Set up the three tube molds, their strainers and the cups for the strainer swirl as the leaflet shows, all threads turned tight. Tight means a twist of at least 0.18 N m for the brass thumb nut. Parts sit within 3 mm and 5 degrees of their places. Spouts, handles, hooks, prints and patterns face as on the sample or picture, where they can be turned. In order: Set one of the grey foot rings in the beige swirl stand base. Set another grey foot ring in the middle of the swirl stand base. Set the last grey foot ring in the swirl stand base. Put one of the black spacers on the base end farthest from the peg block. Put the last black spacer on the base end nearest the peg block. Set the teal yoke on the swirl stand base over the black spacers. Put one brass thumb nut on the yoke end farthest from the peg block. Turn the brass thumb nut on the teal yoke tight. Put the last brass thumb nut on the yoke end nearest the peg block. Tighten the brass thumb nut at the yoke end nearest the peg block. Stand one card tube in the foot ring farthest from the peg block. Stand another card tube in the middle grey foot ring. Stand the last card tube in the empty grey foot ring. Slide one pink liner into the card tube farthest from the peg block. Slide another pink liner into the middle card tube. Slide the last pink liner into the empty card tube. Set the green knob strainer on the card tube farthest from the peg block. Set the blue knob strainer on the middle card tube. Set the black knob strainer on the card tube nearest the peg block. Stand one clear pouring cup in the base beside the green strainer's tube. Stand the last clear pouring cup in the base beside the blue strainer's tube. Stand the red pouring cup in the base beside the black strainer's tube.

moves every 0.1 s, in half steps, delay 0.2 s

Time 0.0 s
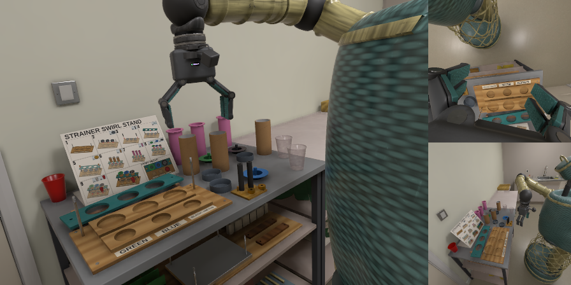C515 R490528396499600500403499475112e576467479

hold
B500500502
B500500507
B500500514
B500500522
B500500529
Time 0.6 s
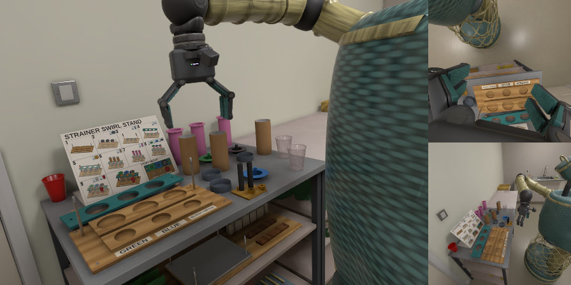C515 R489528395499600500404499473112e575467479

R499500497 B500500536
B500500542
B500500548
B500500554
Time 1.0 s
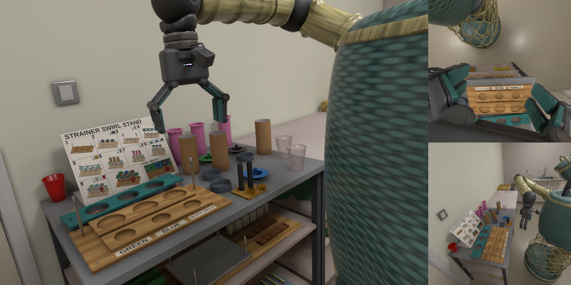C515 R486528385499600499407499464112e565467477

B500500560
B500500565
B500500569
B500500573
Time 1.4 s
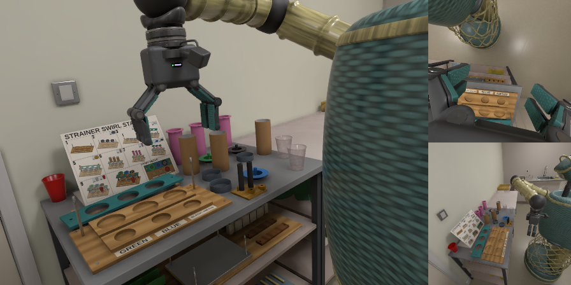C515 R482528367499600499414499449112e546467472

B500500577
R499500497 B500500580
B500500581
B500500584
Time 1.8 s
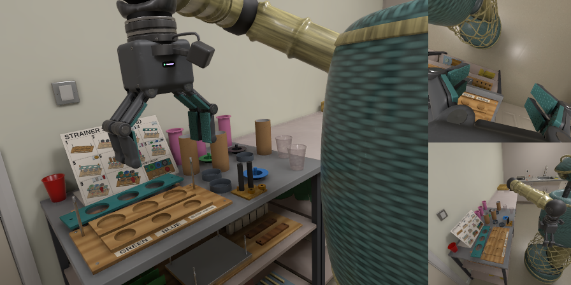C515 R482528342500600499427499431112e521467459

B500500585
B500500585
B500500585
B500500584
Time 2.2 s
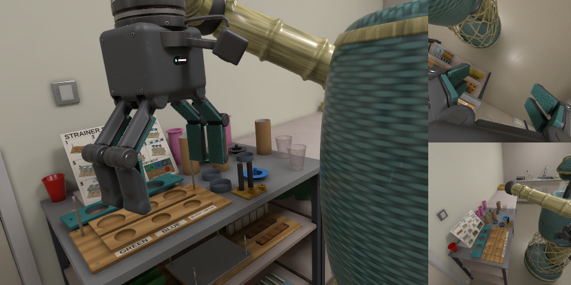C515 R488528315500600499447499415112e497467438

B500500582
B500500580
B500500578
B500500574
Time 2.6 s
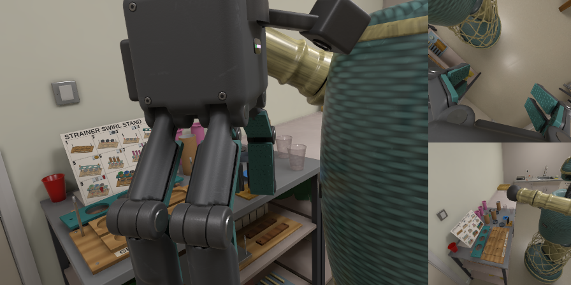C515 R501528291500600499470499405112e479467412

B500500570
B500500567
B500500561
R499500502 B500500556
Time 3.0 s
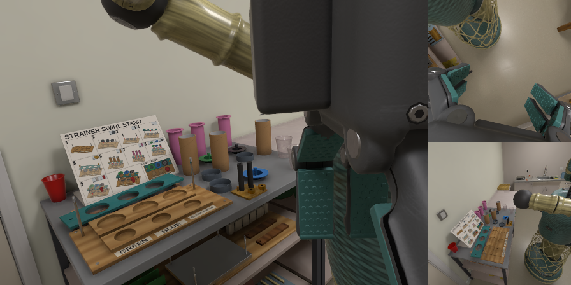C515 R517528272500600499491499400112e469467385

B500500550
B500500545
B500500538
B500500531
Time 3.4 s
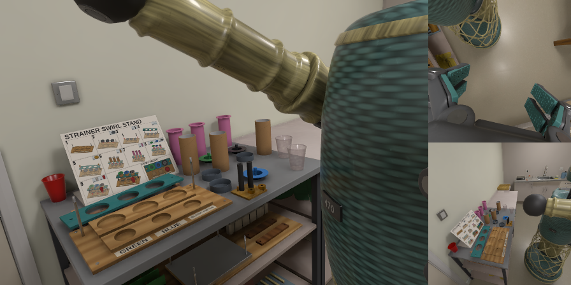C515 R531528262500600499508499400112e465467364

B500500524
B500500517
R499500502 B500500509
B498500503
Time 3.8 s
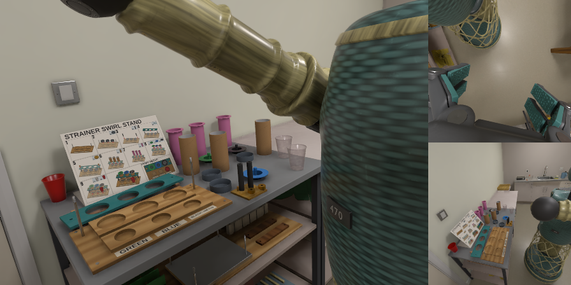C515 R539528257500600499516499401112e464467351

B490500500
B478500500
B465500500
B454500499
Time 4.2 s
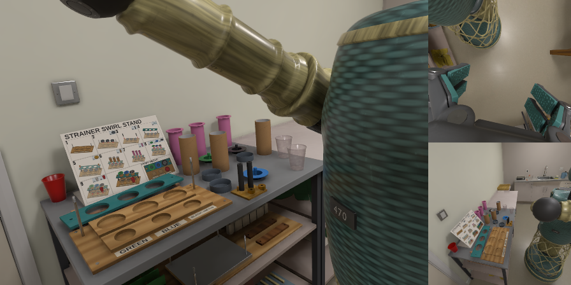C515 R542529257501600499517499401112e466467350

B445500499
B440500499
B437500500
B437500500
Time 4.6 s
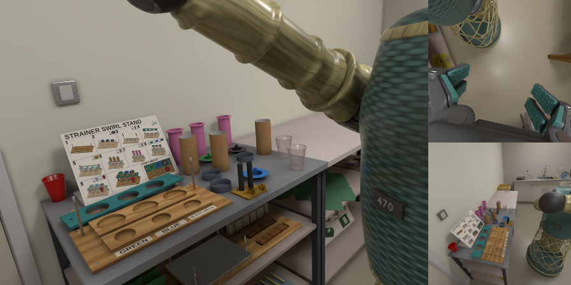C515 R563529260501600499517499401112e484467353

B441500500
B448500499
B458500499
B469500500
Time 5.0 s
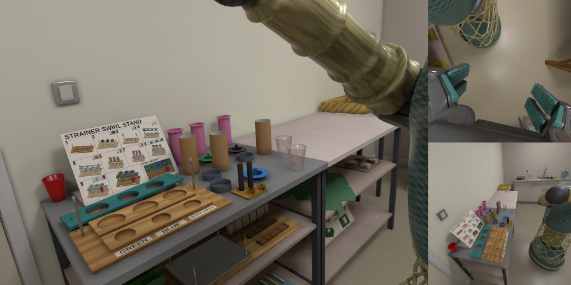C515 R589528265500600499517499401112e510467358

B482500500
B494500498
B503500489
R496500500 B508500477
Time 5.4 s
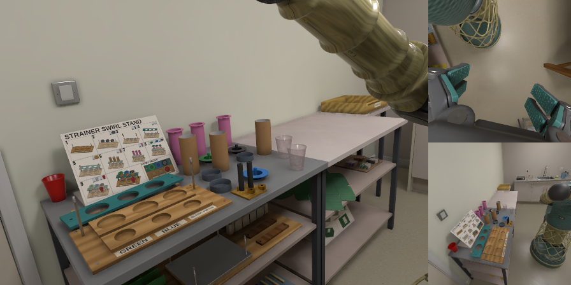C515 R600528267500600499517499401112e524467360

B512500464
R498498503 B516500453
B519499442
B522499434
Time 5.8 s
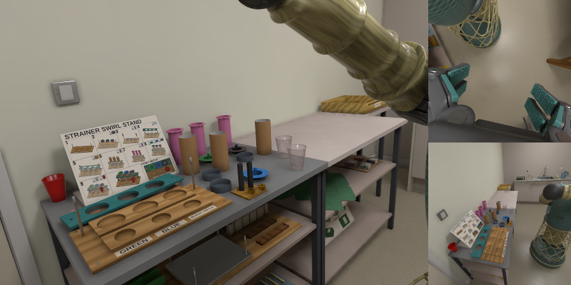C515 R589528271500600499509499400112e522467368

B524499428
B524499425
R500500500 B524498423
B524498424
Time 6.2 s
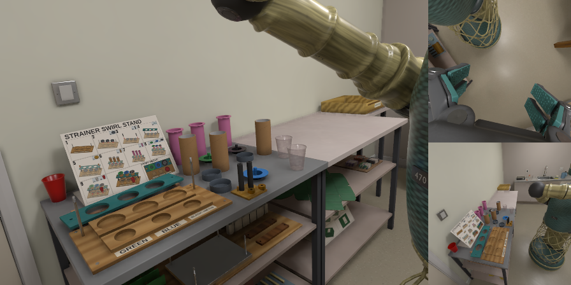C515 R561528285500600499489499401112e515467392

B524499429
B522499435
B519499440
B516499450
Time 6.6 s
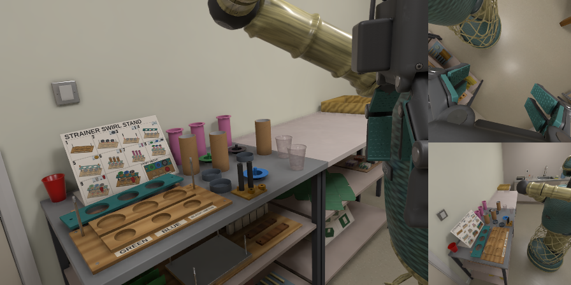C515 R536528306500600499467499405112e515467421

B512499462
R502500497 B508500474
B504500488
hold
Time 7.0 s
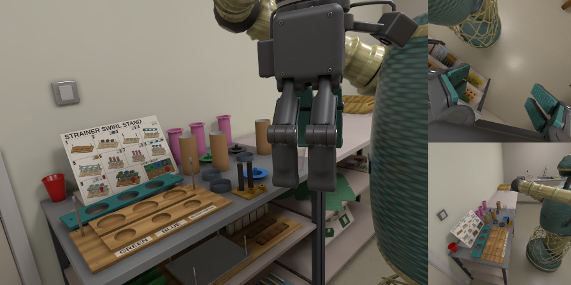C515 R523528322500600499455499411112e518467440

R501500498
hold
hold
R500494500
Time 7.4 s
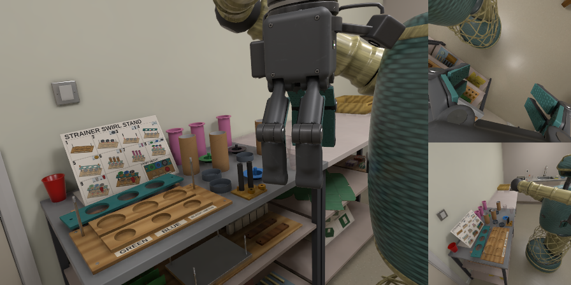C515 R522528323500600499453499411112e519467443

R501486503
R498474520
R492466543500502500500
R485474579500506500500
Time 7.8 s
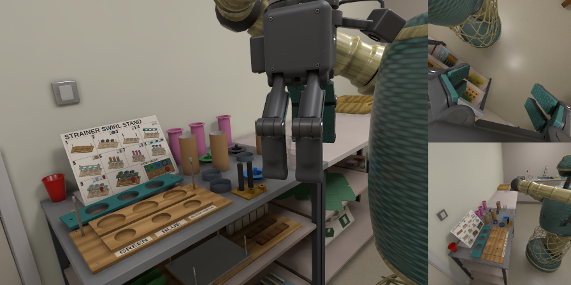C515 R522527323500600499454499411112e519466443

R483488608500512500494
R479504623500518500500
R479512628500524500491
R478518630501526498500
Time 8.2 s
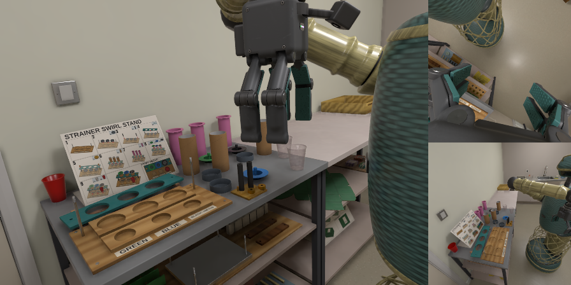C515 R519522341499600499448499415106e523466458

R478522630501526498496
R477526627503524499500
R479528628502526501500
R479528628502526501500
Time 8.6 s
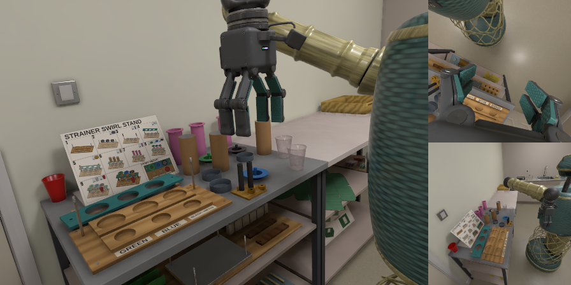C515 R514527369500600498433499426096e532470485

R479528628501526498500e565538601
R477530627501524498500e568542596
R477530627502524501500e574538590
R479528628502524501500e576536582
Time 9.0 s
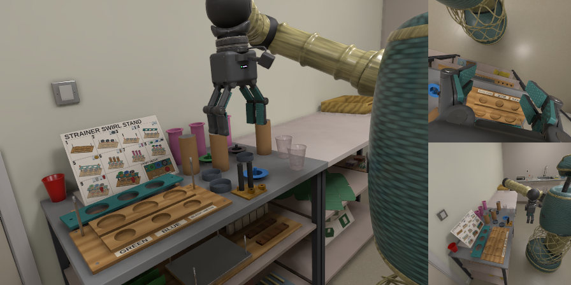C515 R510533397500600498420499440096e546477508

R479528628503526499500e577536575
R477530627503526499500e576536568
R478530625502524501500e578538562
R478534625502524501500
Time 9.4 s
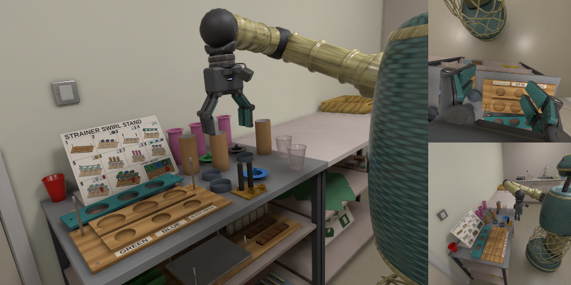C515 R505540424500600499410499456096e563486527

R479540623502524501500
R477550622502524501500
R478558616501524498500
R479568610501522498500e550550533
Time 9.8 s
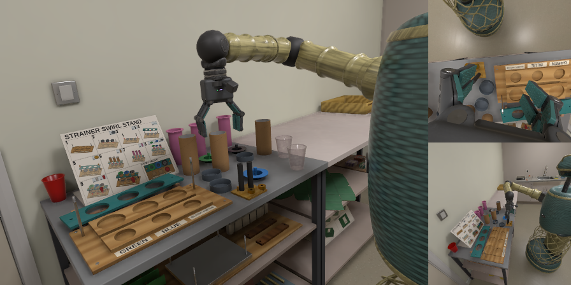C515 R501548451499600499404499472096e580494539

R480580601502518501500e543556529
R483596587503512502500
R487606573502506501500
R487614555502504501500
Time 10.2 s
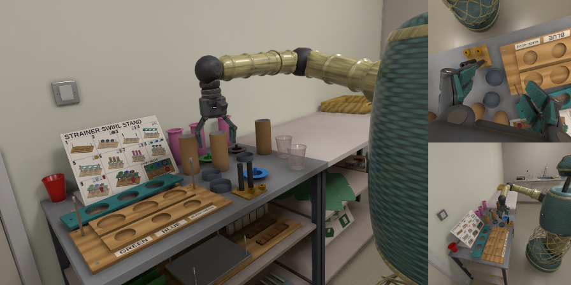C515 R497564474500600499401500487096e592505547

R490616538e507552508
R494604519e499552506
R498582508
R497550501
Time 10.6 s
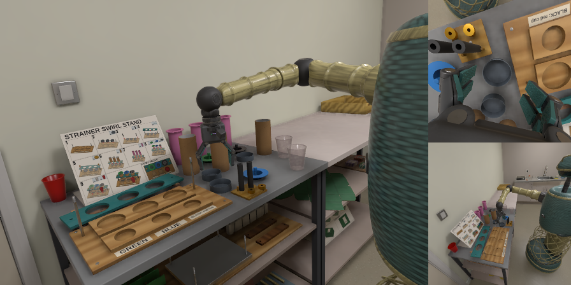C515 R495588485500600499401500490096e596515550

R499524497
R497506498
hold
hold
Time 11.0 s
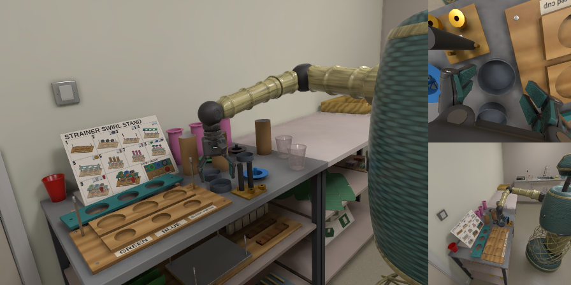C515 R495597486500600499401500489096e595521550

hold
R501504498
R504508497
R508518498
R511524497
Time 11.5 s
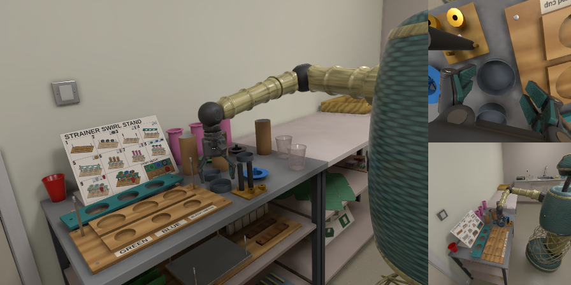C515 R495598486500600500401500489096e595521550

R508522498
R504514500
R501504498501500503500
R501500498
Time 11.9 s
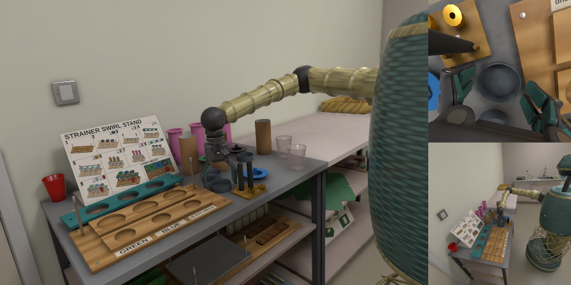C515 R497603485500600499401500489096e595523550

hold
R500500500500500500480
hold
hold
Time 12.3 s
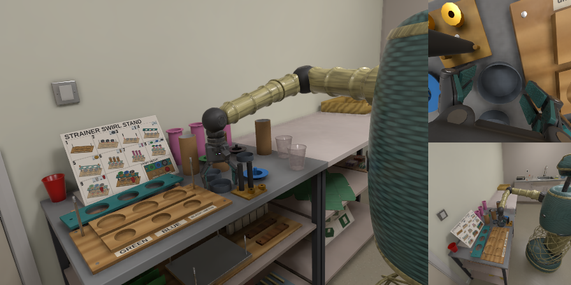C515 R497603485499600500401499489095e596523551

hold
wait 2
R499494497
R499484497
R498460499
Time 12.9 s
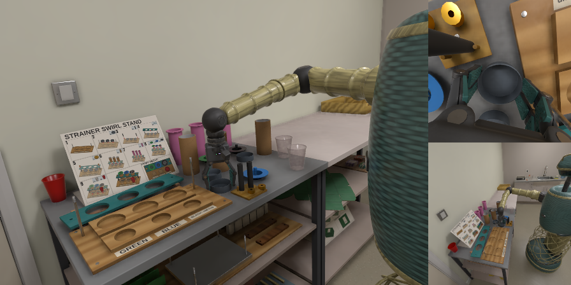C515 R497603485499600500401499489079e596523551

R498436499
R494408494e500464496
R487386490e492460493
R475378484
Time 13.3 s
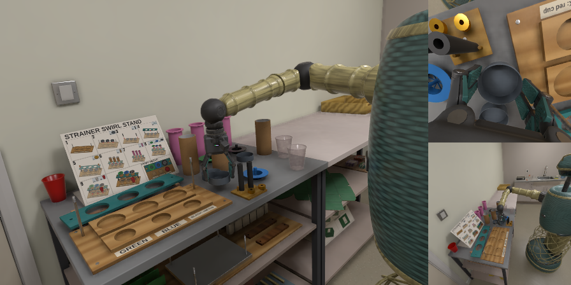C515 R497593485498600500401498489079e597519551

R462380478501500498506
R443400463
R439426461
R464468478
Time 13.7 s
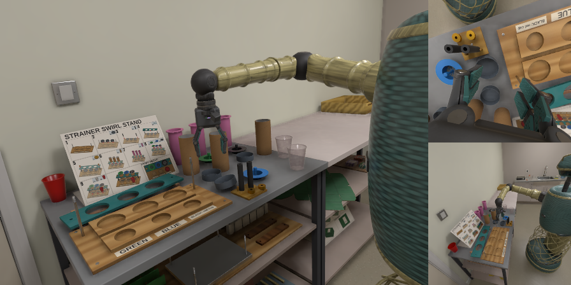C515 R490568482499600500401499489076e593509548

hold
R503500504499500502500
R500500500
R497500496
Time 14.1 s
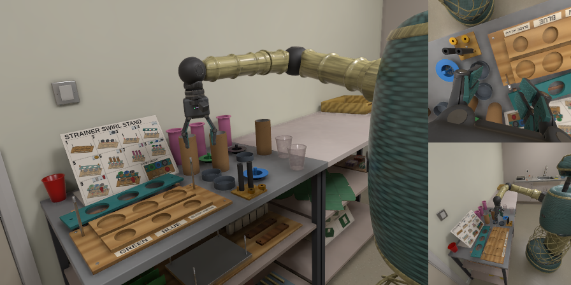C515 R484561478499600500401499490076e584503544

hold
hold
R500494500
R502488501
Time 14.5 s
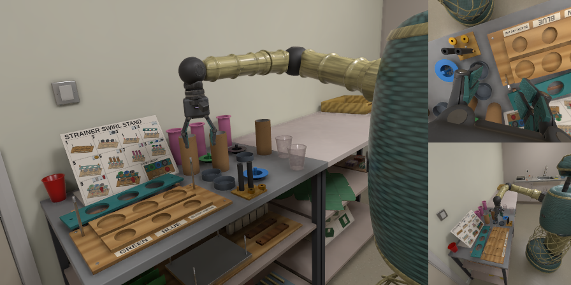C515 R484561478499600500401499489076e584503544

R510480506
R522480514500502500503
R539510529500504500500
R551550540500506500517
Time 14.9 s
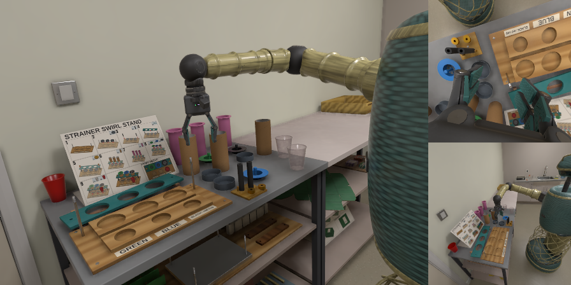C515 R485558479499600500401499490076e585502544

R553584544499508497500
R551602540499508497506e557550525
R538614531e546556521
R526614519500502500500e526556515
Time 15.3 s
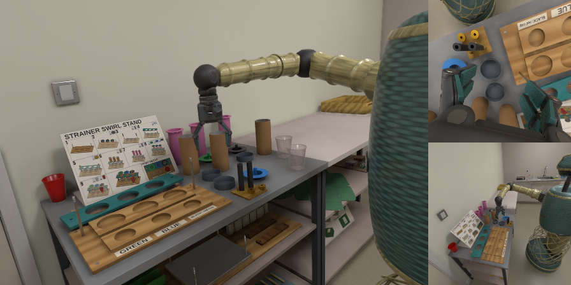C515 R495570487499600500400499494095e596507549

R515600511
R507576504
R502546501
R500520500
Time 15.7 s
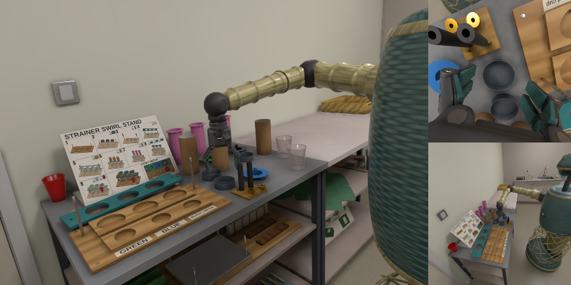C515 R501593491500600499400500496096e603518552

R498506499
hold
hold
hold
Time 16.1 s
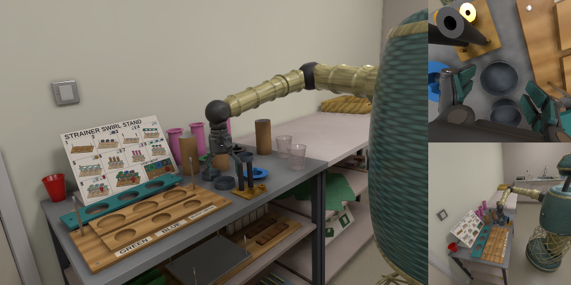C515 R501598491500600499400499496096e602520552

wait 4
R501502498
R501508498
R501518498
R500526500
R500522500
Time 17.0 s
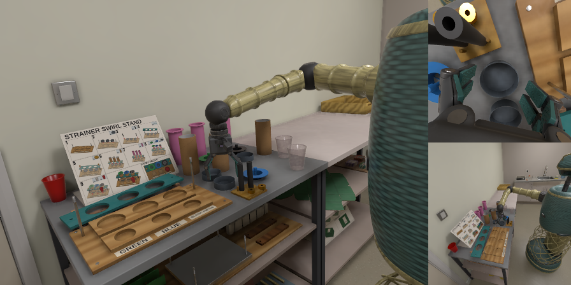C515 R501598491499600500400499496095e602521552

R500514500
hold
hold
R499500497500500500480
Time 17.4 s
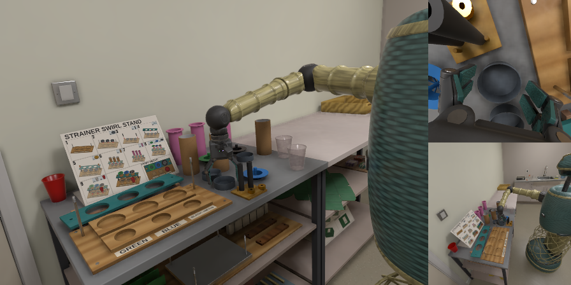C515 R501603491500600499400499496096e602522552

hold
hold
hold
hold
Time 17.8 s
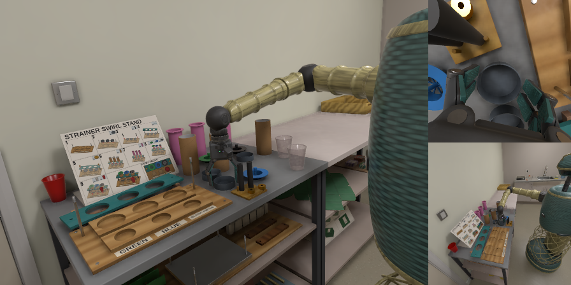C515 R501603491499600499400499496078e602522552

hold
R500494500
R500484500
R499458497e504488500
R497430496e509476500
R492402493e504460497
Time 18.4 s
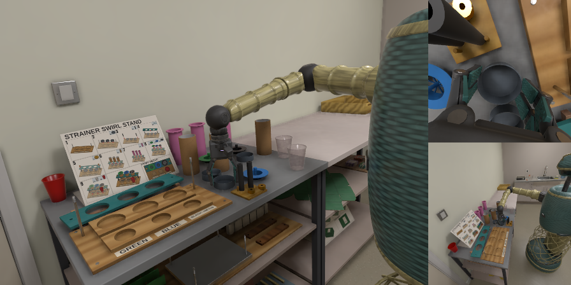C515 R501602491499600499400499496078e602522552

R485382489e494450494
R470374481e471444486
R453380469e450446479
R432398453e425450470
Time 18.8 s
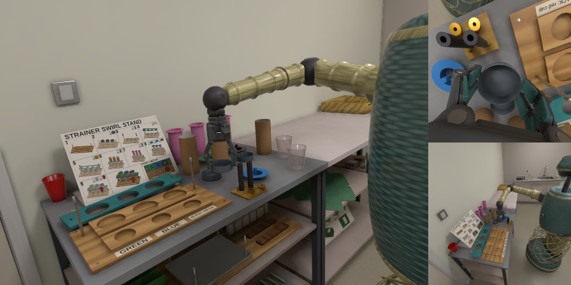C515 R499582490499600499400499496078e602514551

R415422443e405458460
R399454434e390472452
R391482429
R388508426
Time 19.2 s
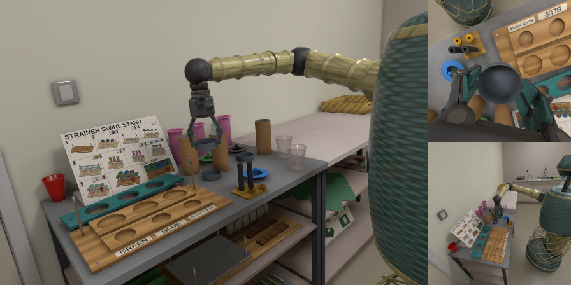C515 R485560481500600499400500496078e587503545

R388524426
R391536429e391514429
R392544430501500503500e398526429
R394550431
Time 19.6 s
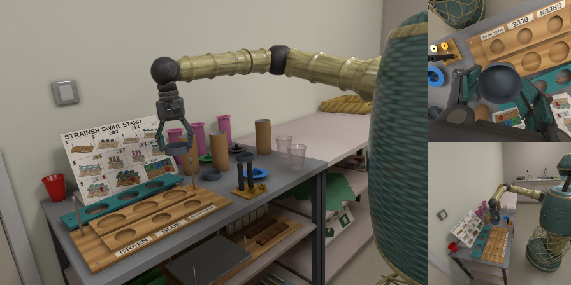C515 R462560466501600499400501496078e562501532

R395554434
R397558435
R399562434
R405568437
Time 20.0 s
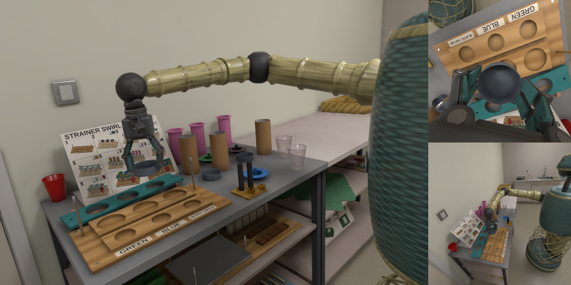C515 R439570452501600500400501496078e540506515

R414574445
R437576460
R463570479
R485546494
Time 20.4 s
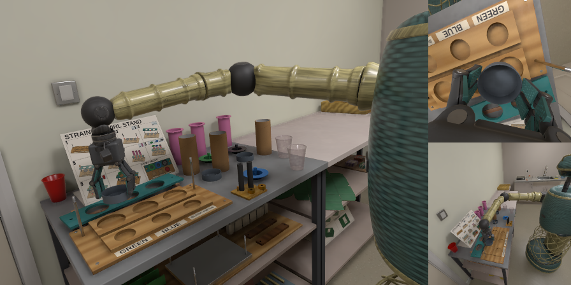C515 R418584438501600499400501496078e523515495

R496524500
R499508502
R502504501
hold
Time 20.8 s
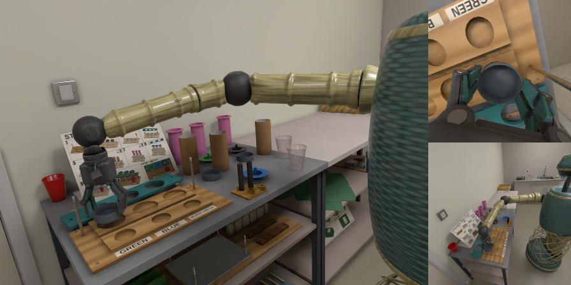C515 R413594435500600500400500496078e519521490

hold
R500500500
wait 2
R500500500
hold
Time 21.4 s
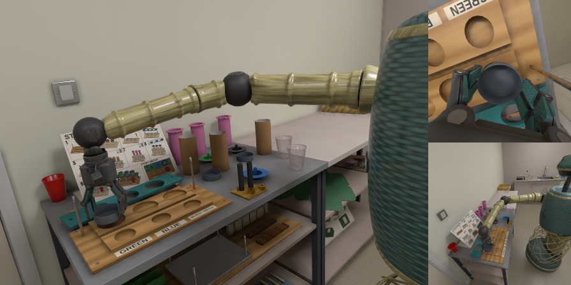C515 R413595435500600500400500496078e519521490

R500500500
hold
R502500501
hold
R500500500
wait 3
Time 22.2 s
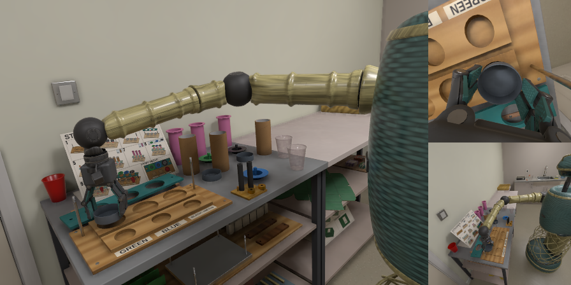C515 R413595436500600500400500496078e519521490

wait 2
R502502501
R501504503
R503510504
R503514504
R503516504
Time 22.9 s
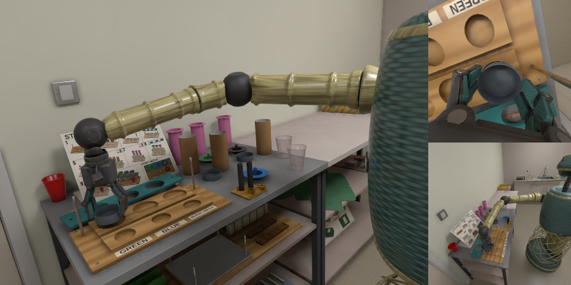C515 R413595436500600500400500496078e519521491

R502514501
R501514498
R499512497
R498508499
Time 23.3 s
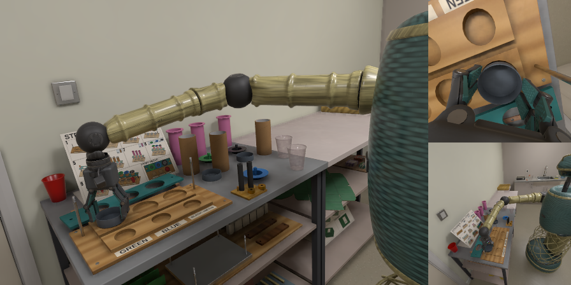C515 R414598437500600500400500496078e520523491

R500504500
hold
hold
hold
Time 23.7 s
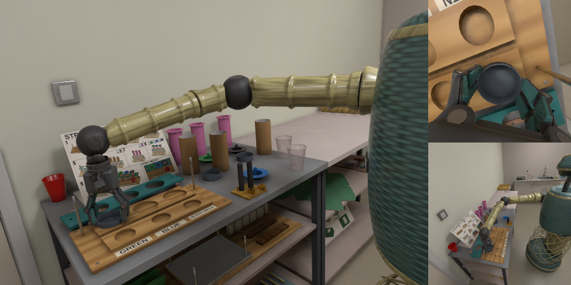C515 R414600436500600500400500496078e519524491

R500502500500500500512
hold
hold
hold
R501496498
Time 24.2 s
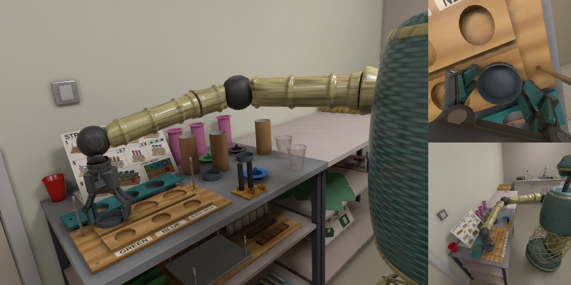C515 R414601436500600500400500496091e519524491

R501490498
R502474501
R504450505
R514426515e519466524
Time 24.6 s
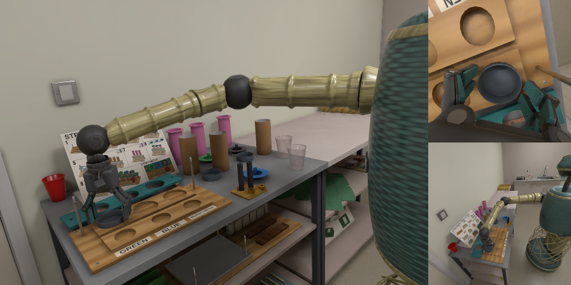C515 R414599436500600500400500496091e519524491

R532408532e531454543
R551410552500498500500e547452563
R566424570
R577442580500496500503
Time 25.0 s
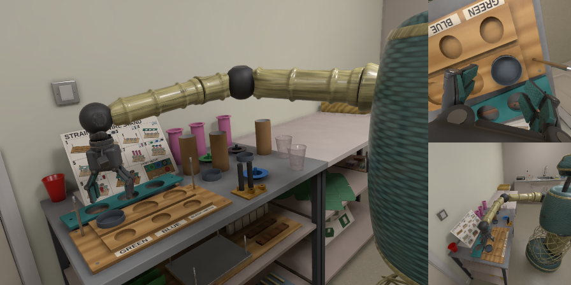C515 R419583441499600500400499496091e523516496

R583456586498496499500
R587466590499494497503
R588476593
R588484593499496497500e594496578
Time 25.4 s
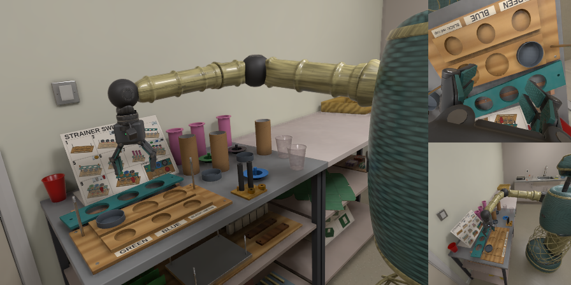C515 R435571458498600500400498493094e539508514

R589490594499494497500e598506575
R589496594501494498500
R588502593501494498500
R588510593
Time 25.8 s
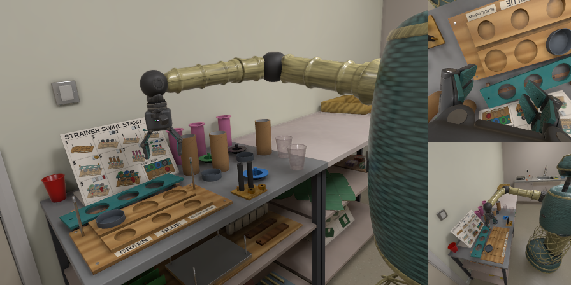C515 R454568478498600500401498489094e559507531

R588518593498496499500
R586532592498494499500e602530548
R583548586
R571570574501498498500
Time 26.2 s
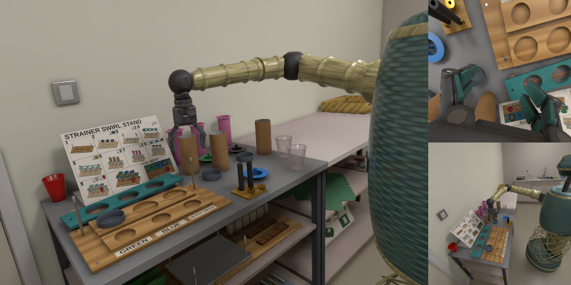C515 R473570498498600499401498485094e582508544

R554588558501498498500
R536592538
R517582519
R506558506e499530502
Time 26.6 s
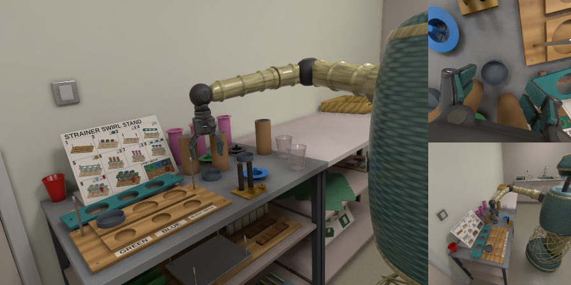C515 R487586513499600499401499483094e600516551

R503530499e497520501
R501512498e502506501
R498502499
hold
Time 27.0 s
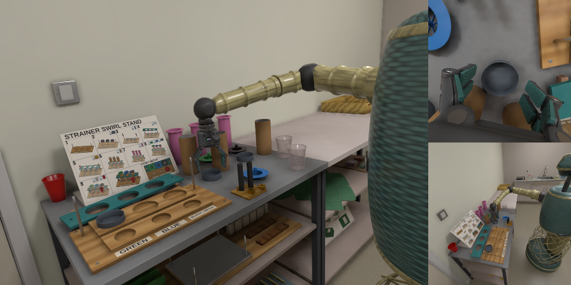C515 R489597514499600499401499483095e602522552

hold
hold
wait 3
R499500497
hold
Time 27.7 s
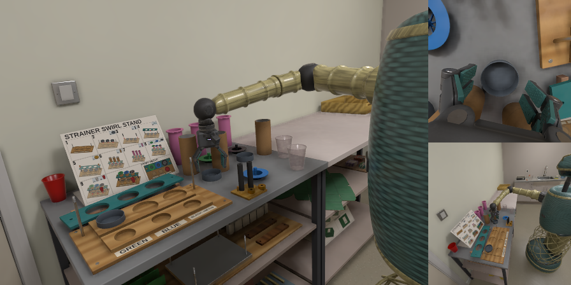C515 R489597514499600499401499483094e602521552

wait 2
R501502498
R501508498
R500520500
R500528500501500498500
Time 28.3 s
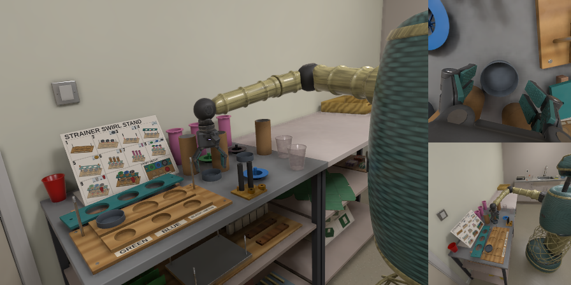C515 R489598514499600499401499483094e602522552

R500524500
R498514499
hold
hold
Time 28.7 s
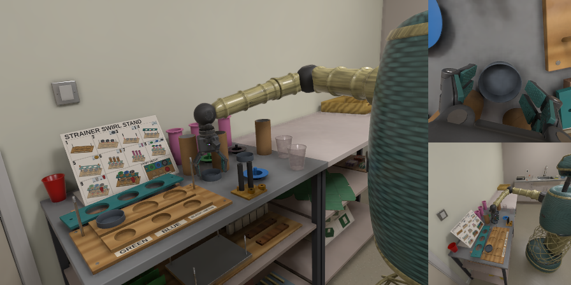C515 R489603514500600500401500483095e601523552

R499498497500500500481
hold
hold
hold
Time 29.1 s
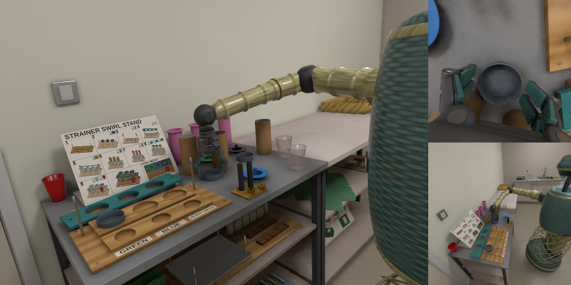C515 R489603514500600500401500483091e600523552

R500500500
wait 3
R501494498
R501486498
R499462497
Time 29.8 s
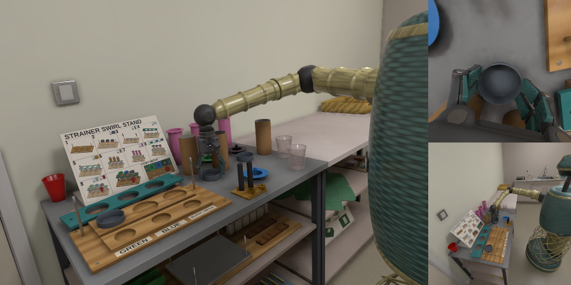C515 R489603514500600500401500483079e600523552

R497436496
R493406492e499468497
R486388483e490464494
R474384469
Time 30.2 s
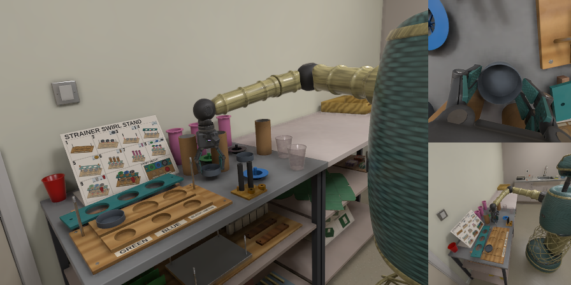C515 R489596514500600500401500483079e601520552

R459390454500502500500
R445410435500506500500
R432430421500508500500
R422458410500510500500e403474457
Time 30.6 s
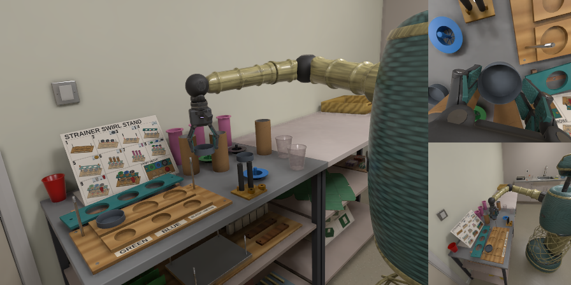C515 R483572508499600500401499484079e596511549

R416478405500510500500e397486451
R415500402500510500500e395492446
R416512405502510501500e400494441
R419524404501510503500e403508441
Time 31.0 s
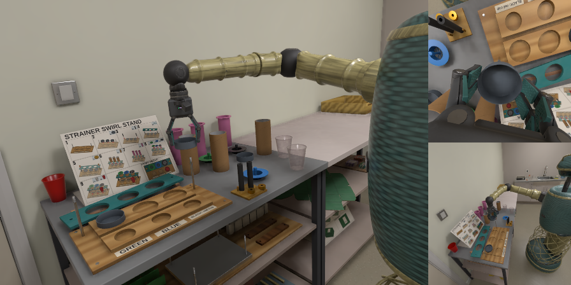C515 R467561490500600500400500491079e576504540

R418534406501510503500
R423552413499510502500
R430570420499508502500
R444586436
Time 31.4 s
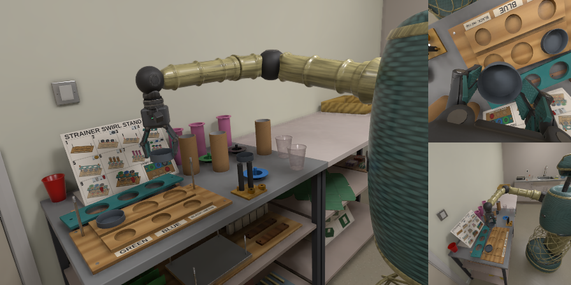C515 R449566469500600500400500498079e554505527

R459598454501502503500
R477592476
R491576492
R500548500
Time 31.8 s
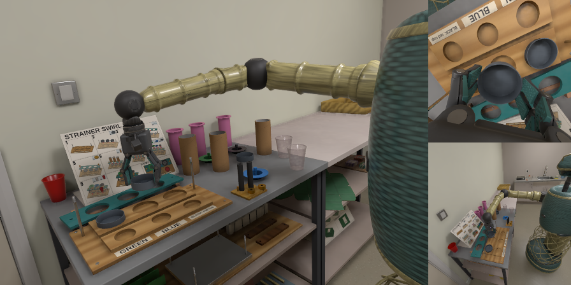C515 R436583455500600500400500502079e539512515

R502522501
R500506500
R500504500
hold
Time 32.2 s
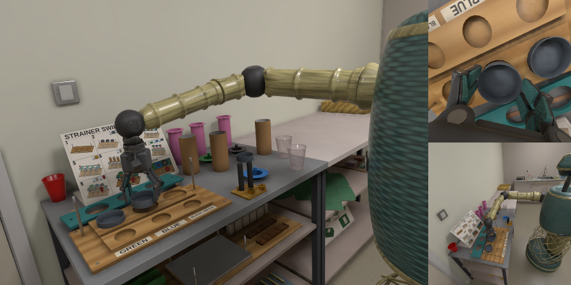C515 R435594454499600500400499503079e537518514

hold
hold
hold
hold
hold
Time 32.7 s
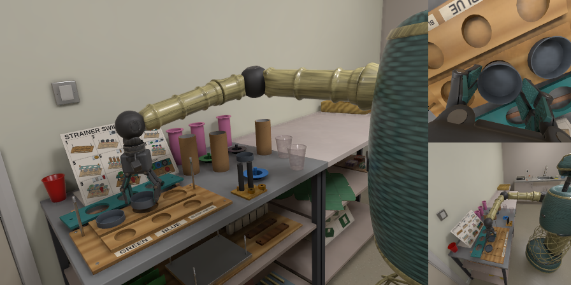C515 R435595454499600500400499503079e537518514

R502500501
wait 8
R500502500
R500506500
R500514500
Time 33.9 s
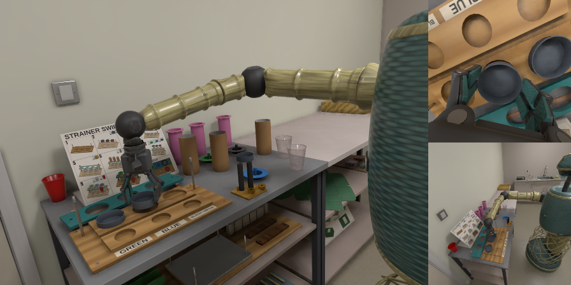C515 R435595454499600500400499503079e537518515

R501518498e501518503
R501518498e501518503
R500516500
R500512500
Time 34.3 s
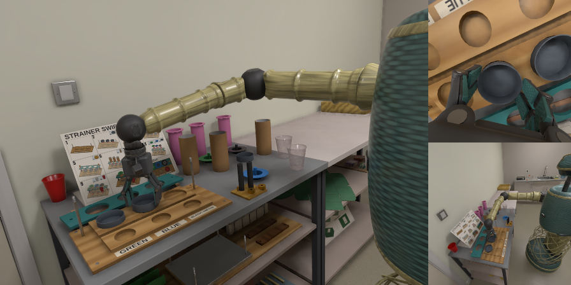C515 R435598454500600500400500503079e537520515

R500508500
hold
hold
R501502498500500500510
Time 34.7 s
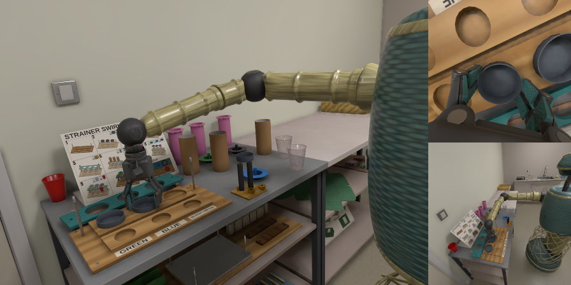C515 R435600454500600500400500503079e537522515

hold
R500500500
hold
hold
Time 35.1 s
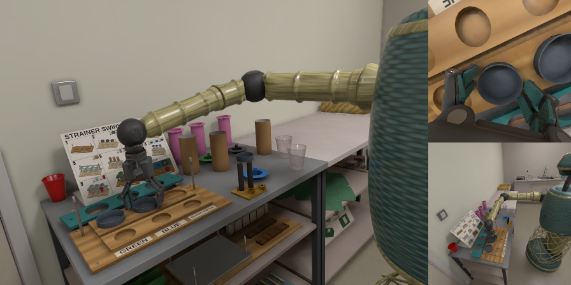C515 R435601454500600500400500503089e537522515

R501494498
R501484498
R503458502
R510432510
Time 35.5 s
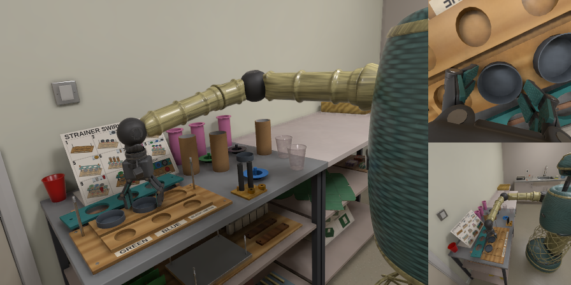C515 R436600454500600500400500503089e537522515

R525410528
R542400549500502500503
R559406567
R568420579500504500504e580464561
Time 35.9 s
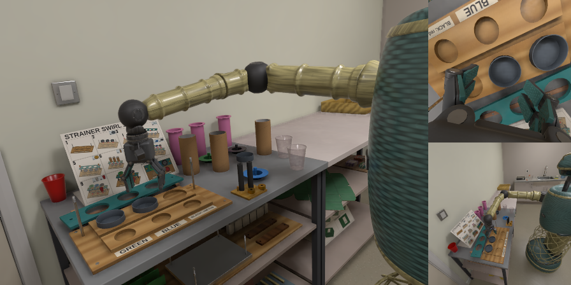C515 R439585458499600500400499503089e541514518

R576434589e590474564
R581444593499506497500e597480564
R584454595499506497500e597488559
R585460598499506497500
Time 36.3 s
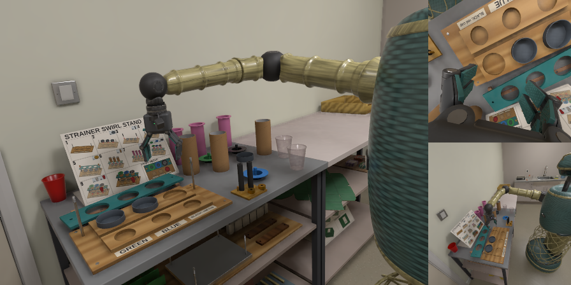C515 R454568475498600500400498505093e558506530

R587466599501506498500
R587468599500506500500
R588468600501506498500
R588470600499506497500e604508536
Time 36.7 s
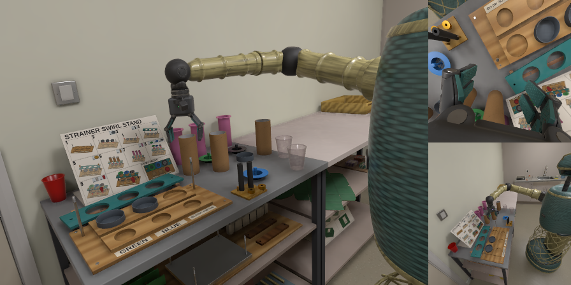C515 R472560496498600500400498510093e580503542

R586472601499506497500
R587476599501506498500
R587480599501506498500
R588486600500506500500
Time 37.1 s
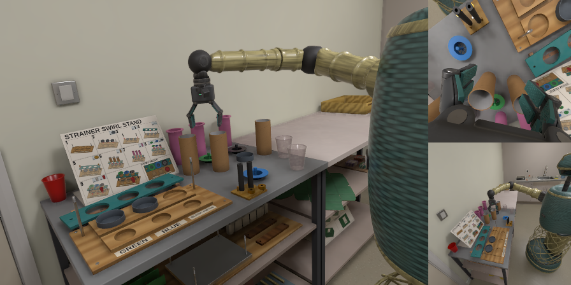C515 R491554517499600500401499514093e604504550

R587502599500506500500e596526513
R585520598501506498500e595536510
R579544592501506498500
R572566584501506498500
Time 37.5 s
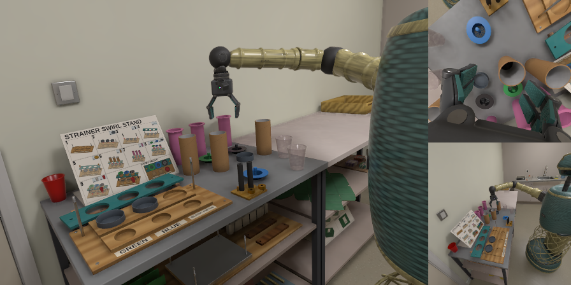C515 R510552539498600500402498518093e626507554

R559590567
R544608552
R529620535
R520622522
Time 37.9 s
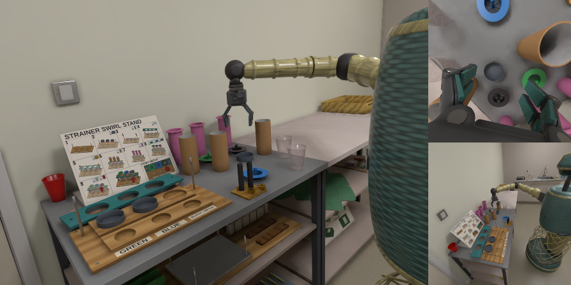C515 R524568556499600500402499521093e643515555

R510606510
R503582502e499526502
R501548498
R501522498
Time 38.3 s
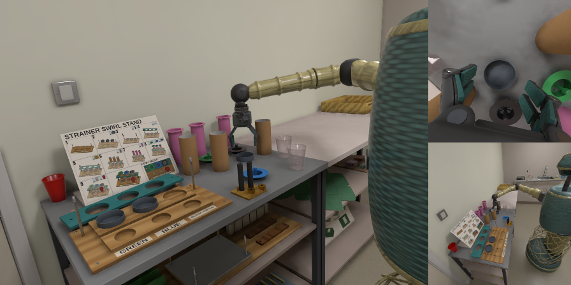C515 R528593560500600500402499521093e647521555

R500506500
hold
hold
hold
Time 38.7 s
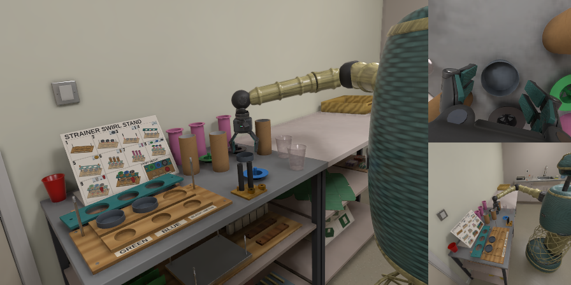C515 R528597560499600500402499521093e647523555

hold
R499498497
hold
R499498497
R499498497
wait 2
R501502498
R501508498
R498520499498502499500
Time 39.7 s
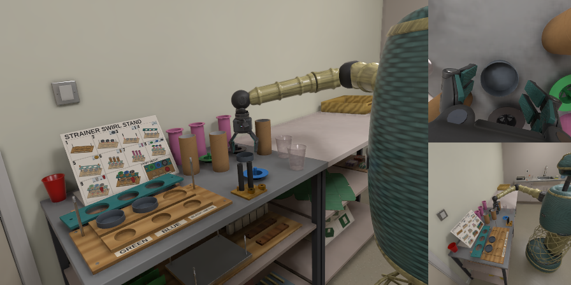C515 R528597560499600500402499521093e647523555

R498528499
R498522499
R500512500
hold
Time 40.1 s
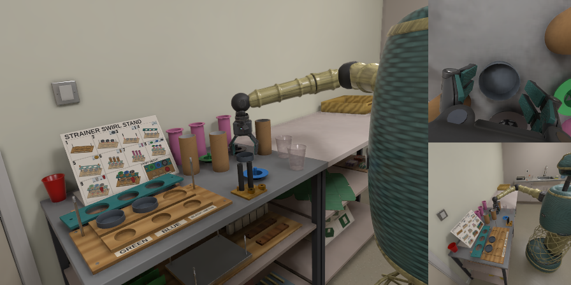C515 R528601560500600500402500522093e646524555

hold
R499498497500500500482
hold
hold
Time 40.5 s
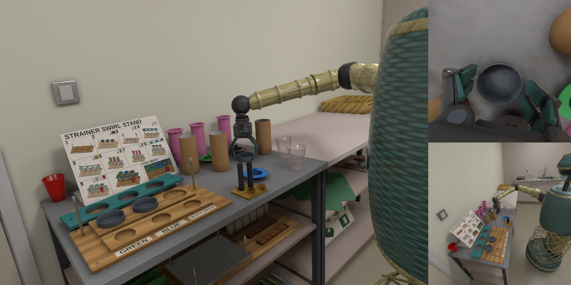C515 R528603560500600500402500522093e646524555

hold
hold
hold
R500494500
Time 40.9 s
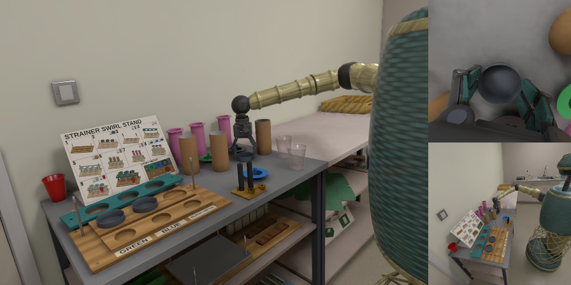C515 R528603560500600500402500522078e646524555

R500484500
R499460497
R498434495
R497406494
R492386489
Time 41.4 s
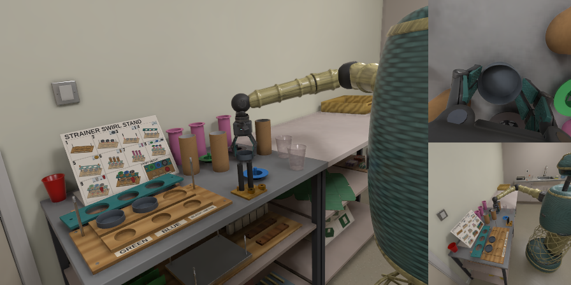C515 R528599560500600499402500522078e647523555

R486376481
R479374472e479472500
R468380459
R458388444
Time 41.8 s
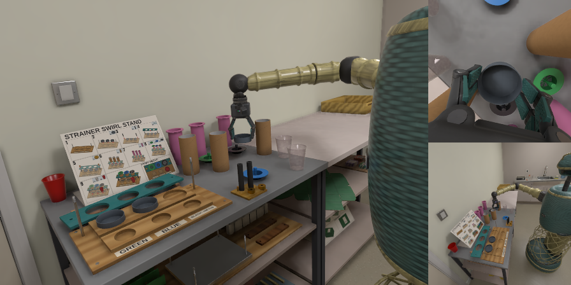C515 R526577558499600500403499522078e646517555

R447404431
R438422419
R427446409e416468494
R422466401e411472491
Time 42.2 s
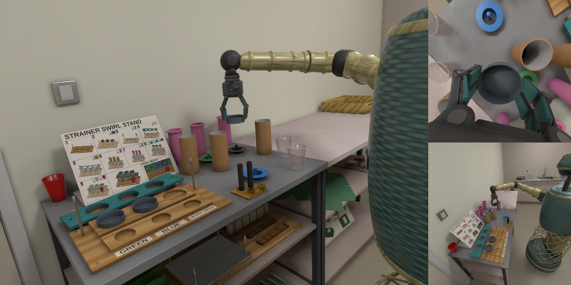C515 R518553547500600500403500522078e637510554

R418486397e406478488
R418500397
R420512398
R420518398
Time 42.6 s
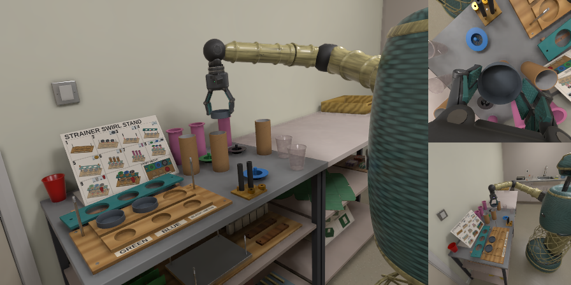C515 R501545527500600500403500522078e617503553

R420520398e403492473
R419522399e400498469
R421526400e399500464
R421534400
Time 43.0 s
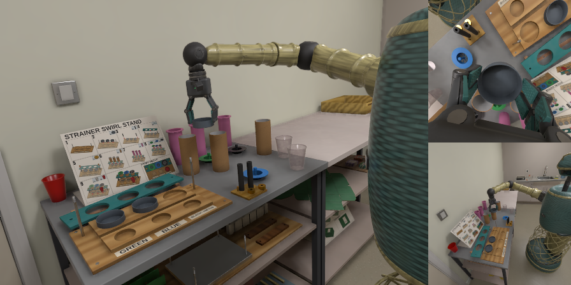C515 R484548505500600500403500522078e596499547

R425546405
R430562412
R442584428
R455600445e441546474
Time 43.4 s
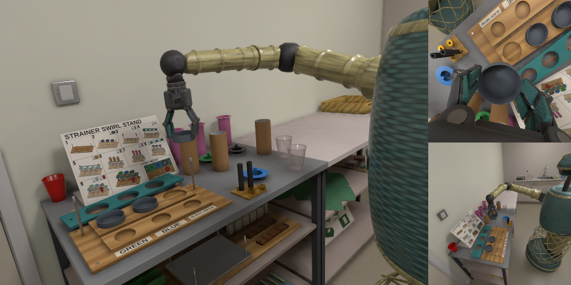C515 R467555484500600500403501522078e574499539

R474616469e463560488
R488620489501500503500e482562499
R498606499
R501582503
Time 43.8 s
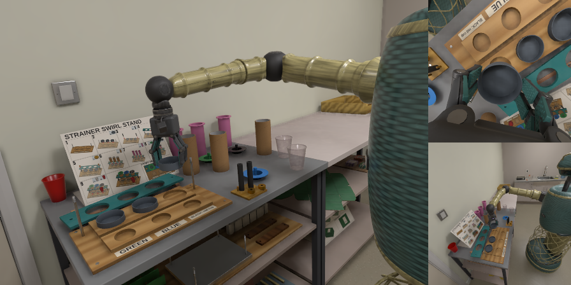C515 R457576471500600500402501522078e560508532

R501548503
R502522501
R502506501
hold
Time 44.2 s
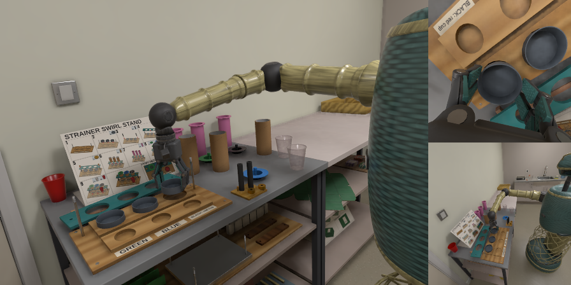C515 R457594471499600500402500522078e558516532

hold
R500500500
hold
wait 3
R500500500
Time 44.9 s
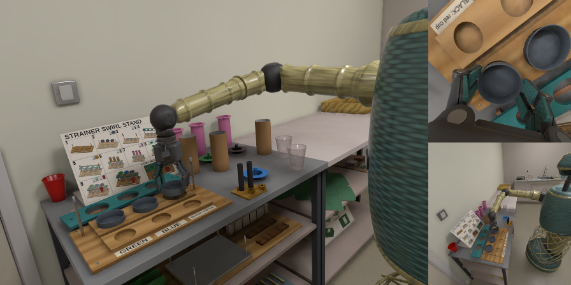C515 R457595471499600500402499522078e558517533

hold
hold
R500500500
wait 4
R500504500
R502508501
R502512501
R502516501
R501518498
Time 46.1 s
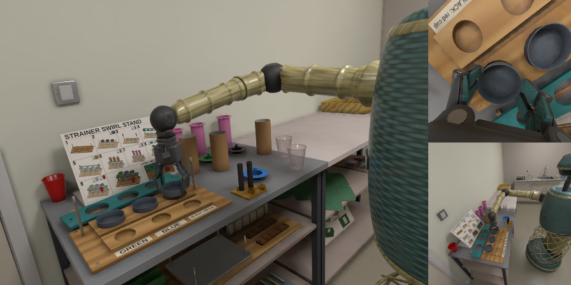C515 R457596472499600500402499522078e559517533

R501518498
R501514498
R500508500
hold
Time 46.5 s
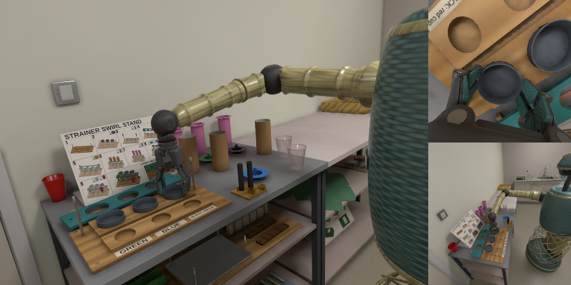C515 R457600472499600500402499522078e558519533

hold
R500502500500500500511
hold
hold
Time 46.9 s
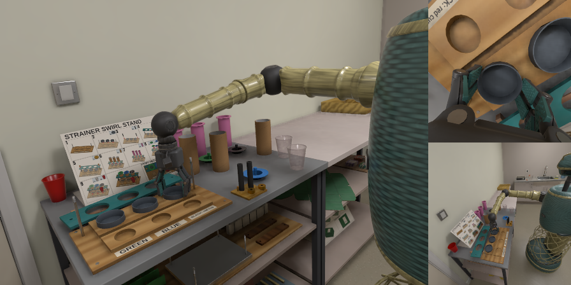C515 R457600472500600500402500522078e558519533

hold
R501496498
R501492498
R500476500500502500500
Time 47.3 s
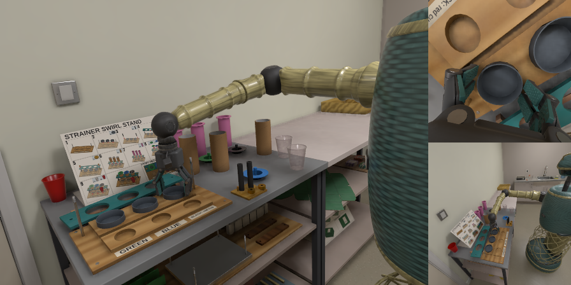C515 R457601472500600500402500522090e558520533

R500454500500506500500
R505426498500516500495
R515402497500528500500e519454506
R532390500500536500474e533450514
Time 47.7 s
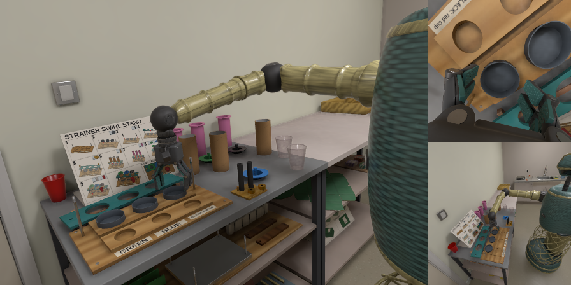C515 R457594472499600500403500526090e559517533

R552388502500540500500e545444518
R573402504500542500464e562450528
R592424504498542499500
R606446507498542499485
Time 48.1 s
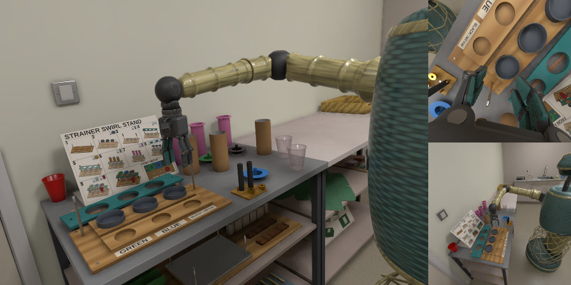C515 R466571472499600500414499551057e566506536

R617468508499542497500
R621486509499542497500
R622500507499542497500e599502535
R613518506499540497500e589514529
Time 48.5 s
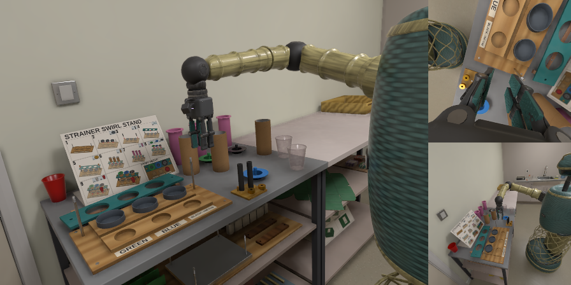C515 R489561473498600500434499575034e584499543

R597538507499538497500e579522526
R570554505499530497500e557528521
R537560503499520497500
R513550501501512498500
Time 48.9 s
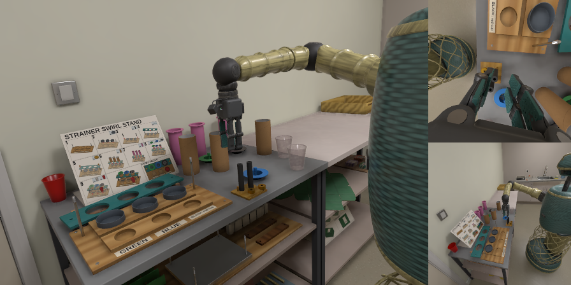C515 R512565475498600500458499591034e604501550

R503530499
R501510498
R500502500
hold
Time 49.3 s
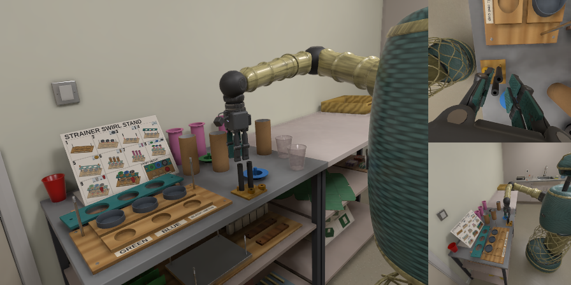C515 R515574475499600500465500594034e607505551

R498500499
hold
hold
hold
R500504500
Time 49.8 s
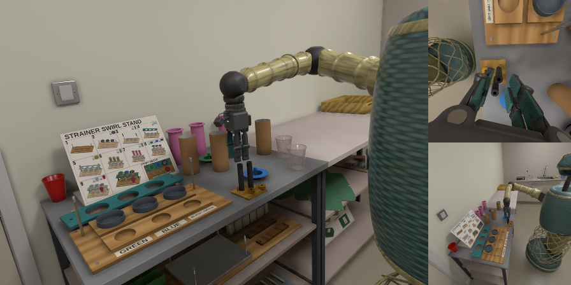C515 R515574475499600500465500594034e607505551

R501512498
R504528497
R505542498
R504550500498500499500
R502548501
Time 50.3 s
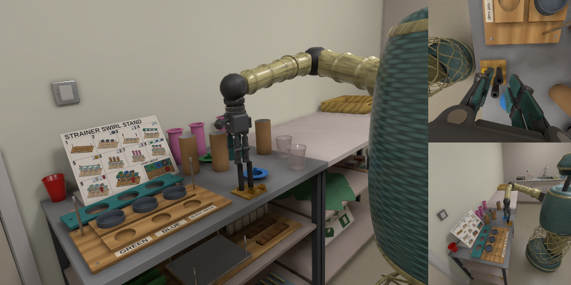C515 R515577475499600500465500593034e607506551

R500534500e498522503
R498520499
hold
hold
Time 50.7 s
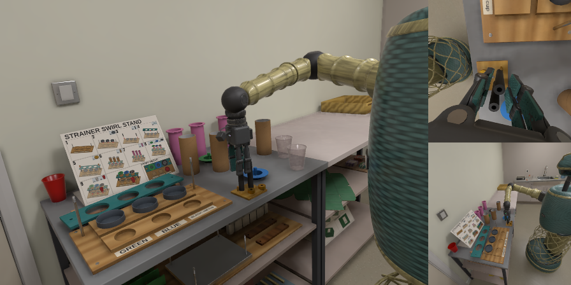C515 R516587475500600499465501593034e606510552

R501498498502500501476
hold
hold
hold
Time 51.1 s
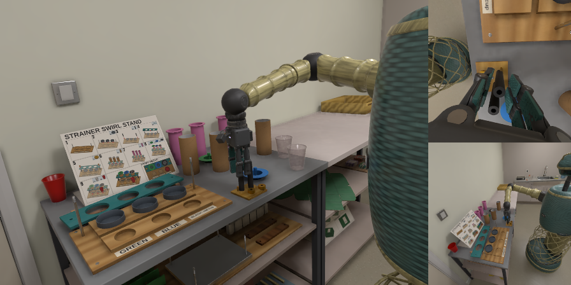C515 R516588475499600500465500594034e606511552

hold
hold
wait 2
R500496500
R500486500
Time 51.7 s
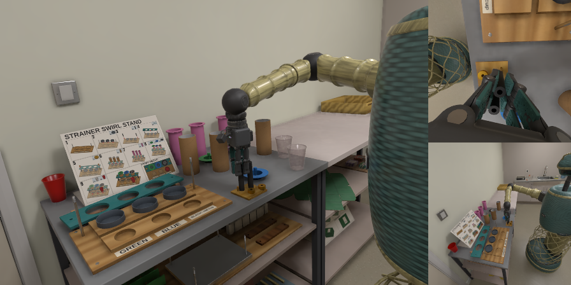C515 R516588475499600500465500594015e606511552

R498464499
R493444496
R474430485
R447426475
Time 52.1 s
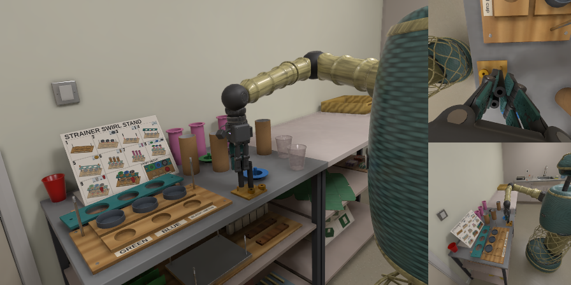C515 R515583475499600500465500594015e606509552

R419432464e418464470
R401442456e402472463
R391450453
R387456448
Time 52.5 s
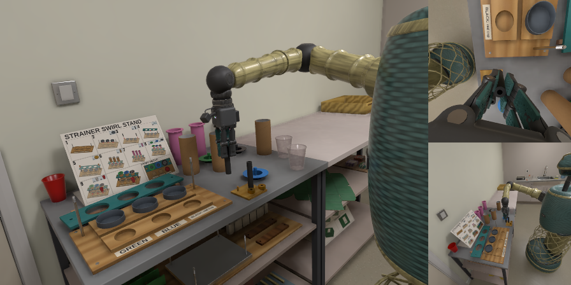C515 R502568469500600500465500593015e596501548

R387462448
R386466450
R384468449e401488435
R384470449
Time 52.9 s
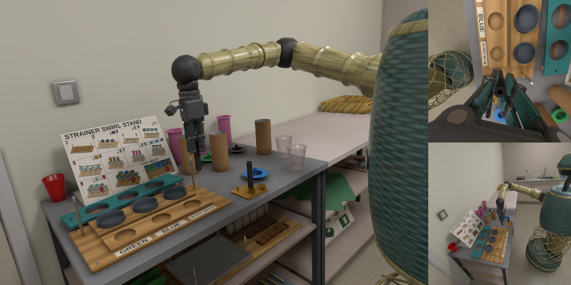C515 R478559459500600500465500593015e573495537

R384472449
R386472450
R387472448
R384474449
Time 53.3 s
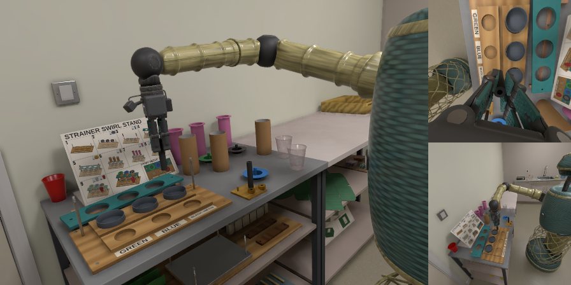C515 R453552448500600500465500594015e552492522

R384476449
R384478449e420508398
R385484447e422514390
R386490450
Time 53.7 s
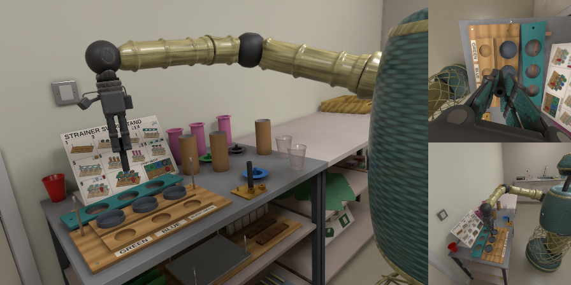C515 R428547437501600500465501594015e533490502

R391502453
R404516458
R433534472
R464542487
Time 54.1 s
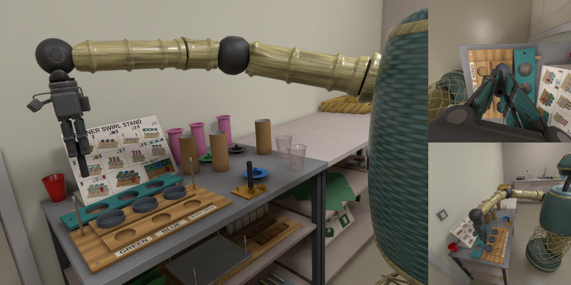C515 R404545426501600499465501593015e516494476

R487534499
R495518504
R499508502
hold
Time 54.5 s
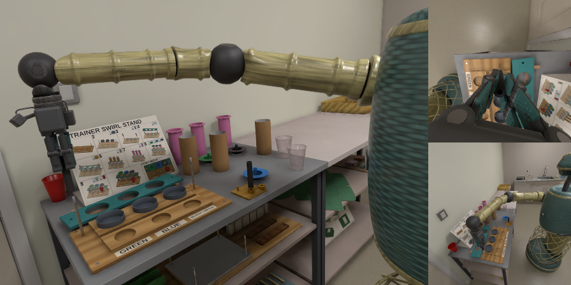C515 R397552423500600500465500594015e510500463

R502502501
R501500503
hold
hold
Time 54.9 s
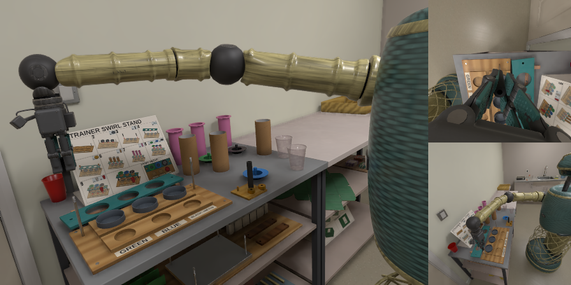C515 R397553423499600500465500594015e510500464

hold
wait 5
R503502499
R503506499
R502510501
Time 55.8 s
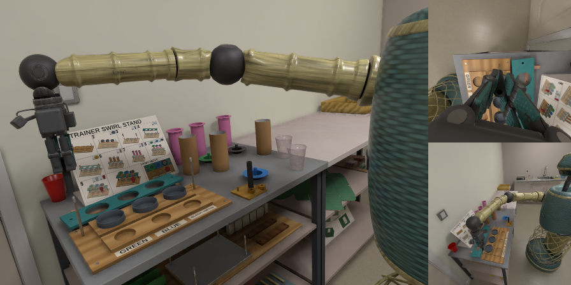C515 R397553423500600500465500594015e510500464

R502514501
R503516499
R501514498
R500510500
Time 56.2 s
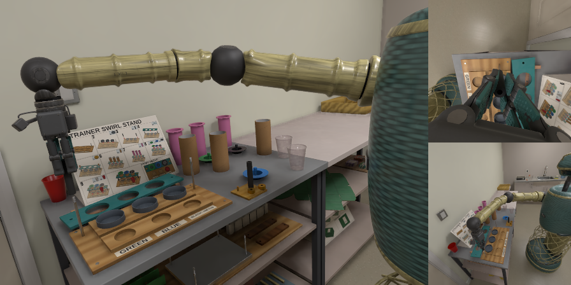C515 R398555423500600500465500594015e511501465

R500506500
hold
hold
hold
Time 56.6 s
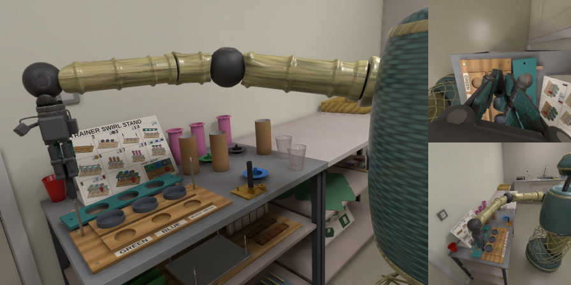C515 R398558423500600500465500594015e510502466

R500502500
R500506500
R500510500
R500512500
R500514500
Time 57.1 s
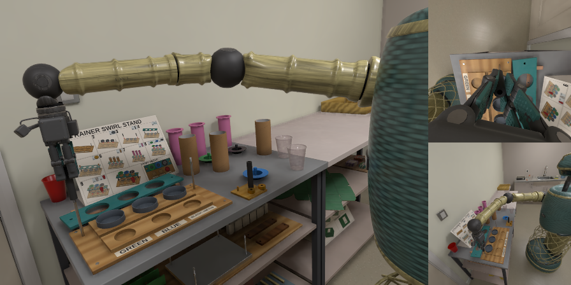C515 R398559423499600500465500594015e510503466

R500512500
R500508500
R501506498
hold
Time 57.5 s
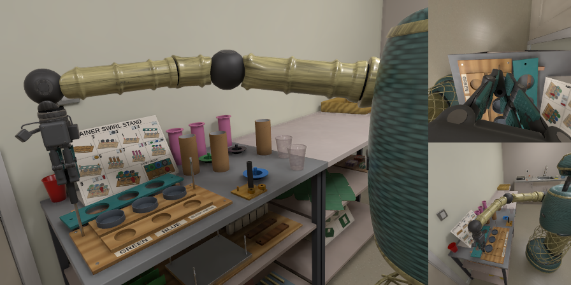C515 R398562423500600500465500594015e510504466

hold
hold
R500504500
R500514500
R500538500
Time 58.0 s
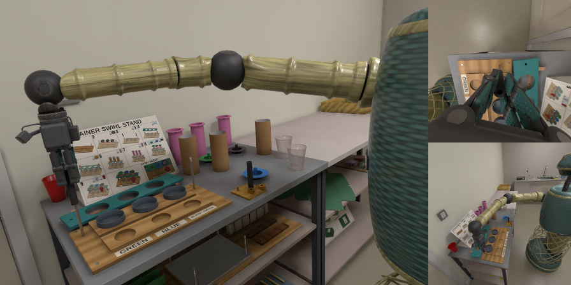C515 R398562423500600500465500594015e510504466

R500558500
R500572500
R500576500502500501500
R500572500
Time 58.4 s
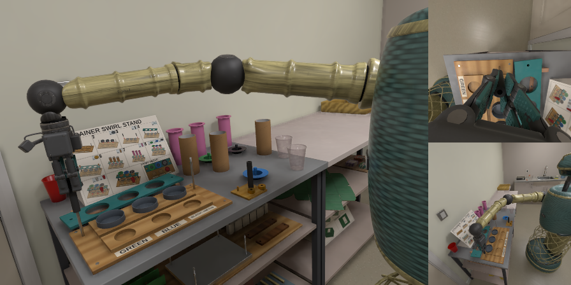C515 R398570423500600500465500594015e510508467

R500560500
R500538500
R500518500
R500506500
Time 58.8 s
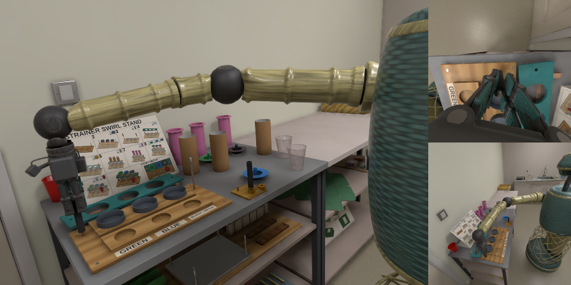C515 R398585423499600501465499594015e509516467

hold
hold
R500500500500500500512
hold
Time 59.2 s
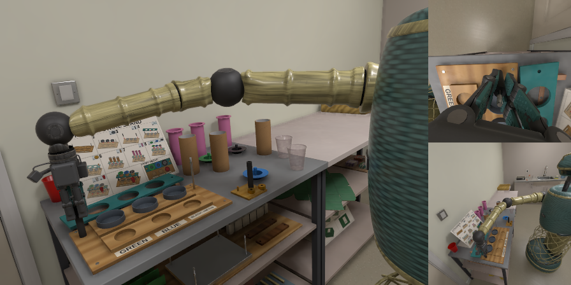C515 R398587423499600501465499593015e509517467

hold
hold
hold
R501494498
R501484498
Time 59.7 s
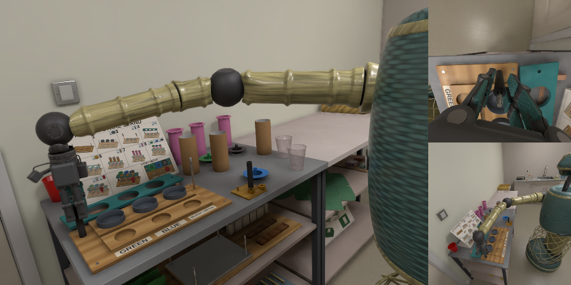C515 R398588423499600501465499593027e509517467

R500464500
R500446500
R503432499
R506426501
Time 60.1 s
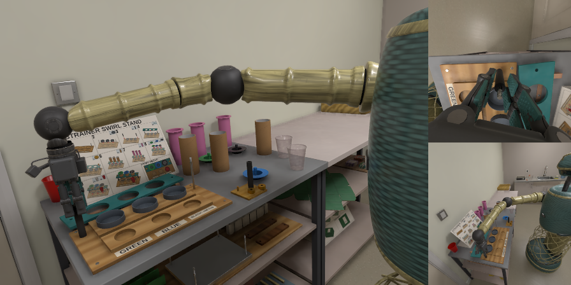C515 R398582423499600501465499593027e509515467

R525428509
R552434522
R581448539
R605462550498500499503
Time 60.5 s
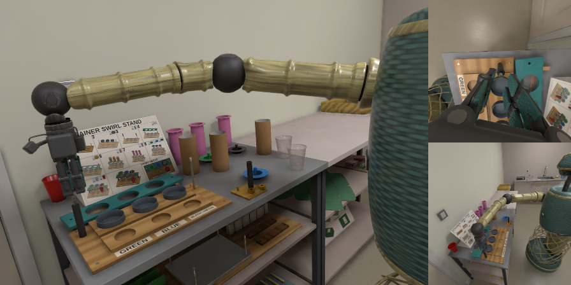C515 R401567424499600501465499593027e511507470

R619476553
R624484553
R625490554e583484609
R625494554497500496504e588492605
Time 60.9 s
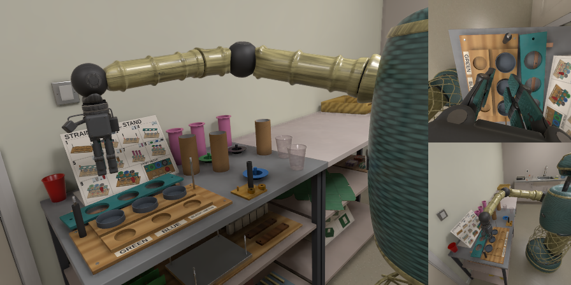C515 R424560435498600501464498593030e525497493

R624498553e589492594
R625500554e593492587
R625502554e598498583
R623500555e603500578
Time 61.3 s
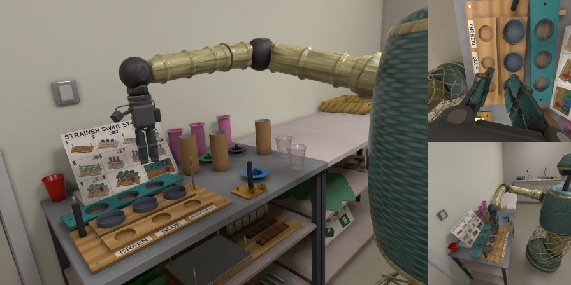C515 R451559446498600500464499593034e544494516

R624502556e606504573
R624502553e609506568
R624506553e613512564
R623508555
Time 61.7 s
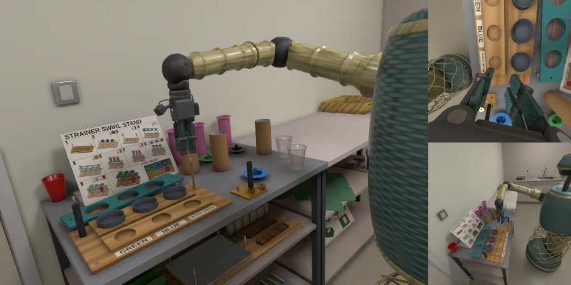C515 R477559458498600500464499593034e567494533

R624514556
R621520554
R616532551e622536541
R605544545
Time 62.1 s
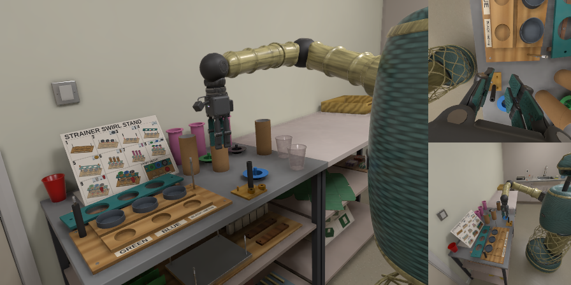C515 R504561469498600500464500593034e593496546

R575556533
R542558519
R517542507
R504522500
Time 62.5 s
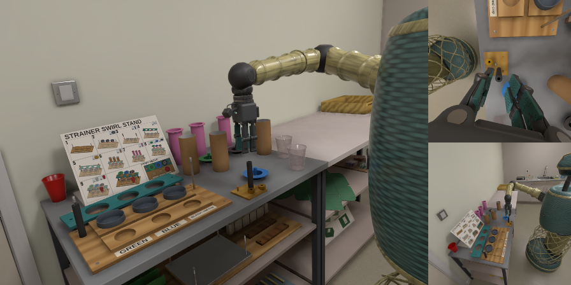C515 R523570478498600500464500593034e616504553

hold
R500504500
hold
hold
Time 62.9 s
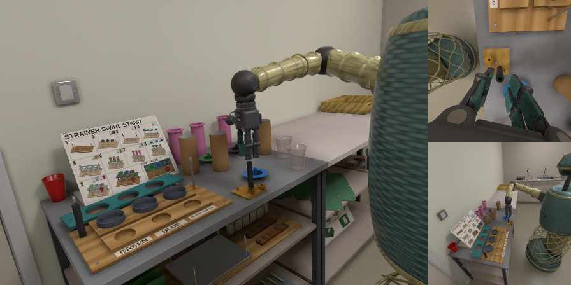C515 R524575478499600500464500593034e618506553

hold
R501504498
R501512498
R500528500
R499542502501500498500
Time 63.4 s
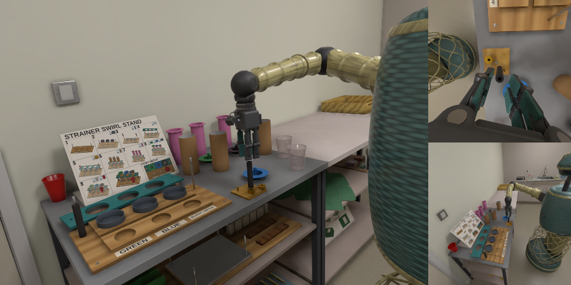C515 R524575478499600500464500593034e618506553

R499548502e492524502
R500546500
R501532498
R501516498
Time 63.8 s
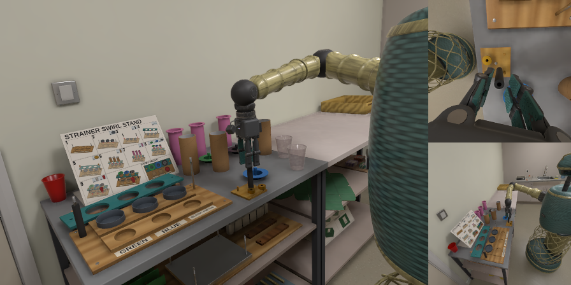C515 R524583479500600500464500593034e616510554

R498506499
hold
hold
R501498498500500500476
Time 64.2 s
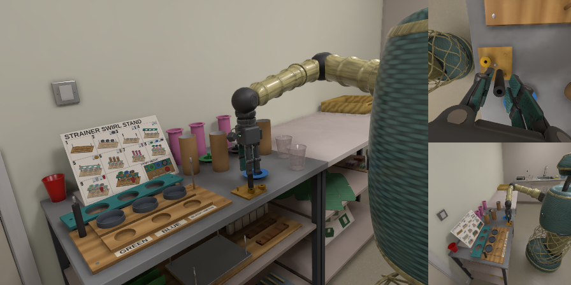C515 R524588479500600500464500593034e616512554

hold
hold
hold
hold
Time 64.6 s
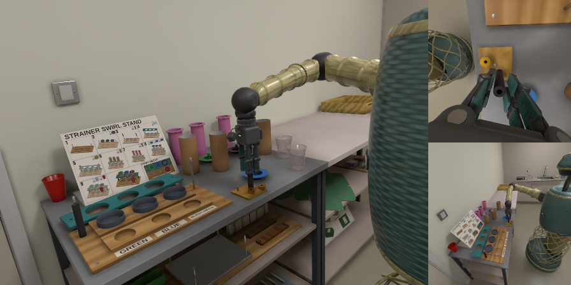C515 R524588479500600500464500593015e616512554

hold
R498496499
R498488499
R500466500
R497442498
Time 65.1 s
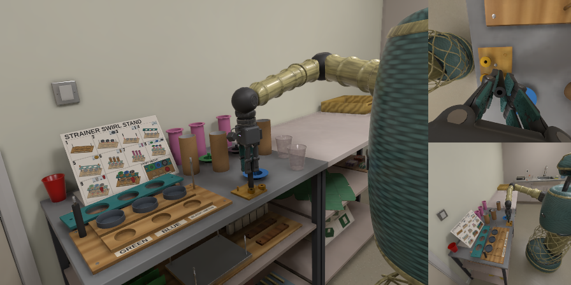C515 R524588479500600500464500593015e616512554

R479420500
R458406502e474462490
R431408505e452464487
R411418507
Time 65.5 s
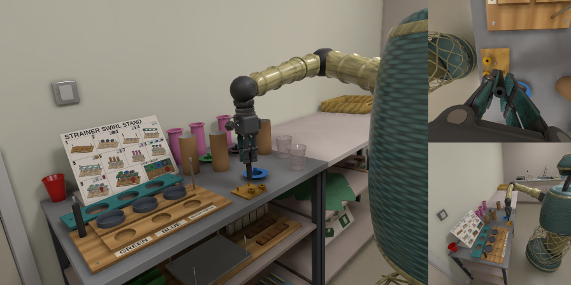C515 R522577479500600500464500593015e616506553

R398428509
R392434508
R389440509e418474470
R391450510
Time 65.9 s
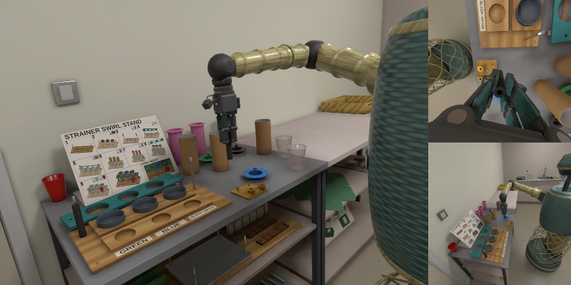C515 R505559481501600500464501593015e603498549

R398470509
R413486508
R441514506
R469534503
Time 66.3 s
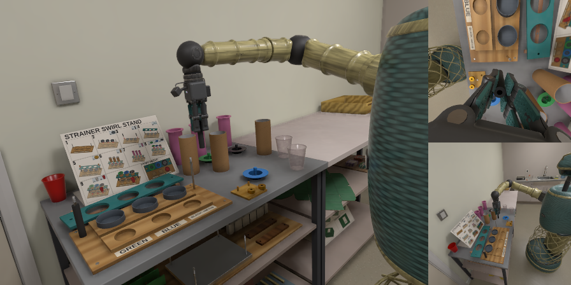C515 R482548483501600500465501593015e586493542

R489532503
R497518501
R501506498
R501502498
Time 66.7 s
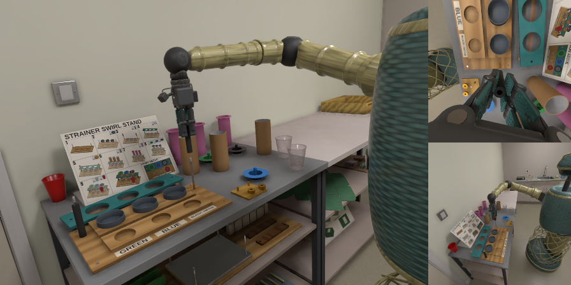C515 R473553484501600500464500593015e579494540

hold
hold
R501500498
hold
hold
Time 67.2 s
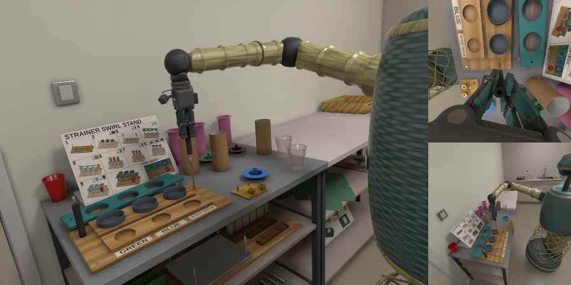C515 R473554484500600500464500593015e579494540

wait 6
R500502500
R500506500
R500510500
R500512500
R498512499
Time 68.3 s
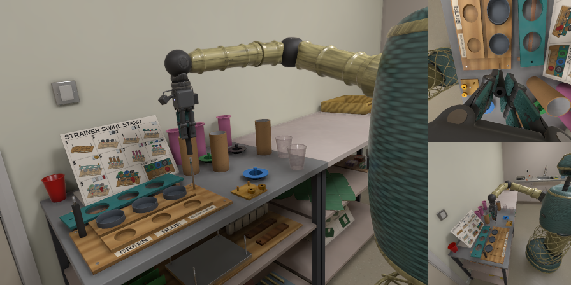C515 R473554484500600500464500593015e579495540

R498512499
R500510500
R501506498
hold
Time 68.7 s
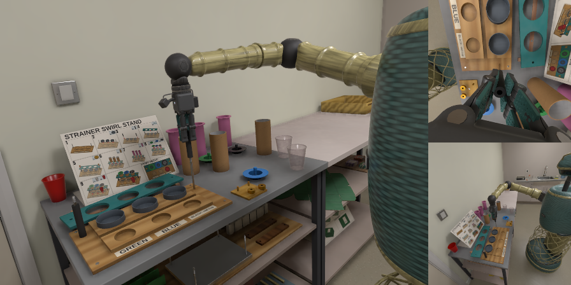C515 R473557484500600500464500593015e579496540

hold
hold
R500502500
R500506500
R500510500
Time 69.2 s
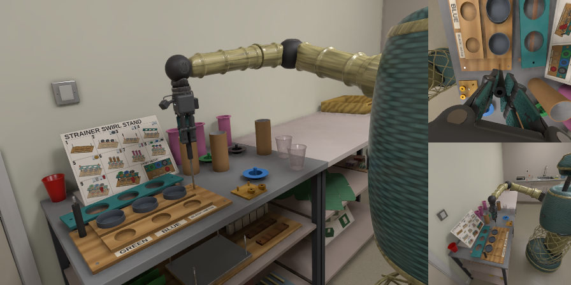C515 R473558484500600500464500593015e579496540

R500512500
R501514498
R501512498e499510502
R500508500e499512502
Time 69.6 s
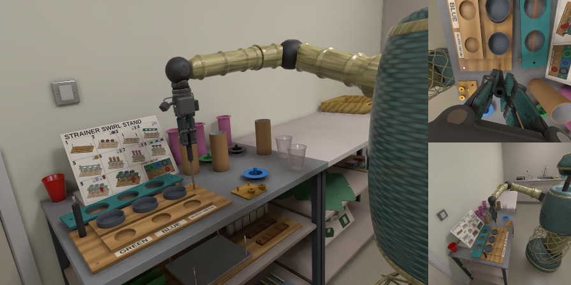C515 R473560484500600500464500593015e579497540

R500508500
hold
hold
R500506500
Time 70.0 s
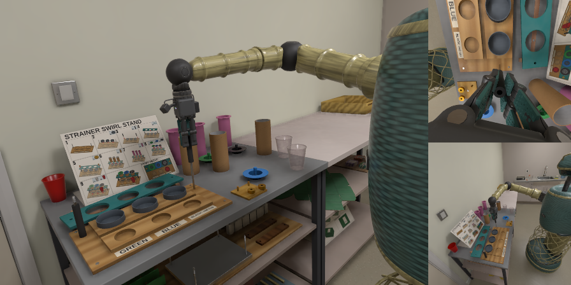C515 R473561484500600500464500593015e579498541

R500504500
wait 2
R498504499
hold
R498506499
R500508500
hold
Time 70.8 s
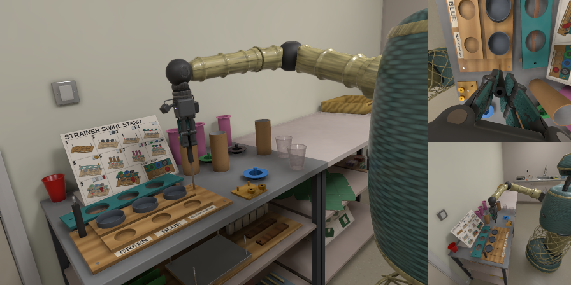C515 R473561484500600500464500593015e578498541

hold
R500506500
R500504500
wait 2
R498504499
hold
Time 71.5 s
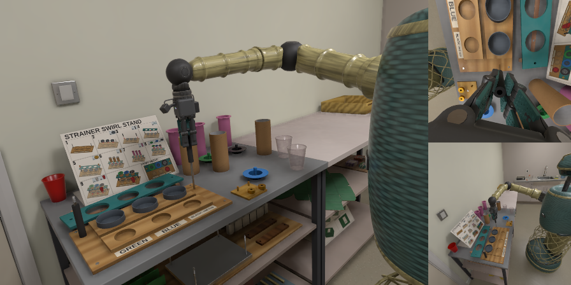C515 R473561484500600500464500593015e579498541

R498506499
R500508500
hold
hold
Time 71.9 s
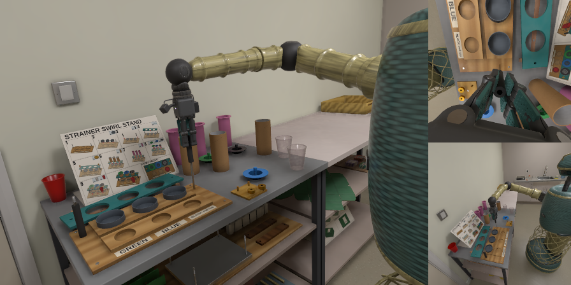C515 R473561484500600500464500593015e578498540

R500506500
R499502502
R500502500
hold
R499500497
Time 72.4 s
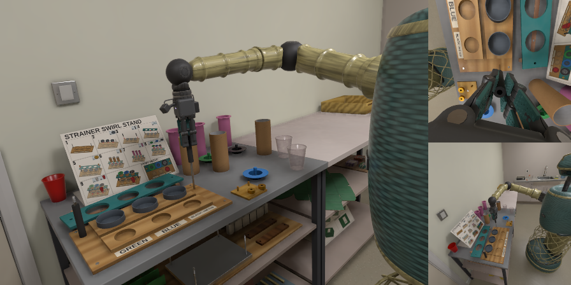C515 R473561484500600500464500593015e579498541

R499500497
R501502498
R502504501499500502500
hold
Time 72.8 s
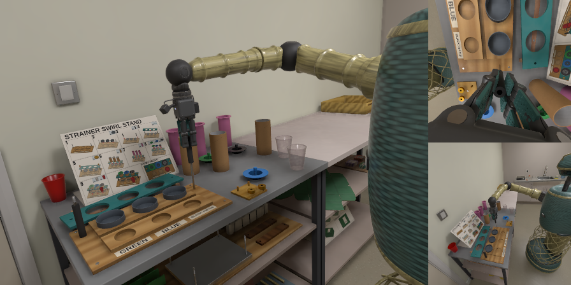C515 R473562484500600500464500593015e578498540

R500500500499500502500
hold
hold
R501506498
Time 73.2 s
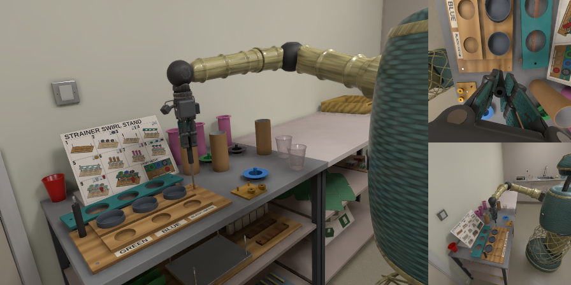C515 R473562484499600500464500593015e579499541

R500516500
R500536500
R500558500
R500574500
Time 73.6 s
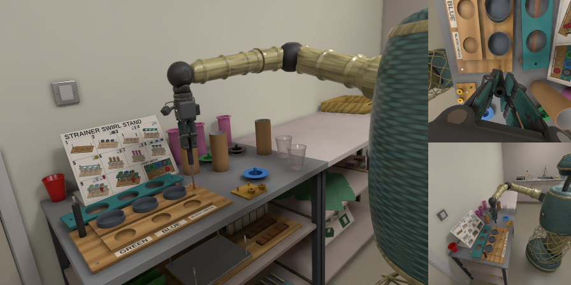C515 R473564484499600500464500593015e579499541

R500580500e496540507
R500572500
R500560500
R500538500
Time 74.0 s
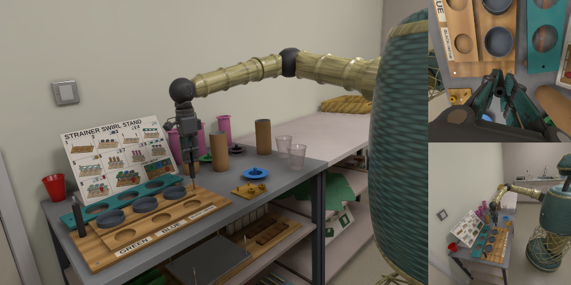C515 R473578484499600500464500593015e578506542

R500520500
hold
hold
R500502500500500500512
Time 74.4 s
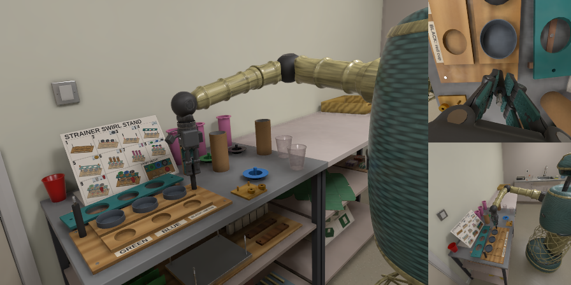C515 R473587484499600500464500593015e577510542

hold
hold
hold
hold
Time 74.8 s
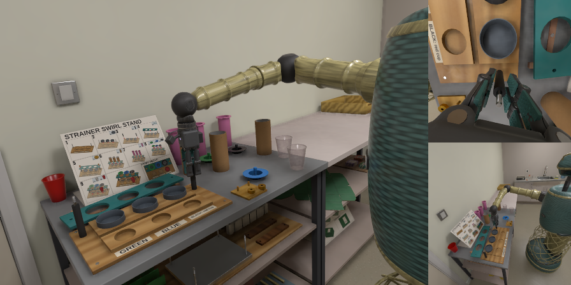C515 R473588485499600499464500593027e577510542

R499492497
R501484498
R501464498
R500444500
R500430500
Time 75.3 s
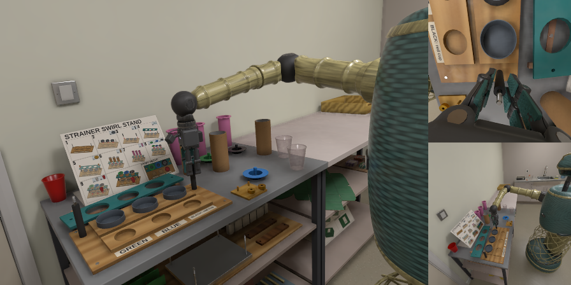C515 R473586484499600499464500593027e577509542

R497430498e504476497
R478438494500498500500
R454454492500494500518
R419482489501486498500
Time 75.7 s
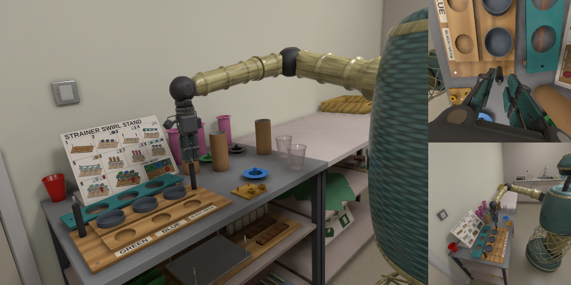C515 R473573485499600500464500593027e579503542

R391510485501478498540
R379534482502472501540
R375548482502470501540
R376556483502472501531e398542429
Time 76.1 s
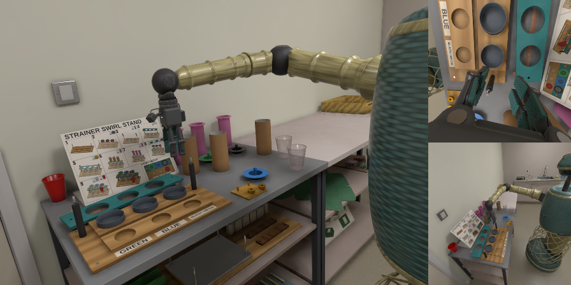C515 R457568483500600499455500590066e565502534

R379564482502472501500e404550425
R388574483501476503500e413556426
R402580486501480503500
R433584492503488504500
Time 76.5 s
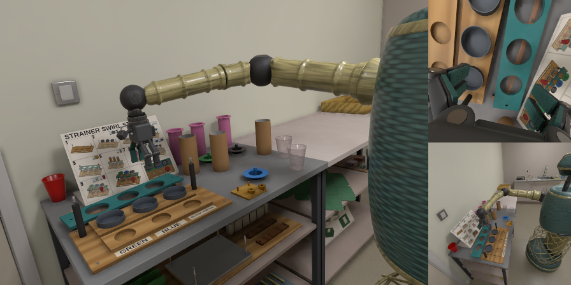C515 R431580479501600500438501578112e543510519

R462576495
R485552498501498503500
R497526501
R500510500
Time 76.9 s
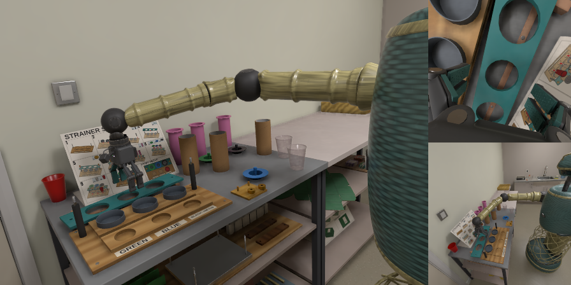C515 R416596477501600500430500572112e530521507

hold
hold
hold
R500504500
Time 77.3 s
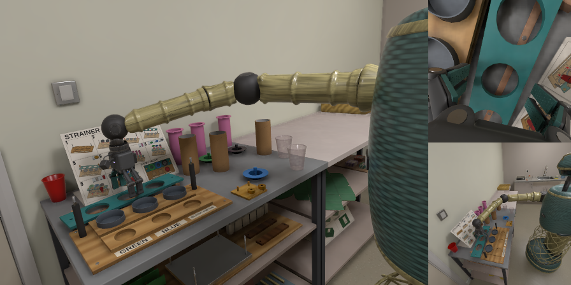C515 R415600477500600500430500571112e530523506

R501510498
R501522498
R499528497
R498524499501500503500
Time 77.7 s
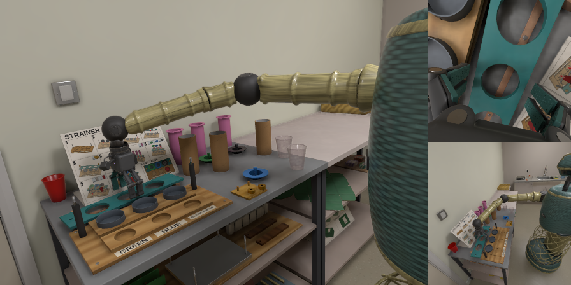C515 R415602477500600500430500571112e530523507

R498514499
R501506498500500500500
hold
hold
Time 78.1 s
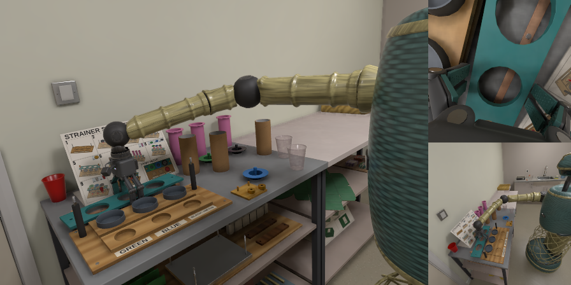C515 R415606477499600500430499571112e530526507

R500498500500500500481
hold
hold
hold
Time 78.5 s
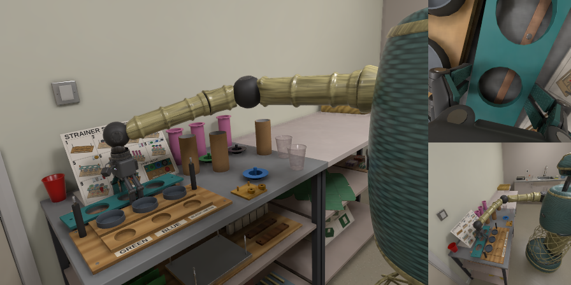C515 R415606477499600500430499571101e530526506

hold
R500500500500500500492
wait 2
R501494498
R501486498
R501462498
R501436498
R506406494
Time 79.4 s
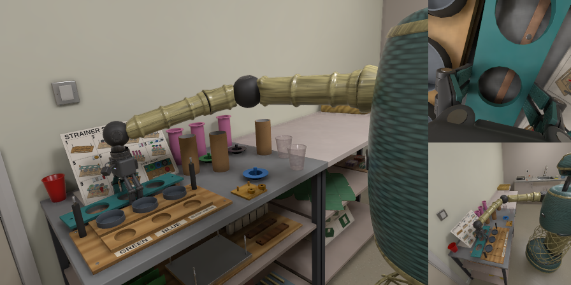C515 R415605477499600500430499571100e530525506

R512386486500502500500
R525380473500504500500
R537388459500506500500
R552408440500506500500e524450518
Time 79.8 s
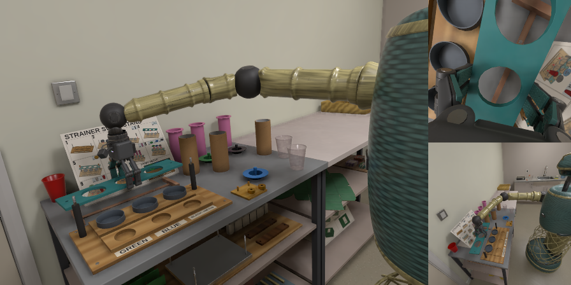C515 R416587475499600500430499572100e532515508

R566432427499508497500
R566466427499510497500
R557496436499508497500
R538526457
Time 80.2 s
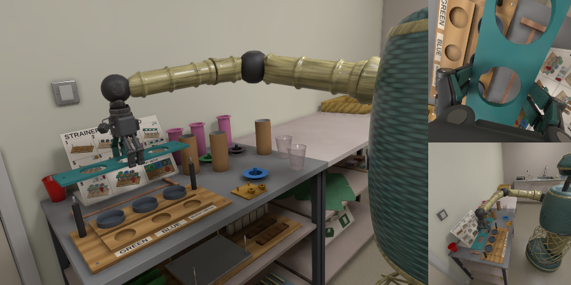C515 R427567464498600501434498575100e537503512

R519544479
R507538492
R502520497
R501506498
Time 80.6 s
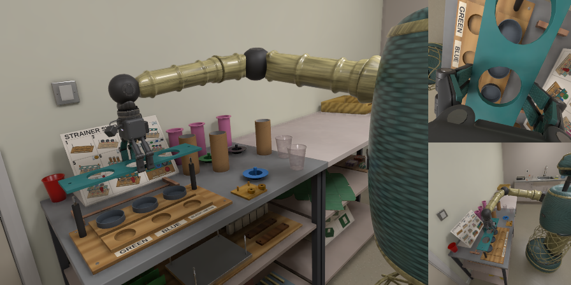C515 R435570454499600501437499578100e539503514

hold
hold
hold
hold
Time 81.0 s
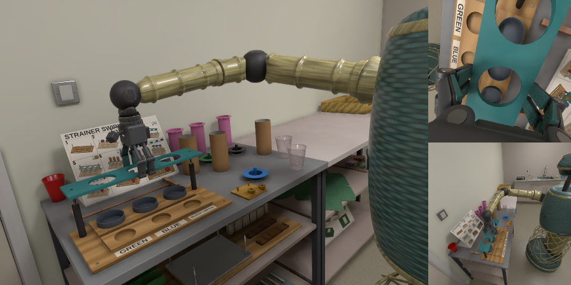C515 R436573454499600500437499578100e539504514

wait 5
R500502500
R500504500
R500508500
R501512498
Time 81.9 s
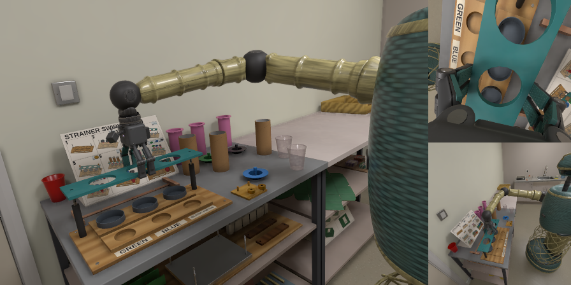C515 R436573454499600500437499578100e539504514

R501514498499500502500
R500512500
R500508500
hold
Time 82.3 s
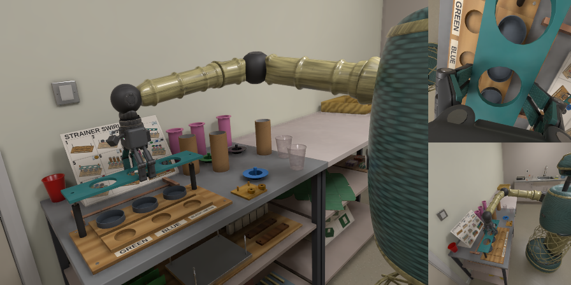C515 R436576454499600500437499578100e539506514

hold
R500498500
hold
hold
R501502498
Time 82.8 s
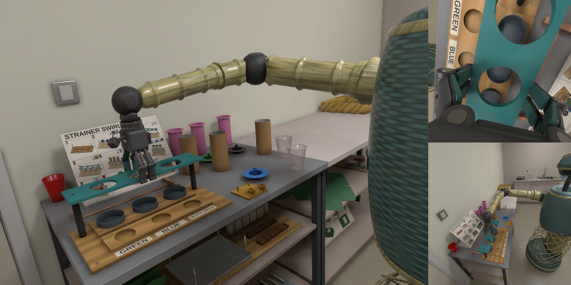C515 R436577454499600500437499578100e539506515

R501504498
R500508500
R500512500
R500514500
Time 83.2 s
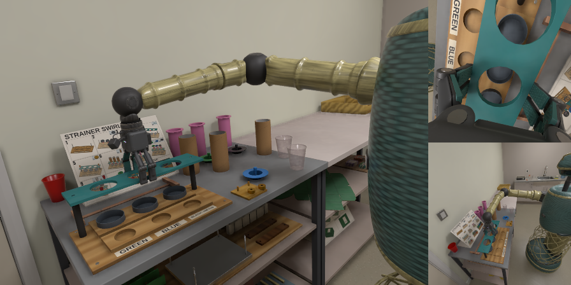C515 R436578454499600500437499578100e539507515

R498512499
R498508499
R501504498
hold
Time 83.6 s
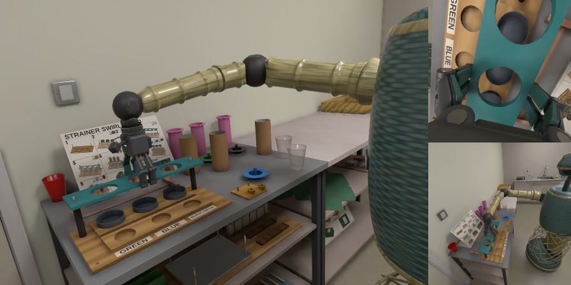C515 R435581454499600500437499578100e539508515

hold
hold
R500502500
R501504498
R501504498
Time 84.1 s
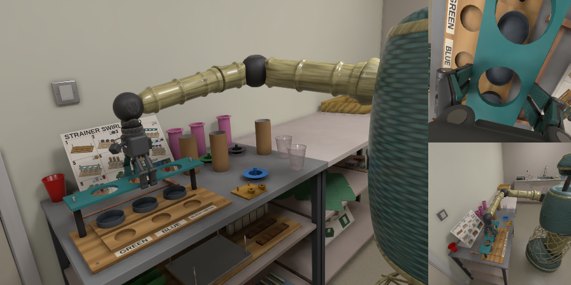C515 R436582454499600500437499578100e539508515

R501504498
hold
hold
hold
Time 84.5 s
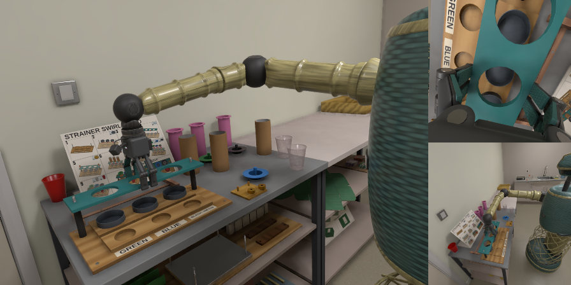C515 R436583454499600500437499578100e539509514

R500502500502500501511
hold
R500502500500500500500
hold
R500496500
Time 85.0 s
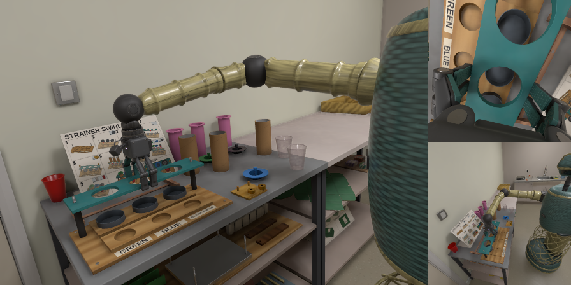C515 R436583454499600501437498577110e538509514

R501492498
R503476499
R509456500
R532442504500500500495
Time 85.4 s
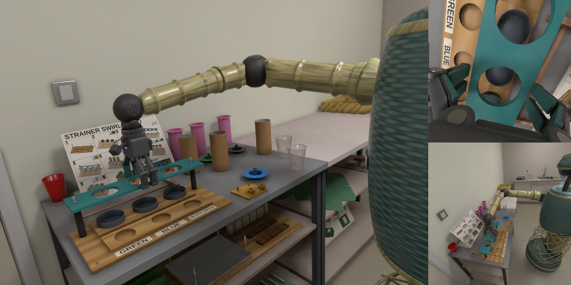C515 R436582454499600501437499577111e539508514

R564442508e546470537
R592454515498500499473e565478555
R612470517e579482563
R623488519499500497460e587488565
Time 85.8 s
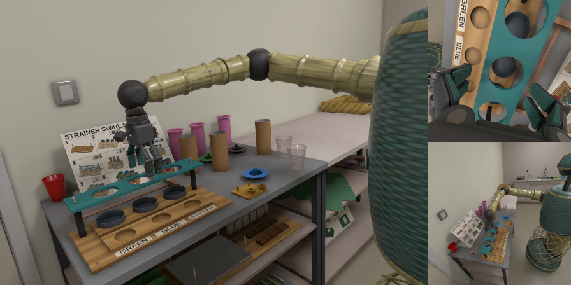C515 R443572455498600501437498578106e544502519

R627500519499500497473e589494562
R627508519499500497469e592504561
R627514519
R624520519
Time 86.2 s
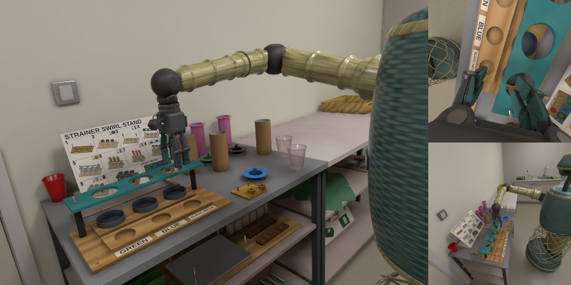C515 R468568458498600500437499577055e563499532

R624526519
R623534519e595522544
R620542519e593530539
R609556518e586538535
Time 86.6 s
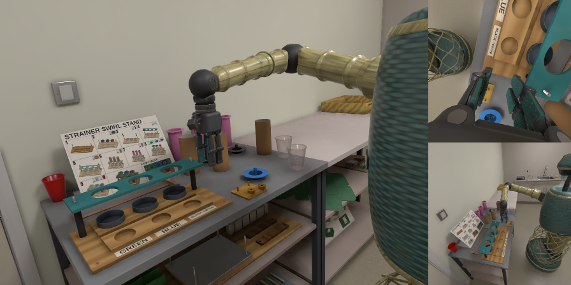C515 R495572462498600500437499578041e583501543

R595572514
R568578510
R538576505
R515554502
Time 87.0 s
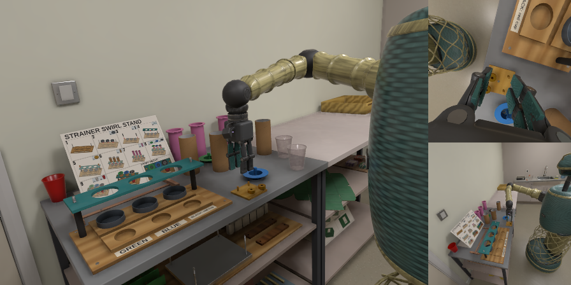C515 R518583466498600500437499577041e602508551

R505530498
R501510498
R500504500
R498502499
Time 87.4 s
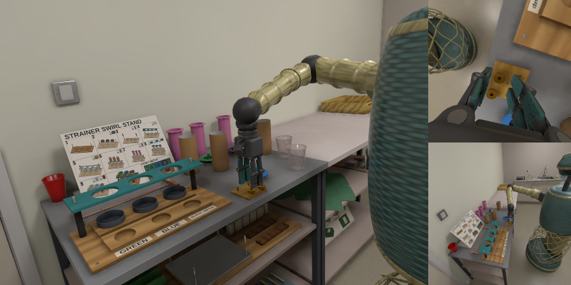C515 R523595467499600500437500577041e605514552

hold
hold
R500500500
hold
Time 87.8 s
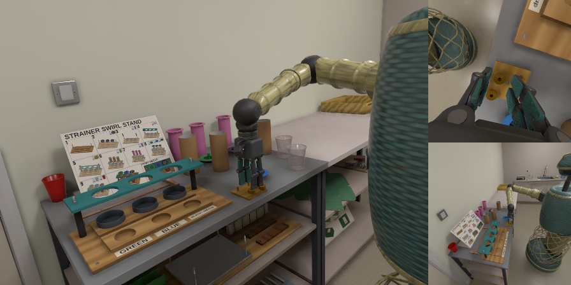C515 R523596466499600500437500578041e604514552

R500502500
R501508498
R501518498
R501532498
R498534499e496520503
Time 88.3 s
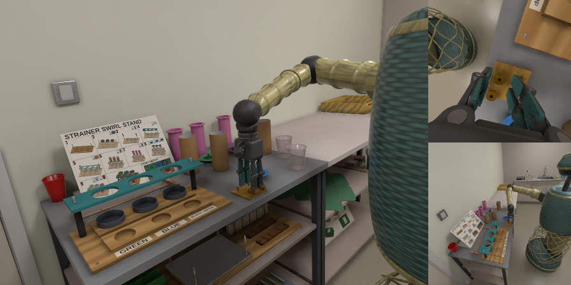C515 R523597466499600500437500577041e604514552

R498524499e496518500
R500510500
hold
R500500500500500500476
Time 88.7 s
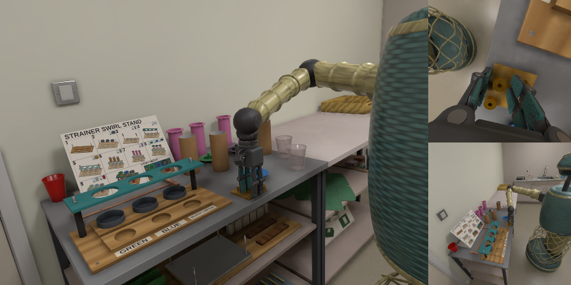C515 R523603466499600500437500577041e603518552

hold
hold
hold
hold
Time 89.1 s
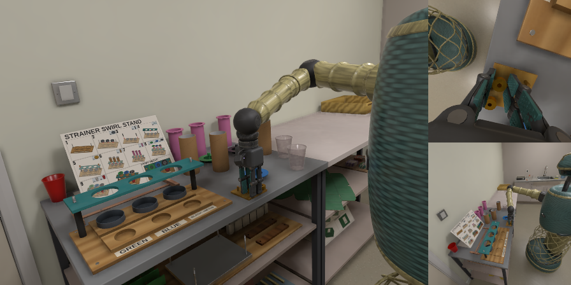C515 R523603466499600499437500577023e603518552

hold
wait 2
R500494500
R498486499
R495462497500498500500
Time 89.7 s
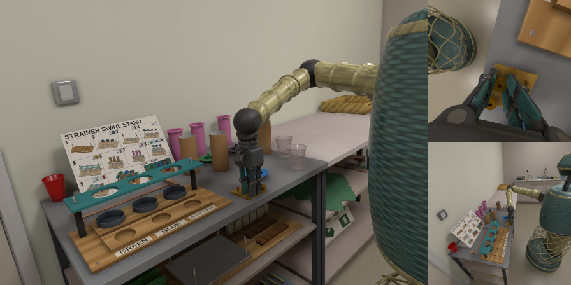C515 R523603467499600499437500578022e603518552

R488440493500492500500
R463422484500480500500
R434418474501468498500e438460479
R408424467501462498500e415466471
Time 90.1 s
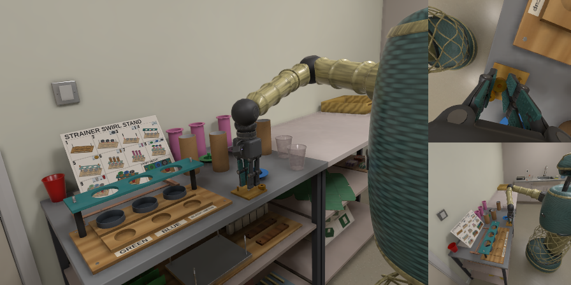C515 R521594466499600499433500575022e603514552

R395438462500460500500
R388450458500458500500
R384456458500458500500
R382464457501460503500
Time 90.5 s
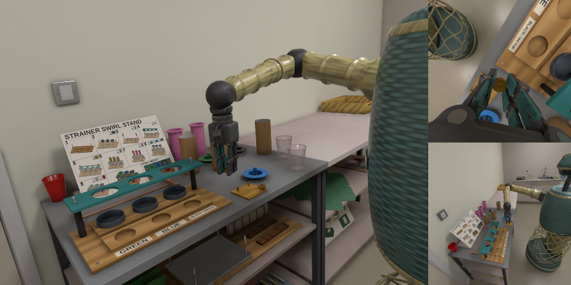C515 R501578459500600500415500553022e587506546

R384468458501460503500e405494444
R381470458501458503500
R381474458499458502500
R379474457499458502500
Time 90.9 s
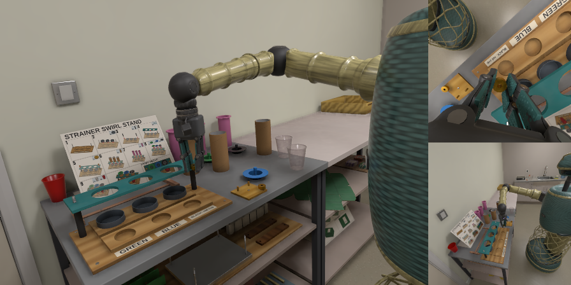C515 R476571450500600500403500525022e565501534

R381476458501460503500
R379476457501460503500
R380476456501458503500
R380478456501458503500e418510408
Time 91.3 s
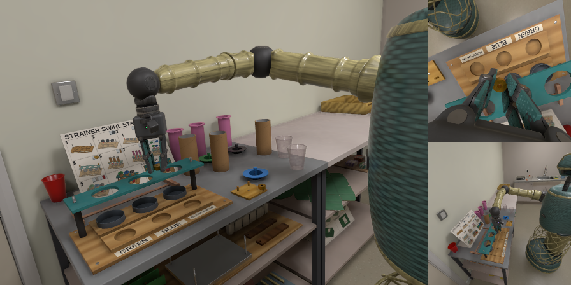C515 R450565441501600500400501494022e545501519

R381482458501460503500e423512404
R381488458501460503500e425514396
R381492458501460503500
R386506459503460504500
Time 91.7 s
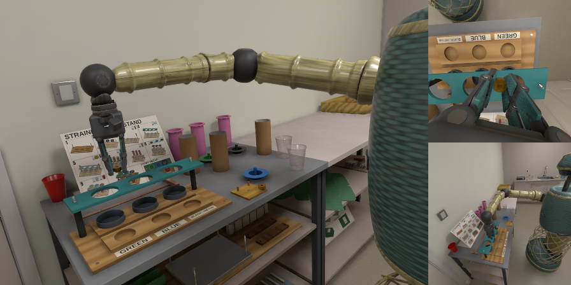C515 R424561432501600499407501464022e527502499

R401518465503466504500
R430534477503478504500
R462544490501488503500
R485536498
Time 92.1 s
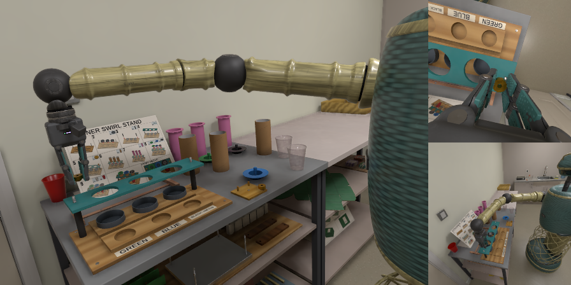C515 R401562424501600500420501440022e512507473

R495520504
R501506503501500503500
R502504501
hold
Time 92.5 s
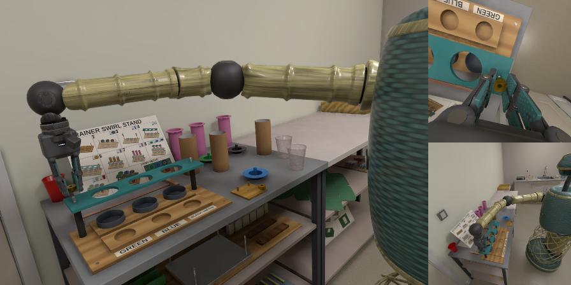C515 R398569423500600500422500437022e510511467

hold
hold
hold
hold
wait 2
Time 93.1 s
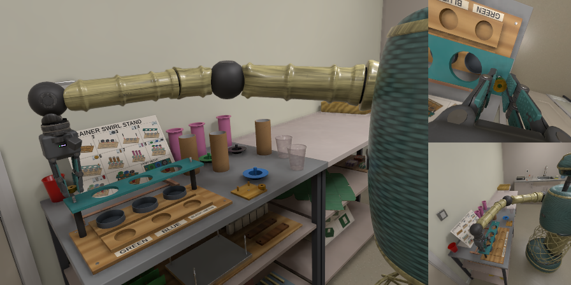C515 R398569423499600500422500437022e510511468

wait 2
R500502500
R500504500
R500508500
R500512500
R500514500
R500514500
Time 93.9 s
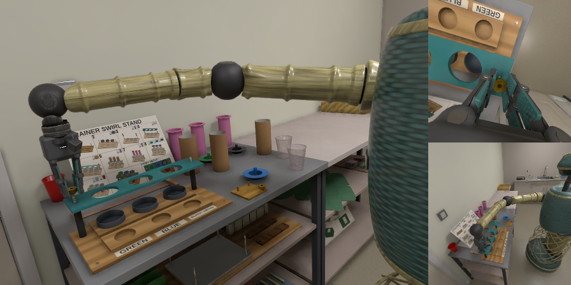C515 R398570423499600500422500437022e510512468

R500510500
R500506500
hold
hold
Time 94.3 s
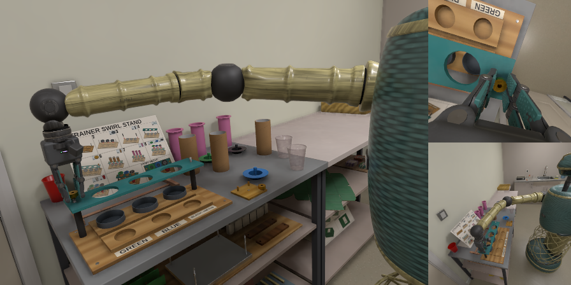C515 R398573423499600500422500437022e510513468

hold
R500504500500504500500
R500510500500508500500
R499512497500516500500
R499508497500528500500
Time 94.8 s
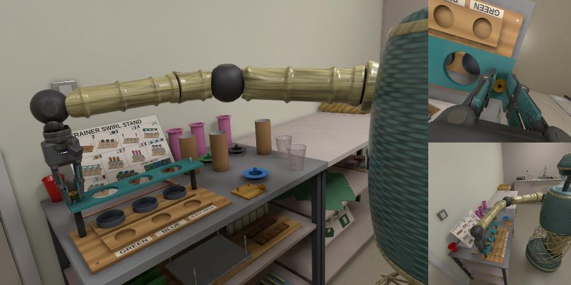C515 R398574423499600500421500439022e510514468

R500504500500558500500
R500504500500586500500
R498504499500600500500
R498504499500604500500
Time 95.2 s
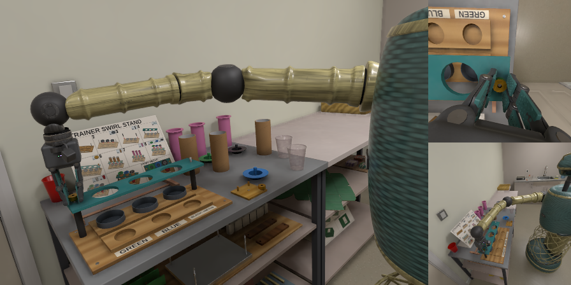C515 R398575423499600500405499467022e509514468

R498504499500604500500
R498504499500604500500
R497504501500606500500
R497504501499604502500
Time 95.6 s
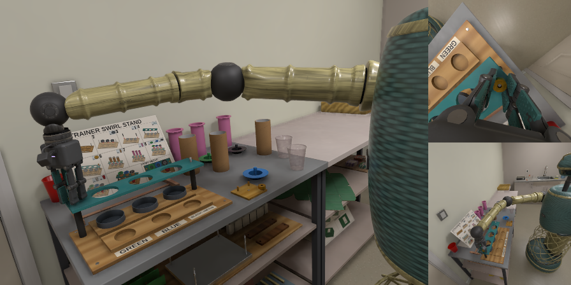C515 R398575423500600500409500542022e509513467

R497504501499604502500
R497504501500604500500
R497504501500604500500
R497504501502604501500
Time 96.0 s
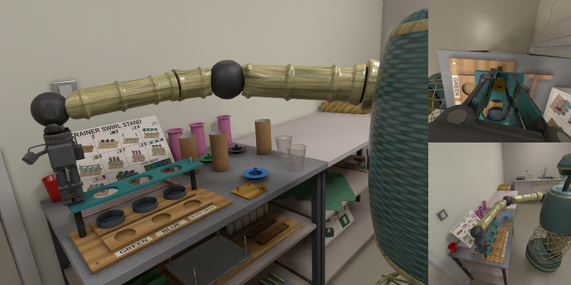C515 R398575423500600500464500593022e509511467

R496504503502606501500
R496504503499606502500
R498504503501606503500
R498502503502604501500
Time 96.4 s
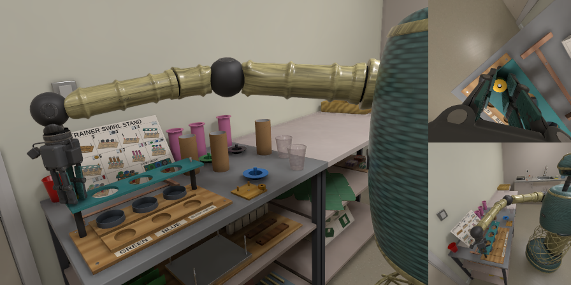C515 R398575423500600500540500592022e509510466

R498502503500604500500
R499502502500604500500
R499502502502604501500
R499502502502604501500
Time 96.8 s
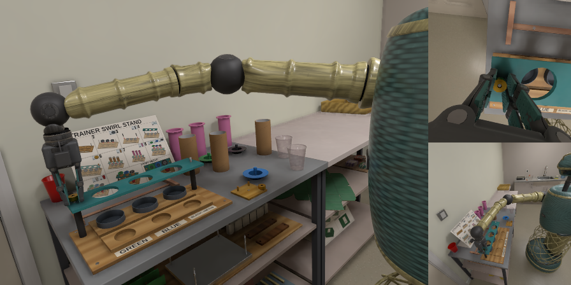C515 R398575423500600500592500538022e510507466

R499502502500598500500
R499502502500562500500
R499502502502524501500
hold
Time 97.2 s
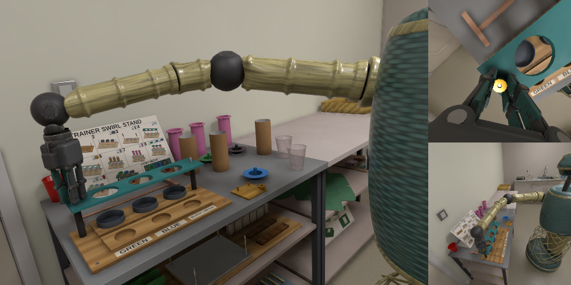C515 R398576423500600500595500468022e510505465

hold
R499500502500498500512
R499498502500488500500
R500496500500452500500
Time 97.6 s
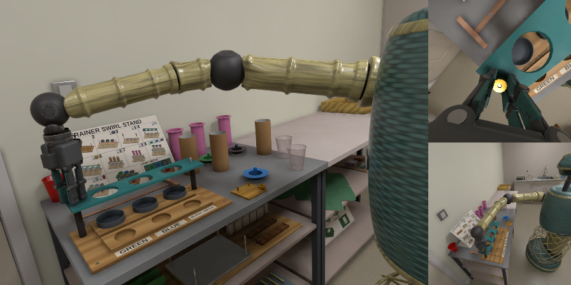C515 R398576423500600500593500464022e510505465

R502496497500416500500
R501498498502400501500
R501500498502396501500
R501500498500396500500
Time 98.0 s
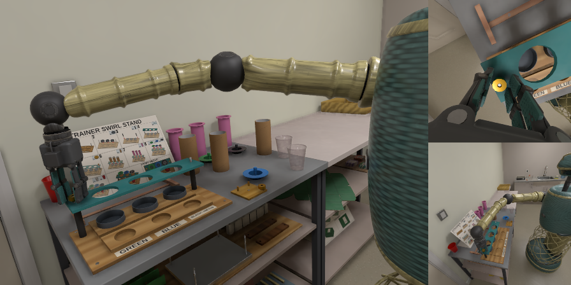C515 R398575423500600500600500506034e510505465

R501498498500396500500
R501498498500396500500
R501498498501396498500
R500500500501394498500
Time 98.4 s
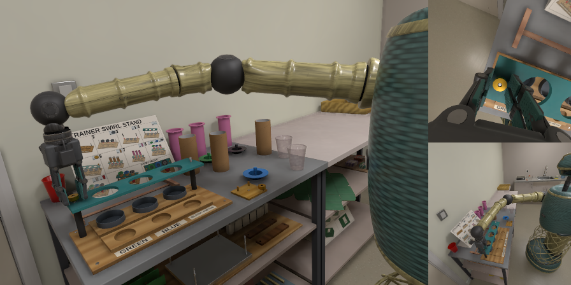C515 R398575423499600500567501574034e510507467

R498500499500396500500
R500500500500396500500
R502500501500396500500
R500500500500396500500
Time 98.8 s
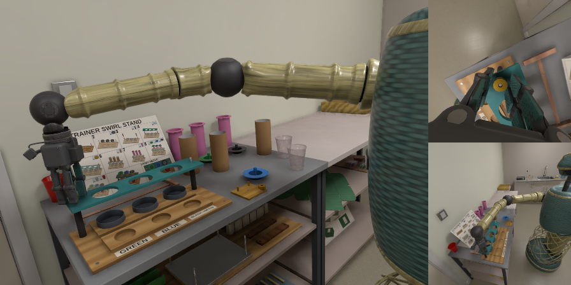C515 R398575423499600500495500600034e510510467

R500500500500396500500
R500498500500396500500
R500498500500394500500
R500500500502396501500
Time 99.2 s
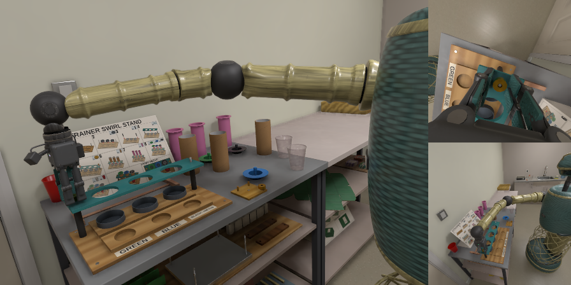C515 R398575423499600500427500568034e510511468

R500502500503396499500
R501500498501394498500
R501500498500394500500
R502500501500396500500
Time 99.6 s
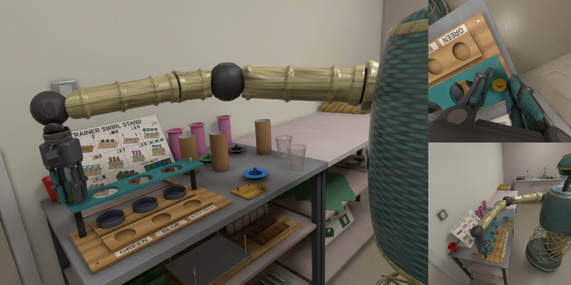C515 R398575423499600501400499496034e509513468

R502500501501396498500
R500500500501400498483
R499498497500434500500
R500498500
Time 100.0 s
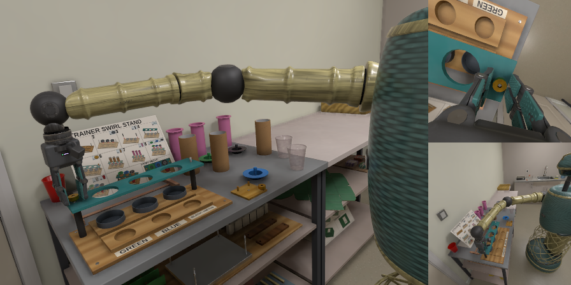C515 R398575423500600500431500427034e509514468

R501498498500532500500
R501498498500578500500
R501498498499600502492
R500498500499606502500
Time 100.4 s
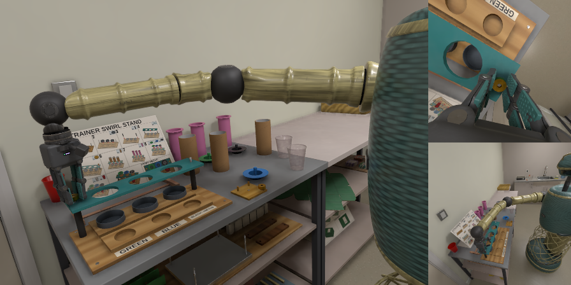C515 R398575423500600500433500426024e509515468

R500498500500606500500
R501498498500606500500
R501498498499606502500
R501498498499606502500
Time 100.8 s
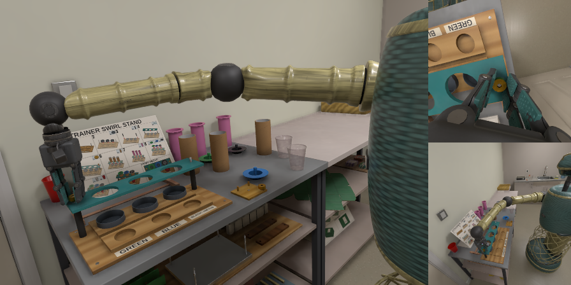C515 R398575423500600500400500494024e509513467

R501498498500606500500
R501498498500606500500
R501498498500604500500
R501498498500604500500e500474491
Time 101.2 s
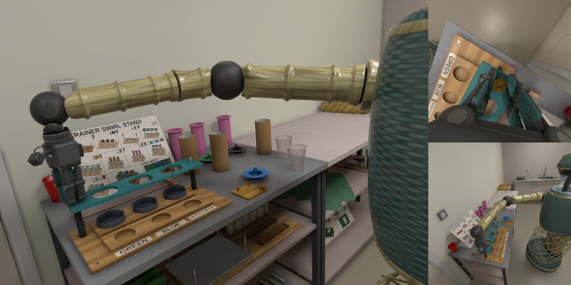C515 R398575423500600500426500567024e509512467

R501498498500606500500e504460489
R501496498502606501500
R502496497502604501500
R502496497500604500500
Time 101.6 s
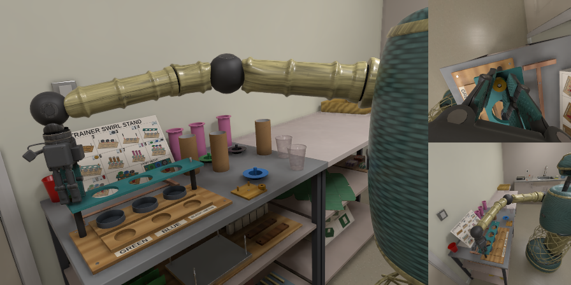C515 R398575423500600500495500600024e510507466

R502496497500606500500
R502496497500606500500
R502496497499604502500
R500496496499604502500
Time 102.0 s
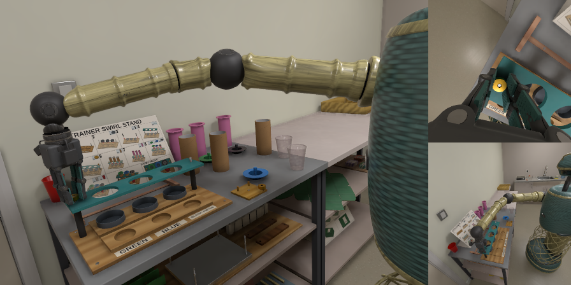C515 R398575423500600500567500575024e510504465

R500496496499600502500
R500496496499566502500
R500496496500526500500
R499496497498504499504
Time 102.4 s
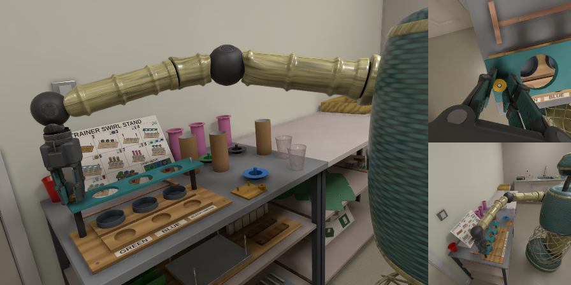C515 R398575423499600501599501510024e510501464

hold
hold
hold
R501496498500496500511
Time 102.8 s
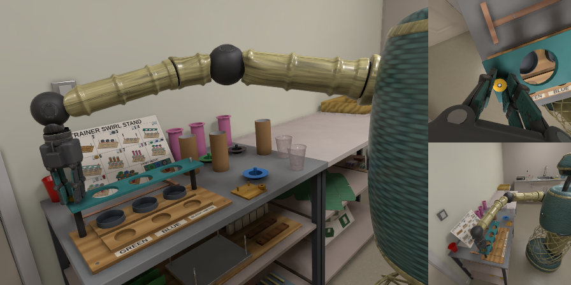C515 R398575423500600500600500505023e510501463

R501494498500488500500
R500496500500452500500
R500500500500416500500
R500502500500398500500
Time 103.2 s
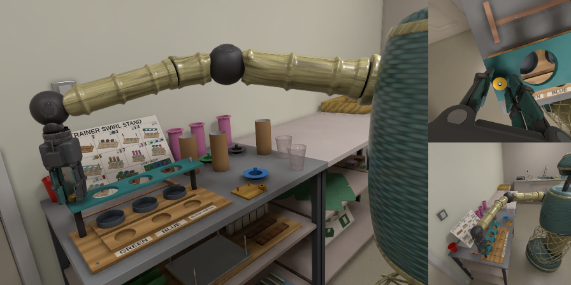C515 R398574423500600500599500513034e510500463

R500500500500396500500
R500500500500396500500
R500500500502396501500
R500500500502396501500
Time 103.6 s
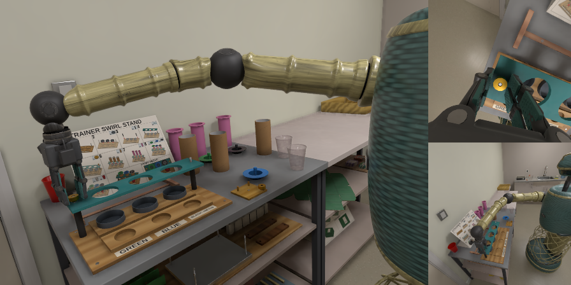C515 R398575423500600500564500577034e510503465

R503500499501394498500
R501500498501394498500
R500500500500396500500
R500500500500396500500
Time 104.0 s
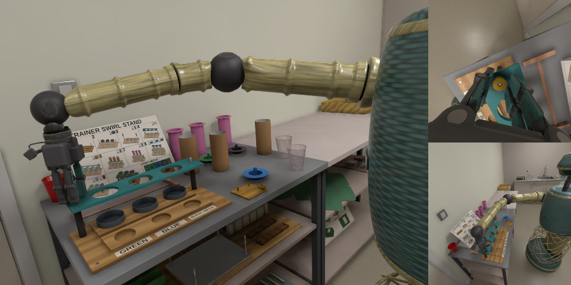C515 R398575423500600500491500600034e510506466

R500500500500396500500
R501500498500396500500
R501500498501396498500
R500500500501394498500
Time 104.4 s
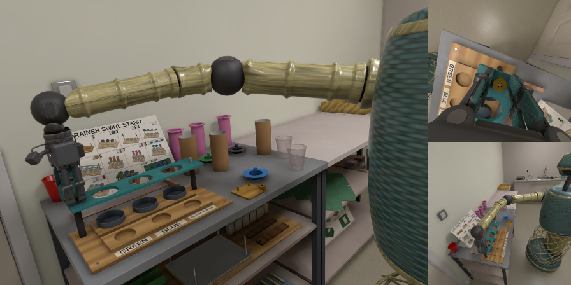C515 R398575423499600500424499565034e510508467

R500500500500394500500
R500500500500396500500
R502500501500396500500
R500498500500396500500
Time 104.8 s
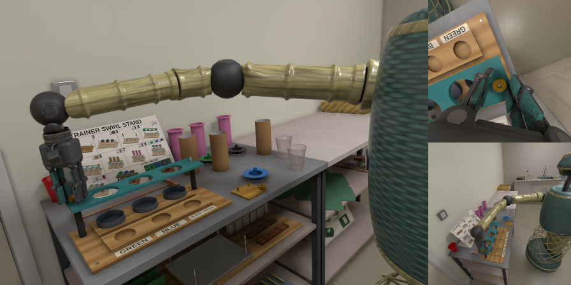C515 R398575423500600500400500492034e510511467

R500498500500394500500
R500500500500400500483
R500502500502436501500
R500500500502482501500
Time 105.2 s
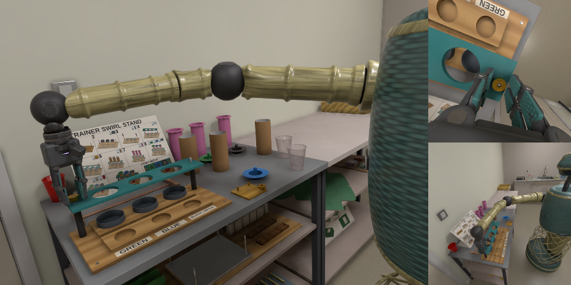C515 R398574423500600500435500424034e510512468

R501500498500538500500
R501500498500582500500
R501500498500602500492e499480493
R500500500500606500500
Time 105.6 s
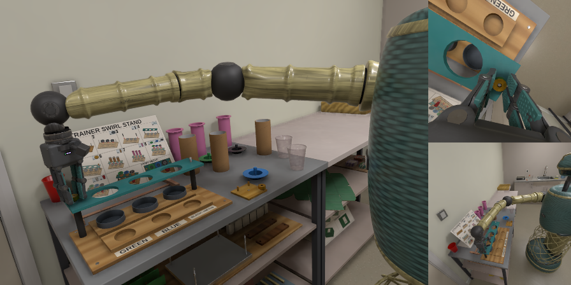C515 R398575423499600500433499425024e510513468

R500500500500606500500
R500500500500606500500
R501500498499606502500
R501500498499608502500
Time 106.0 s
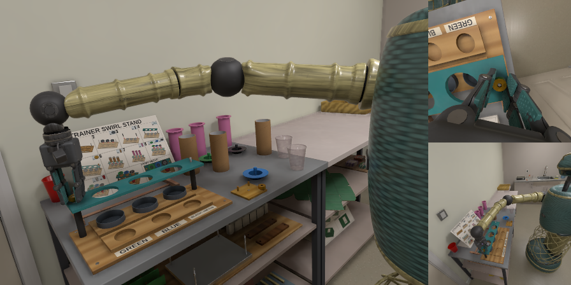C515 R398575423500600500400500494024e510509467

R501500498500608500500
R501500498500606500500e502480492
R501500498499606502500
R501500498500606500500
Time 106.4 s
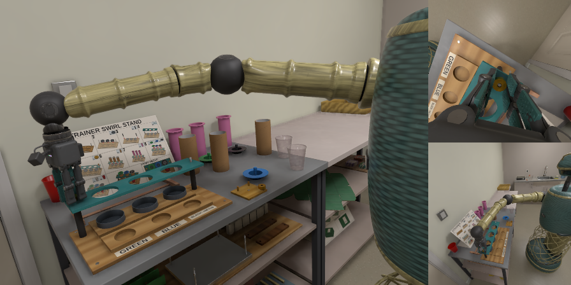C515 R398575423500600500426499567024e510507466

R501498498500606500500
R501498498500606500500
R501498498499604502500
R501498498499604502500
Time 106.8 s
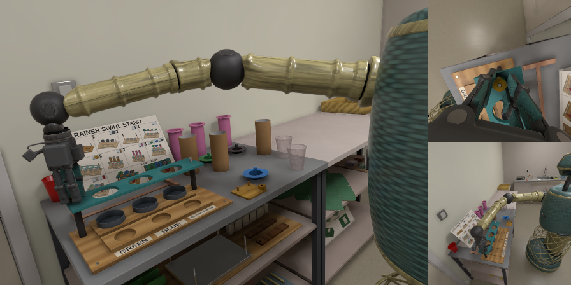C515 R398575423500600500496500600024e510504465

R501498498500606500500
R501498498498606499500
R502498497497606501500
R502498497499604502500
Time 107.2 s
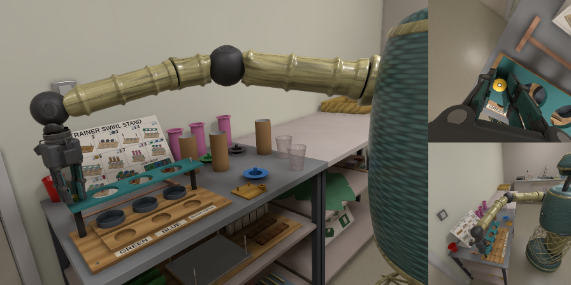C515 R398575423500600501568500573024e510501463

R502498497499598502500
R500498496499562502500
R500498496500524500500
hold
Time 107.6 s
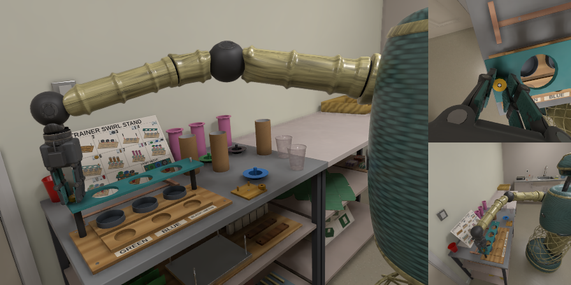C515 R398575423500600500599500510024e510498462

hold
R501498498499496502510
R501498498500488500500
R501498498500452500500
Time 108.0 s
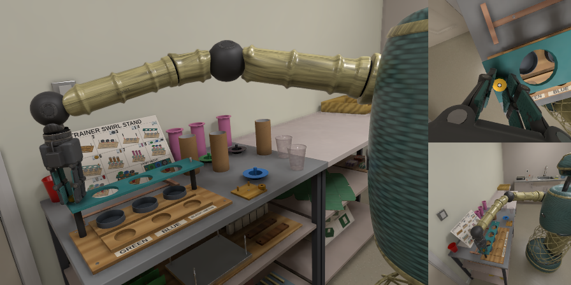C515 R398575423500600501600500505024e510498462

R501500498500414500500
R500500500500396500500
R500500500500394500500
R500500500500394500500
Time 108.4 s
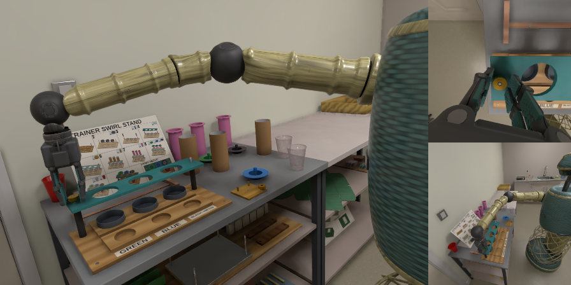C515 R398575423499600500588500547034e510499463

R500500500501394498500
R502500501501396498500
R501500498500396500500
R500500500500394500500
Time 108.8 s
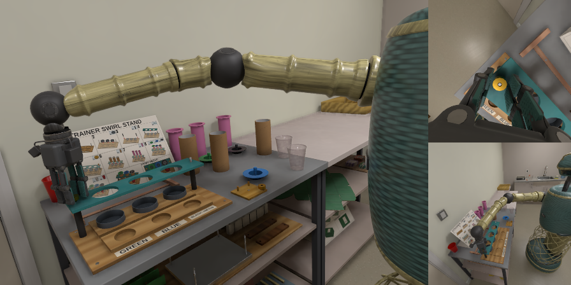C515 R398575423500600500528500596034e510503465

R500500500500394500500
R500500500500394500500
R501500498500394500500
R500500500502394501500
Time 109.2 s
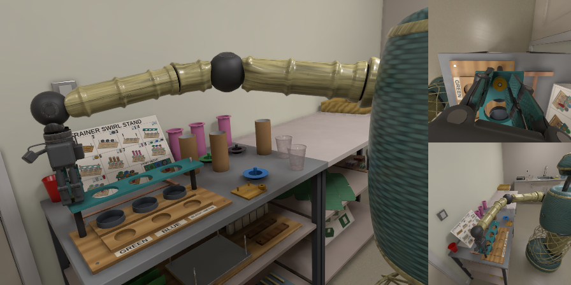C515 R398575423500600500452500588034e510506466

R500500500502394501500
R500500500501394498500
R501500498501396498500
R501500498500394500500
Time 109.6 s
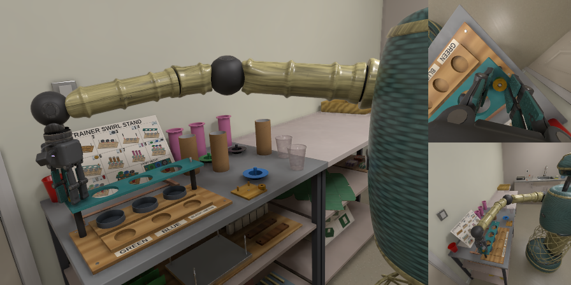C515 R398575423499600500404499528034e510508467

R502500501500394500500
R502500501500394500500
R500500500501394498500
R500500500501400498483
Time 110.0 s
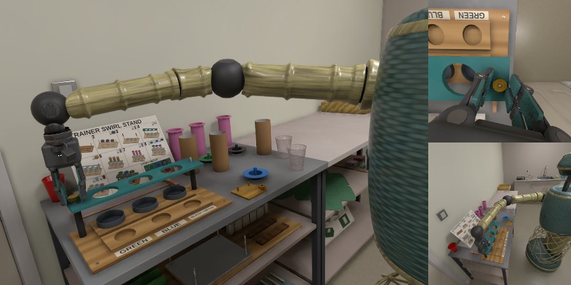C515 R398575423499600500412499452034e510510468

R498498499500436500500
R500500500500482500500
R501500498500536500500
R501500498500578500500
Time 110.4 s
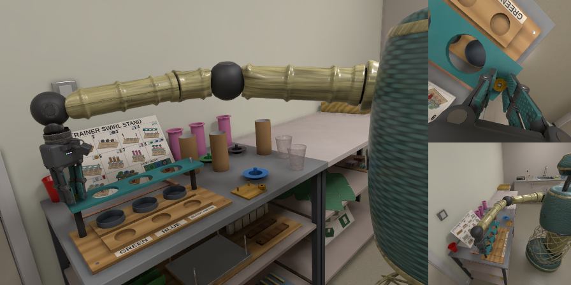C515 R398575423500600500453500412023e510512468

R503500499500600500494
R503500499500604500500
R503500499500604500500
R503500499499602502500
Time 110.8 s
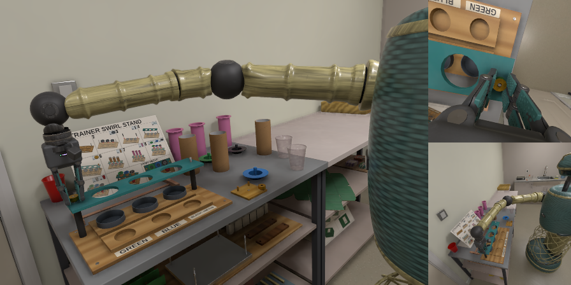C515 R398575423500600500413500451022e510511467

R503500499499602502500
R501498498500604500500
R501498498500604500500
R501498498500602500500
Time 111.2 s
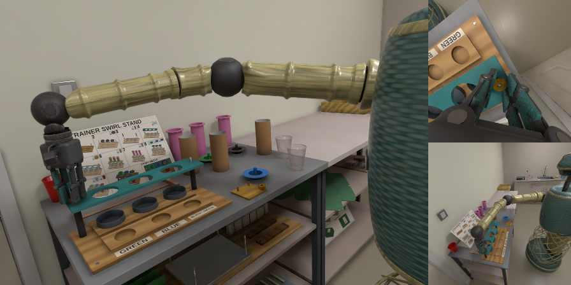C515 R398575423499600500403499524022e510509467

R503498499500602500500
R503498499500604500500
R503498499500602500500
R501498498500602500500
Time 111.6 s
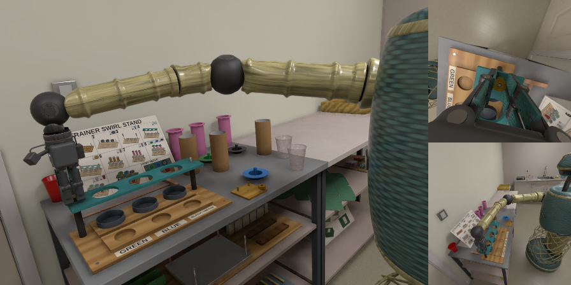C515 R398575423499600500447499585022e510507466

R501498498499602502500
R501498498499602502500
R501498498500600500500
R501498498500600500500
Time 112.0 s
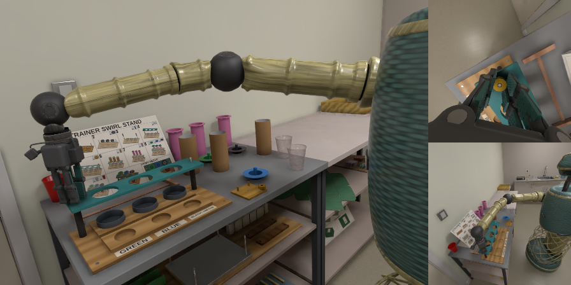C515 R398575423499600500520500598022e510505466

R501498498499602502500
R501498498499602502500
R501498498499602502500
R501498498499596502500
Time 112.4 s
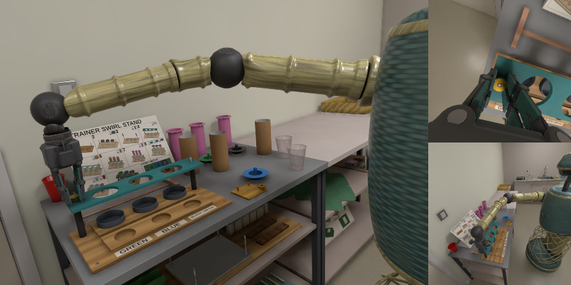C515 R398575423499600501582500557022e510503465

R501498498498562499500
hold
hold
hold
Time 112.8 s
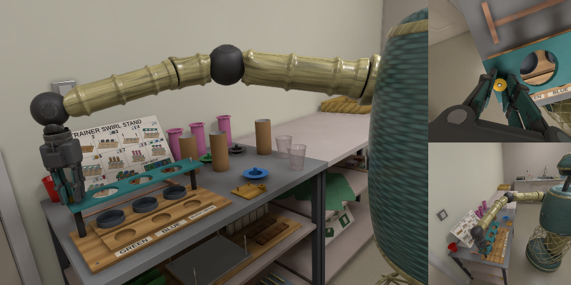C515 R398575423500600500600500506022e510501463

R501498498500498500512
R501498498500488500500
R500498500500452500500
R499498502500418500500
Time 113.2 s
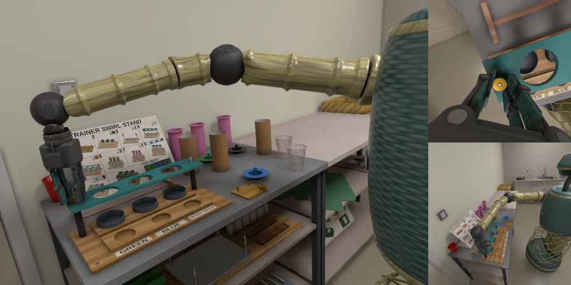C515 R398575423500600500600500507033e510501463

R499500502500400500500
R500500500500398500500
R501500498500396500500
R503500499500396500500
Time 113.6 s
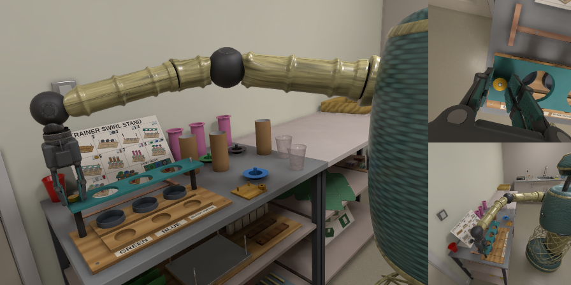C515 R398575423500600500578500562034e510503464

R502500501500396500500
R500500500501398498500
R499500497501398498500
R499502497500396500500
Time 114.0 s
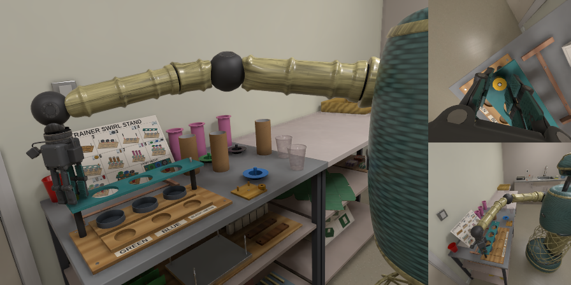C515 R398575423499600500513500599034e510505466

R502500501500398500500
R502498501500398500500
R500500500500398500500
R498500499500396500500
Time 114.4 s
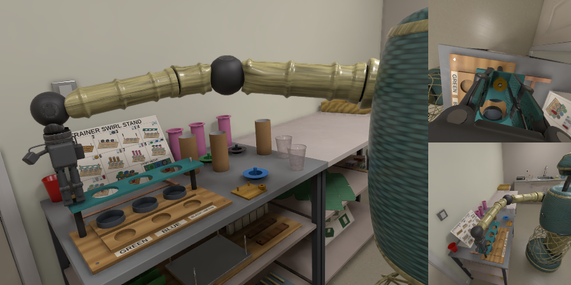C515 R398575423500600500441500581034e510508467

R500500500500396500500
R502500501502396501500
R500500500502398501500
R500500500501398498500
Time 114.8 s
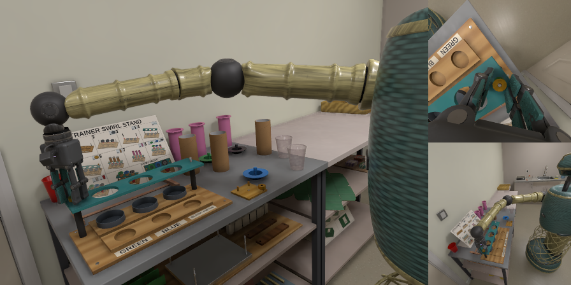C515 R398575423499600500401499516034e510510467

R500500500501398498500
R501500498500396500500
R501498498500396500500
R500500500500404500483
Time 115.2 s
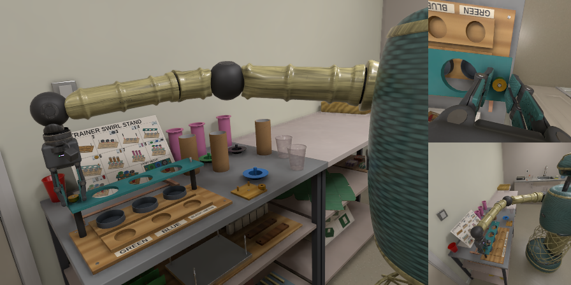C515 R398575423500600500418500443034e509512467

R500500500500438500500
R500500500500482500500
R501500498500538500500
R501500498500580500500
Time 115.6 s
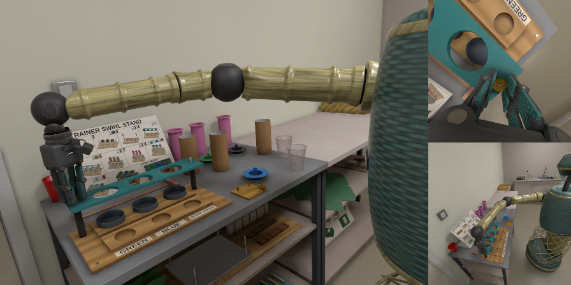C515 R398575423499600500461500408023e510513468

R501500498500600500494
R501500498500606500500
R501500498500606500500
R501500498499604502500e501482498
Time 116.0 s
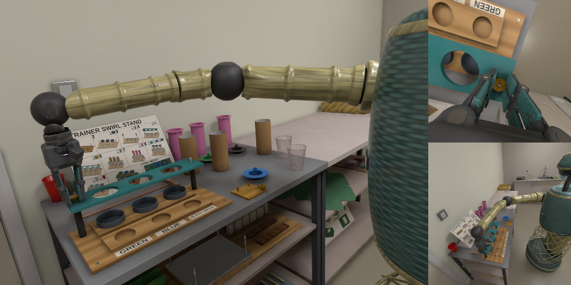C515 R398575423499600500417500445022e510512468

R501500498499604502500
R501498498500604500500
R501498498500604500500
R501498498499604502500
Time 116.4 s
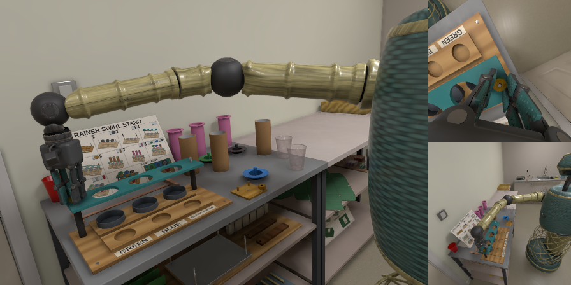C515 R398575423500600500402499520022e510509467

R501498498499604502500
R501498498500604500500
R501498498500604500500
R501498498499604502500
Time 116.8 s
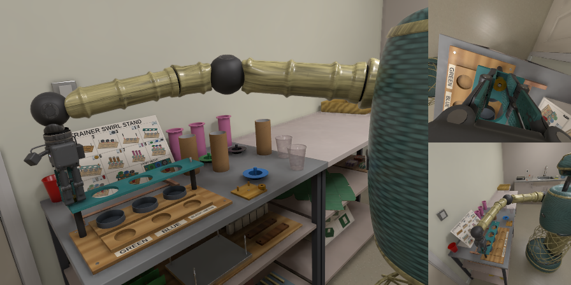C515 R398575423499600500444499583022e510508466

R501498498499604502500
R501498498500604500500
R501498498500604500500
R501498498500604500500
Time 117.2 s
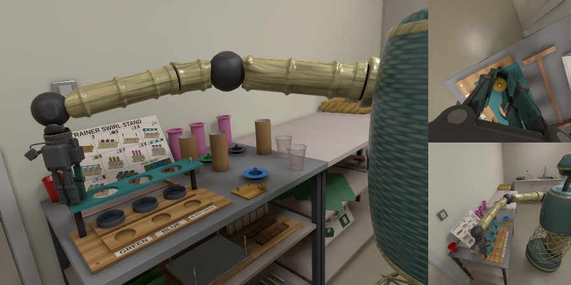C515 R398575423499600500517500599022e510505466

R501498498499604502500
R501498498499604502500
R501498498499602502500
R501498498497594501500
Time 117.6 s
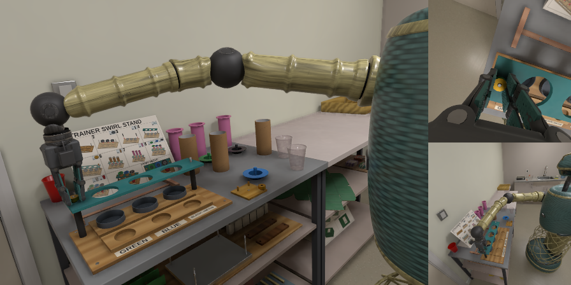C515 R398575423499600501582500558022e510503464

R501498498498560499500
R501498498500522500500
hold
hold
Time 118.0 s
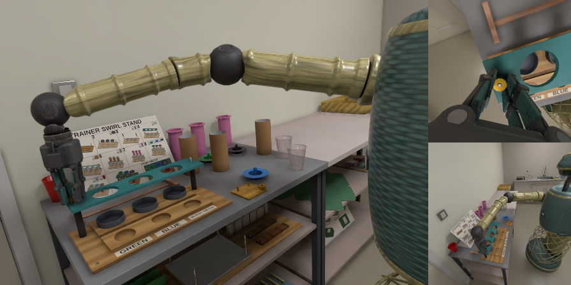C515 R398576423500600500600500507022e510501463

R501498498500496500512
R501498498500488500500
R500498500500454500500
R499500502500418500500
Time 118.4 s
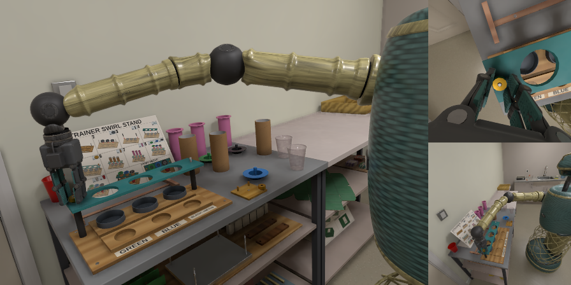C515 R398575423500600500600500508035e510500463

R499500502500400500500
R500500500500396500500
R501500498500396500500
R501500498501396498500
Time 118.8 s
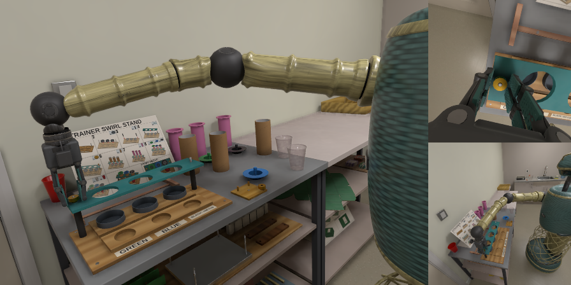C515 R398575423499600500578500563034e510503464

R500500500503396499500
R500500500500398500500
R502500501500398500500
R502500501500396500500
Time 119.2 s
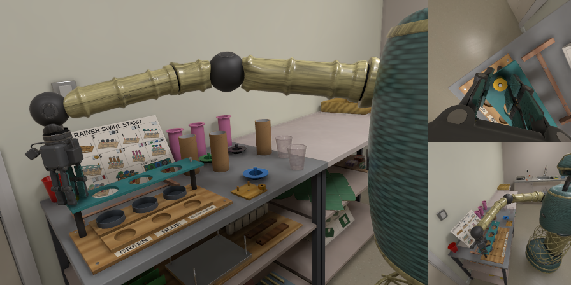C515 R398575423500600501511499599034e510505465

R501500498500396500500
R499500497500398500500
R500500500500398500500
R502500501500396500500
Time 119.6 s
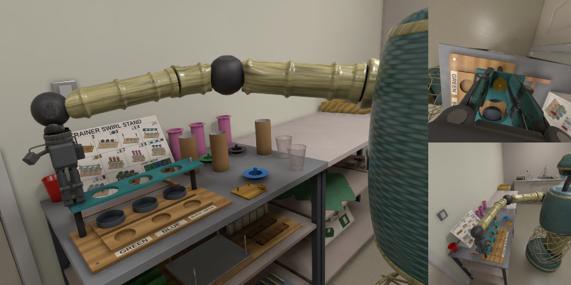C515 R398575423499600500439500579034e510508467

R500500500500396500500
R500500500503398499500
R501500498503398499500
R501498498500396500500
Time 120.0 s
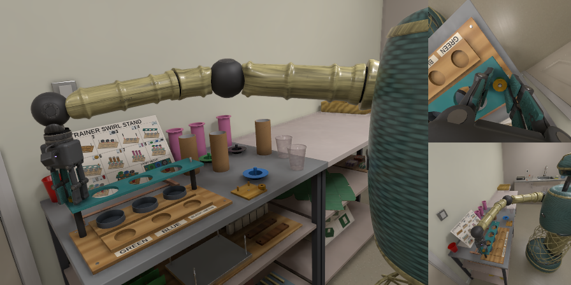C515 R398575423499600500401499515034e510510467

R500498500500396500500
R499500502500396500500
R500502500501398498500
R500500500501406498483
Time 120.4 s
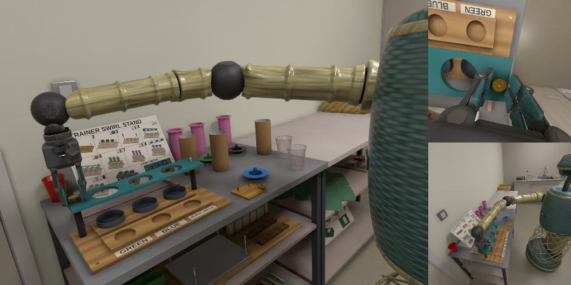C515 R398575423499600500419499441034e510512468

R501500498500438500500
R500500500500480500500
R501500498500536500500
R501500498499582502500
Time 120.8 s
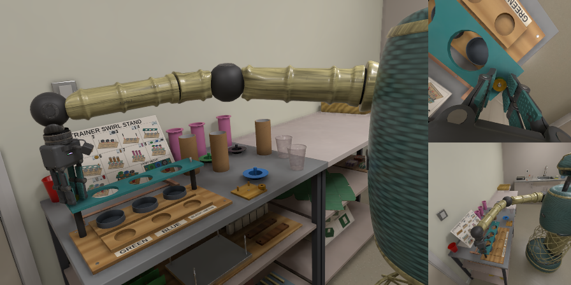C515 R398575423500600500462500407024e509513468

R501500498499602502492
R501500498500604500500
R501500498500606500500
R501500498499604502500
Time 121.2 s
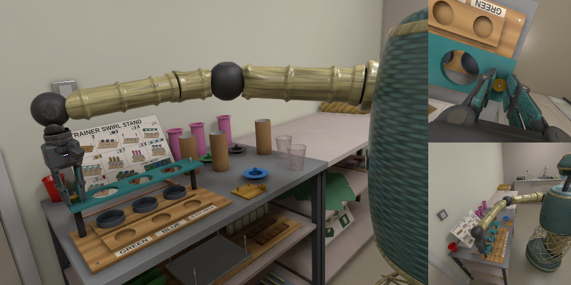C515 R398575423499600501418500443024e510512468

R501500498499604502500
R501500498499604502500
R501500498499604502500
R501498498499604502500
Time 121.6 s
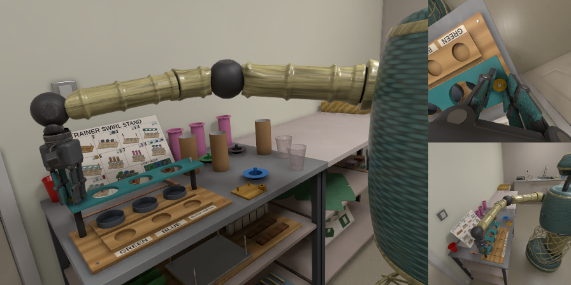C515 R398575423500600501402499517024e510511467

R501498498499604502500e501484498
R501498498500606500500
R501498498500604500500
R501498498500604500500
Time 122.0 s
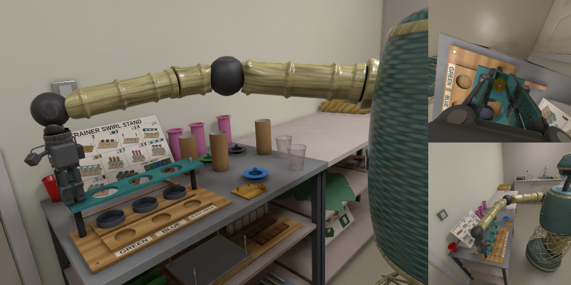C515 R398575423499600500442500582024e510509467

R501498498499604502500
R501498498499604502500
R501498498500604500500
R502498497498604499500
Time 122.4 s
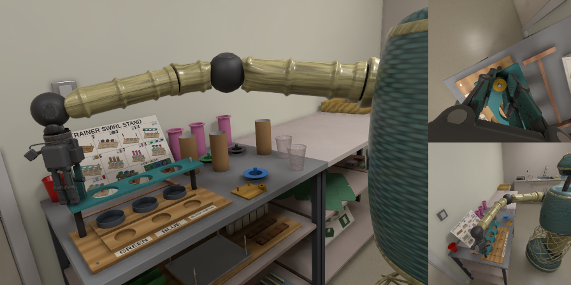C515 R398576423499600500516500599024e510506466

R502498497499604502500
R502498497499604502500
R501498498497604501500
R501498498497598501500
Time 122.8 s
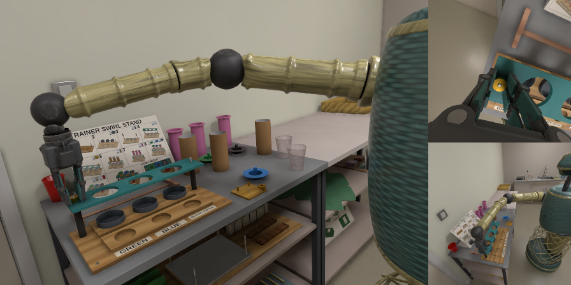C515 R398576423499600501581500559024e510504465

R501498498499562502500
R502498497500524500500
hold
hold
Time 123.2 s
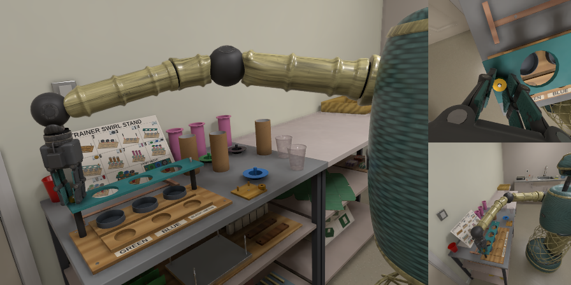C515 R398576423500600500600500507024e510501464

R501498498500496500510
R500498500500486500500
R500498500500452500500
R500498500500418500500
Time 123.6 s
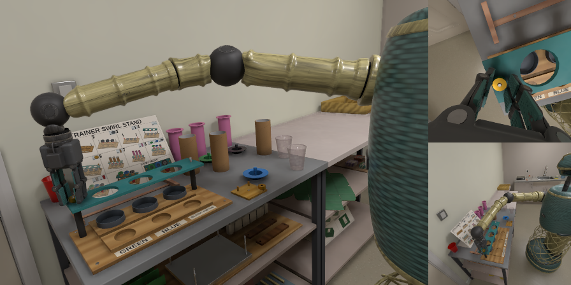C515 R398576423500600501600500508035e510501464

R500500500500402500500
R500500500500398500500
R500500500500396500500
R500500500500398500500
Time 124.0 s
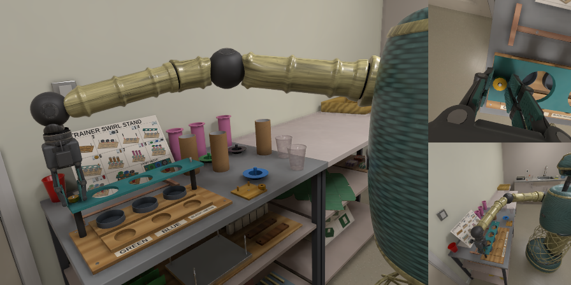C515 R398575423499600500578500563034e510503465

R501500498501398498500
R501500498503398499500
R501500498500398500500
R502500501500398500500
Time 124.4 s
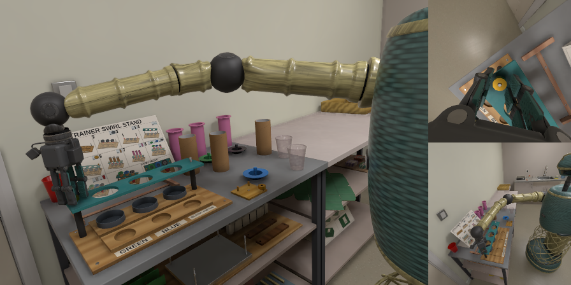C515 R398575423500600500513500599035e510506466

R500500500500398500500
R500500500500404500483
R500500500500438500500
R500500500500482500500
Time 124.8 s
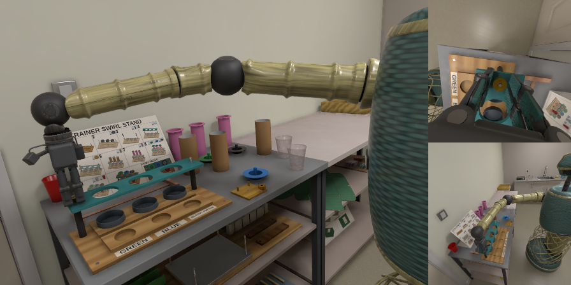C515 R398575423499600500441500581034e510508467

R501500498500536500500
R501500498500580500500
R501500498500602500493e501482494
R501500498500606500504
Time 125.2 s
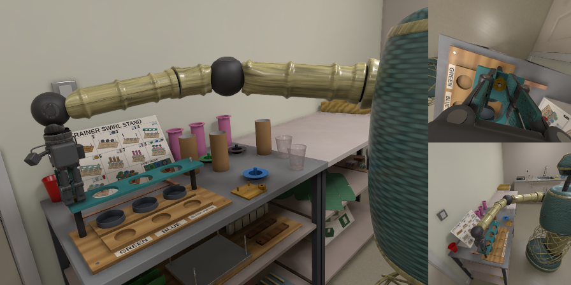C515 R398575423499600500442500582023e510509467

R501500498500604500500
R501500498500604500500
R501500498500604500500
R501500498500604500500
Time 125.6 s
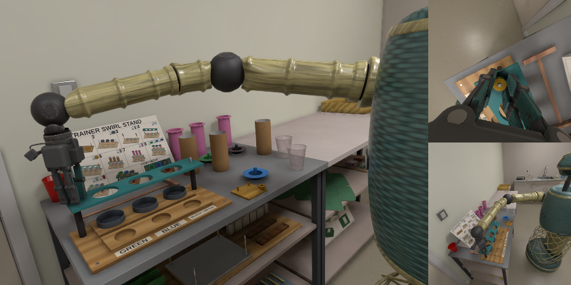C515 R398576423499600500516500599023e510506466

R501500498499604502500
R501500498499604502500
R501498498500604500500
R501498498498596499500
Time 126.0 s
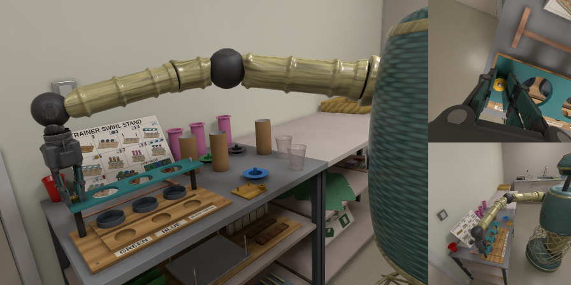C515 R398576423499600500581500559023e510503465

R501498498500560500500
R501498498500522500500
hold
hold
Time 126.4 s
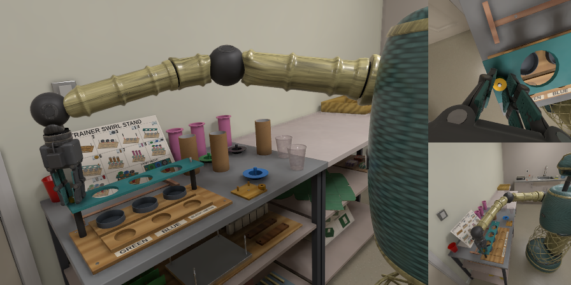C515 R398576423500600501600500507023e510501464

R501498498500496500511
R500498500500488500500
R500498500500454500500
R500500500500418500500
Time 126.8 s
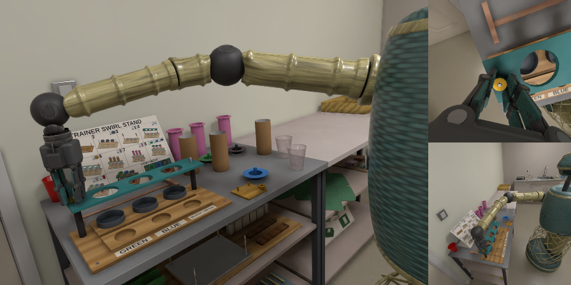C515 R398576423500600501600500508031e510501463

R500500500500400500500
R502500501500398500500
R500500500500396500500
R500500500500396500500
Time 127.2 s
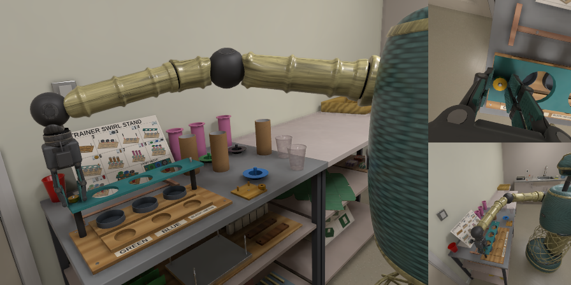C515 R398575423499600500578500563034e510503465

R501500498501398498500
R501500498501398498500
R501500498500398500500
R500500500500398500500
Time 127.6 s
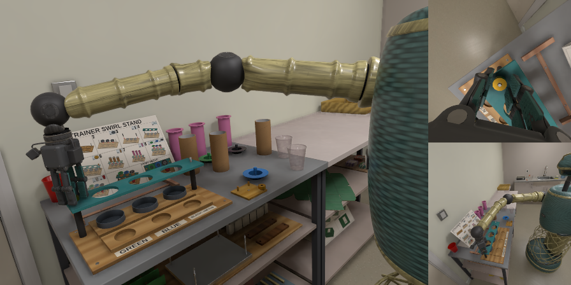C515 R398576423500600500512500599034e510506466

R500500500500398500500
R500500500500398500500
R500500500500416500483
R500500500500454500500
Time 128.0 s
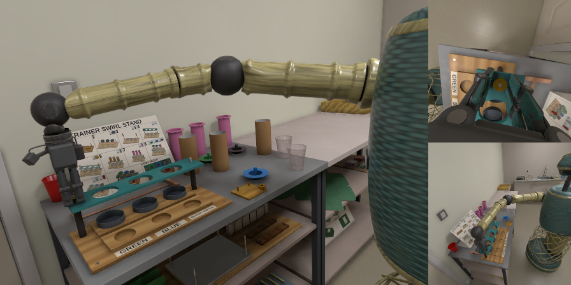C515 R398576423500600500440500580034e510508467

R500500500500504500500e502488497
R501500498500558500500e502476492
R501500498500592500500
R501500498500604500500
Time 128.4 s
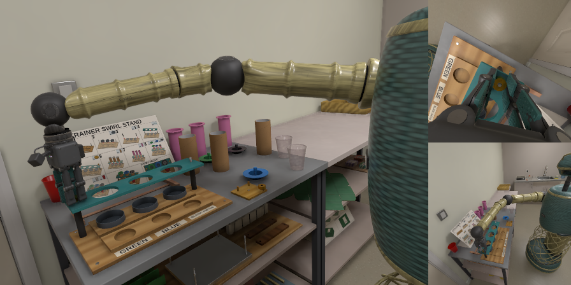C515 R398576423499600500426500567023e510508467

R501500498500606500500
R501500498500604500500
R501500498500604500500
R501498498500606500500
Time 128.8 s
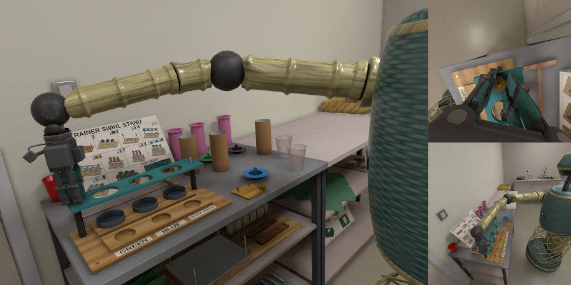C515 R398576423500600500494500600023e510505465

R501498498500606500500
R501498498499604502500
R501498498499606502500
R501498498500608500500
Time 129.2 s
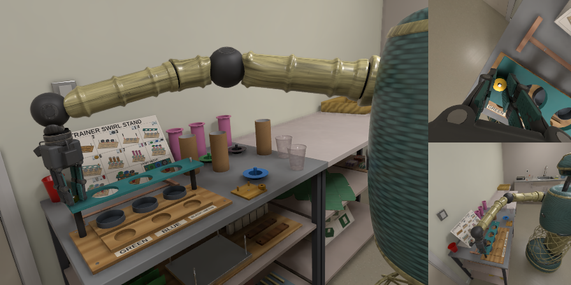C515 R398576423500600500565500576023e510502464

R501498498500606500500
R501498498500574500500
R500498500500532500500
hold
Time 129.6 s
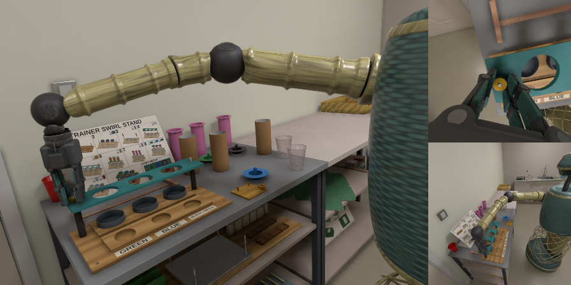C515 R398576423499600501599501511024e510499463

hold
R501498498500534500490
R501500498499562502500
R501500498500546500500
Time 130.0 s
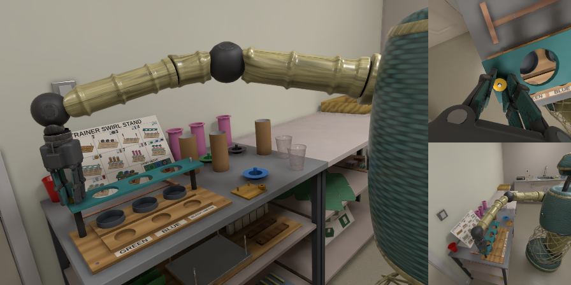C515 R398576423500600500600500502023e510499462

hold
hold
hold
hold
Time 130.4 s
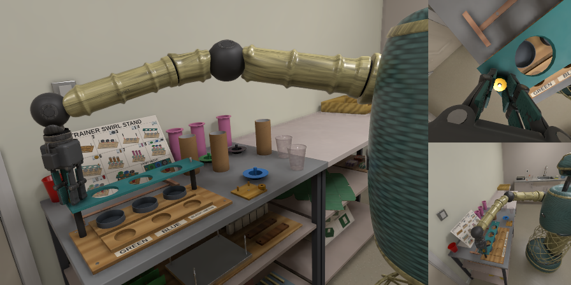C515 R398576423500600501597501475022e510498461

hold
R501500498499534502500
R501500498499562502500
R501498498498548499500
hold
R501500498500508500500
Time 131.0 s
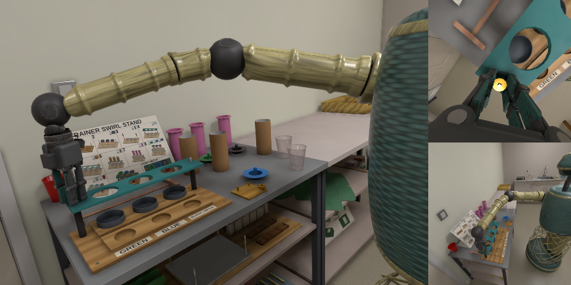C515 R398576423499600500588501452024e510497461

hold
hold
R501500498500504500510
hold
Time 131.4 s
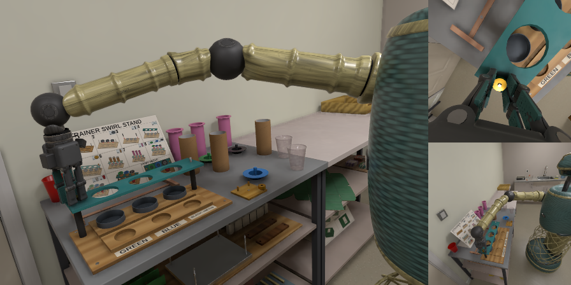C515 R398576423500600500586500449024e510497461

hold
hold
R499498502
R500492500
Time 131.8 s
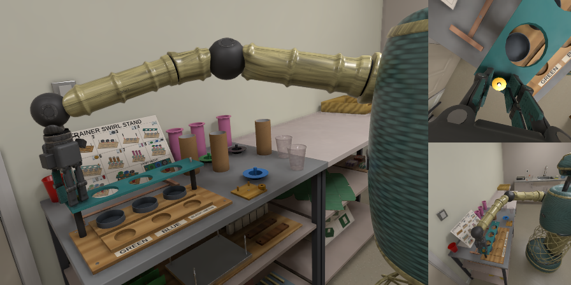C515 R398576423500600500585500447034e510497461

R503484499
R508466502500496500500
R517448507500492500500
R548446518500480500500
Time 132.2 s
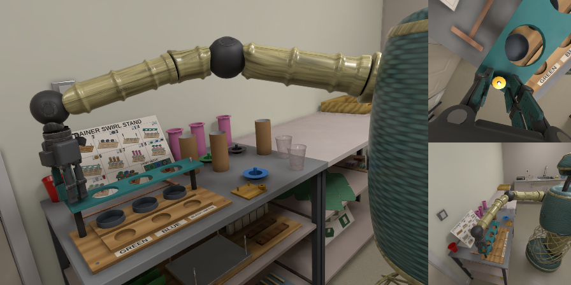C515 R398574423500600500585500447034e511496461

R582458530500468500503
R609478543500460500500
R622494548499456497500
R627506548499454497500
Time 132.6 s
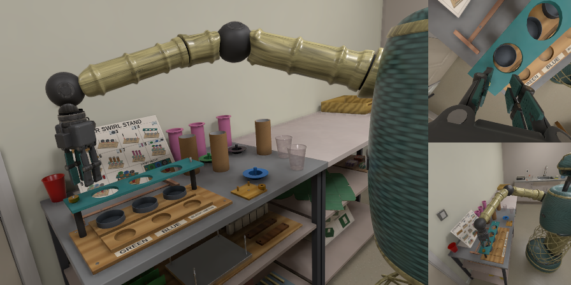C515 R411564428499600501593501463037e518485472

R628512547499452497503
R629516547499452497500
R628520549499452497500
R627522548499452497500
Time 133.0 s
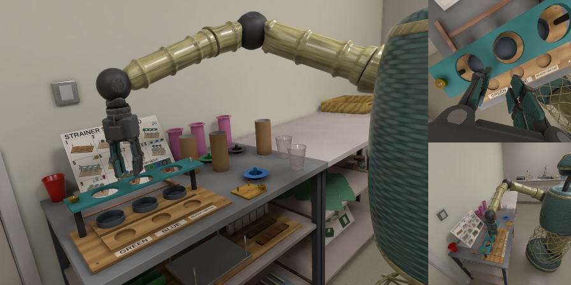C515 R438565437498600500600502497040e535476495

R628522547500452496500
R628524547500454496500
R627524548499452497500
R627524548499452497500
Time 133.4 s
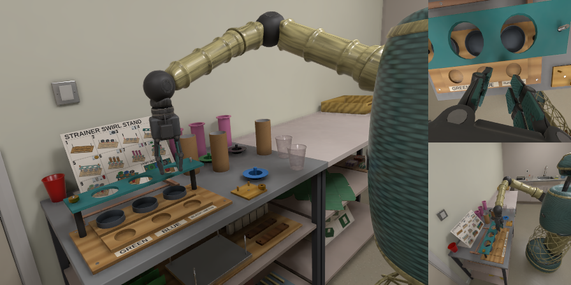C515 R465569447499600500595501532040e554474515

R627524548501454498500
R625528547501454498500
R625530547500452496500e606532564
R625534547500452496500e608540561
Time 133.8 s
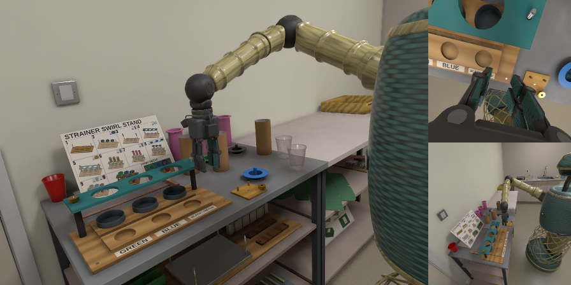C515 R492574457498600500578501562040e575476531

R623540546501452498500e612540554
R618548543501454498500e610546548
R606554539499458497500
R577562530499470497500
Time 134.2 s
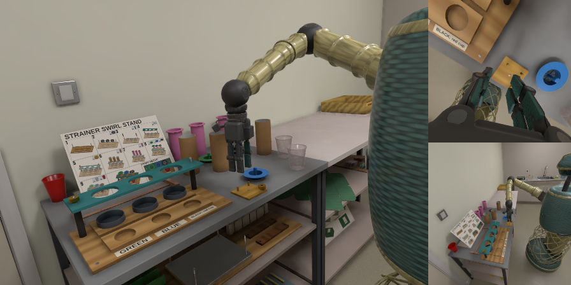C515 R518582467498600500552501585040e599484544

R548562518501482498500
R521542507
R506520501501496498500
R500508500
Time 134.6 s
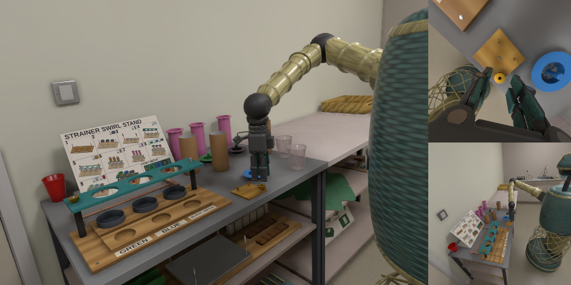C515 R533594472499600499534501594040e615493550

hold
hold
hold
R501506498
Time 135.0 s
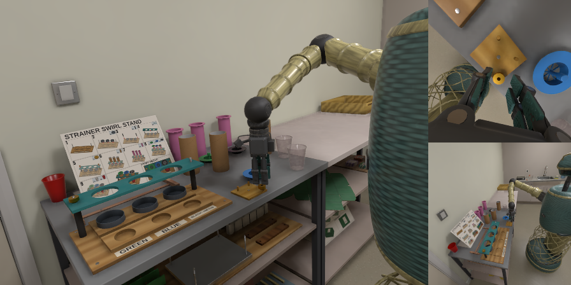C515 R533596473500600499533501594040e615495550

R498512499
R498526499
R498534499
R499530497
R498516499502502501500
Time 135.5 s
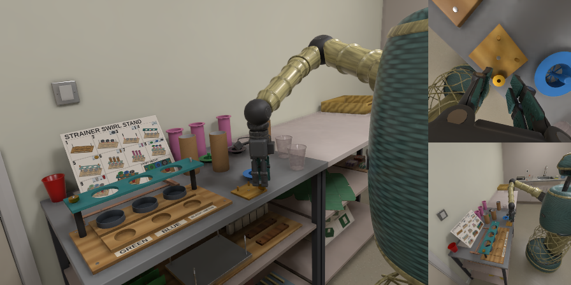C515 R533599473500600499533501594040e613495550

R501506498
R501502498500500500500
hold
R500500500500500500477
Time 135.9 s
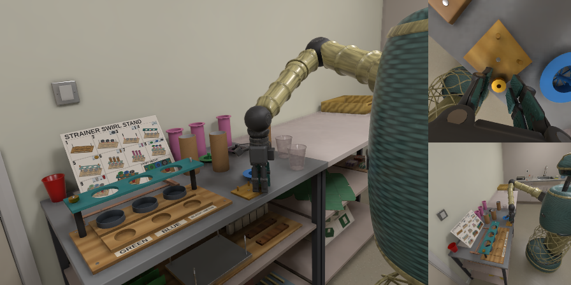C515 R533603473500600500534500594040e611497550

hold
hold
hold
hold
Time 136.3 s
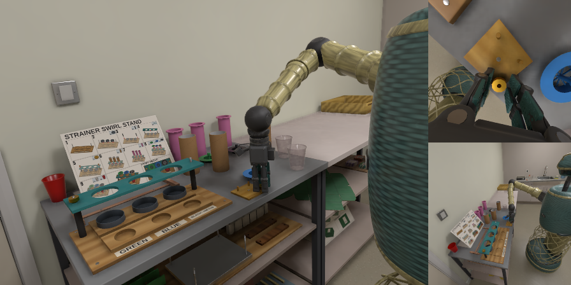C515 R533603472500600500534501594024e611497550

hold
R498494499e500504500
R498486499
R496462500500496500500
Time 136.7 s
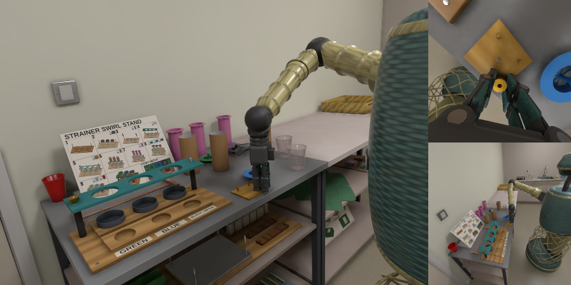C515 R533603472500600500534500594023e611497550

R487436502500488500500
R460416505500478500500
R432408510500472500500e479458484
R409412515501468498500e461462483
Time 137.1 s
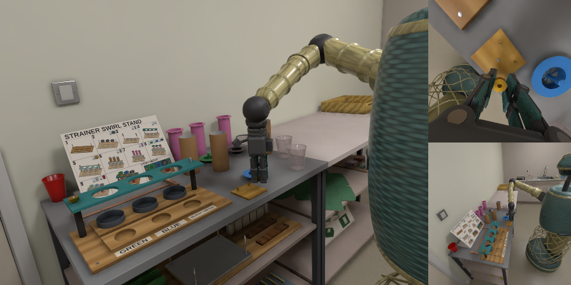C515 R531593473499600500529500596023e613494550

R398420518500464500500
R390430521502464501500
R385436520501466503500
R384442519501464503500
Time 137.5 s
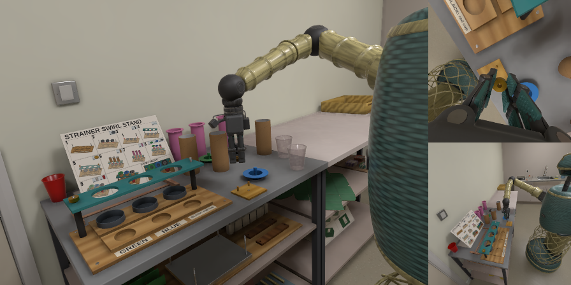C515 R511575477500600500504500600023e606486546

R384448519502464501500
R390466521502468501500e426500472
R401486518501472503500e432514478
R433516513501480503500
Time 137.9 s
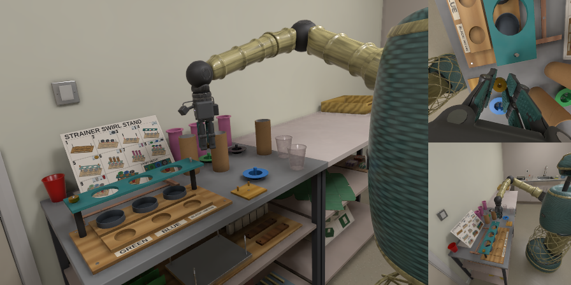C515 R486563482500600500478500597023e591481540

R463534509502488501500
R486534504502494501500
R497520501
hold
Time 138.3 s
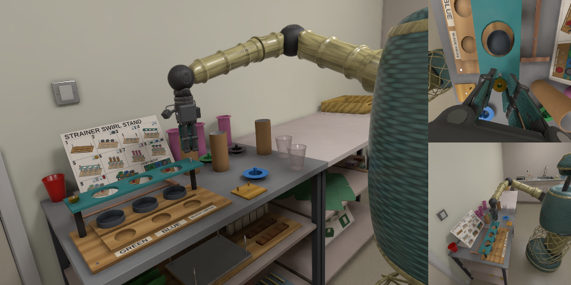C515 R473567484500600500465499594023e579484536

R501502498
hold
hold
R500500500
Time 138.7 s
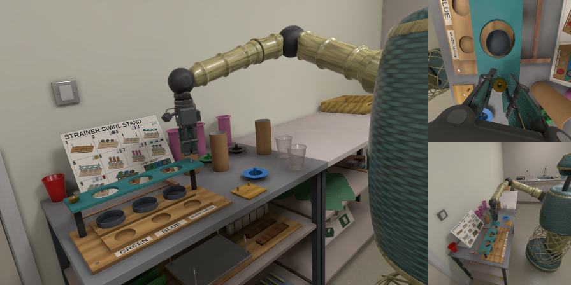C515 R473569484499600501465499593023e579485536

hold
hold
R501500498
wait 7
R501502498
R501504498
R501510498
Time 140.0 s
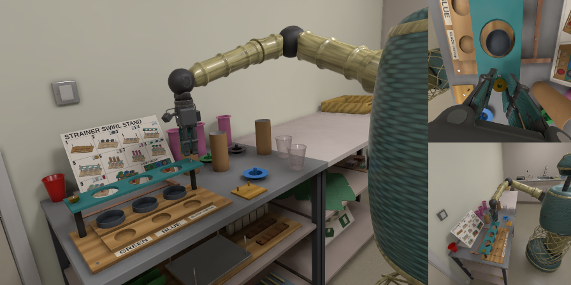C515 R473569484499600501465499594023e579485536

R498514499
R498514499
R500512500
R501508498502502501500
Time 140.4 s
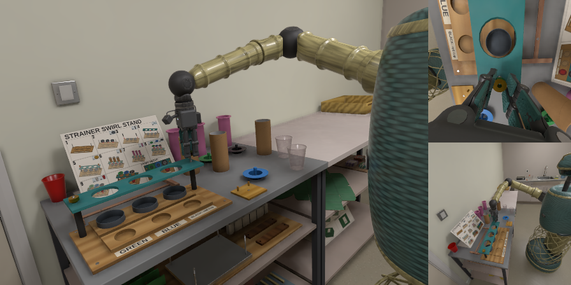C515 R473571484499600501465499594023e578486537

R501504498
R500502500500500500500
R500500500
hold
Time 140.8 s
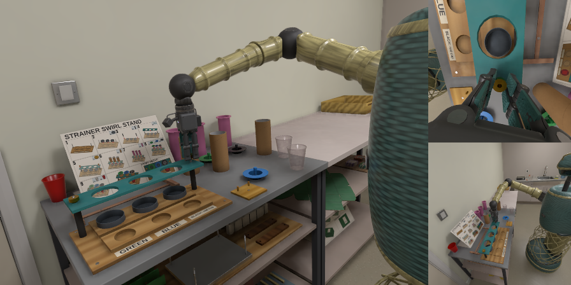C515 R473573484499600501465498594023e578486537

hold
R500504500500504500500
R500510500500508500500
R500512500500516500500
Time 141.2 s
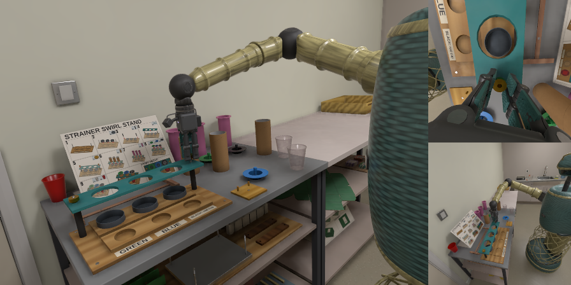C515 R473573484499600501466499594023e578487537

R500510500500528500500
R500506500499558502500
R500506500499588502500
R500504500500604500500e498482492
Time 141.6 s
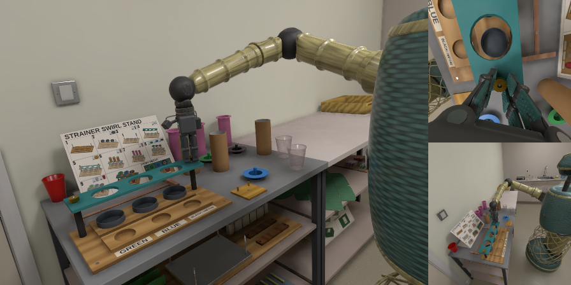C515 R473575484499600501482499598023e577487536

R500504500500606500500
R502504501499608502500
R502504501499608502500
R502504501499606502500
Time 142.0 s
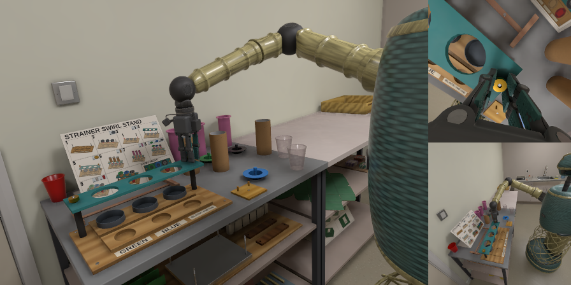C515 R473575484499600501554500584023e577482535

R502504501500606500500e495480488
R502504501499608502500
R502504501499606502500
R502504501499584502500
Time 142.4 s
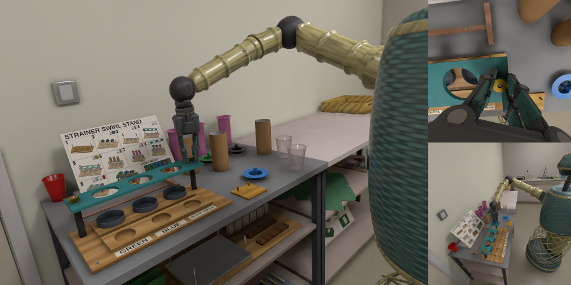C515 R473575484499600501598501520022e576477532

R502504501500542500500
hold
R502504501500502500500
hold
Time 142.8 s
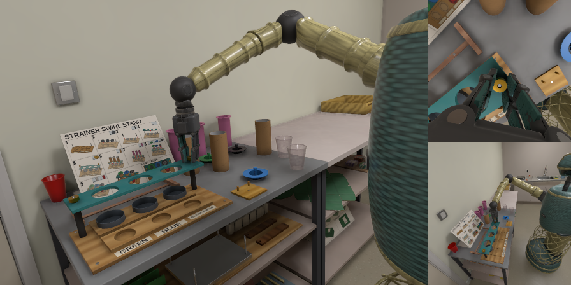C515 R473575484498600501596502473022e576472529

hold
R502500501500498500511
R502498501500488500500
R502496501501454498500
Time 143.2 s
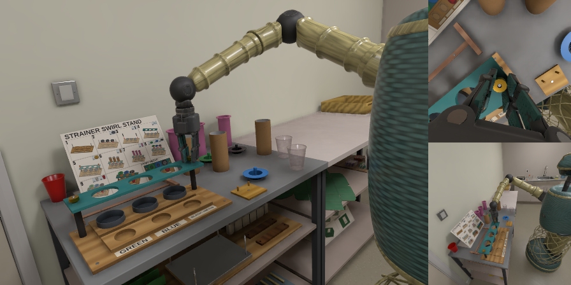C515 R473575484498600501596502473022e576472529

R501496498501416498500
R499498497501398498500
R499500497501396498500
R500500500501396498500
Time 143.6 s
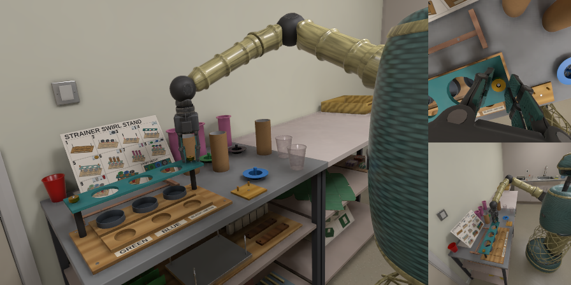C515 R474575484499600501599501516034e577475531

R498498499501394498500
R499498497501394498500e503532515
R501498498501396498500
R501500498500396500500
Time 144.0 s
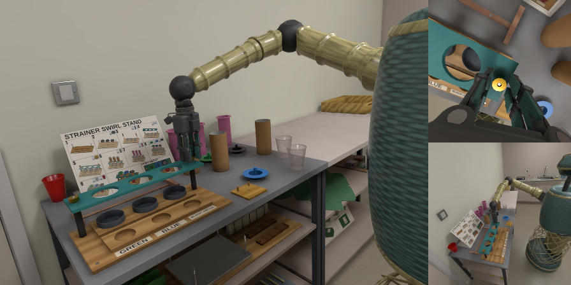C515 R473574484499600501558500581034e577480534

R500500500500396500500
R500500500503396499500
R499500497503394499500
R499500497501396498500
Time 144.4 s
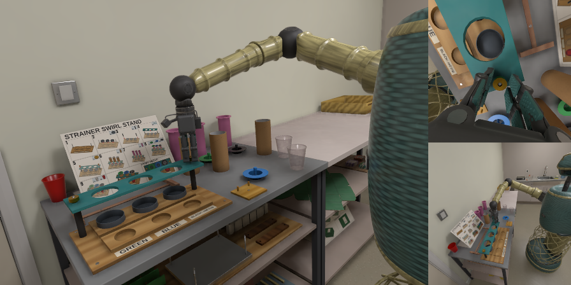C515 R473574484499600501485499599034e578486536

R500500500501396498500
R500500500501394498500
R501500498501394498500e502522508
R500498500501396498500
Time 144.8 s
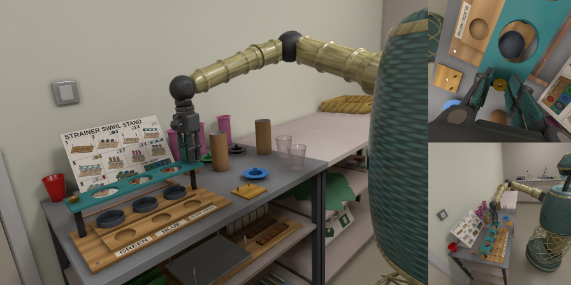C515 R473574484499600501419498559034e578489538

R500500500501396498500
R498500499501396498500
R501500498501394498500
R501500498501394498500e501522507
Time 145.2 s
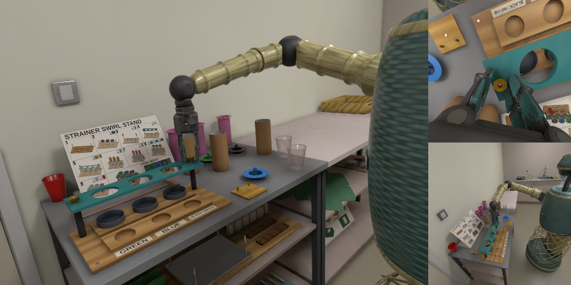C515 R473574484499600501401499485034e578493539

R501500498501394498500
R500502500501400498484
R498500499500432500500
R499500497500476500500
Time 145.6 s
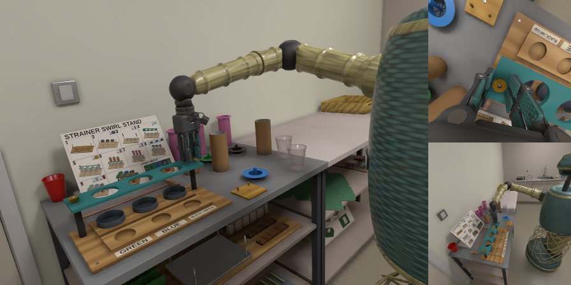C515 R473574484499600501440500420034e578497540

R501498498500532500500
R501498498499578502500
R501498498499602502492e502486497
R500498500499606502500
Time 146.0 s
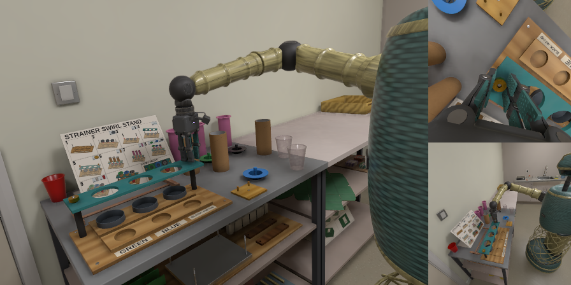C515 R473574484499600501442500418024e578498540

R500498500499606502500
R500498500499606502500e499490497
R500498500499606502500
R502498501499606502500
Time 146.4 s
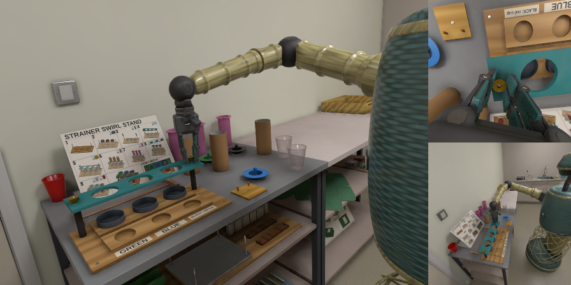C515 R473574484499600501402499483024e578494539

R503498499499606502500
R503498499501608503500
R503498499501606503500
R503498499499606502500e501482494
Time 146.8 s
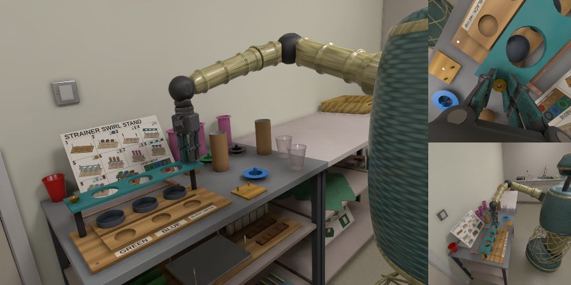C515 R473575484499600501419499558024e577491538

R503498499499606502500
R503498499500604500500
R503498499500604500500e498480492
R503498499500606500500
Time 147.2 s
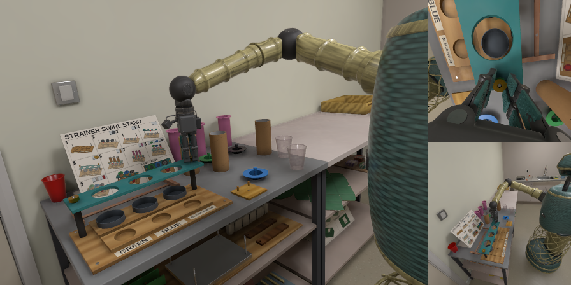C515 R473575484498600501484499599024e578487537

R504498497499608502500
R504498497499606502500
R504498497497606501500
R504498497497606501500e500476488
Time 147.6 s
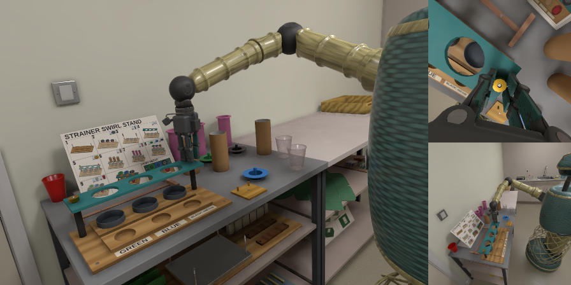C515 R473575484498600501559500581024e577482534

R502498497499604502500
R502496497499600502500
R501496498497566501500
R501496498500526500500
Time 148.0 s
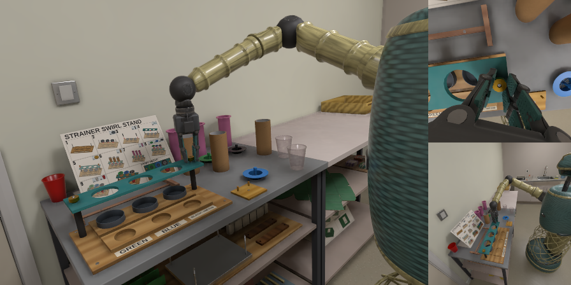C515 R473575484498600501599501516024e576476532

hold
hold
R501496498500498500510
R501496498500488500500
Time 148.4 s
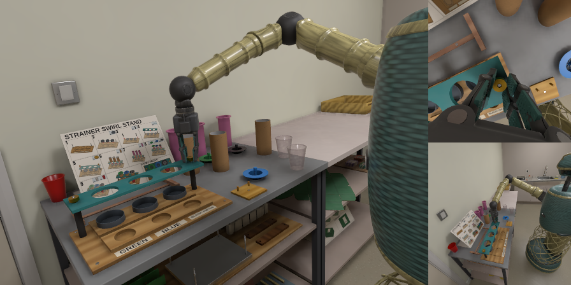C515 R473575484499600501600501496024e576474530

R501496498500452500500e505520512
R501498498501416498500
R500502500501398498500
R498502499501396498500
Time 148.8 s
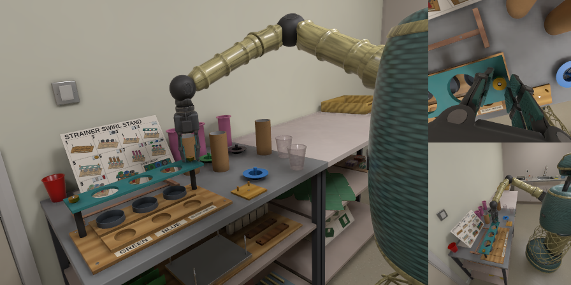C515 R473574484498600501598501520034e577475531

R501500498501396498500
R501500498501394498500
R500500500501394498500
R500502500501394498500e502528513
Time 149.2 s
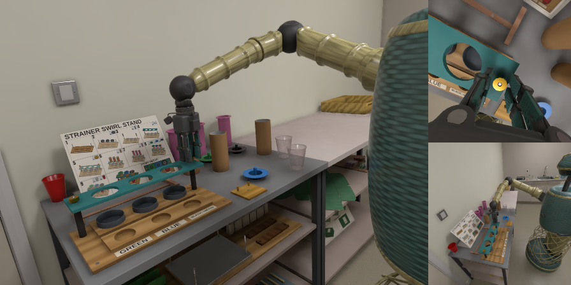C515 R473574484499600501556500583034e577481534

R501500498501396498500
R501500498501396498500
R499500497501394498500
R498500499501394498500
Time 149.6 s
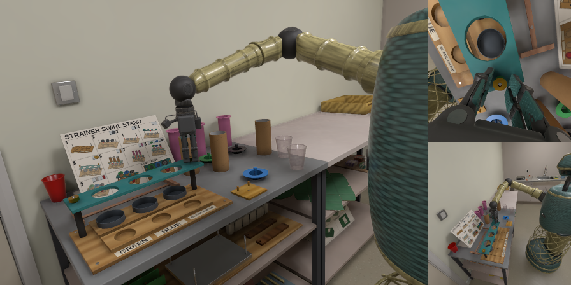C515 R473574484499600501481499598034e578486536

R500500500501394498500
R500500500501394498500e503526511
R501500498500394500500
R500500500501396498500
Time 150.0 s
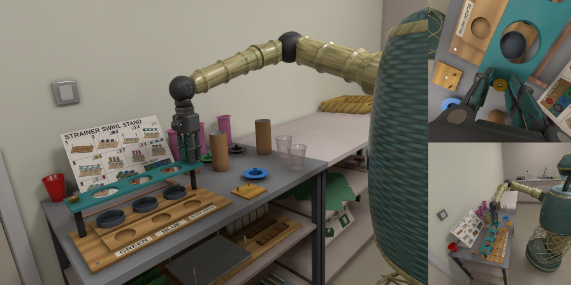C515 R473575484499600501417499556034e578490538

R500500500501396498500
R499500497501396498500
R501500498501396498500
R501498498501396498500
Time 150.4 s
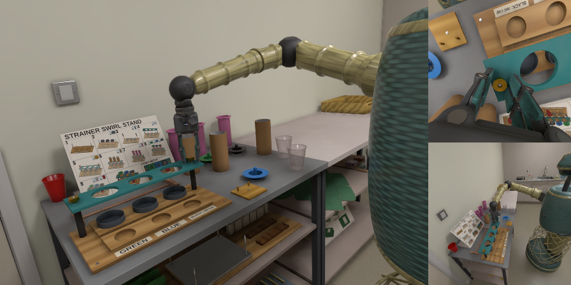C515 R473575484499600501402499481034e578494539

R500500500500394500500
R498500499500394500500e502520505
R500500500503400499483
R500500500503432499500
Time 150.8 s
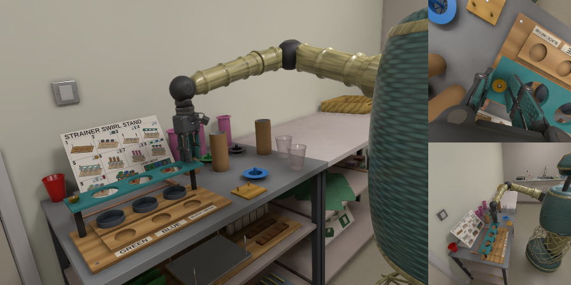C515 R473575484499600501444500417034e578497540

R501498498500474500500
R501498498500530500500
R501498498499578502500
R501498498499600502500e501490498
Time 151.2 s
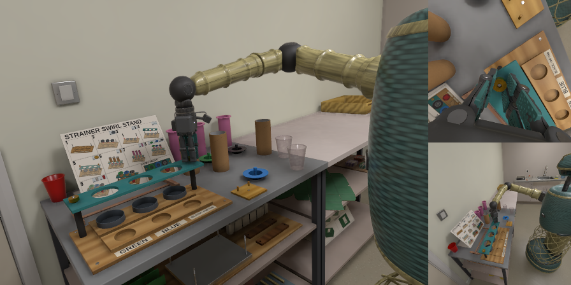C515 R473575484498600501478501403022e578499541

R501498498497604501500
R501498498497602501500
R501498498499602502500
R501498498499602502500
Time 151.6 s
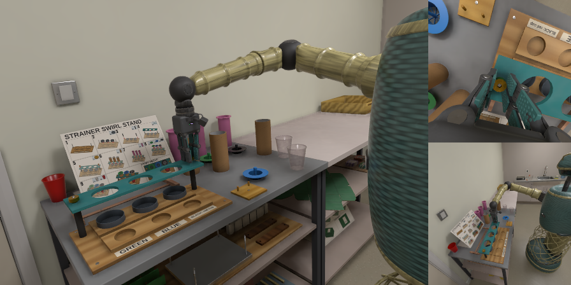C515 R473575484499600501419500441022e578497540

R501498498499602502500e502486497
R501496498499604502500
R501496498499604502500
R501496498499604502500e502486497
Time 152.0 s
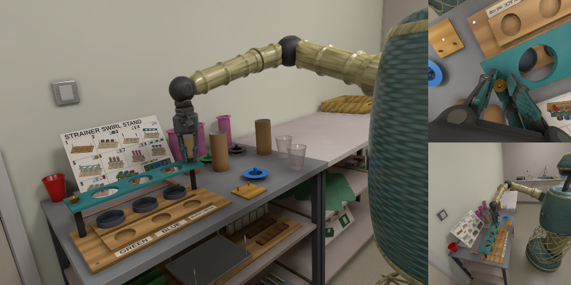C515 R473575484499600501401499513022e578493539

R503496499499602502500
R503496499499602502500
R503496499499602502500
R501496498501602503500e501480494
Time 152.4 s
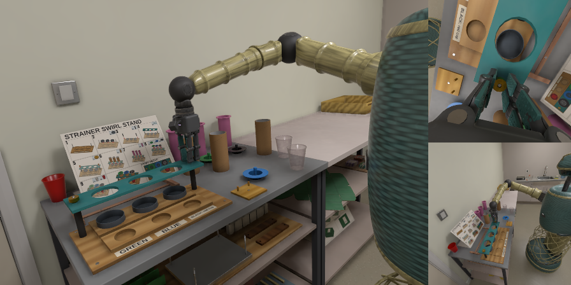C515 R473575484499600501437499578022e577490538

R501496498501604503500
R501496498499606502500
R501496498499608502500
R501496498499608502500
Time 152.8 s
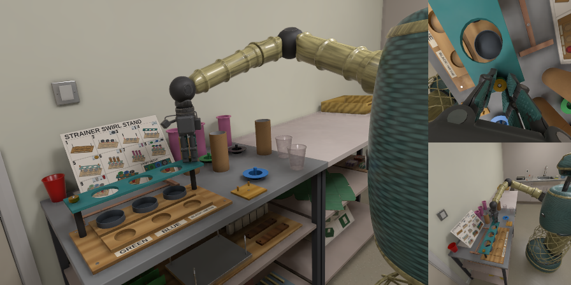C515 R473575484498600501509499600022e577486536

R501496498499606502500e499478490
R501496498499608502500
R501496498499606502500
R501496498499594502500
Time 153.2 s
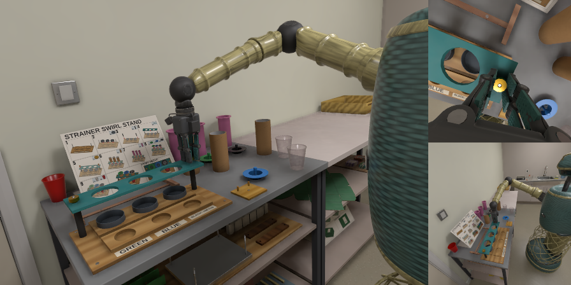C515 R473575484499600501578500562022e577481534

R501496498499554502500
R501496498499518502500
hold
hold
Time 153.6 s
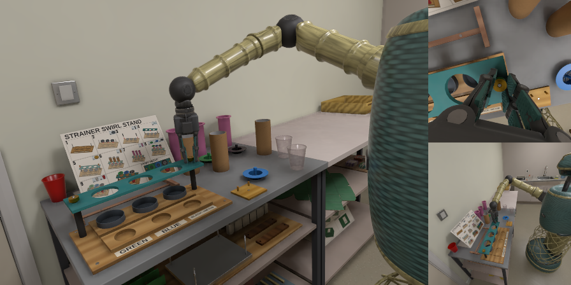C515 R473575484499600501599501514022e576476531

R501494498500496500512
R501494498500488500500
R501496498500454500500
R501498498501416498500e505528516
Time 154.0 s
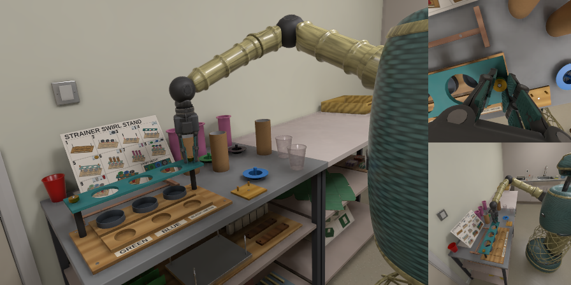C515 R473575484499600501599501515025e576476531

R500502500501398498500
R500502500501396498500
R501500498501396498500
R501498498501396498500
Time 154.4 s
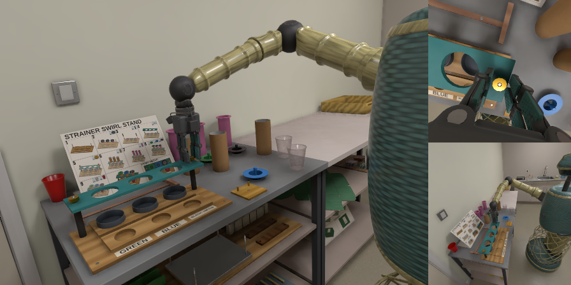C515 R473575484499600501573500569034e577480534

R500500500501396498500
R500500500501396498500
R500500500501396498500
R499500497501396498500e503526511
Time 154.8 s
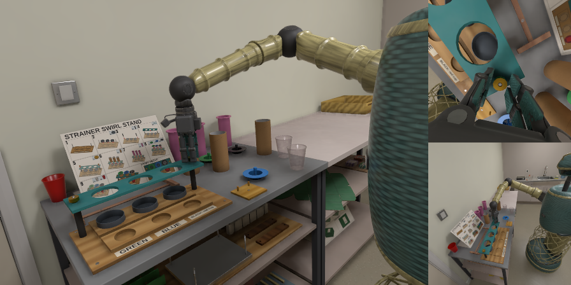C515 R473575484499600501503499600034e577485536

R499500497501396498500
R500500500501396498500
R500500500500396500500
R501500498500394500500
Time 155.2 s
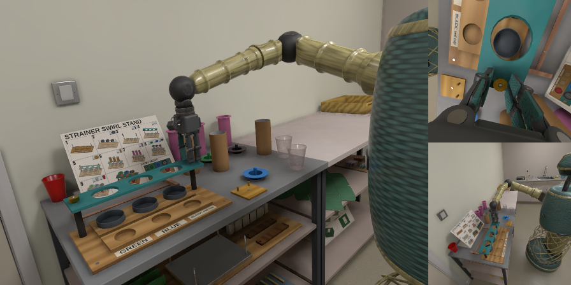C515 R473575484499600501432499573034e577490538

R501500498501396498500
R500500500501396498500
R498498499501396498500e499522506
R500500500503396499500
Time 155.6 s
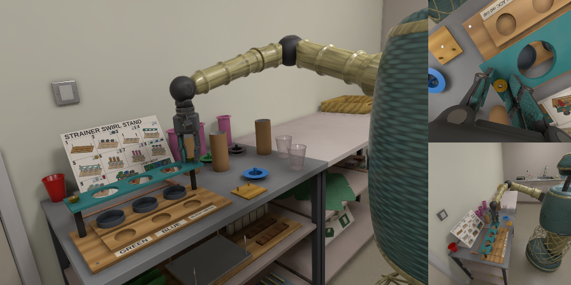C515 R473575484499600501400499504034e578493539

R501502498503396499500
R501500498501394498500
R499498497501394498500
R498500499501396498500
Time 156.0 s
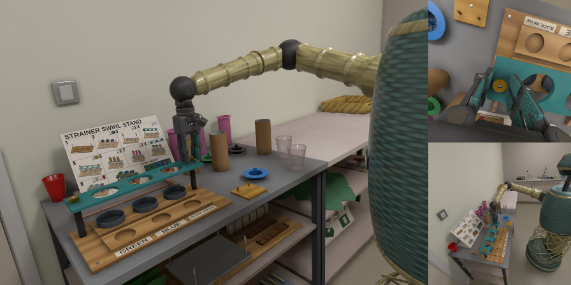C515 R473575484499600501426500433034e578497540

R500500500501400498483e500518504
R500500500501432498500
R501500498500476500500
R502500497500532500500
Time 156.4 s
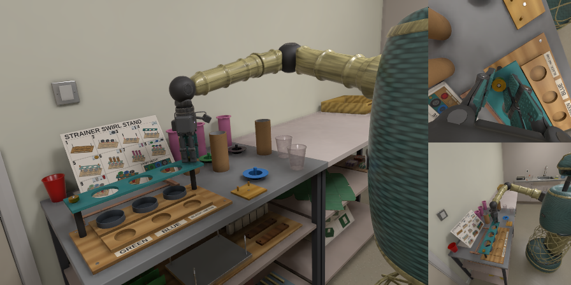C515 R473575484499600501490501400023e578500541

R502500497499578502500
R502500497499602502500
R501500498499608502500
R501500498497608501500e499492497
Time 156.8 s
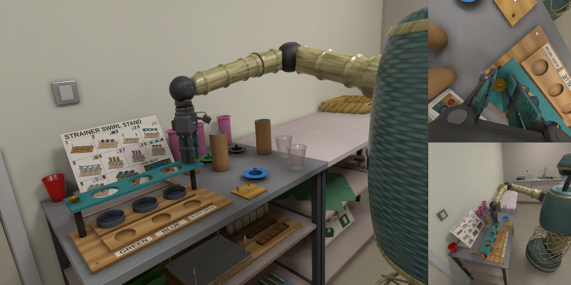C515 R473575484498600501460500408022e578499541

R501500498497608501500
R501500498499606502500
R501500498499606502500
R501500498499606502500e502486497
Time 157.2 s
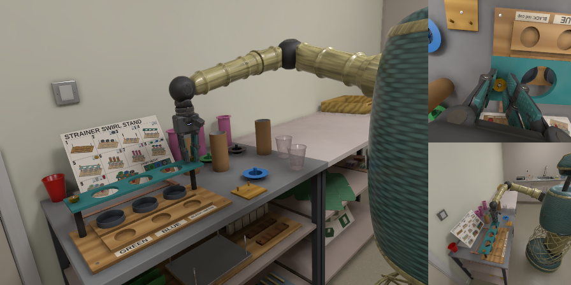C515 R473575484499600501407499464022e578496540

R501500498499606502500
R501500498499608502500
R501500498499606502500
R501498498499606502500e502486497
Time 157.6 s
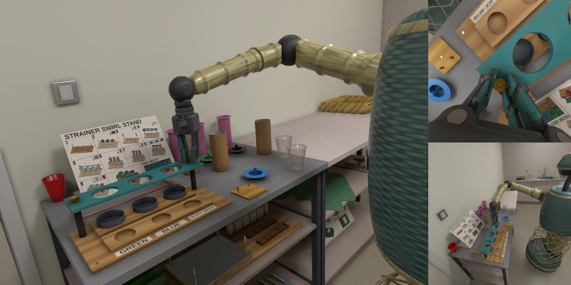C515 R473575484499600501409499540022e577493538

R501498498499606502500
R501498498499606502500
R501498498501606503500
R501498498501604503500e501482494
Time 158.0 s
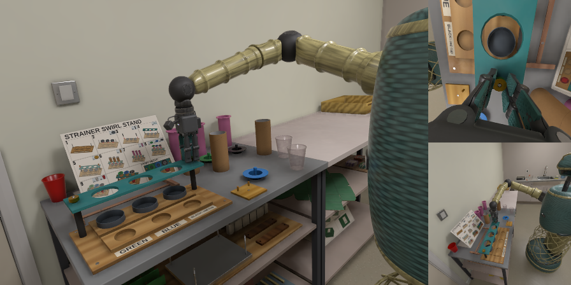C515 R473575484499600501465499594022e577489537

R501498498499604502500
R501498498499606502500
R501498498499606502500
R501498498499604502500
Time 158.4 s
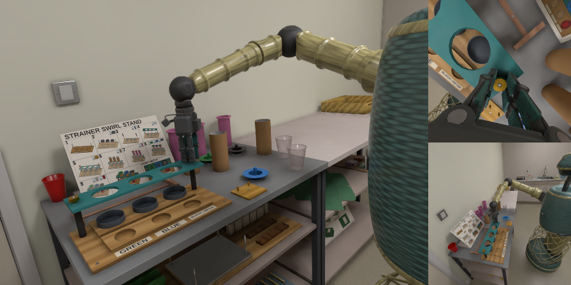C515 R473575484499600501541500591022e577485536

R501498498499606502500e499478490
R501498498499602502500
R501498498499570502500
R501498498499530502500
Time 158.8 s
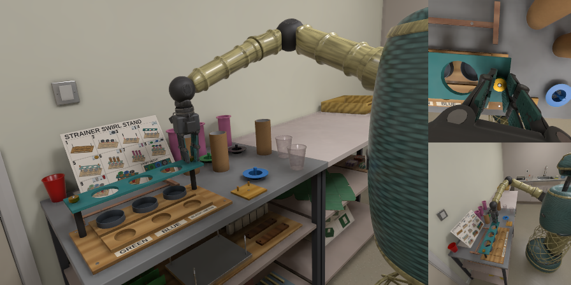C515 R473575484499600501593500536022e576479533

hold
hold
R501498498500496500512
R501498498500488500500
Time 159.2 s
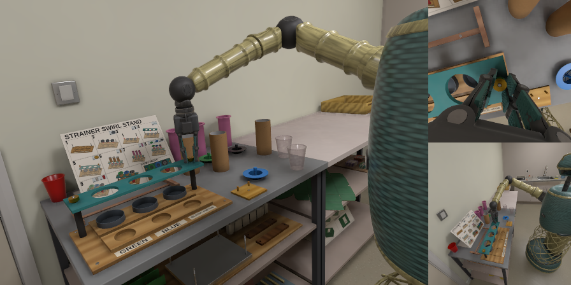C515 R473575484499600501599501514022e576477532

R501498498500452500500
R500498500500416500500
R500500500501400498500
R500500500501398498500
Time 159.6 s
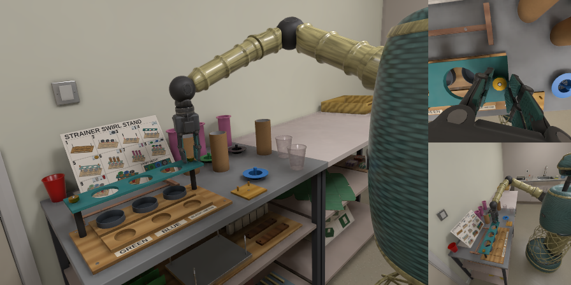C515 R473575484499600501593501537034e576478532

R500500500501396498500
R501500498501398498500e504528514
R501502498501398498500
R500500500500398500500
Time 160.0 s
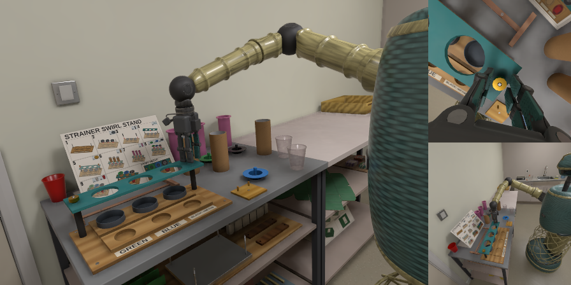C515 R473575484499600501541499591034e577483535

R498500499500398500500
R498498499501398498500
R500500500501396498500
R501500498501396498500
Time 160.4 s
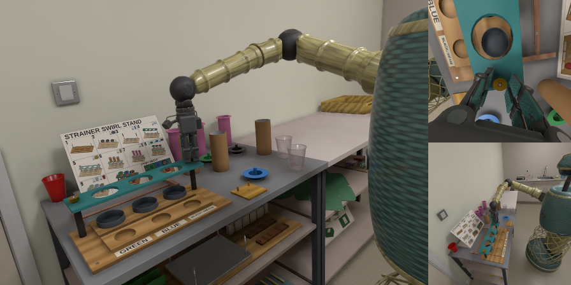C515 R473575484499600501467499594034e578488537

R501500498503396499500e502522508
R499498497503398499500
R500502500501398498500
R500500500501398498500
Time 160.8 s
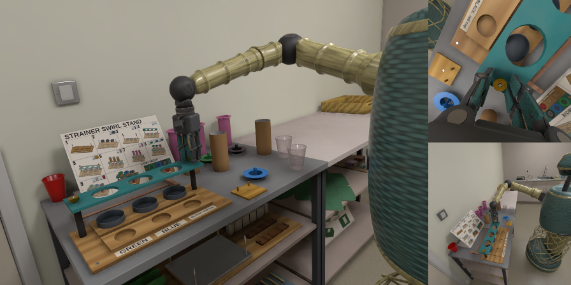C515 R473575484498600501410498544034e578492538

R500500500501398498500
R501500498501404498483
R499500497501436498500
R500498500500482500500
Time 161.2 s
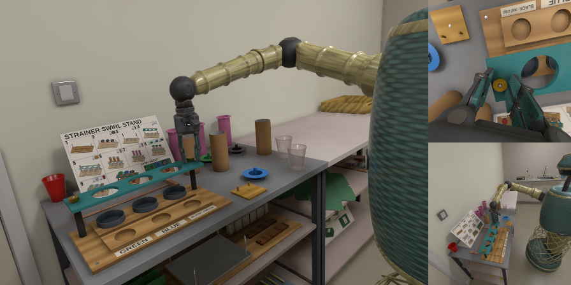C515 R473575484499600501404499471034e578495539

R501500498500538500500e502500501
R501500498499580502500
R501500498499600502494
R501500498499606502500
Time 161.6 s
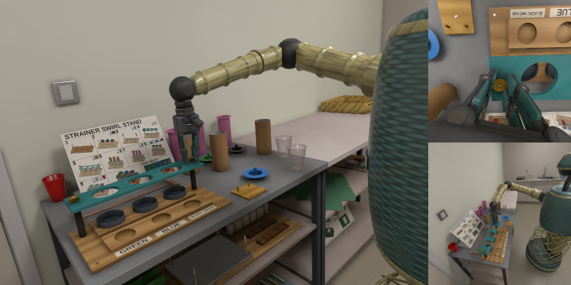C515 R473575484499600501404499472023e578496540

R501498498499606502500e500486496
R501498498499606502500
R501498498499606502500
R501498498499606502500
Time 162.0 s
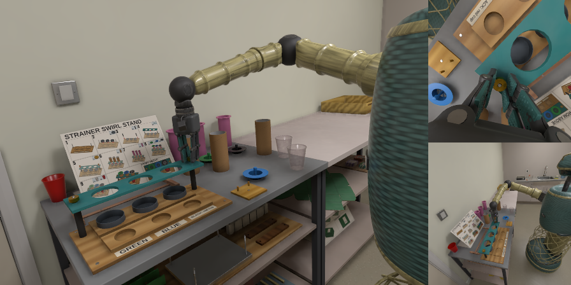C515 R473575484499600501411498546022e577492538

R501498498499604502500e502486497
R501498498499604502500
R501498498499604502500
R501498498499602502500
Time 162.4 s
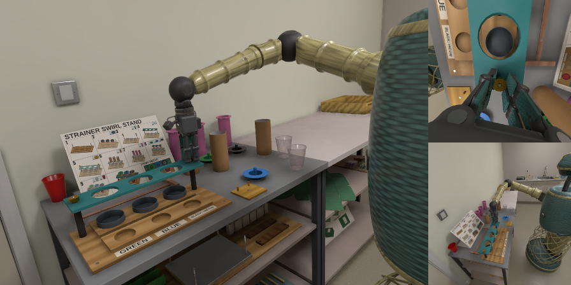C515 R473575484499600501470499595022e577489537

R501498498499604502500
R501498498499604502500e501480494
R501498498499604502500
R501498498499602502500
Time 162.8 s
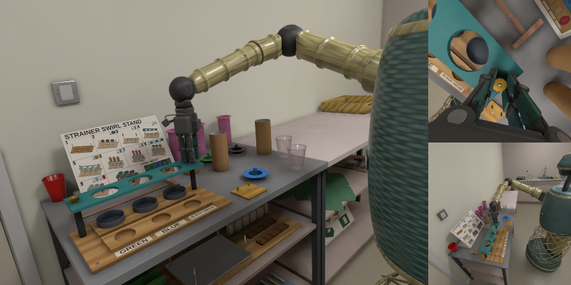C515 R473575484499600501545500589022e577484535

R501498498499604502500
R501498498499596502500e501478489
R501498498499562502500
hold
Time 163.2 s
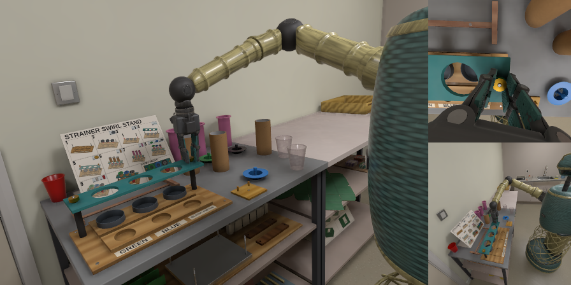C515 R473575484499600501594500533022e576479533

hold
hold
R501498498500498500512
R501498498500488500500
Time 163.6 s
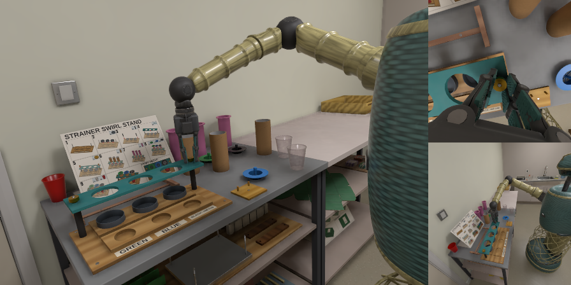C515 R473575484499600501599501515022e576477532

R500498500500452500500
R500500500500416500500
R500500500501400498500
R501500498501398498500
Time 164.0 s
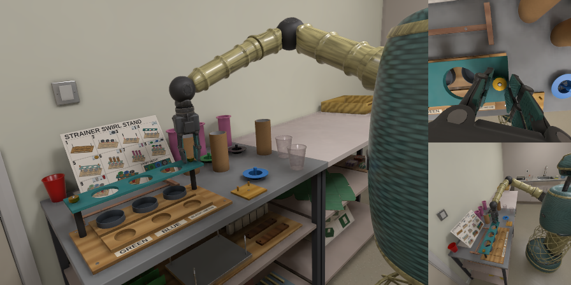C515 R473575484499600501592501538034e576478532

R499500497501396498500
R501500498501396498500e504528514
R500500500500398500500
R500500500500396500500
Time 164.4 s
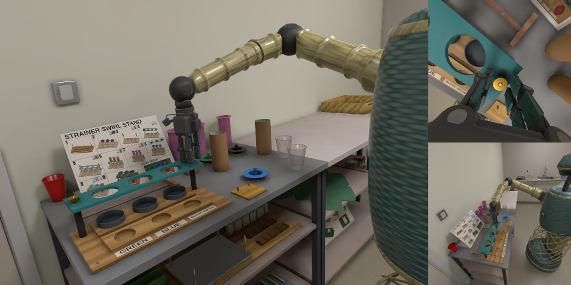C515 R473575484499600501540499592034e577483535

R501500498501396498500
R499500497503396499500
R498500499503396499500
R500500500501396498500
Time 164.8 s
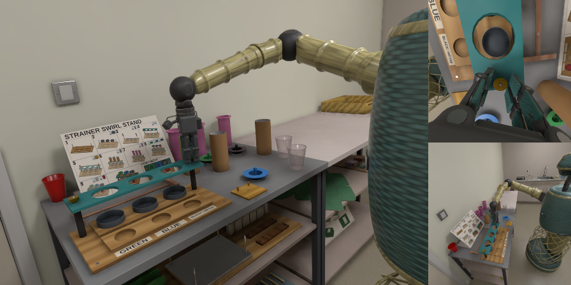C515 R473575484499600501465499594034e578488537

R500500500501396498500e501526510
R500498500501398498500
R500500500501398498500
R499500497501396498500
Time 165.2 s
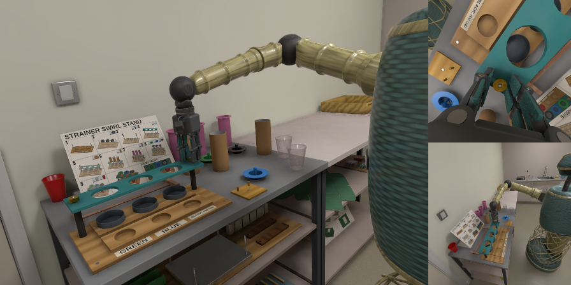C515 R473575484499600501409498542034e578492539

R501500498501396498500
R501500498501404498483
R500500500500438500500
R500500500500480500500
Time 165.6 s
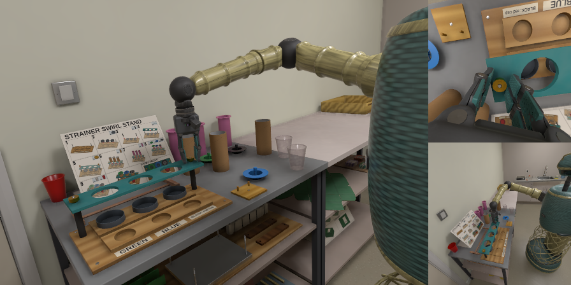C515 R473575484499600501405499468034e578495540

R500500500500536500500
R500500500500582500500e499492497
R500500500499602502492
R500500500499606502500
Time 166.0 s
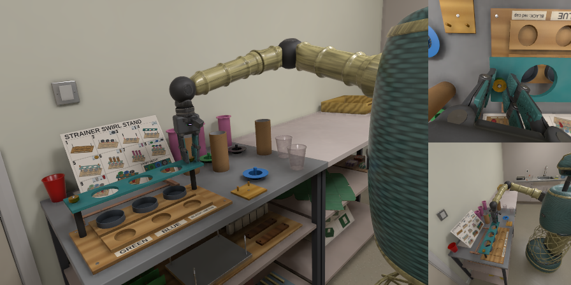C515 R473575484499600501405499469024e578496540

R500500500499606502500
R502500501499606502500e500486496
R502500501499606502500
R503500499499606502500
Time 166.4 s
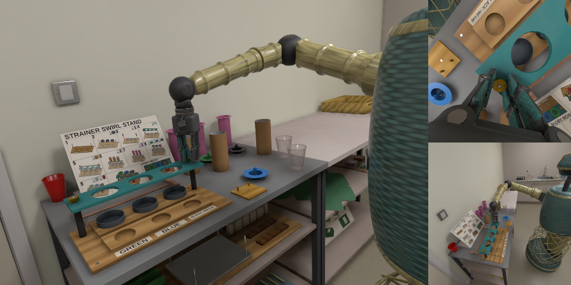C515 R473575484499600501410499544024e577493538

R503500499500604500500e499480493
R503500499500606500500
R503500499500606500500e499482493
R504500497500606500500
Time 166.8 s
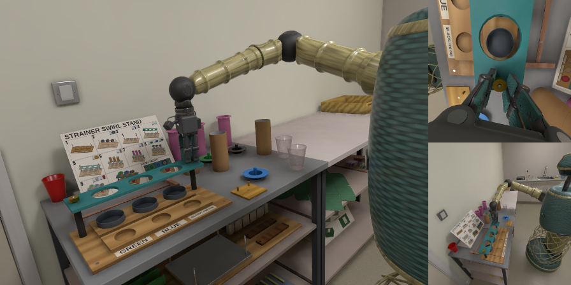C515 R473575484498600501468499595024e577489537

R504500497499604502500
R504500497499606502500
R504498497497606501500e499480493
R504498497497606501500
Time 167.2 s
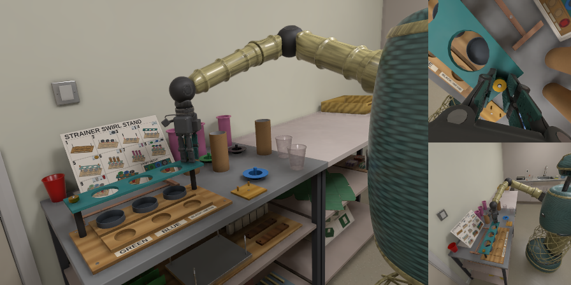C515 R473575484498600501544500590024e577485535

R504498497497606501500
R502498497497598501500
R502498497500562500500
hold
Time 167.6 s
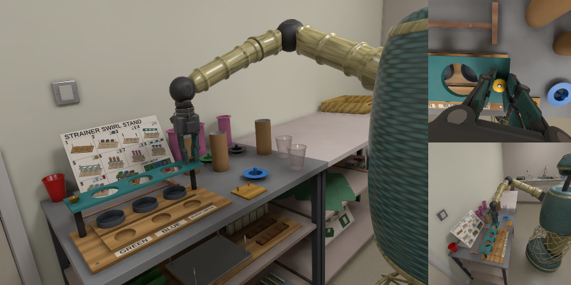C515 R473575484499600501594501533024e577479533

hold
hold
R501498498497498501510
R503498499498490499500
R501498498500454500500e504518509
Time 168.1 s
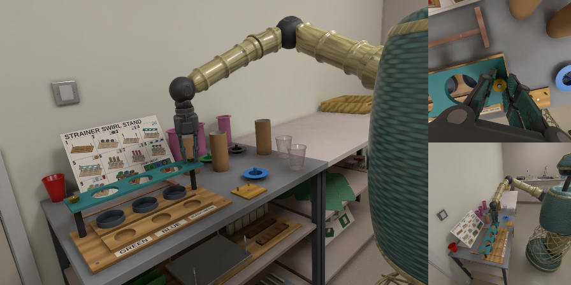C515 R473575484499600502599501516024e576477532

R499500497501414498500
R501502498501396498500
R501500498501394498500
R501500498501394498500
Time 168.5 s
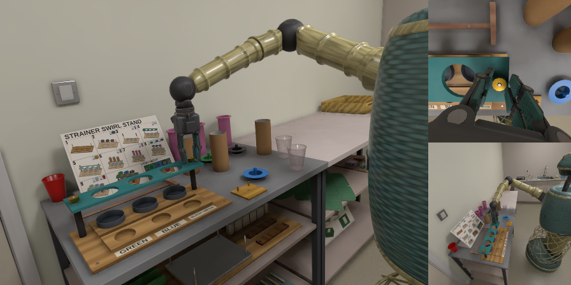C515 R473575484499600501588500547034e577480533

R498500499501394498500
R498500499501394498500e502528513
R500500500501394498500
R501500498501394498500
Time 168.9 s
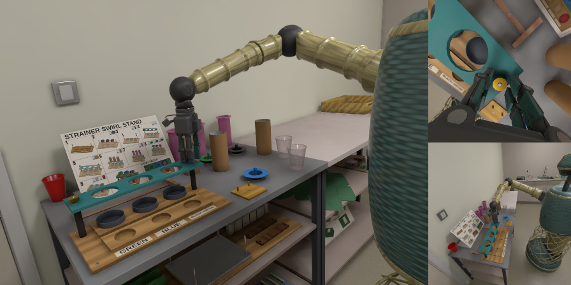C515 R473575484499600501529499596034e577485536

R501500498501394498500
R501500498501394498500
R500500500500394500500
R500500500500396500500
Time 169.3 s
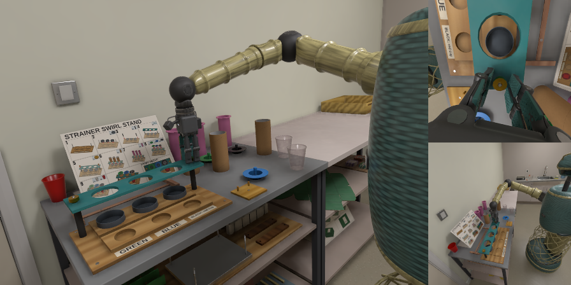C515 R473575484499600501452498588034e577490538

R500500500501394498500e501522507
R499500497501394498500
R499500497501394498500
R501500498503394499500
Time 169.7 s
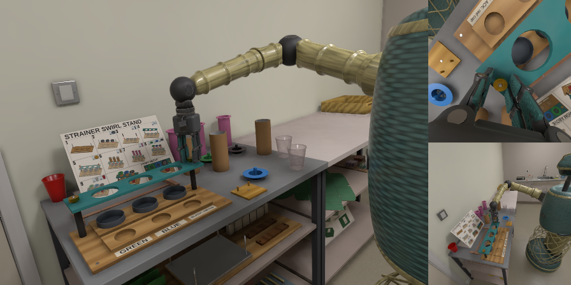C515 R473575484499600501404498528034e578494539

R500498500503402499483
R500498500501436498500
R500500500500480500500
R501500498500536500500e500502500
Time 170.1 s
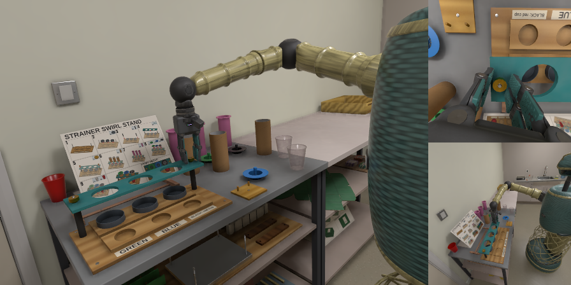C515 R473575484498600501412499453030e578496540

R501500498500580500500
R501500498499600502494
R501500498499604502500
R501500498499604502500
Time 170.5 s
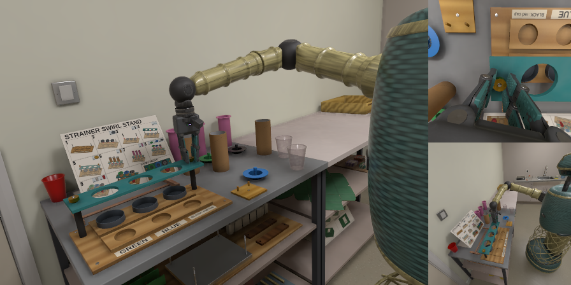C515 R473575484499600501405499470022e578496540

R503500499499602502500e501490498
R503500499499602502500
R503500499498604503500
R503500499499604502500
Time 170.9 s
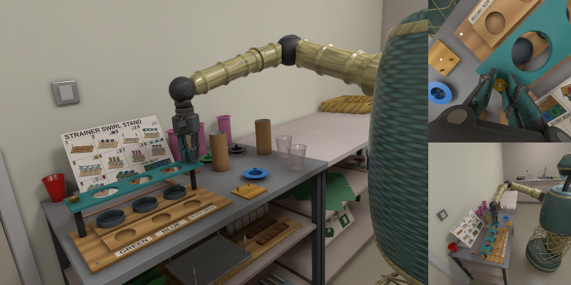C515 R473575484499600501410499544022e577493538

R501500498499604502500
R501500498499602502500
R501500498499602502500e498488495
R503500499499604502500
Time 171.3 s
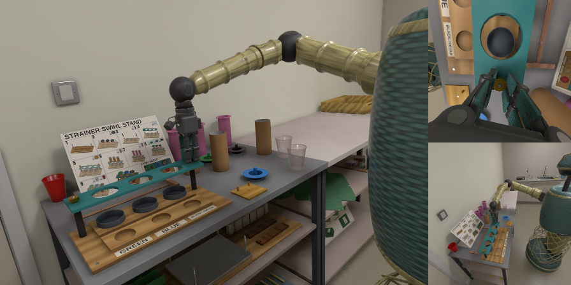C515 R473575484499600501465499594022e577489537

R503500499497606501500
R501500498497606501500
R501500498499608502500
R501500498499608502500
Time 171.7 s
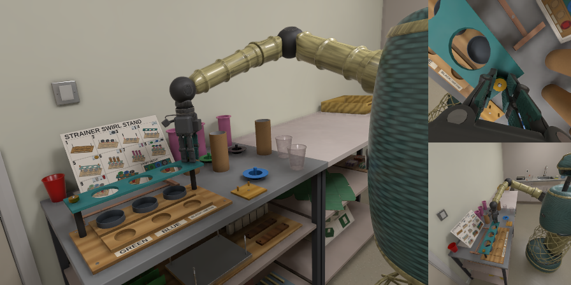C515 R473575484498600501540500591022e577485536

R501500498499608502500e499478490
R501500498499586502500
R501498498499546502500
hold
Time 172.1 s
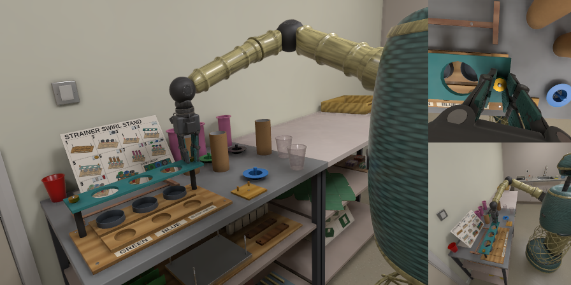C515 R473575484499600501594501535022e576479533

hold
R501498498500496500512
R503498499500488500500
R501498498500454500500
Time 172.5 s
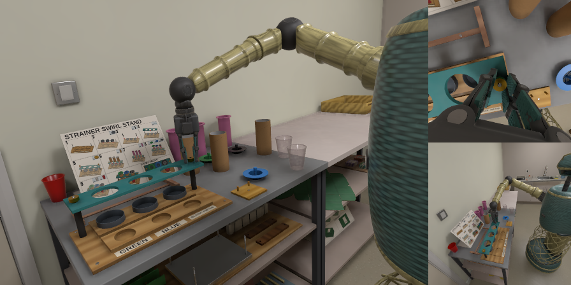C515 R473575484499600501599501515022e576478532

R500500500500418500500
R500502500501402498500
R500500500501400498500
R499498497501400498500
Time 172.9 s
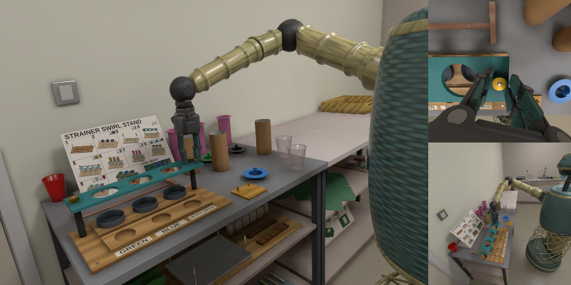C515 R473575484498600501589501546034e577480534

R499500497501398498500e502530513
R500500500501398498500
R500502500501400498500
R498500499501400498500
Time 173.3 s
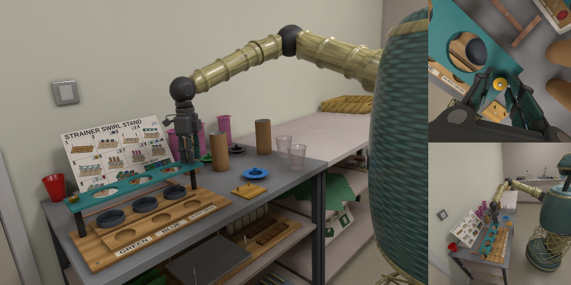C515 R473575484499600501533499594034e577485536

R499500497501398498500
R501500498501398498500
R503500499501400498500
R500498500500400500500e502522508
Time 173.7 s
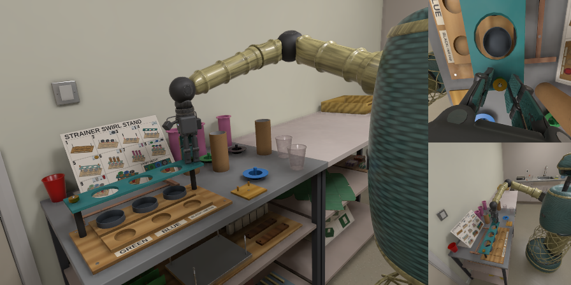C515 R473575484499600501459499591034e577489537

R498498499500400500500
R500502500501398498500
R501500498501398498500
R501500498501400498500
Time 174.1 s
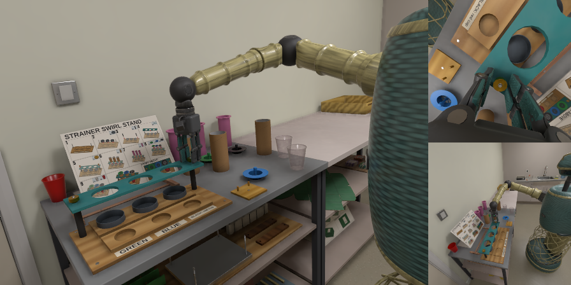C515 R473575484498600501408498539034e578493539

R501500498503398499500
R498500499503400499500e500518504
R498500499501406498483
R500500500501438498500
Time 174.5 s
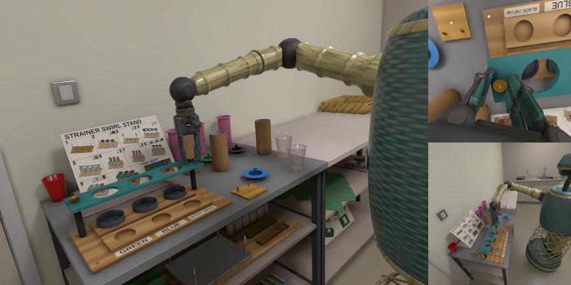C515 R473575484499600501406499465034e578496540

R501498498500482500500
R502498497500536500500
R501498498499580502500
R501498498499600502494e501490498
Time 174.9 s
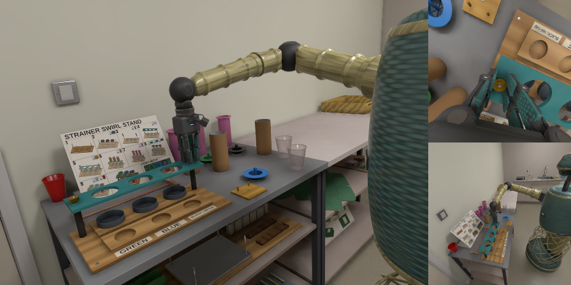C515 R473575484499600501431500428023e578498540

R501498498497604501500
R501498498497604501500
R501498498499604502500
R501498498499604502500
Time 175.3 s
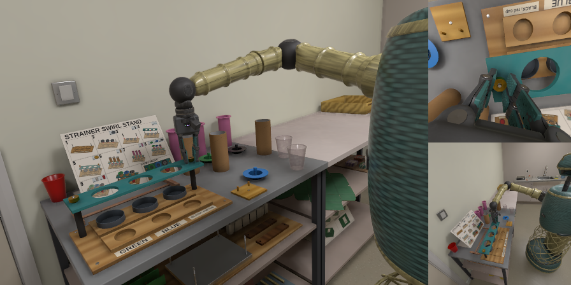C515 R473576484499600501401499485022e578496540

R501498498499602502500e502486497
R501498498499602502500
R501498498499604502500
R501498498499604502500
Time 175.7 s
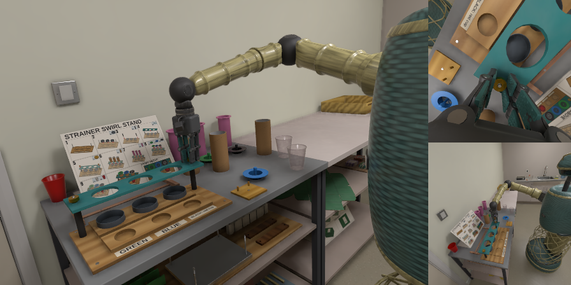C515 R473576484499600501418499558022e577492538

R501498498499602502500e500486496
R501498498499602502500
R501498498499602502500
R501498498499602502500
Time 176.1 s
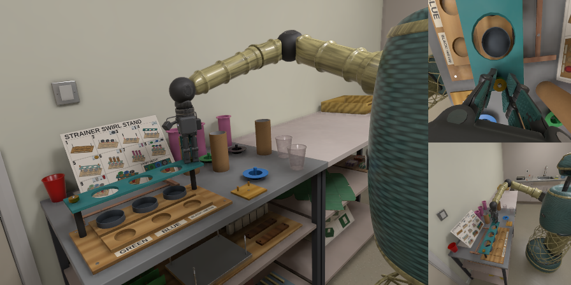C515 R473576484499600501481499598022e577488537

R501498498499602502500
R501498498499604502500e501482494
R501496498499606502500
R501496498499606502504
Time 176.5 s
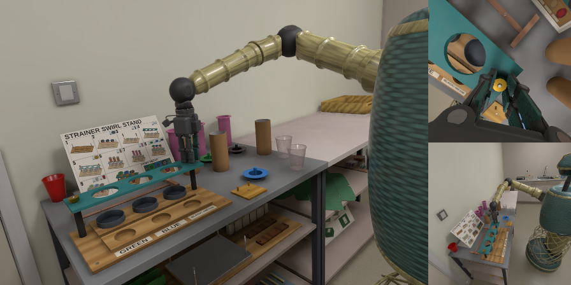C515 R473576484499600501553500585023e577484535

R501496498499600502500
R501496498499564502500
R501496498500522500500
R501496498500504500504
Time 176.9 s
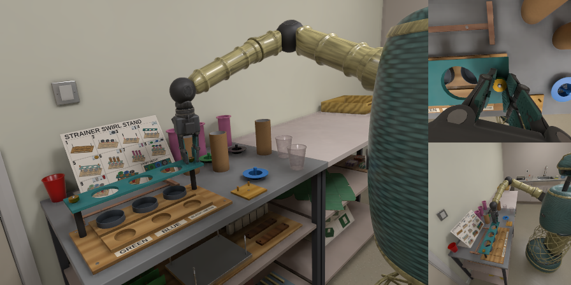C515 R473576484498600501597501525023e577479533

hold
hold
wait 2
R501496498500532500490
R501498498500560500500
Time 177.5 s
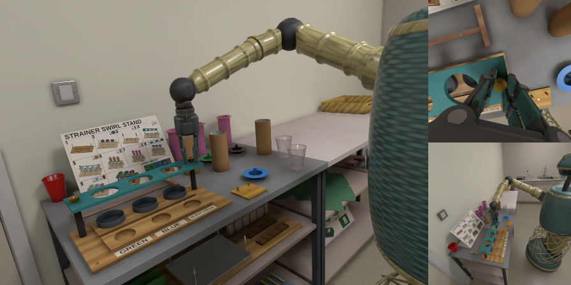C515 R473576484499600501599501516022e576478533

R501496498500548500500e500492496
R501496498500520500500
hold
hold
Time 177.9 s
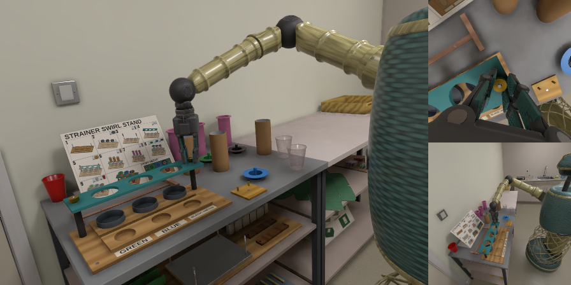C515 R473576484499600501599501489023e576477531

R501496498499504502512
hold
hold
R500500500
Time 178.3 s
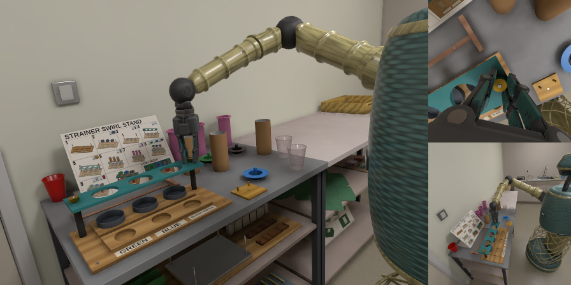C515 R473576484499600501599501487027e576477532

R500498500
R500492500
R500474500
R500452504
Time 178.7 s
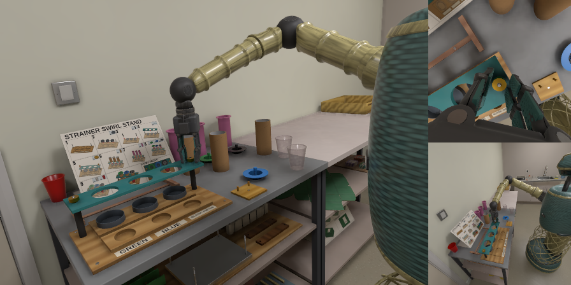C515 R473575484498600501599502486035e576477532

R496434523501498498506
R495426554
R489434585500498500539
R487448609500498500500
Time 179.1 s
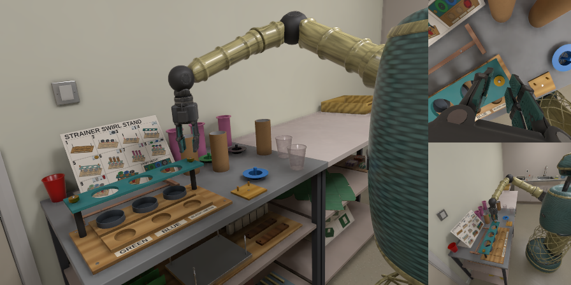C515 R473564488499600501599501487038e579473531

R484460622500498500535
R483470624
R483486619
R487506609501500498500e499530513
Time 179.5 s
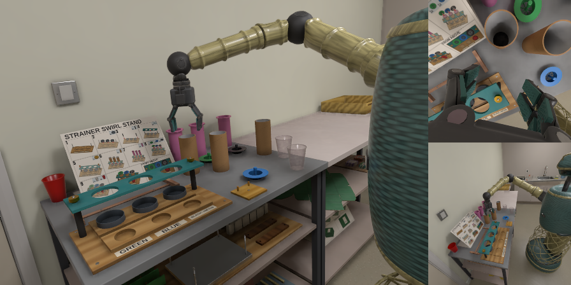C515 R470554512499600500599501488088e586473534

R489526585
R490546550
R495546520502500501500
R498528503
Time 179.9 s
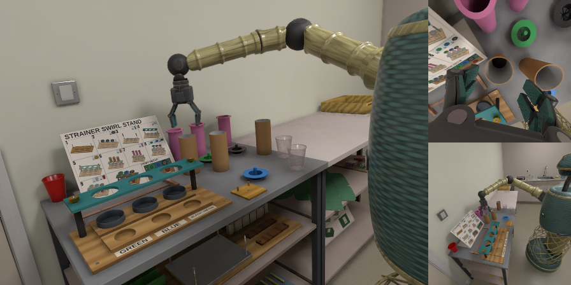C515 R467556533500600500599500488088e586479537

R499510497
R499506497
hold
hold
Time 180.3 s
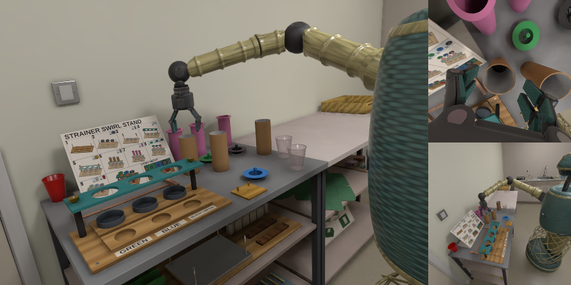C515 R467562534500600500599501488088e585482538

hold
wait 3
R500498496
hold
hold
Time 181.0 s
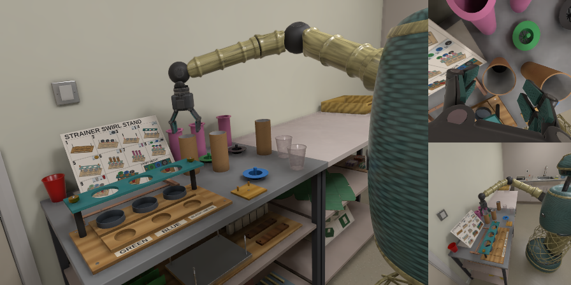C515 R467562534499600501599501488088e585482538

hold
R500504500
R500510500
R499522497
R499534497498500499500
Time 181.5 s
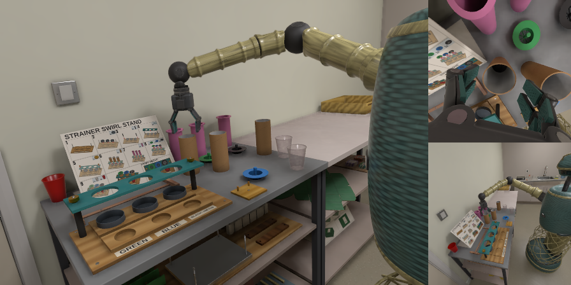C515 R467562534499600501599501488088e585482538

R498542499
R498540499
R499528497
R501514498
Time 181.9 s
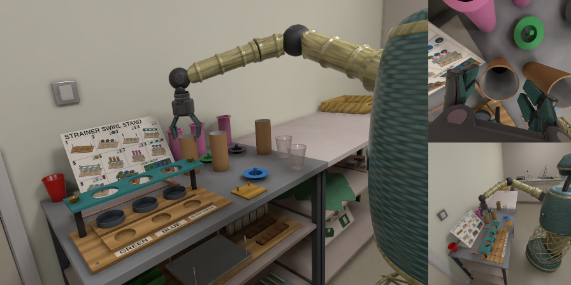C515 R467569534500600500599500488088e584485539

R500504500
hold
R500498500500500500485
hold
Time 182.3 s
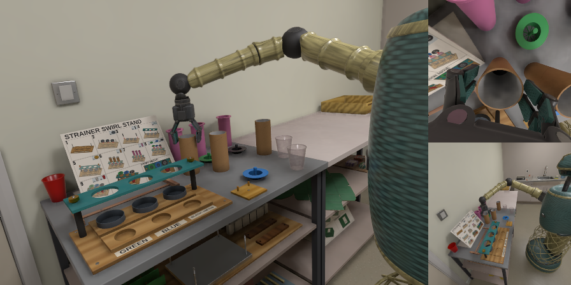C515 R467573534500600500599500488088e583486539

hold
hold
R501500498500500500497
hold
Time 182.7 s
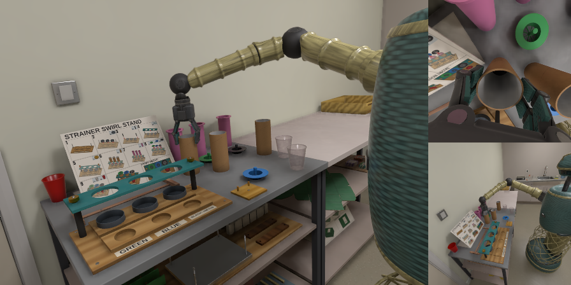C515 R467573534500600500599500488073e583486539

hold
R498500499
hold
hold
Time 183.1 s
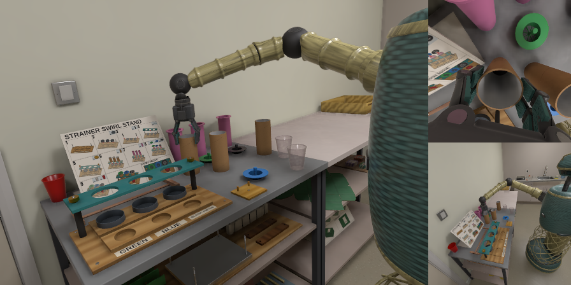C515 R467573534500600500599500488071e583486539

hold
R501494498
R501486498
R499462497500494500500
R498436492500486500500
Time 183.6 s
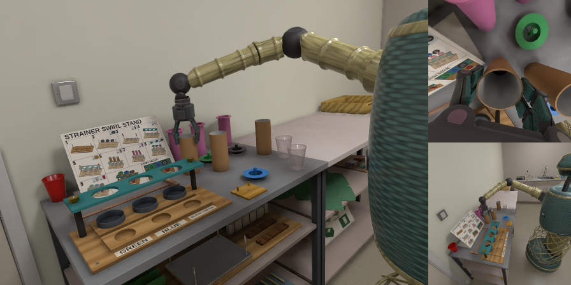C515 R467573534500600500599500488071e583486539

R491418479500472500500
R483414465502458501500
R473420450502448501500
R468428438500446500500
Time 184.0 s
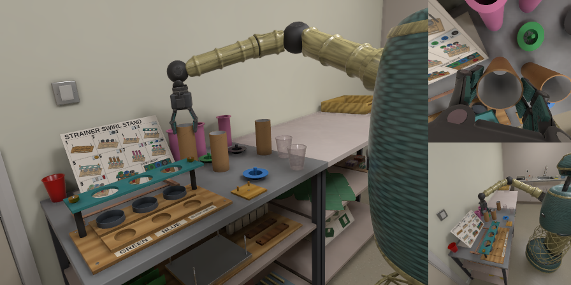C515 R465559531499600500600501504072e584482538

R462438428501446498500
R457448421501448498500
R455458417500448500500e450492470
R454464414500446500500e450498470
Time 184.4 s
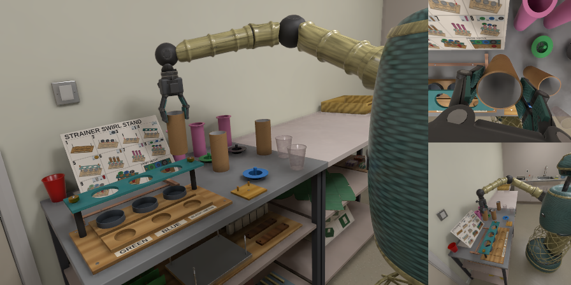C515 R458544518500600500591500543071e578476532

R456472415500448500500
R453474412500448500500
R452478411500446500500
R452482411500446500500
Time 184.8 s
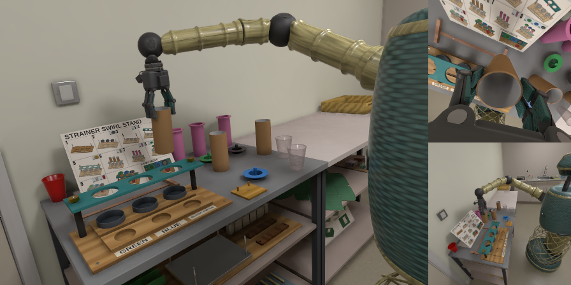C515 R448537500500600500567500574071e567474525

R452486411500448500500
R453486412500448500500
R453488407500446500500
R452490409499446502500
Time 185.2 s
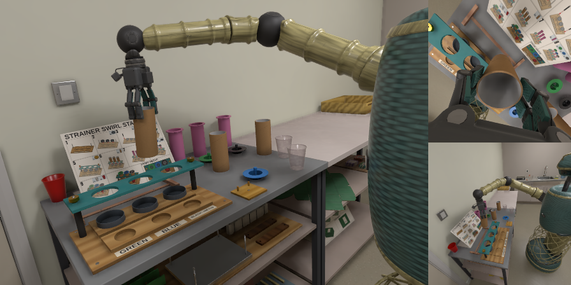C515 R437533481500600501533499595071e554474515

R451492408499446502500
R452494411500448500500
R452498409500448500500
R454504410500448500500
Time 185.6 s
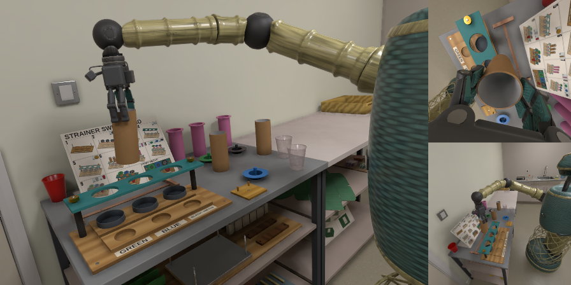C515 R427531461500600500492500600071e542475503

R456512415500448500500
R459522422500452500500
R471538442499466502500
R482546467499480502500
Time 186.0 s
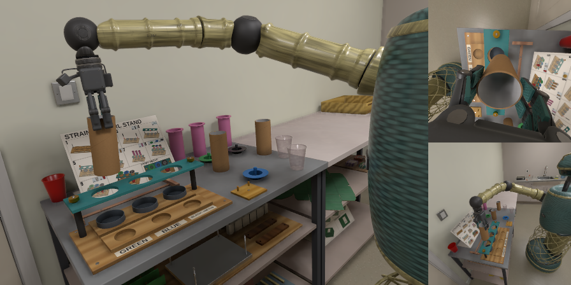C515 R417532443501600500455500589071e529479489

R492536489499490502500
R497518496
hold
R503502499
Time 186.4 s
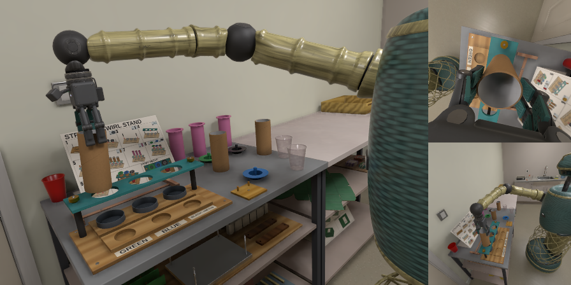C515 R413540436500600500443500582071e524484483

hold
hold
hold
hold
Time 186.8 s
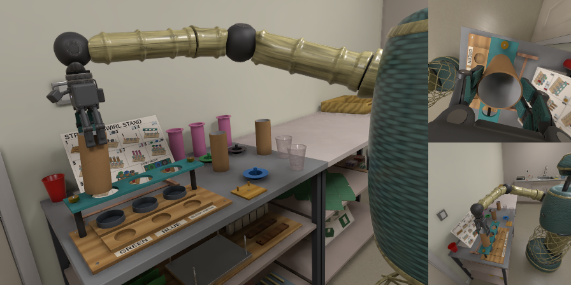C515 R413541436500600500443500582071e524485484

hold
hold
R501500503
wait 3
R500500500501500498500
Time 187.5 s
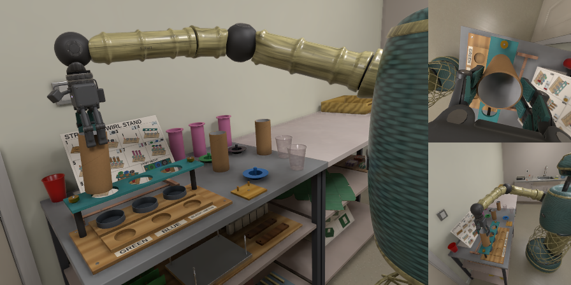C515 R413541437500600500443500582071e524485484

R500502500503500495500
R501504498508500491500
R502506497509500489500
R502510497505500491500
R500516500
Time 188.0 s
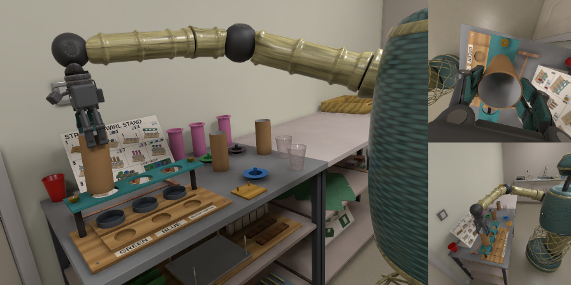C515 R414542437504600502443500582071e522485482

R501514503
R500508500
R501502498
hold
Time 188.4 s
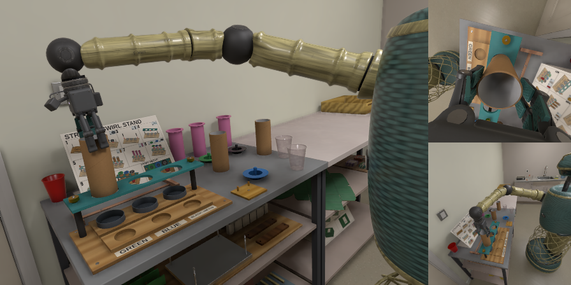C515 R414544437507600504443501582071e521486479

R500500500
hold
hold
R500506500
R499514502500496500500
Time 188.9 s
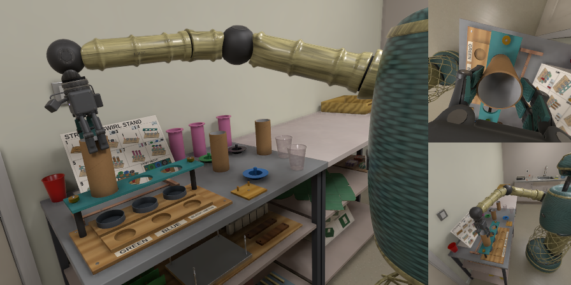C515 R414545437507600504443501582071e521487479

R499530502500484500500
R500544500500470500500
R500558500502460501500
R500564500502454501500
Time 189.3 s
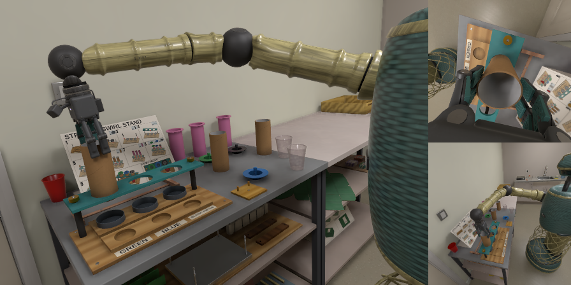C515 R413549437507600505437501577071e520488480

R500558500500458500500
R500546500500468500500
R500538500500476500500
R501534498500482500500
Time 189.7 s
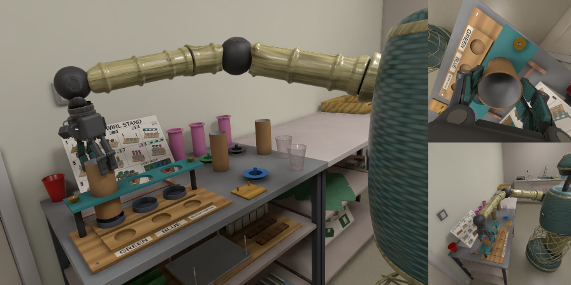C515 R413562437505600507416500554071e519495482

R500526500
R500516500
hold
hold
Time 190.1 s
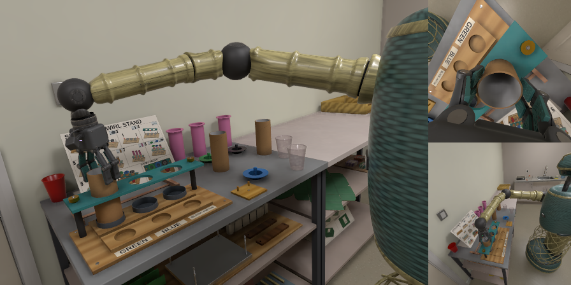C515 R414569437504600508411500545071e519498484

hold
R500504500500500500510
hold
hold
R500498500
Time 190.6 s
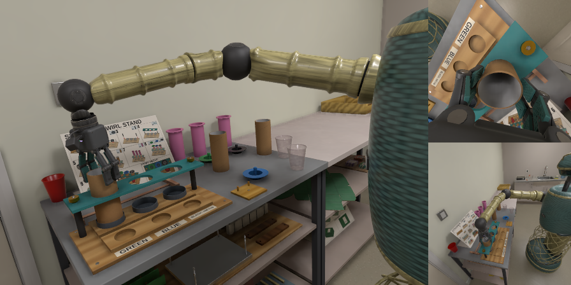C515 R414569437504600508411500545079e519499484

R500494500
R500490500
R501478498
R501458498
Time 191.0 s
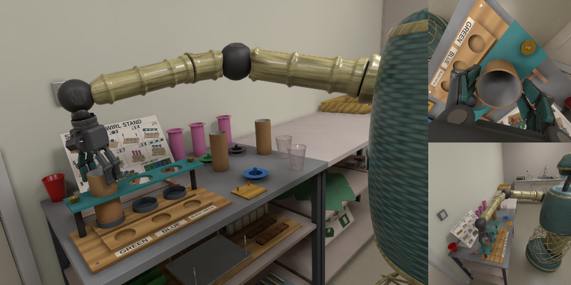C515 R414569437504600508411500545082e519499484

R510440510
R527434529
R548440554497496501500
R565454576497492501500
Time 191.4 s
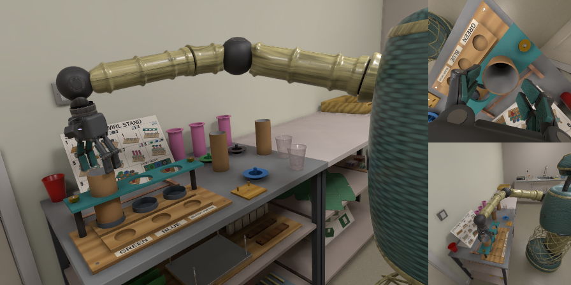C515 R415559438504600508411500545082e520495484

R577466592498490499503
R581478596497488498500
R583486597497486498505
R583492597497486498500
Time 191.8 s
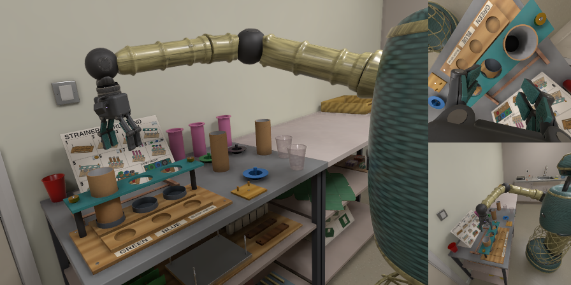C515 R429550455503600507408500540084e533487501

R583494597498486499500e589508587
R585496598498486499500
R585498598497486498500
R583498597497484498500
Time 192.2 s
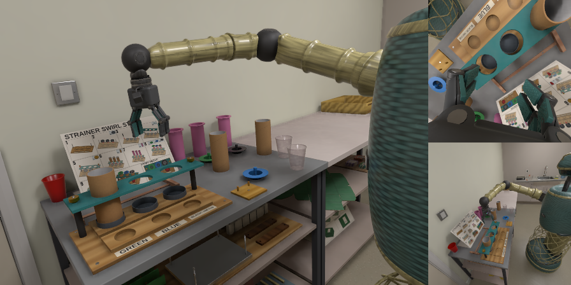C515 R447548475501600505404500530087e553487520

R583500597498484499500
R585502598498486499500
R585504598498486499500
R585504598498486499500e602524548
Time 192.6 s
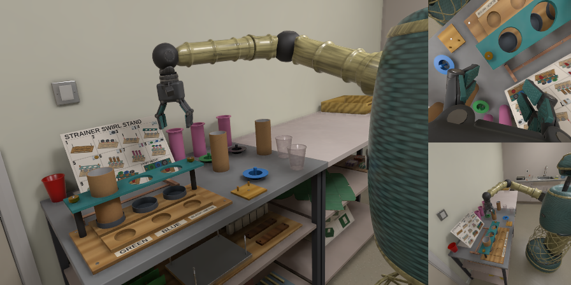C515 R465548496501600504402500519087e574489536

R584508595498486499500e602530543
R584514595498486499500e600532538
R579522592498488499500
R573532587497490501500
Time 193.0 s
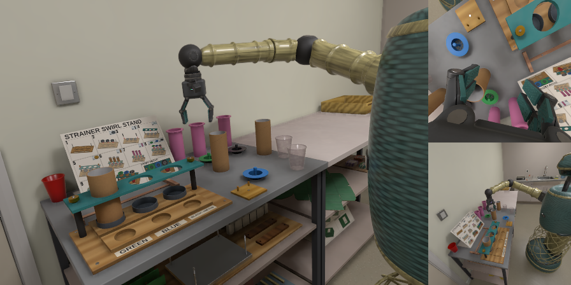C515 R484549517500600502400500508087e597494546

R557542566
R537550541
R515542518
R504526505501500498500
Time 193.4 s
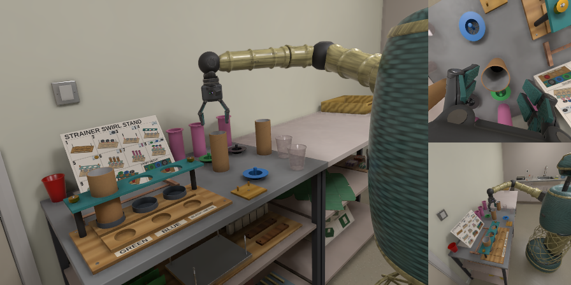C515 R498557534499600500400499502087e616501552

R501510498
R499504497
hold
hold
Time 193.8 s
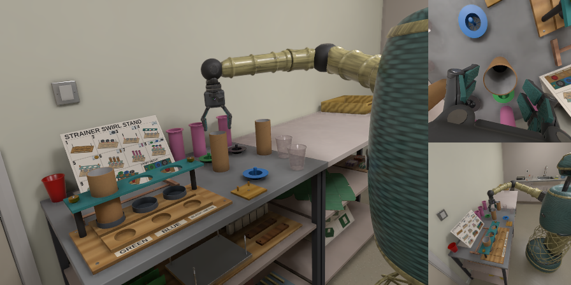C515 R499562535500600500400500502087e618503553

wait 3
R499498497
hold
R499498497
hold
hold
R500502500
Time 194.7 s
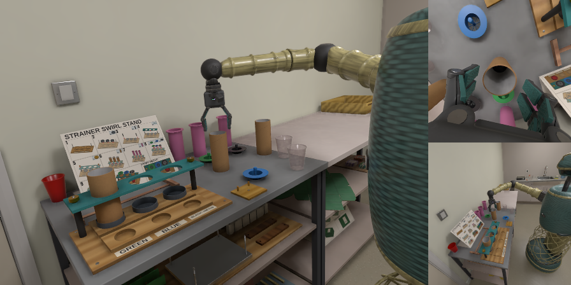C515 R499562535500600500400500502087e618503553

R500508500
R500522500500498500500
R500536500
R500542500
R500540500
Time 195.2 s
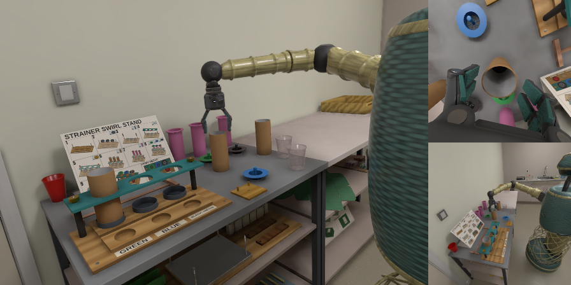C515 R499565535500600500400500501087e618504553

R500528500e503518504
R501514498
hold
hold
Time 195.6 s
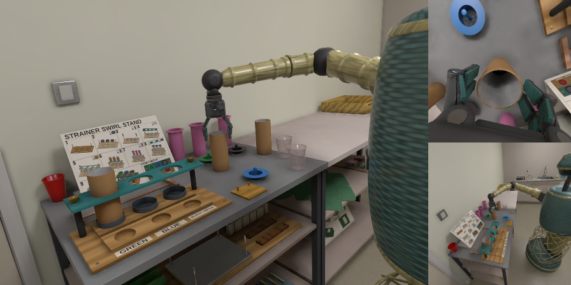C515 R499573535500600500400500501087e617507553

R498498499500500500487
hold
hold
hold
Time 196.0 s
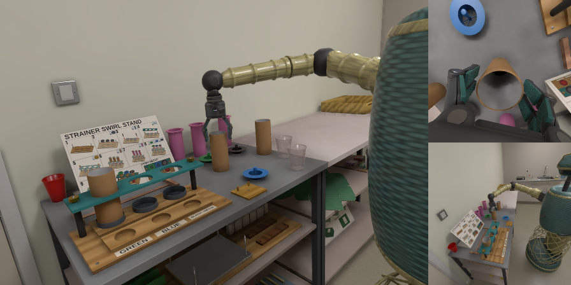C515 R499573535500600500400500501079e617508553

R501498498500500500496
hold
hold
hold
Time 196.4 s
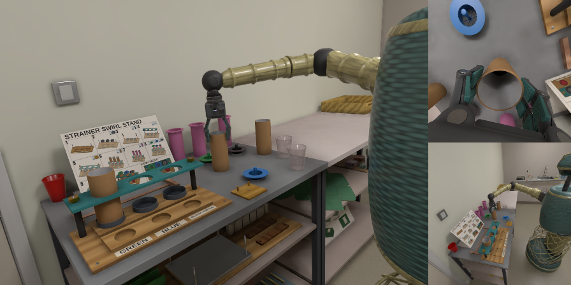C515 R499573535500600500400500501072e617508553

R499494497
R499484497
R497458496500506500500
R497434494500516500500
R490420485500532500500
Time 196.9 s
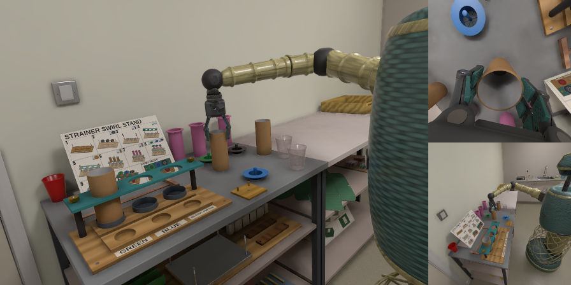C515 R499571535500600500400500502072e618507553

R483416477500546500500
R473420462500552500500
R465428453500554500500
R456436443500554500500e446464481
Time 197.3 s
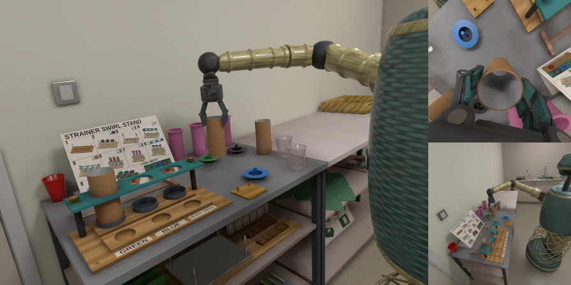C515 R496554532499600500404499528072e616500552

R451446436500554500500
R447456431500554500500
R447462427500554500500
R444468425500556500500
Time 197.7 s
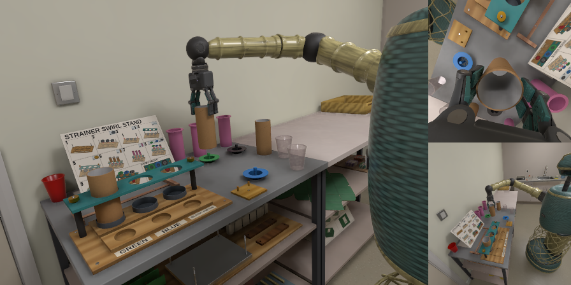C515 R487541520499600500423499564072e605492548

R443474426500554500500
R444480425500554500500e433474464
R442484424500556500500
R442488424500554500500
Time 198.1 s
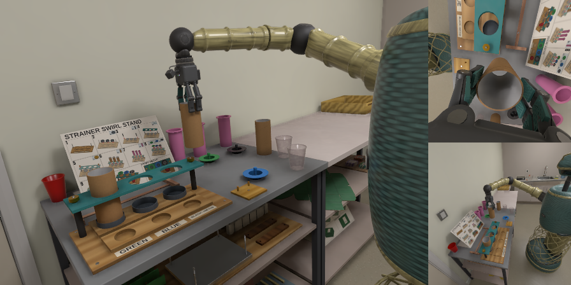C515 R474535504500600500455500589072e591483541

R442488424499554502500
R443490422499554502500
R442490424499554502500
R442494424500554500500
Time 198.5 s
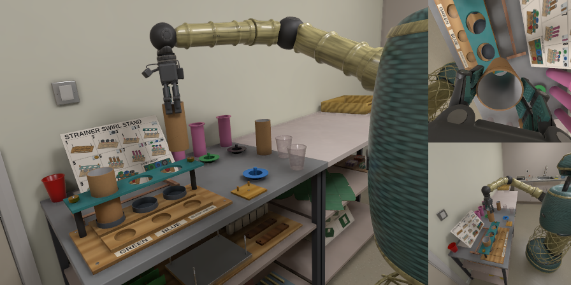C515 R462532488500600500494500600072e576477532

R442496424502554501500
R442500424502554501500e436486443
R442502424499554502500
R444512427499552502500
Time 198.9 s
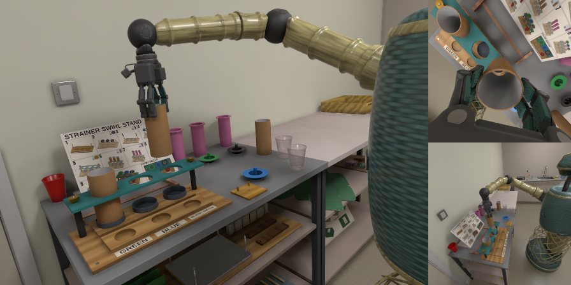C515 R449531471500600500535500594072e561471519

R450522433499548502500
R462534449500538500500
R476544468500524500500
R489536487501512503500
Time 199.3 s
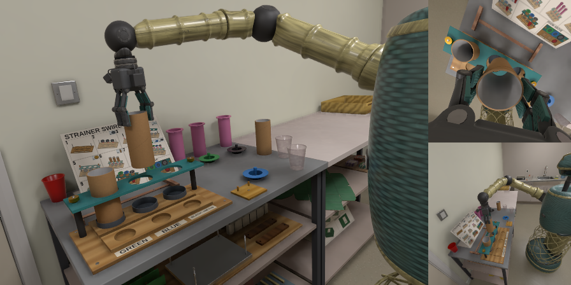C515 R438535456500600500567500575072e548470507

R497518496
R501504498
R501502498
hold
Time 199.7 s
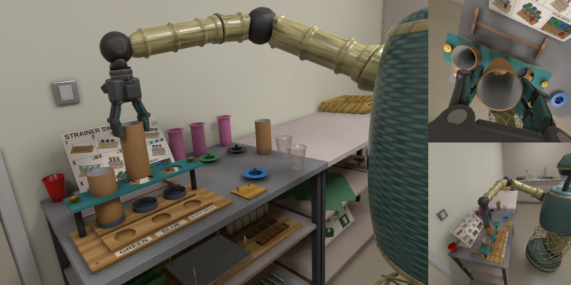C515 R435541454500600500573500569072e544472504

hold
hold
hold
R500500500
hold
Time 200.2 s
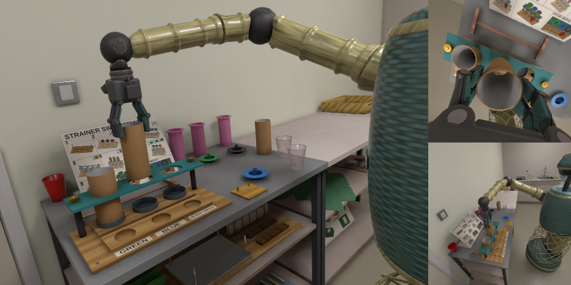C515 R435541454499600500572500569072e544472504

hold
hold
hold
R502500501
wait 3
R501502498
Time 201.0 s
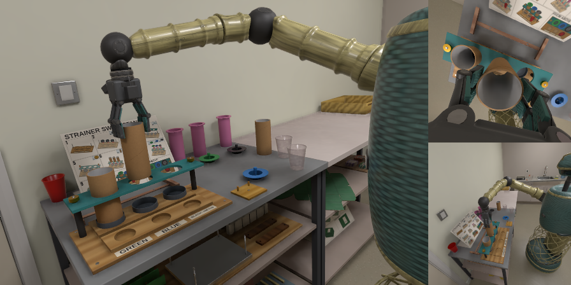C515 R436541454499600500572500569072e544472504

R501504498
R501510498
R501512498
R503514499
R501512498
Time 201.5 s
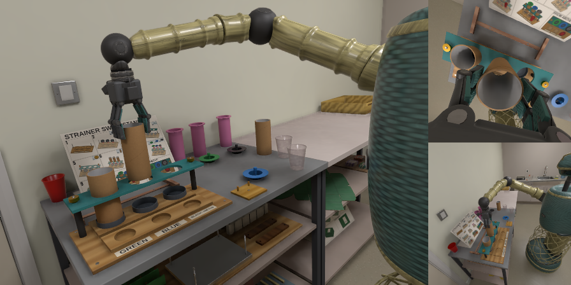C515 R436542454499600500572500569072e544472504

R500510500
R500506500
hold
hold
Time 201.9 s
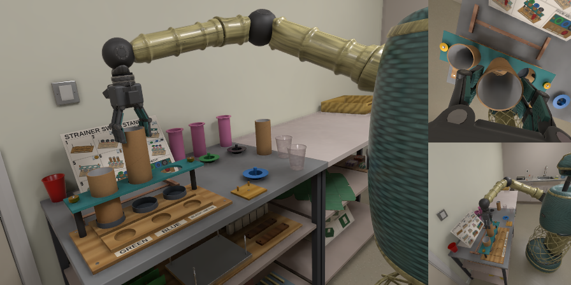C515 R436545454500600500572500569072e544473505

R500504500500502500500
R498512499500504500500
R498522499500514500500
R500530500500526500500
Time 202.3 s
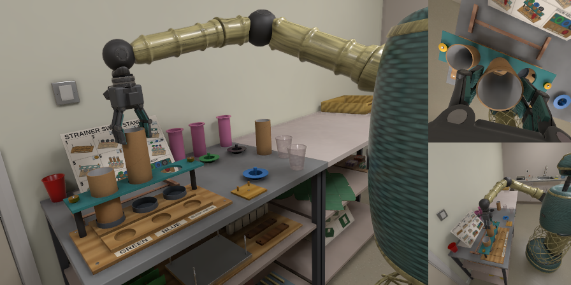C515 R436546454499600500573500568072e544473505

R500540500500540500500
R498546499500548500500
R498550499500550500500
R498550499500548500500
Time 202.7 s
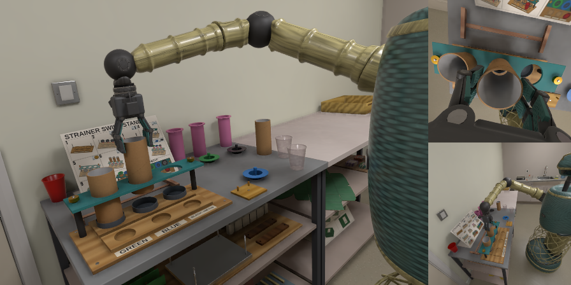C515 R436554454500600500587500550072e543474505

R500542500500542500500
R500534500500534500500
R500530500500526500500
R500530500500520500500
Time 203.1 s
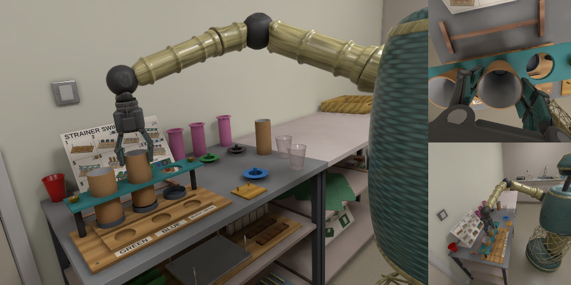C515 R436564454500600500598500518072e541476503

R500524500
R500514500
R500506500
R501504498500500500500
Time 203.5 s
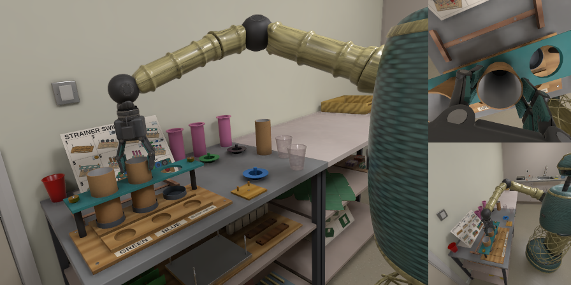C515 R435569454500600500600500507072e540477503

hold
hold
R500502500500500500509
hold
hold
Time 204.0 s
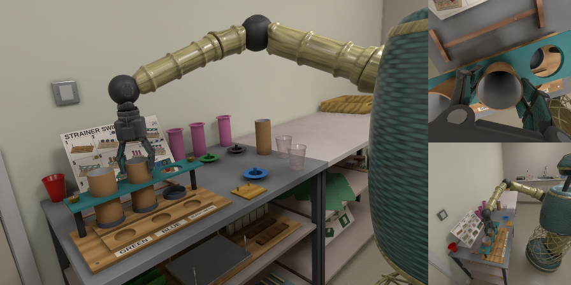C515 R435569454500600500600500507072e540477503

hold
hold
R500492500
R500484500
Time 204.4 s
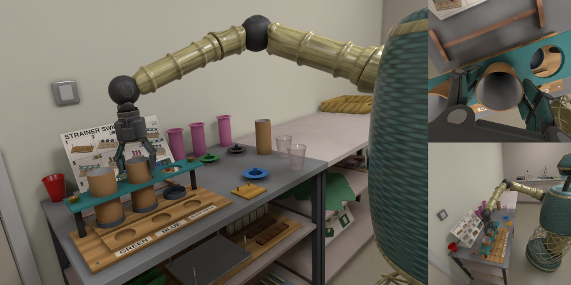C515 R435570454500600500600500506081e540477503

R502462501
R507444504e514480503
R522432522e535472520
R545434546500500500503e555468538
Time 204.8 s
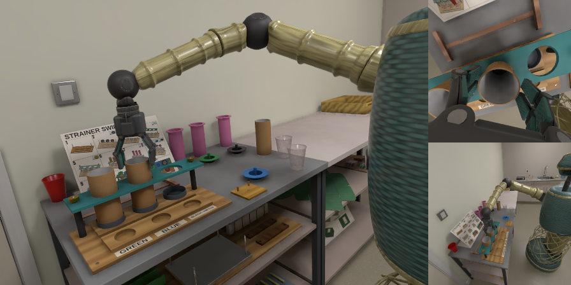C515 R436564454500600500600500507081e541476503

R567446572e576470557
R583462588501500498504e592478570
R591474595
R595482597
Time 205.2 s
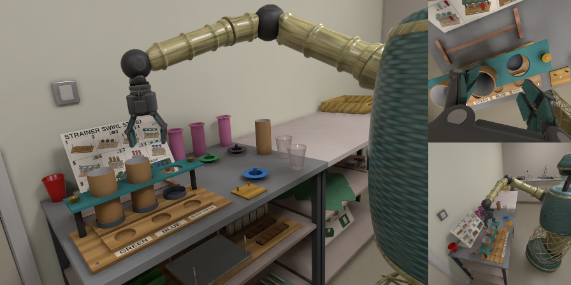C515 R447552465499600500600501506085e552469510

R594488599
R594492599499500497503
R594496599
R595498600e612520558
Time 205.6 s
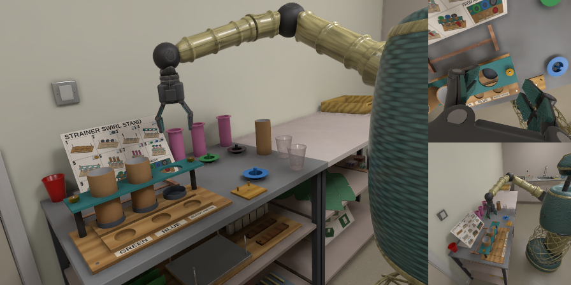C515 R467548486499600500600501507087e575467525

R595498600e612526554
R594496599e612526545
R594496599e611528539
R595498600e611534535
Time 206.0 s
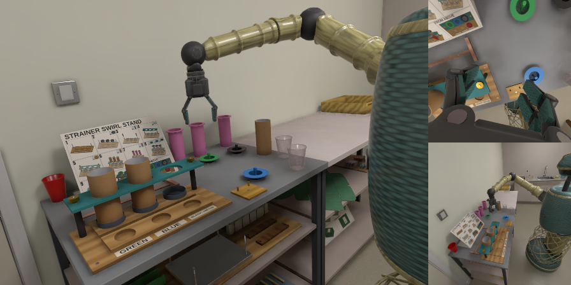C515 R487547507500600500600500507088e599471538

R595498600
R595500600
R595500597
R595500597
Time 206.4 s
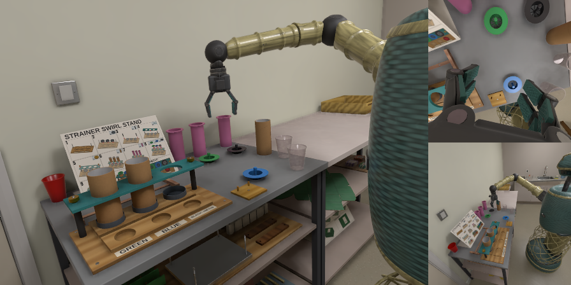C515 R508547528500600500600500507088e623478545

R595502600
R595506600e594560509
R595510600e590570507
R595516597e581568502
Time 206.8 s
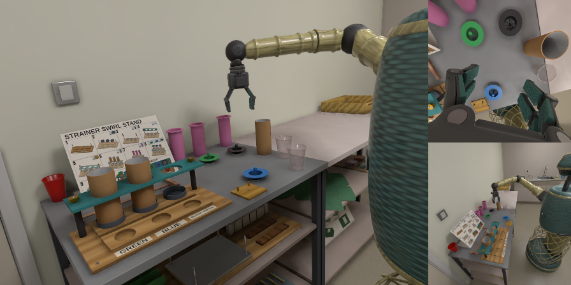C515 R528547549500600500600500507088e645488549

R589528591
R581540585
R558552560
R533556535
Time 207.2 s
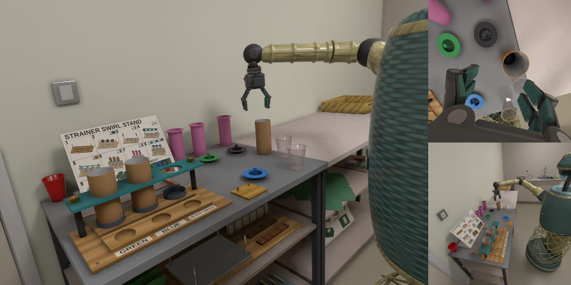C515 R547552569500600500600500507088e664503549

R513540514
R501520503
R497506496
hold
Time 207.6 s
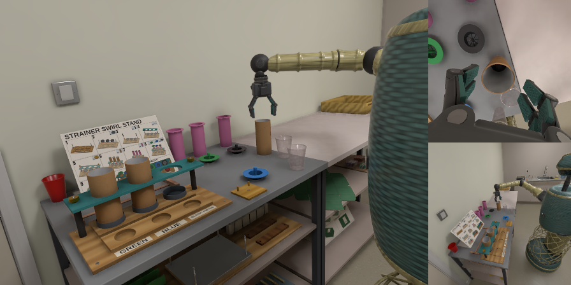C515 R554562577500600500600500507088e670511549

hold
hold
hold
hold
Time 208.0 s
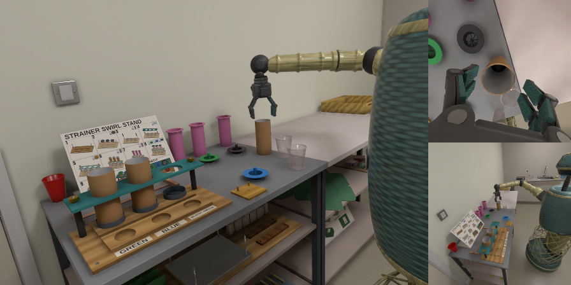C515 R554562576500600500600500507088e670510549

R502506501
R502512501
R499526502499500502500
R496538503
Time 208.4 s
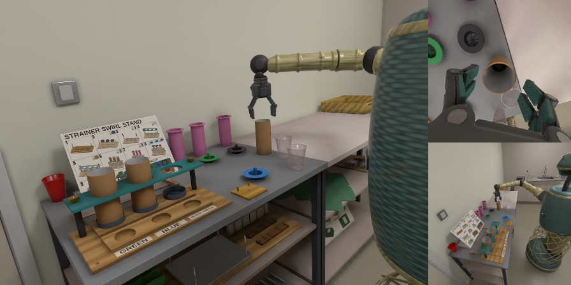C515 R554562576501600501600499507088e670510549

R496542500
R497538496
R498526495
R498512495
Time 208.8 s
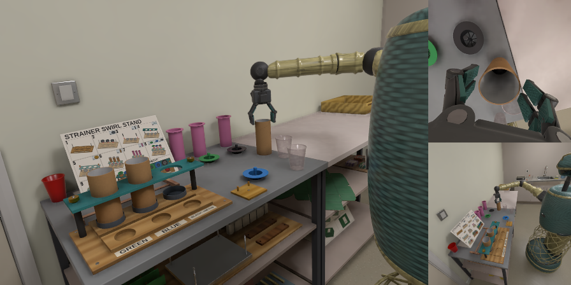C515 R553571576500600500600500507088e670512549

R497502496
hold
R499498497500500500485
hold
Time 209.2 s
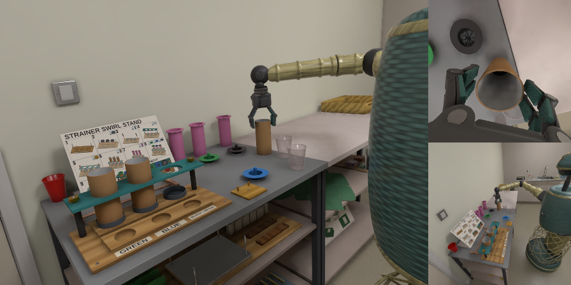C515 R553574576500600500600500507088e670512549

hold
hold
hold
R500500500500500500497
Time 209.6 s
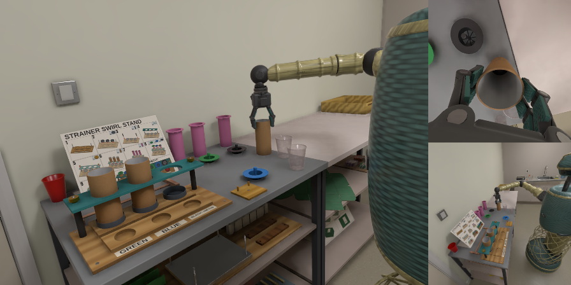C515 R553573576500600500600500507073e670513549

hold
R499498497500500500497
hold
hold
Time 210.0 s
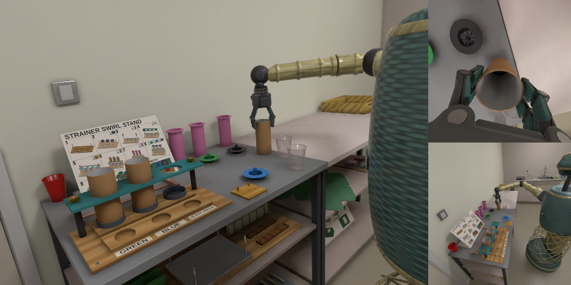C515 R553574576500600500600500507072e670513549

hold
R498492499
R497482496
R493460492500496500500
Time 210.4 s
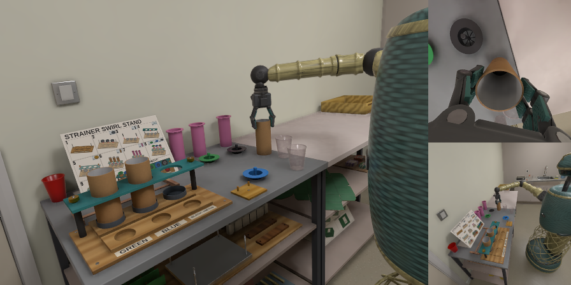C515 R553574576500600500600500507072e670513549

R487440481500490500500
R467430461500474500500
R445432439500456500500
R430440421500448500500
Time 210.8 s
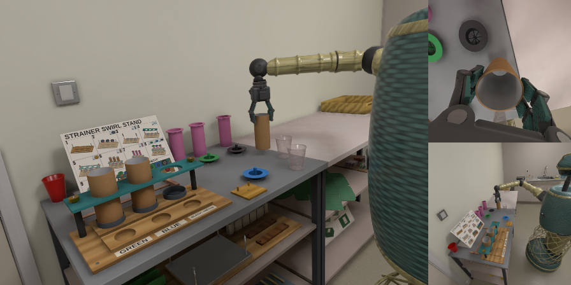C515 R551564574500600500599501512072e669510549

R423448413500446500500
R422456410500446500500
R420460409500446500500e429452499
R421468412500446500500
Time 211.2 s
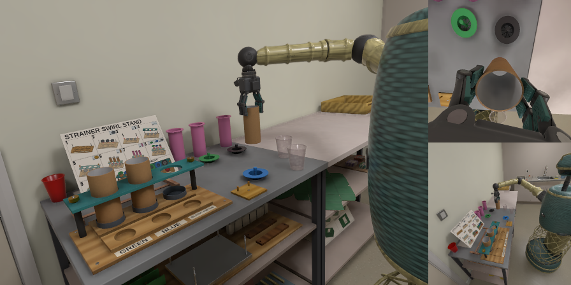C515 R536552558500600500587500549072e658498550

R422472415499446502500
R423474417499446502500
R423476417499446502500
R418474413499446502500
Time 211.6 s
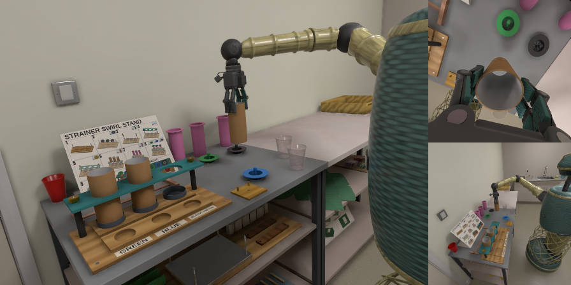C515 R519545538500600500561500580072e641486549

R418474408500446500500e409468483
R420474409500446500500
R419476411499446502500
R418474413499446502500
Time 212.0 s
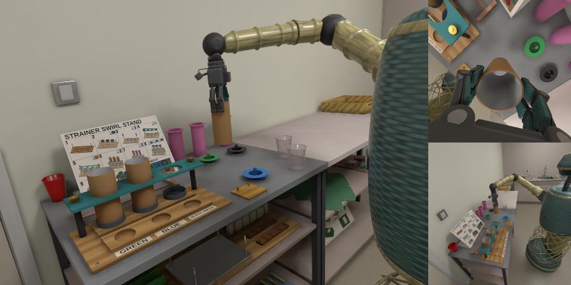C515 R502540520501600500524499597072e622477545

R419476411499446502500
R418478408499446502500
R418482408500446500500
R418486410500446500500
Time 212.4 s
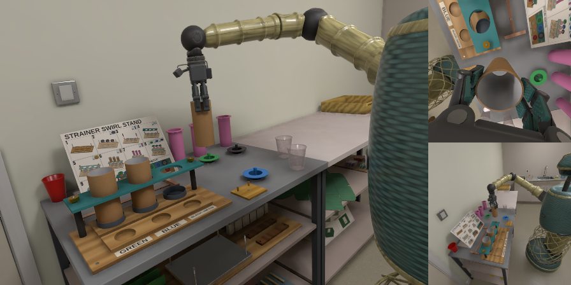C515 R484535501500600500483500599072e601471539

R418492410499446502500
R422504415499448502500e409510458
R430518424500454500500e416518462
R452536447500468500500
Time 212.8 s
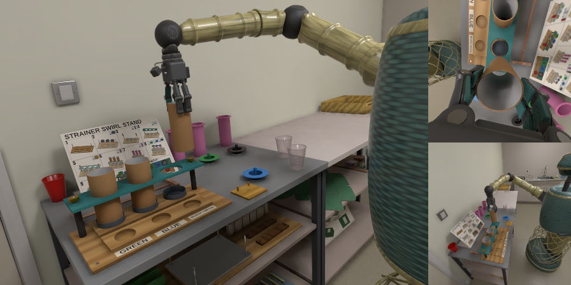C515 R466532482500600500445500584072e580468529

R472544468499482502500
R490536490
R498518499
R500508500
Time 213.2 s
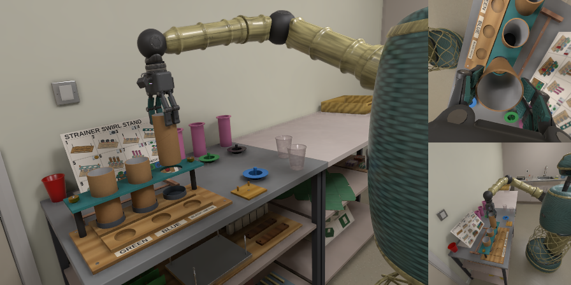C515 R457540471501600500429500570072e565473523

R501502498
hold
hold
R500500500
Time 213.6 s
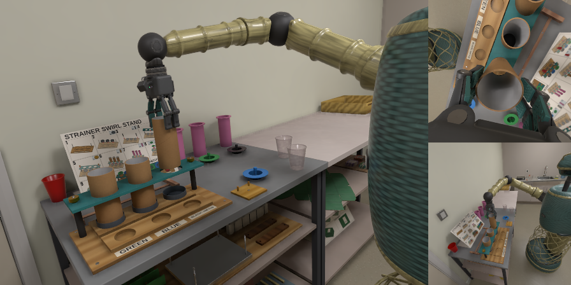C515 R457541471500600500429500570072e565474523

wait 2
R500502500
R500504500
R501510498
R503514499
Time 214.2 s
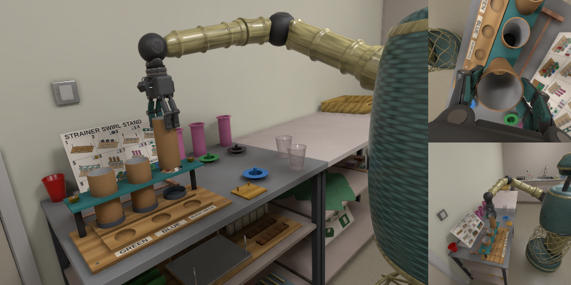C515 R457542472500600500429500571072e565474523

R502514501
R500512500
R498508499
R498504499
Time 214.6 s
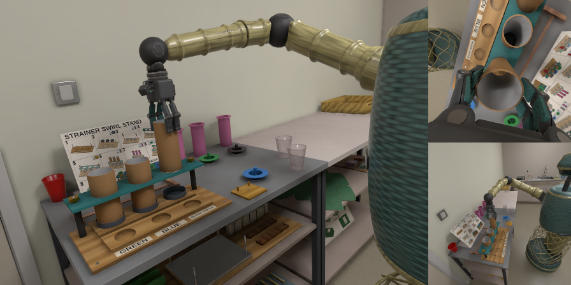C515 R457545472500600500429500571072e565475524

R500502500
hold
hold
hold
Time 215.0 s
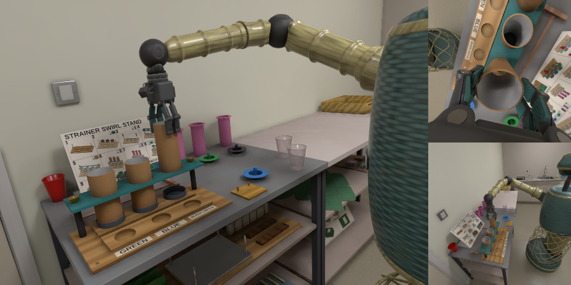C515 R457546472500600500429500571072e564475524

R500504500
R500510500500496500500
R500522500500488500500
R500532500500478500500
R500544500500468500500
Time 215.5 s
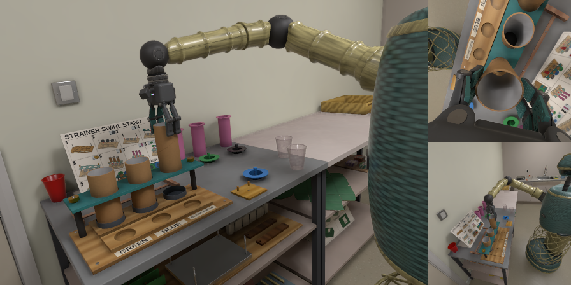C515 R457547472500600500427500569072e564476524

R498552499502460501500
R499554497502456501500
R501550498500458500500
R500540500500468500500
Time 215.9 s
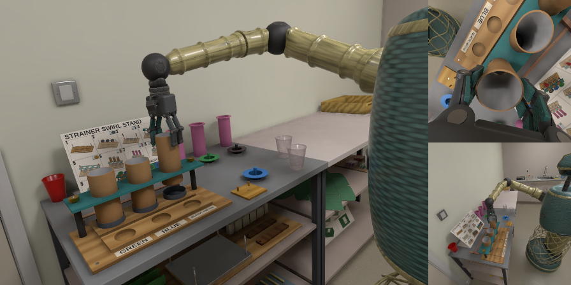C515 R457557472500600500412500548072e563481526

R500534500500476500500
R500530500500482500500
R501530498500486500500
R500522500
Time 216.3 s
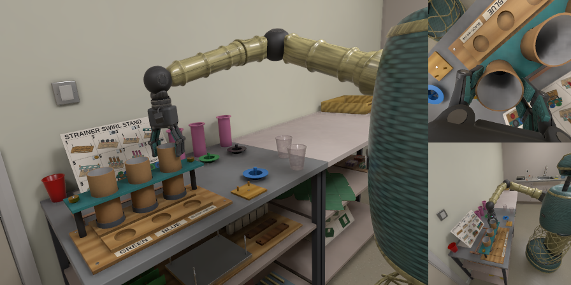C515 R457566472500600500404500527072e561487527

R500512500
hold
hold
hold
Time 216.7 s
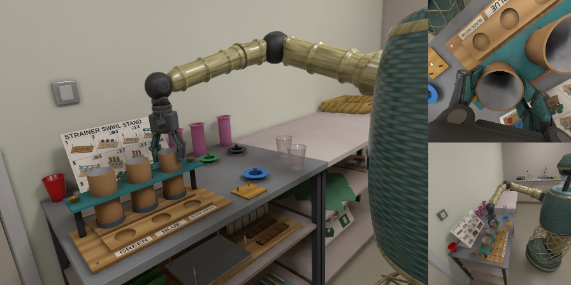C515 R457570472500600500403500523072e561489528

R500502500500500500510
hold
hold
hold
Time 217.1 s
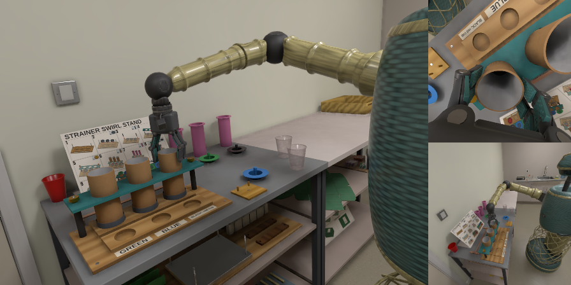C515 R457570472500600500403500523081e561489528

R499496497
R498492499
R500478500
R500458500
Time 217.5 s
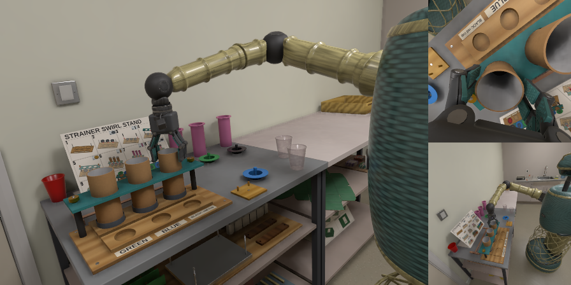C515 R457570472500600500403500523082e561489528

R500438509
R500426525
R496424553500502500503
R494432584500504500503
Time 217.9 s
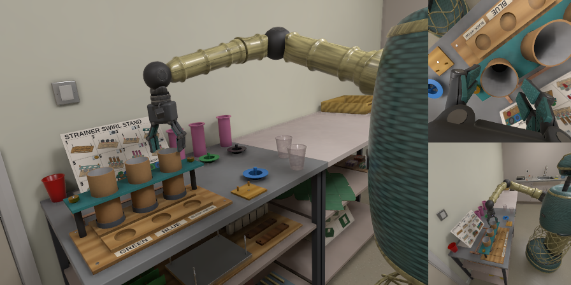C515 R457560473500600500403499523082e562486527

R490444607500506500506
R489454618500506500500
R491464619501508498505e521510516
R490470620501508498500e515512513
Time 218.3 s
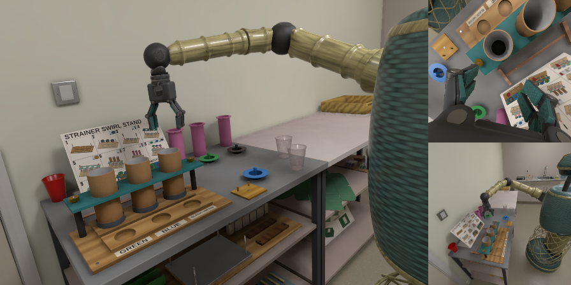C515 R455546493499600500403499526088e569482530

R489476622500508500503
R489476625502508501500
R489478625502508501500
R489480625502508501500
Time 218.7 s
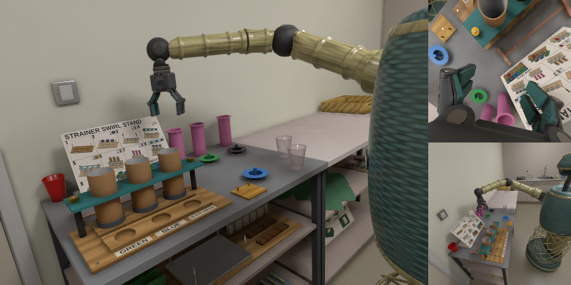C515 R453540519500600499405500531096e572484533

R488488627502508501500
R488496627502510501500
R488514619502508501500
R489536609504506500500
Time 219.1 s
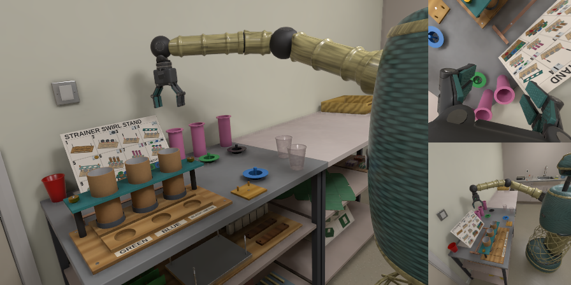C515 R451536546500600499407500537096e571486533

R490564586504504500500
R493590558
R495596529
R497586510
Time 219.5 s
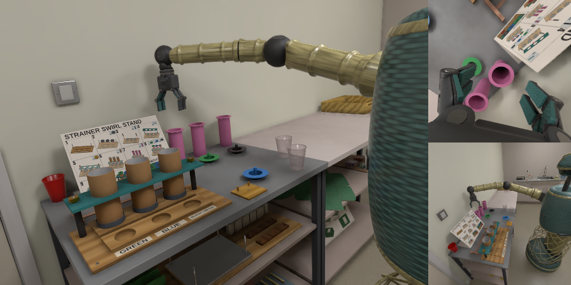C515 R449546568500600499409500541096e564493531

R498560499
R500532496
R499510497
hold
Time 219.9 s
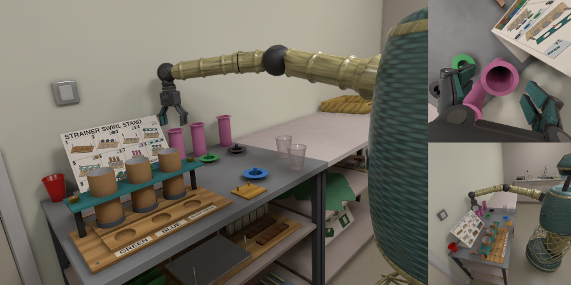C515 R449562570500600500409500541096e563501533

R501502498
R501500498
hold
hold
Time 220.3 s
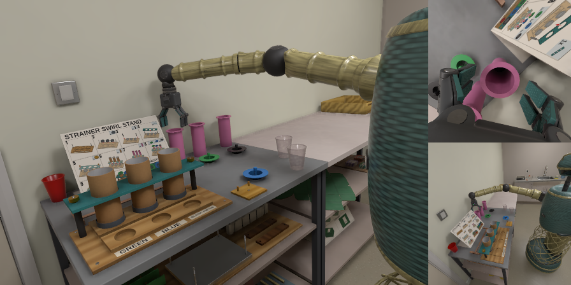C515 R449563570500600500409500541096e564502533

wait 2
R500506500
R500514500
R500528500500502500500
R500538500
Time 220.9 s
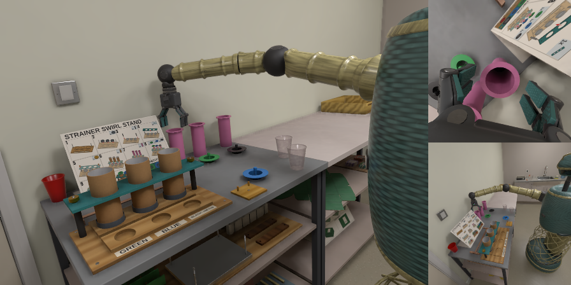C515 R449563570500600500409499541096e564502533

R500534500
R498520499
hold
hold
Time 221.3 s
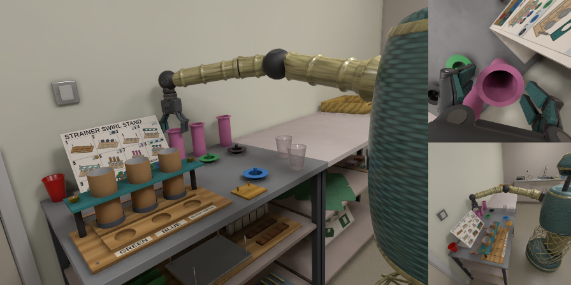C515 R449570571500600500409500541096e564505534

R501498498500500500481
hold
hold
hold
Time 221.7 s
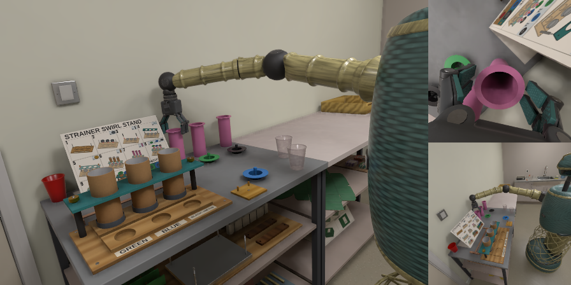C515 R449571570500600500409500541095e564505534

hold
R498500499500500500496
hold
hold
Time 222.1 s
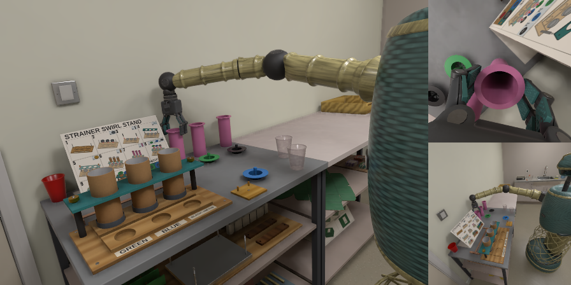C515 R449571570500600500409500541081e564505534

hold
R501494498
R501484498
R501460498
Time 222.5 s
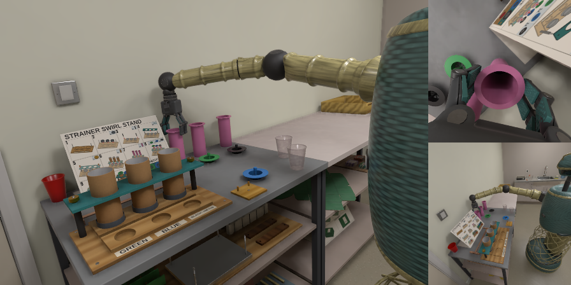C515 R449571570500600500409500541081e563505534

R501432498
R501402498
R501382498
R501372498
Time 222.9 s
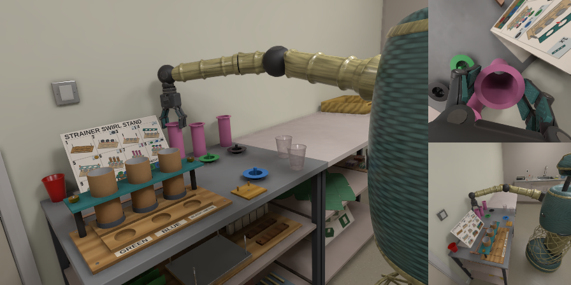C515 R449561571499600500409499541081e564502533

R500370496
R500370496
R500368496
R498372487
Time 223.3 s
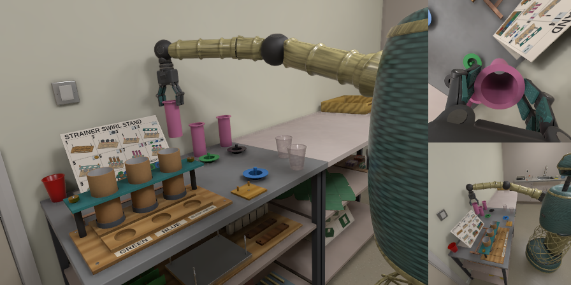C515 R449534571499600500409499542081e562491529

R494380474
R487398445
R479422415
R473452393
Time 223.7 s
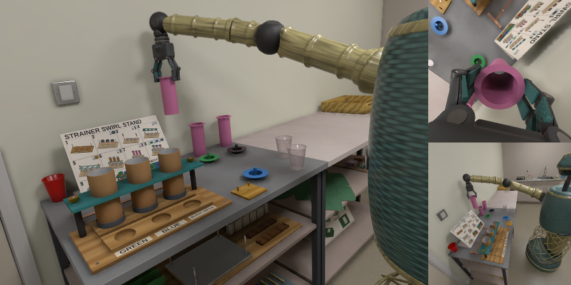C515 R448507567499600500409500542081e555480520

R468474381
R467494376
R468504374
R468508374
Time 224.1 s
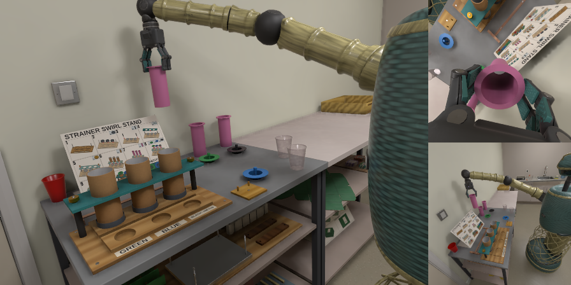C515 R442498544500600501409499542081e554473515

R467510371
R466512373
R466514373
R468512374
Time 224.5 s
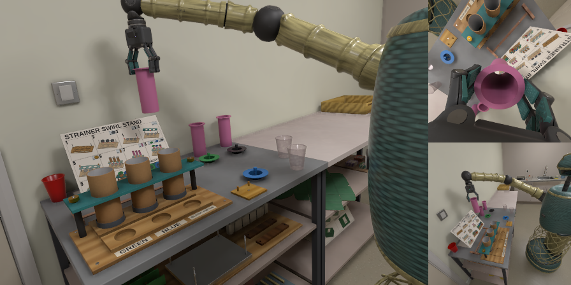C515 R435499517500600501409499542081e553470511

R468512374
R468512374
R466514373
R466516373
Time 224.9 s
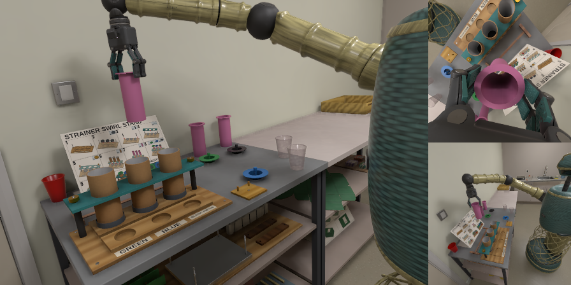C515 R428502490500600501409499542081e546468503

R468518374
R468524377
R469530379
R471542388
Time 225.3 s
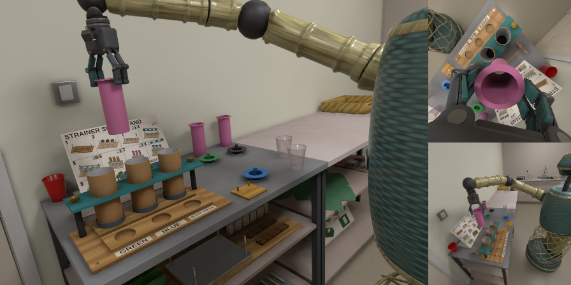C515 R420506462500600500409500542081e537468492

R474552398
R481558432
R490558465
R497538489
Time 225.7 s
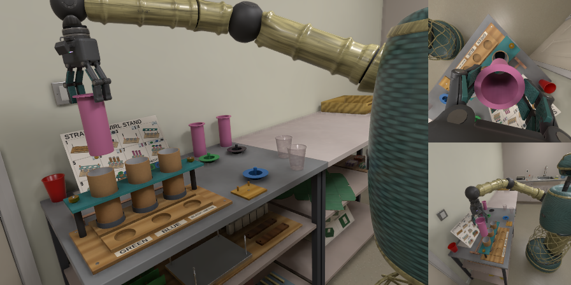C515 R414515439500600500409500542081e528471480

R501518498
R501506498
hold
R499502502
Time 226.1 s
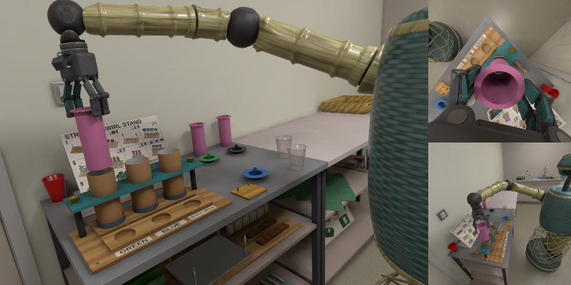C515 R414523437499600500409500542081e526474479

hold
hold
R501498498
hold
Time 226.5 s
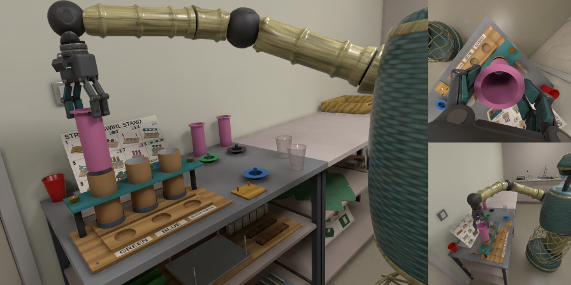C515 R414523437499600500409500542081e526475479

hold
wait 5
R501502498
R499504497
R499508497
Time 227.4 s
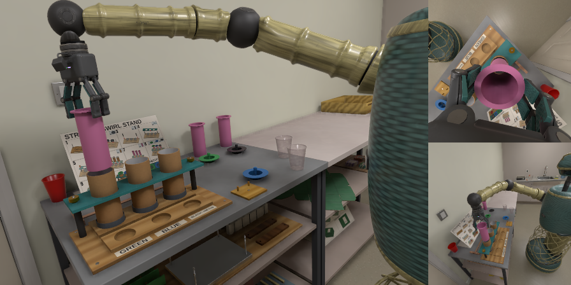C515 R414523437499600500409499542081e526474479

R499512497
R500514500
R500512500
R500508500
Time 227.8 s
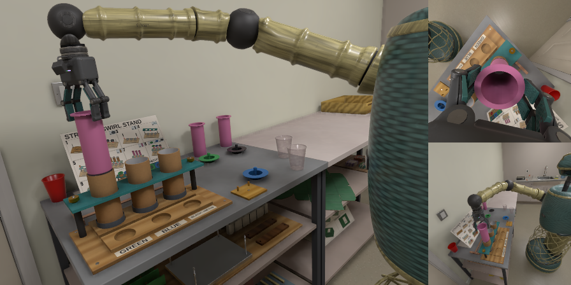C515 R413525436499600500409500541081e526475480

R500506500
hold
R501500498
hold
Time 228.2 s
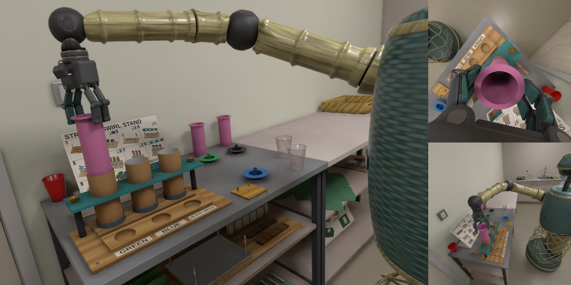C515 R413527436499600500409499541081e525476480

hold
R500504500
R499514502
R499534502
R500554500
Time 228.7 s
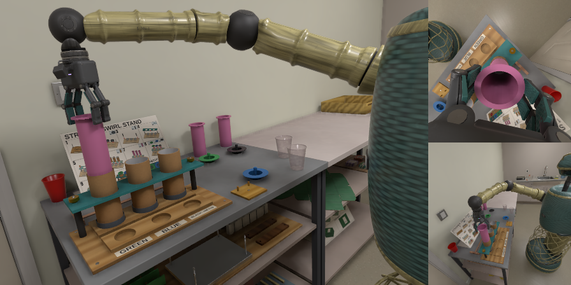C515 R413527436499600500409499541081e525476480

R500568500e498520512
R500574500
R502576501
R502578501
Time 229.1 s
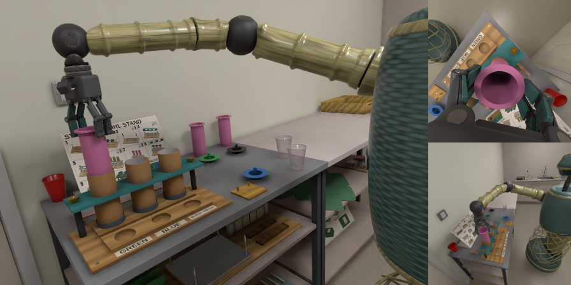C515 R413538437500600500409500542081e525480482

R499578502
R499574502
R500564500
R500550500
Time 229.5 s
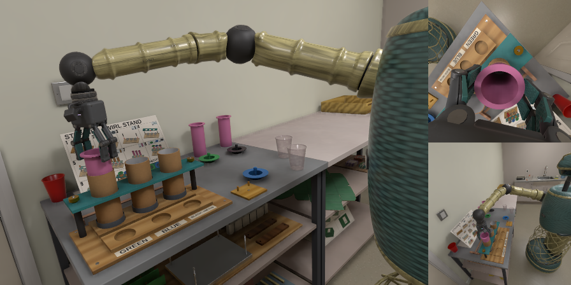C515 R413555437500600500409500541081e523487485

R501532498
R501516498
hold
hold
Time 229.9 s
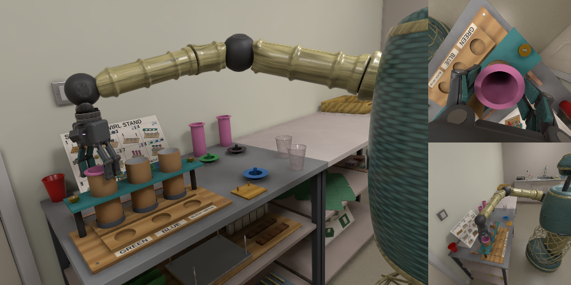C515 R413566437500600500409500541081e522492486

R500500500500500500511
hold
hold
hold
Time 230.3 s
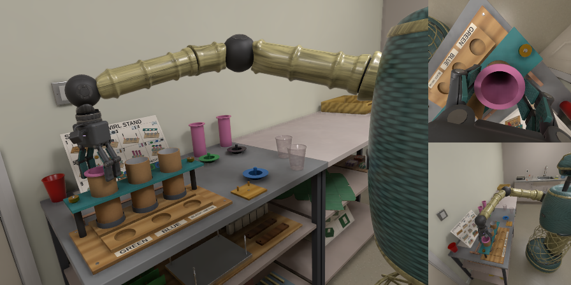C515 R414567437499600500409499541082e522493486

R500496500
R500492500
R502476501
R503454504
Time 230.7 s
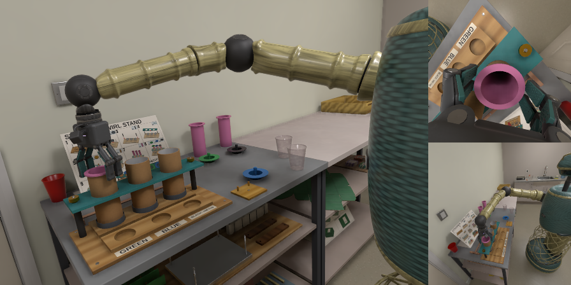C515 R414567437499600500409500541092e522492486

R510440524
R521440556
R534450590
R541462610
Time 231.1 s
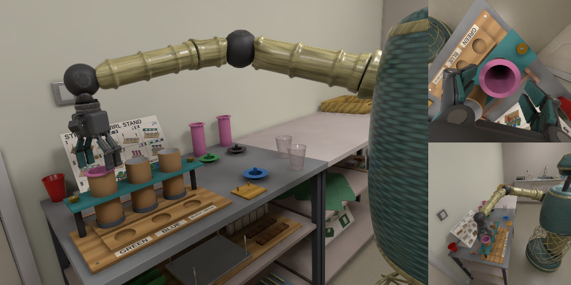C515 R414558439499600500409499541092e524488487

R545476620500500500503
R545484620
R546490622499500497504
R546494622
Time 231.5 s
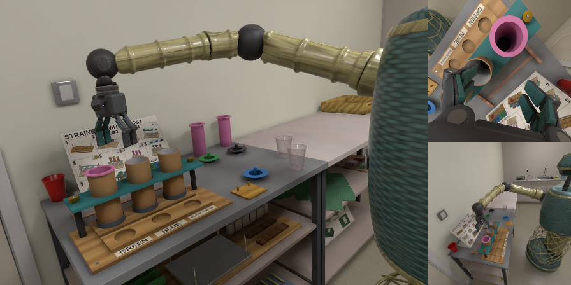C515 R423550461499600500409499541092e536484502

R546496622
R547498620
R546498622
R546498622
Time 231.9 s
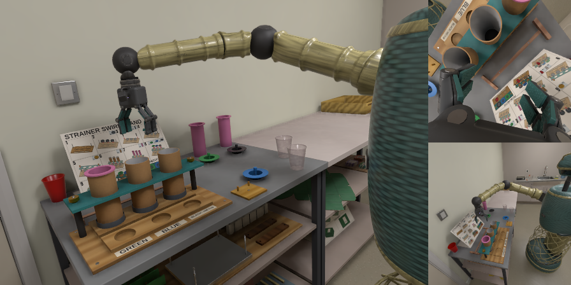C515 R433548487499600499409500541096e549484517

R546498622
R546498622
R545498620
R545500620
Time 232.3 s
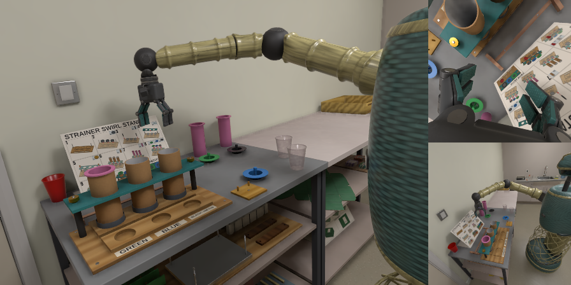C515 R443548514500600499409500541096e562486528

R547500620
R547500620
R547500620
R546504618
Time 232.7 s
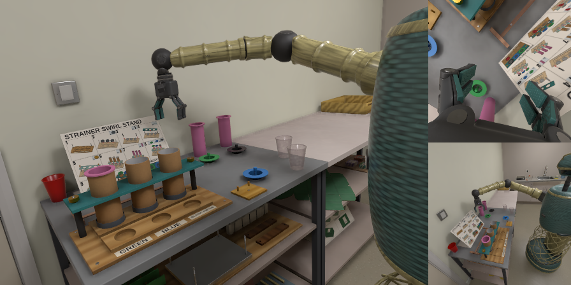C515 R453548540500600499409500541096e573489535

R547508620
R547512620
R545520615
R542532609
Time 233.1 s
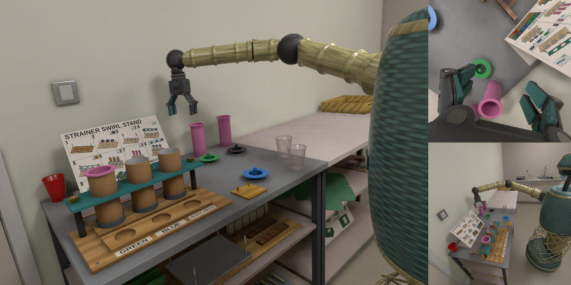C515 R463549567500600499409500541096e580492540

R533542588
R521552553
R508544523
R502526505
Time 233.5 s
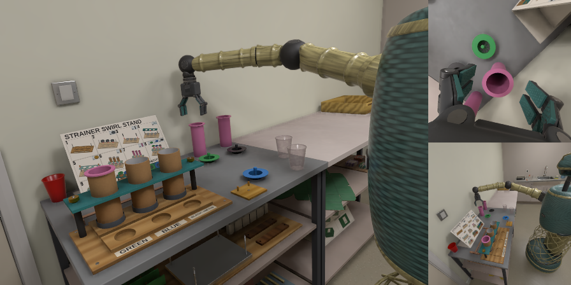C515 R472556590500600499409500541096e583498542

R500508500
R499502497
hold
R499500497
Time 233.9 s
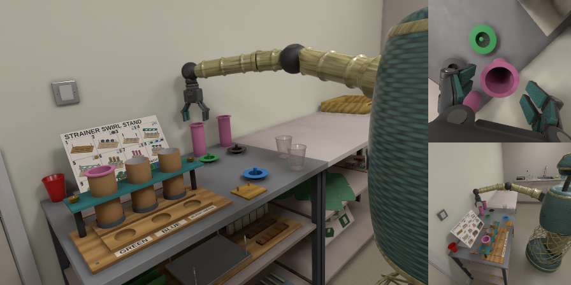C515 R474563593500600500409500541096e583501543

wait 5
R499498497
hold
hold
hold
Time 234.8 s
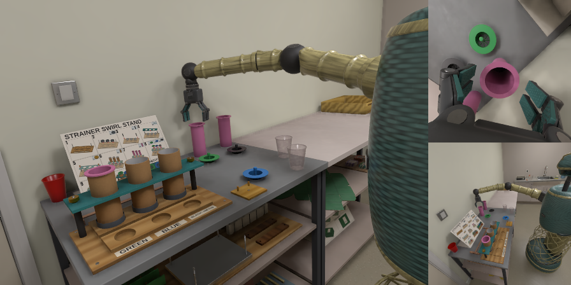C515 R474563593500600500409500541096e583501543

R499504497
R501512498
R500528500
R500538500
R500534500502500501500
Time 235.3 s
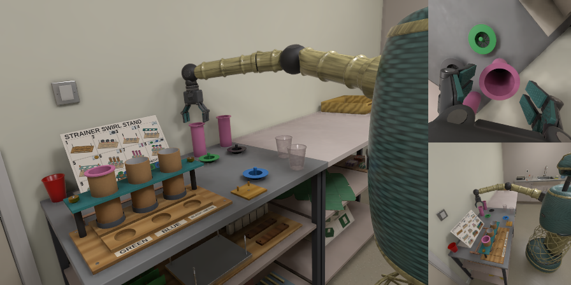C515 R474565593500600500409500541096e583502543

R501518498
R501504498
R499500497
R499500497500500500481
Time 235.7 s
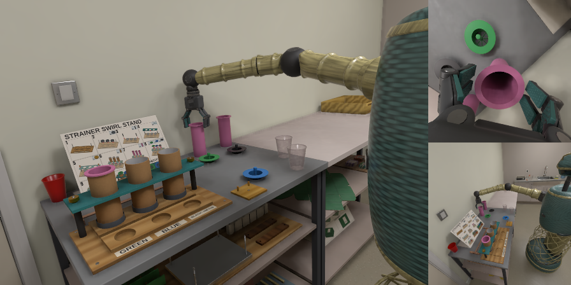C515 R474571593500600500409499541096e584504544

hold
hold
hold
hold
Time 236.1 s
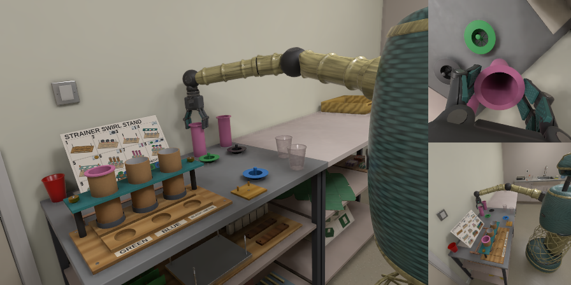C515 R474571593500600500409499541080e584504544

hold
R498492499
R499484497
R499460493
R498438483
R491420456
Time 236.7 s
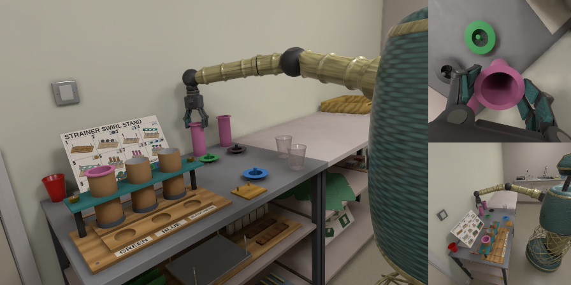C515 R473570593500600500409500541080e583504544

R481416427
R475422406
R471432392
R470440387498500499500
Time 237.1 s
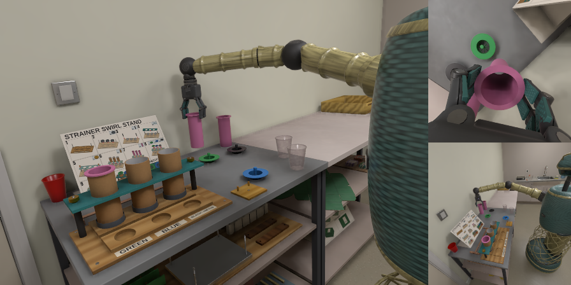C515 R471555585499600501409499541080e585496543

R468448386
R467454383
R466458380
R469460379
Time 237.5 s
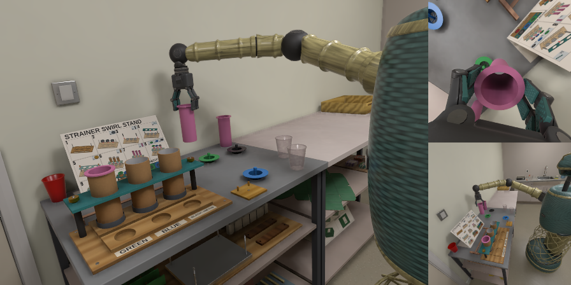C515 R465542561500600501409499542080e583488540

R467462378
R467462378
R467462378
R467462378
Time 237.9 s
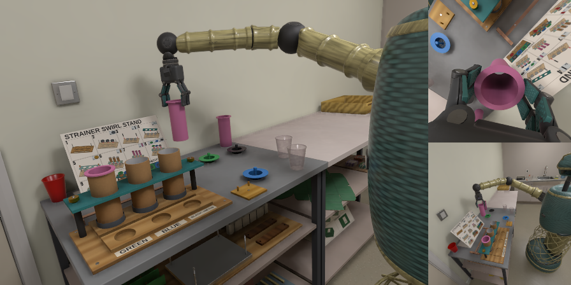C515 R458533535499600501409499542080e578481534

R467462378
R467464378
R467466378
R467468378e450480451
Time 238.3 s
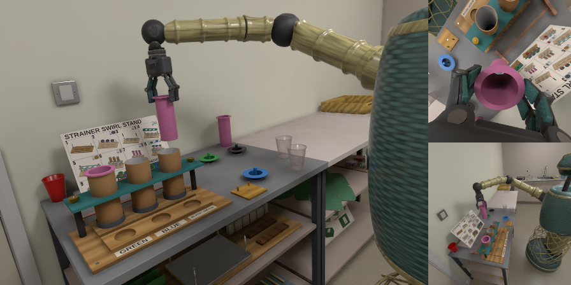C515 R451525509500600501409499542080e570474526

R467470378e449482448
R467474376
R466480377
R468492386
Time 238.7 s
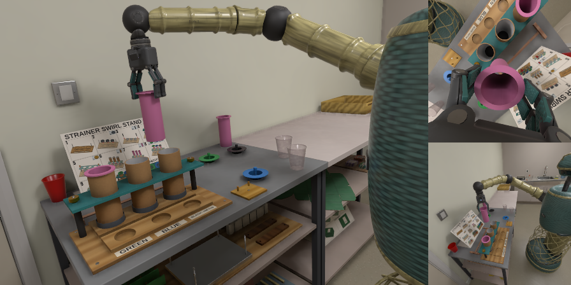C515 R444518483500600500409500542080e559469516

R472508399
R481528432
R489540462
R496532486
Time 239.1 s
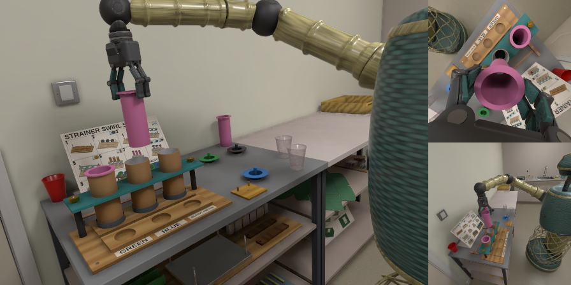C515 R437516459500600500409500542080e548466503

R499516497
R501506498
hold
R500502500
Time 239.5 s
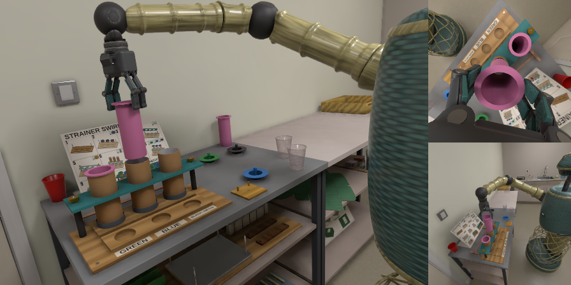C515 R435523454500600500409500542080e545468502

hold
hold
hold
hold
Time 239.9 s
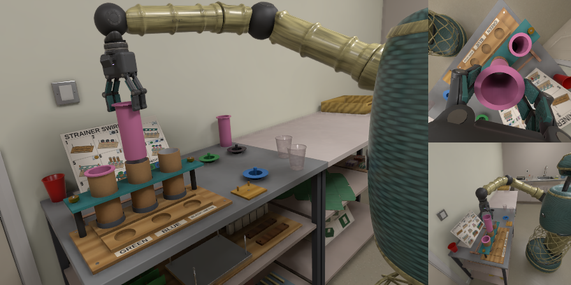C515 R435523454500600500409500541080e545468502

hold
R502500501
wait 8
R500502500
R498504499
R498508499
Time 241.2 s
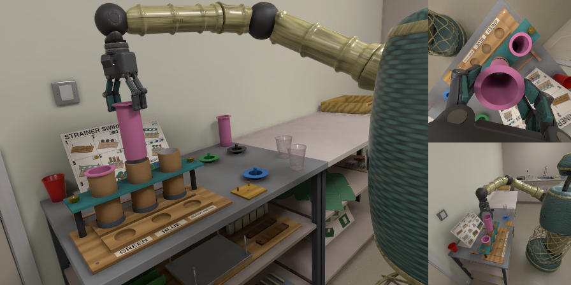C515 R435523454500600500409500541080e545468502

R498512499
R500514500
R500512500
R500508500
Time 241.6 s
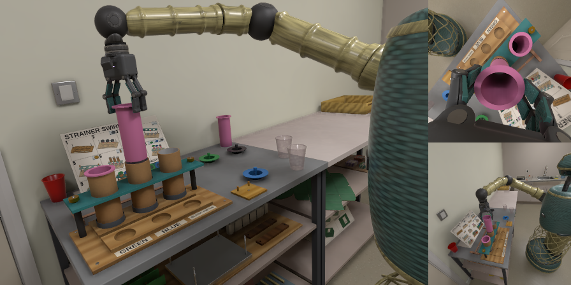C515 R435525454500600500409500541080e545469502

R499504497
R501502498
hold
hold
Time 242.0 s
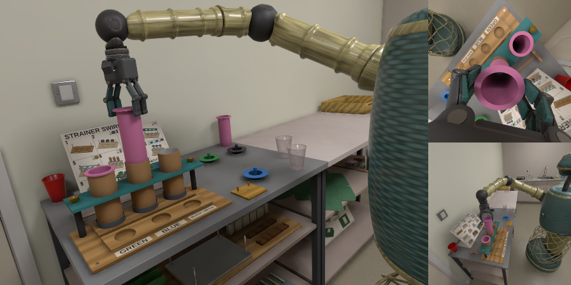C515 R435527454500600500409500541080e545470503

hold
R498504499
R500514500
R500534500
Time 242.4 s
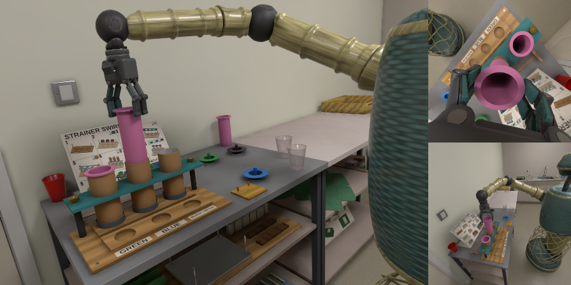C515 R435527454500600500409500541080e545470503

R500552500
R500566500
R502576501
R502578501
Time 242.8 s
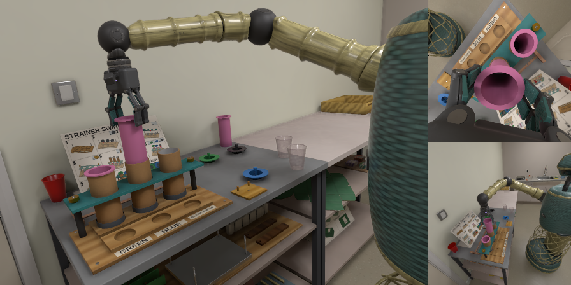C515 R435536454499600500409500541080e544472504

R500578500
R500576500
R500574500
R500566500
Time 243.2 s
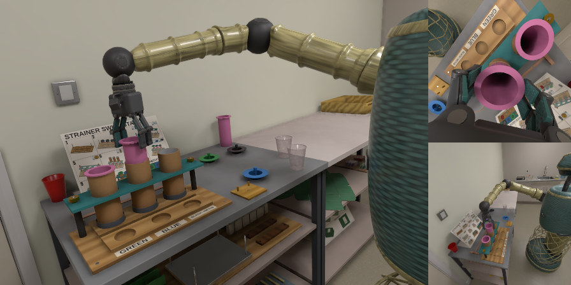C515 R435553454500600500409500541080e542479507

R500552500
R500532500
R500514500
hold
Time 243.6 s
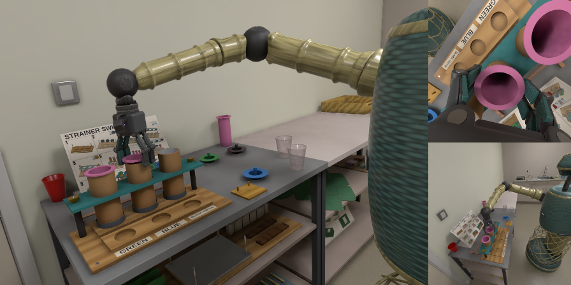C515 R435566454500600500409500541080e540485508

hold
R500502500500500500512
hold
hold
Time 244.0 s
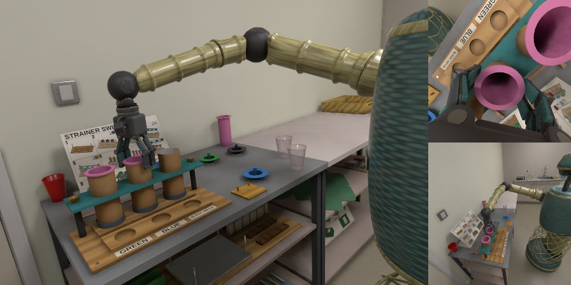C515 R435567454499600500409500541080e540486508

hold
R501494498
R500490500
R501474503
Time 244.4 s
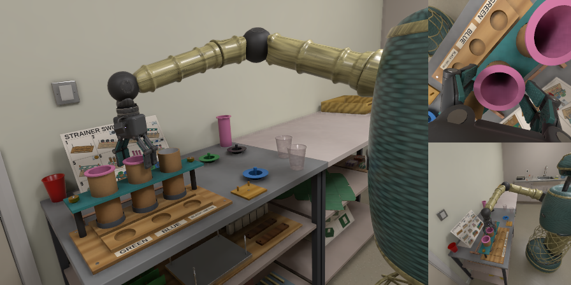C515 R435567454499600500409500541092e540486508

R502452505
R513438526500502500500
R527440559500506500500
R538450592500512500500
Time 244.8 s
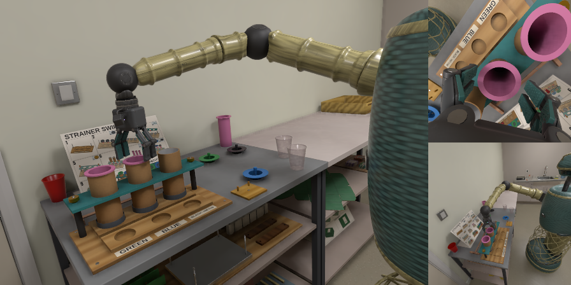C515 R435560455499600500409499541092e541484508

R546464613500518500500
R551476621501524498503
R553484622501530498500
R553492622500532500500
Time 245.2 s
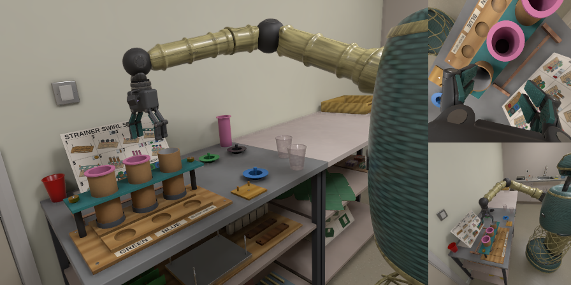C515 R444550476499600500414499551092e554479518

R552494623500532500500
R551496625501532498500
R550498622501532498500
R550500622500532500500
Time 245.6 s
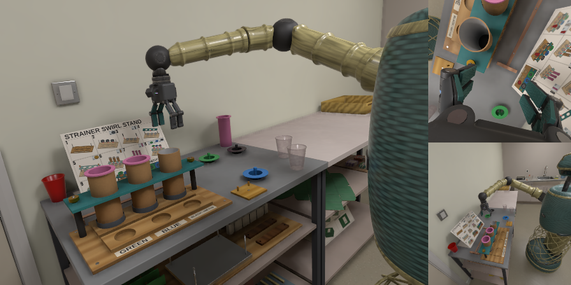C515 R456548502499600500428499570095e571479529

R552498623500532500500
R552498623501532498500
R550498622501532498500
R550500622501532498500
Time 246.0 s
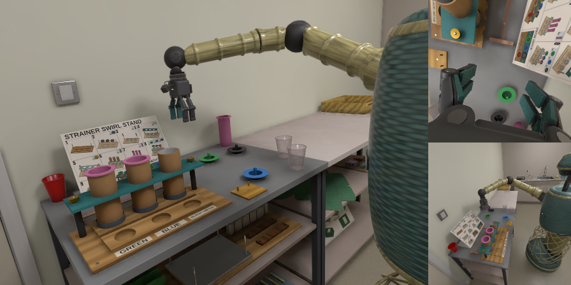C515 R467548529499600500447500585095e585481538

R552498623502532501500
R553498622502532501500
R551498621501532498500e539520517
R550498622501532498500
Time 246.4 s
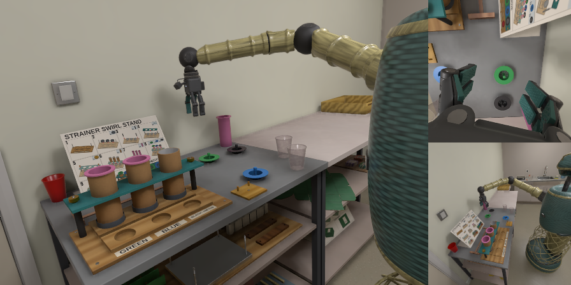C515 R478548556499600500469500595095e597483543

R551500621501530498500
R553500622502532501500
R553502622502532501500
R553506622503532499500
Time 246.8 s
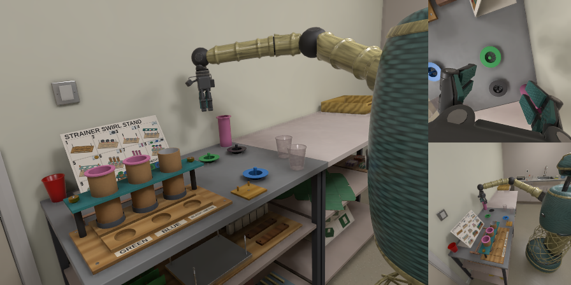C515 R490548583500600499492501600095e603487546

R550512620503530499500
R547520616503526499500
R545528612502518501500
R537542590502510501500
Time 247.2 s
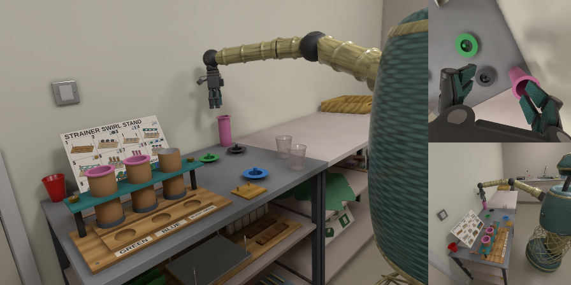C515 R501551610500600499516501599095e605491548

R522552558503504499500
R509546528
R501528507
R499512497
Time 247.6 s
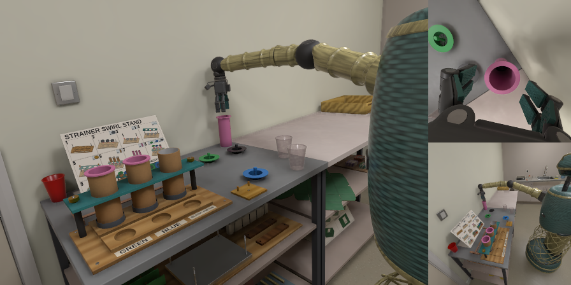C515 R509560627500600499523501597095e600498548

hold
R499500497
hold
hold
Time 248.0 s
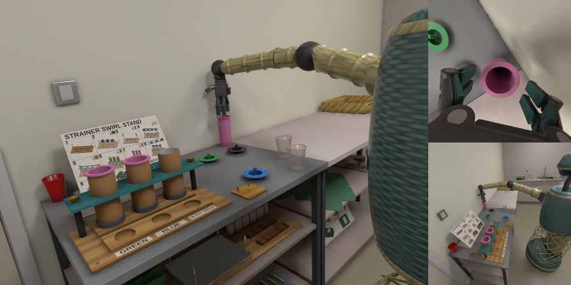C515 R509563627500600500523500597095e600500549

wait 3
R499498497
R497496496
hold
hold
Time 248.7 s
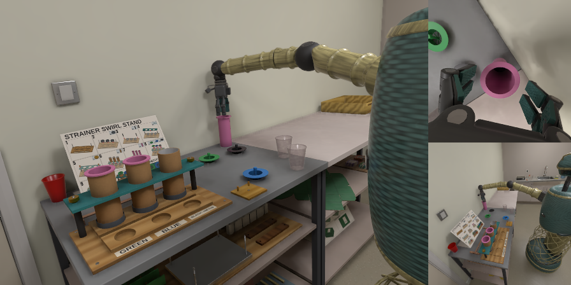C515 R509563627500600500523500597095e600500549

hold
R501504498
R501512498
R500526500
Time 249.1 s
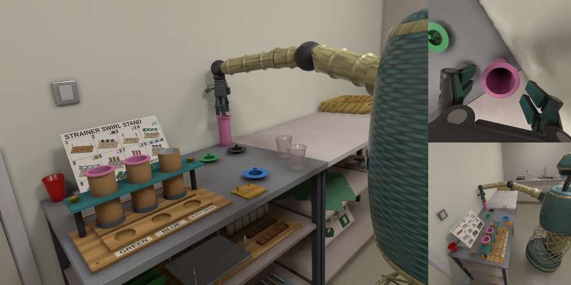C515 R508563627500600500523500597095e600500549

R502536501
R500532500
R501518498
R499506497
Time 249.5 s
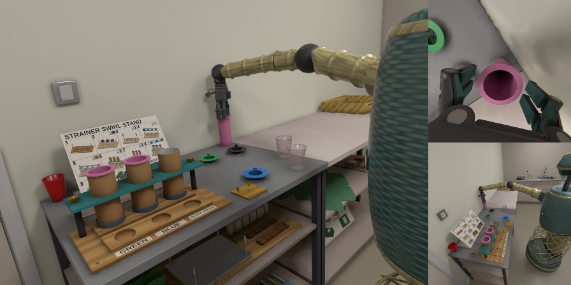C515 R509569627500600500523500597095e600502549

hold
hold
R499496497500500500482
hold
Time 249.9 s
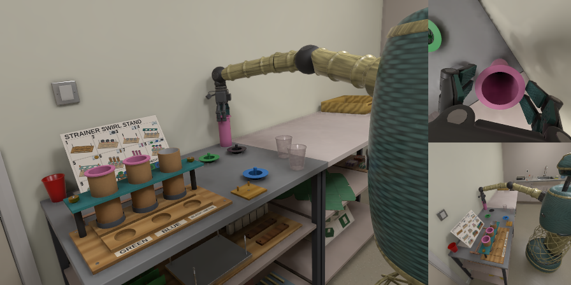C515 R509571627500600500523500597095e600503549

hold
hold
hold
hold
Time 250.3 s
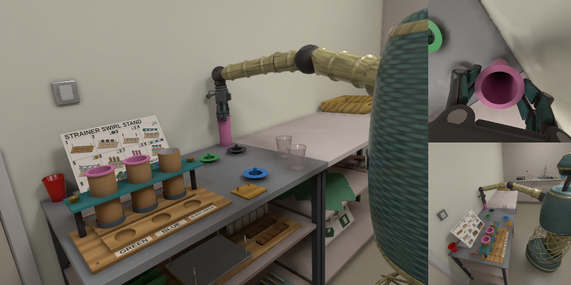C515 R509571627500600500523500597080e600503549

R501494498
R501484498
R499460493
R495436481
R485420453
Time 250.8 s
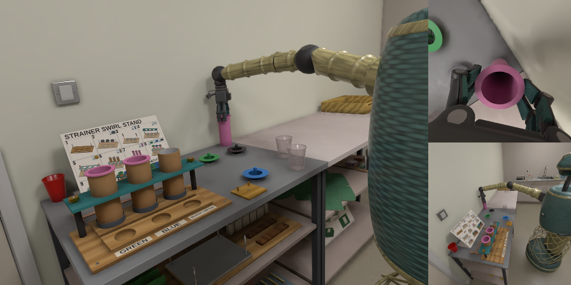C515 R509570627500600500523500597080e600503549

R476414425
R468420402
R464432388
R463444383498498499500
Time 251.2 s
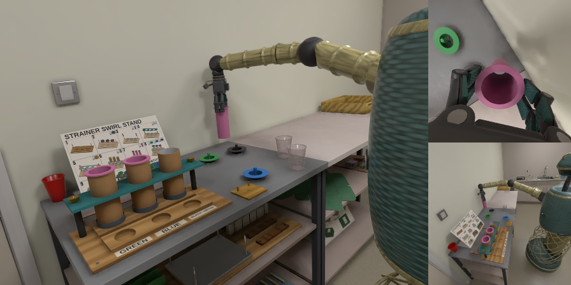C515 R506555619500600501523499597080e604495548

R462452380
R459456376497498501500
R460458374
R460462374498498499500
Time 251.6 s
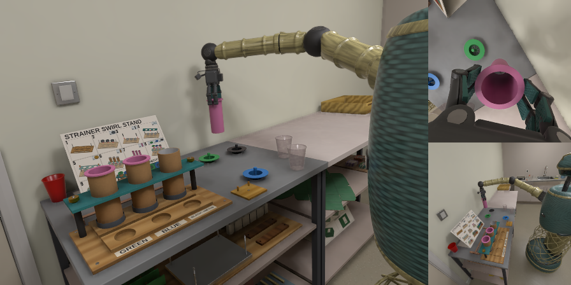C515 R498542594500600501522499598080e609486547

R459464374498498499500
R458466375
R458466375497498501500
R459466374
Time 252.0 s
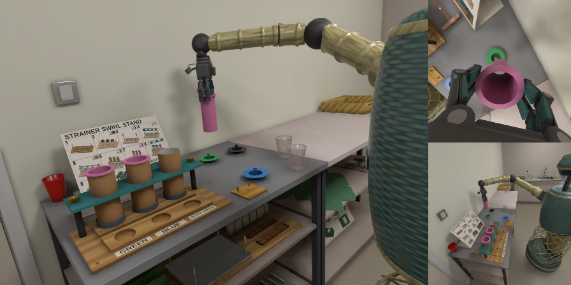C515 R489534568500600501520499598080e607479544

R459466374498498499500e464474478
R459466374498498499500
R459468376498498499500
R459468376
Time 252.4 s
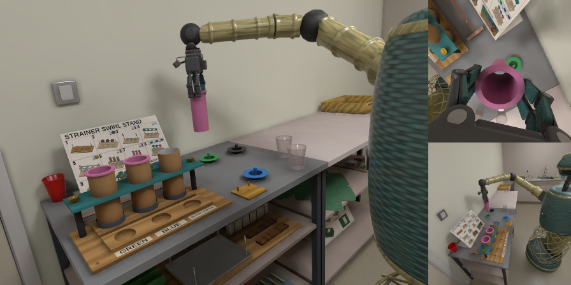C515 R480526541499600500519500598080e601472539

R459468376499498502500
R458468375
R459472376498498499500
R458478375498498499500
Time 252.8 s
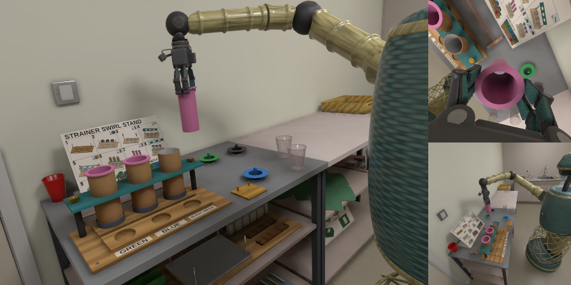C515 R472520515499600500518500598080e591464532

R458484375
R461494382499498502500
R466508394
R475528426
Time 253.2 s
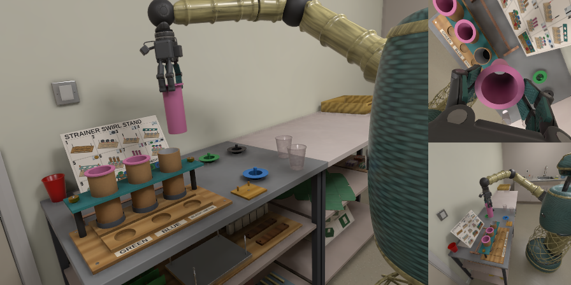C515 R463515488500600500517500599080e578457521

R485542457
R494534485
R499518497
hold
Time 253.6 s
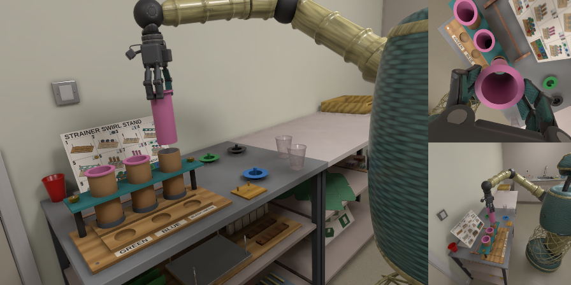C515 R457520471500600500516500599080e569456515

R501504498
R500502500
hold
hold
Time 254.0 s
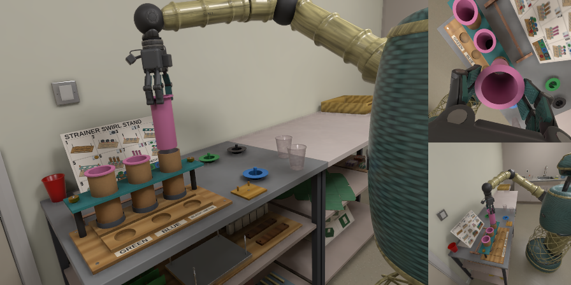C515 R457522471499600499516501599080e569457515

hold
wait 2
R502500501
hold
hold
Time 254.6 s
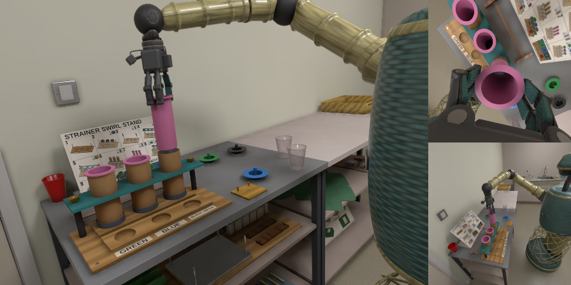C515 R457522471499600499516501599080e569457515

R500500500
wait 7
R500502500
R500506500
R500510500
R500514500
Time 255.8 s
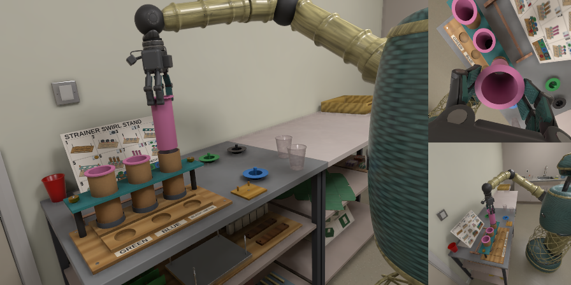C515 R457523471499600499516501599080e569457515

R500514500
R500512500
R500508500e497510505
R500504500
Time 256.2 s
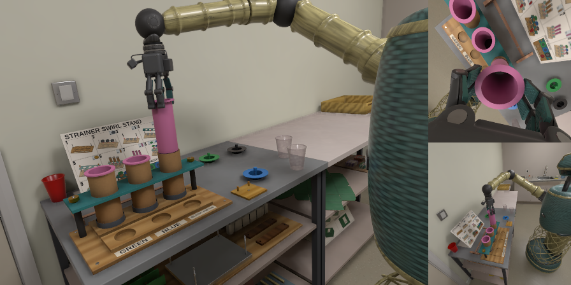C515 R457526472499600499516501599080e569458516

hold
R499500497
hold
hold
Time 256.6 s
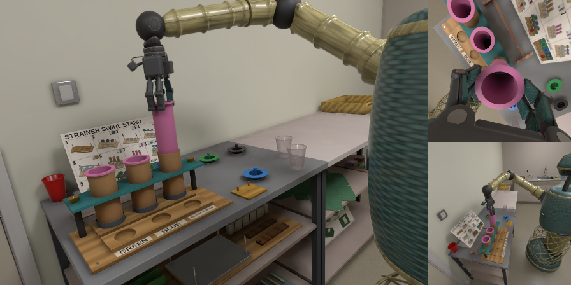C515 R457527472499600499516501599080e569460517

R500506500
R500514500
R498532499
R498552499
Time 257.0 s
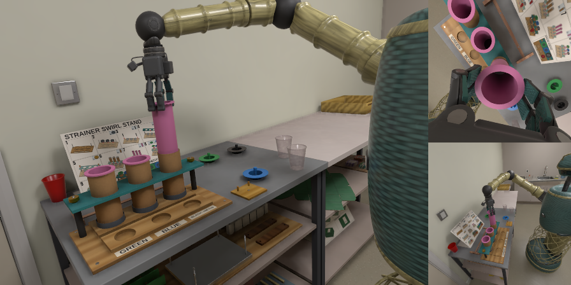C515 R457527472499600499516501599080e568460517

R500568500
R500574500
R501576498
R499578497
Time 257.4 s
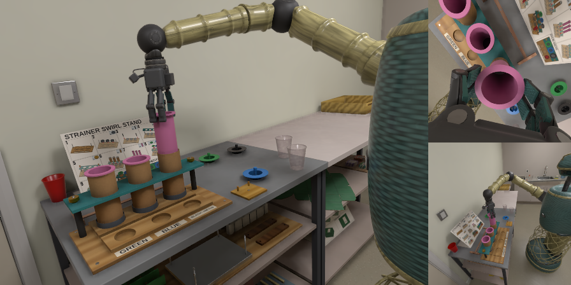C515 R457538472499600499516501599080e567464518

R498576499
R500576500
R500566500
R501552498
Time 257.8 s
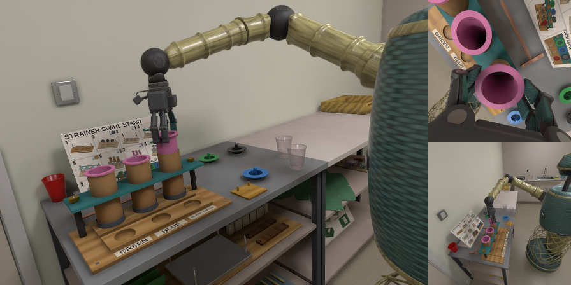C515 R457555471499600499516501599080e564470520

R500530500
R500514500
R500504500
hold
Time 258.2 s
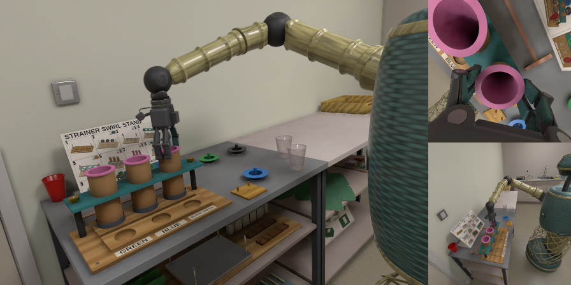C515 R457566471499600499516501599080e561474521

hold
R501502498
R504502497501500498500
hold
R503502499500500500512
hold
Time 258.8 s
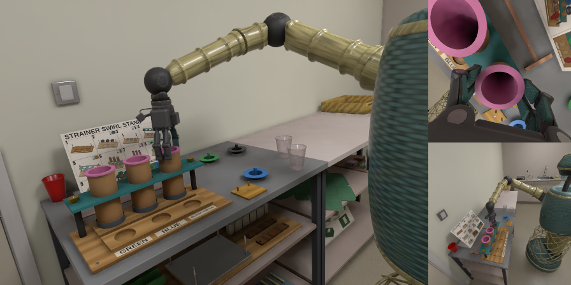C515 R457566471499600499516501599080e561474521

hold
hold
hold
R498494499
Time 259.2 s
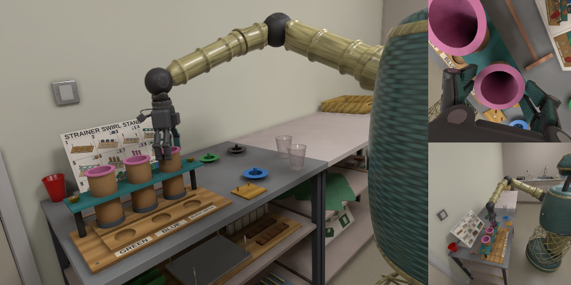C515 R457567471499600499516501599092e562474521

R496486500
R497468501
R502452508
R510446535
R519454564500500500487
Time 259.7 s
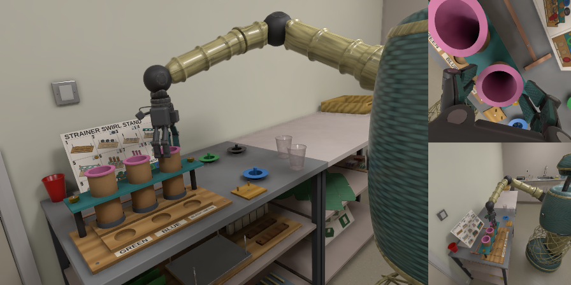C515 R457564471499600499516501599092e562473521

R529476592
R534496611501500498466
R536512619
R536520616500500500460
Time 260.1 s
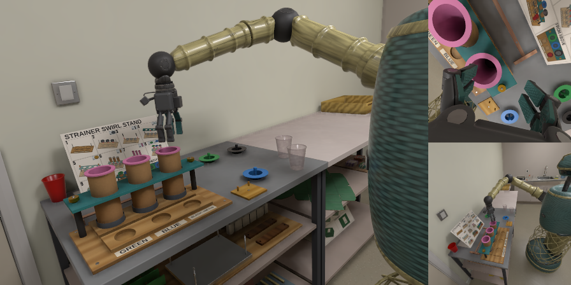C515 R460554484499600499516501599092e571471526

R535526618500500500460
R535528618500500500460
R536532616503500499465e550536537
R537536615
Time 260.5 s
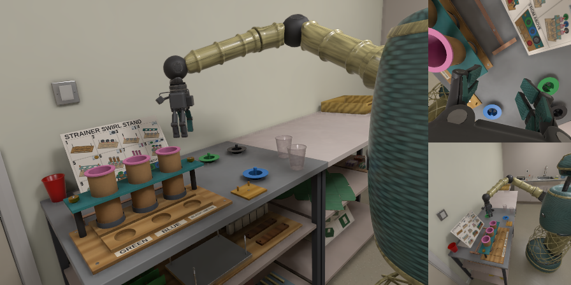C515 R468558509499600499516501599067e584476535

R537540615
R535542614
R533546608
R532552605
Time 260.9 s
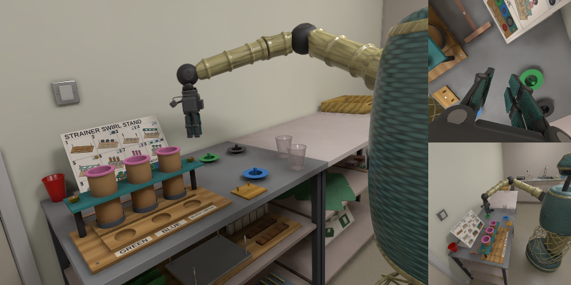C515 R476566535500600500516500599033e594484542

R531562600
R527568586
R517568555
R508560527
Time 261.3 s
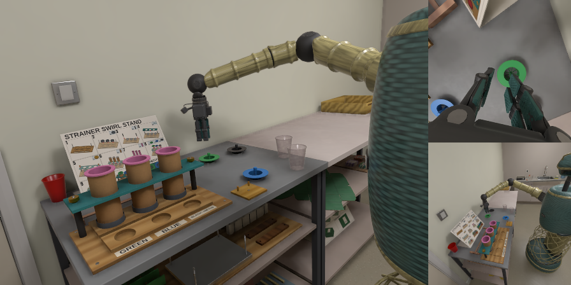C515 R483578558500600500516500599033e600492547

R502538508
R500516500
R499504497
hold
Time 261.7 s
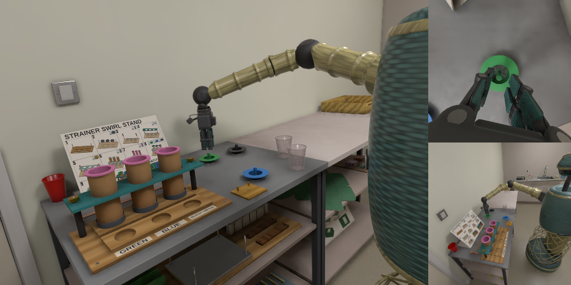C515 R486590566500600500516500599033e600498548

hold
hold
hold
hold
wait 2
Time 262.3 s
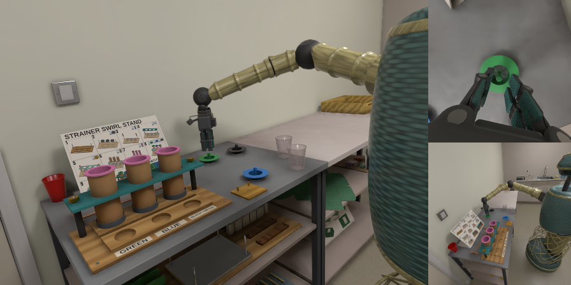C515 R486591566500600500516500599033e600498548

R499498497
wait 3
R500502500
R500506500
R499518497
R500528496
R499534497
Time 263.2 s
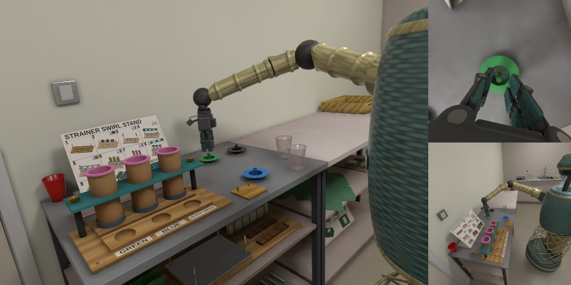C515 R486592566500600500516500599033e600499548

R501534498
R501524498
R499510497
R498502499
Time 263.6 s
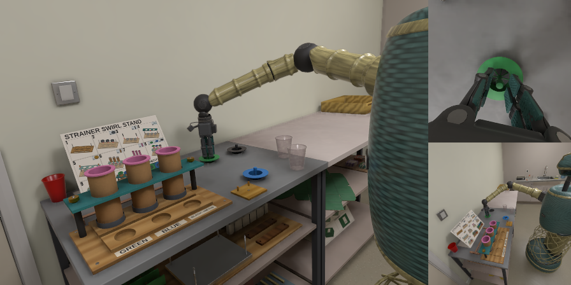C515 R486600566500600500516500599033e598501549

hold
hold
R501498498500500500475
hold
hold
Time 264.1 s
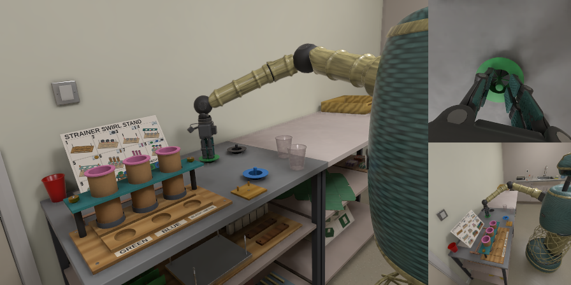C515 R486600566500600500516500599033e598502549

hold
hold
hold
R499500497500500500497
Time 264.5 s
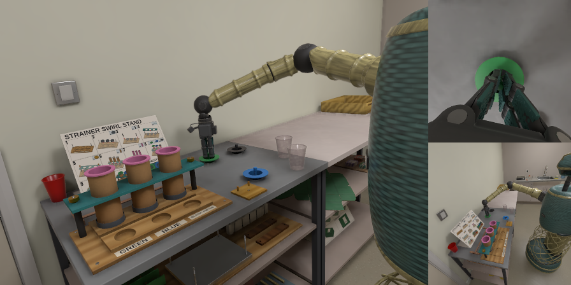C515 R486600566500600500516500599009e598502549

hold
hold
hold
hold
hold
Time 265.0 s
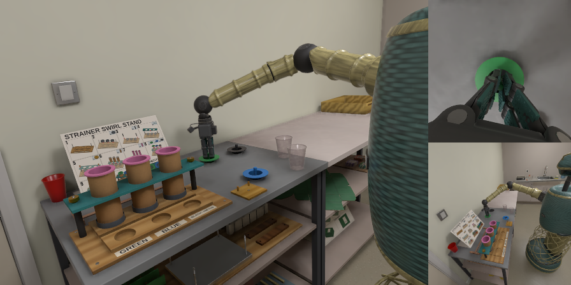C515 R486600566500600500516500599009e598502549

hold
hold
R500500500
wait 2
R500496500
R501486498
R500462496
R496438491
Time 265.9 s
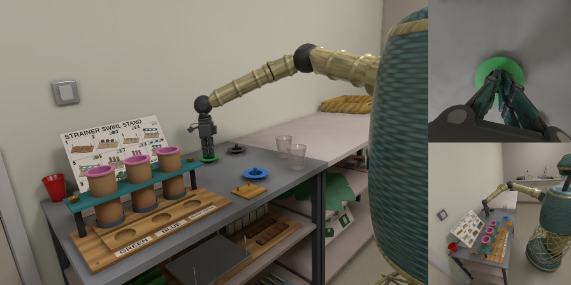C515 R486600566500600500516500599009e598502549

R485414473
R475402454
R462402433
R456414415
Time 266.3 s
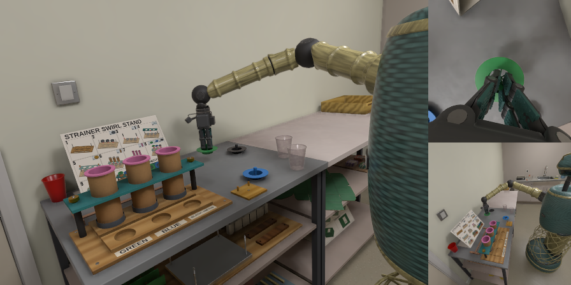C515 R484586562499600500516500599009e599497548

R448428404
R446436401
R443444397e446472470
R443450397500502500500
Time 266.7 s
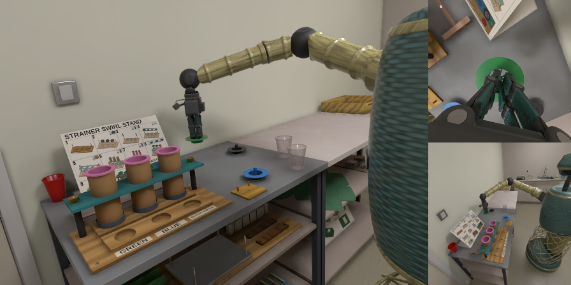C515 R474568544500600500516500599009e593487543

R441456393
R442458391
R440462391
R441464393
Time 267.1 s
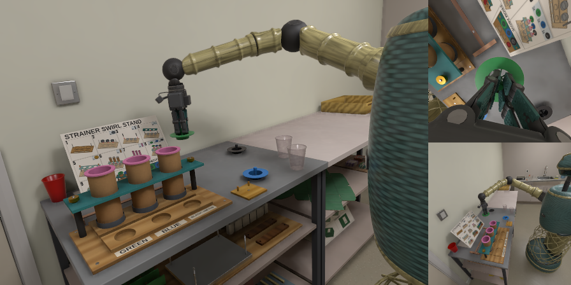C515 R461558522500600500517500599009e581480536

R441464393
R440462391
R440462391
R441464389
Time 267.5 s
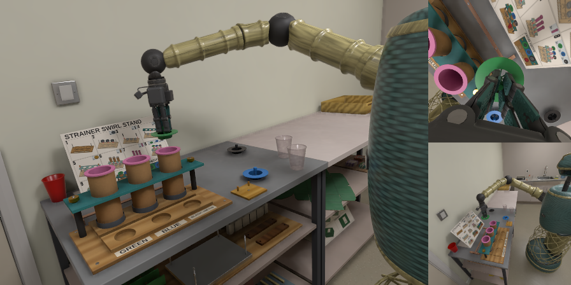C515 R448550499500600500517500599009e566474525

R441466389
R442468391
R441472389
R439478388500502500500
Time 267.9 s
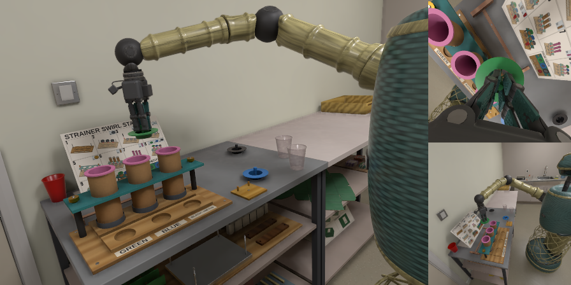C515 R435542475500600500517500599009e552470511

R439486388
R440498391
R446518403499500502500
R456538420
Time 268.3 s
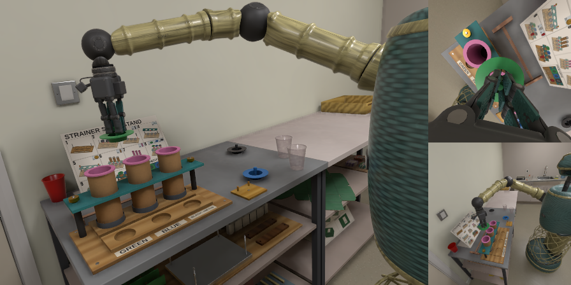C515 R422538451501600500518500598009e537470493

R473554450
R486558476
R497540494
R500520500
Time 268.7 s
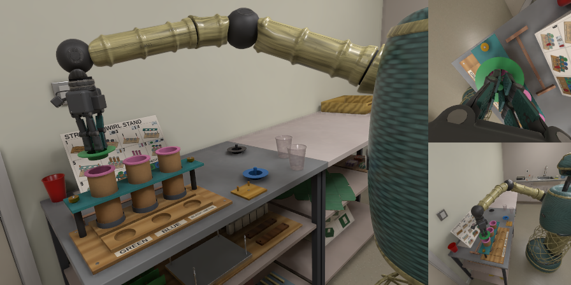C515 R414547437501600500518500598009e526475480

R501506503
R502502501
hold
hold
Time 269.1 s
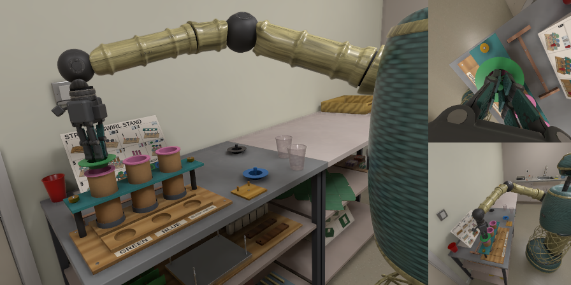C515 R414551436500600500518500598009e524478480

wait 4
R502500501
hold
hold
R500498500
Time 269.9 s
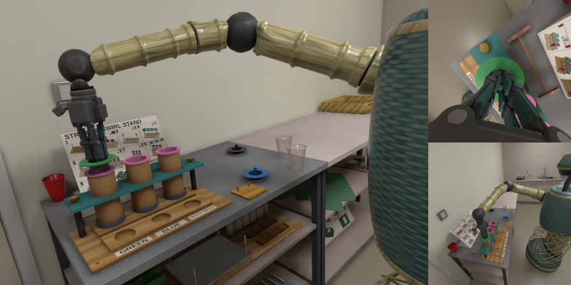C515 R414551436500600500518500598009e525478480

hold
R500500500500502500500
R500504500500504500500
R500506500500508500500
R500510500500510500500
R500512500
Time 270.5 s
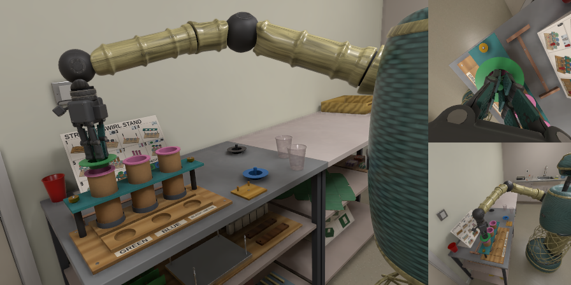C515 R414552437500600500520500598009e525478480

R498516499
R498516499
R501516498
R501516498
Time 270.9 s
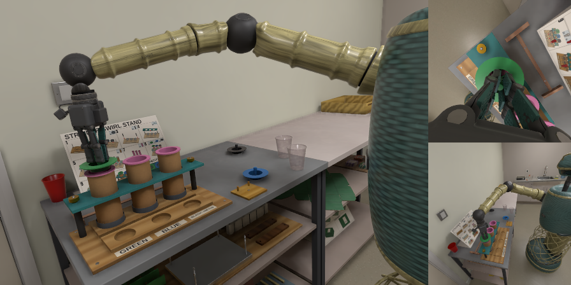C515 R414554437500600500524500597009e524479480

R500514500
R500510500
R500506500
hold
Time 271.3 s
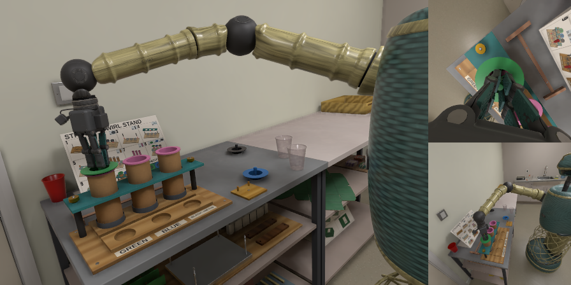C515 R414558437500600500524500597009e524480481

hold
R503500499
R504500497
R504500497
R501500498500500500512
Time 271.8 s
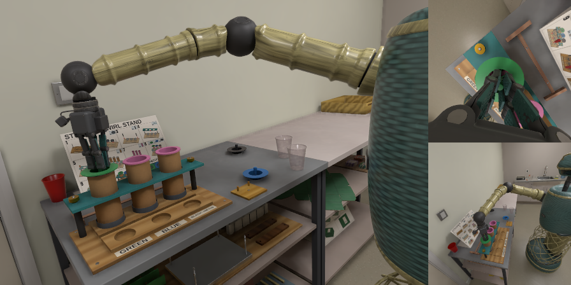C515 R414559437500600500524500597009e524481481

hold
hold
hold
hold
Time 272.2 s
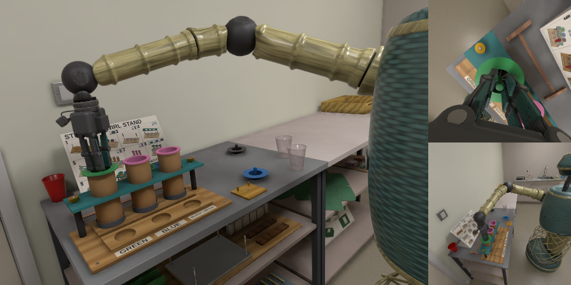C515 R414559436500600500524500597021e524480481

R500494500
R499484502
R501462503
R510444506
R539440520
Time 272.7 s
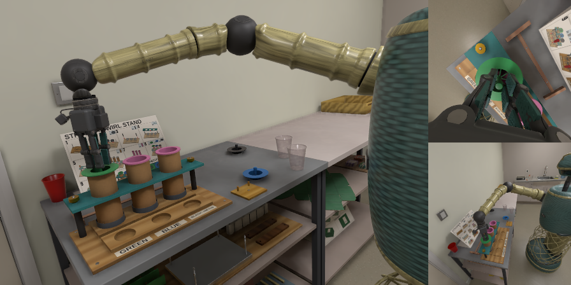C515 R414556437500600500524500597021e524480481

R568450538500500500503
R596470558
R611492567500500500507
R616508567
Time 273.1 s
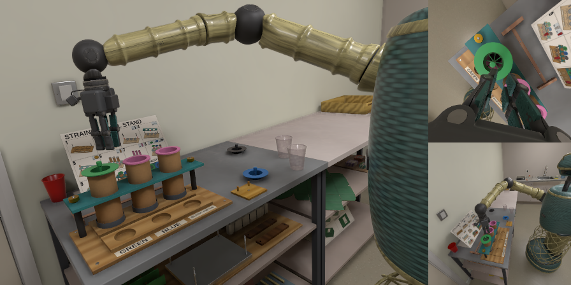C515 R424545442499600500524500597024e532472487

R617514566499500497504
R618520568
R618524568
R618528568
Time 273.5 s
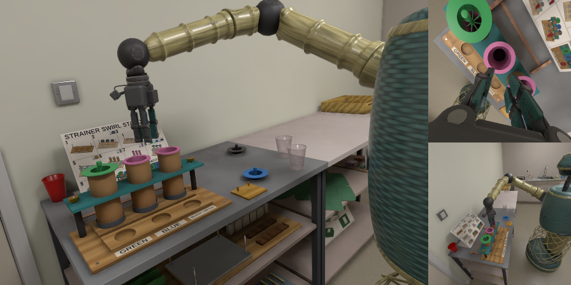C515 R449547456499600500524500597032e552465507

R618528568
R616530567
R616530567
R618532568
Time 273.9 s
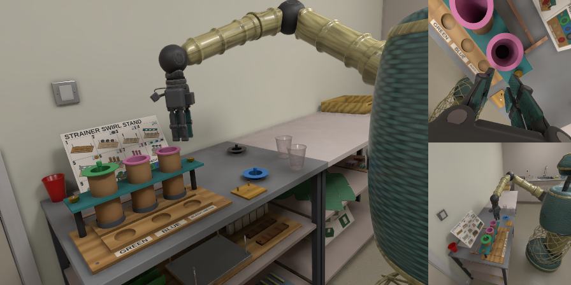C515 R474552471499600500524500597032e574465524

R616534567
R614538566
R613544564
R612554563
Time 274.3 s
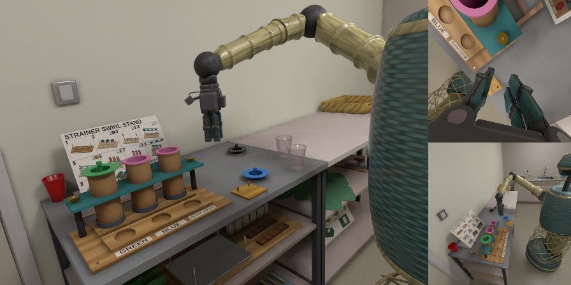C515 R499559485499600500524501597032e599469537

R607564563e614566541
R597578557
R584590547
R554590530
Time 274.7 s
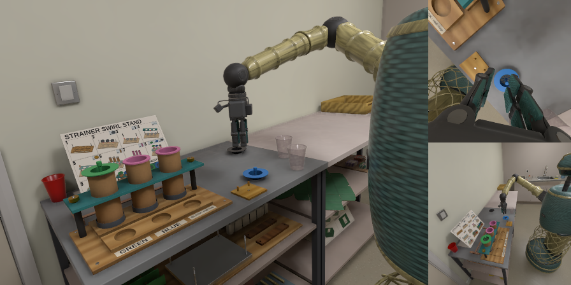C515 R522571498499600499524501597032e625480546

R526578515
R509550505
R503524499
R501508498
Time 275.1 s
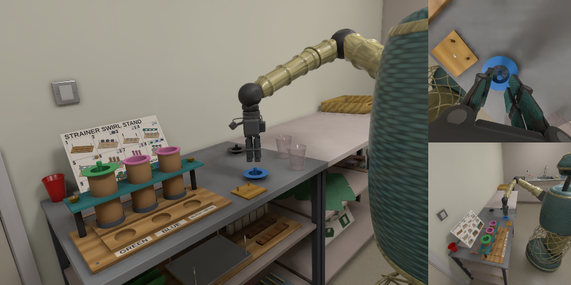C515 R532589504500600499524501597032e636491551

hold
hold
hold
hold
R498500499
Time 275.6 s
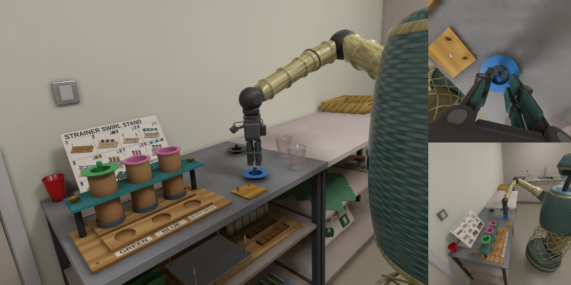C515 R532590504500600500524501597032e635492551

hold
hold
R499498497
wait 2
R500502500
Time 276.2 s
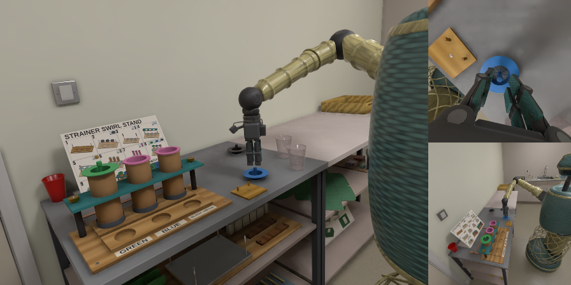C515 R532590504500600500524500597032e635492551

R500508500
R500520500
R500530500501500498500
R498536499
R498534499
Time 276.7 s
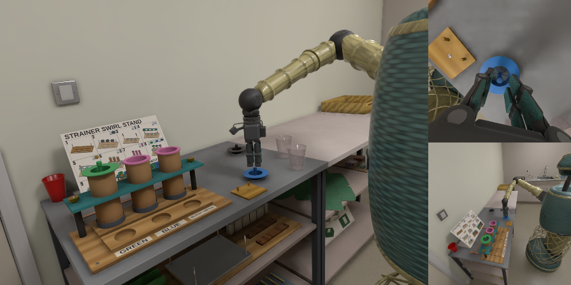C515 R532593504500600500524500597032e634493551

R501524498
R501512498e501508503
Re499510502
hold
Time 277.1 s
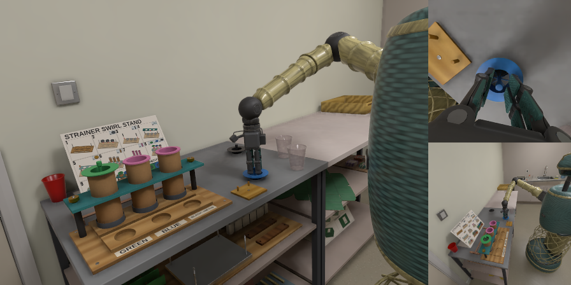C515 R532599504501600500524500597032e631494551

hold
R501500498500500500476
hold
hold
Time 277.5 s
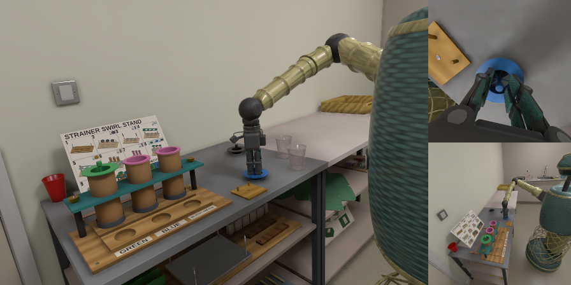C515 R532600504501600500524500597032e631495552

hold
hold
R500500500500500500497
hold
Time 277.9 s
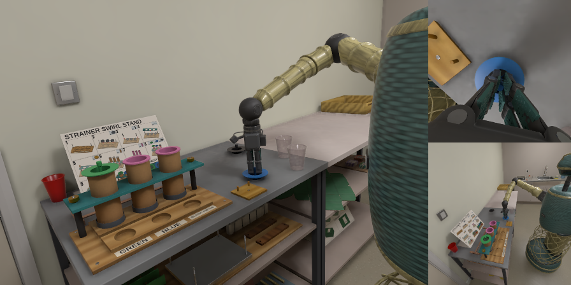C515 R532600504501600500524500597009e631495552

hold
R498494499
R499484497
R497460496
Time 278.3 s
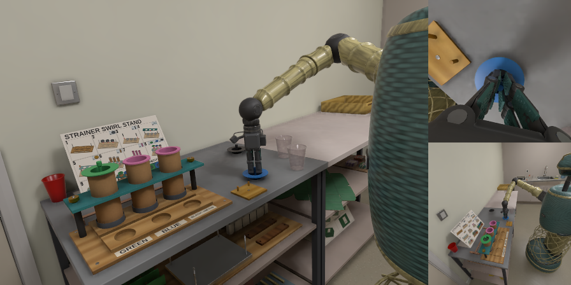C515 R532600504501600500524500597008e631495552

R492436493
R474412485
R455400475
R431400464
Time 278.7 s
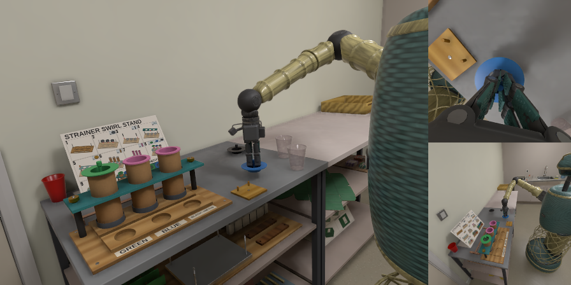C515 R530590503500600500524500597008e633492551

R417408456500498500500
R407418450500496500500
R403426448e403450464
R400434446500498500500
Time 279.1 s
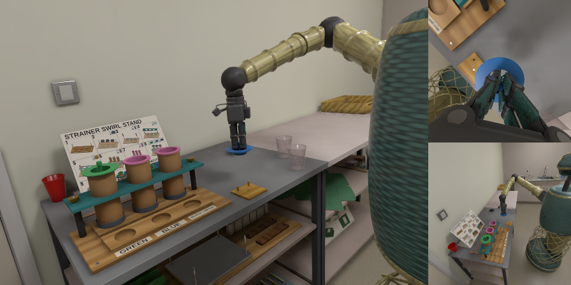C515 R515569495500600500523500597008e621479546

R398440445499496502500
R394444443
R393448442501496503500
R391452441
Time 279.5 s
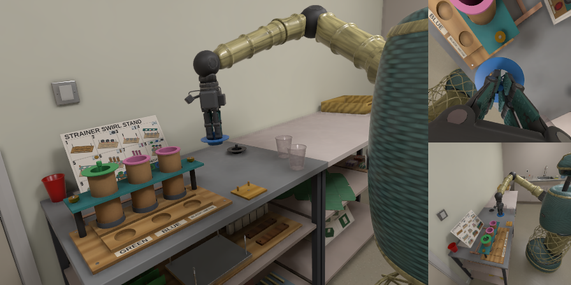C515 R493555484501600500520500598008e600469537

R391454441499496502500
R390458443499496502500
R388462442501496503500
R389472440502496501500
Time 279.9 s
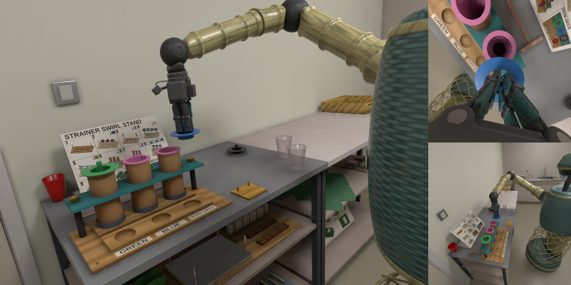C515 R470545472501600500518500598008e578463525

R389482440502496501500
R397506447
R414528456501498503500
R444548473
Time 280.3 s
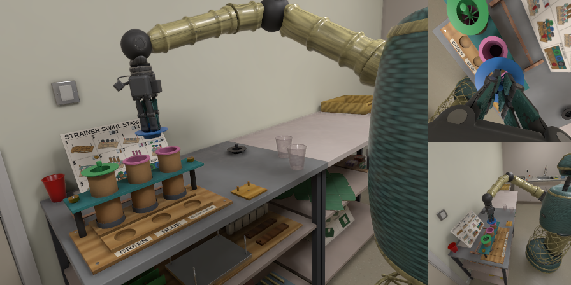C515 R446540459501600501515499599008e556462509

R474556490
R493544501
R499520502
R502508501
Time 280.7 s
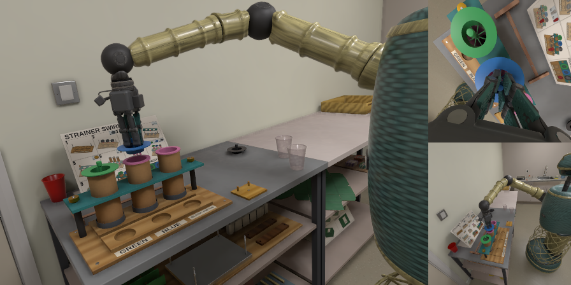C515 R435550454501600501514499599008e543468500

hold
hold
R500500500
hold
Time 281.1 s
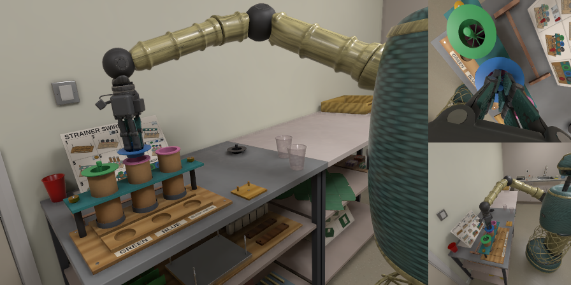C515 R435551454500600501514499599008e543469501

hold
R500500500500502500500
R500502500500506500500
R500504500500514500500
R500506500500522500500
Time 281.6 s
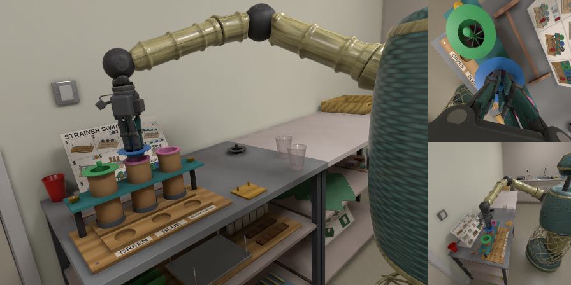C515 R435552454500600501515499599008e543469501

R500510500500520500500
R500514500500514500500
R500518500
R500518500
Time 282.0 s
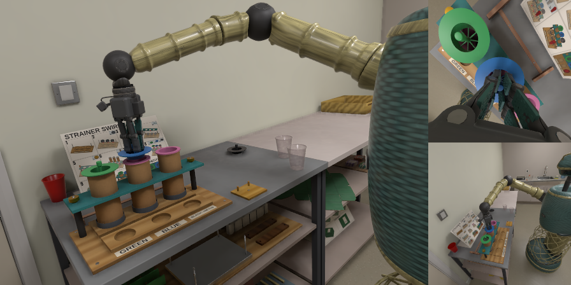C515 R435553454500600501528499596008e543469500

R501518498
R501516498
R500512500
R498508499
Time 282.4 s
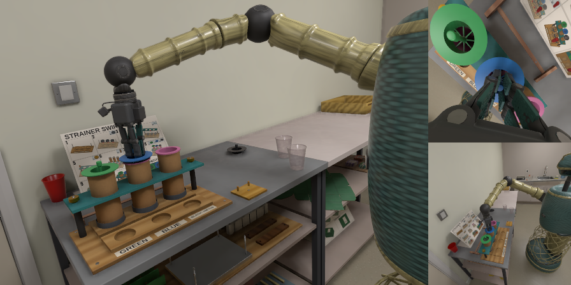C515 R435557454500600501530499595008e542470501

hold
hold
R500500500
hold
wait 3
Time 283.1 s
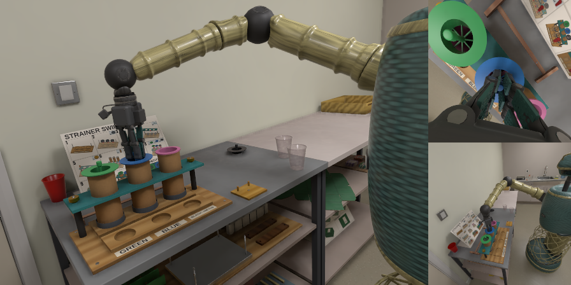C515 R435559454500600501530499595008e542471501

R500502500
hold
hold
R500502500500500500512
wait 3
R501496498
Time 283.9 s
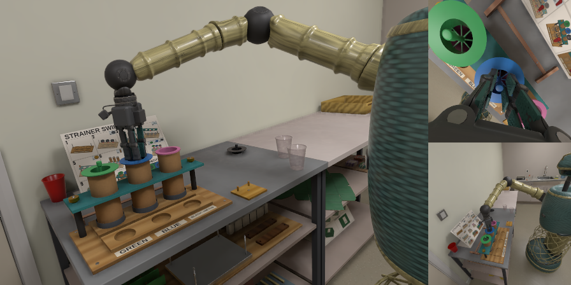C515 R435559454500600500530500595020e542471501

R501492498
R502476501
R502456501
R511448518
R530456544
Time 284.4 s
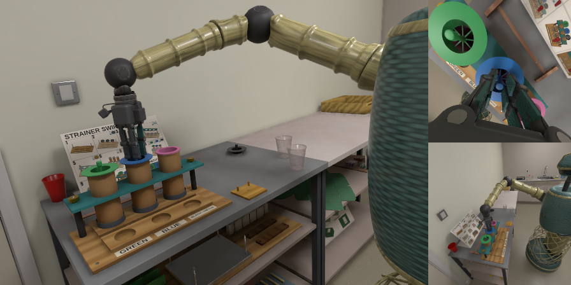C515 R435557454500600501530499595020e542470501

R547470575500502500503
R560486598
R565502608500500500504
R568512612
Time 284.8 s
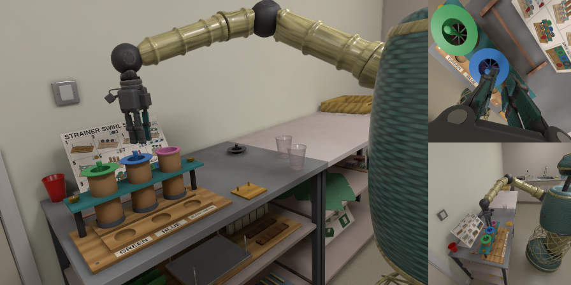C515 R441548463500600501530499595023e551466506

R569516610499500497503
R569520610
R567522609
R568524607
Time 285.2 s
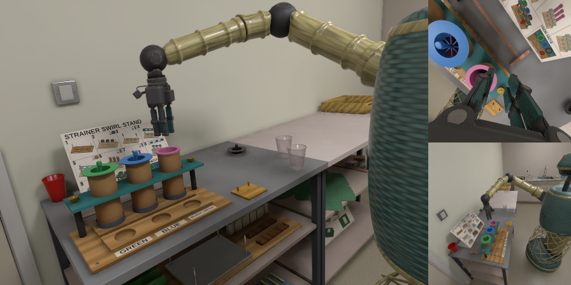C515 R455550486500600500530500595030e568467522

R568524607e580530554
R568524607
R567524609501500498503
R565524608
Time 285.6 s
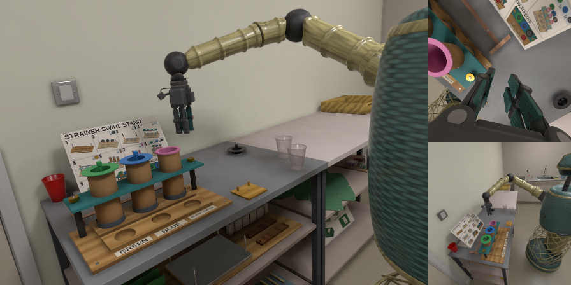C515 R470555510500600500530500595030e586472534

R567524609
R568524607500500500500
R568526607
R568526607
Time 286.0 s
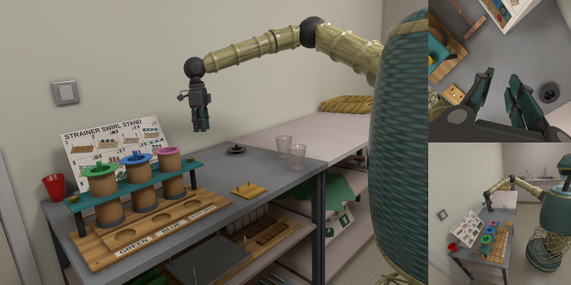C515 R485560533500600500530500595033e602479543

R568528607
R566532606
R566538606
R566542603
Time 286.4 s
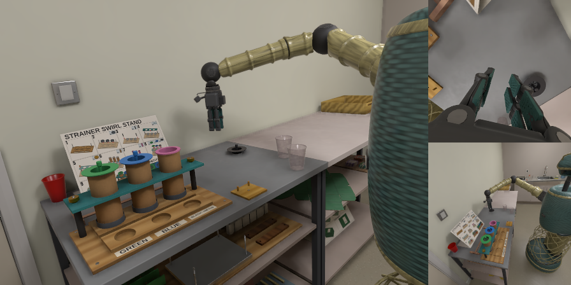C515 R500566557500600500530500595033e618486548

R562548597
R557560590e534544512
R543568570
R526570544
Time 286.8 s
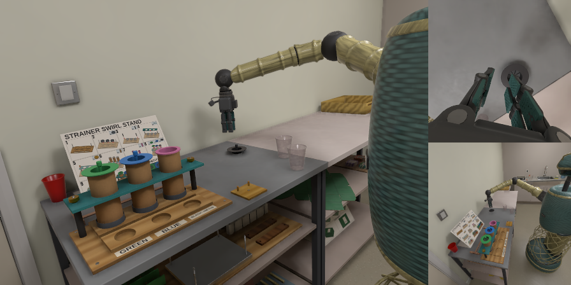C515 R514576579500600500530500595033e629494551

R513554519
R503528502
R497508496
hold
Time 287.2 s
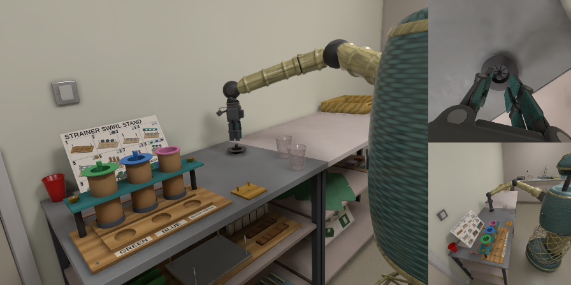C515 R521590591500600500530500595033e631501553

R499500497
hold
hold
hold
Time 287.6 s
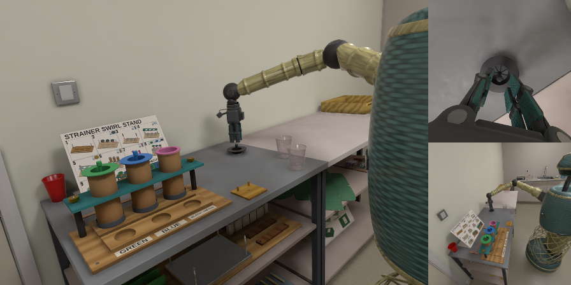C515 R521591590500600500530500595033e631501553

hold
hold
hold
R499498497
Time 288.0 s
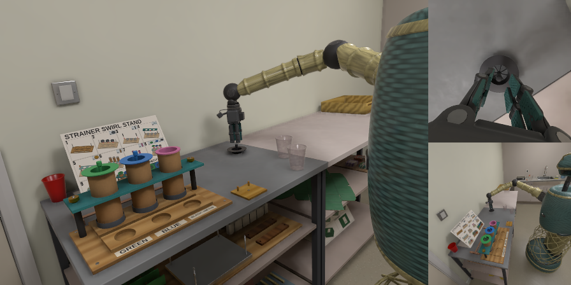C515 R521591590500600500530500595033e631501553

hold
R499496497
hold
hold
R499502497
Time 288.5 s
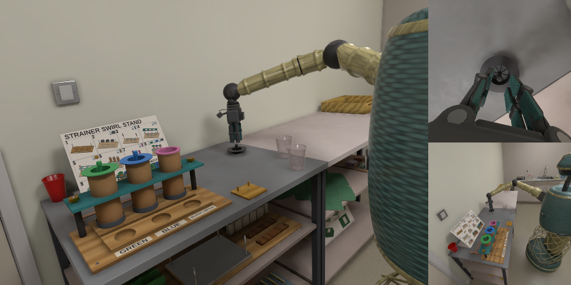C515 R521591590500600500530500595033e631501553

R499506497
R498516499
R500528500
R501534498
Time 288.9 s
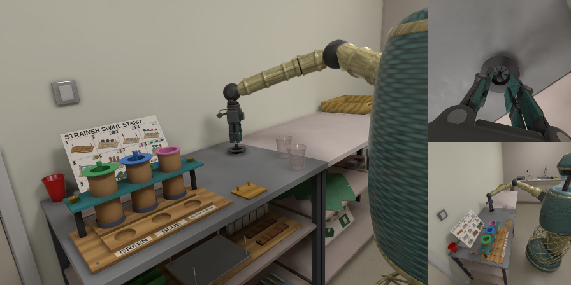C515 R521592590500600500530500595033e631501553

R499532497
R498522499
R500512500
hold
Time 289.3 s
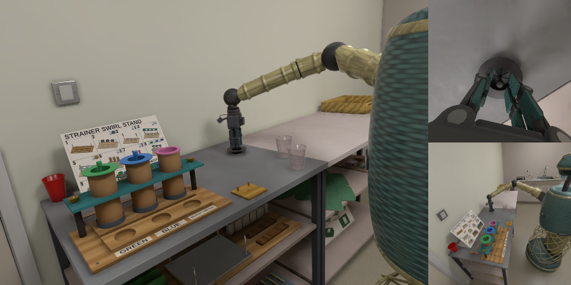C515 R521598590500600500530500595033e629503553

hold
R499498497500500500474
R499498497
hold
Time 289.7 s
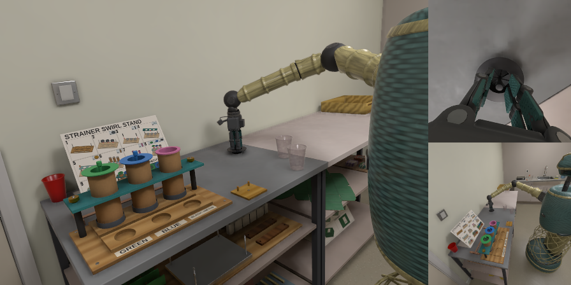C515 R521600590500600500530500595033e629504553

hold
hold
hold
hold
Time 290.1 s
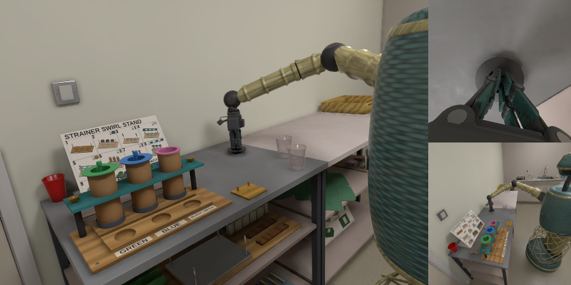C515 R521600590500600500530500595009e629504553

hold
R501492498
R499482497
R497458494
R492436482
R479418456
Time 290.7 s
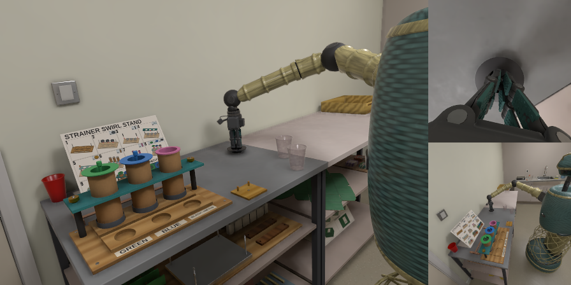C515 R521599590500600500530500595009e629503553

R464412429
R452418411500498500500
R447428399498496499500
R443438392498494499500
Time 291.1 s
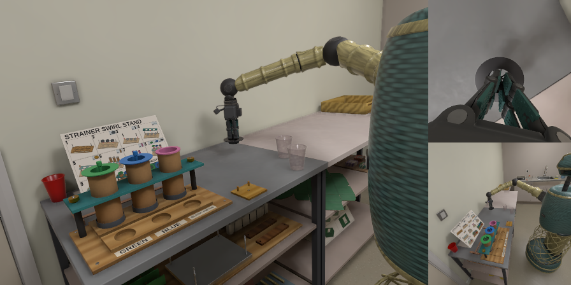C515 R516583582500600500530500595009e630497552

R442444391500494500500
R441450389500496500500
R440452386500496500500e445466483
R440456386500494500500
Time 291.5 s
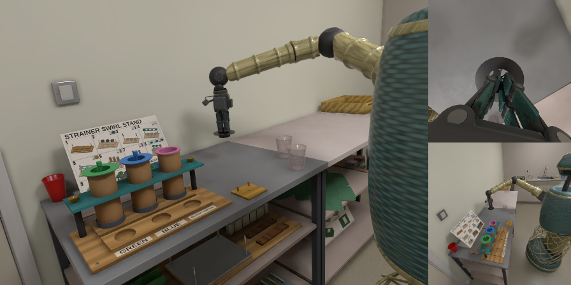C515 R505569560500600500527500596009e622488549

R439458388497494501500
R438458385497494501500
R440458386
R440460386500496500500
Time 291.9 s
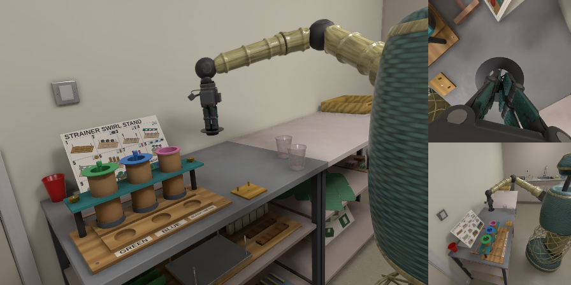C515 R492560536500600500523500597009e610480545

R439460388500494500500
R438462385500494500500
R440466386499496502500
R438468385499496502500
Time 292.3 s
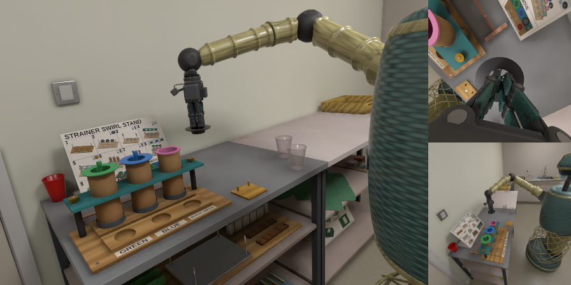C515 R479551512500600501519499598009e594471537

R440474386499494502500e421482449
R441488389
R447504402498498499500
R463522431
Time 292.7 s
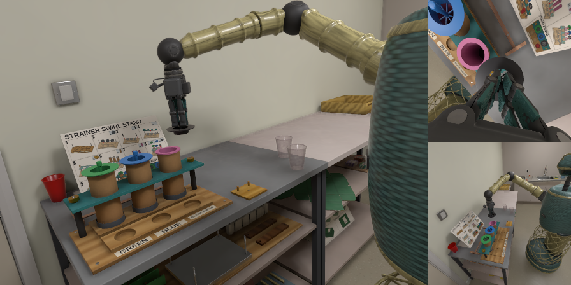C515 R465544487500600501516499599009e577465526

R480538461499498502500
R492534486
R498518499
R500506500
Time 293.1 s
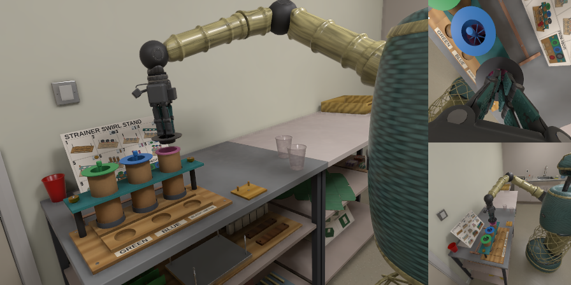C515 R457548471500600500514500599009e565465518

hold
hold
hold
R500500500
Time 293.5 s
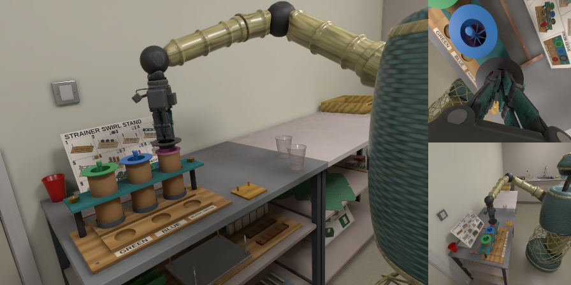C515 R457551471499600500514500599009e564466518

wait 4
R502502501
hold
hold
hold
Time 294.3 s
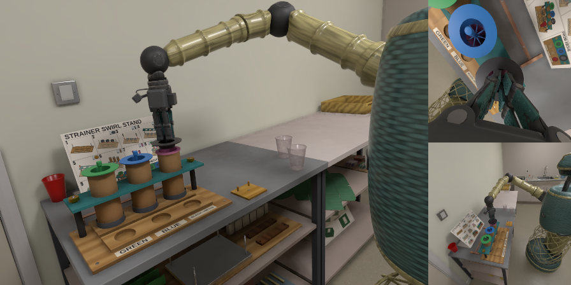C515 R457551471499600500514500599009e564466518

R500500500500502500500
R500500500500506500500
R500502500500512500500
R500502500500518500500
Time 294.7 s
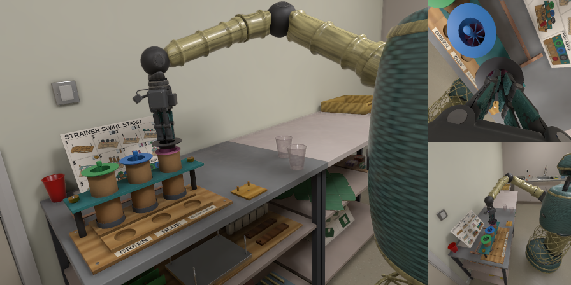C515 R457551471499600500515500599009e564466519

R500502500500520500500
R501502498500518500500
R501508498500512500500
R500512500500506500500
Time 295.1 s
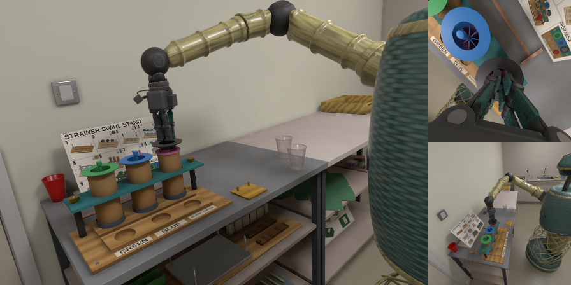C515 R457552472500600500528500596009e564465518

R500516500
R500516500
R500516500
R500516500
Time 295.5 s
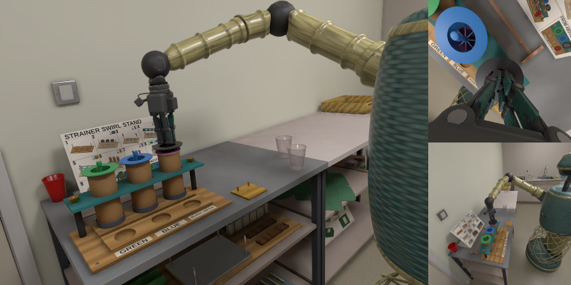C515 R457555472500600500532500595009e564466518

R500512500
R500508500
hold
hold
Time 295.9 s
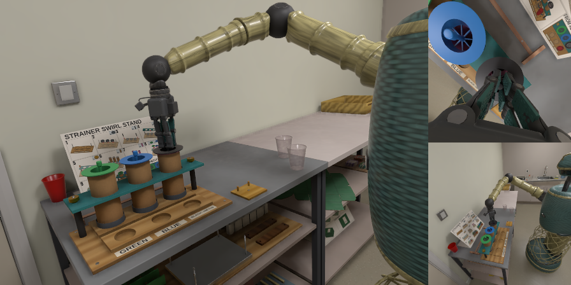C515 R457558472500600500532500595009e563467518

R501502498500500500512
hold
hold
hold
R498496499
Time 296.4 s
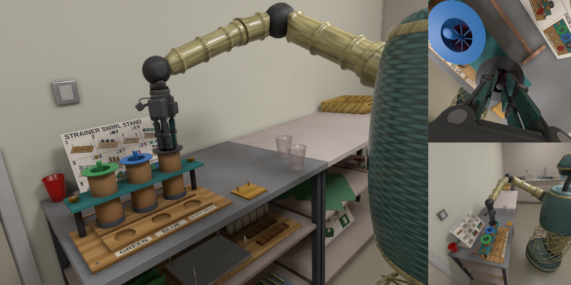C515 R457558472500600500532500595021e563467518

R498490499
R502474501
R507454504
R527444517500500500503
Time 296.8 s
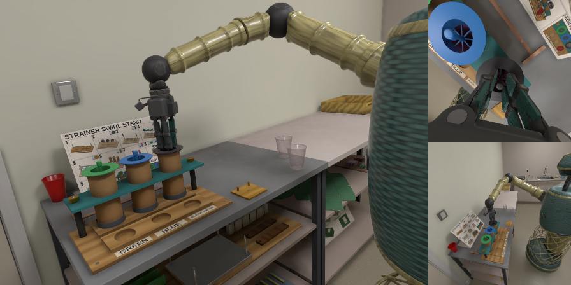C515 R457557472500600500532500595021e563467518

R556452539
R583470560500500500518
R600488575
R606502580501500498540
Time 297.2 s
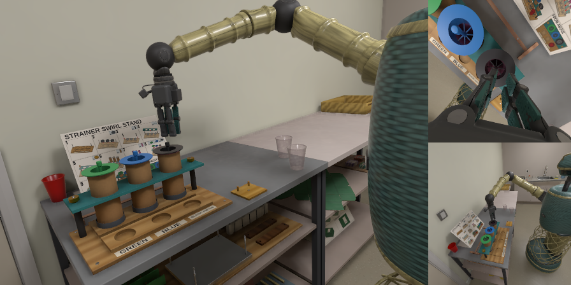C515 R463547476499600500532500595021e572463521

R607510579499500497525
R609516580499500497530e617532557
R609520580e617540552
R609522580501500498519e620544547
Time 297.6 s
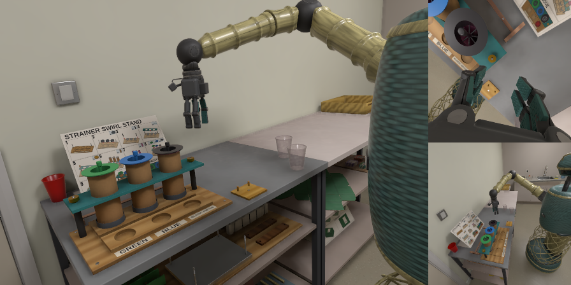C515 R485547492499600500532501595063e596464533

R607522579
R607524579
R607524579
R609526580
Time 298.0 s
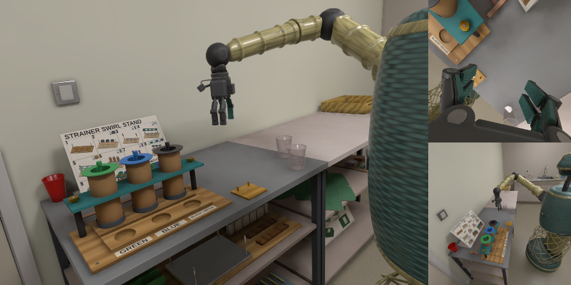C515 R508551509499600500532501595093e622474544

R609526580499502497500
R607526579
R608530577
R610534578
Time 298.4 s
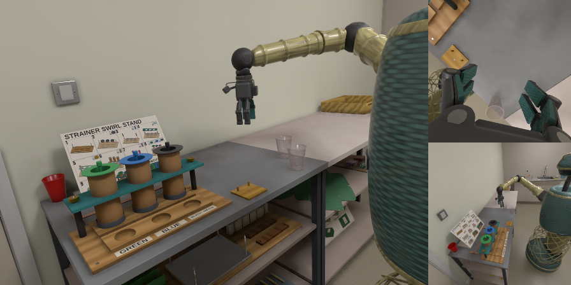C515 R532556526499600499532501595093e650489548

R607538579
R602546576
R598554571502498497500
R581562557
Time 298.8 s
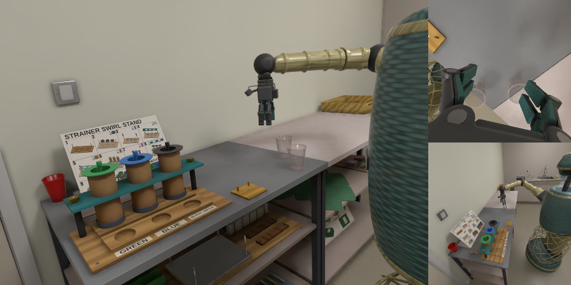C515 R555563543499600499533501595093e675513547

R553566537
R528556520
R509532508
R501510498
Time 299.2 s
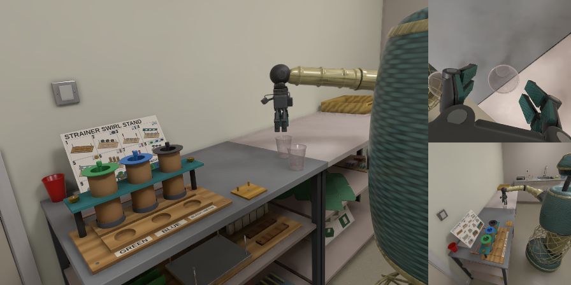C515 R571576555499600499532501595093e689536542

R497502494
hold
hold
hold
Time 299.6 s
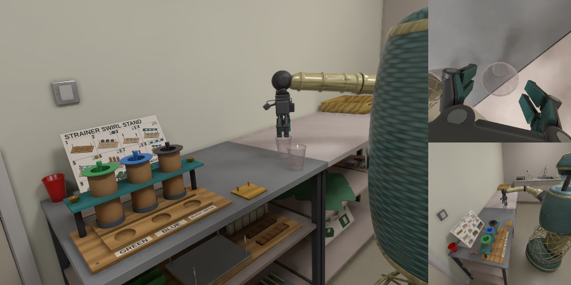C515 R573581556500600500532500595093e691537541

R500500500
hold
hold
hold
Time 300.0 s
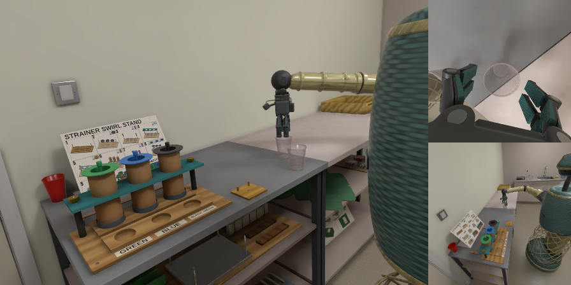C515 R573580555500600500532500595093e691537541

R503502504
hold
R498500499
hold
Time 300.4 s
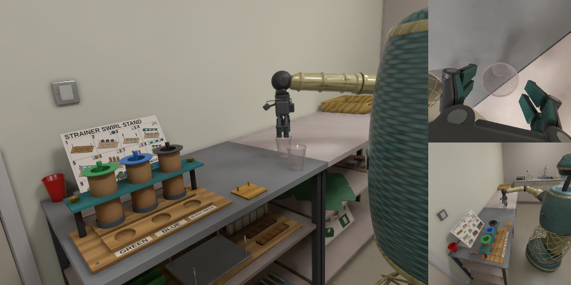C515 R573581556500600500532500595093e691538541

R499498497
hold
R500504500
R501512503
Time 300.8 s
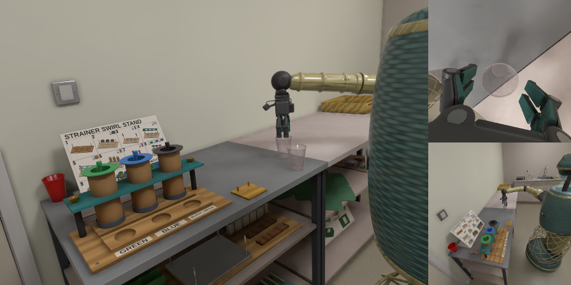C515 R573581556500600500532500595093e691538541

R499522502
R498528499500502500500
R499524497
R499516497
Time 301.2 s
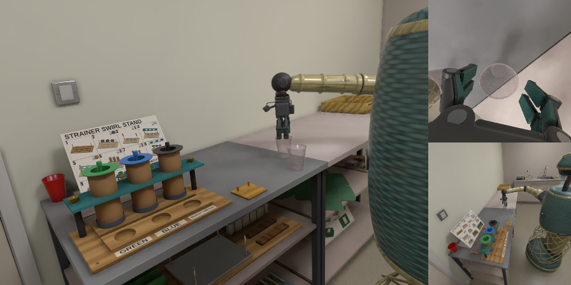C515 R573584557500600500532500595093e691538541

hold
hold
R500498500500500500481
hold
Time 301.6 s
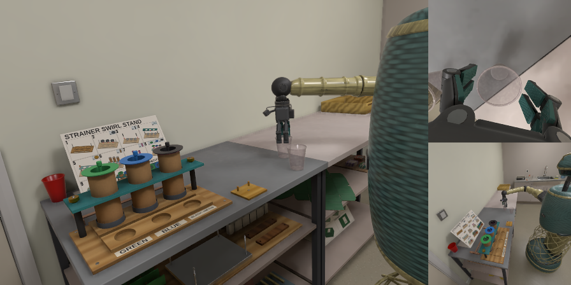C515 R573588556500600500533500595093e691539541

R499500497
R499500497
hold
R500498500500500500497
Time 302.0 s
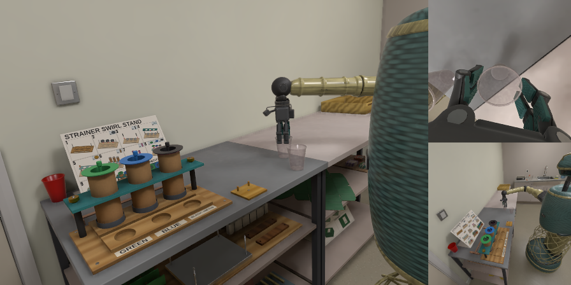C515 R573588556500600500533500594074e691539541

hold
hold
R499498497500500500497
hold
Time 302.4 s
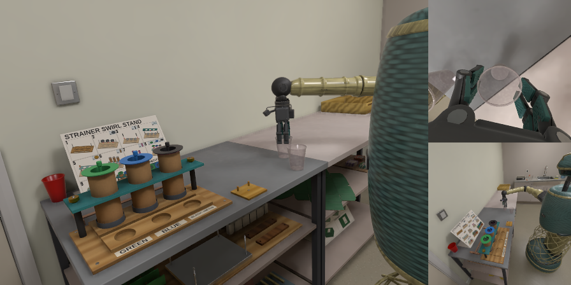C515 R573588557500600500533500595072e691539541

R499498497500500500490
hold
R500500500500500500505
hold
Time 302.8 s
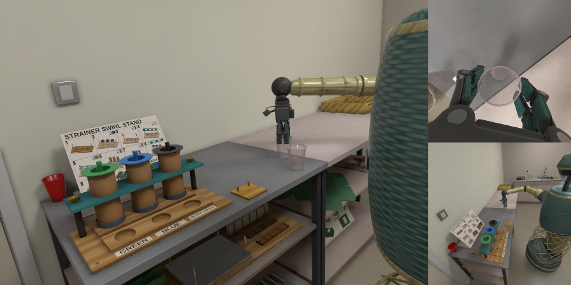C515 R573588556500600499533500595069e691539541

R499500497
R498498495500500500496
hold
hold
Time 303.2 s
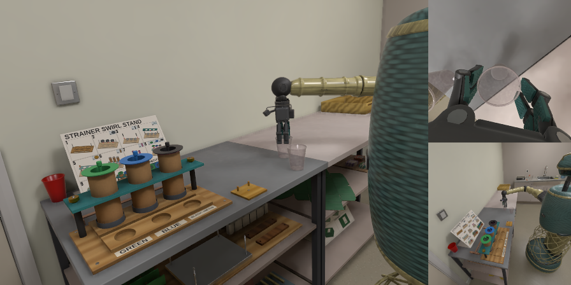C515 R573588556500600499533501594074e691539541

hold
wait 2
R498498499501500498503
hold
hold
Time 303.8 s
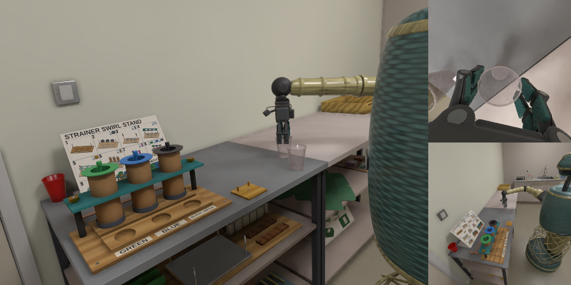C515 R573588556500600499533501595071e691539541

R501498498500500500495
hold
hold
hold
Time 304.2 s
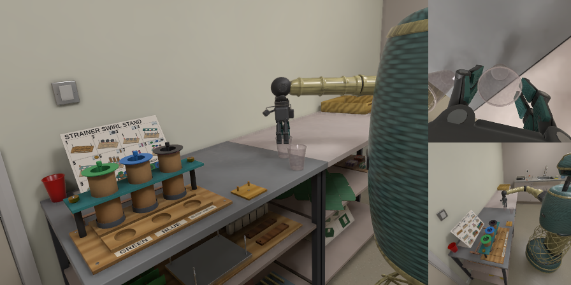C515 R573587556501600500533500594072e691538541

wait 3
R499498497
hold
hold
R498492499
R499482497
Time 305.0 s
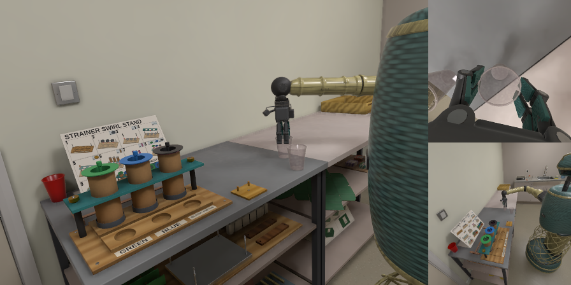C515 R573587556501600500533500594070e691538541

R493462492
R481442480
R457430458
R434432433500502500500
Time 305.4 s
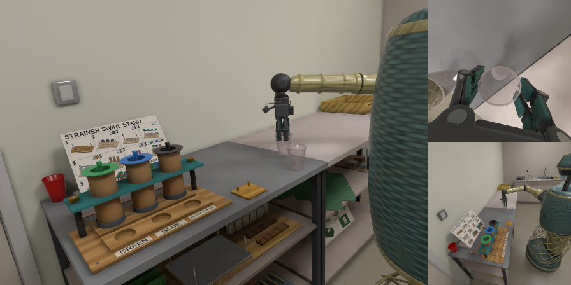C515 R572582555501600500533500594070e690537542

R418434417
R411442409500504500500
R406448406500506500500e406388516
R404454405499506502500
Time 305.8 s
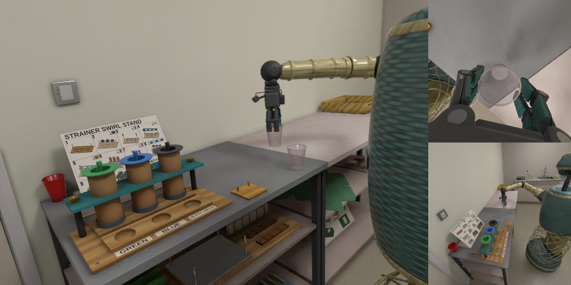C515 R558568542501600500534500594070e679518547

R406458406499506502500
R407460409499506502500
R409464412499506502500
R408464411
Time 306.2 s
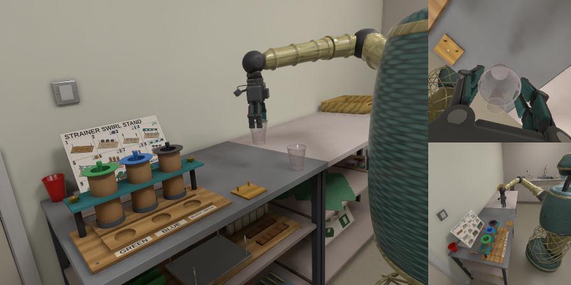C515 R538558521501600501538499593070e657493549

R406462406499504502500
R404460402499506502500e384434469
R404462405499506502500e385440463
R407464409496506503500e389444456
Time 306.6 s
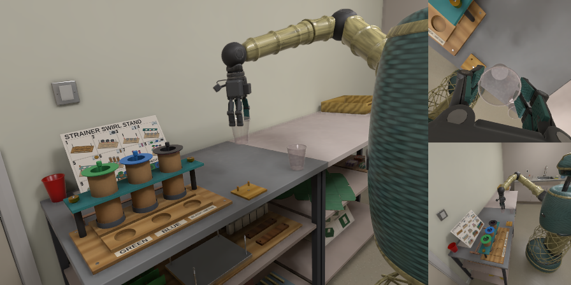C515 R518550502501600501541499591070e632474544

R406464406497506501500e390450452
R406462406499506502500
R406462406499506502500
R405462408499506502500
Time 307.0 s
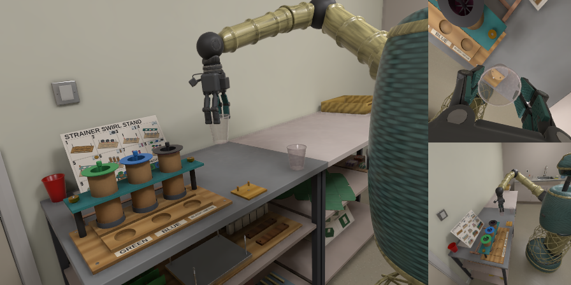C515 R498543483501600500545500589070e607461535

R405464408499506502500
R406464406499506502500
R408466407499506502500
R405466408499506502500
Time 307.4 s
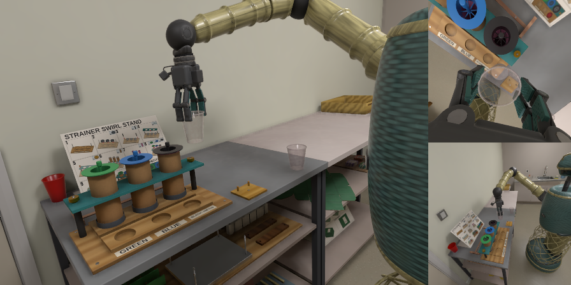C515 R478535463501600500549500587070e584453520

R403476407499506502500
R404488405499504502500
R403510407501504503500
R406530410501506503500
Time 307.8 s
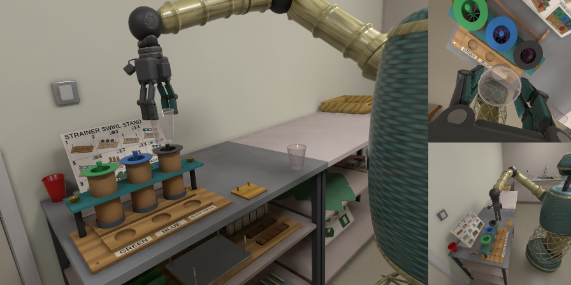C515 R458529443502600499553500585070e563449503

R415560418
R427584429
R443606447498502503500
R457620462
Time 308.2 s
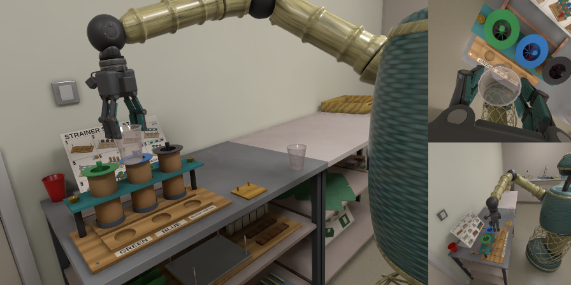C515 R439538425502600500555499583070e543454485

R472628477
R482628487
R490610494
R496588500
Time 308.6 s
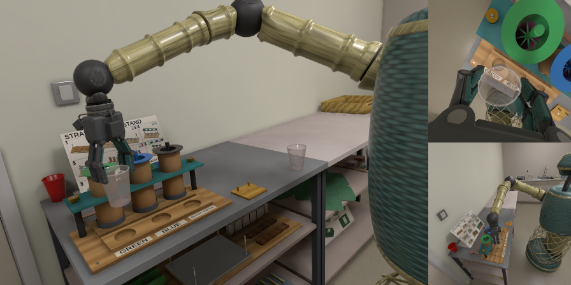C515 R431563417501600499556500583070e529467477

R499552502
R502524501
R502508501
hold
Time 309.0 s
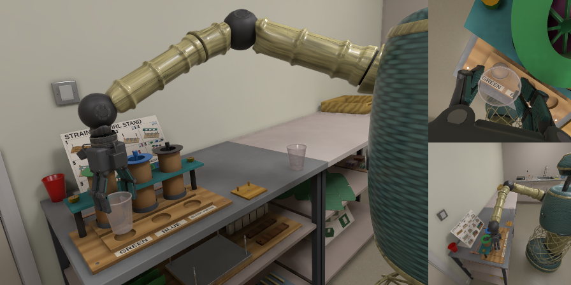C515 R430579416500600499556501583070e524476477

hold
hold
hold
R500504500
R500508500
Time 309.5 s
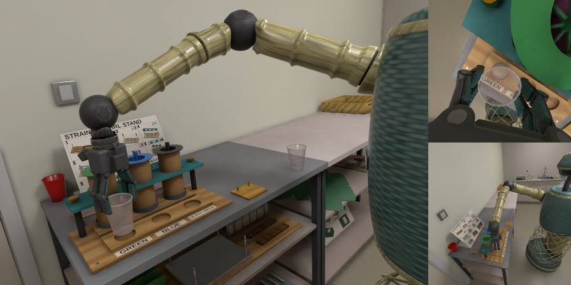C515 R430580416500600499556501583070e524477477

R501514498
R503516499
R502518501
R500516500
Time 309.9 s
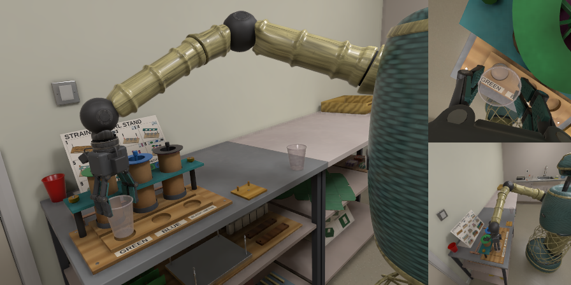C515 R430582416500600499556501583070e523477477

R500512500
R500508500
hold
hold
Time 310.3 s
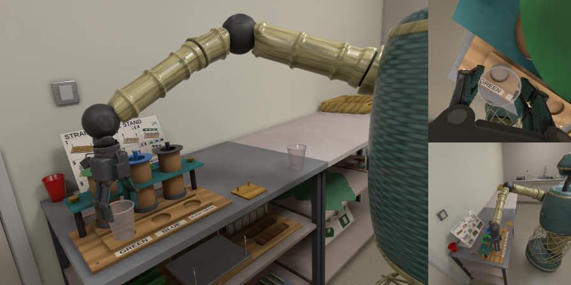C515 R430585416500600499556501583070e523479477

R500502500500500500512
hold
hold
hold
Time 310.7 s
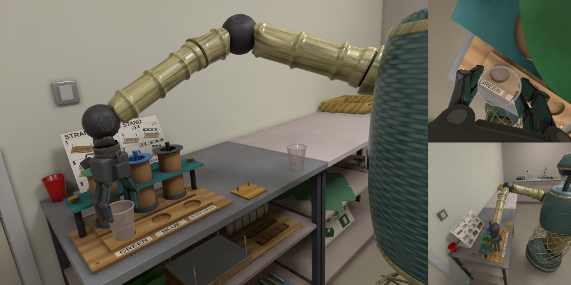C515 R430585416500600499556501583079e523479477

R501496498
R501490498
R502470501
R502442501
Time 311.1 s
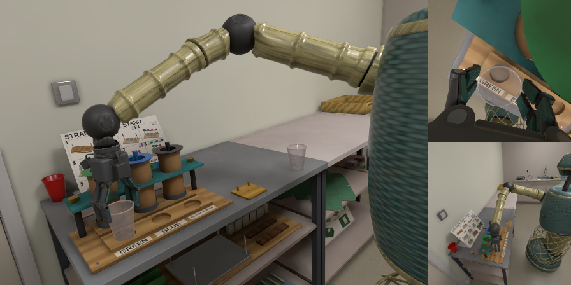C515 R430585416500600499556501583082e523479477

R512414507
R526394515
R547390531501500498504
R569402548
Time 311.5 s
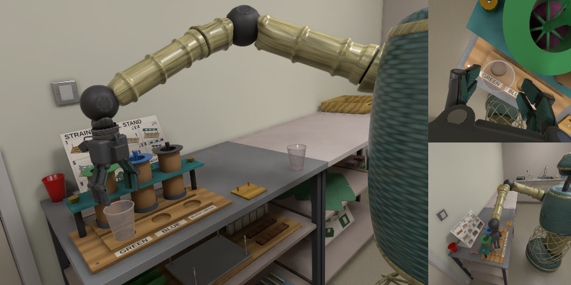C515 R432571417500600499556501583082e526473478

R588426563501500498506
R600450570
R607472574
R610488578499500497503
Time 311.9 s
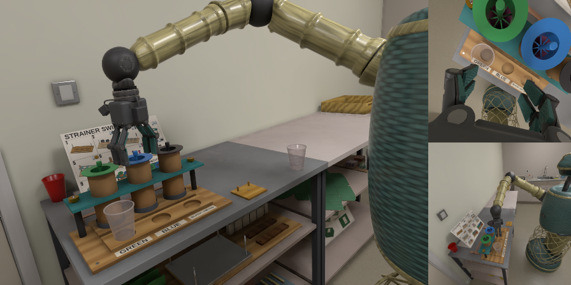C515 R447552428500600500556501583089e541459489

R612500579
R612510579
R611516576
R610518578
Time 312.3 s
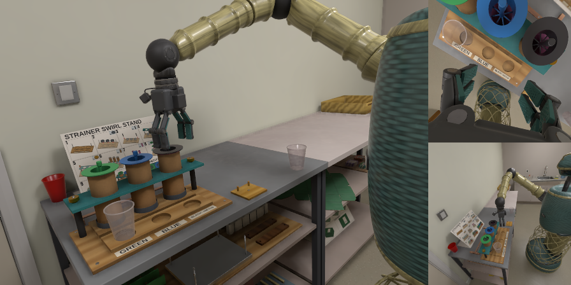C515 R471550444499600499556501583092e563453507

R612518579
R612518579
R611518576501502498500
R609518575
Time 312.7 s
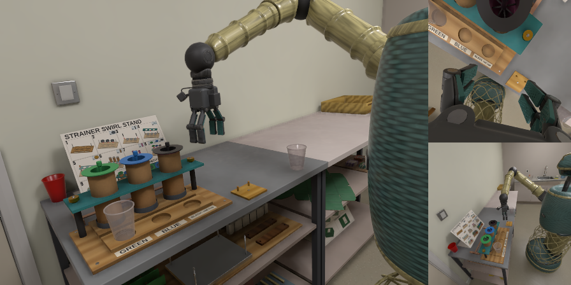C515 R495553461500600499556501583092e586453522

R611518576
R613520577
R613522577502500497500
R613522577e642576545
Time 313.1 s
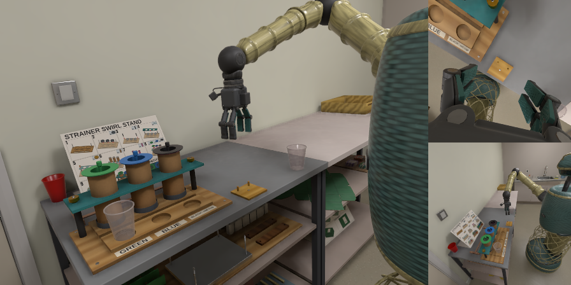C515 R518557477499600499556501583092e613459534

R607520574
R600522570
R593522564
R586524555
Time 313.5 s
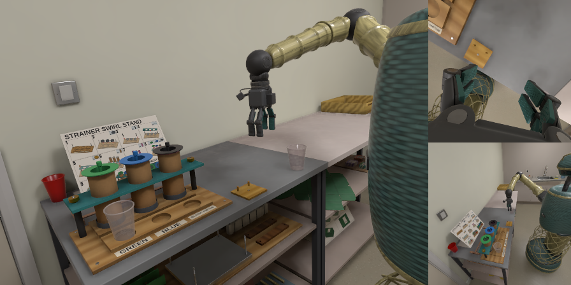C515 R541561493499600499556501583092e644475544

R580524554
R575526551
R569530548
R563534542
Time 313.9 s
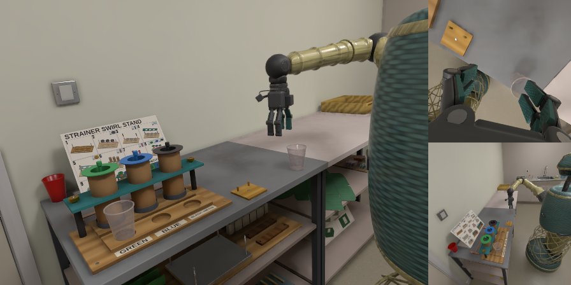C515 R559565505499600500556501583092e669498547

R559538538e561638481
R549550532e550604476
R536556522
R519540511
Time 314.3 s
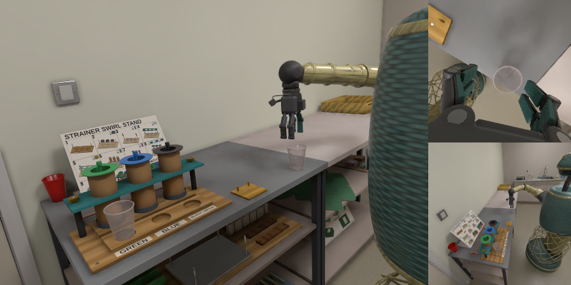C515 R572573514499600500556501583092e686530544

R505520503501498498500
hold
R498504499
hold
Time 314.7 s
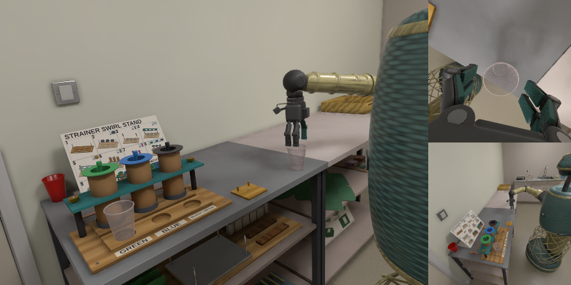C515 R576580516500600500556500583092e692540541

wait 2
R501502498
R501510498
R499524502
R500534504
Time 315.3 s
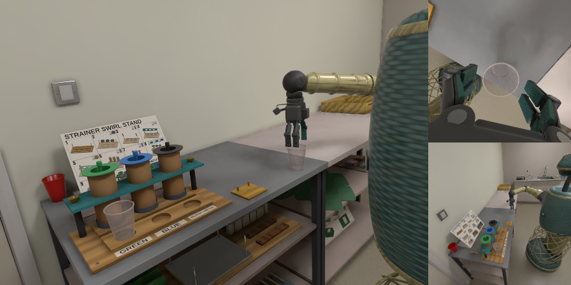C515 R576580516500600500556500583092e692540541

R501528503
R500516500
hold
hold
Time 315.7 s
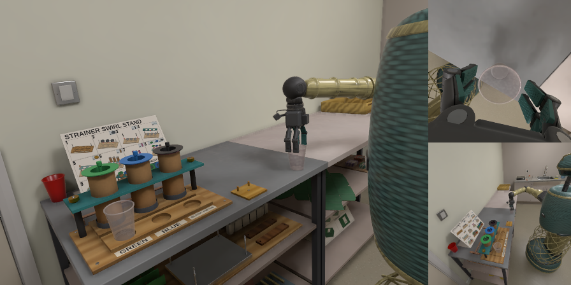C515 R576586517501600500556500583092e693541540

R501500498500500500482
hold
hold
R498498499
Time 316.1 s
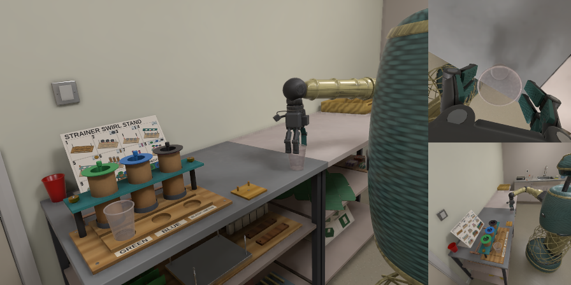C515 R576587517500600500556500583091e693541540

R498498499500500500496
hold
hold
hold
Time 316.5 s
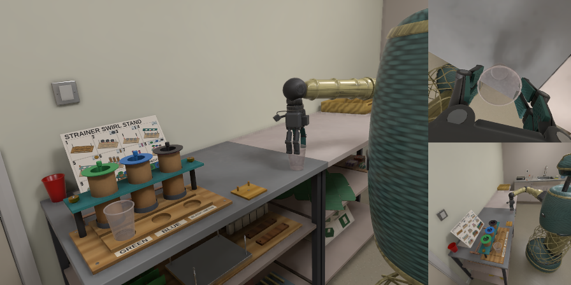C515 R576587517500600500556500583072e693541540

R501496498
R499486497
R494466494
R485450489
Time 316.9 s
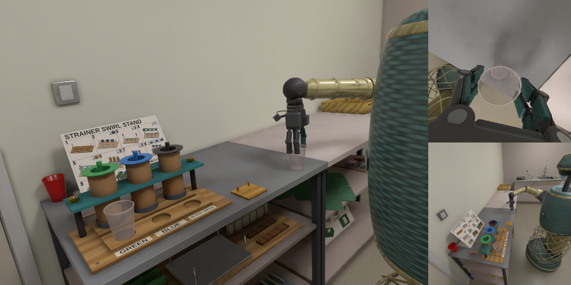C515 R576587517500600500556500583071e693541540

R462448474
R440452459
R426462452
R422472447
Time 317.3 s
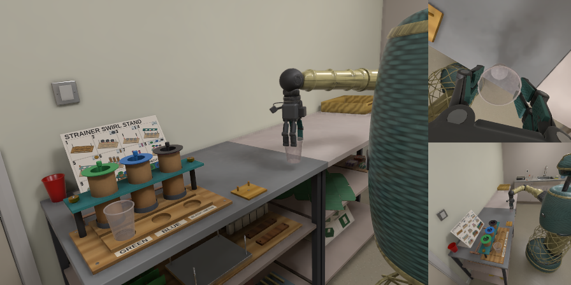C515 R570577513500600500556500583071e687533543

R421478444
R418482442
R413484442499502502500e381398500
R407486436e370408494
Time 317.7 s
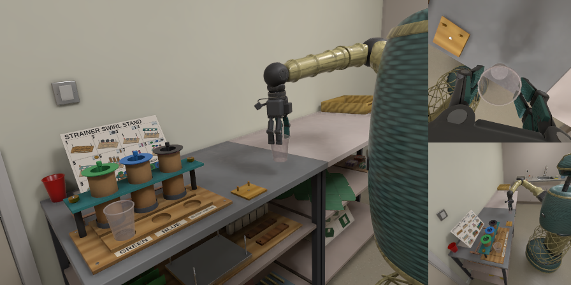C515 R554571502501600500556499583071e666503548

R402490433499500502500e362416484
R397492431e358424475
R393492429e357438468
R391492425e359450465
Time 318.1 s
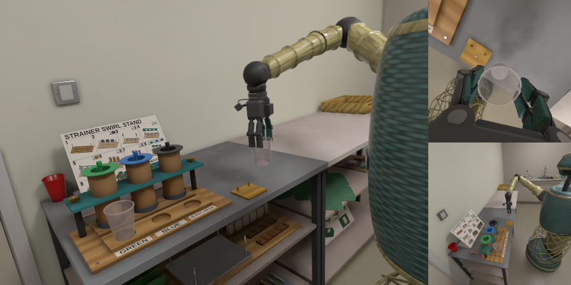C515 R534569489501600500556499583071e638481547

R391492425
R393494426
R393494426
R393492426
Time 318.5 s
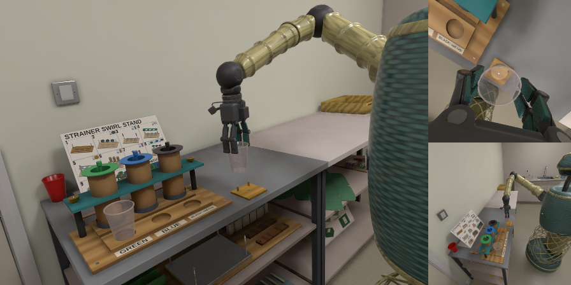C515 R511567473502600500556499583071e607469539

R393494426
R393496429e391498441
R392498428501500503500e392506439
R392504428
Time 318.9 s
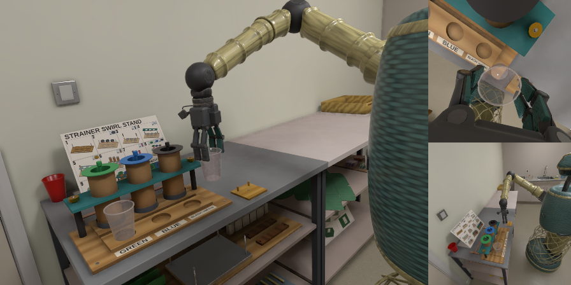C515 R489566458502600500556499583071e580464526

R393510426
R397520431
R405532437
R426544452
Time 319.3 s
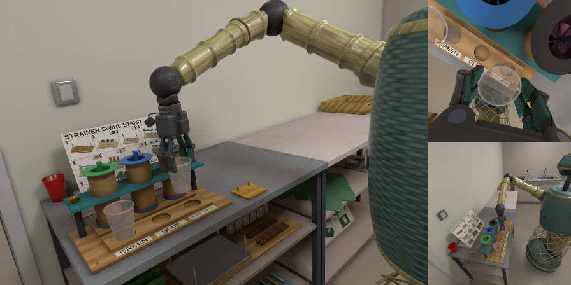C515 R466567442502600500556499583071e557465512

R454554472
R479548488
R494528499
R499512502
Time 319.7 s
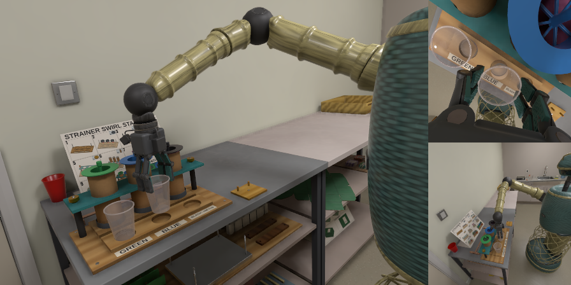C515 R452577433502600500556499583071e541472501

hold
R500502500
hold
hold
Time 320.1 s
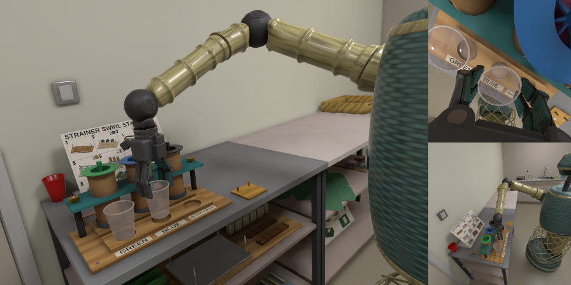C515 R452579433501600500556499583071e539474500

hold
R500504500
R500508500
R500512500
R500514500
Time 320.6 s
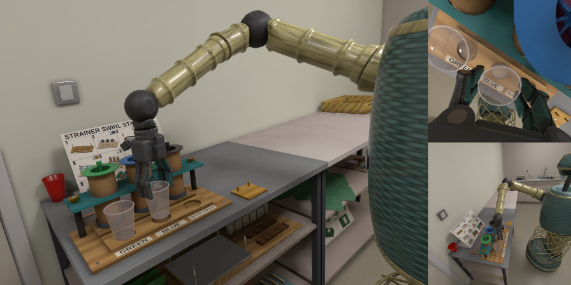C515 R452580434501600500556499583071e539474500

R501516498
R501516498
R500512500
R500508500
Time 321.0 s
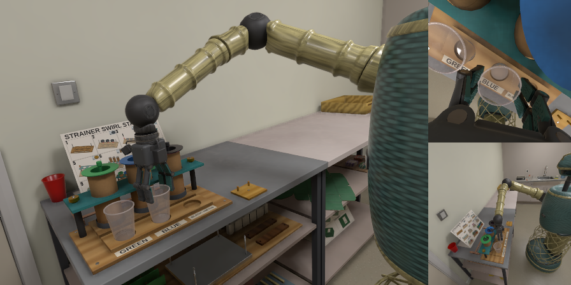C515 R452583433501600500556500583071e539476500

hold
hold
hold
hold
R500502500500500500512
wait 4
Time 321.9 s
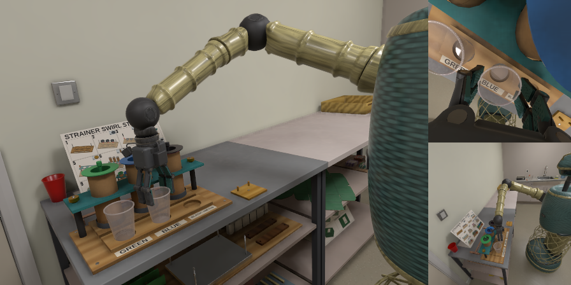C515 R452585433501600500556500583071e538477500

hold
hold
hold
R500496500
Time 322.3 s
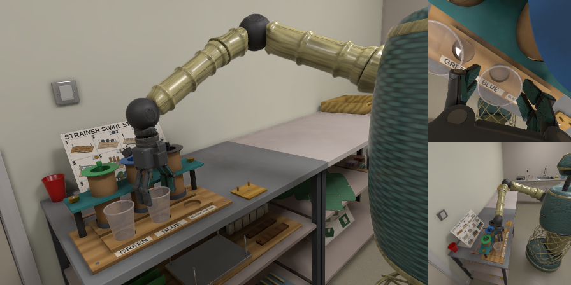C515 R452585433501600500556500583083e538477500

R498492499
R499476497
R501458498
R501438498
R501424498
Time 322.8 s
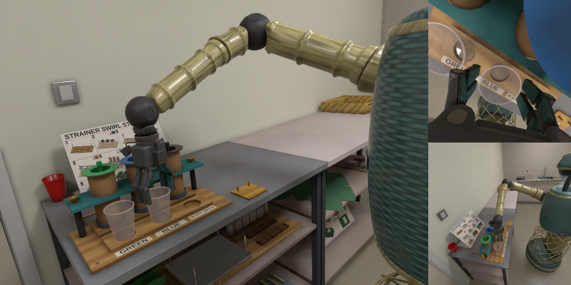C515 R452583433501600500556500583083e538476500

R501420498
R501418498498500499500
R501422498
R500432500
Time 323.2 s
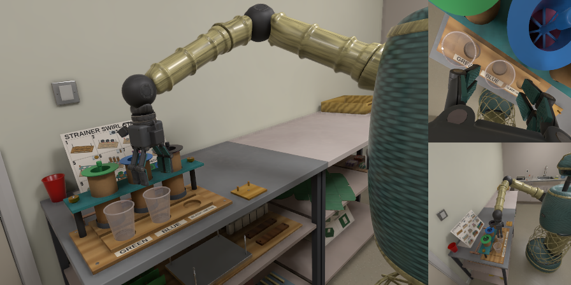C515 R452568433500600500556500583083e543469500

R498452499
R498474499500500500500
R500490500
hold
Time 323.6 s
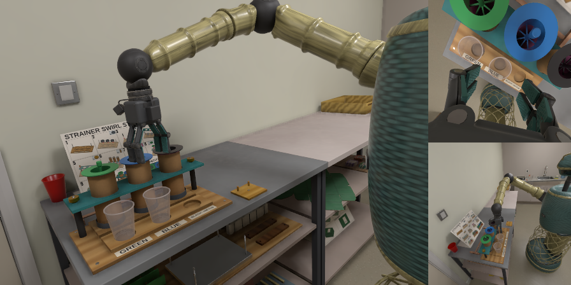C515 R452554433501600499556500583083e546463500

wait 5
R500500500
hold
hold
B504500504
B515500516
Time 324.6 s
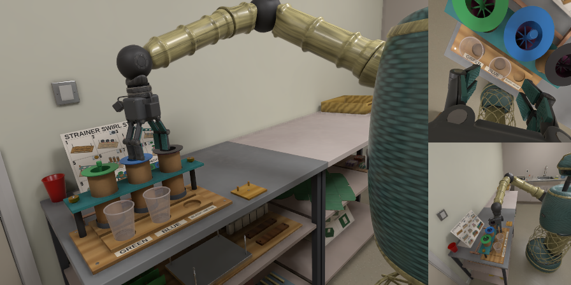C515 R452552433501600499556500583083e547463500

B530501530
R492506498 B541501541
R492506498 B546502546
B546502546
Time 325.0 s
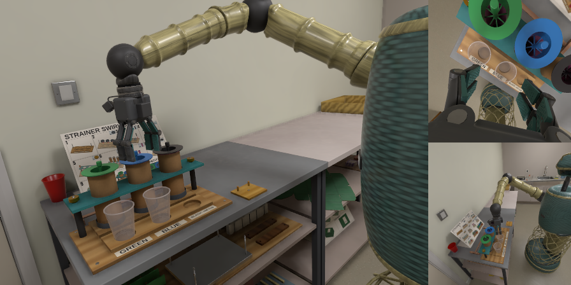C515 R444552428500600499552501585083e534463499

B538501537
B525501524
R506496501
R508494502
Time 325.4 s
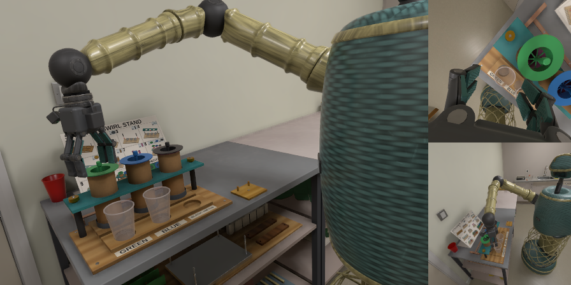C515 R419553412501600500541500591083e501463494

hold
hold
hold
hold
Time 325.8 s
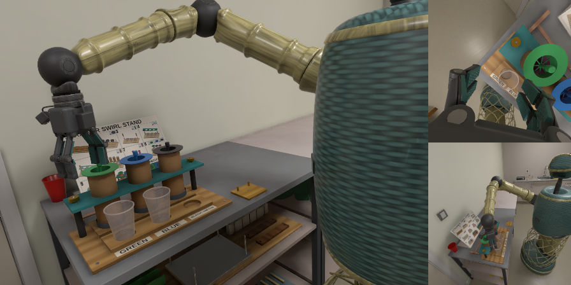C515 R418552410500600500539500592083e497463493

hold
hold
R498502499
hold
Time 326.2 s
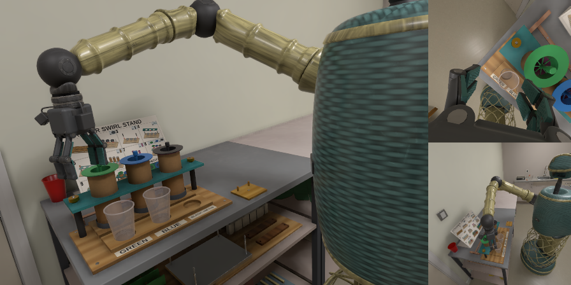C515 R417552409501600500539500592083e497463493

R500498500
R496496503
R484494507
R463488516502502501500
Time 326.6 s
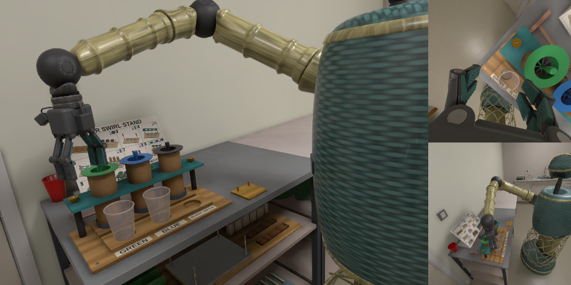C515 R417552409501600500539500592083e497463493

R439484527503506502504
R415482544508510507500
R401484557512516511503
R396486567515522513500
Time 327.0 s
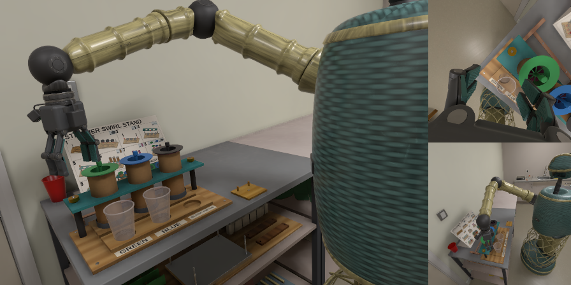C515 R409550413500600501541499591086e495464491

R396494575518524517500
R398502580519524520500
R401508582519524520500
R404512586516526520500
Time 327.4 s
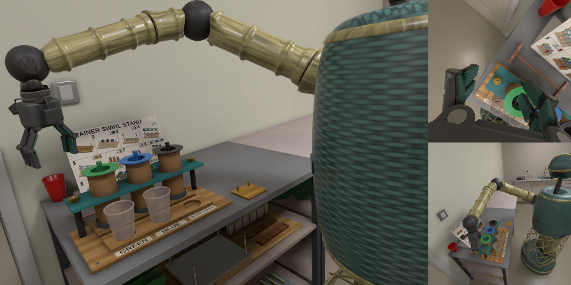C515 R387548427493599511554494584089e491466484

R404518588516524520500
R407526592517524523500
R412532591517522523500
R418536594514522524500
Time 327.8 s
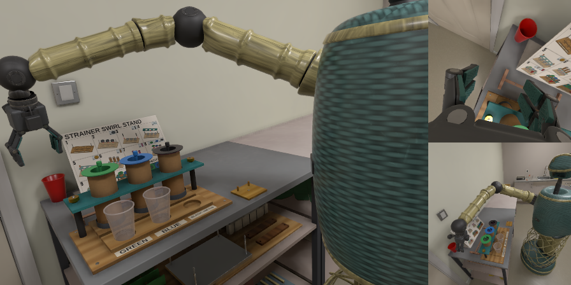C515 R366551446484595525569493572089e485472478

R424538590512520523500
R435542583509514517500
R445542570508508511500
R456538558
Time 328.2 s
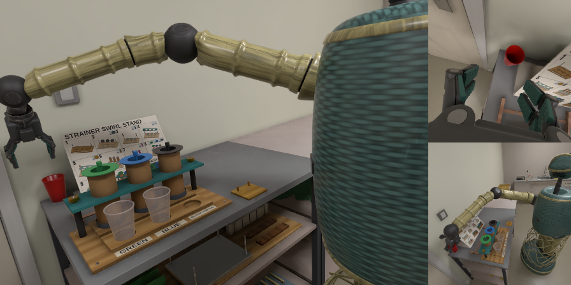C515 R349558466475589537581498559089e478483473

R465534549
R473532544
R479530534
R486520520
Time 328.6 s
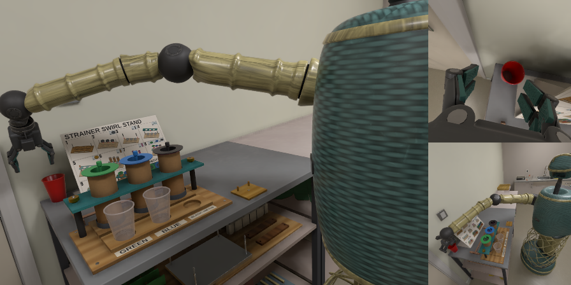C515 R339567479473587541583500556089e473497470

R494508510
R498500503
R499500502
hold
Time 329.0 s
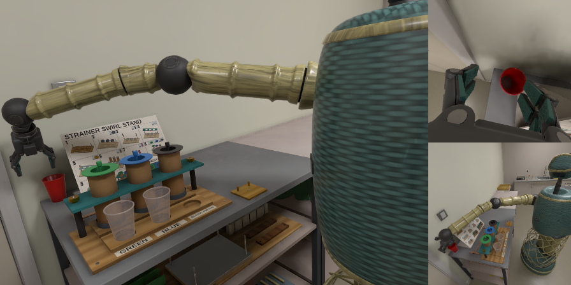C515 R336571485472587541583500556089e471504469

hold
hold
hold
hold
R501504503
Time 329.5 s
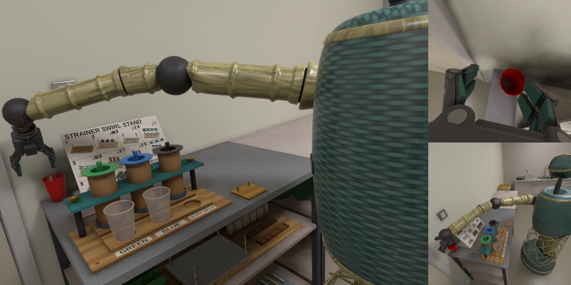C515 R336571485472587541583500556089e471505468

R502506508
R503512515
R503516520
R504520521
R506520522
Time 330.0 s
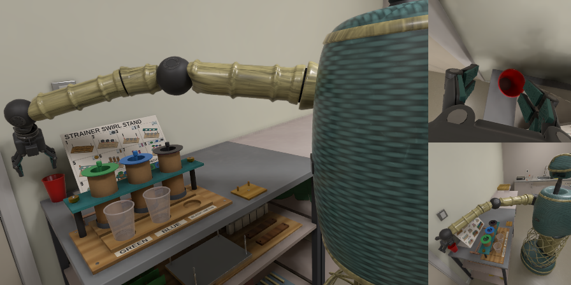C515 R336573487472587541583500556089e471505470

R508518523
R510518524499500502500
R512520523
R513520519
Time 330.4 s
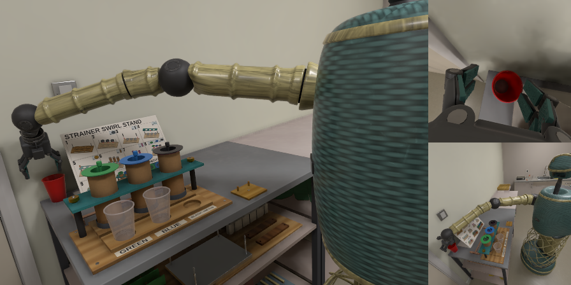C515 R337577491472587541583500556089e472506473

R514524512
R512526507
R509528505
R505528503
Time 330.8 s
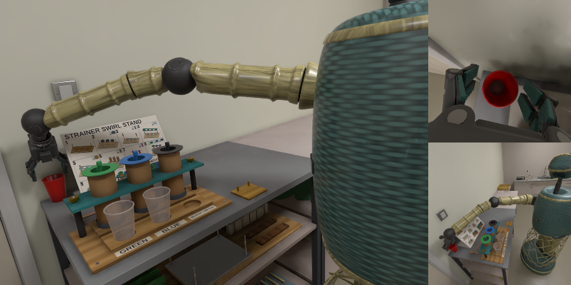C515 R340582496471587541583501556089e474506479

R502522501
R499512497
hold
R500500500
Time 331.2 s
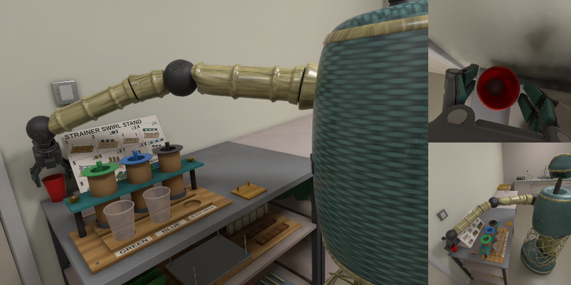C515 R341588496471587541583501556089e474507480

R500500500500500500486
R500500500
hold
hold
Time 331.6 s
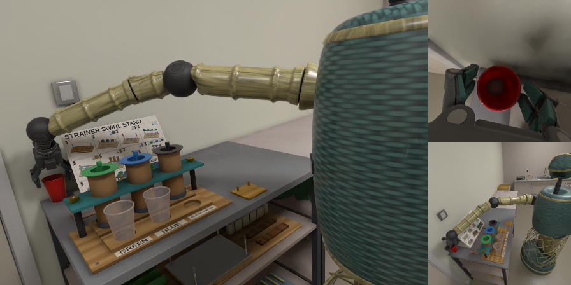C515 R341589496471587541583501556089e474508480

R500498500500500500496
hold
hold
R501500498
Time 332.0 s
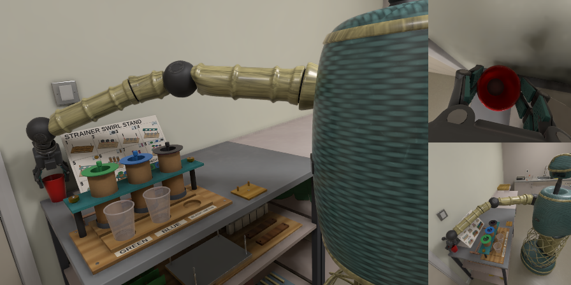C515 R341589496471587541583501556073e474508480

hold
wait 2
R500496500
R499488497
R495478493
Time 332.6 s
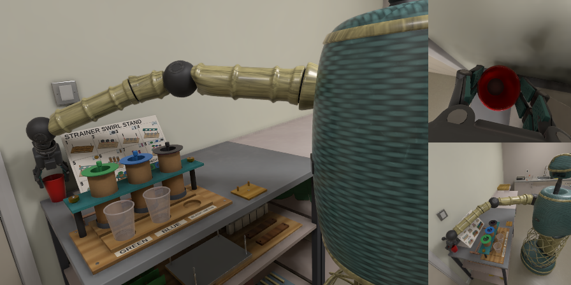C515 R341589496471587541583501556072e474508480

R490468485
R489466478
R494466474
R498462471
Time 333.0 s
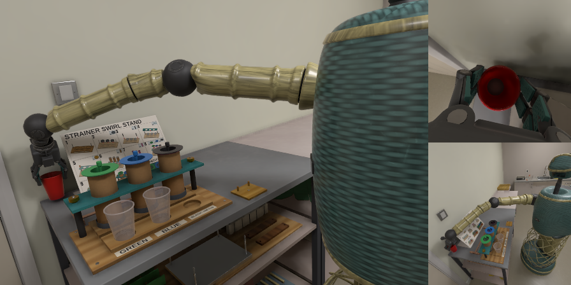C515 R340584495471587541583501556072e473507478

R504454468
R516438459
R530418450e522414501
R549402445e531398510
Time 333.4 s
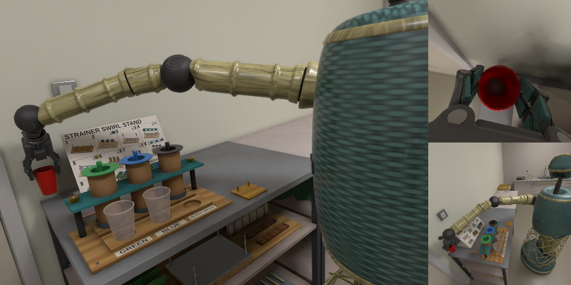C515 R339576489471587541583501556072e473502476

R564398444e544392520
R575402448
R584408453
R593414456499498497500
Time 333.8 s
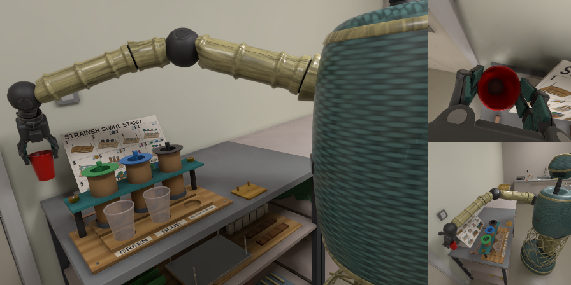C515 R348557477471586541583501556072e480481478

R600420460
R607428464499498497500
R613436467499498497500
R620446471499498497500
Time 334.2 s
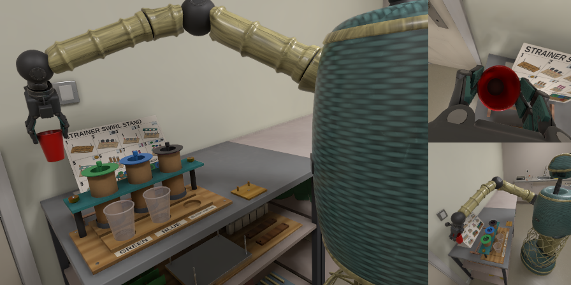C515 R368538468470586541582501558072e495459484

R623454473499498497500
R626462477
R627468478499498497500
R629476479
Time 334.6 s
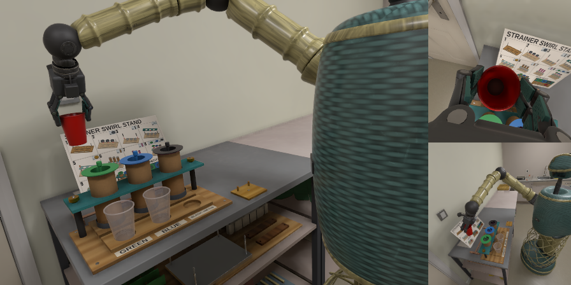C515 R393526461469586540581501559072e513443492

R630482481
R632490482
R633496480499500497500
R633504480
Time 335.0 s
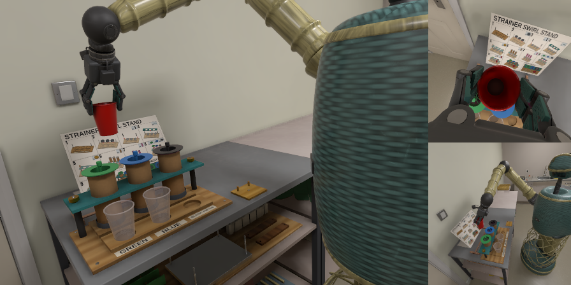C515 R420521456469586540580501560072e532432499

R631514480
R627530478
R618548477
R600576481
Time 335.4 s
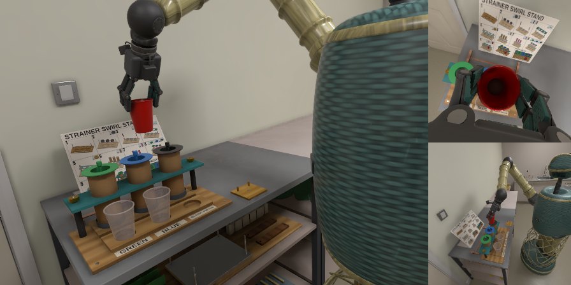C515 R449521452468586540579501561072e550426504

R578600484e485508503
R549618495e454520500
R525622505e434526495
R509612508e426530493
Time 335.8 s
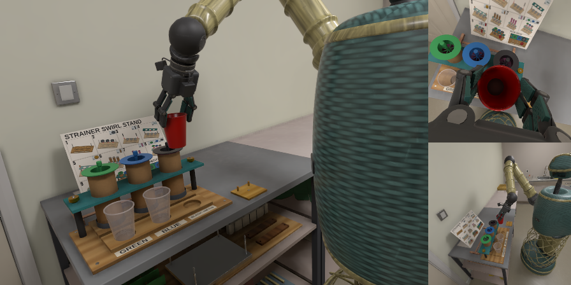C515 R471536448469586540579501561072e554424505

R503598506e430534495
R499588506
R496582507
R496574507
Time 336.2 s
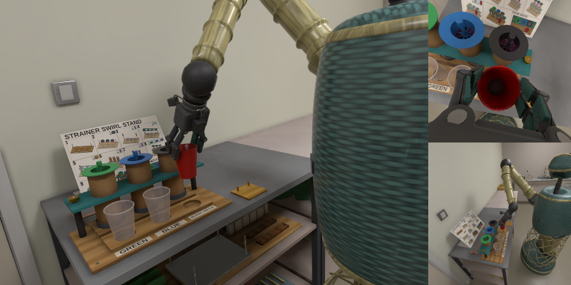C515 R474560449470587539580500560072e539431504

R497564505
R499540502
R500520500
hold
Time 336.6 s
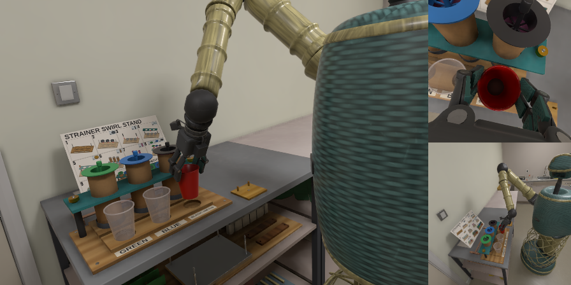C515 R474577451470587539580500560072e527438502

R498502499
hold
hold
hold
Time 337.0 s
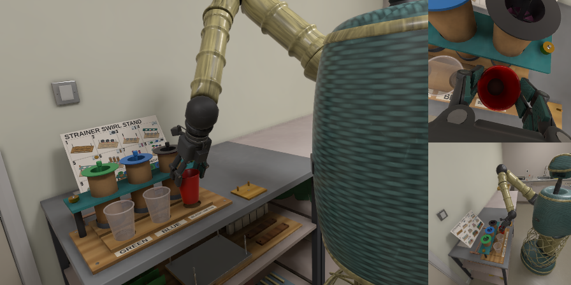C515 R473579451470587539580501560072e524440502

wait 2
R503502499
R505506498
R505512498
R504516497
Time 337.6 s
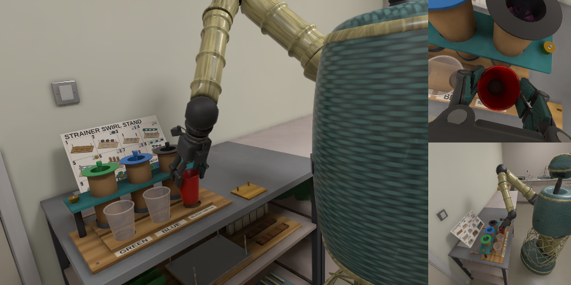C515 R474580451470587539580501560072e524440502

R501518498
R500516500
R500512500
R500508500
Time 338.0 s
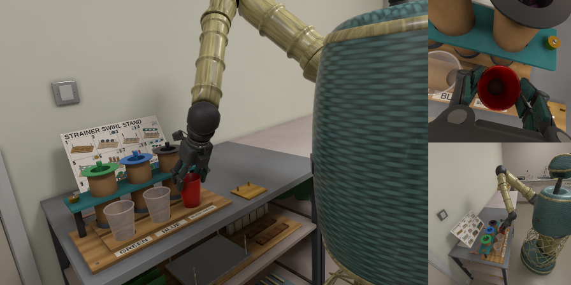C515 R474583451470587539580501560072e522442502

hold
hold
R501500498500500500512
hold
R500500500
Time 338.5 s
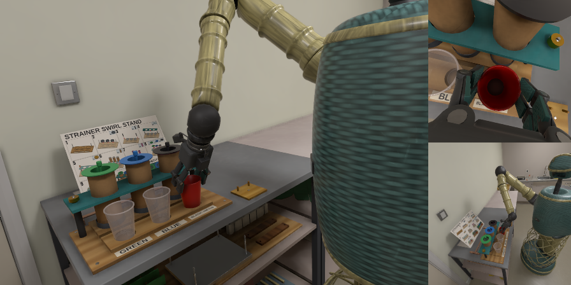C515 R474585451470587539580501560072e520443501

hold
hold
R501494498
R501486498
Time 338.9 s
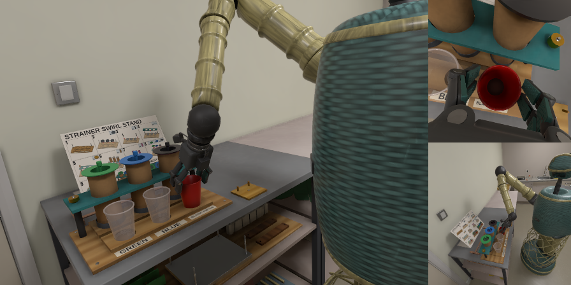C515 R474585451470587539580501560084e520443501

R506468497
R513448498498500499500
R522424506491500495500
R531412518484500488505
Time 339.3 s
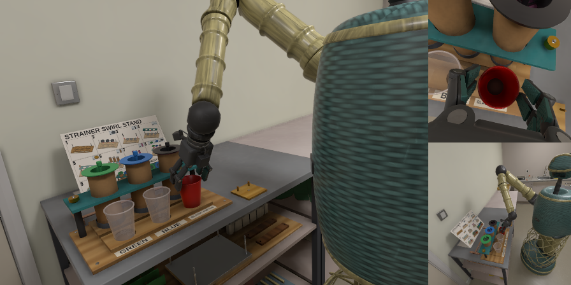C515 R475581450470587539580501560084e523441502

R540420534478500483500e638482580
R544436548475500479500
R546446553473500478519e634532601
R546458560473500478500e627546597
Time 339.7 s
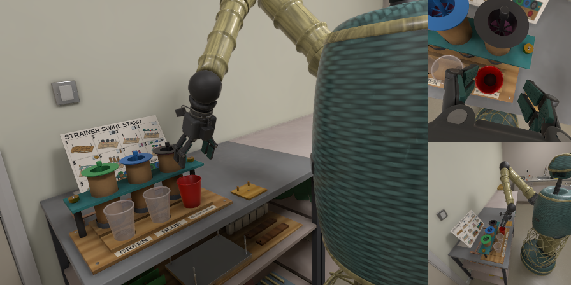C515 R481565454476593530580501561089e547434514

R546466569473500478500e619566594
R545474576475500479504
R547478593479500481500
R546482602485500487500e614606578
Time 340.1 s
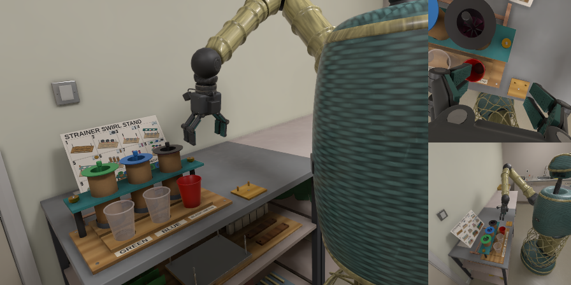C515 R491555467490599511579501561108e575444535

R538488592e591618572
R527494570500500496500e557614557
R513498542e528578536
R505500519e511540518
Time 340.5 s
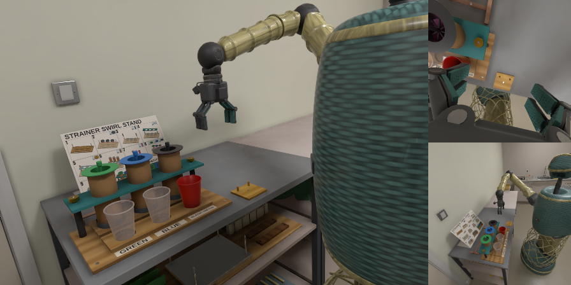C515 R500551486499600498579502561112e598468552

R502500505
hold
R500500500
hold
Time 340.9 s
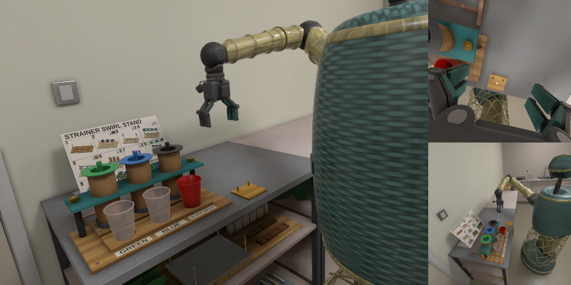C515 R502550492500600499579501561112e602479557

hold
hold
hold
hold
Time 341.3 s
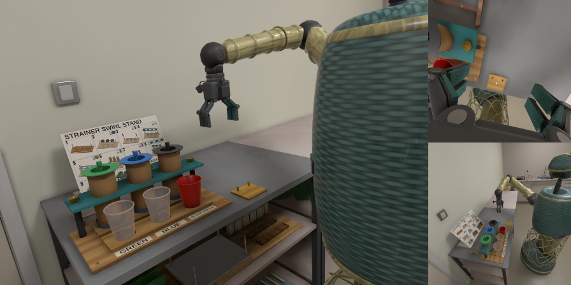C515 R502550493500600499579500561112e602479557

hold
hold
hold
hold
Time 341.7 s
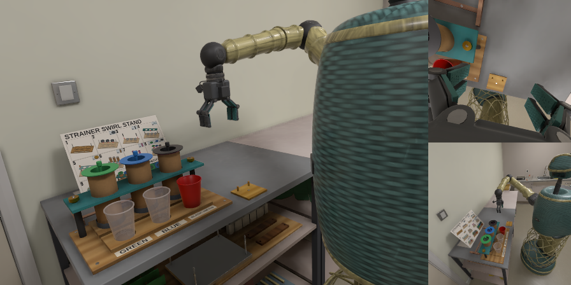C515 R502550493500600499579500561112e602479557

done
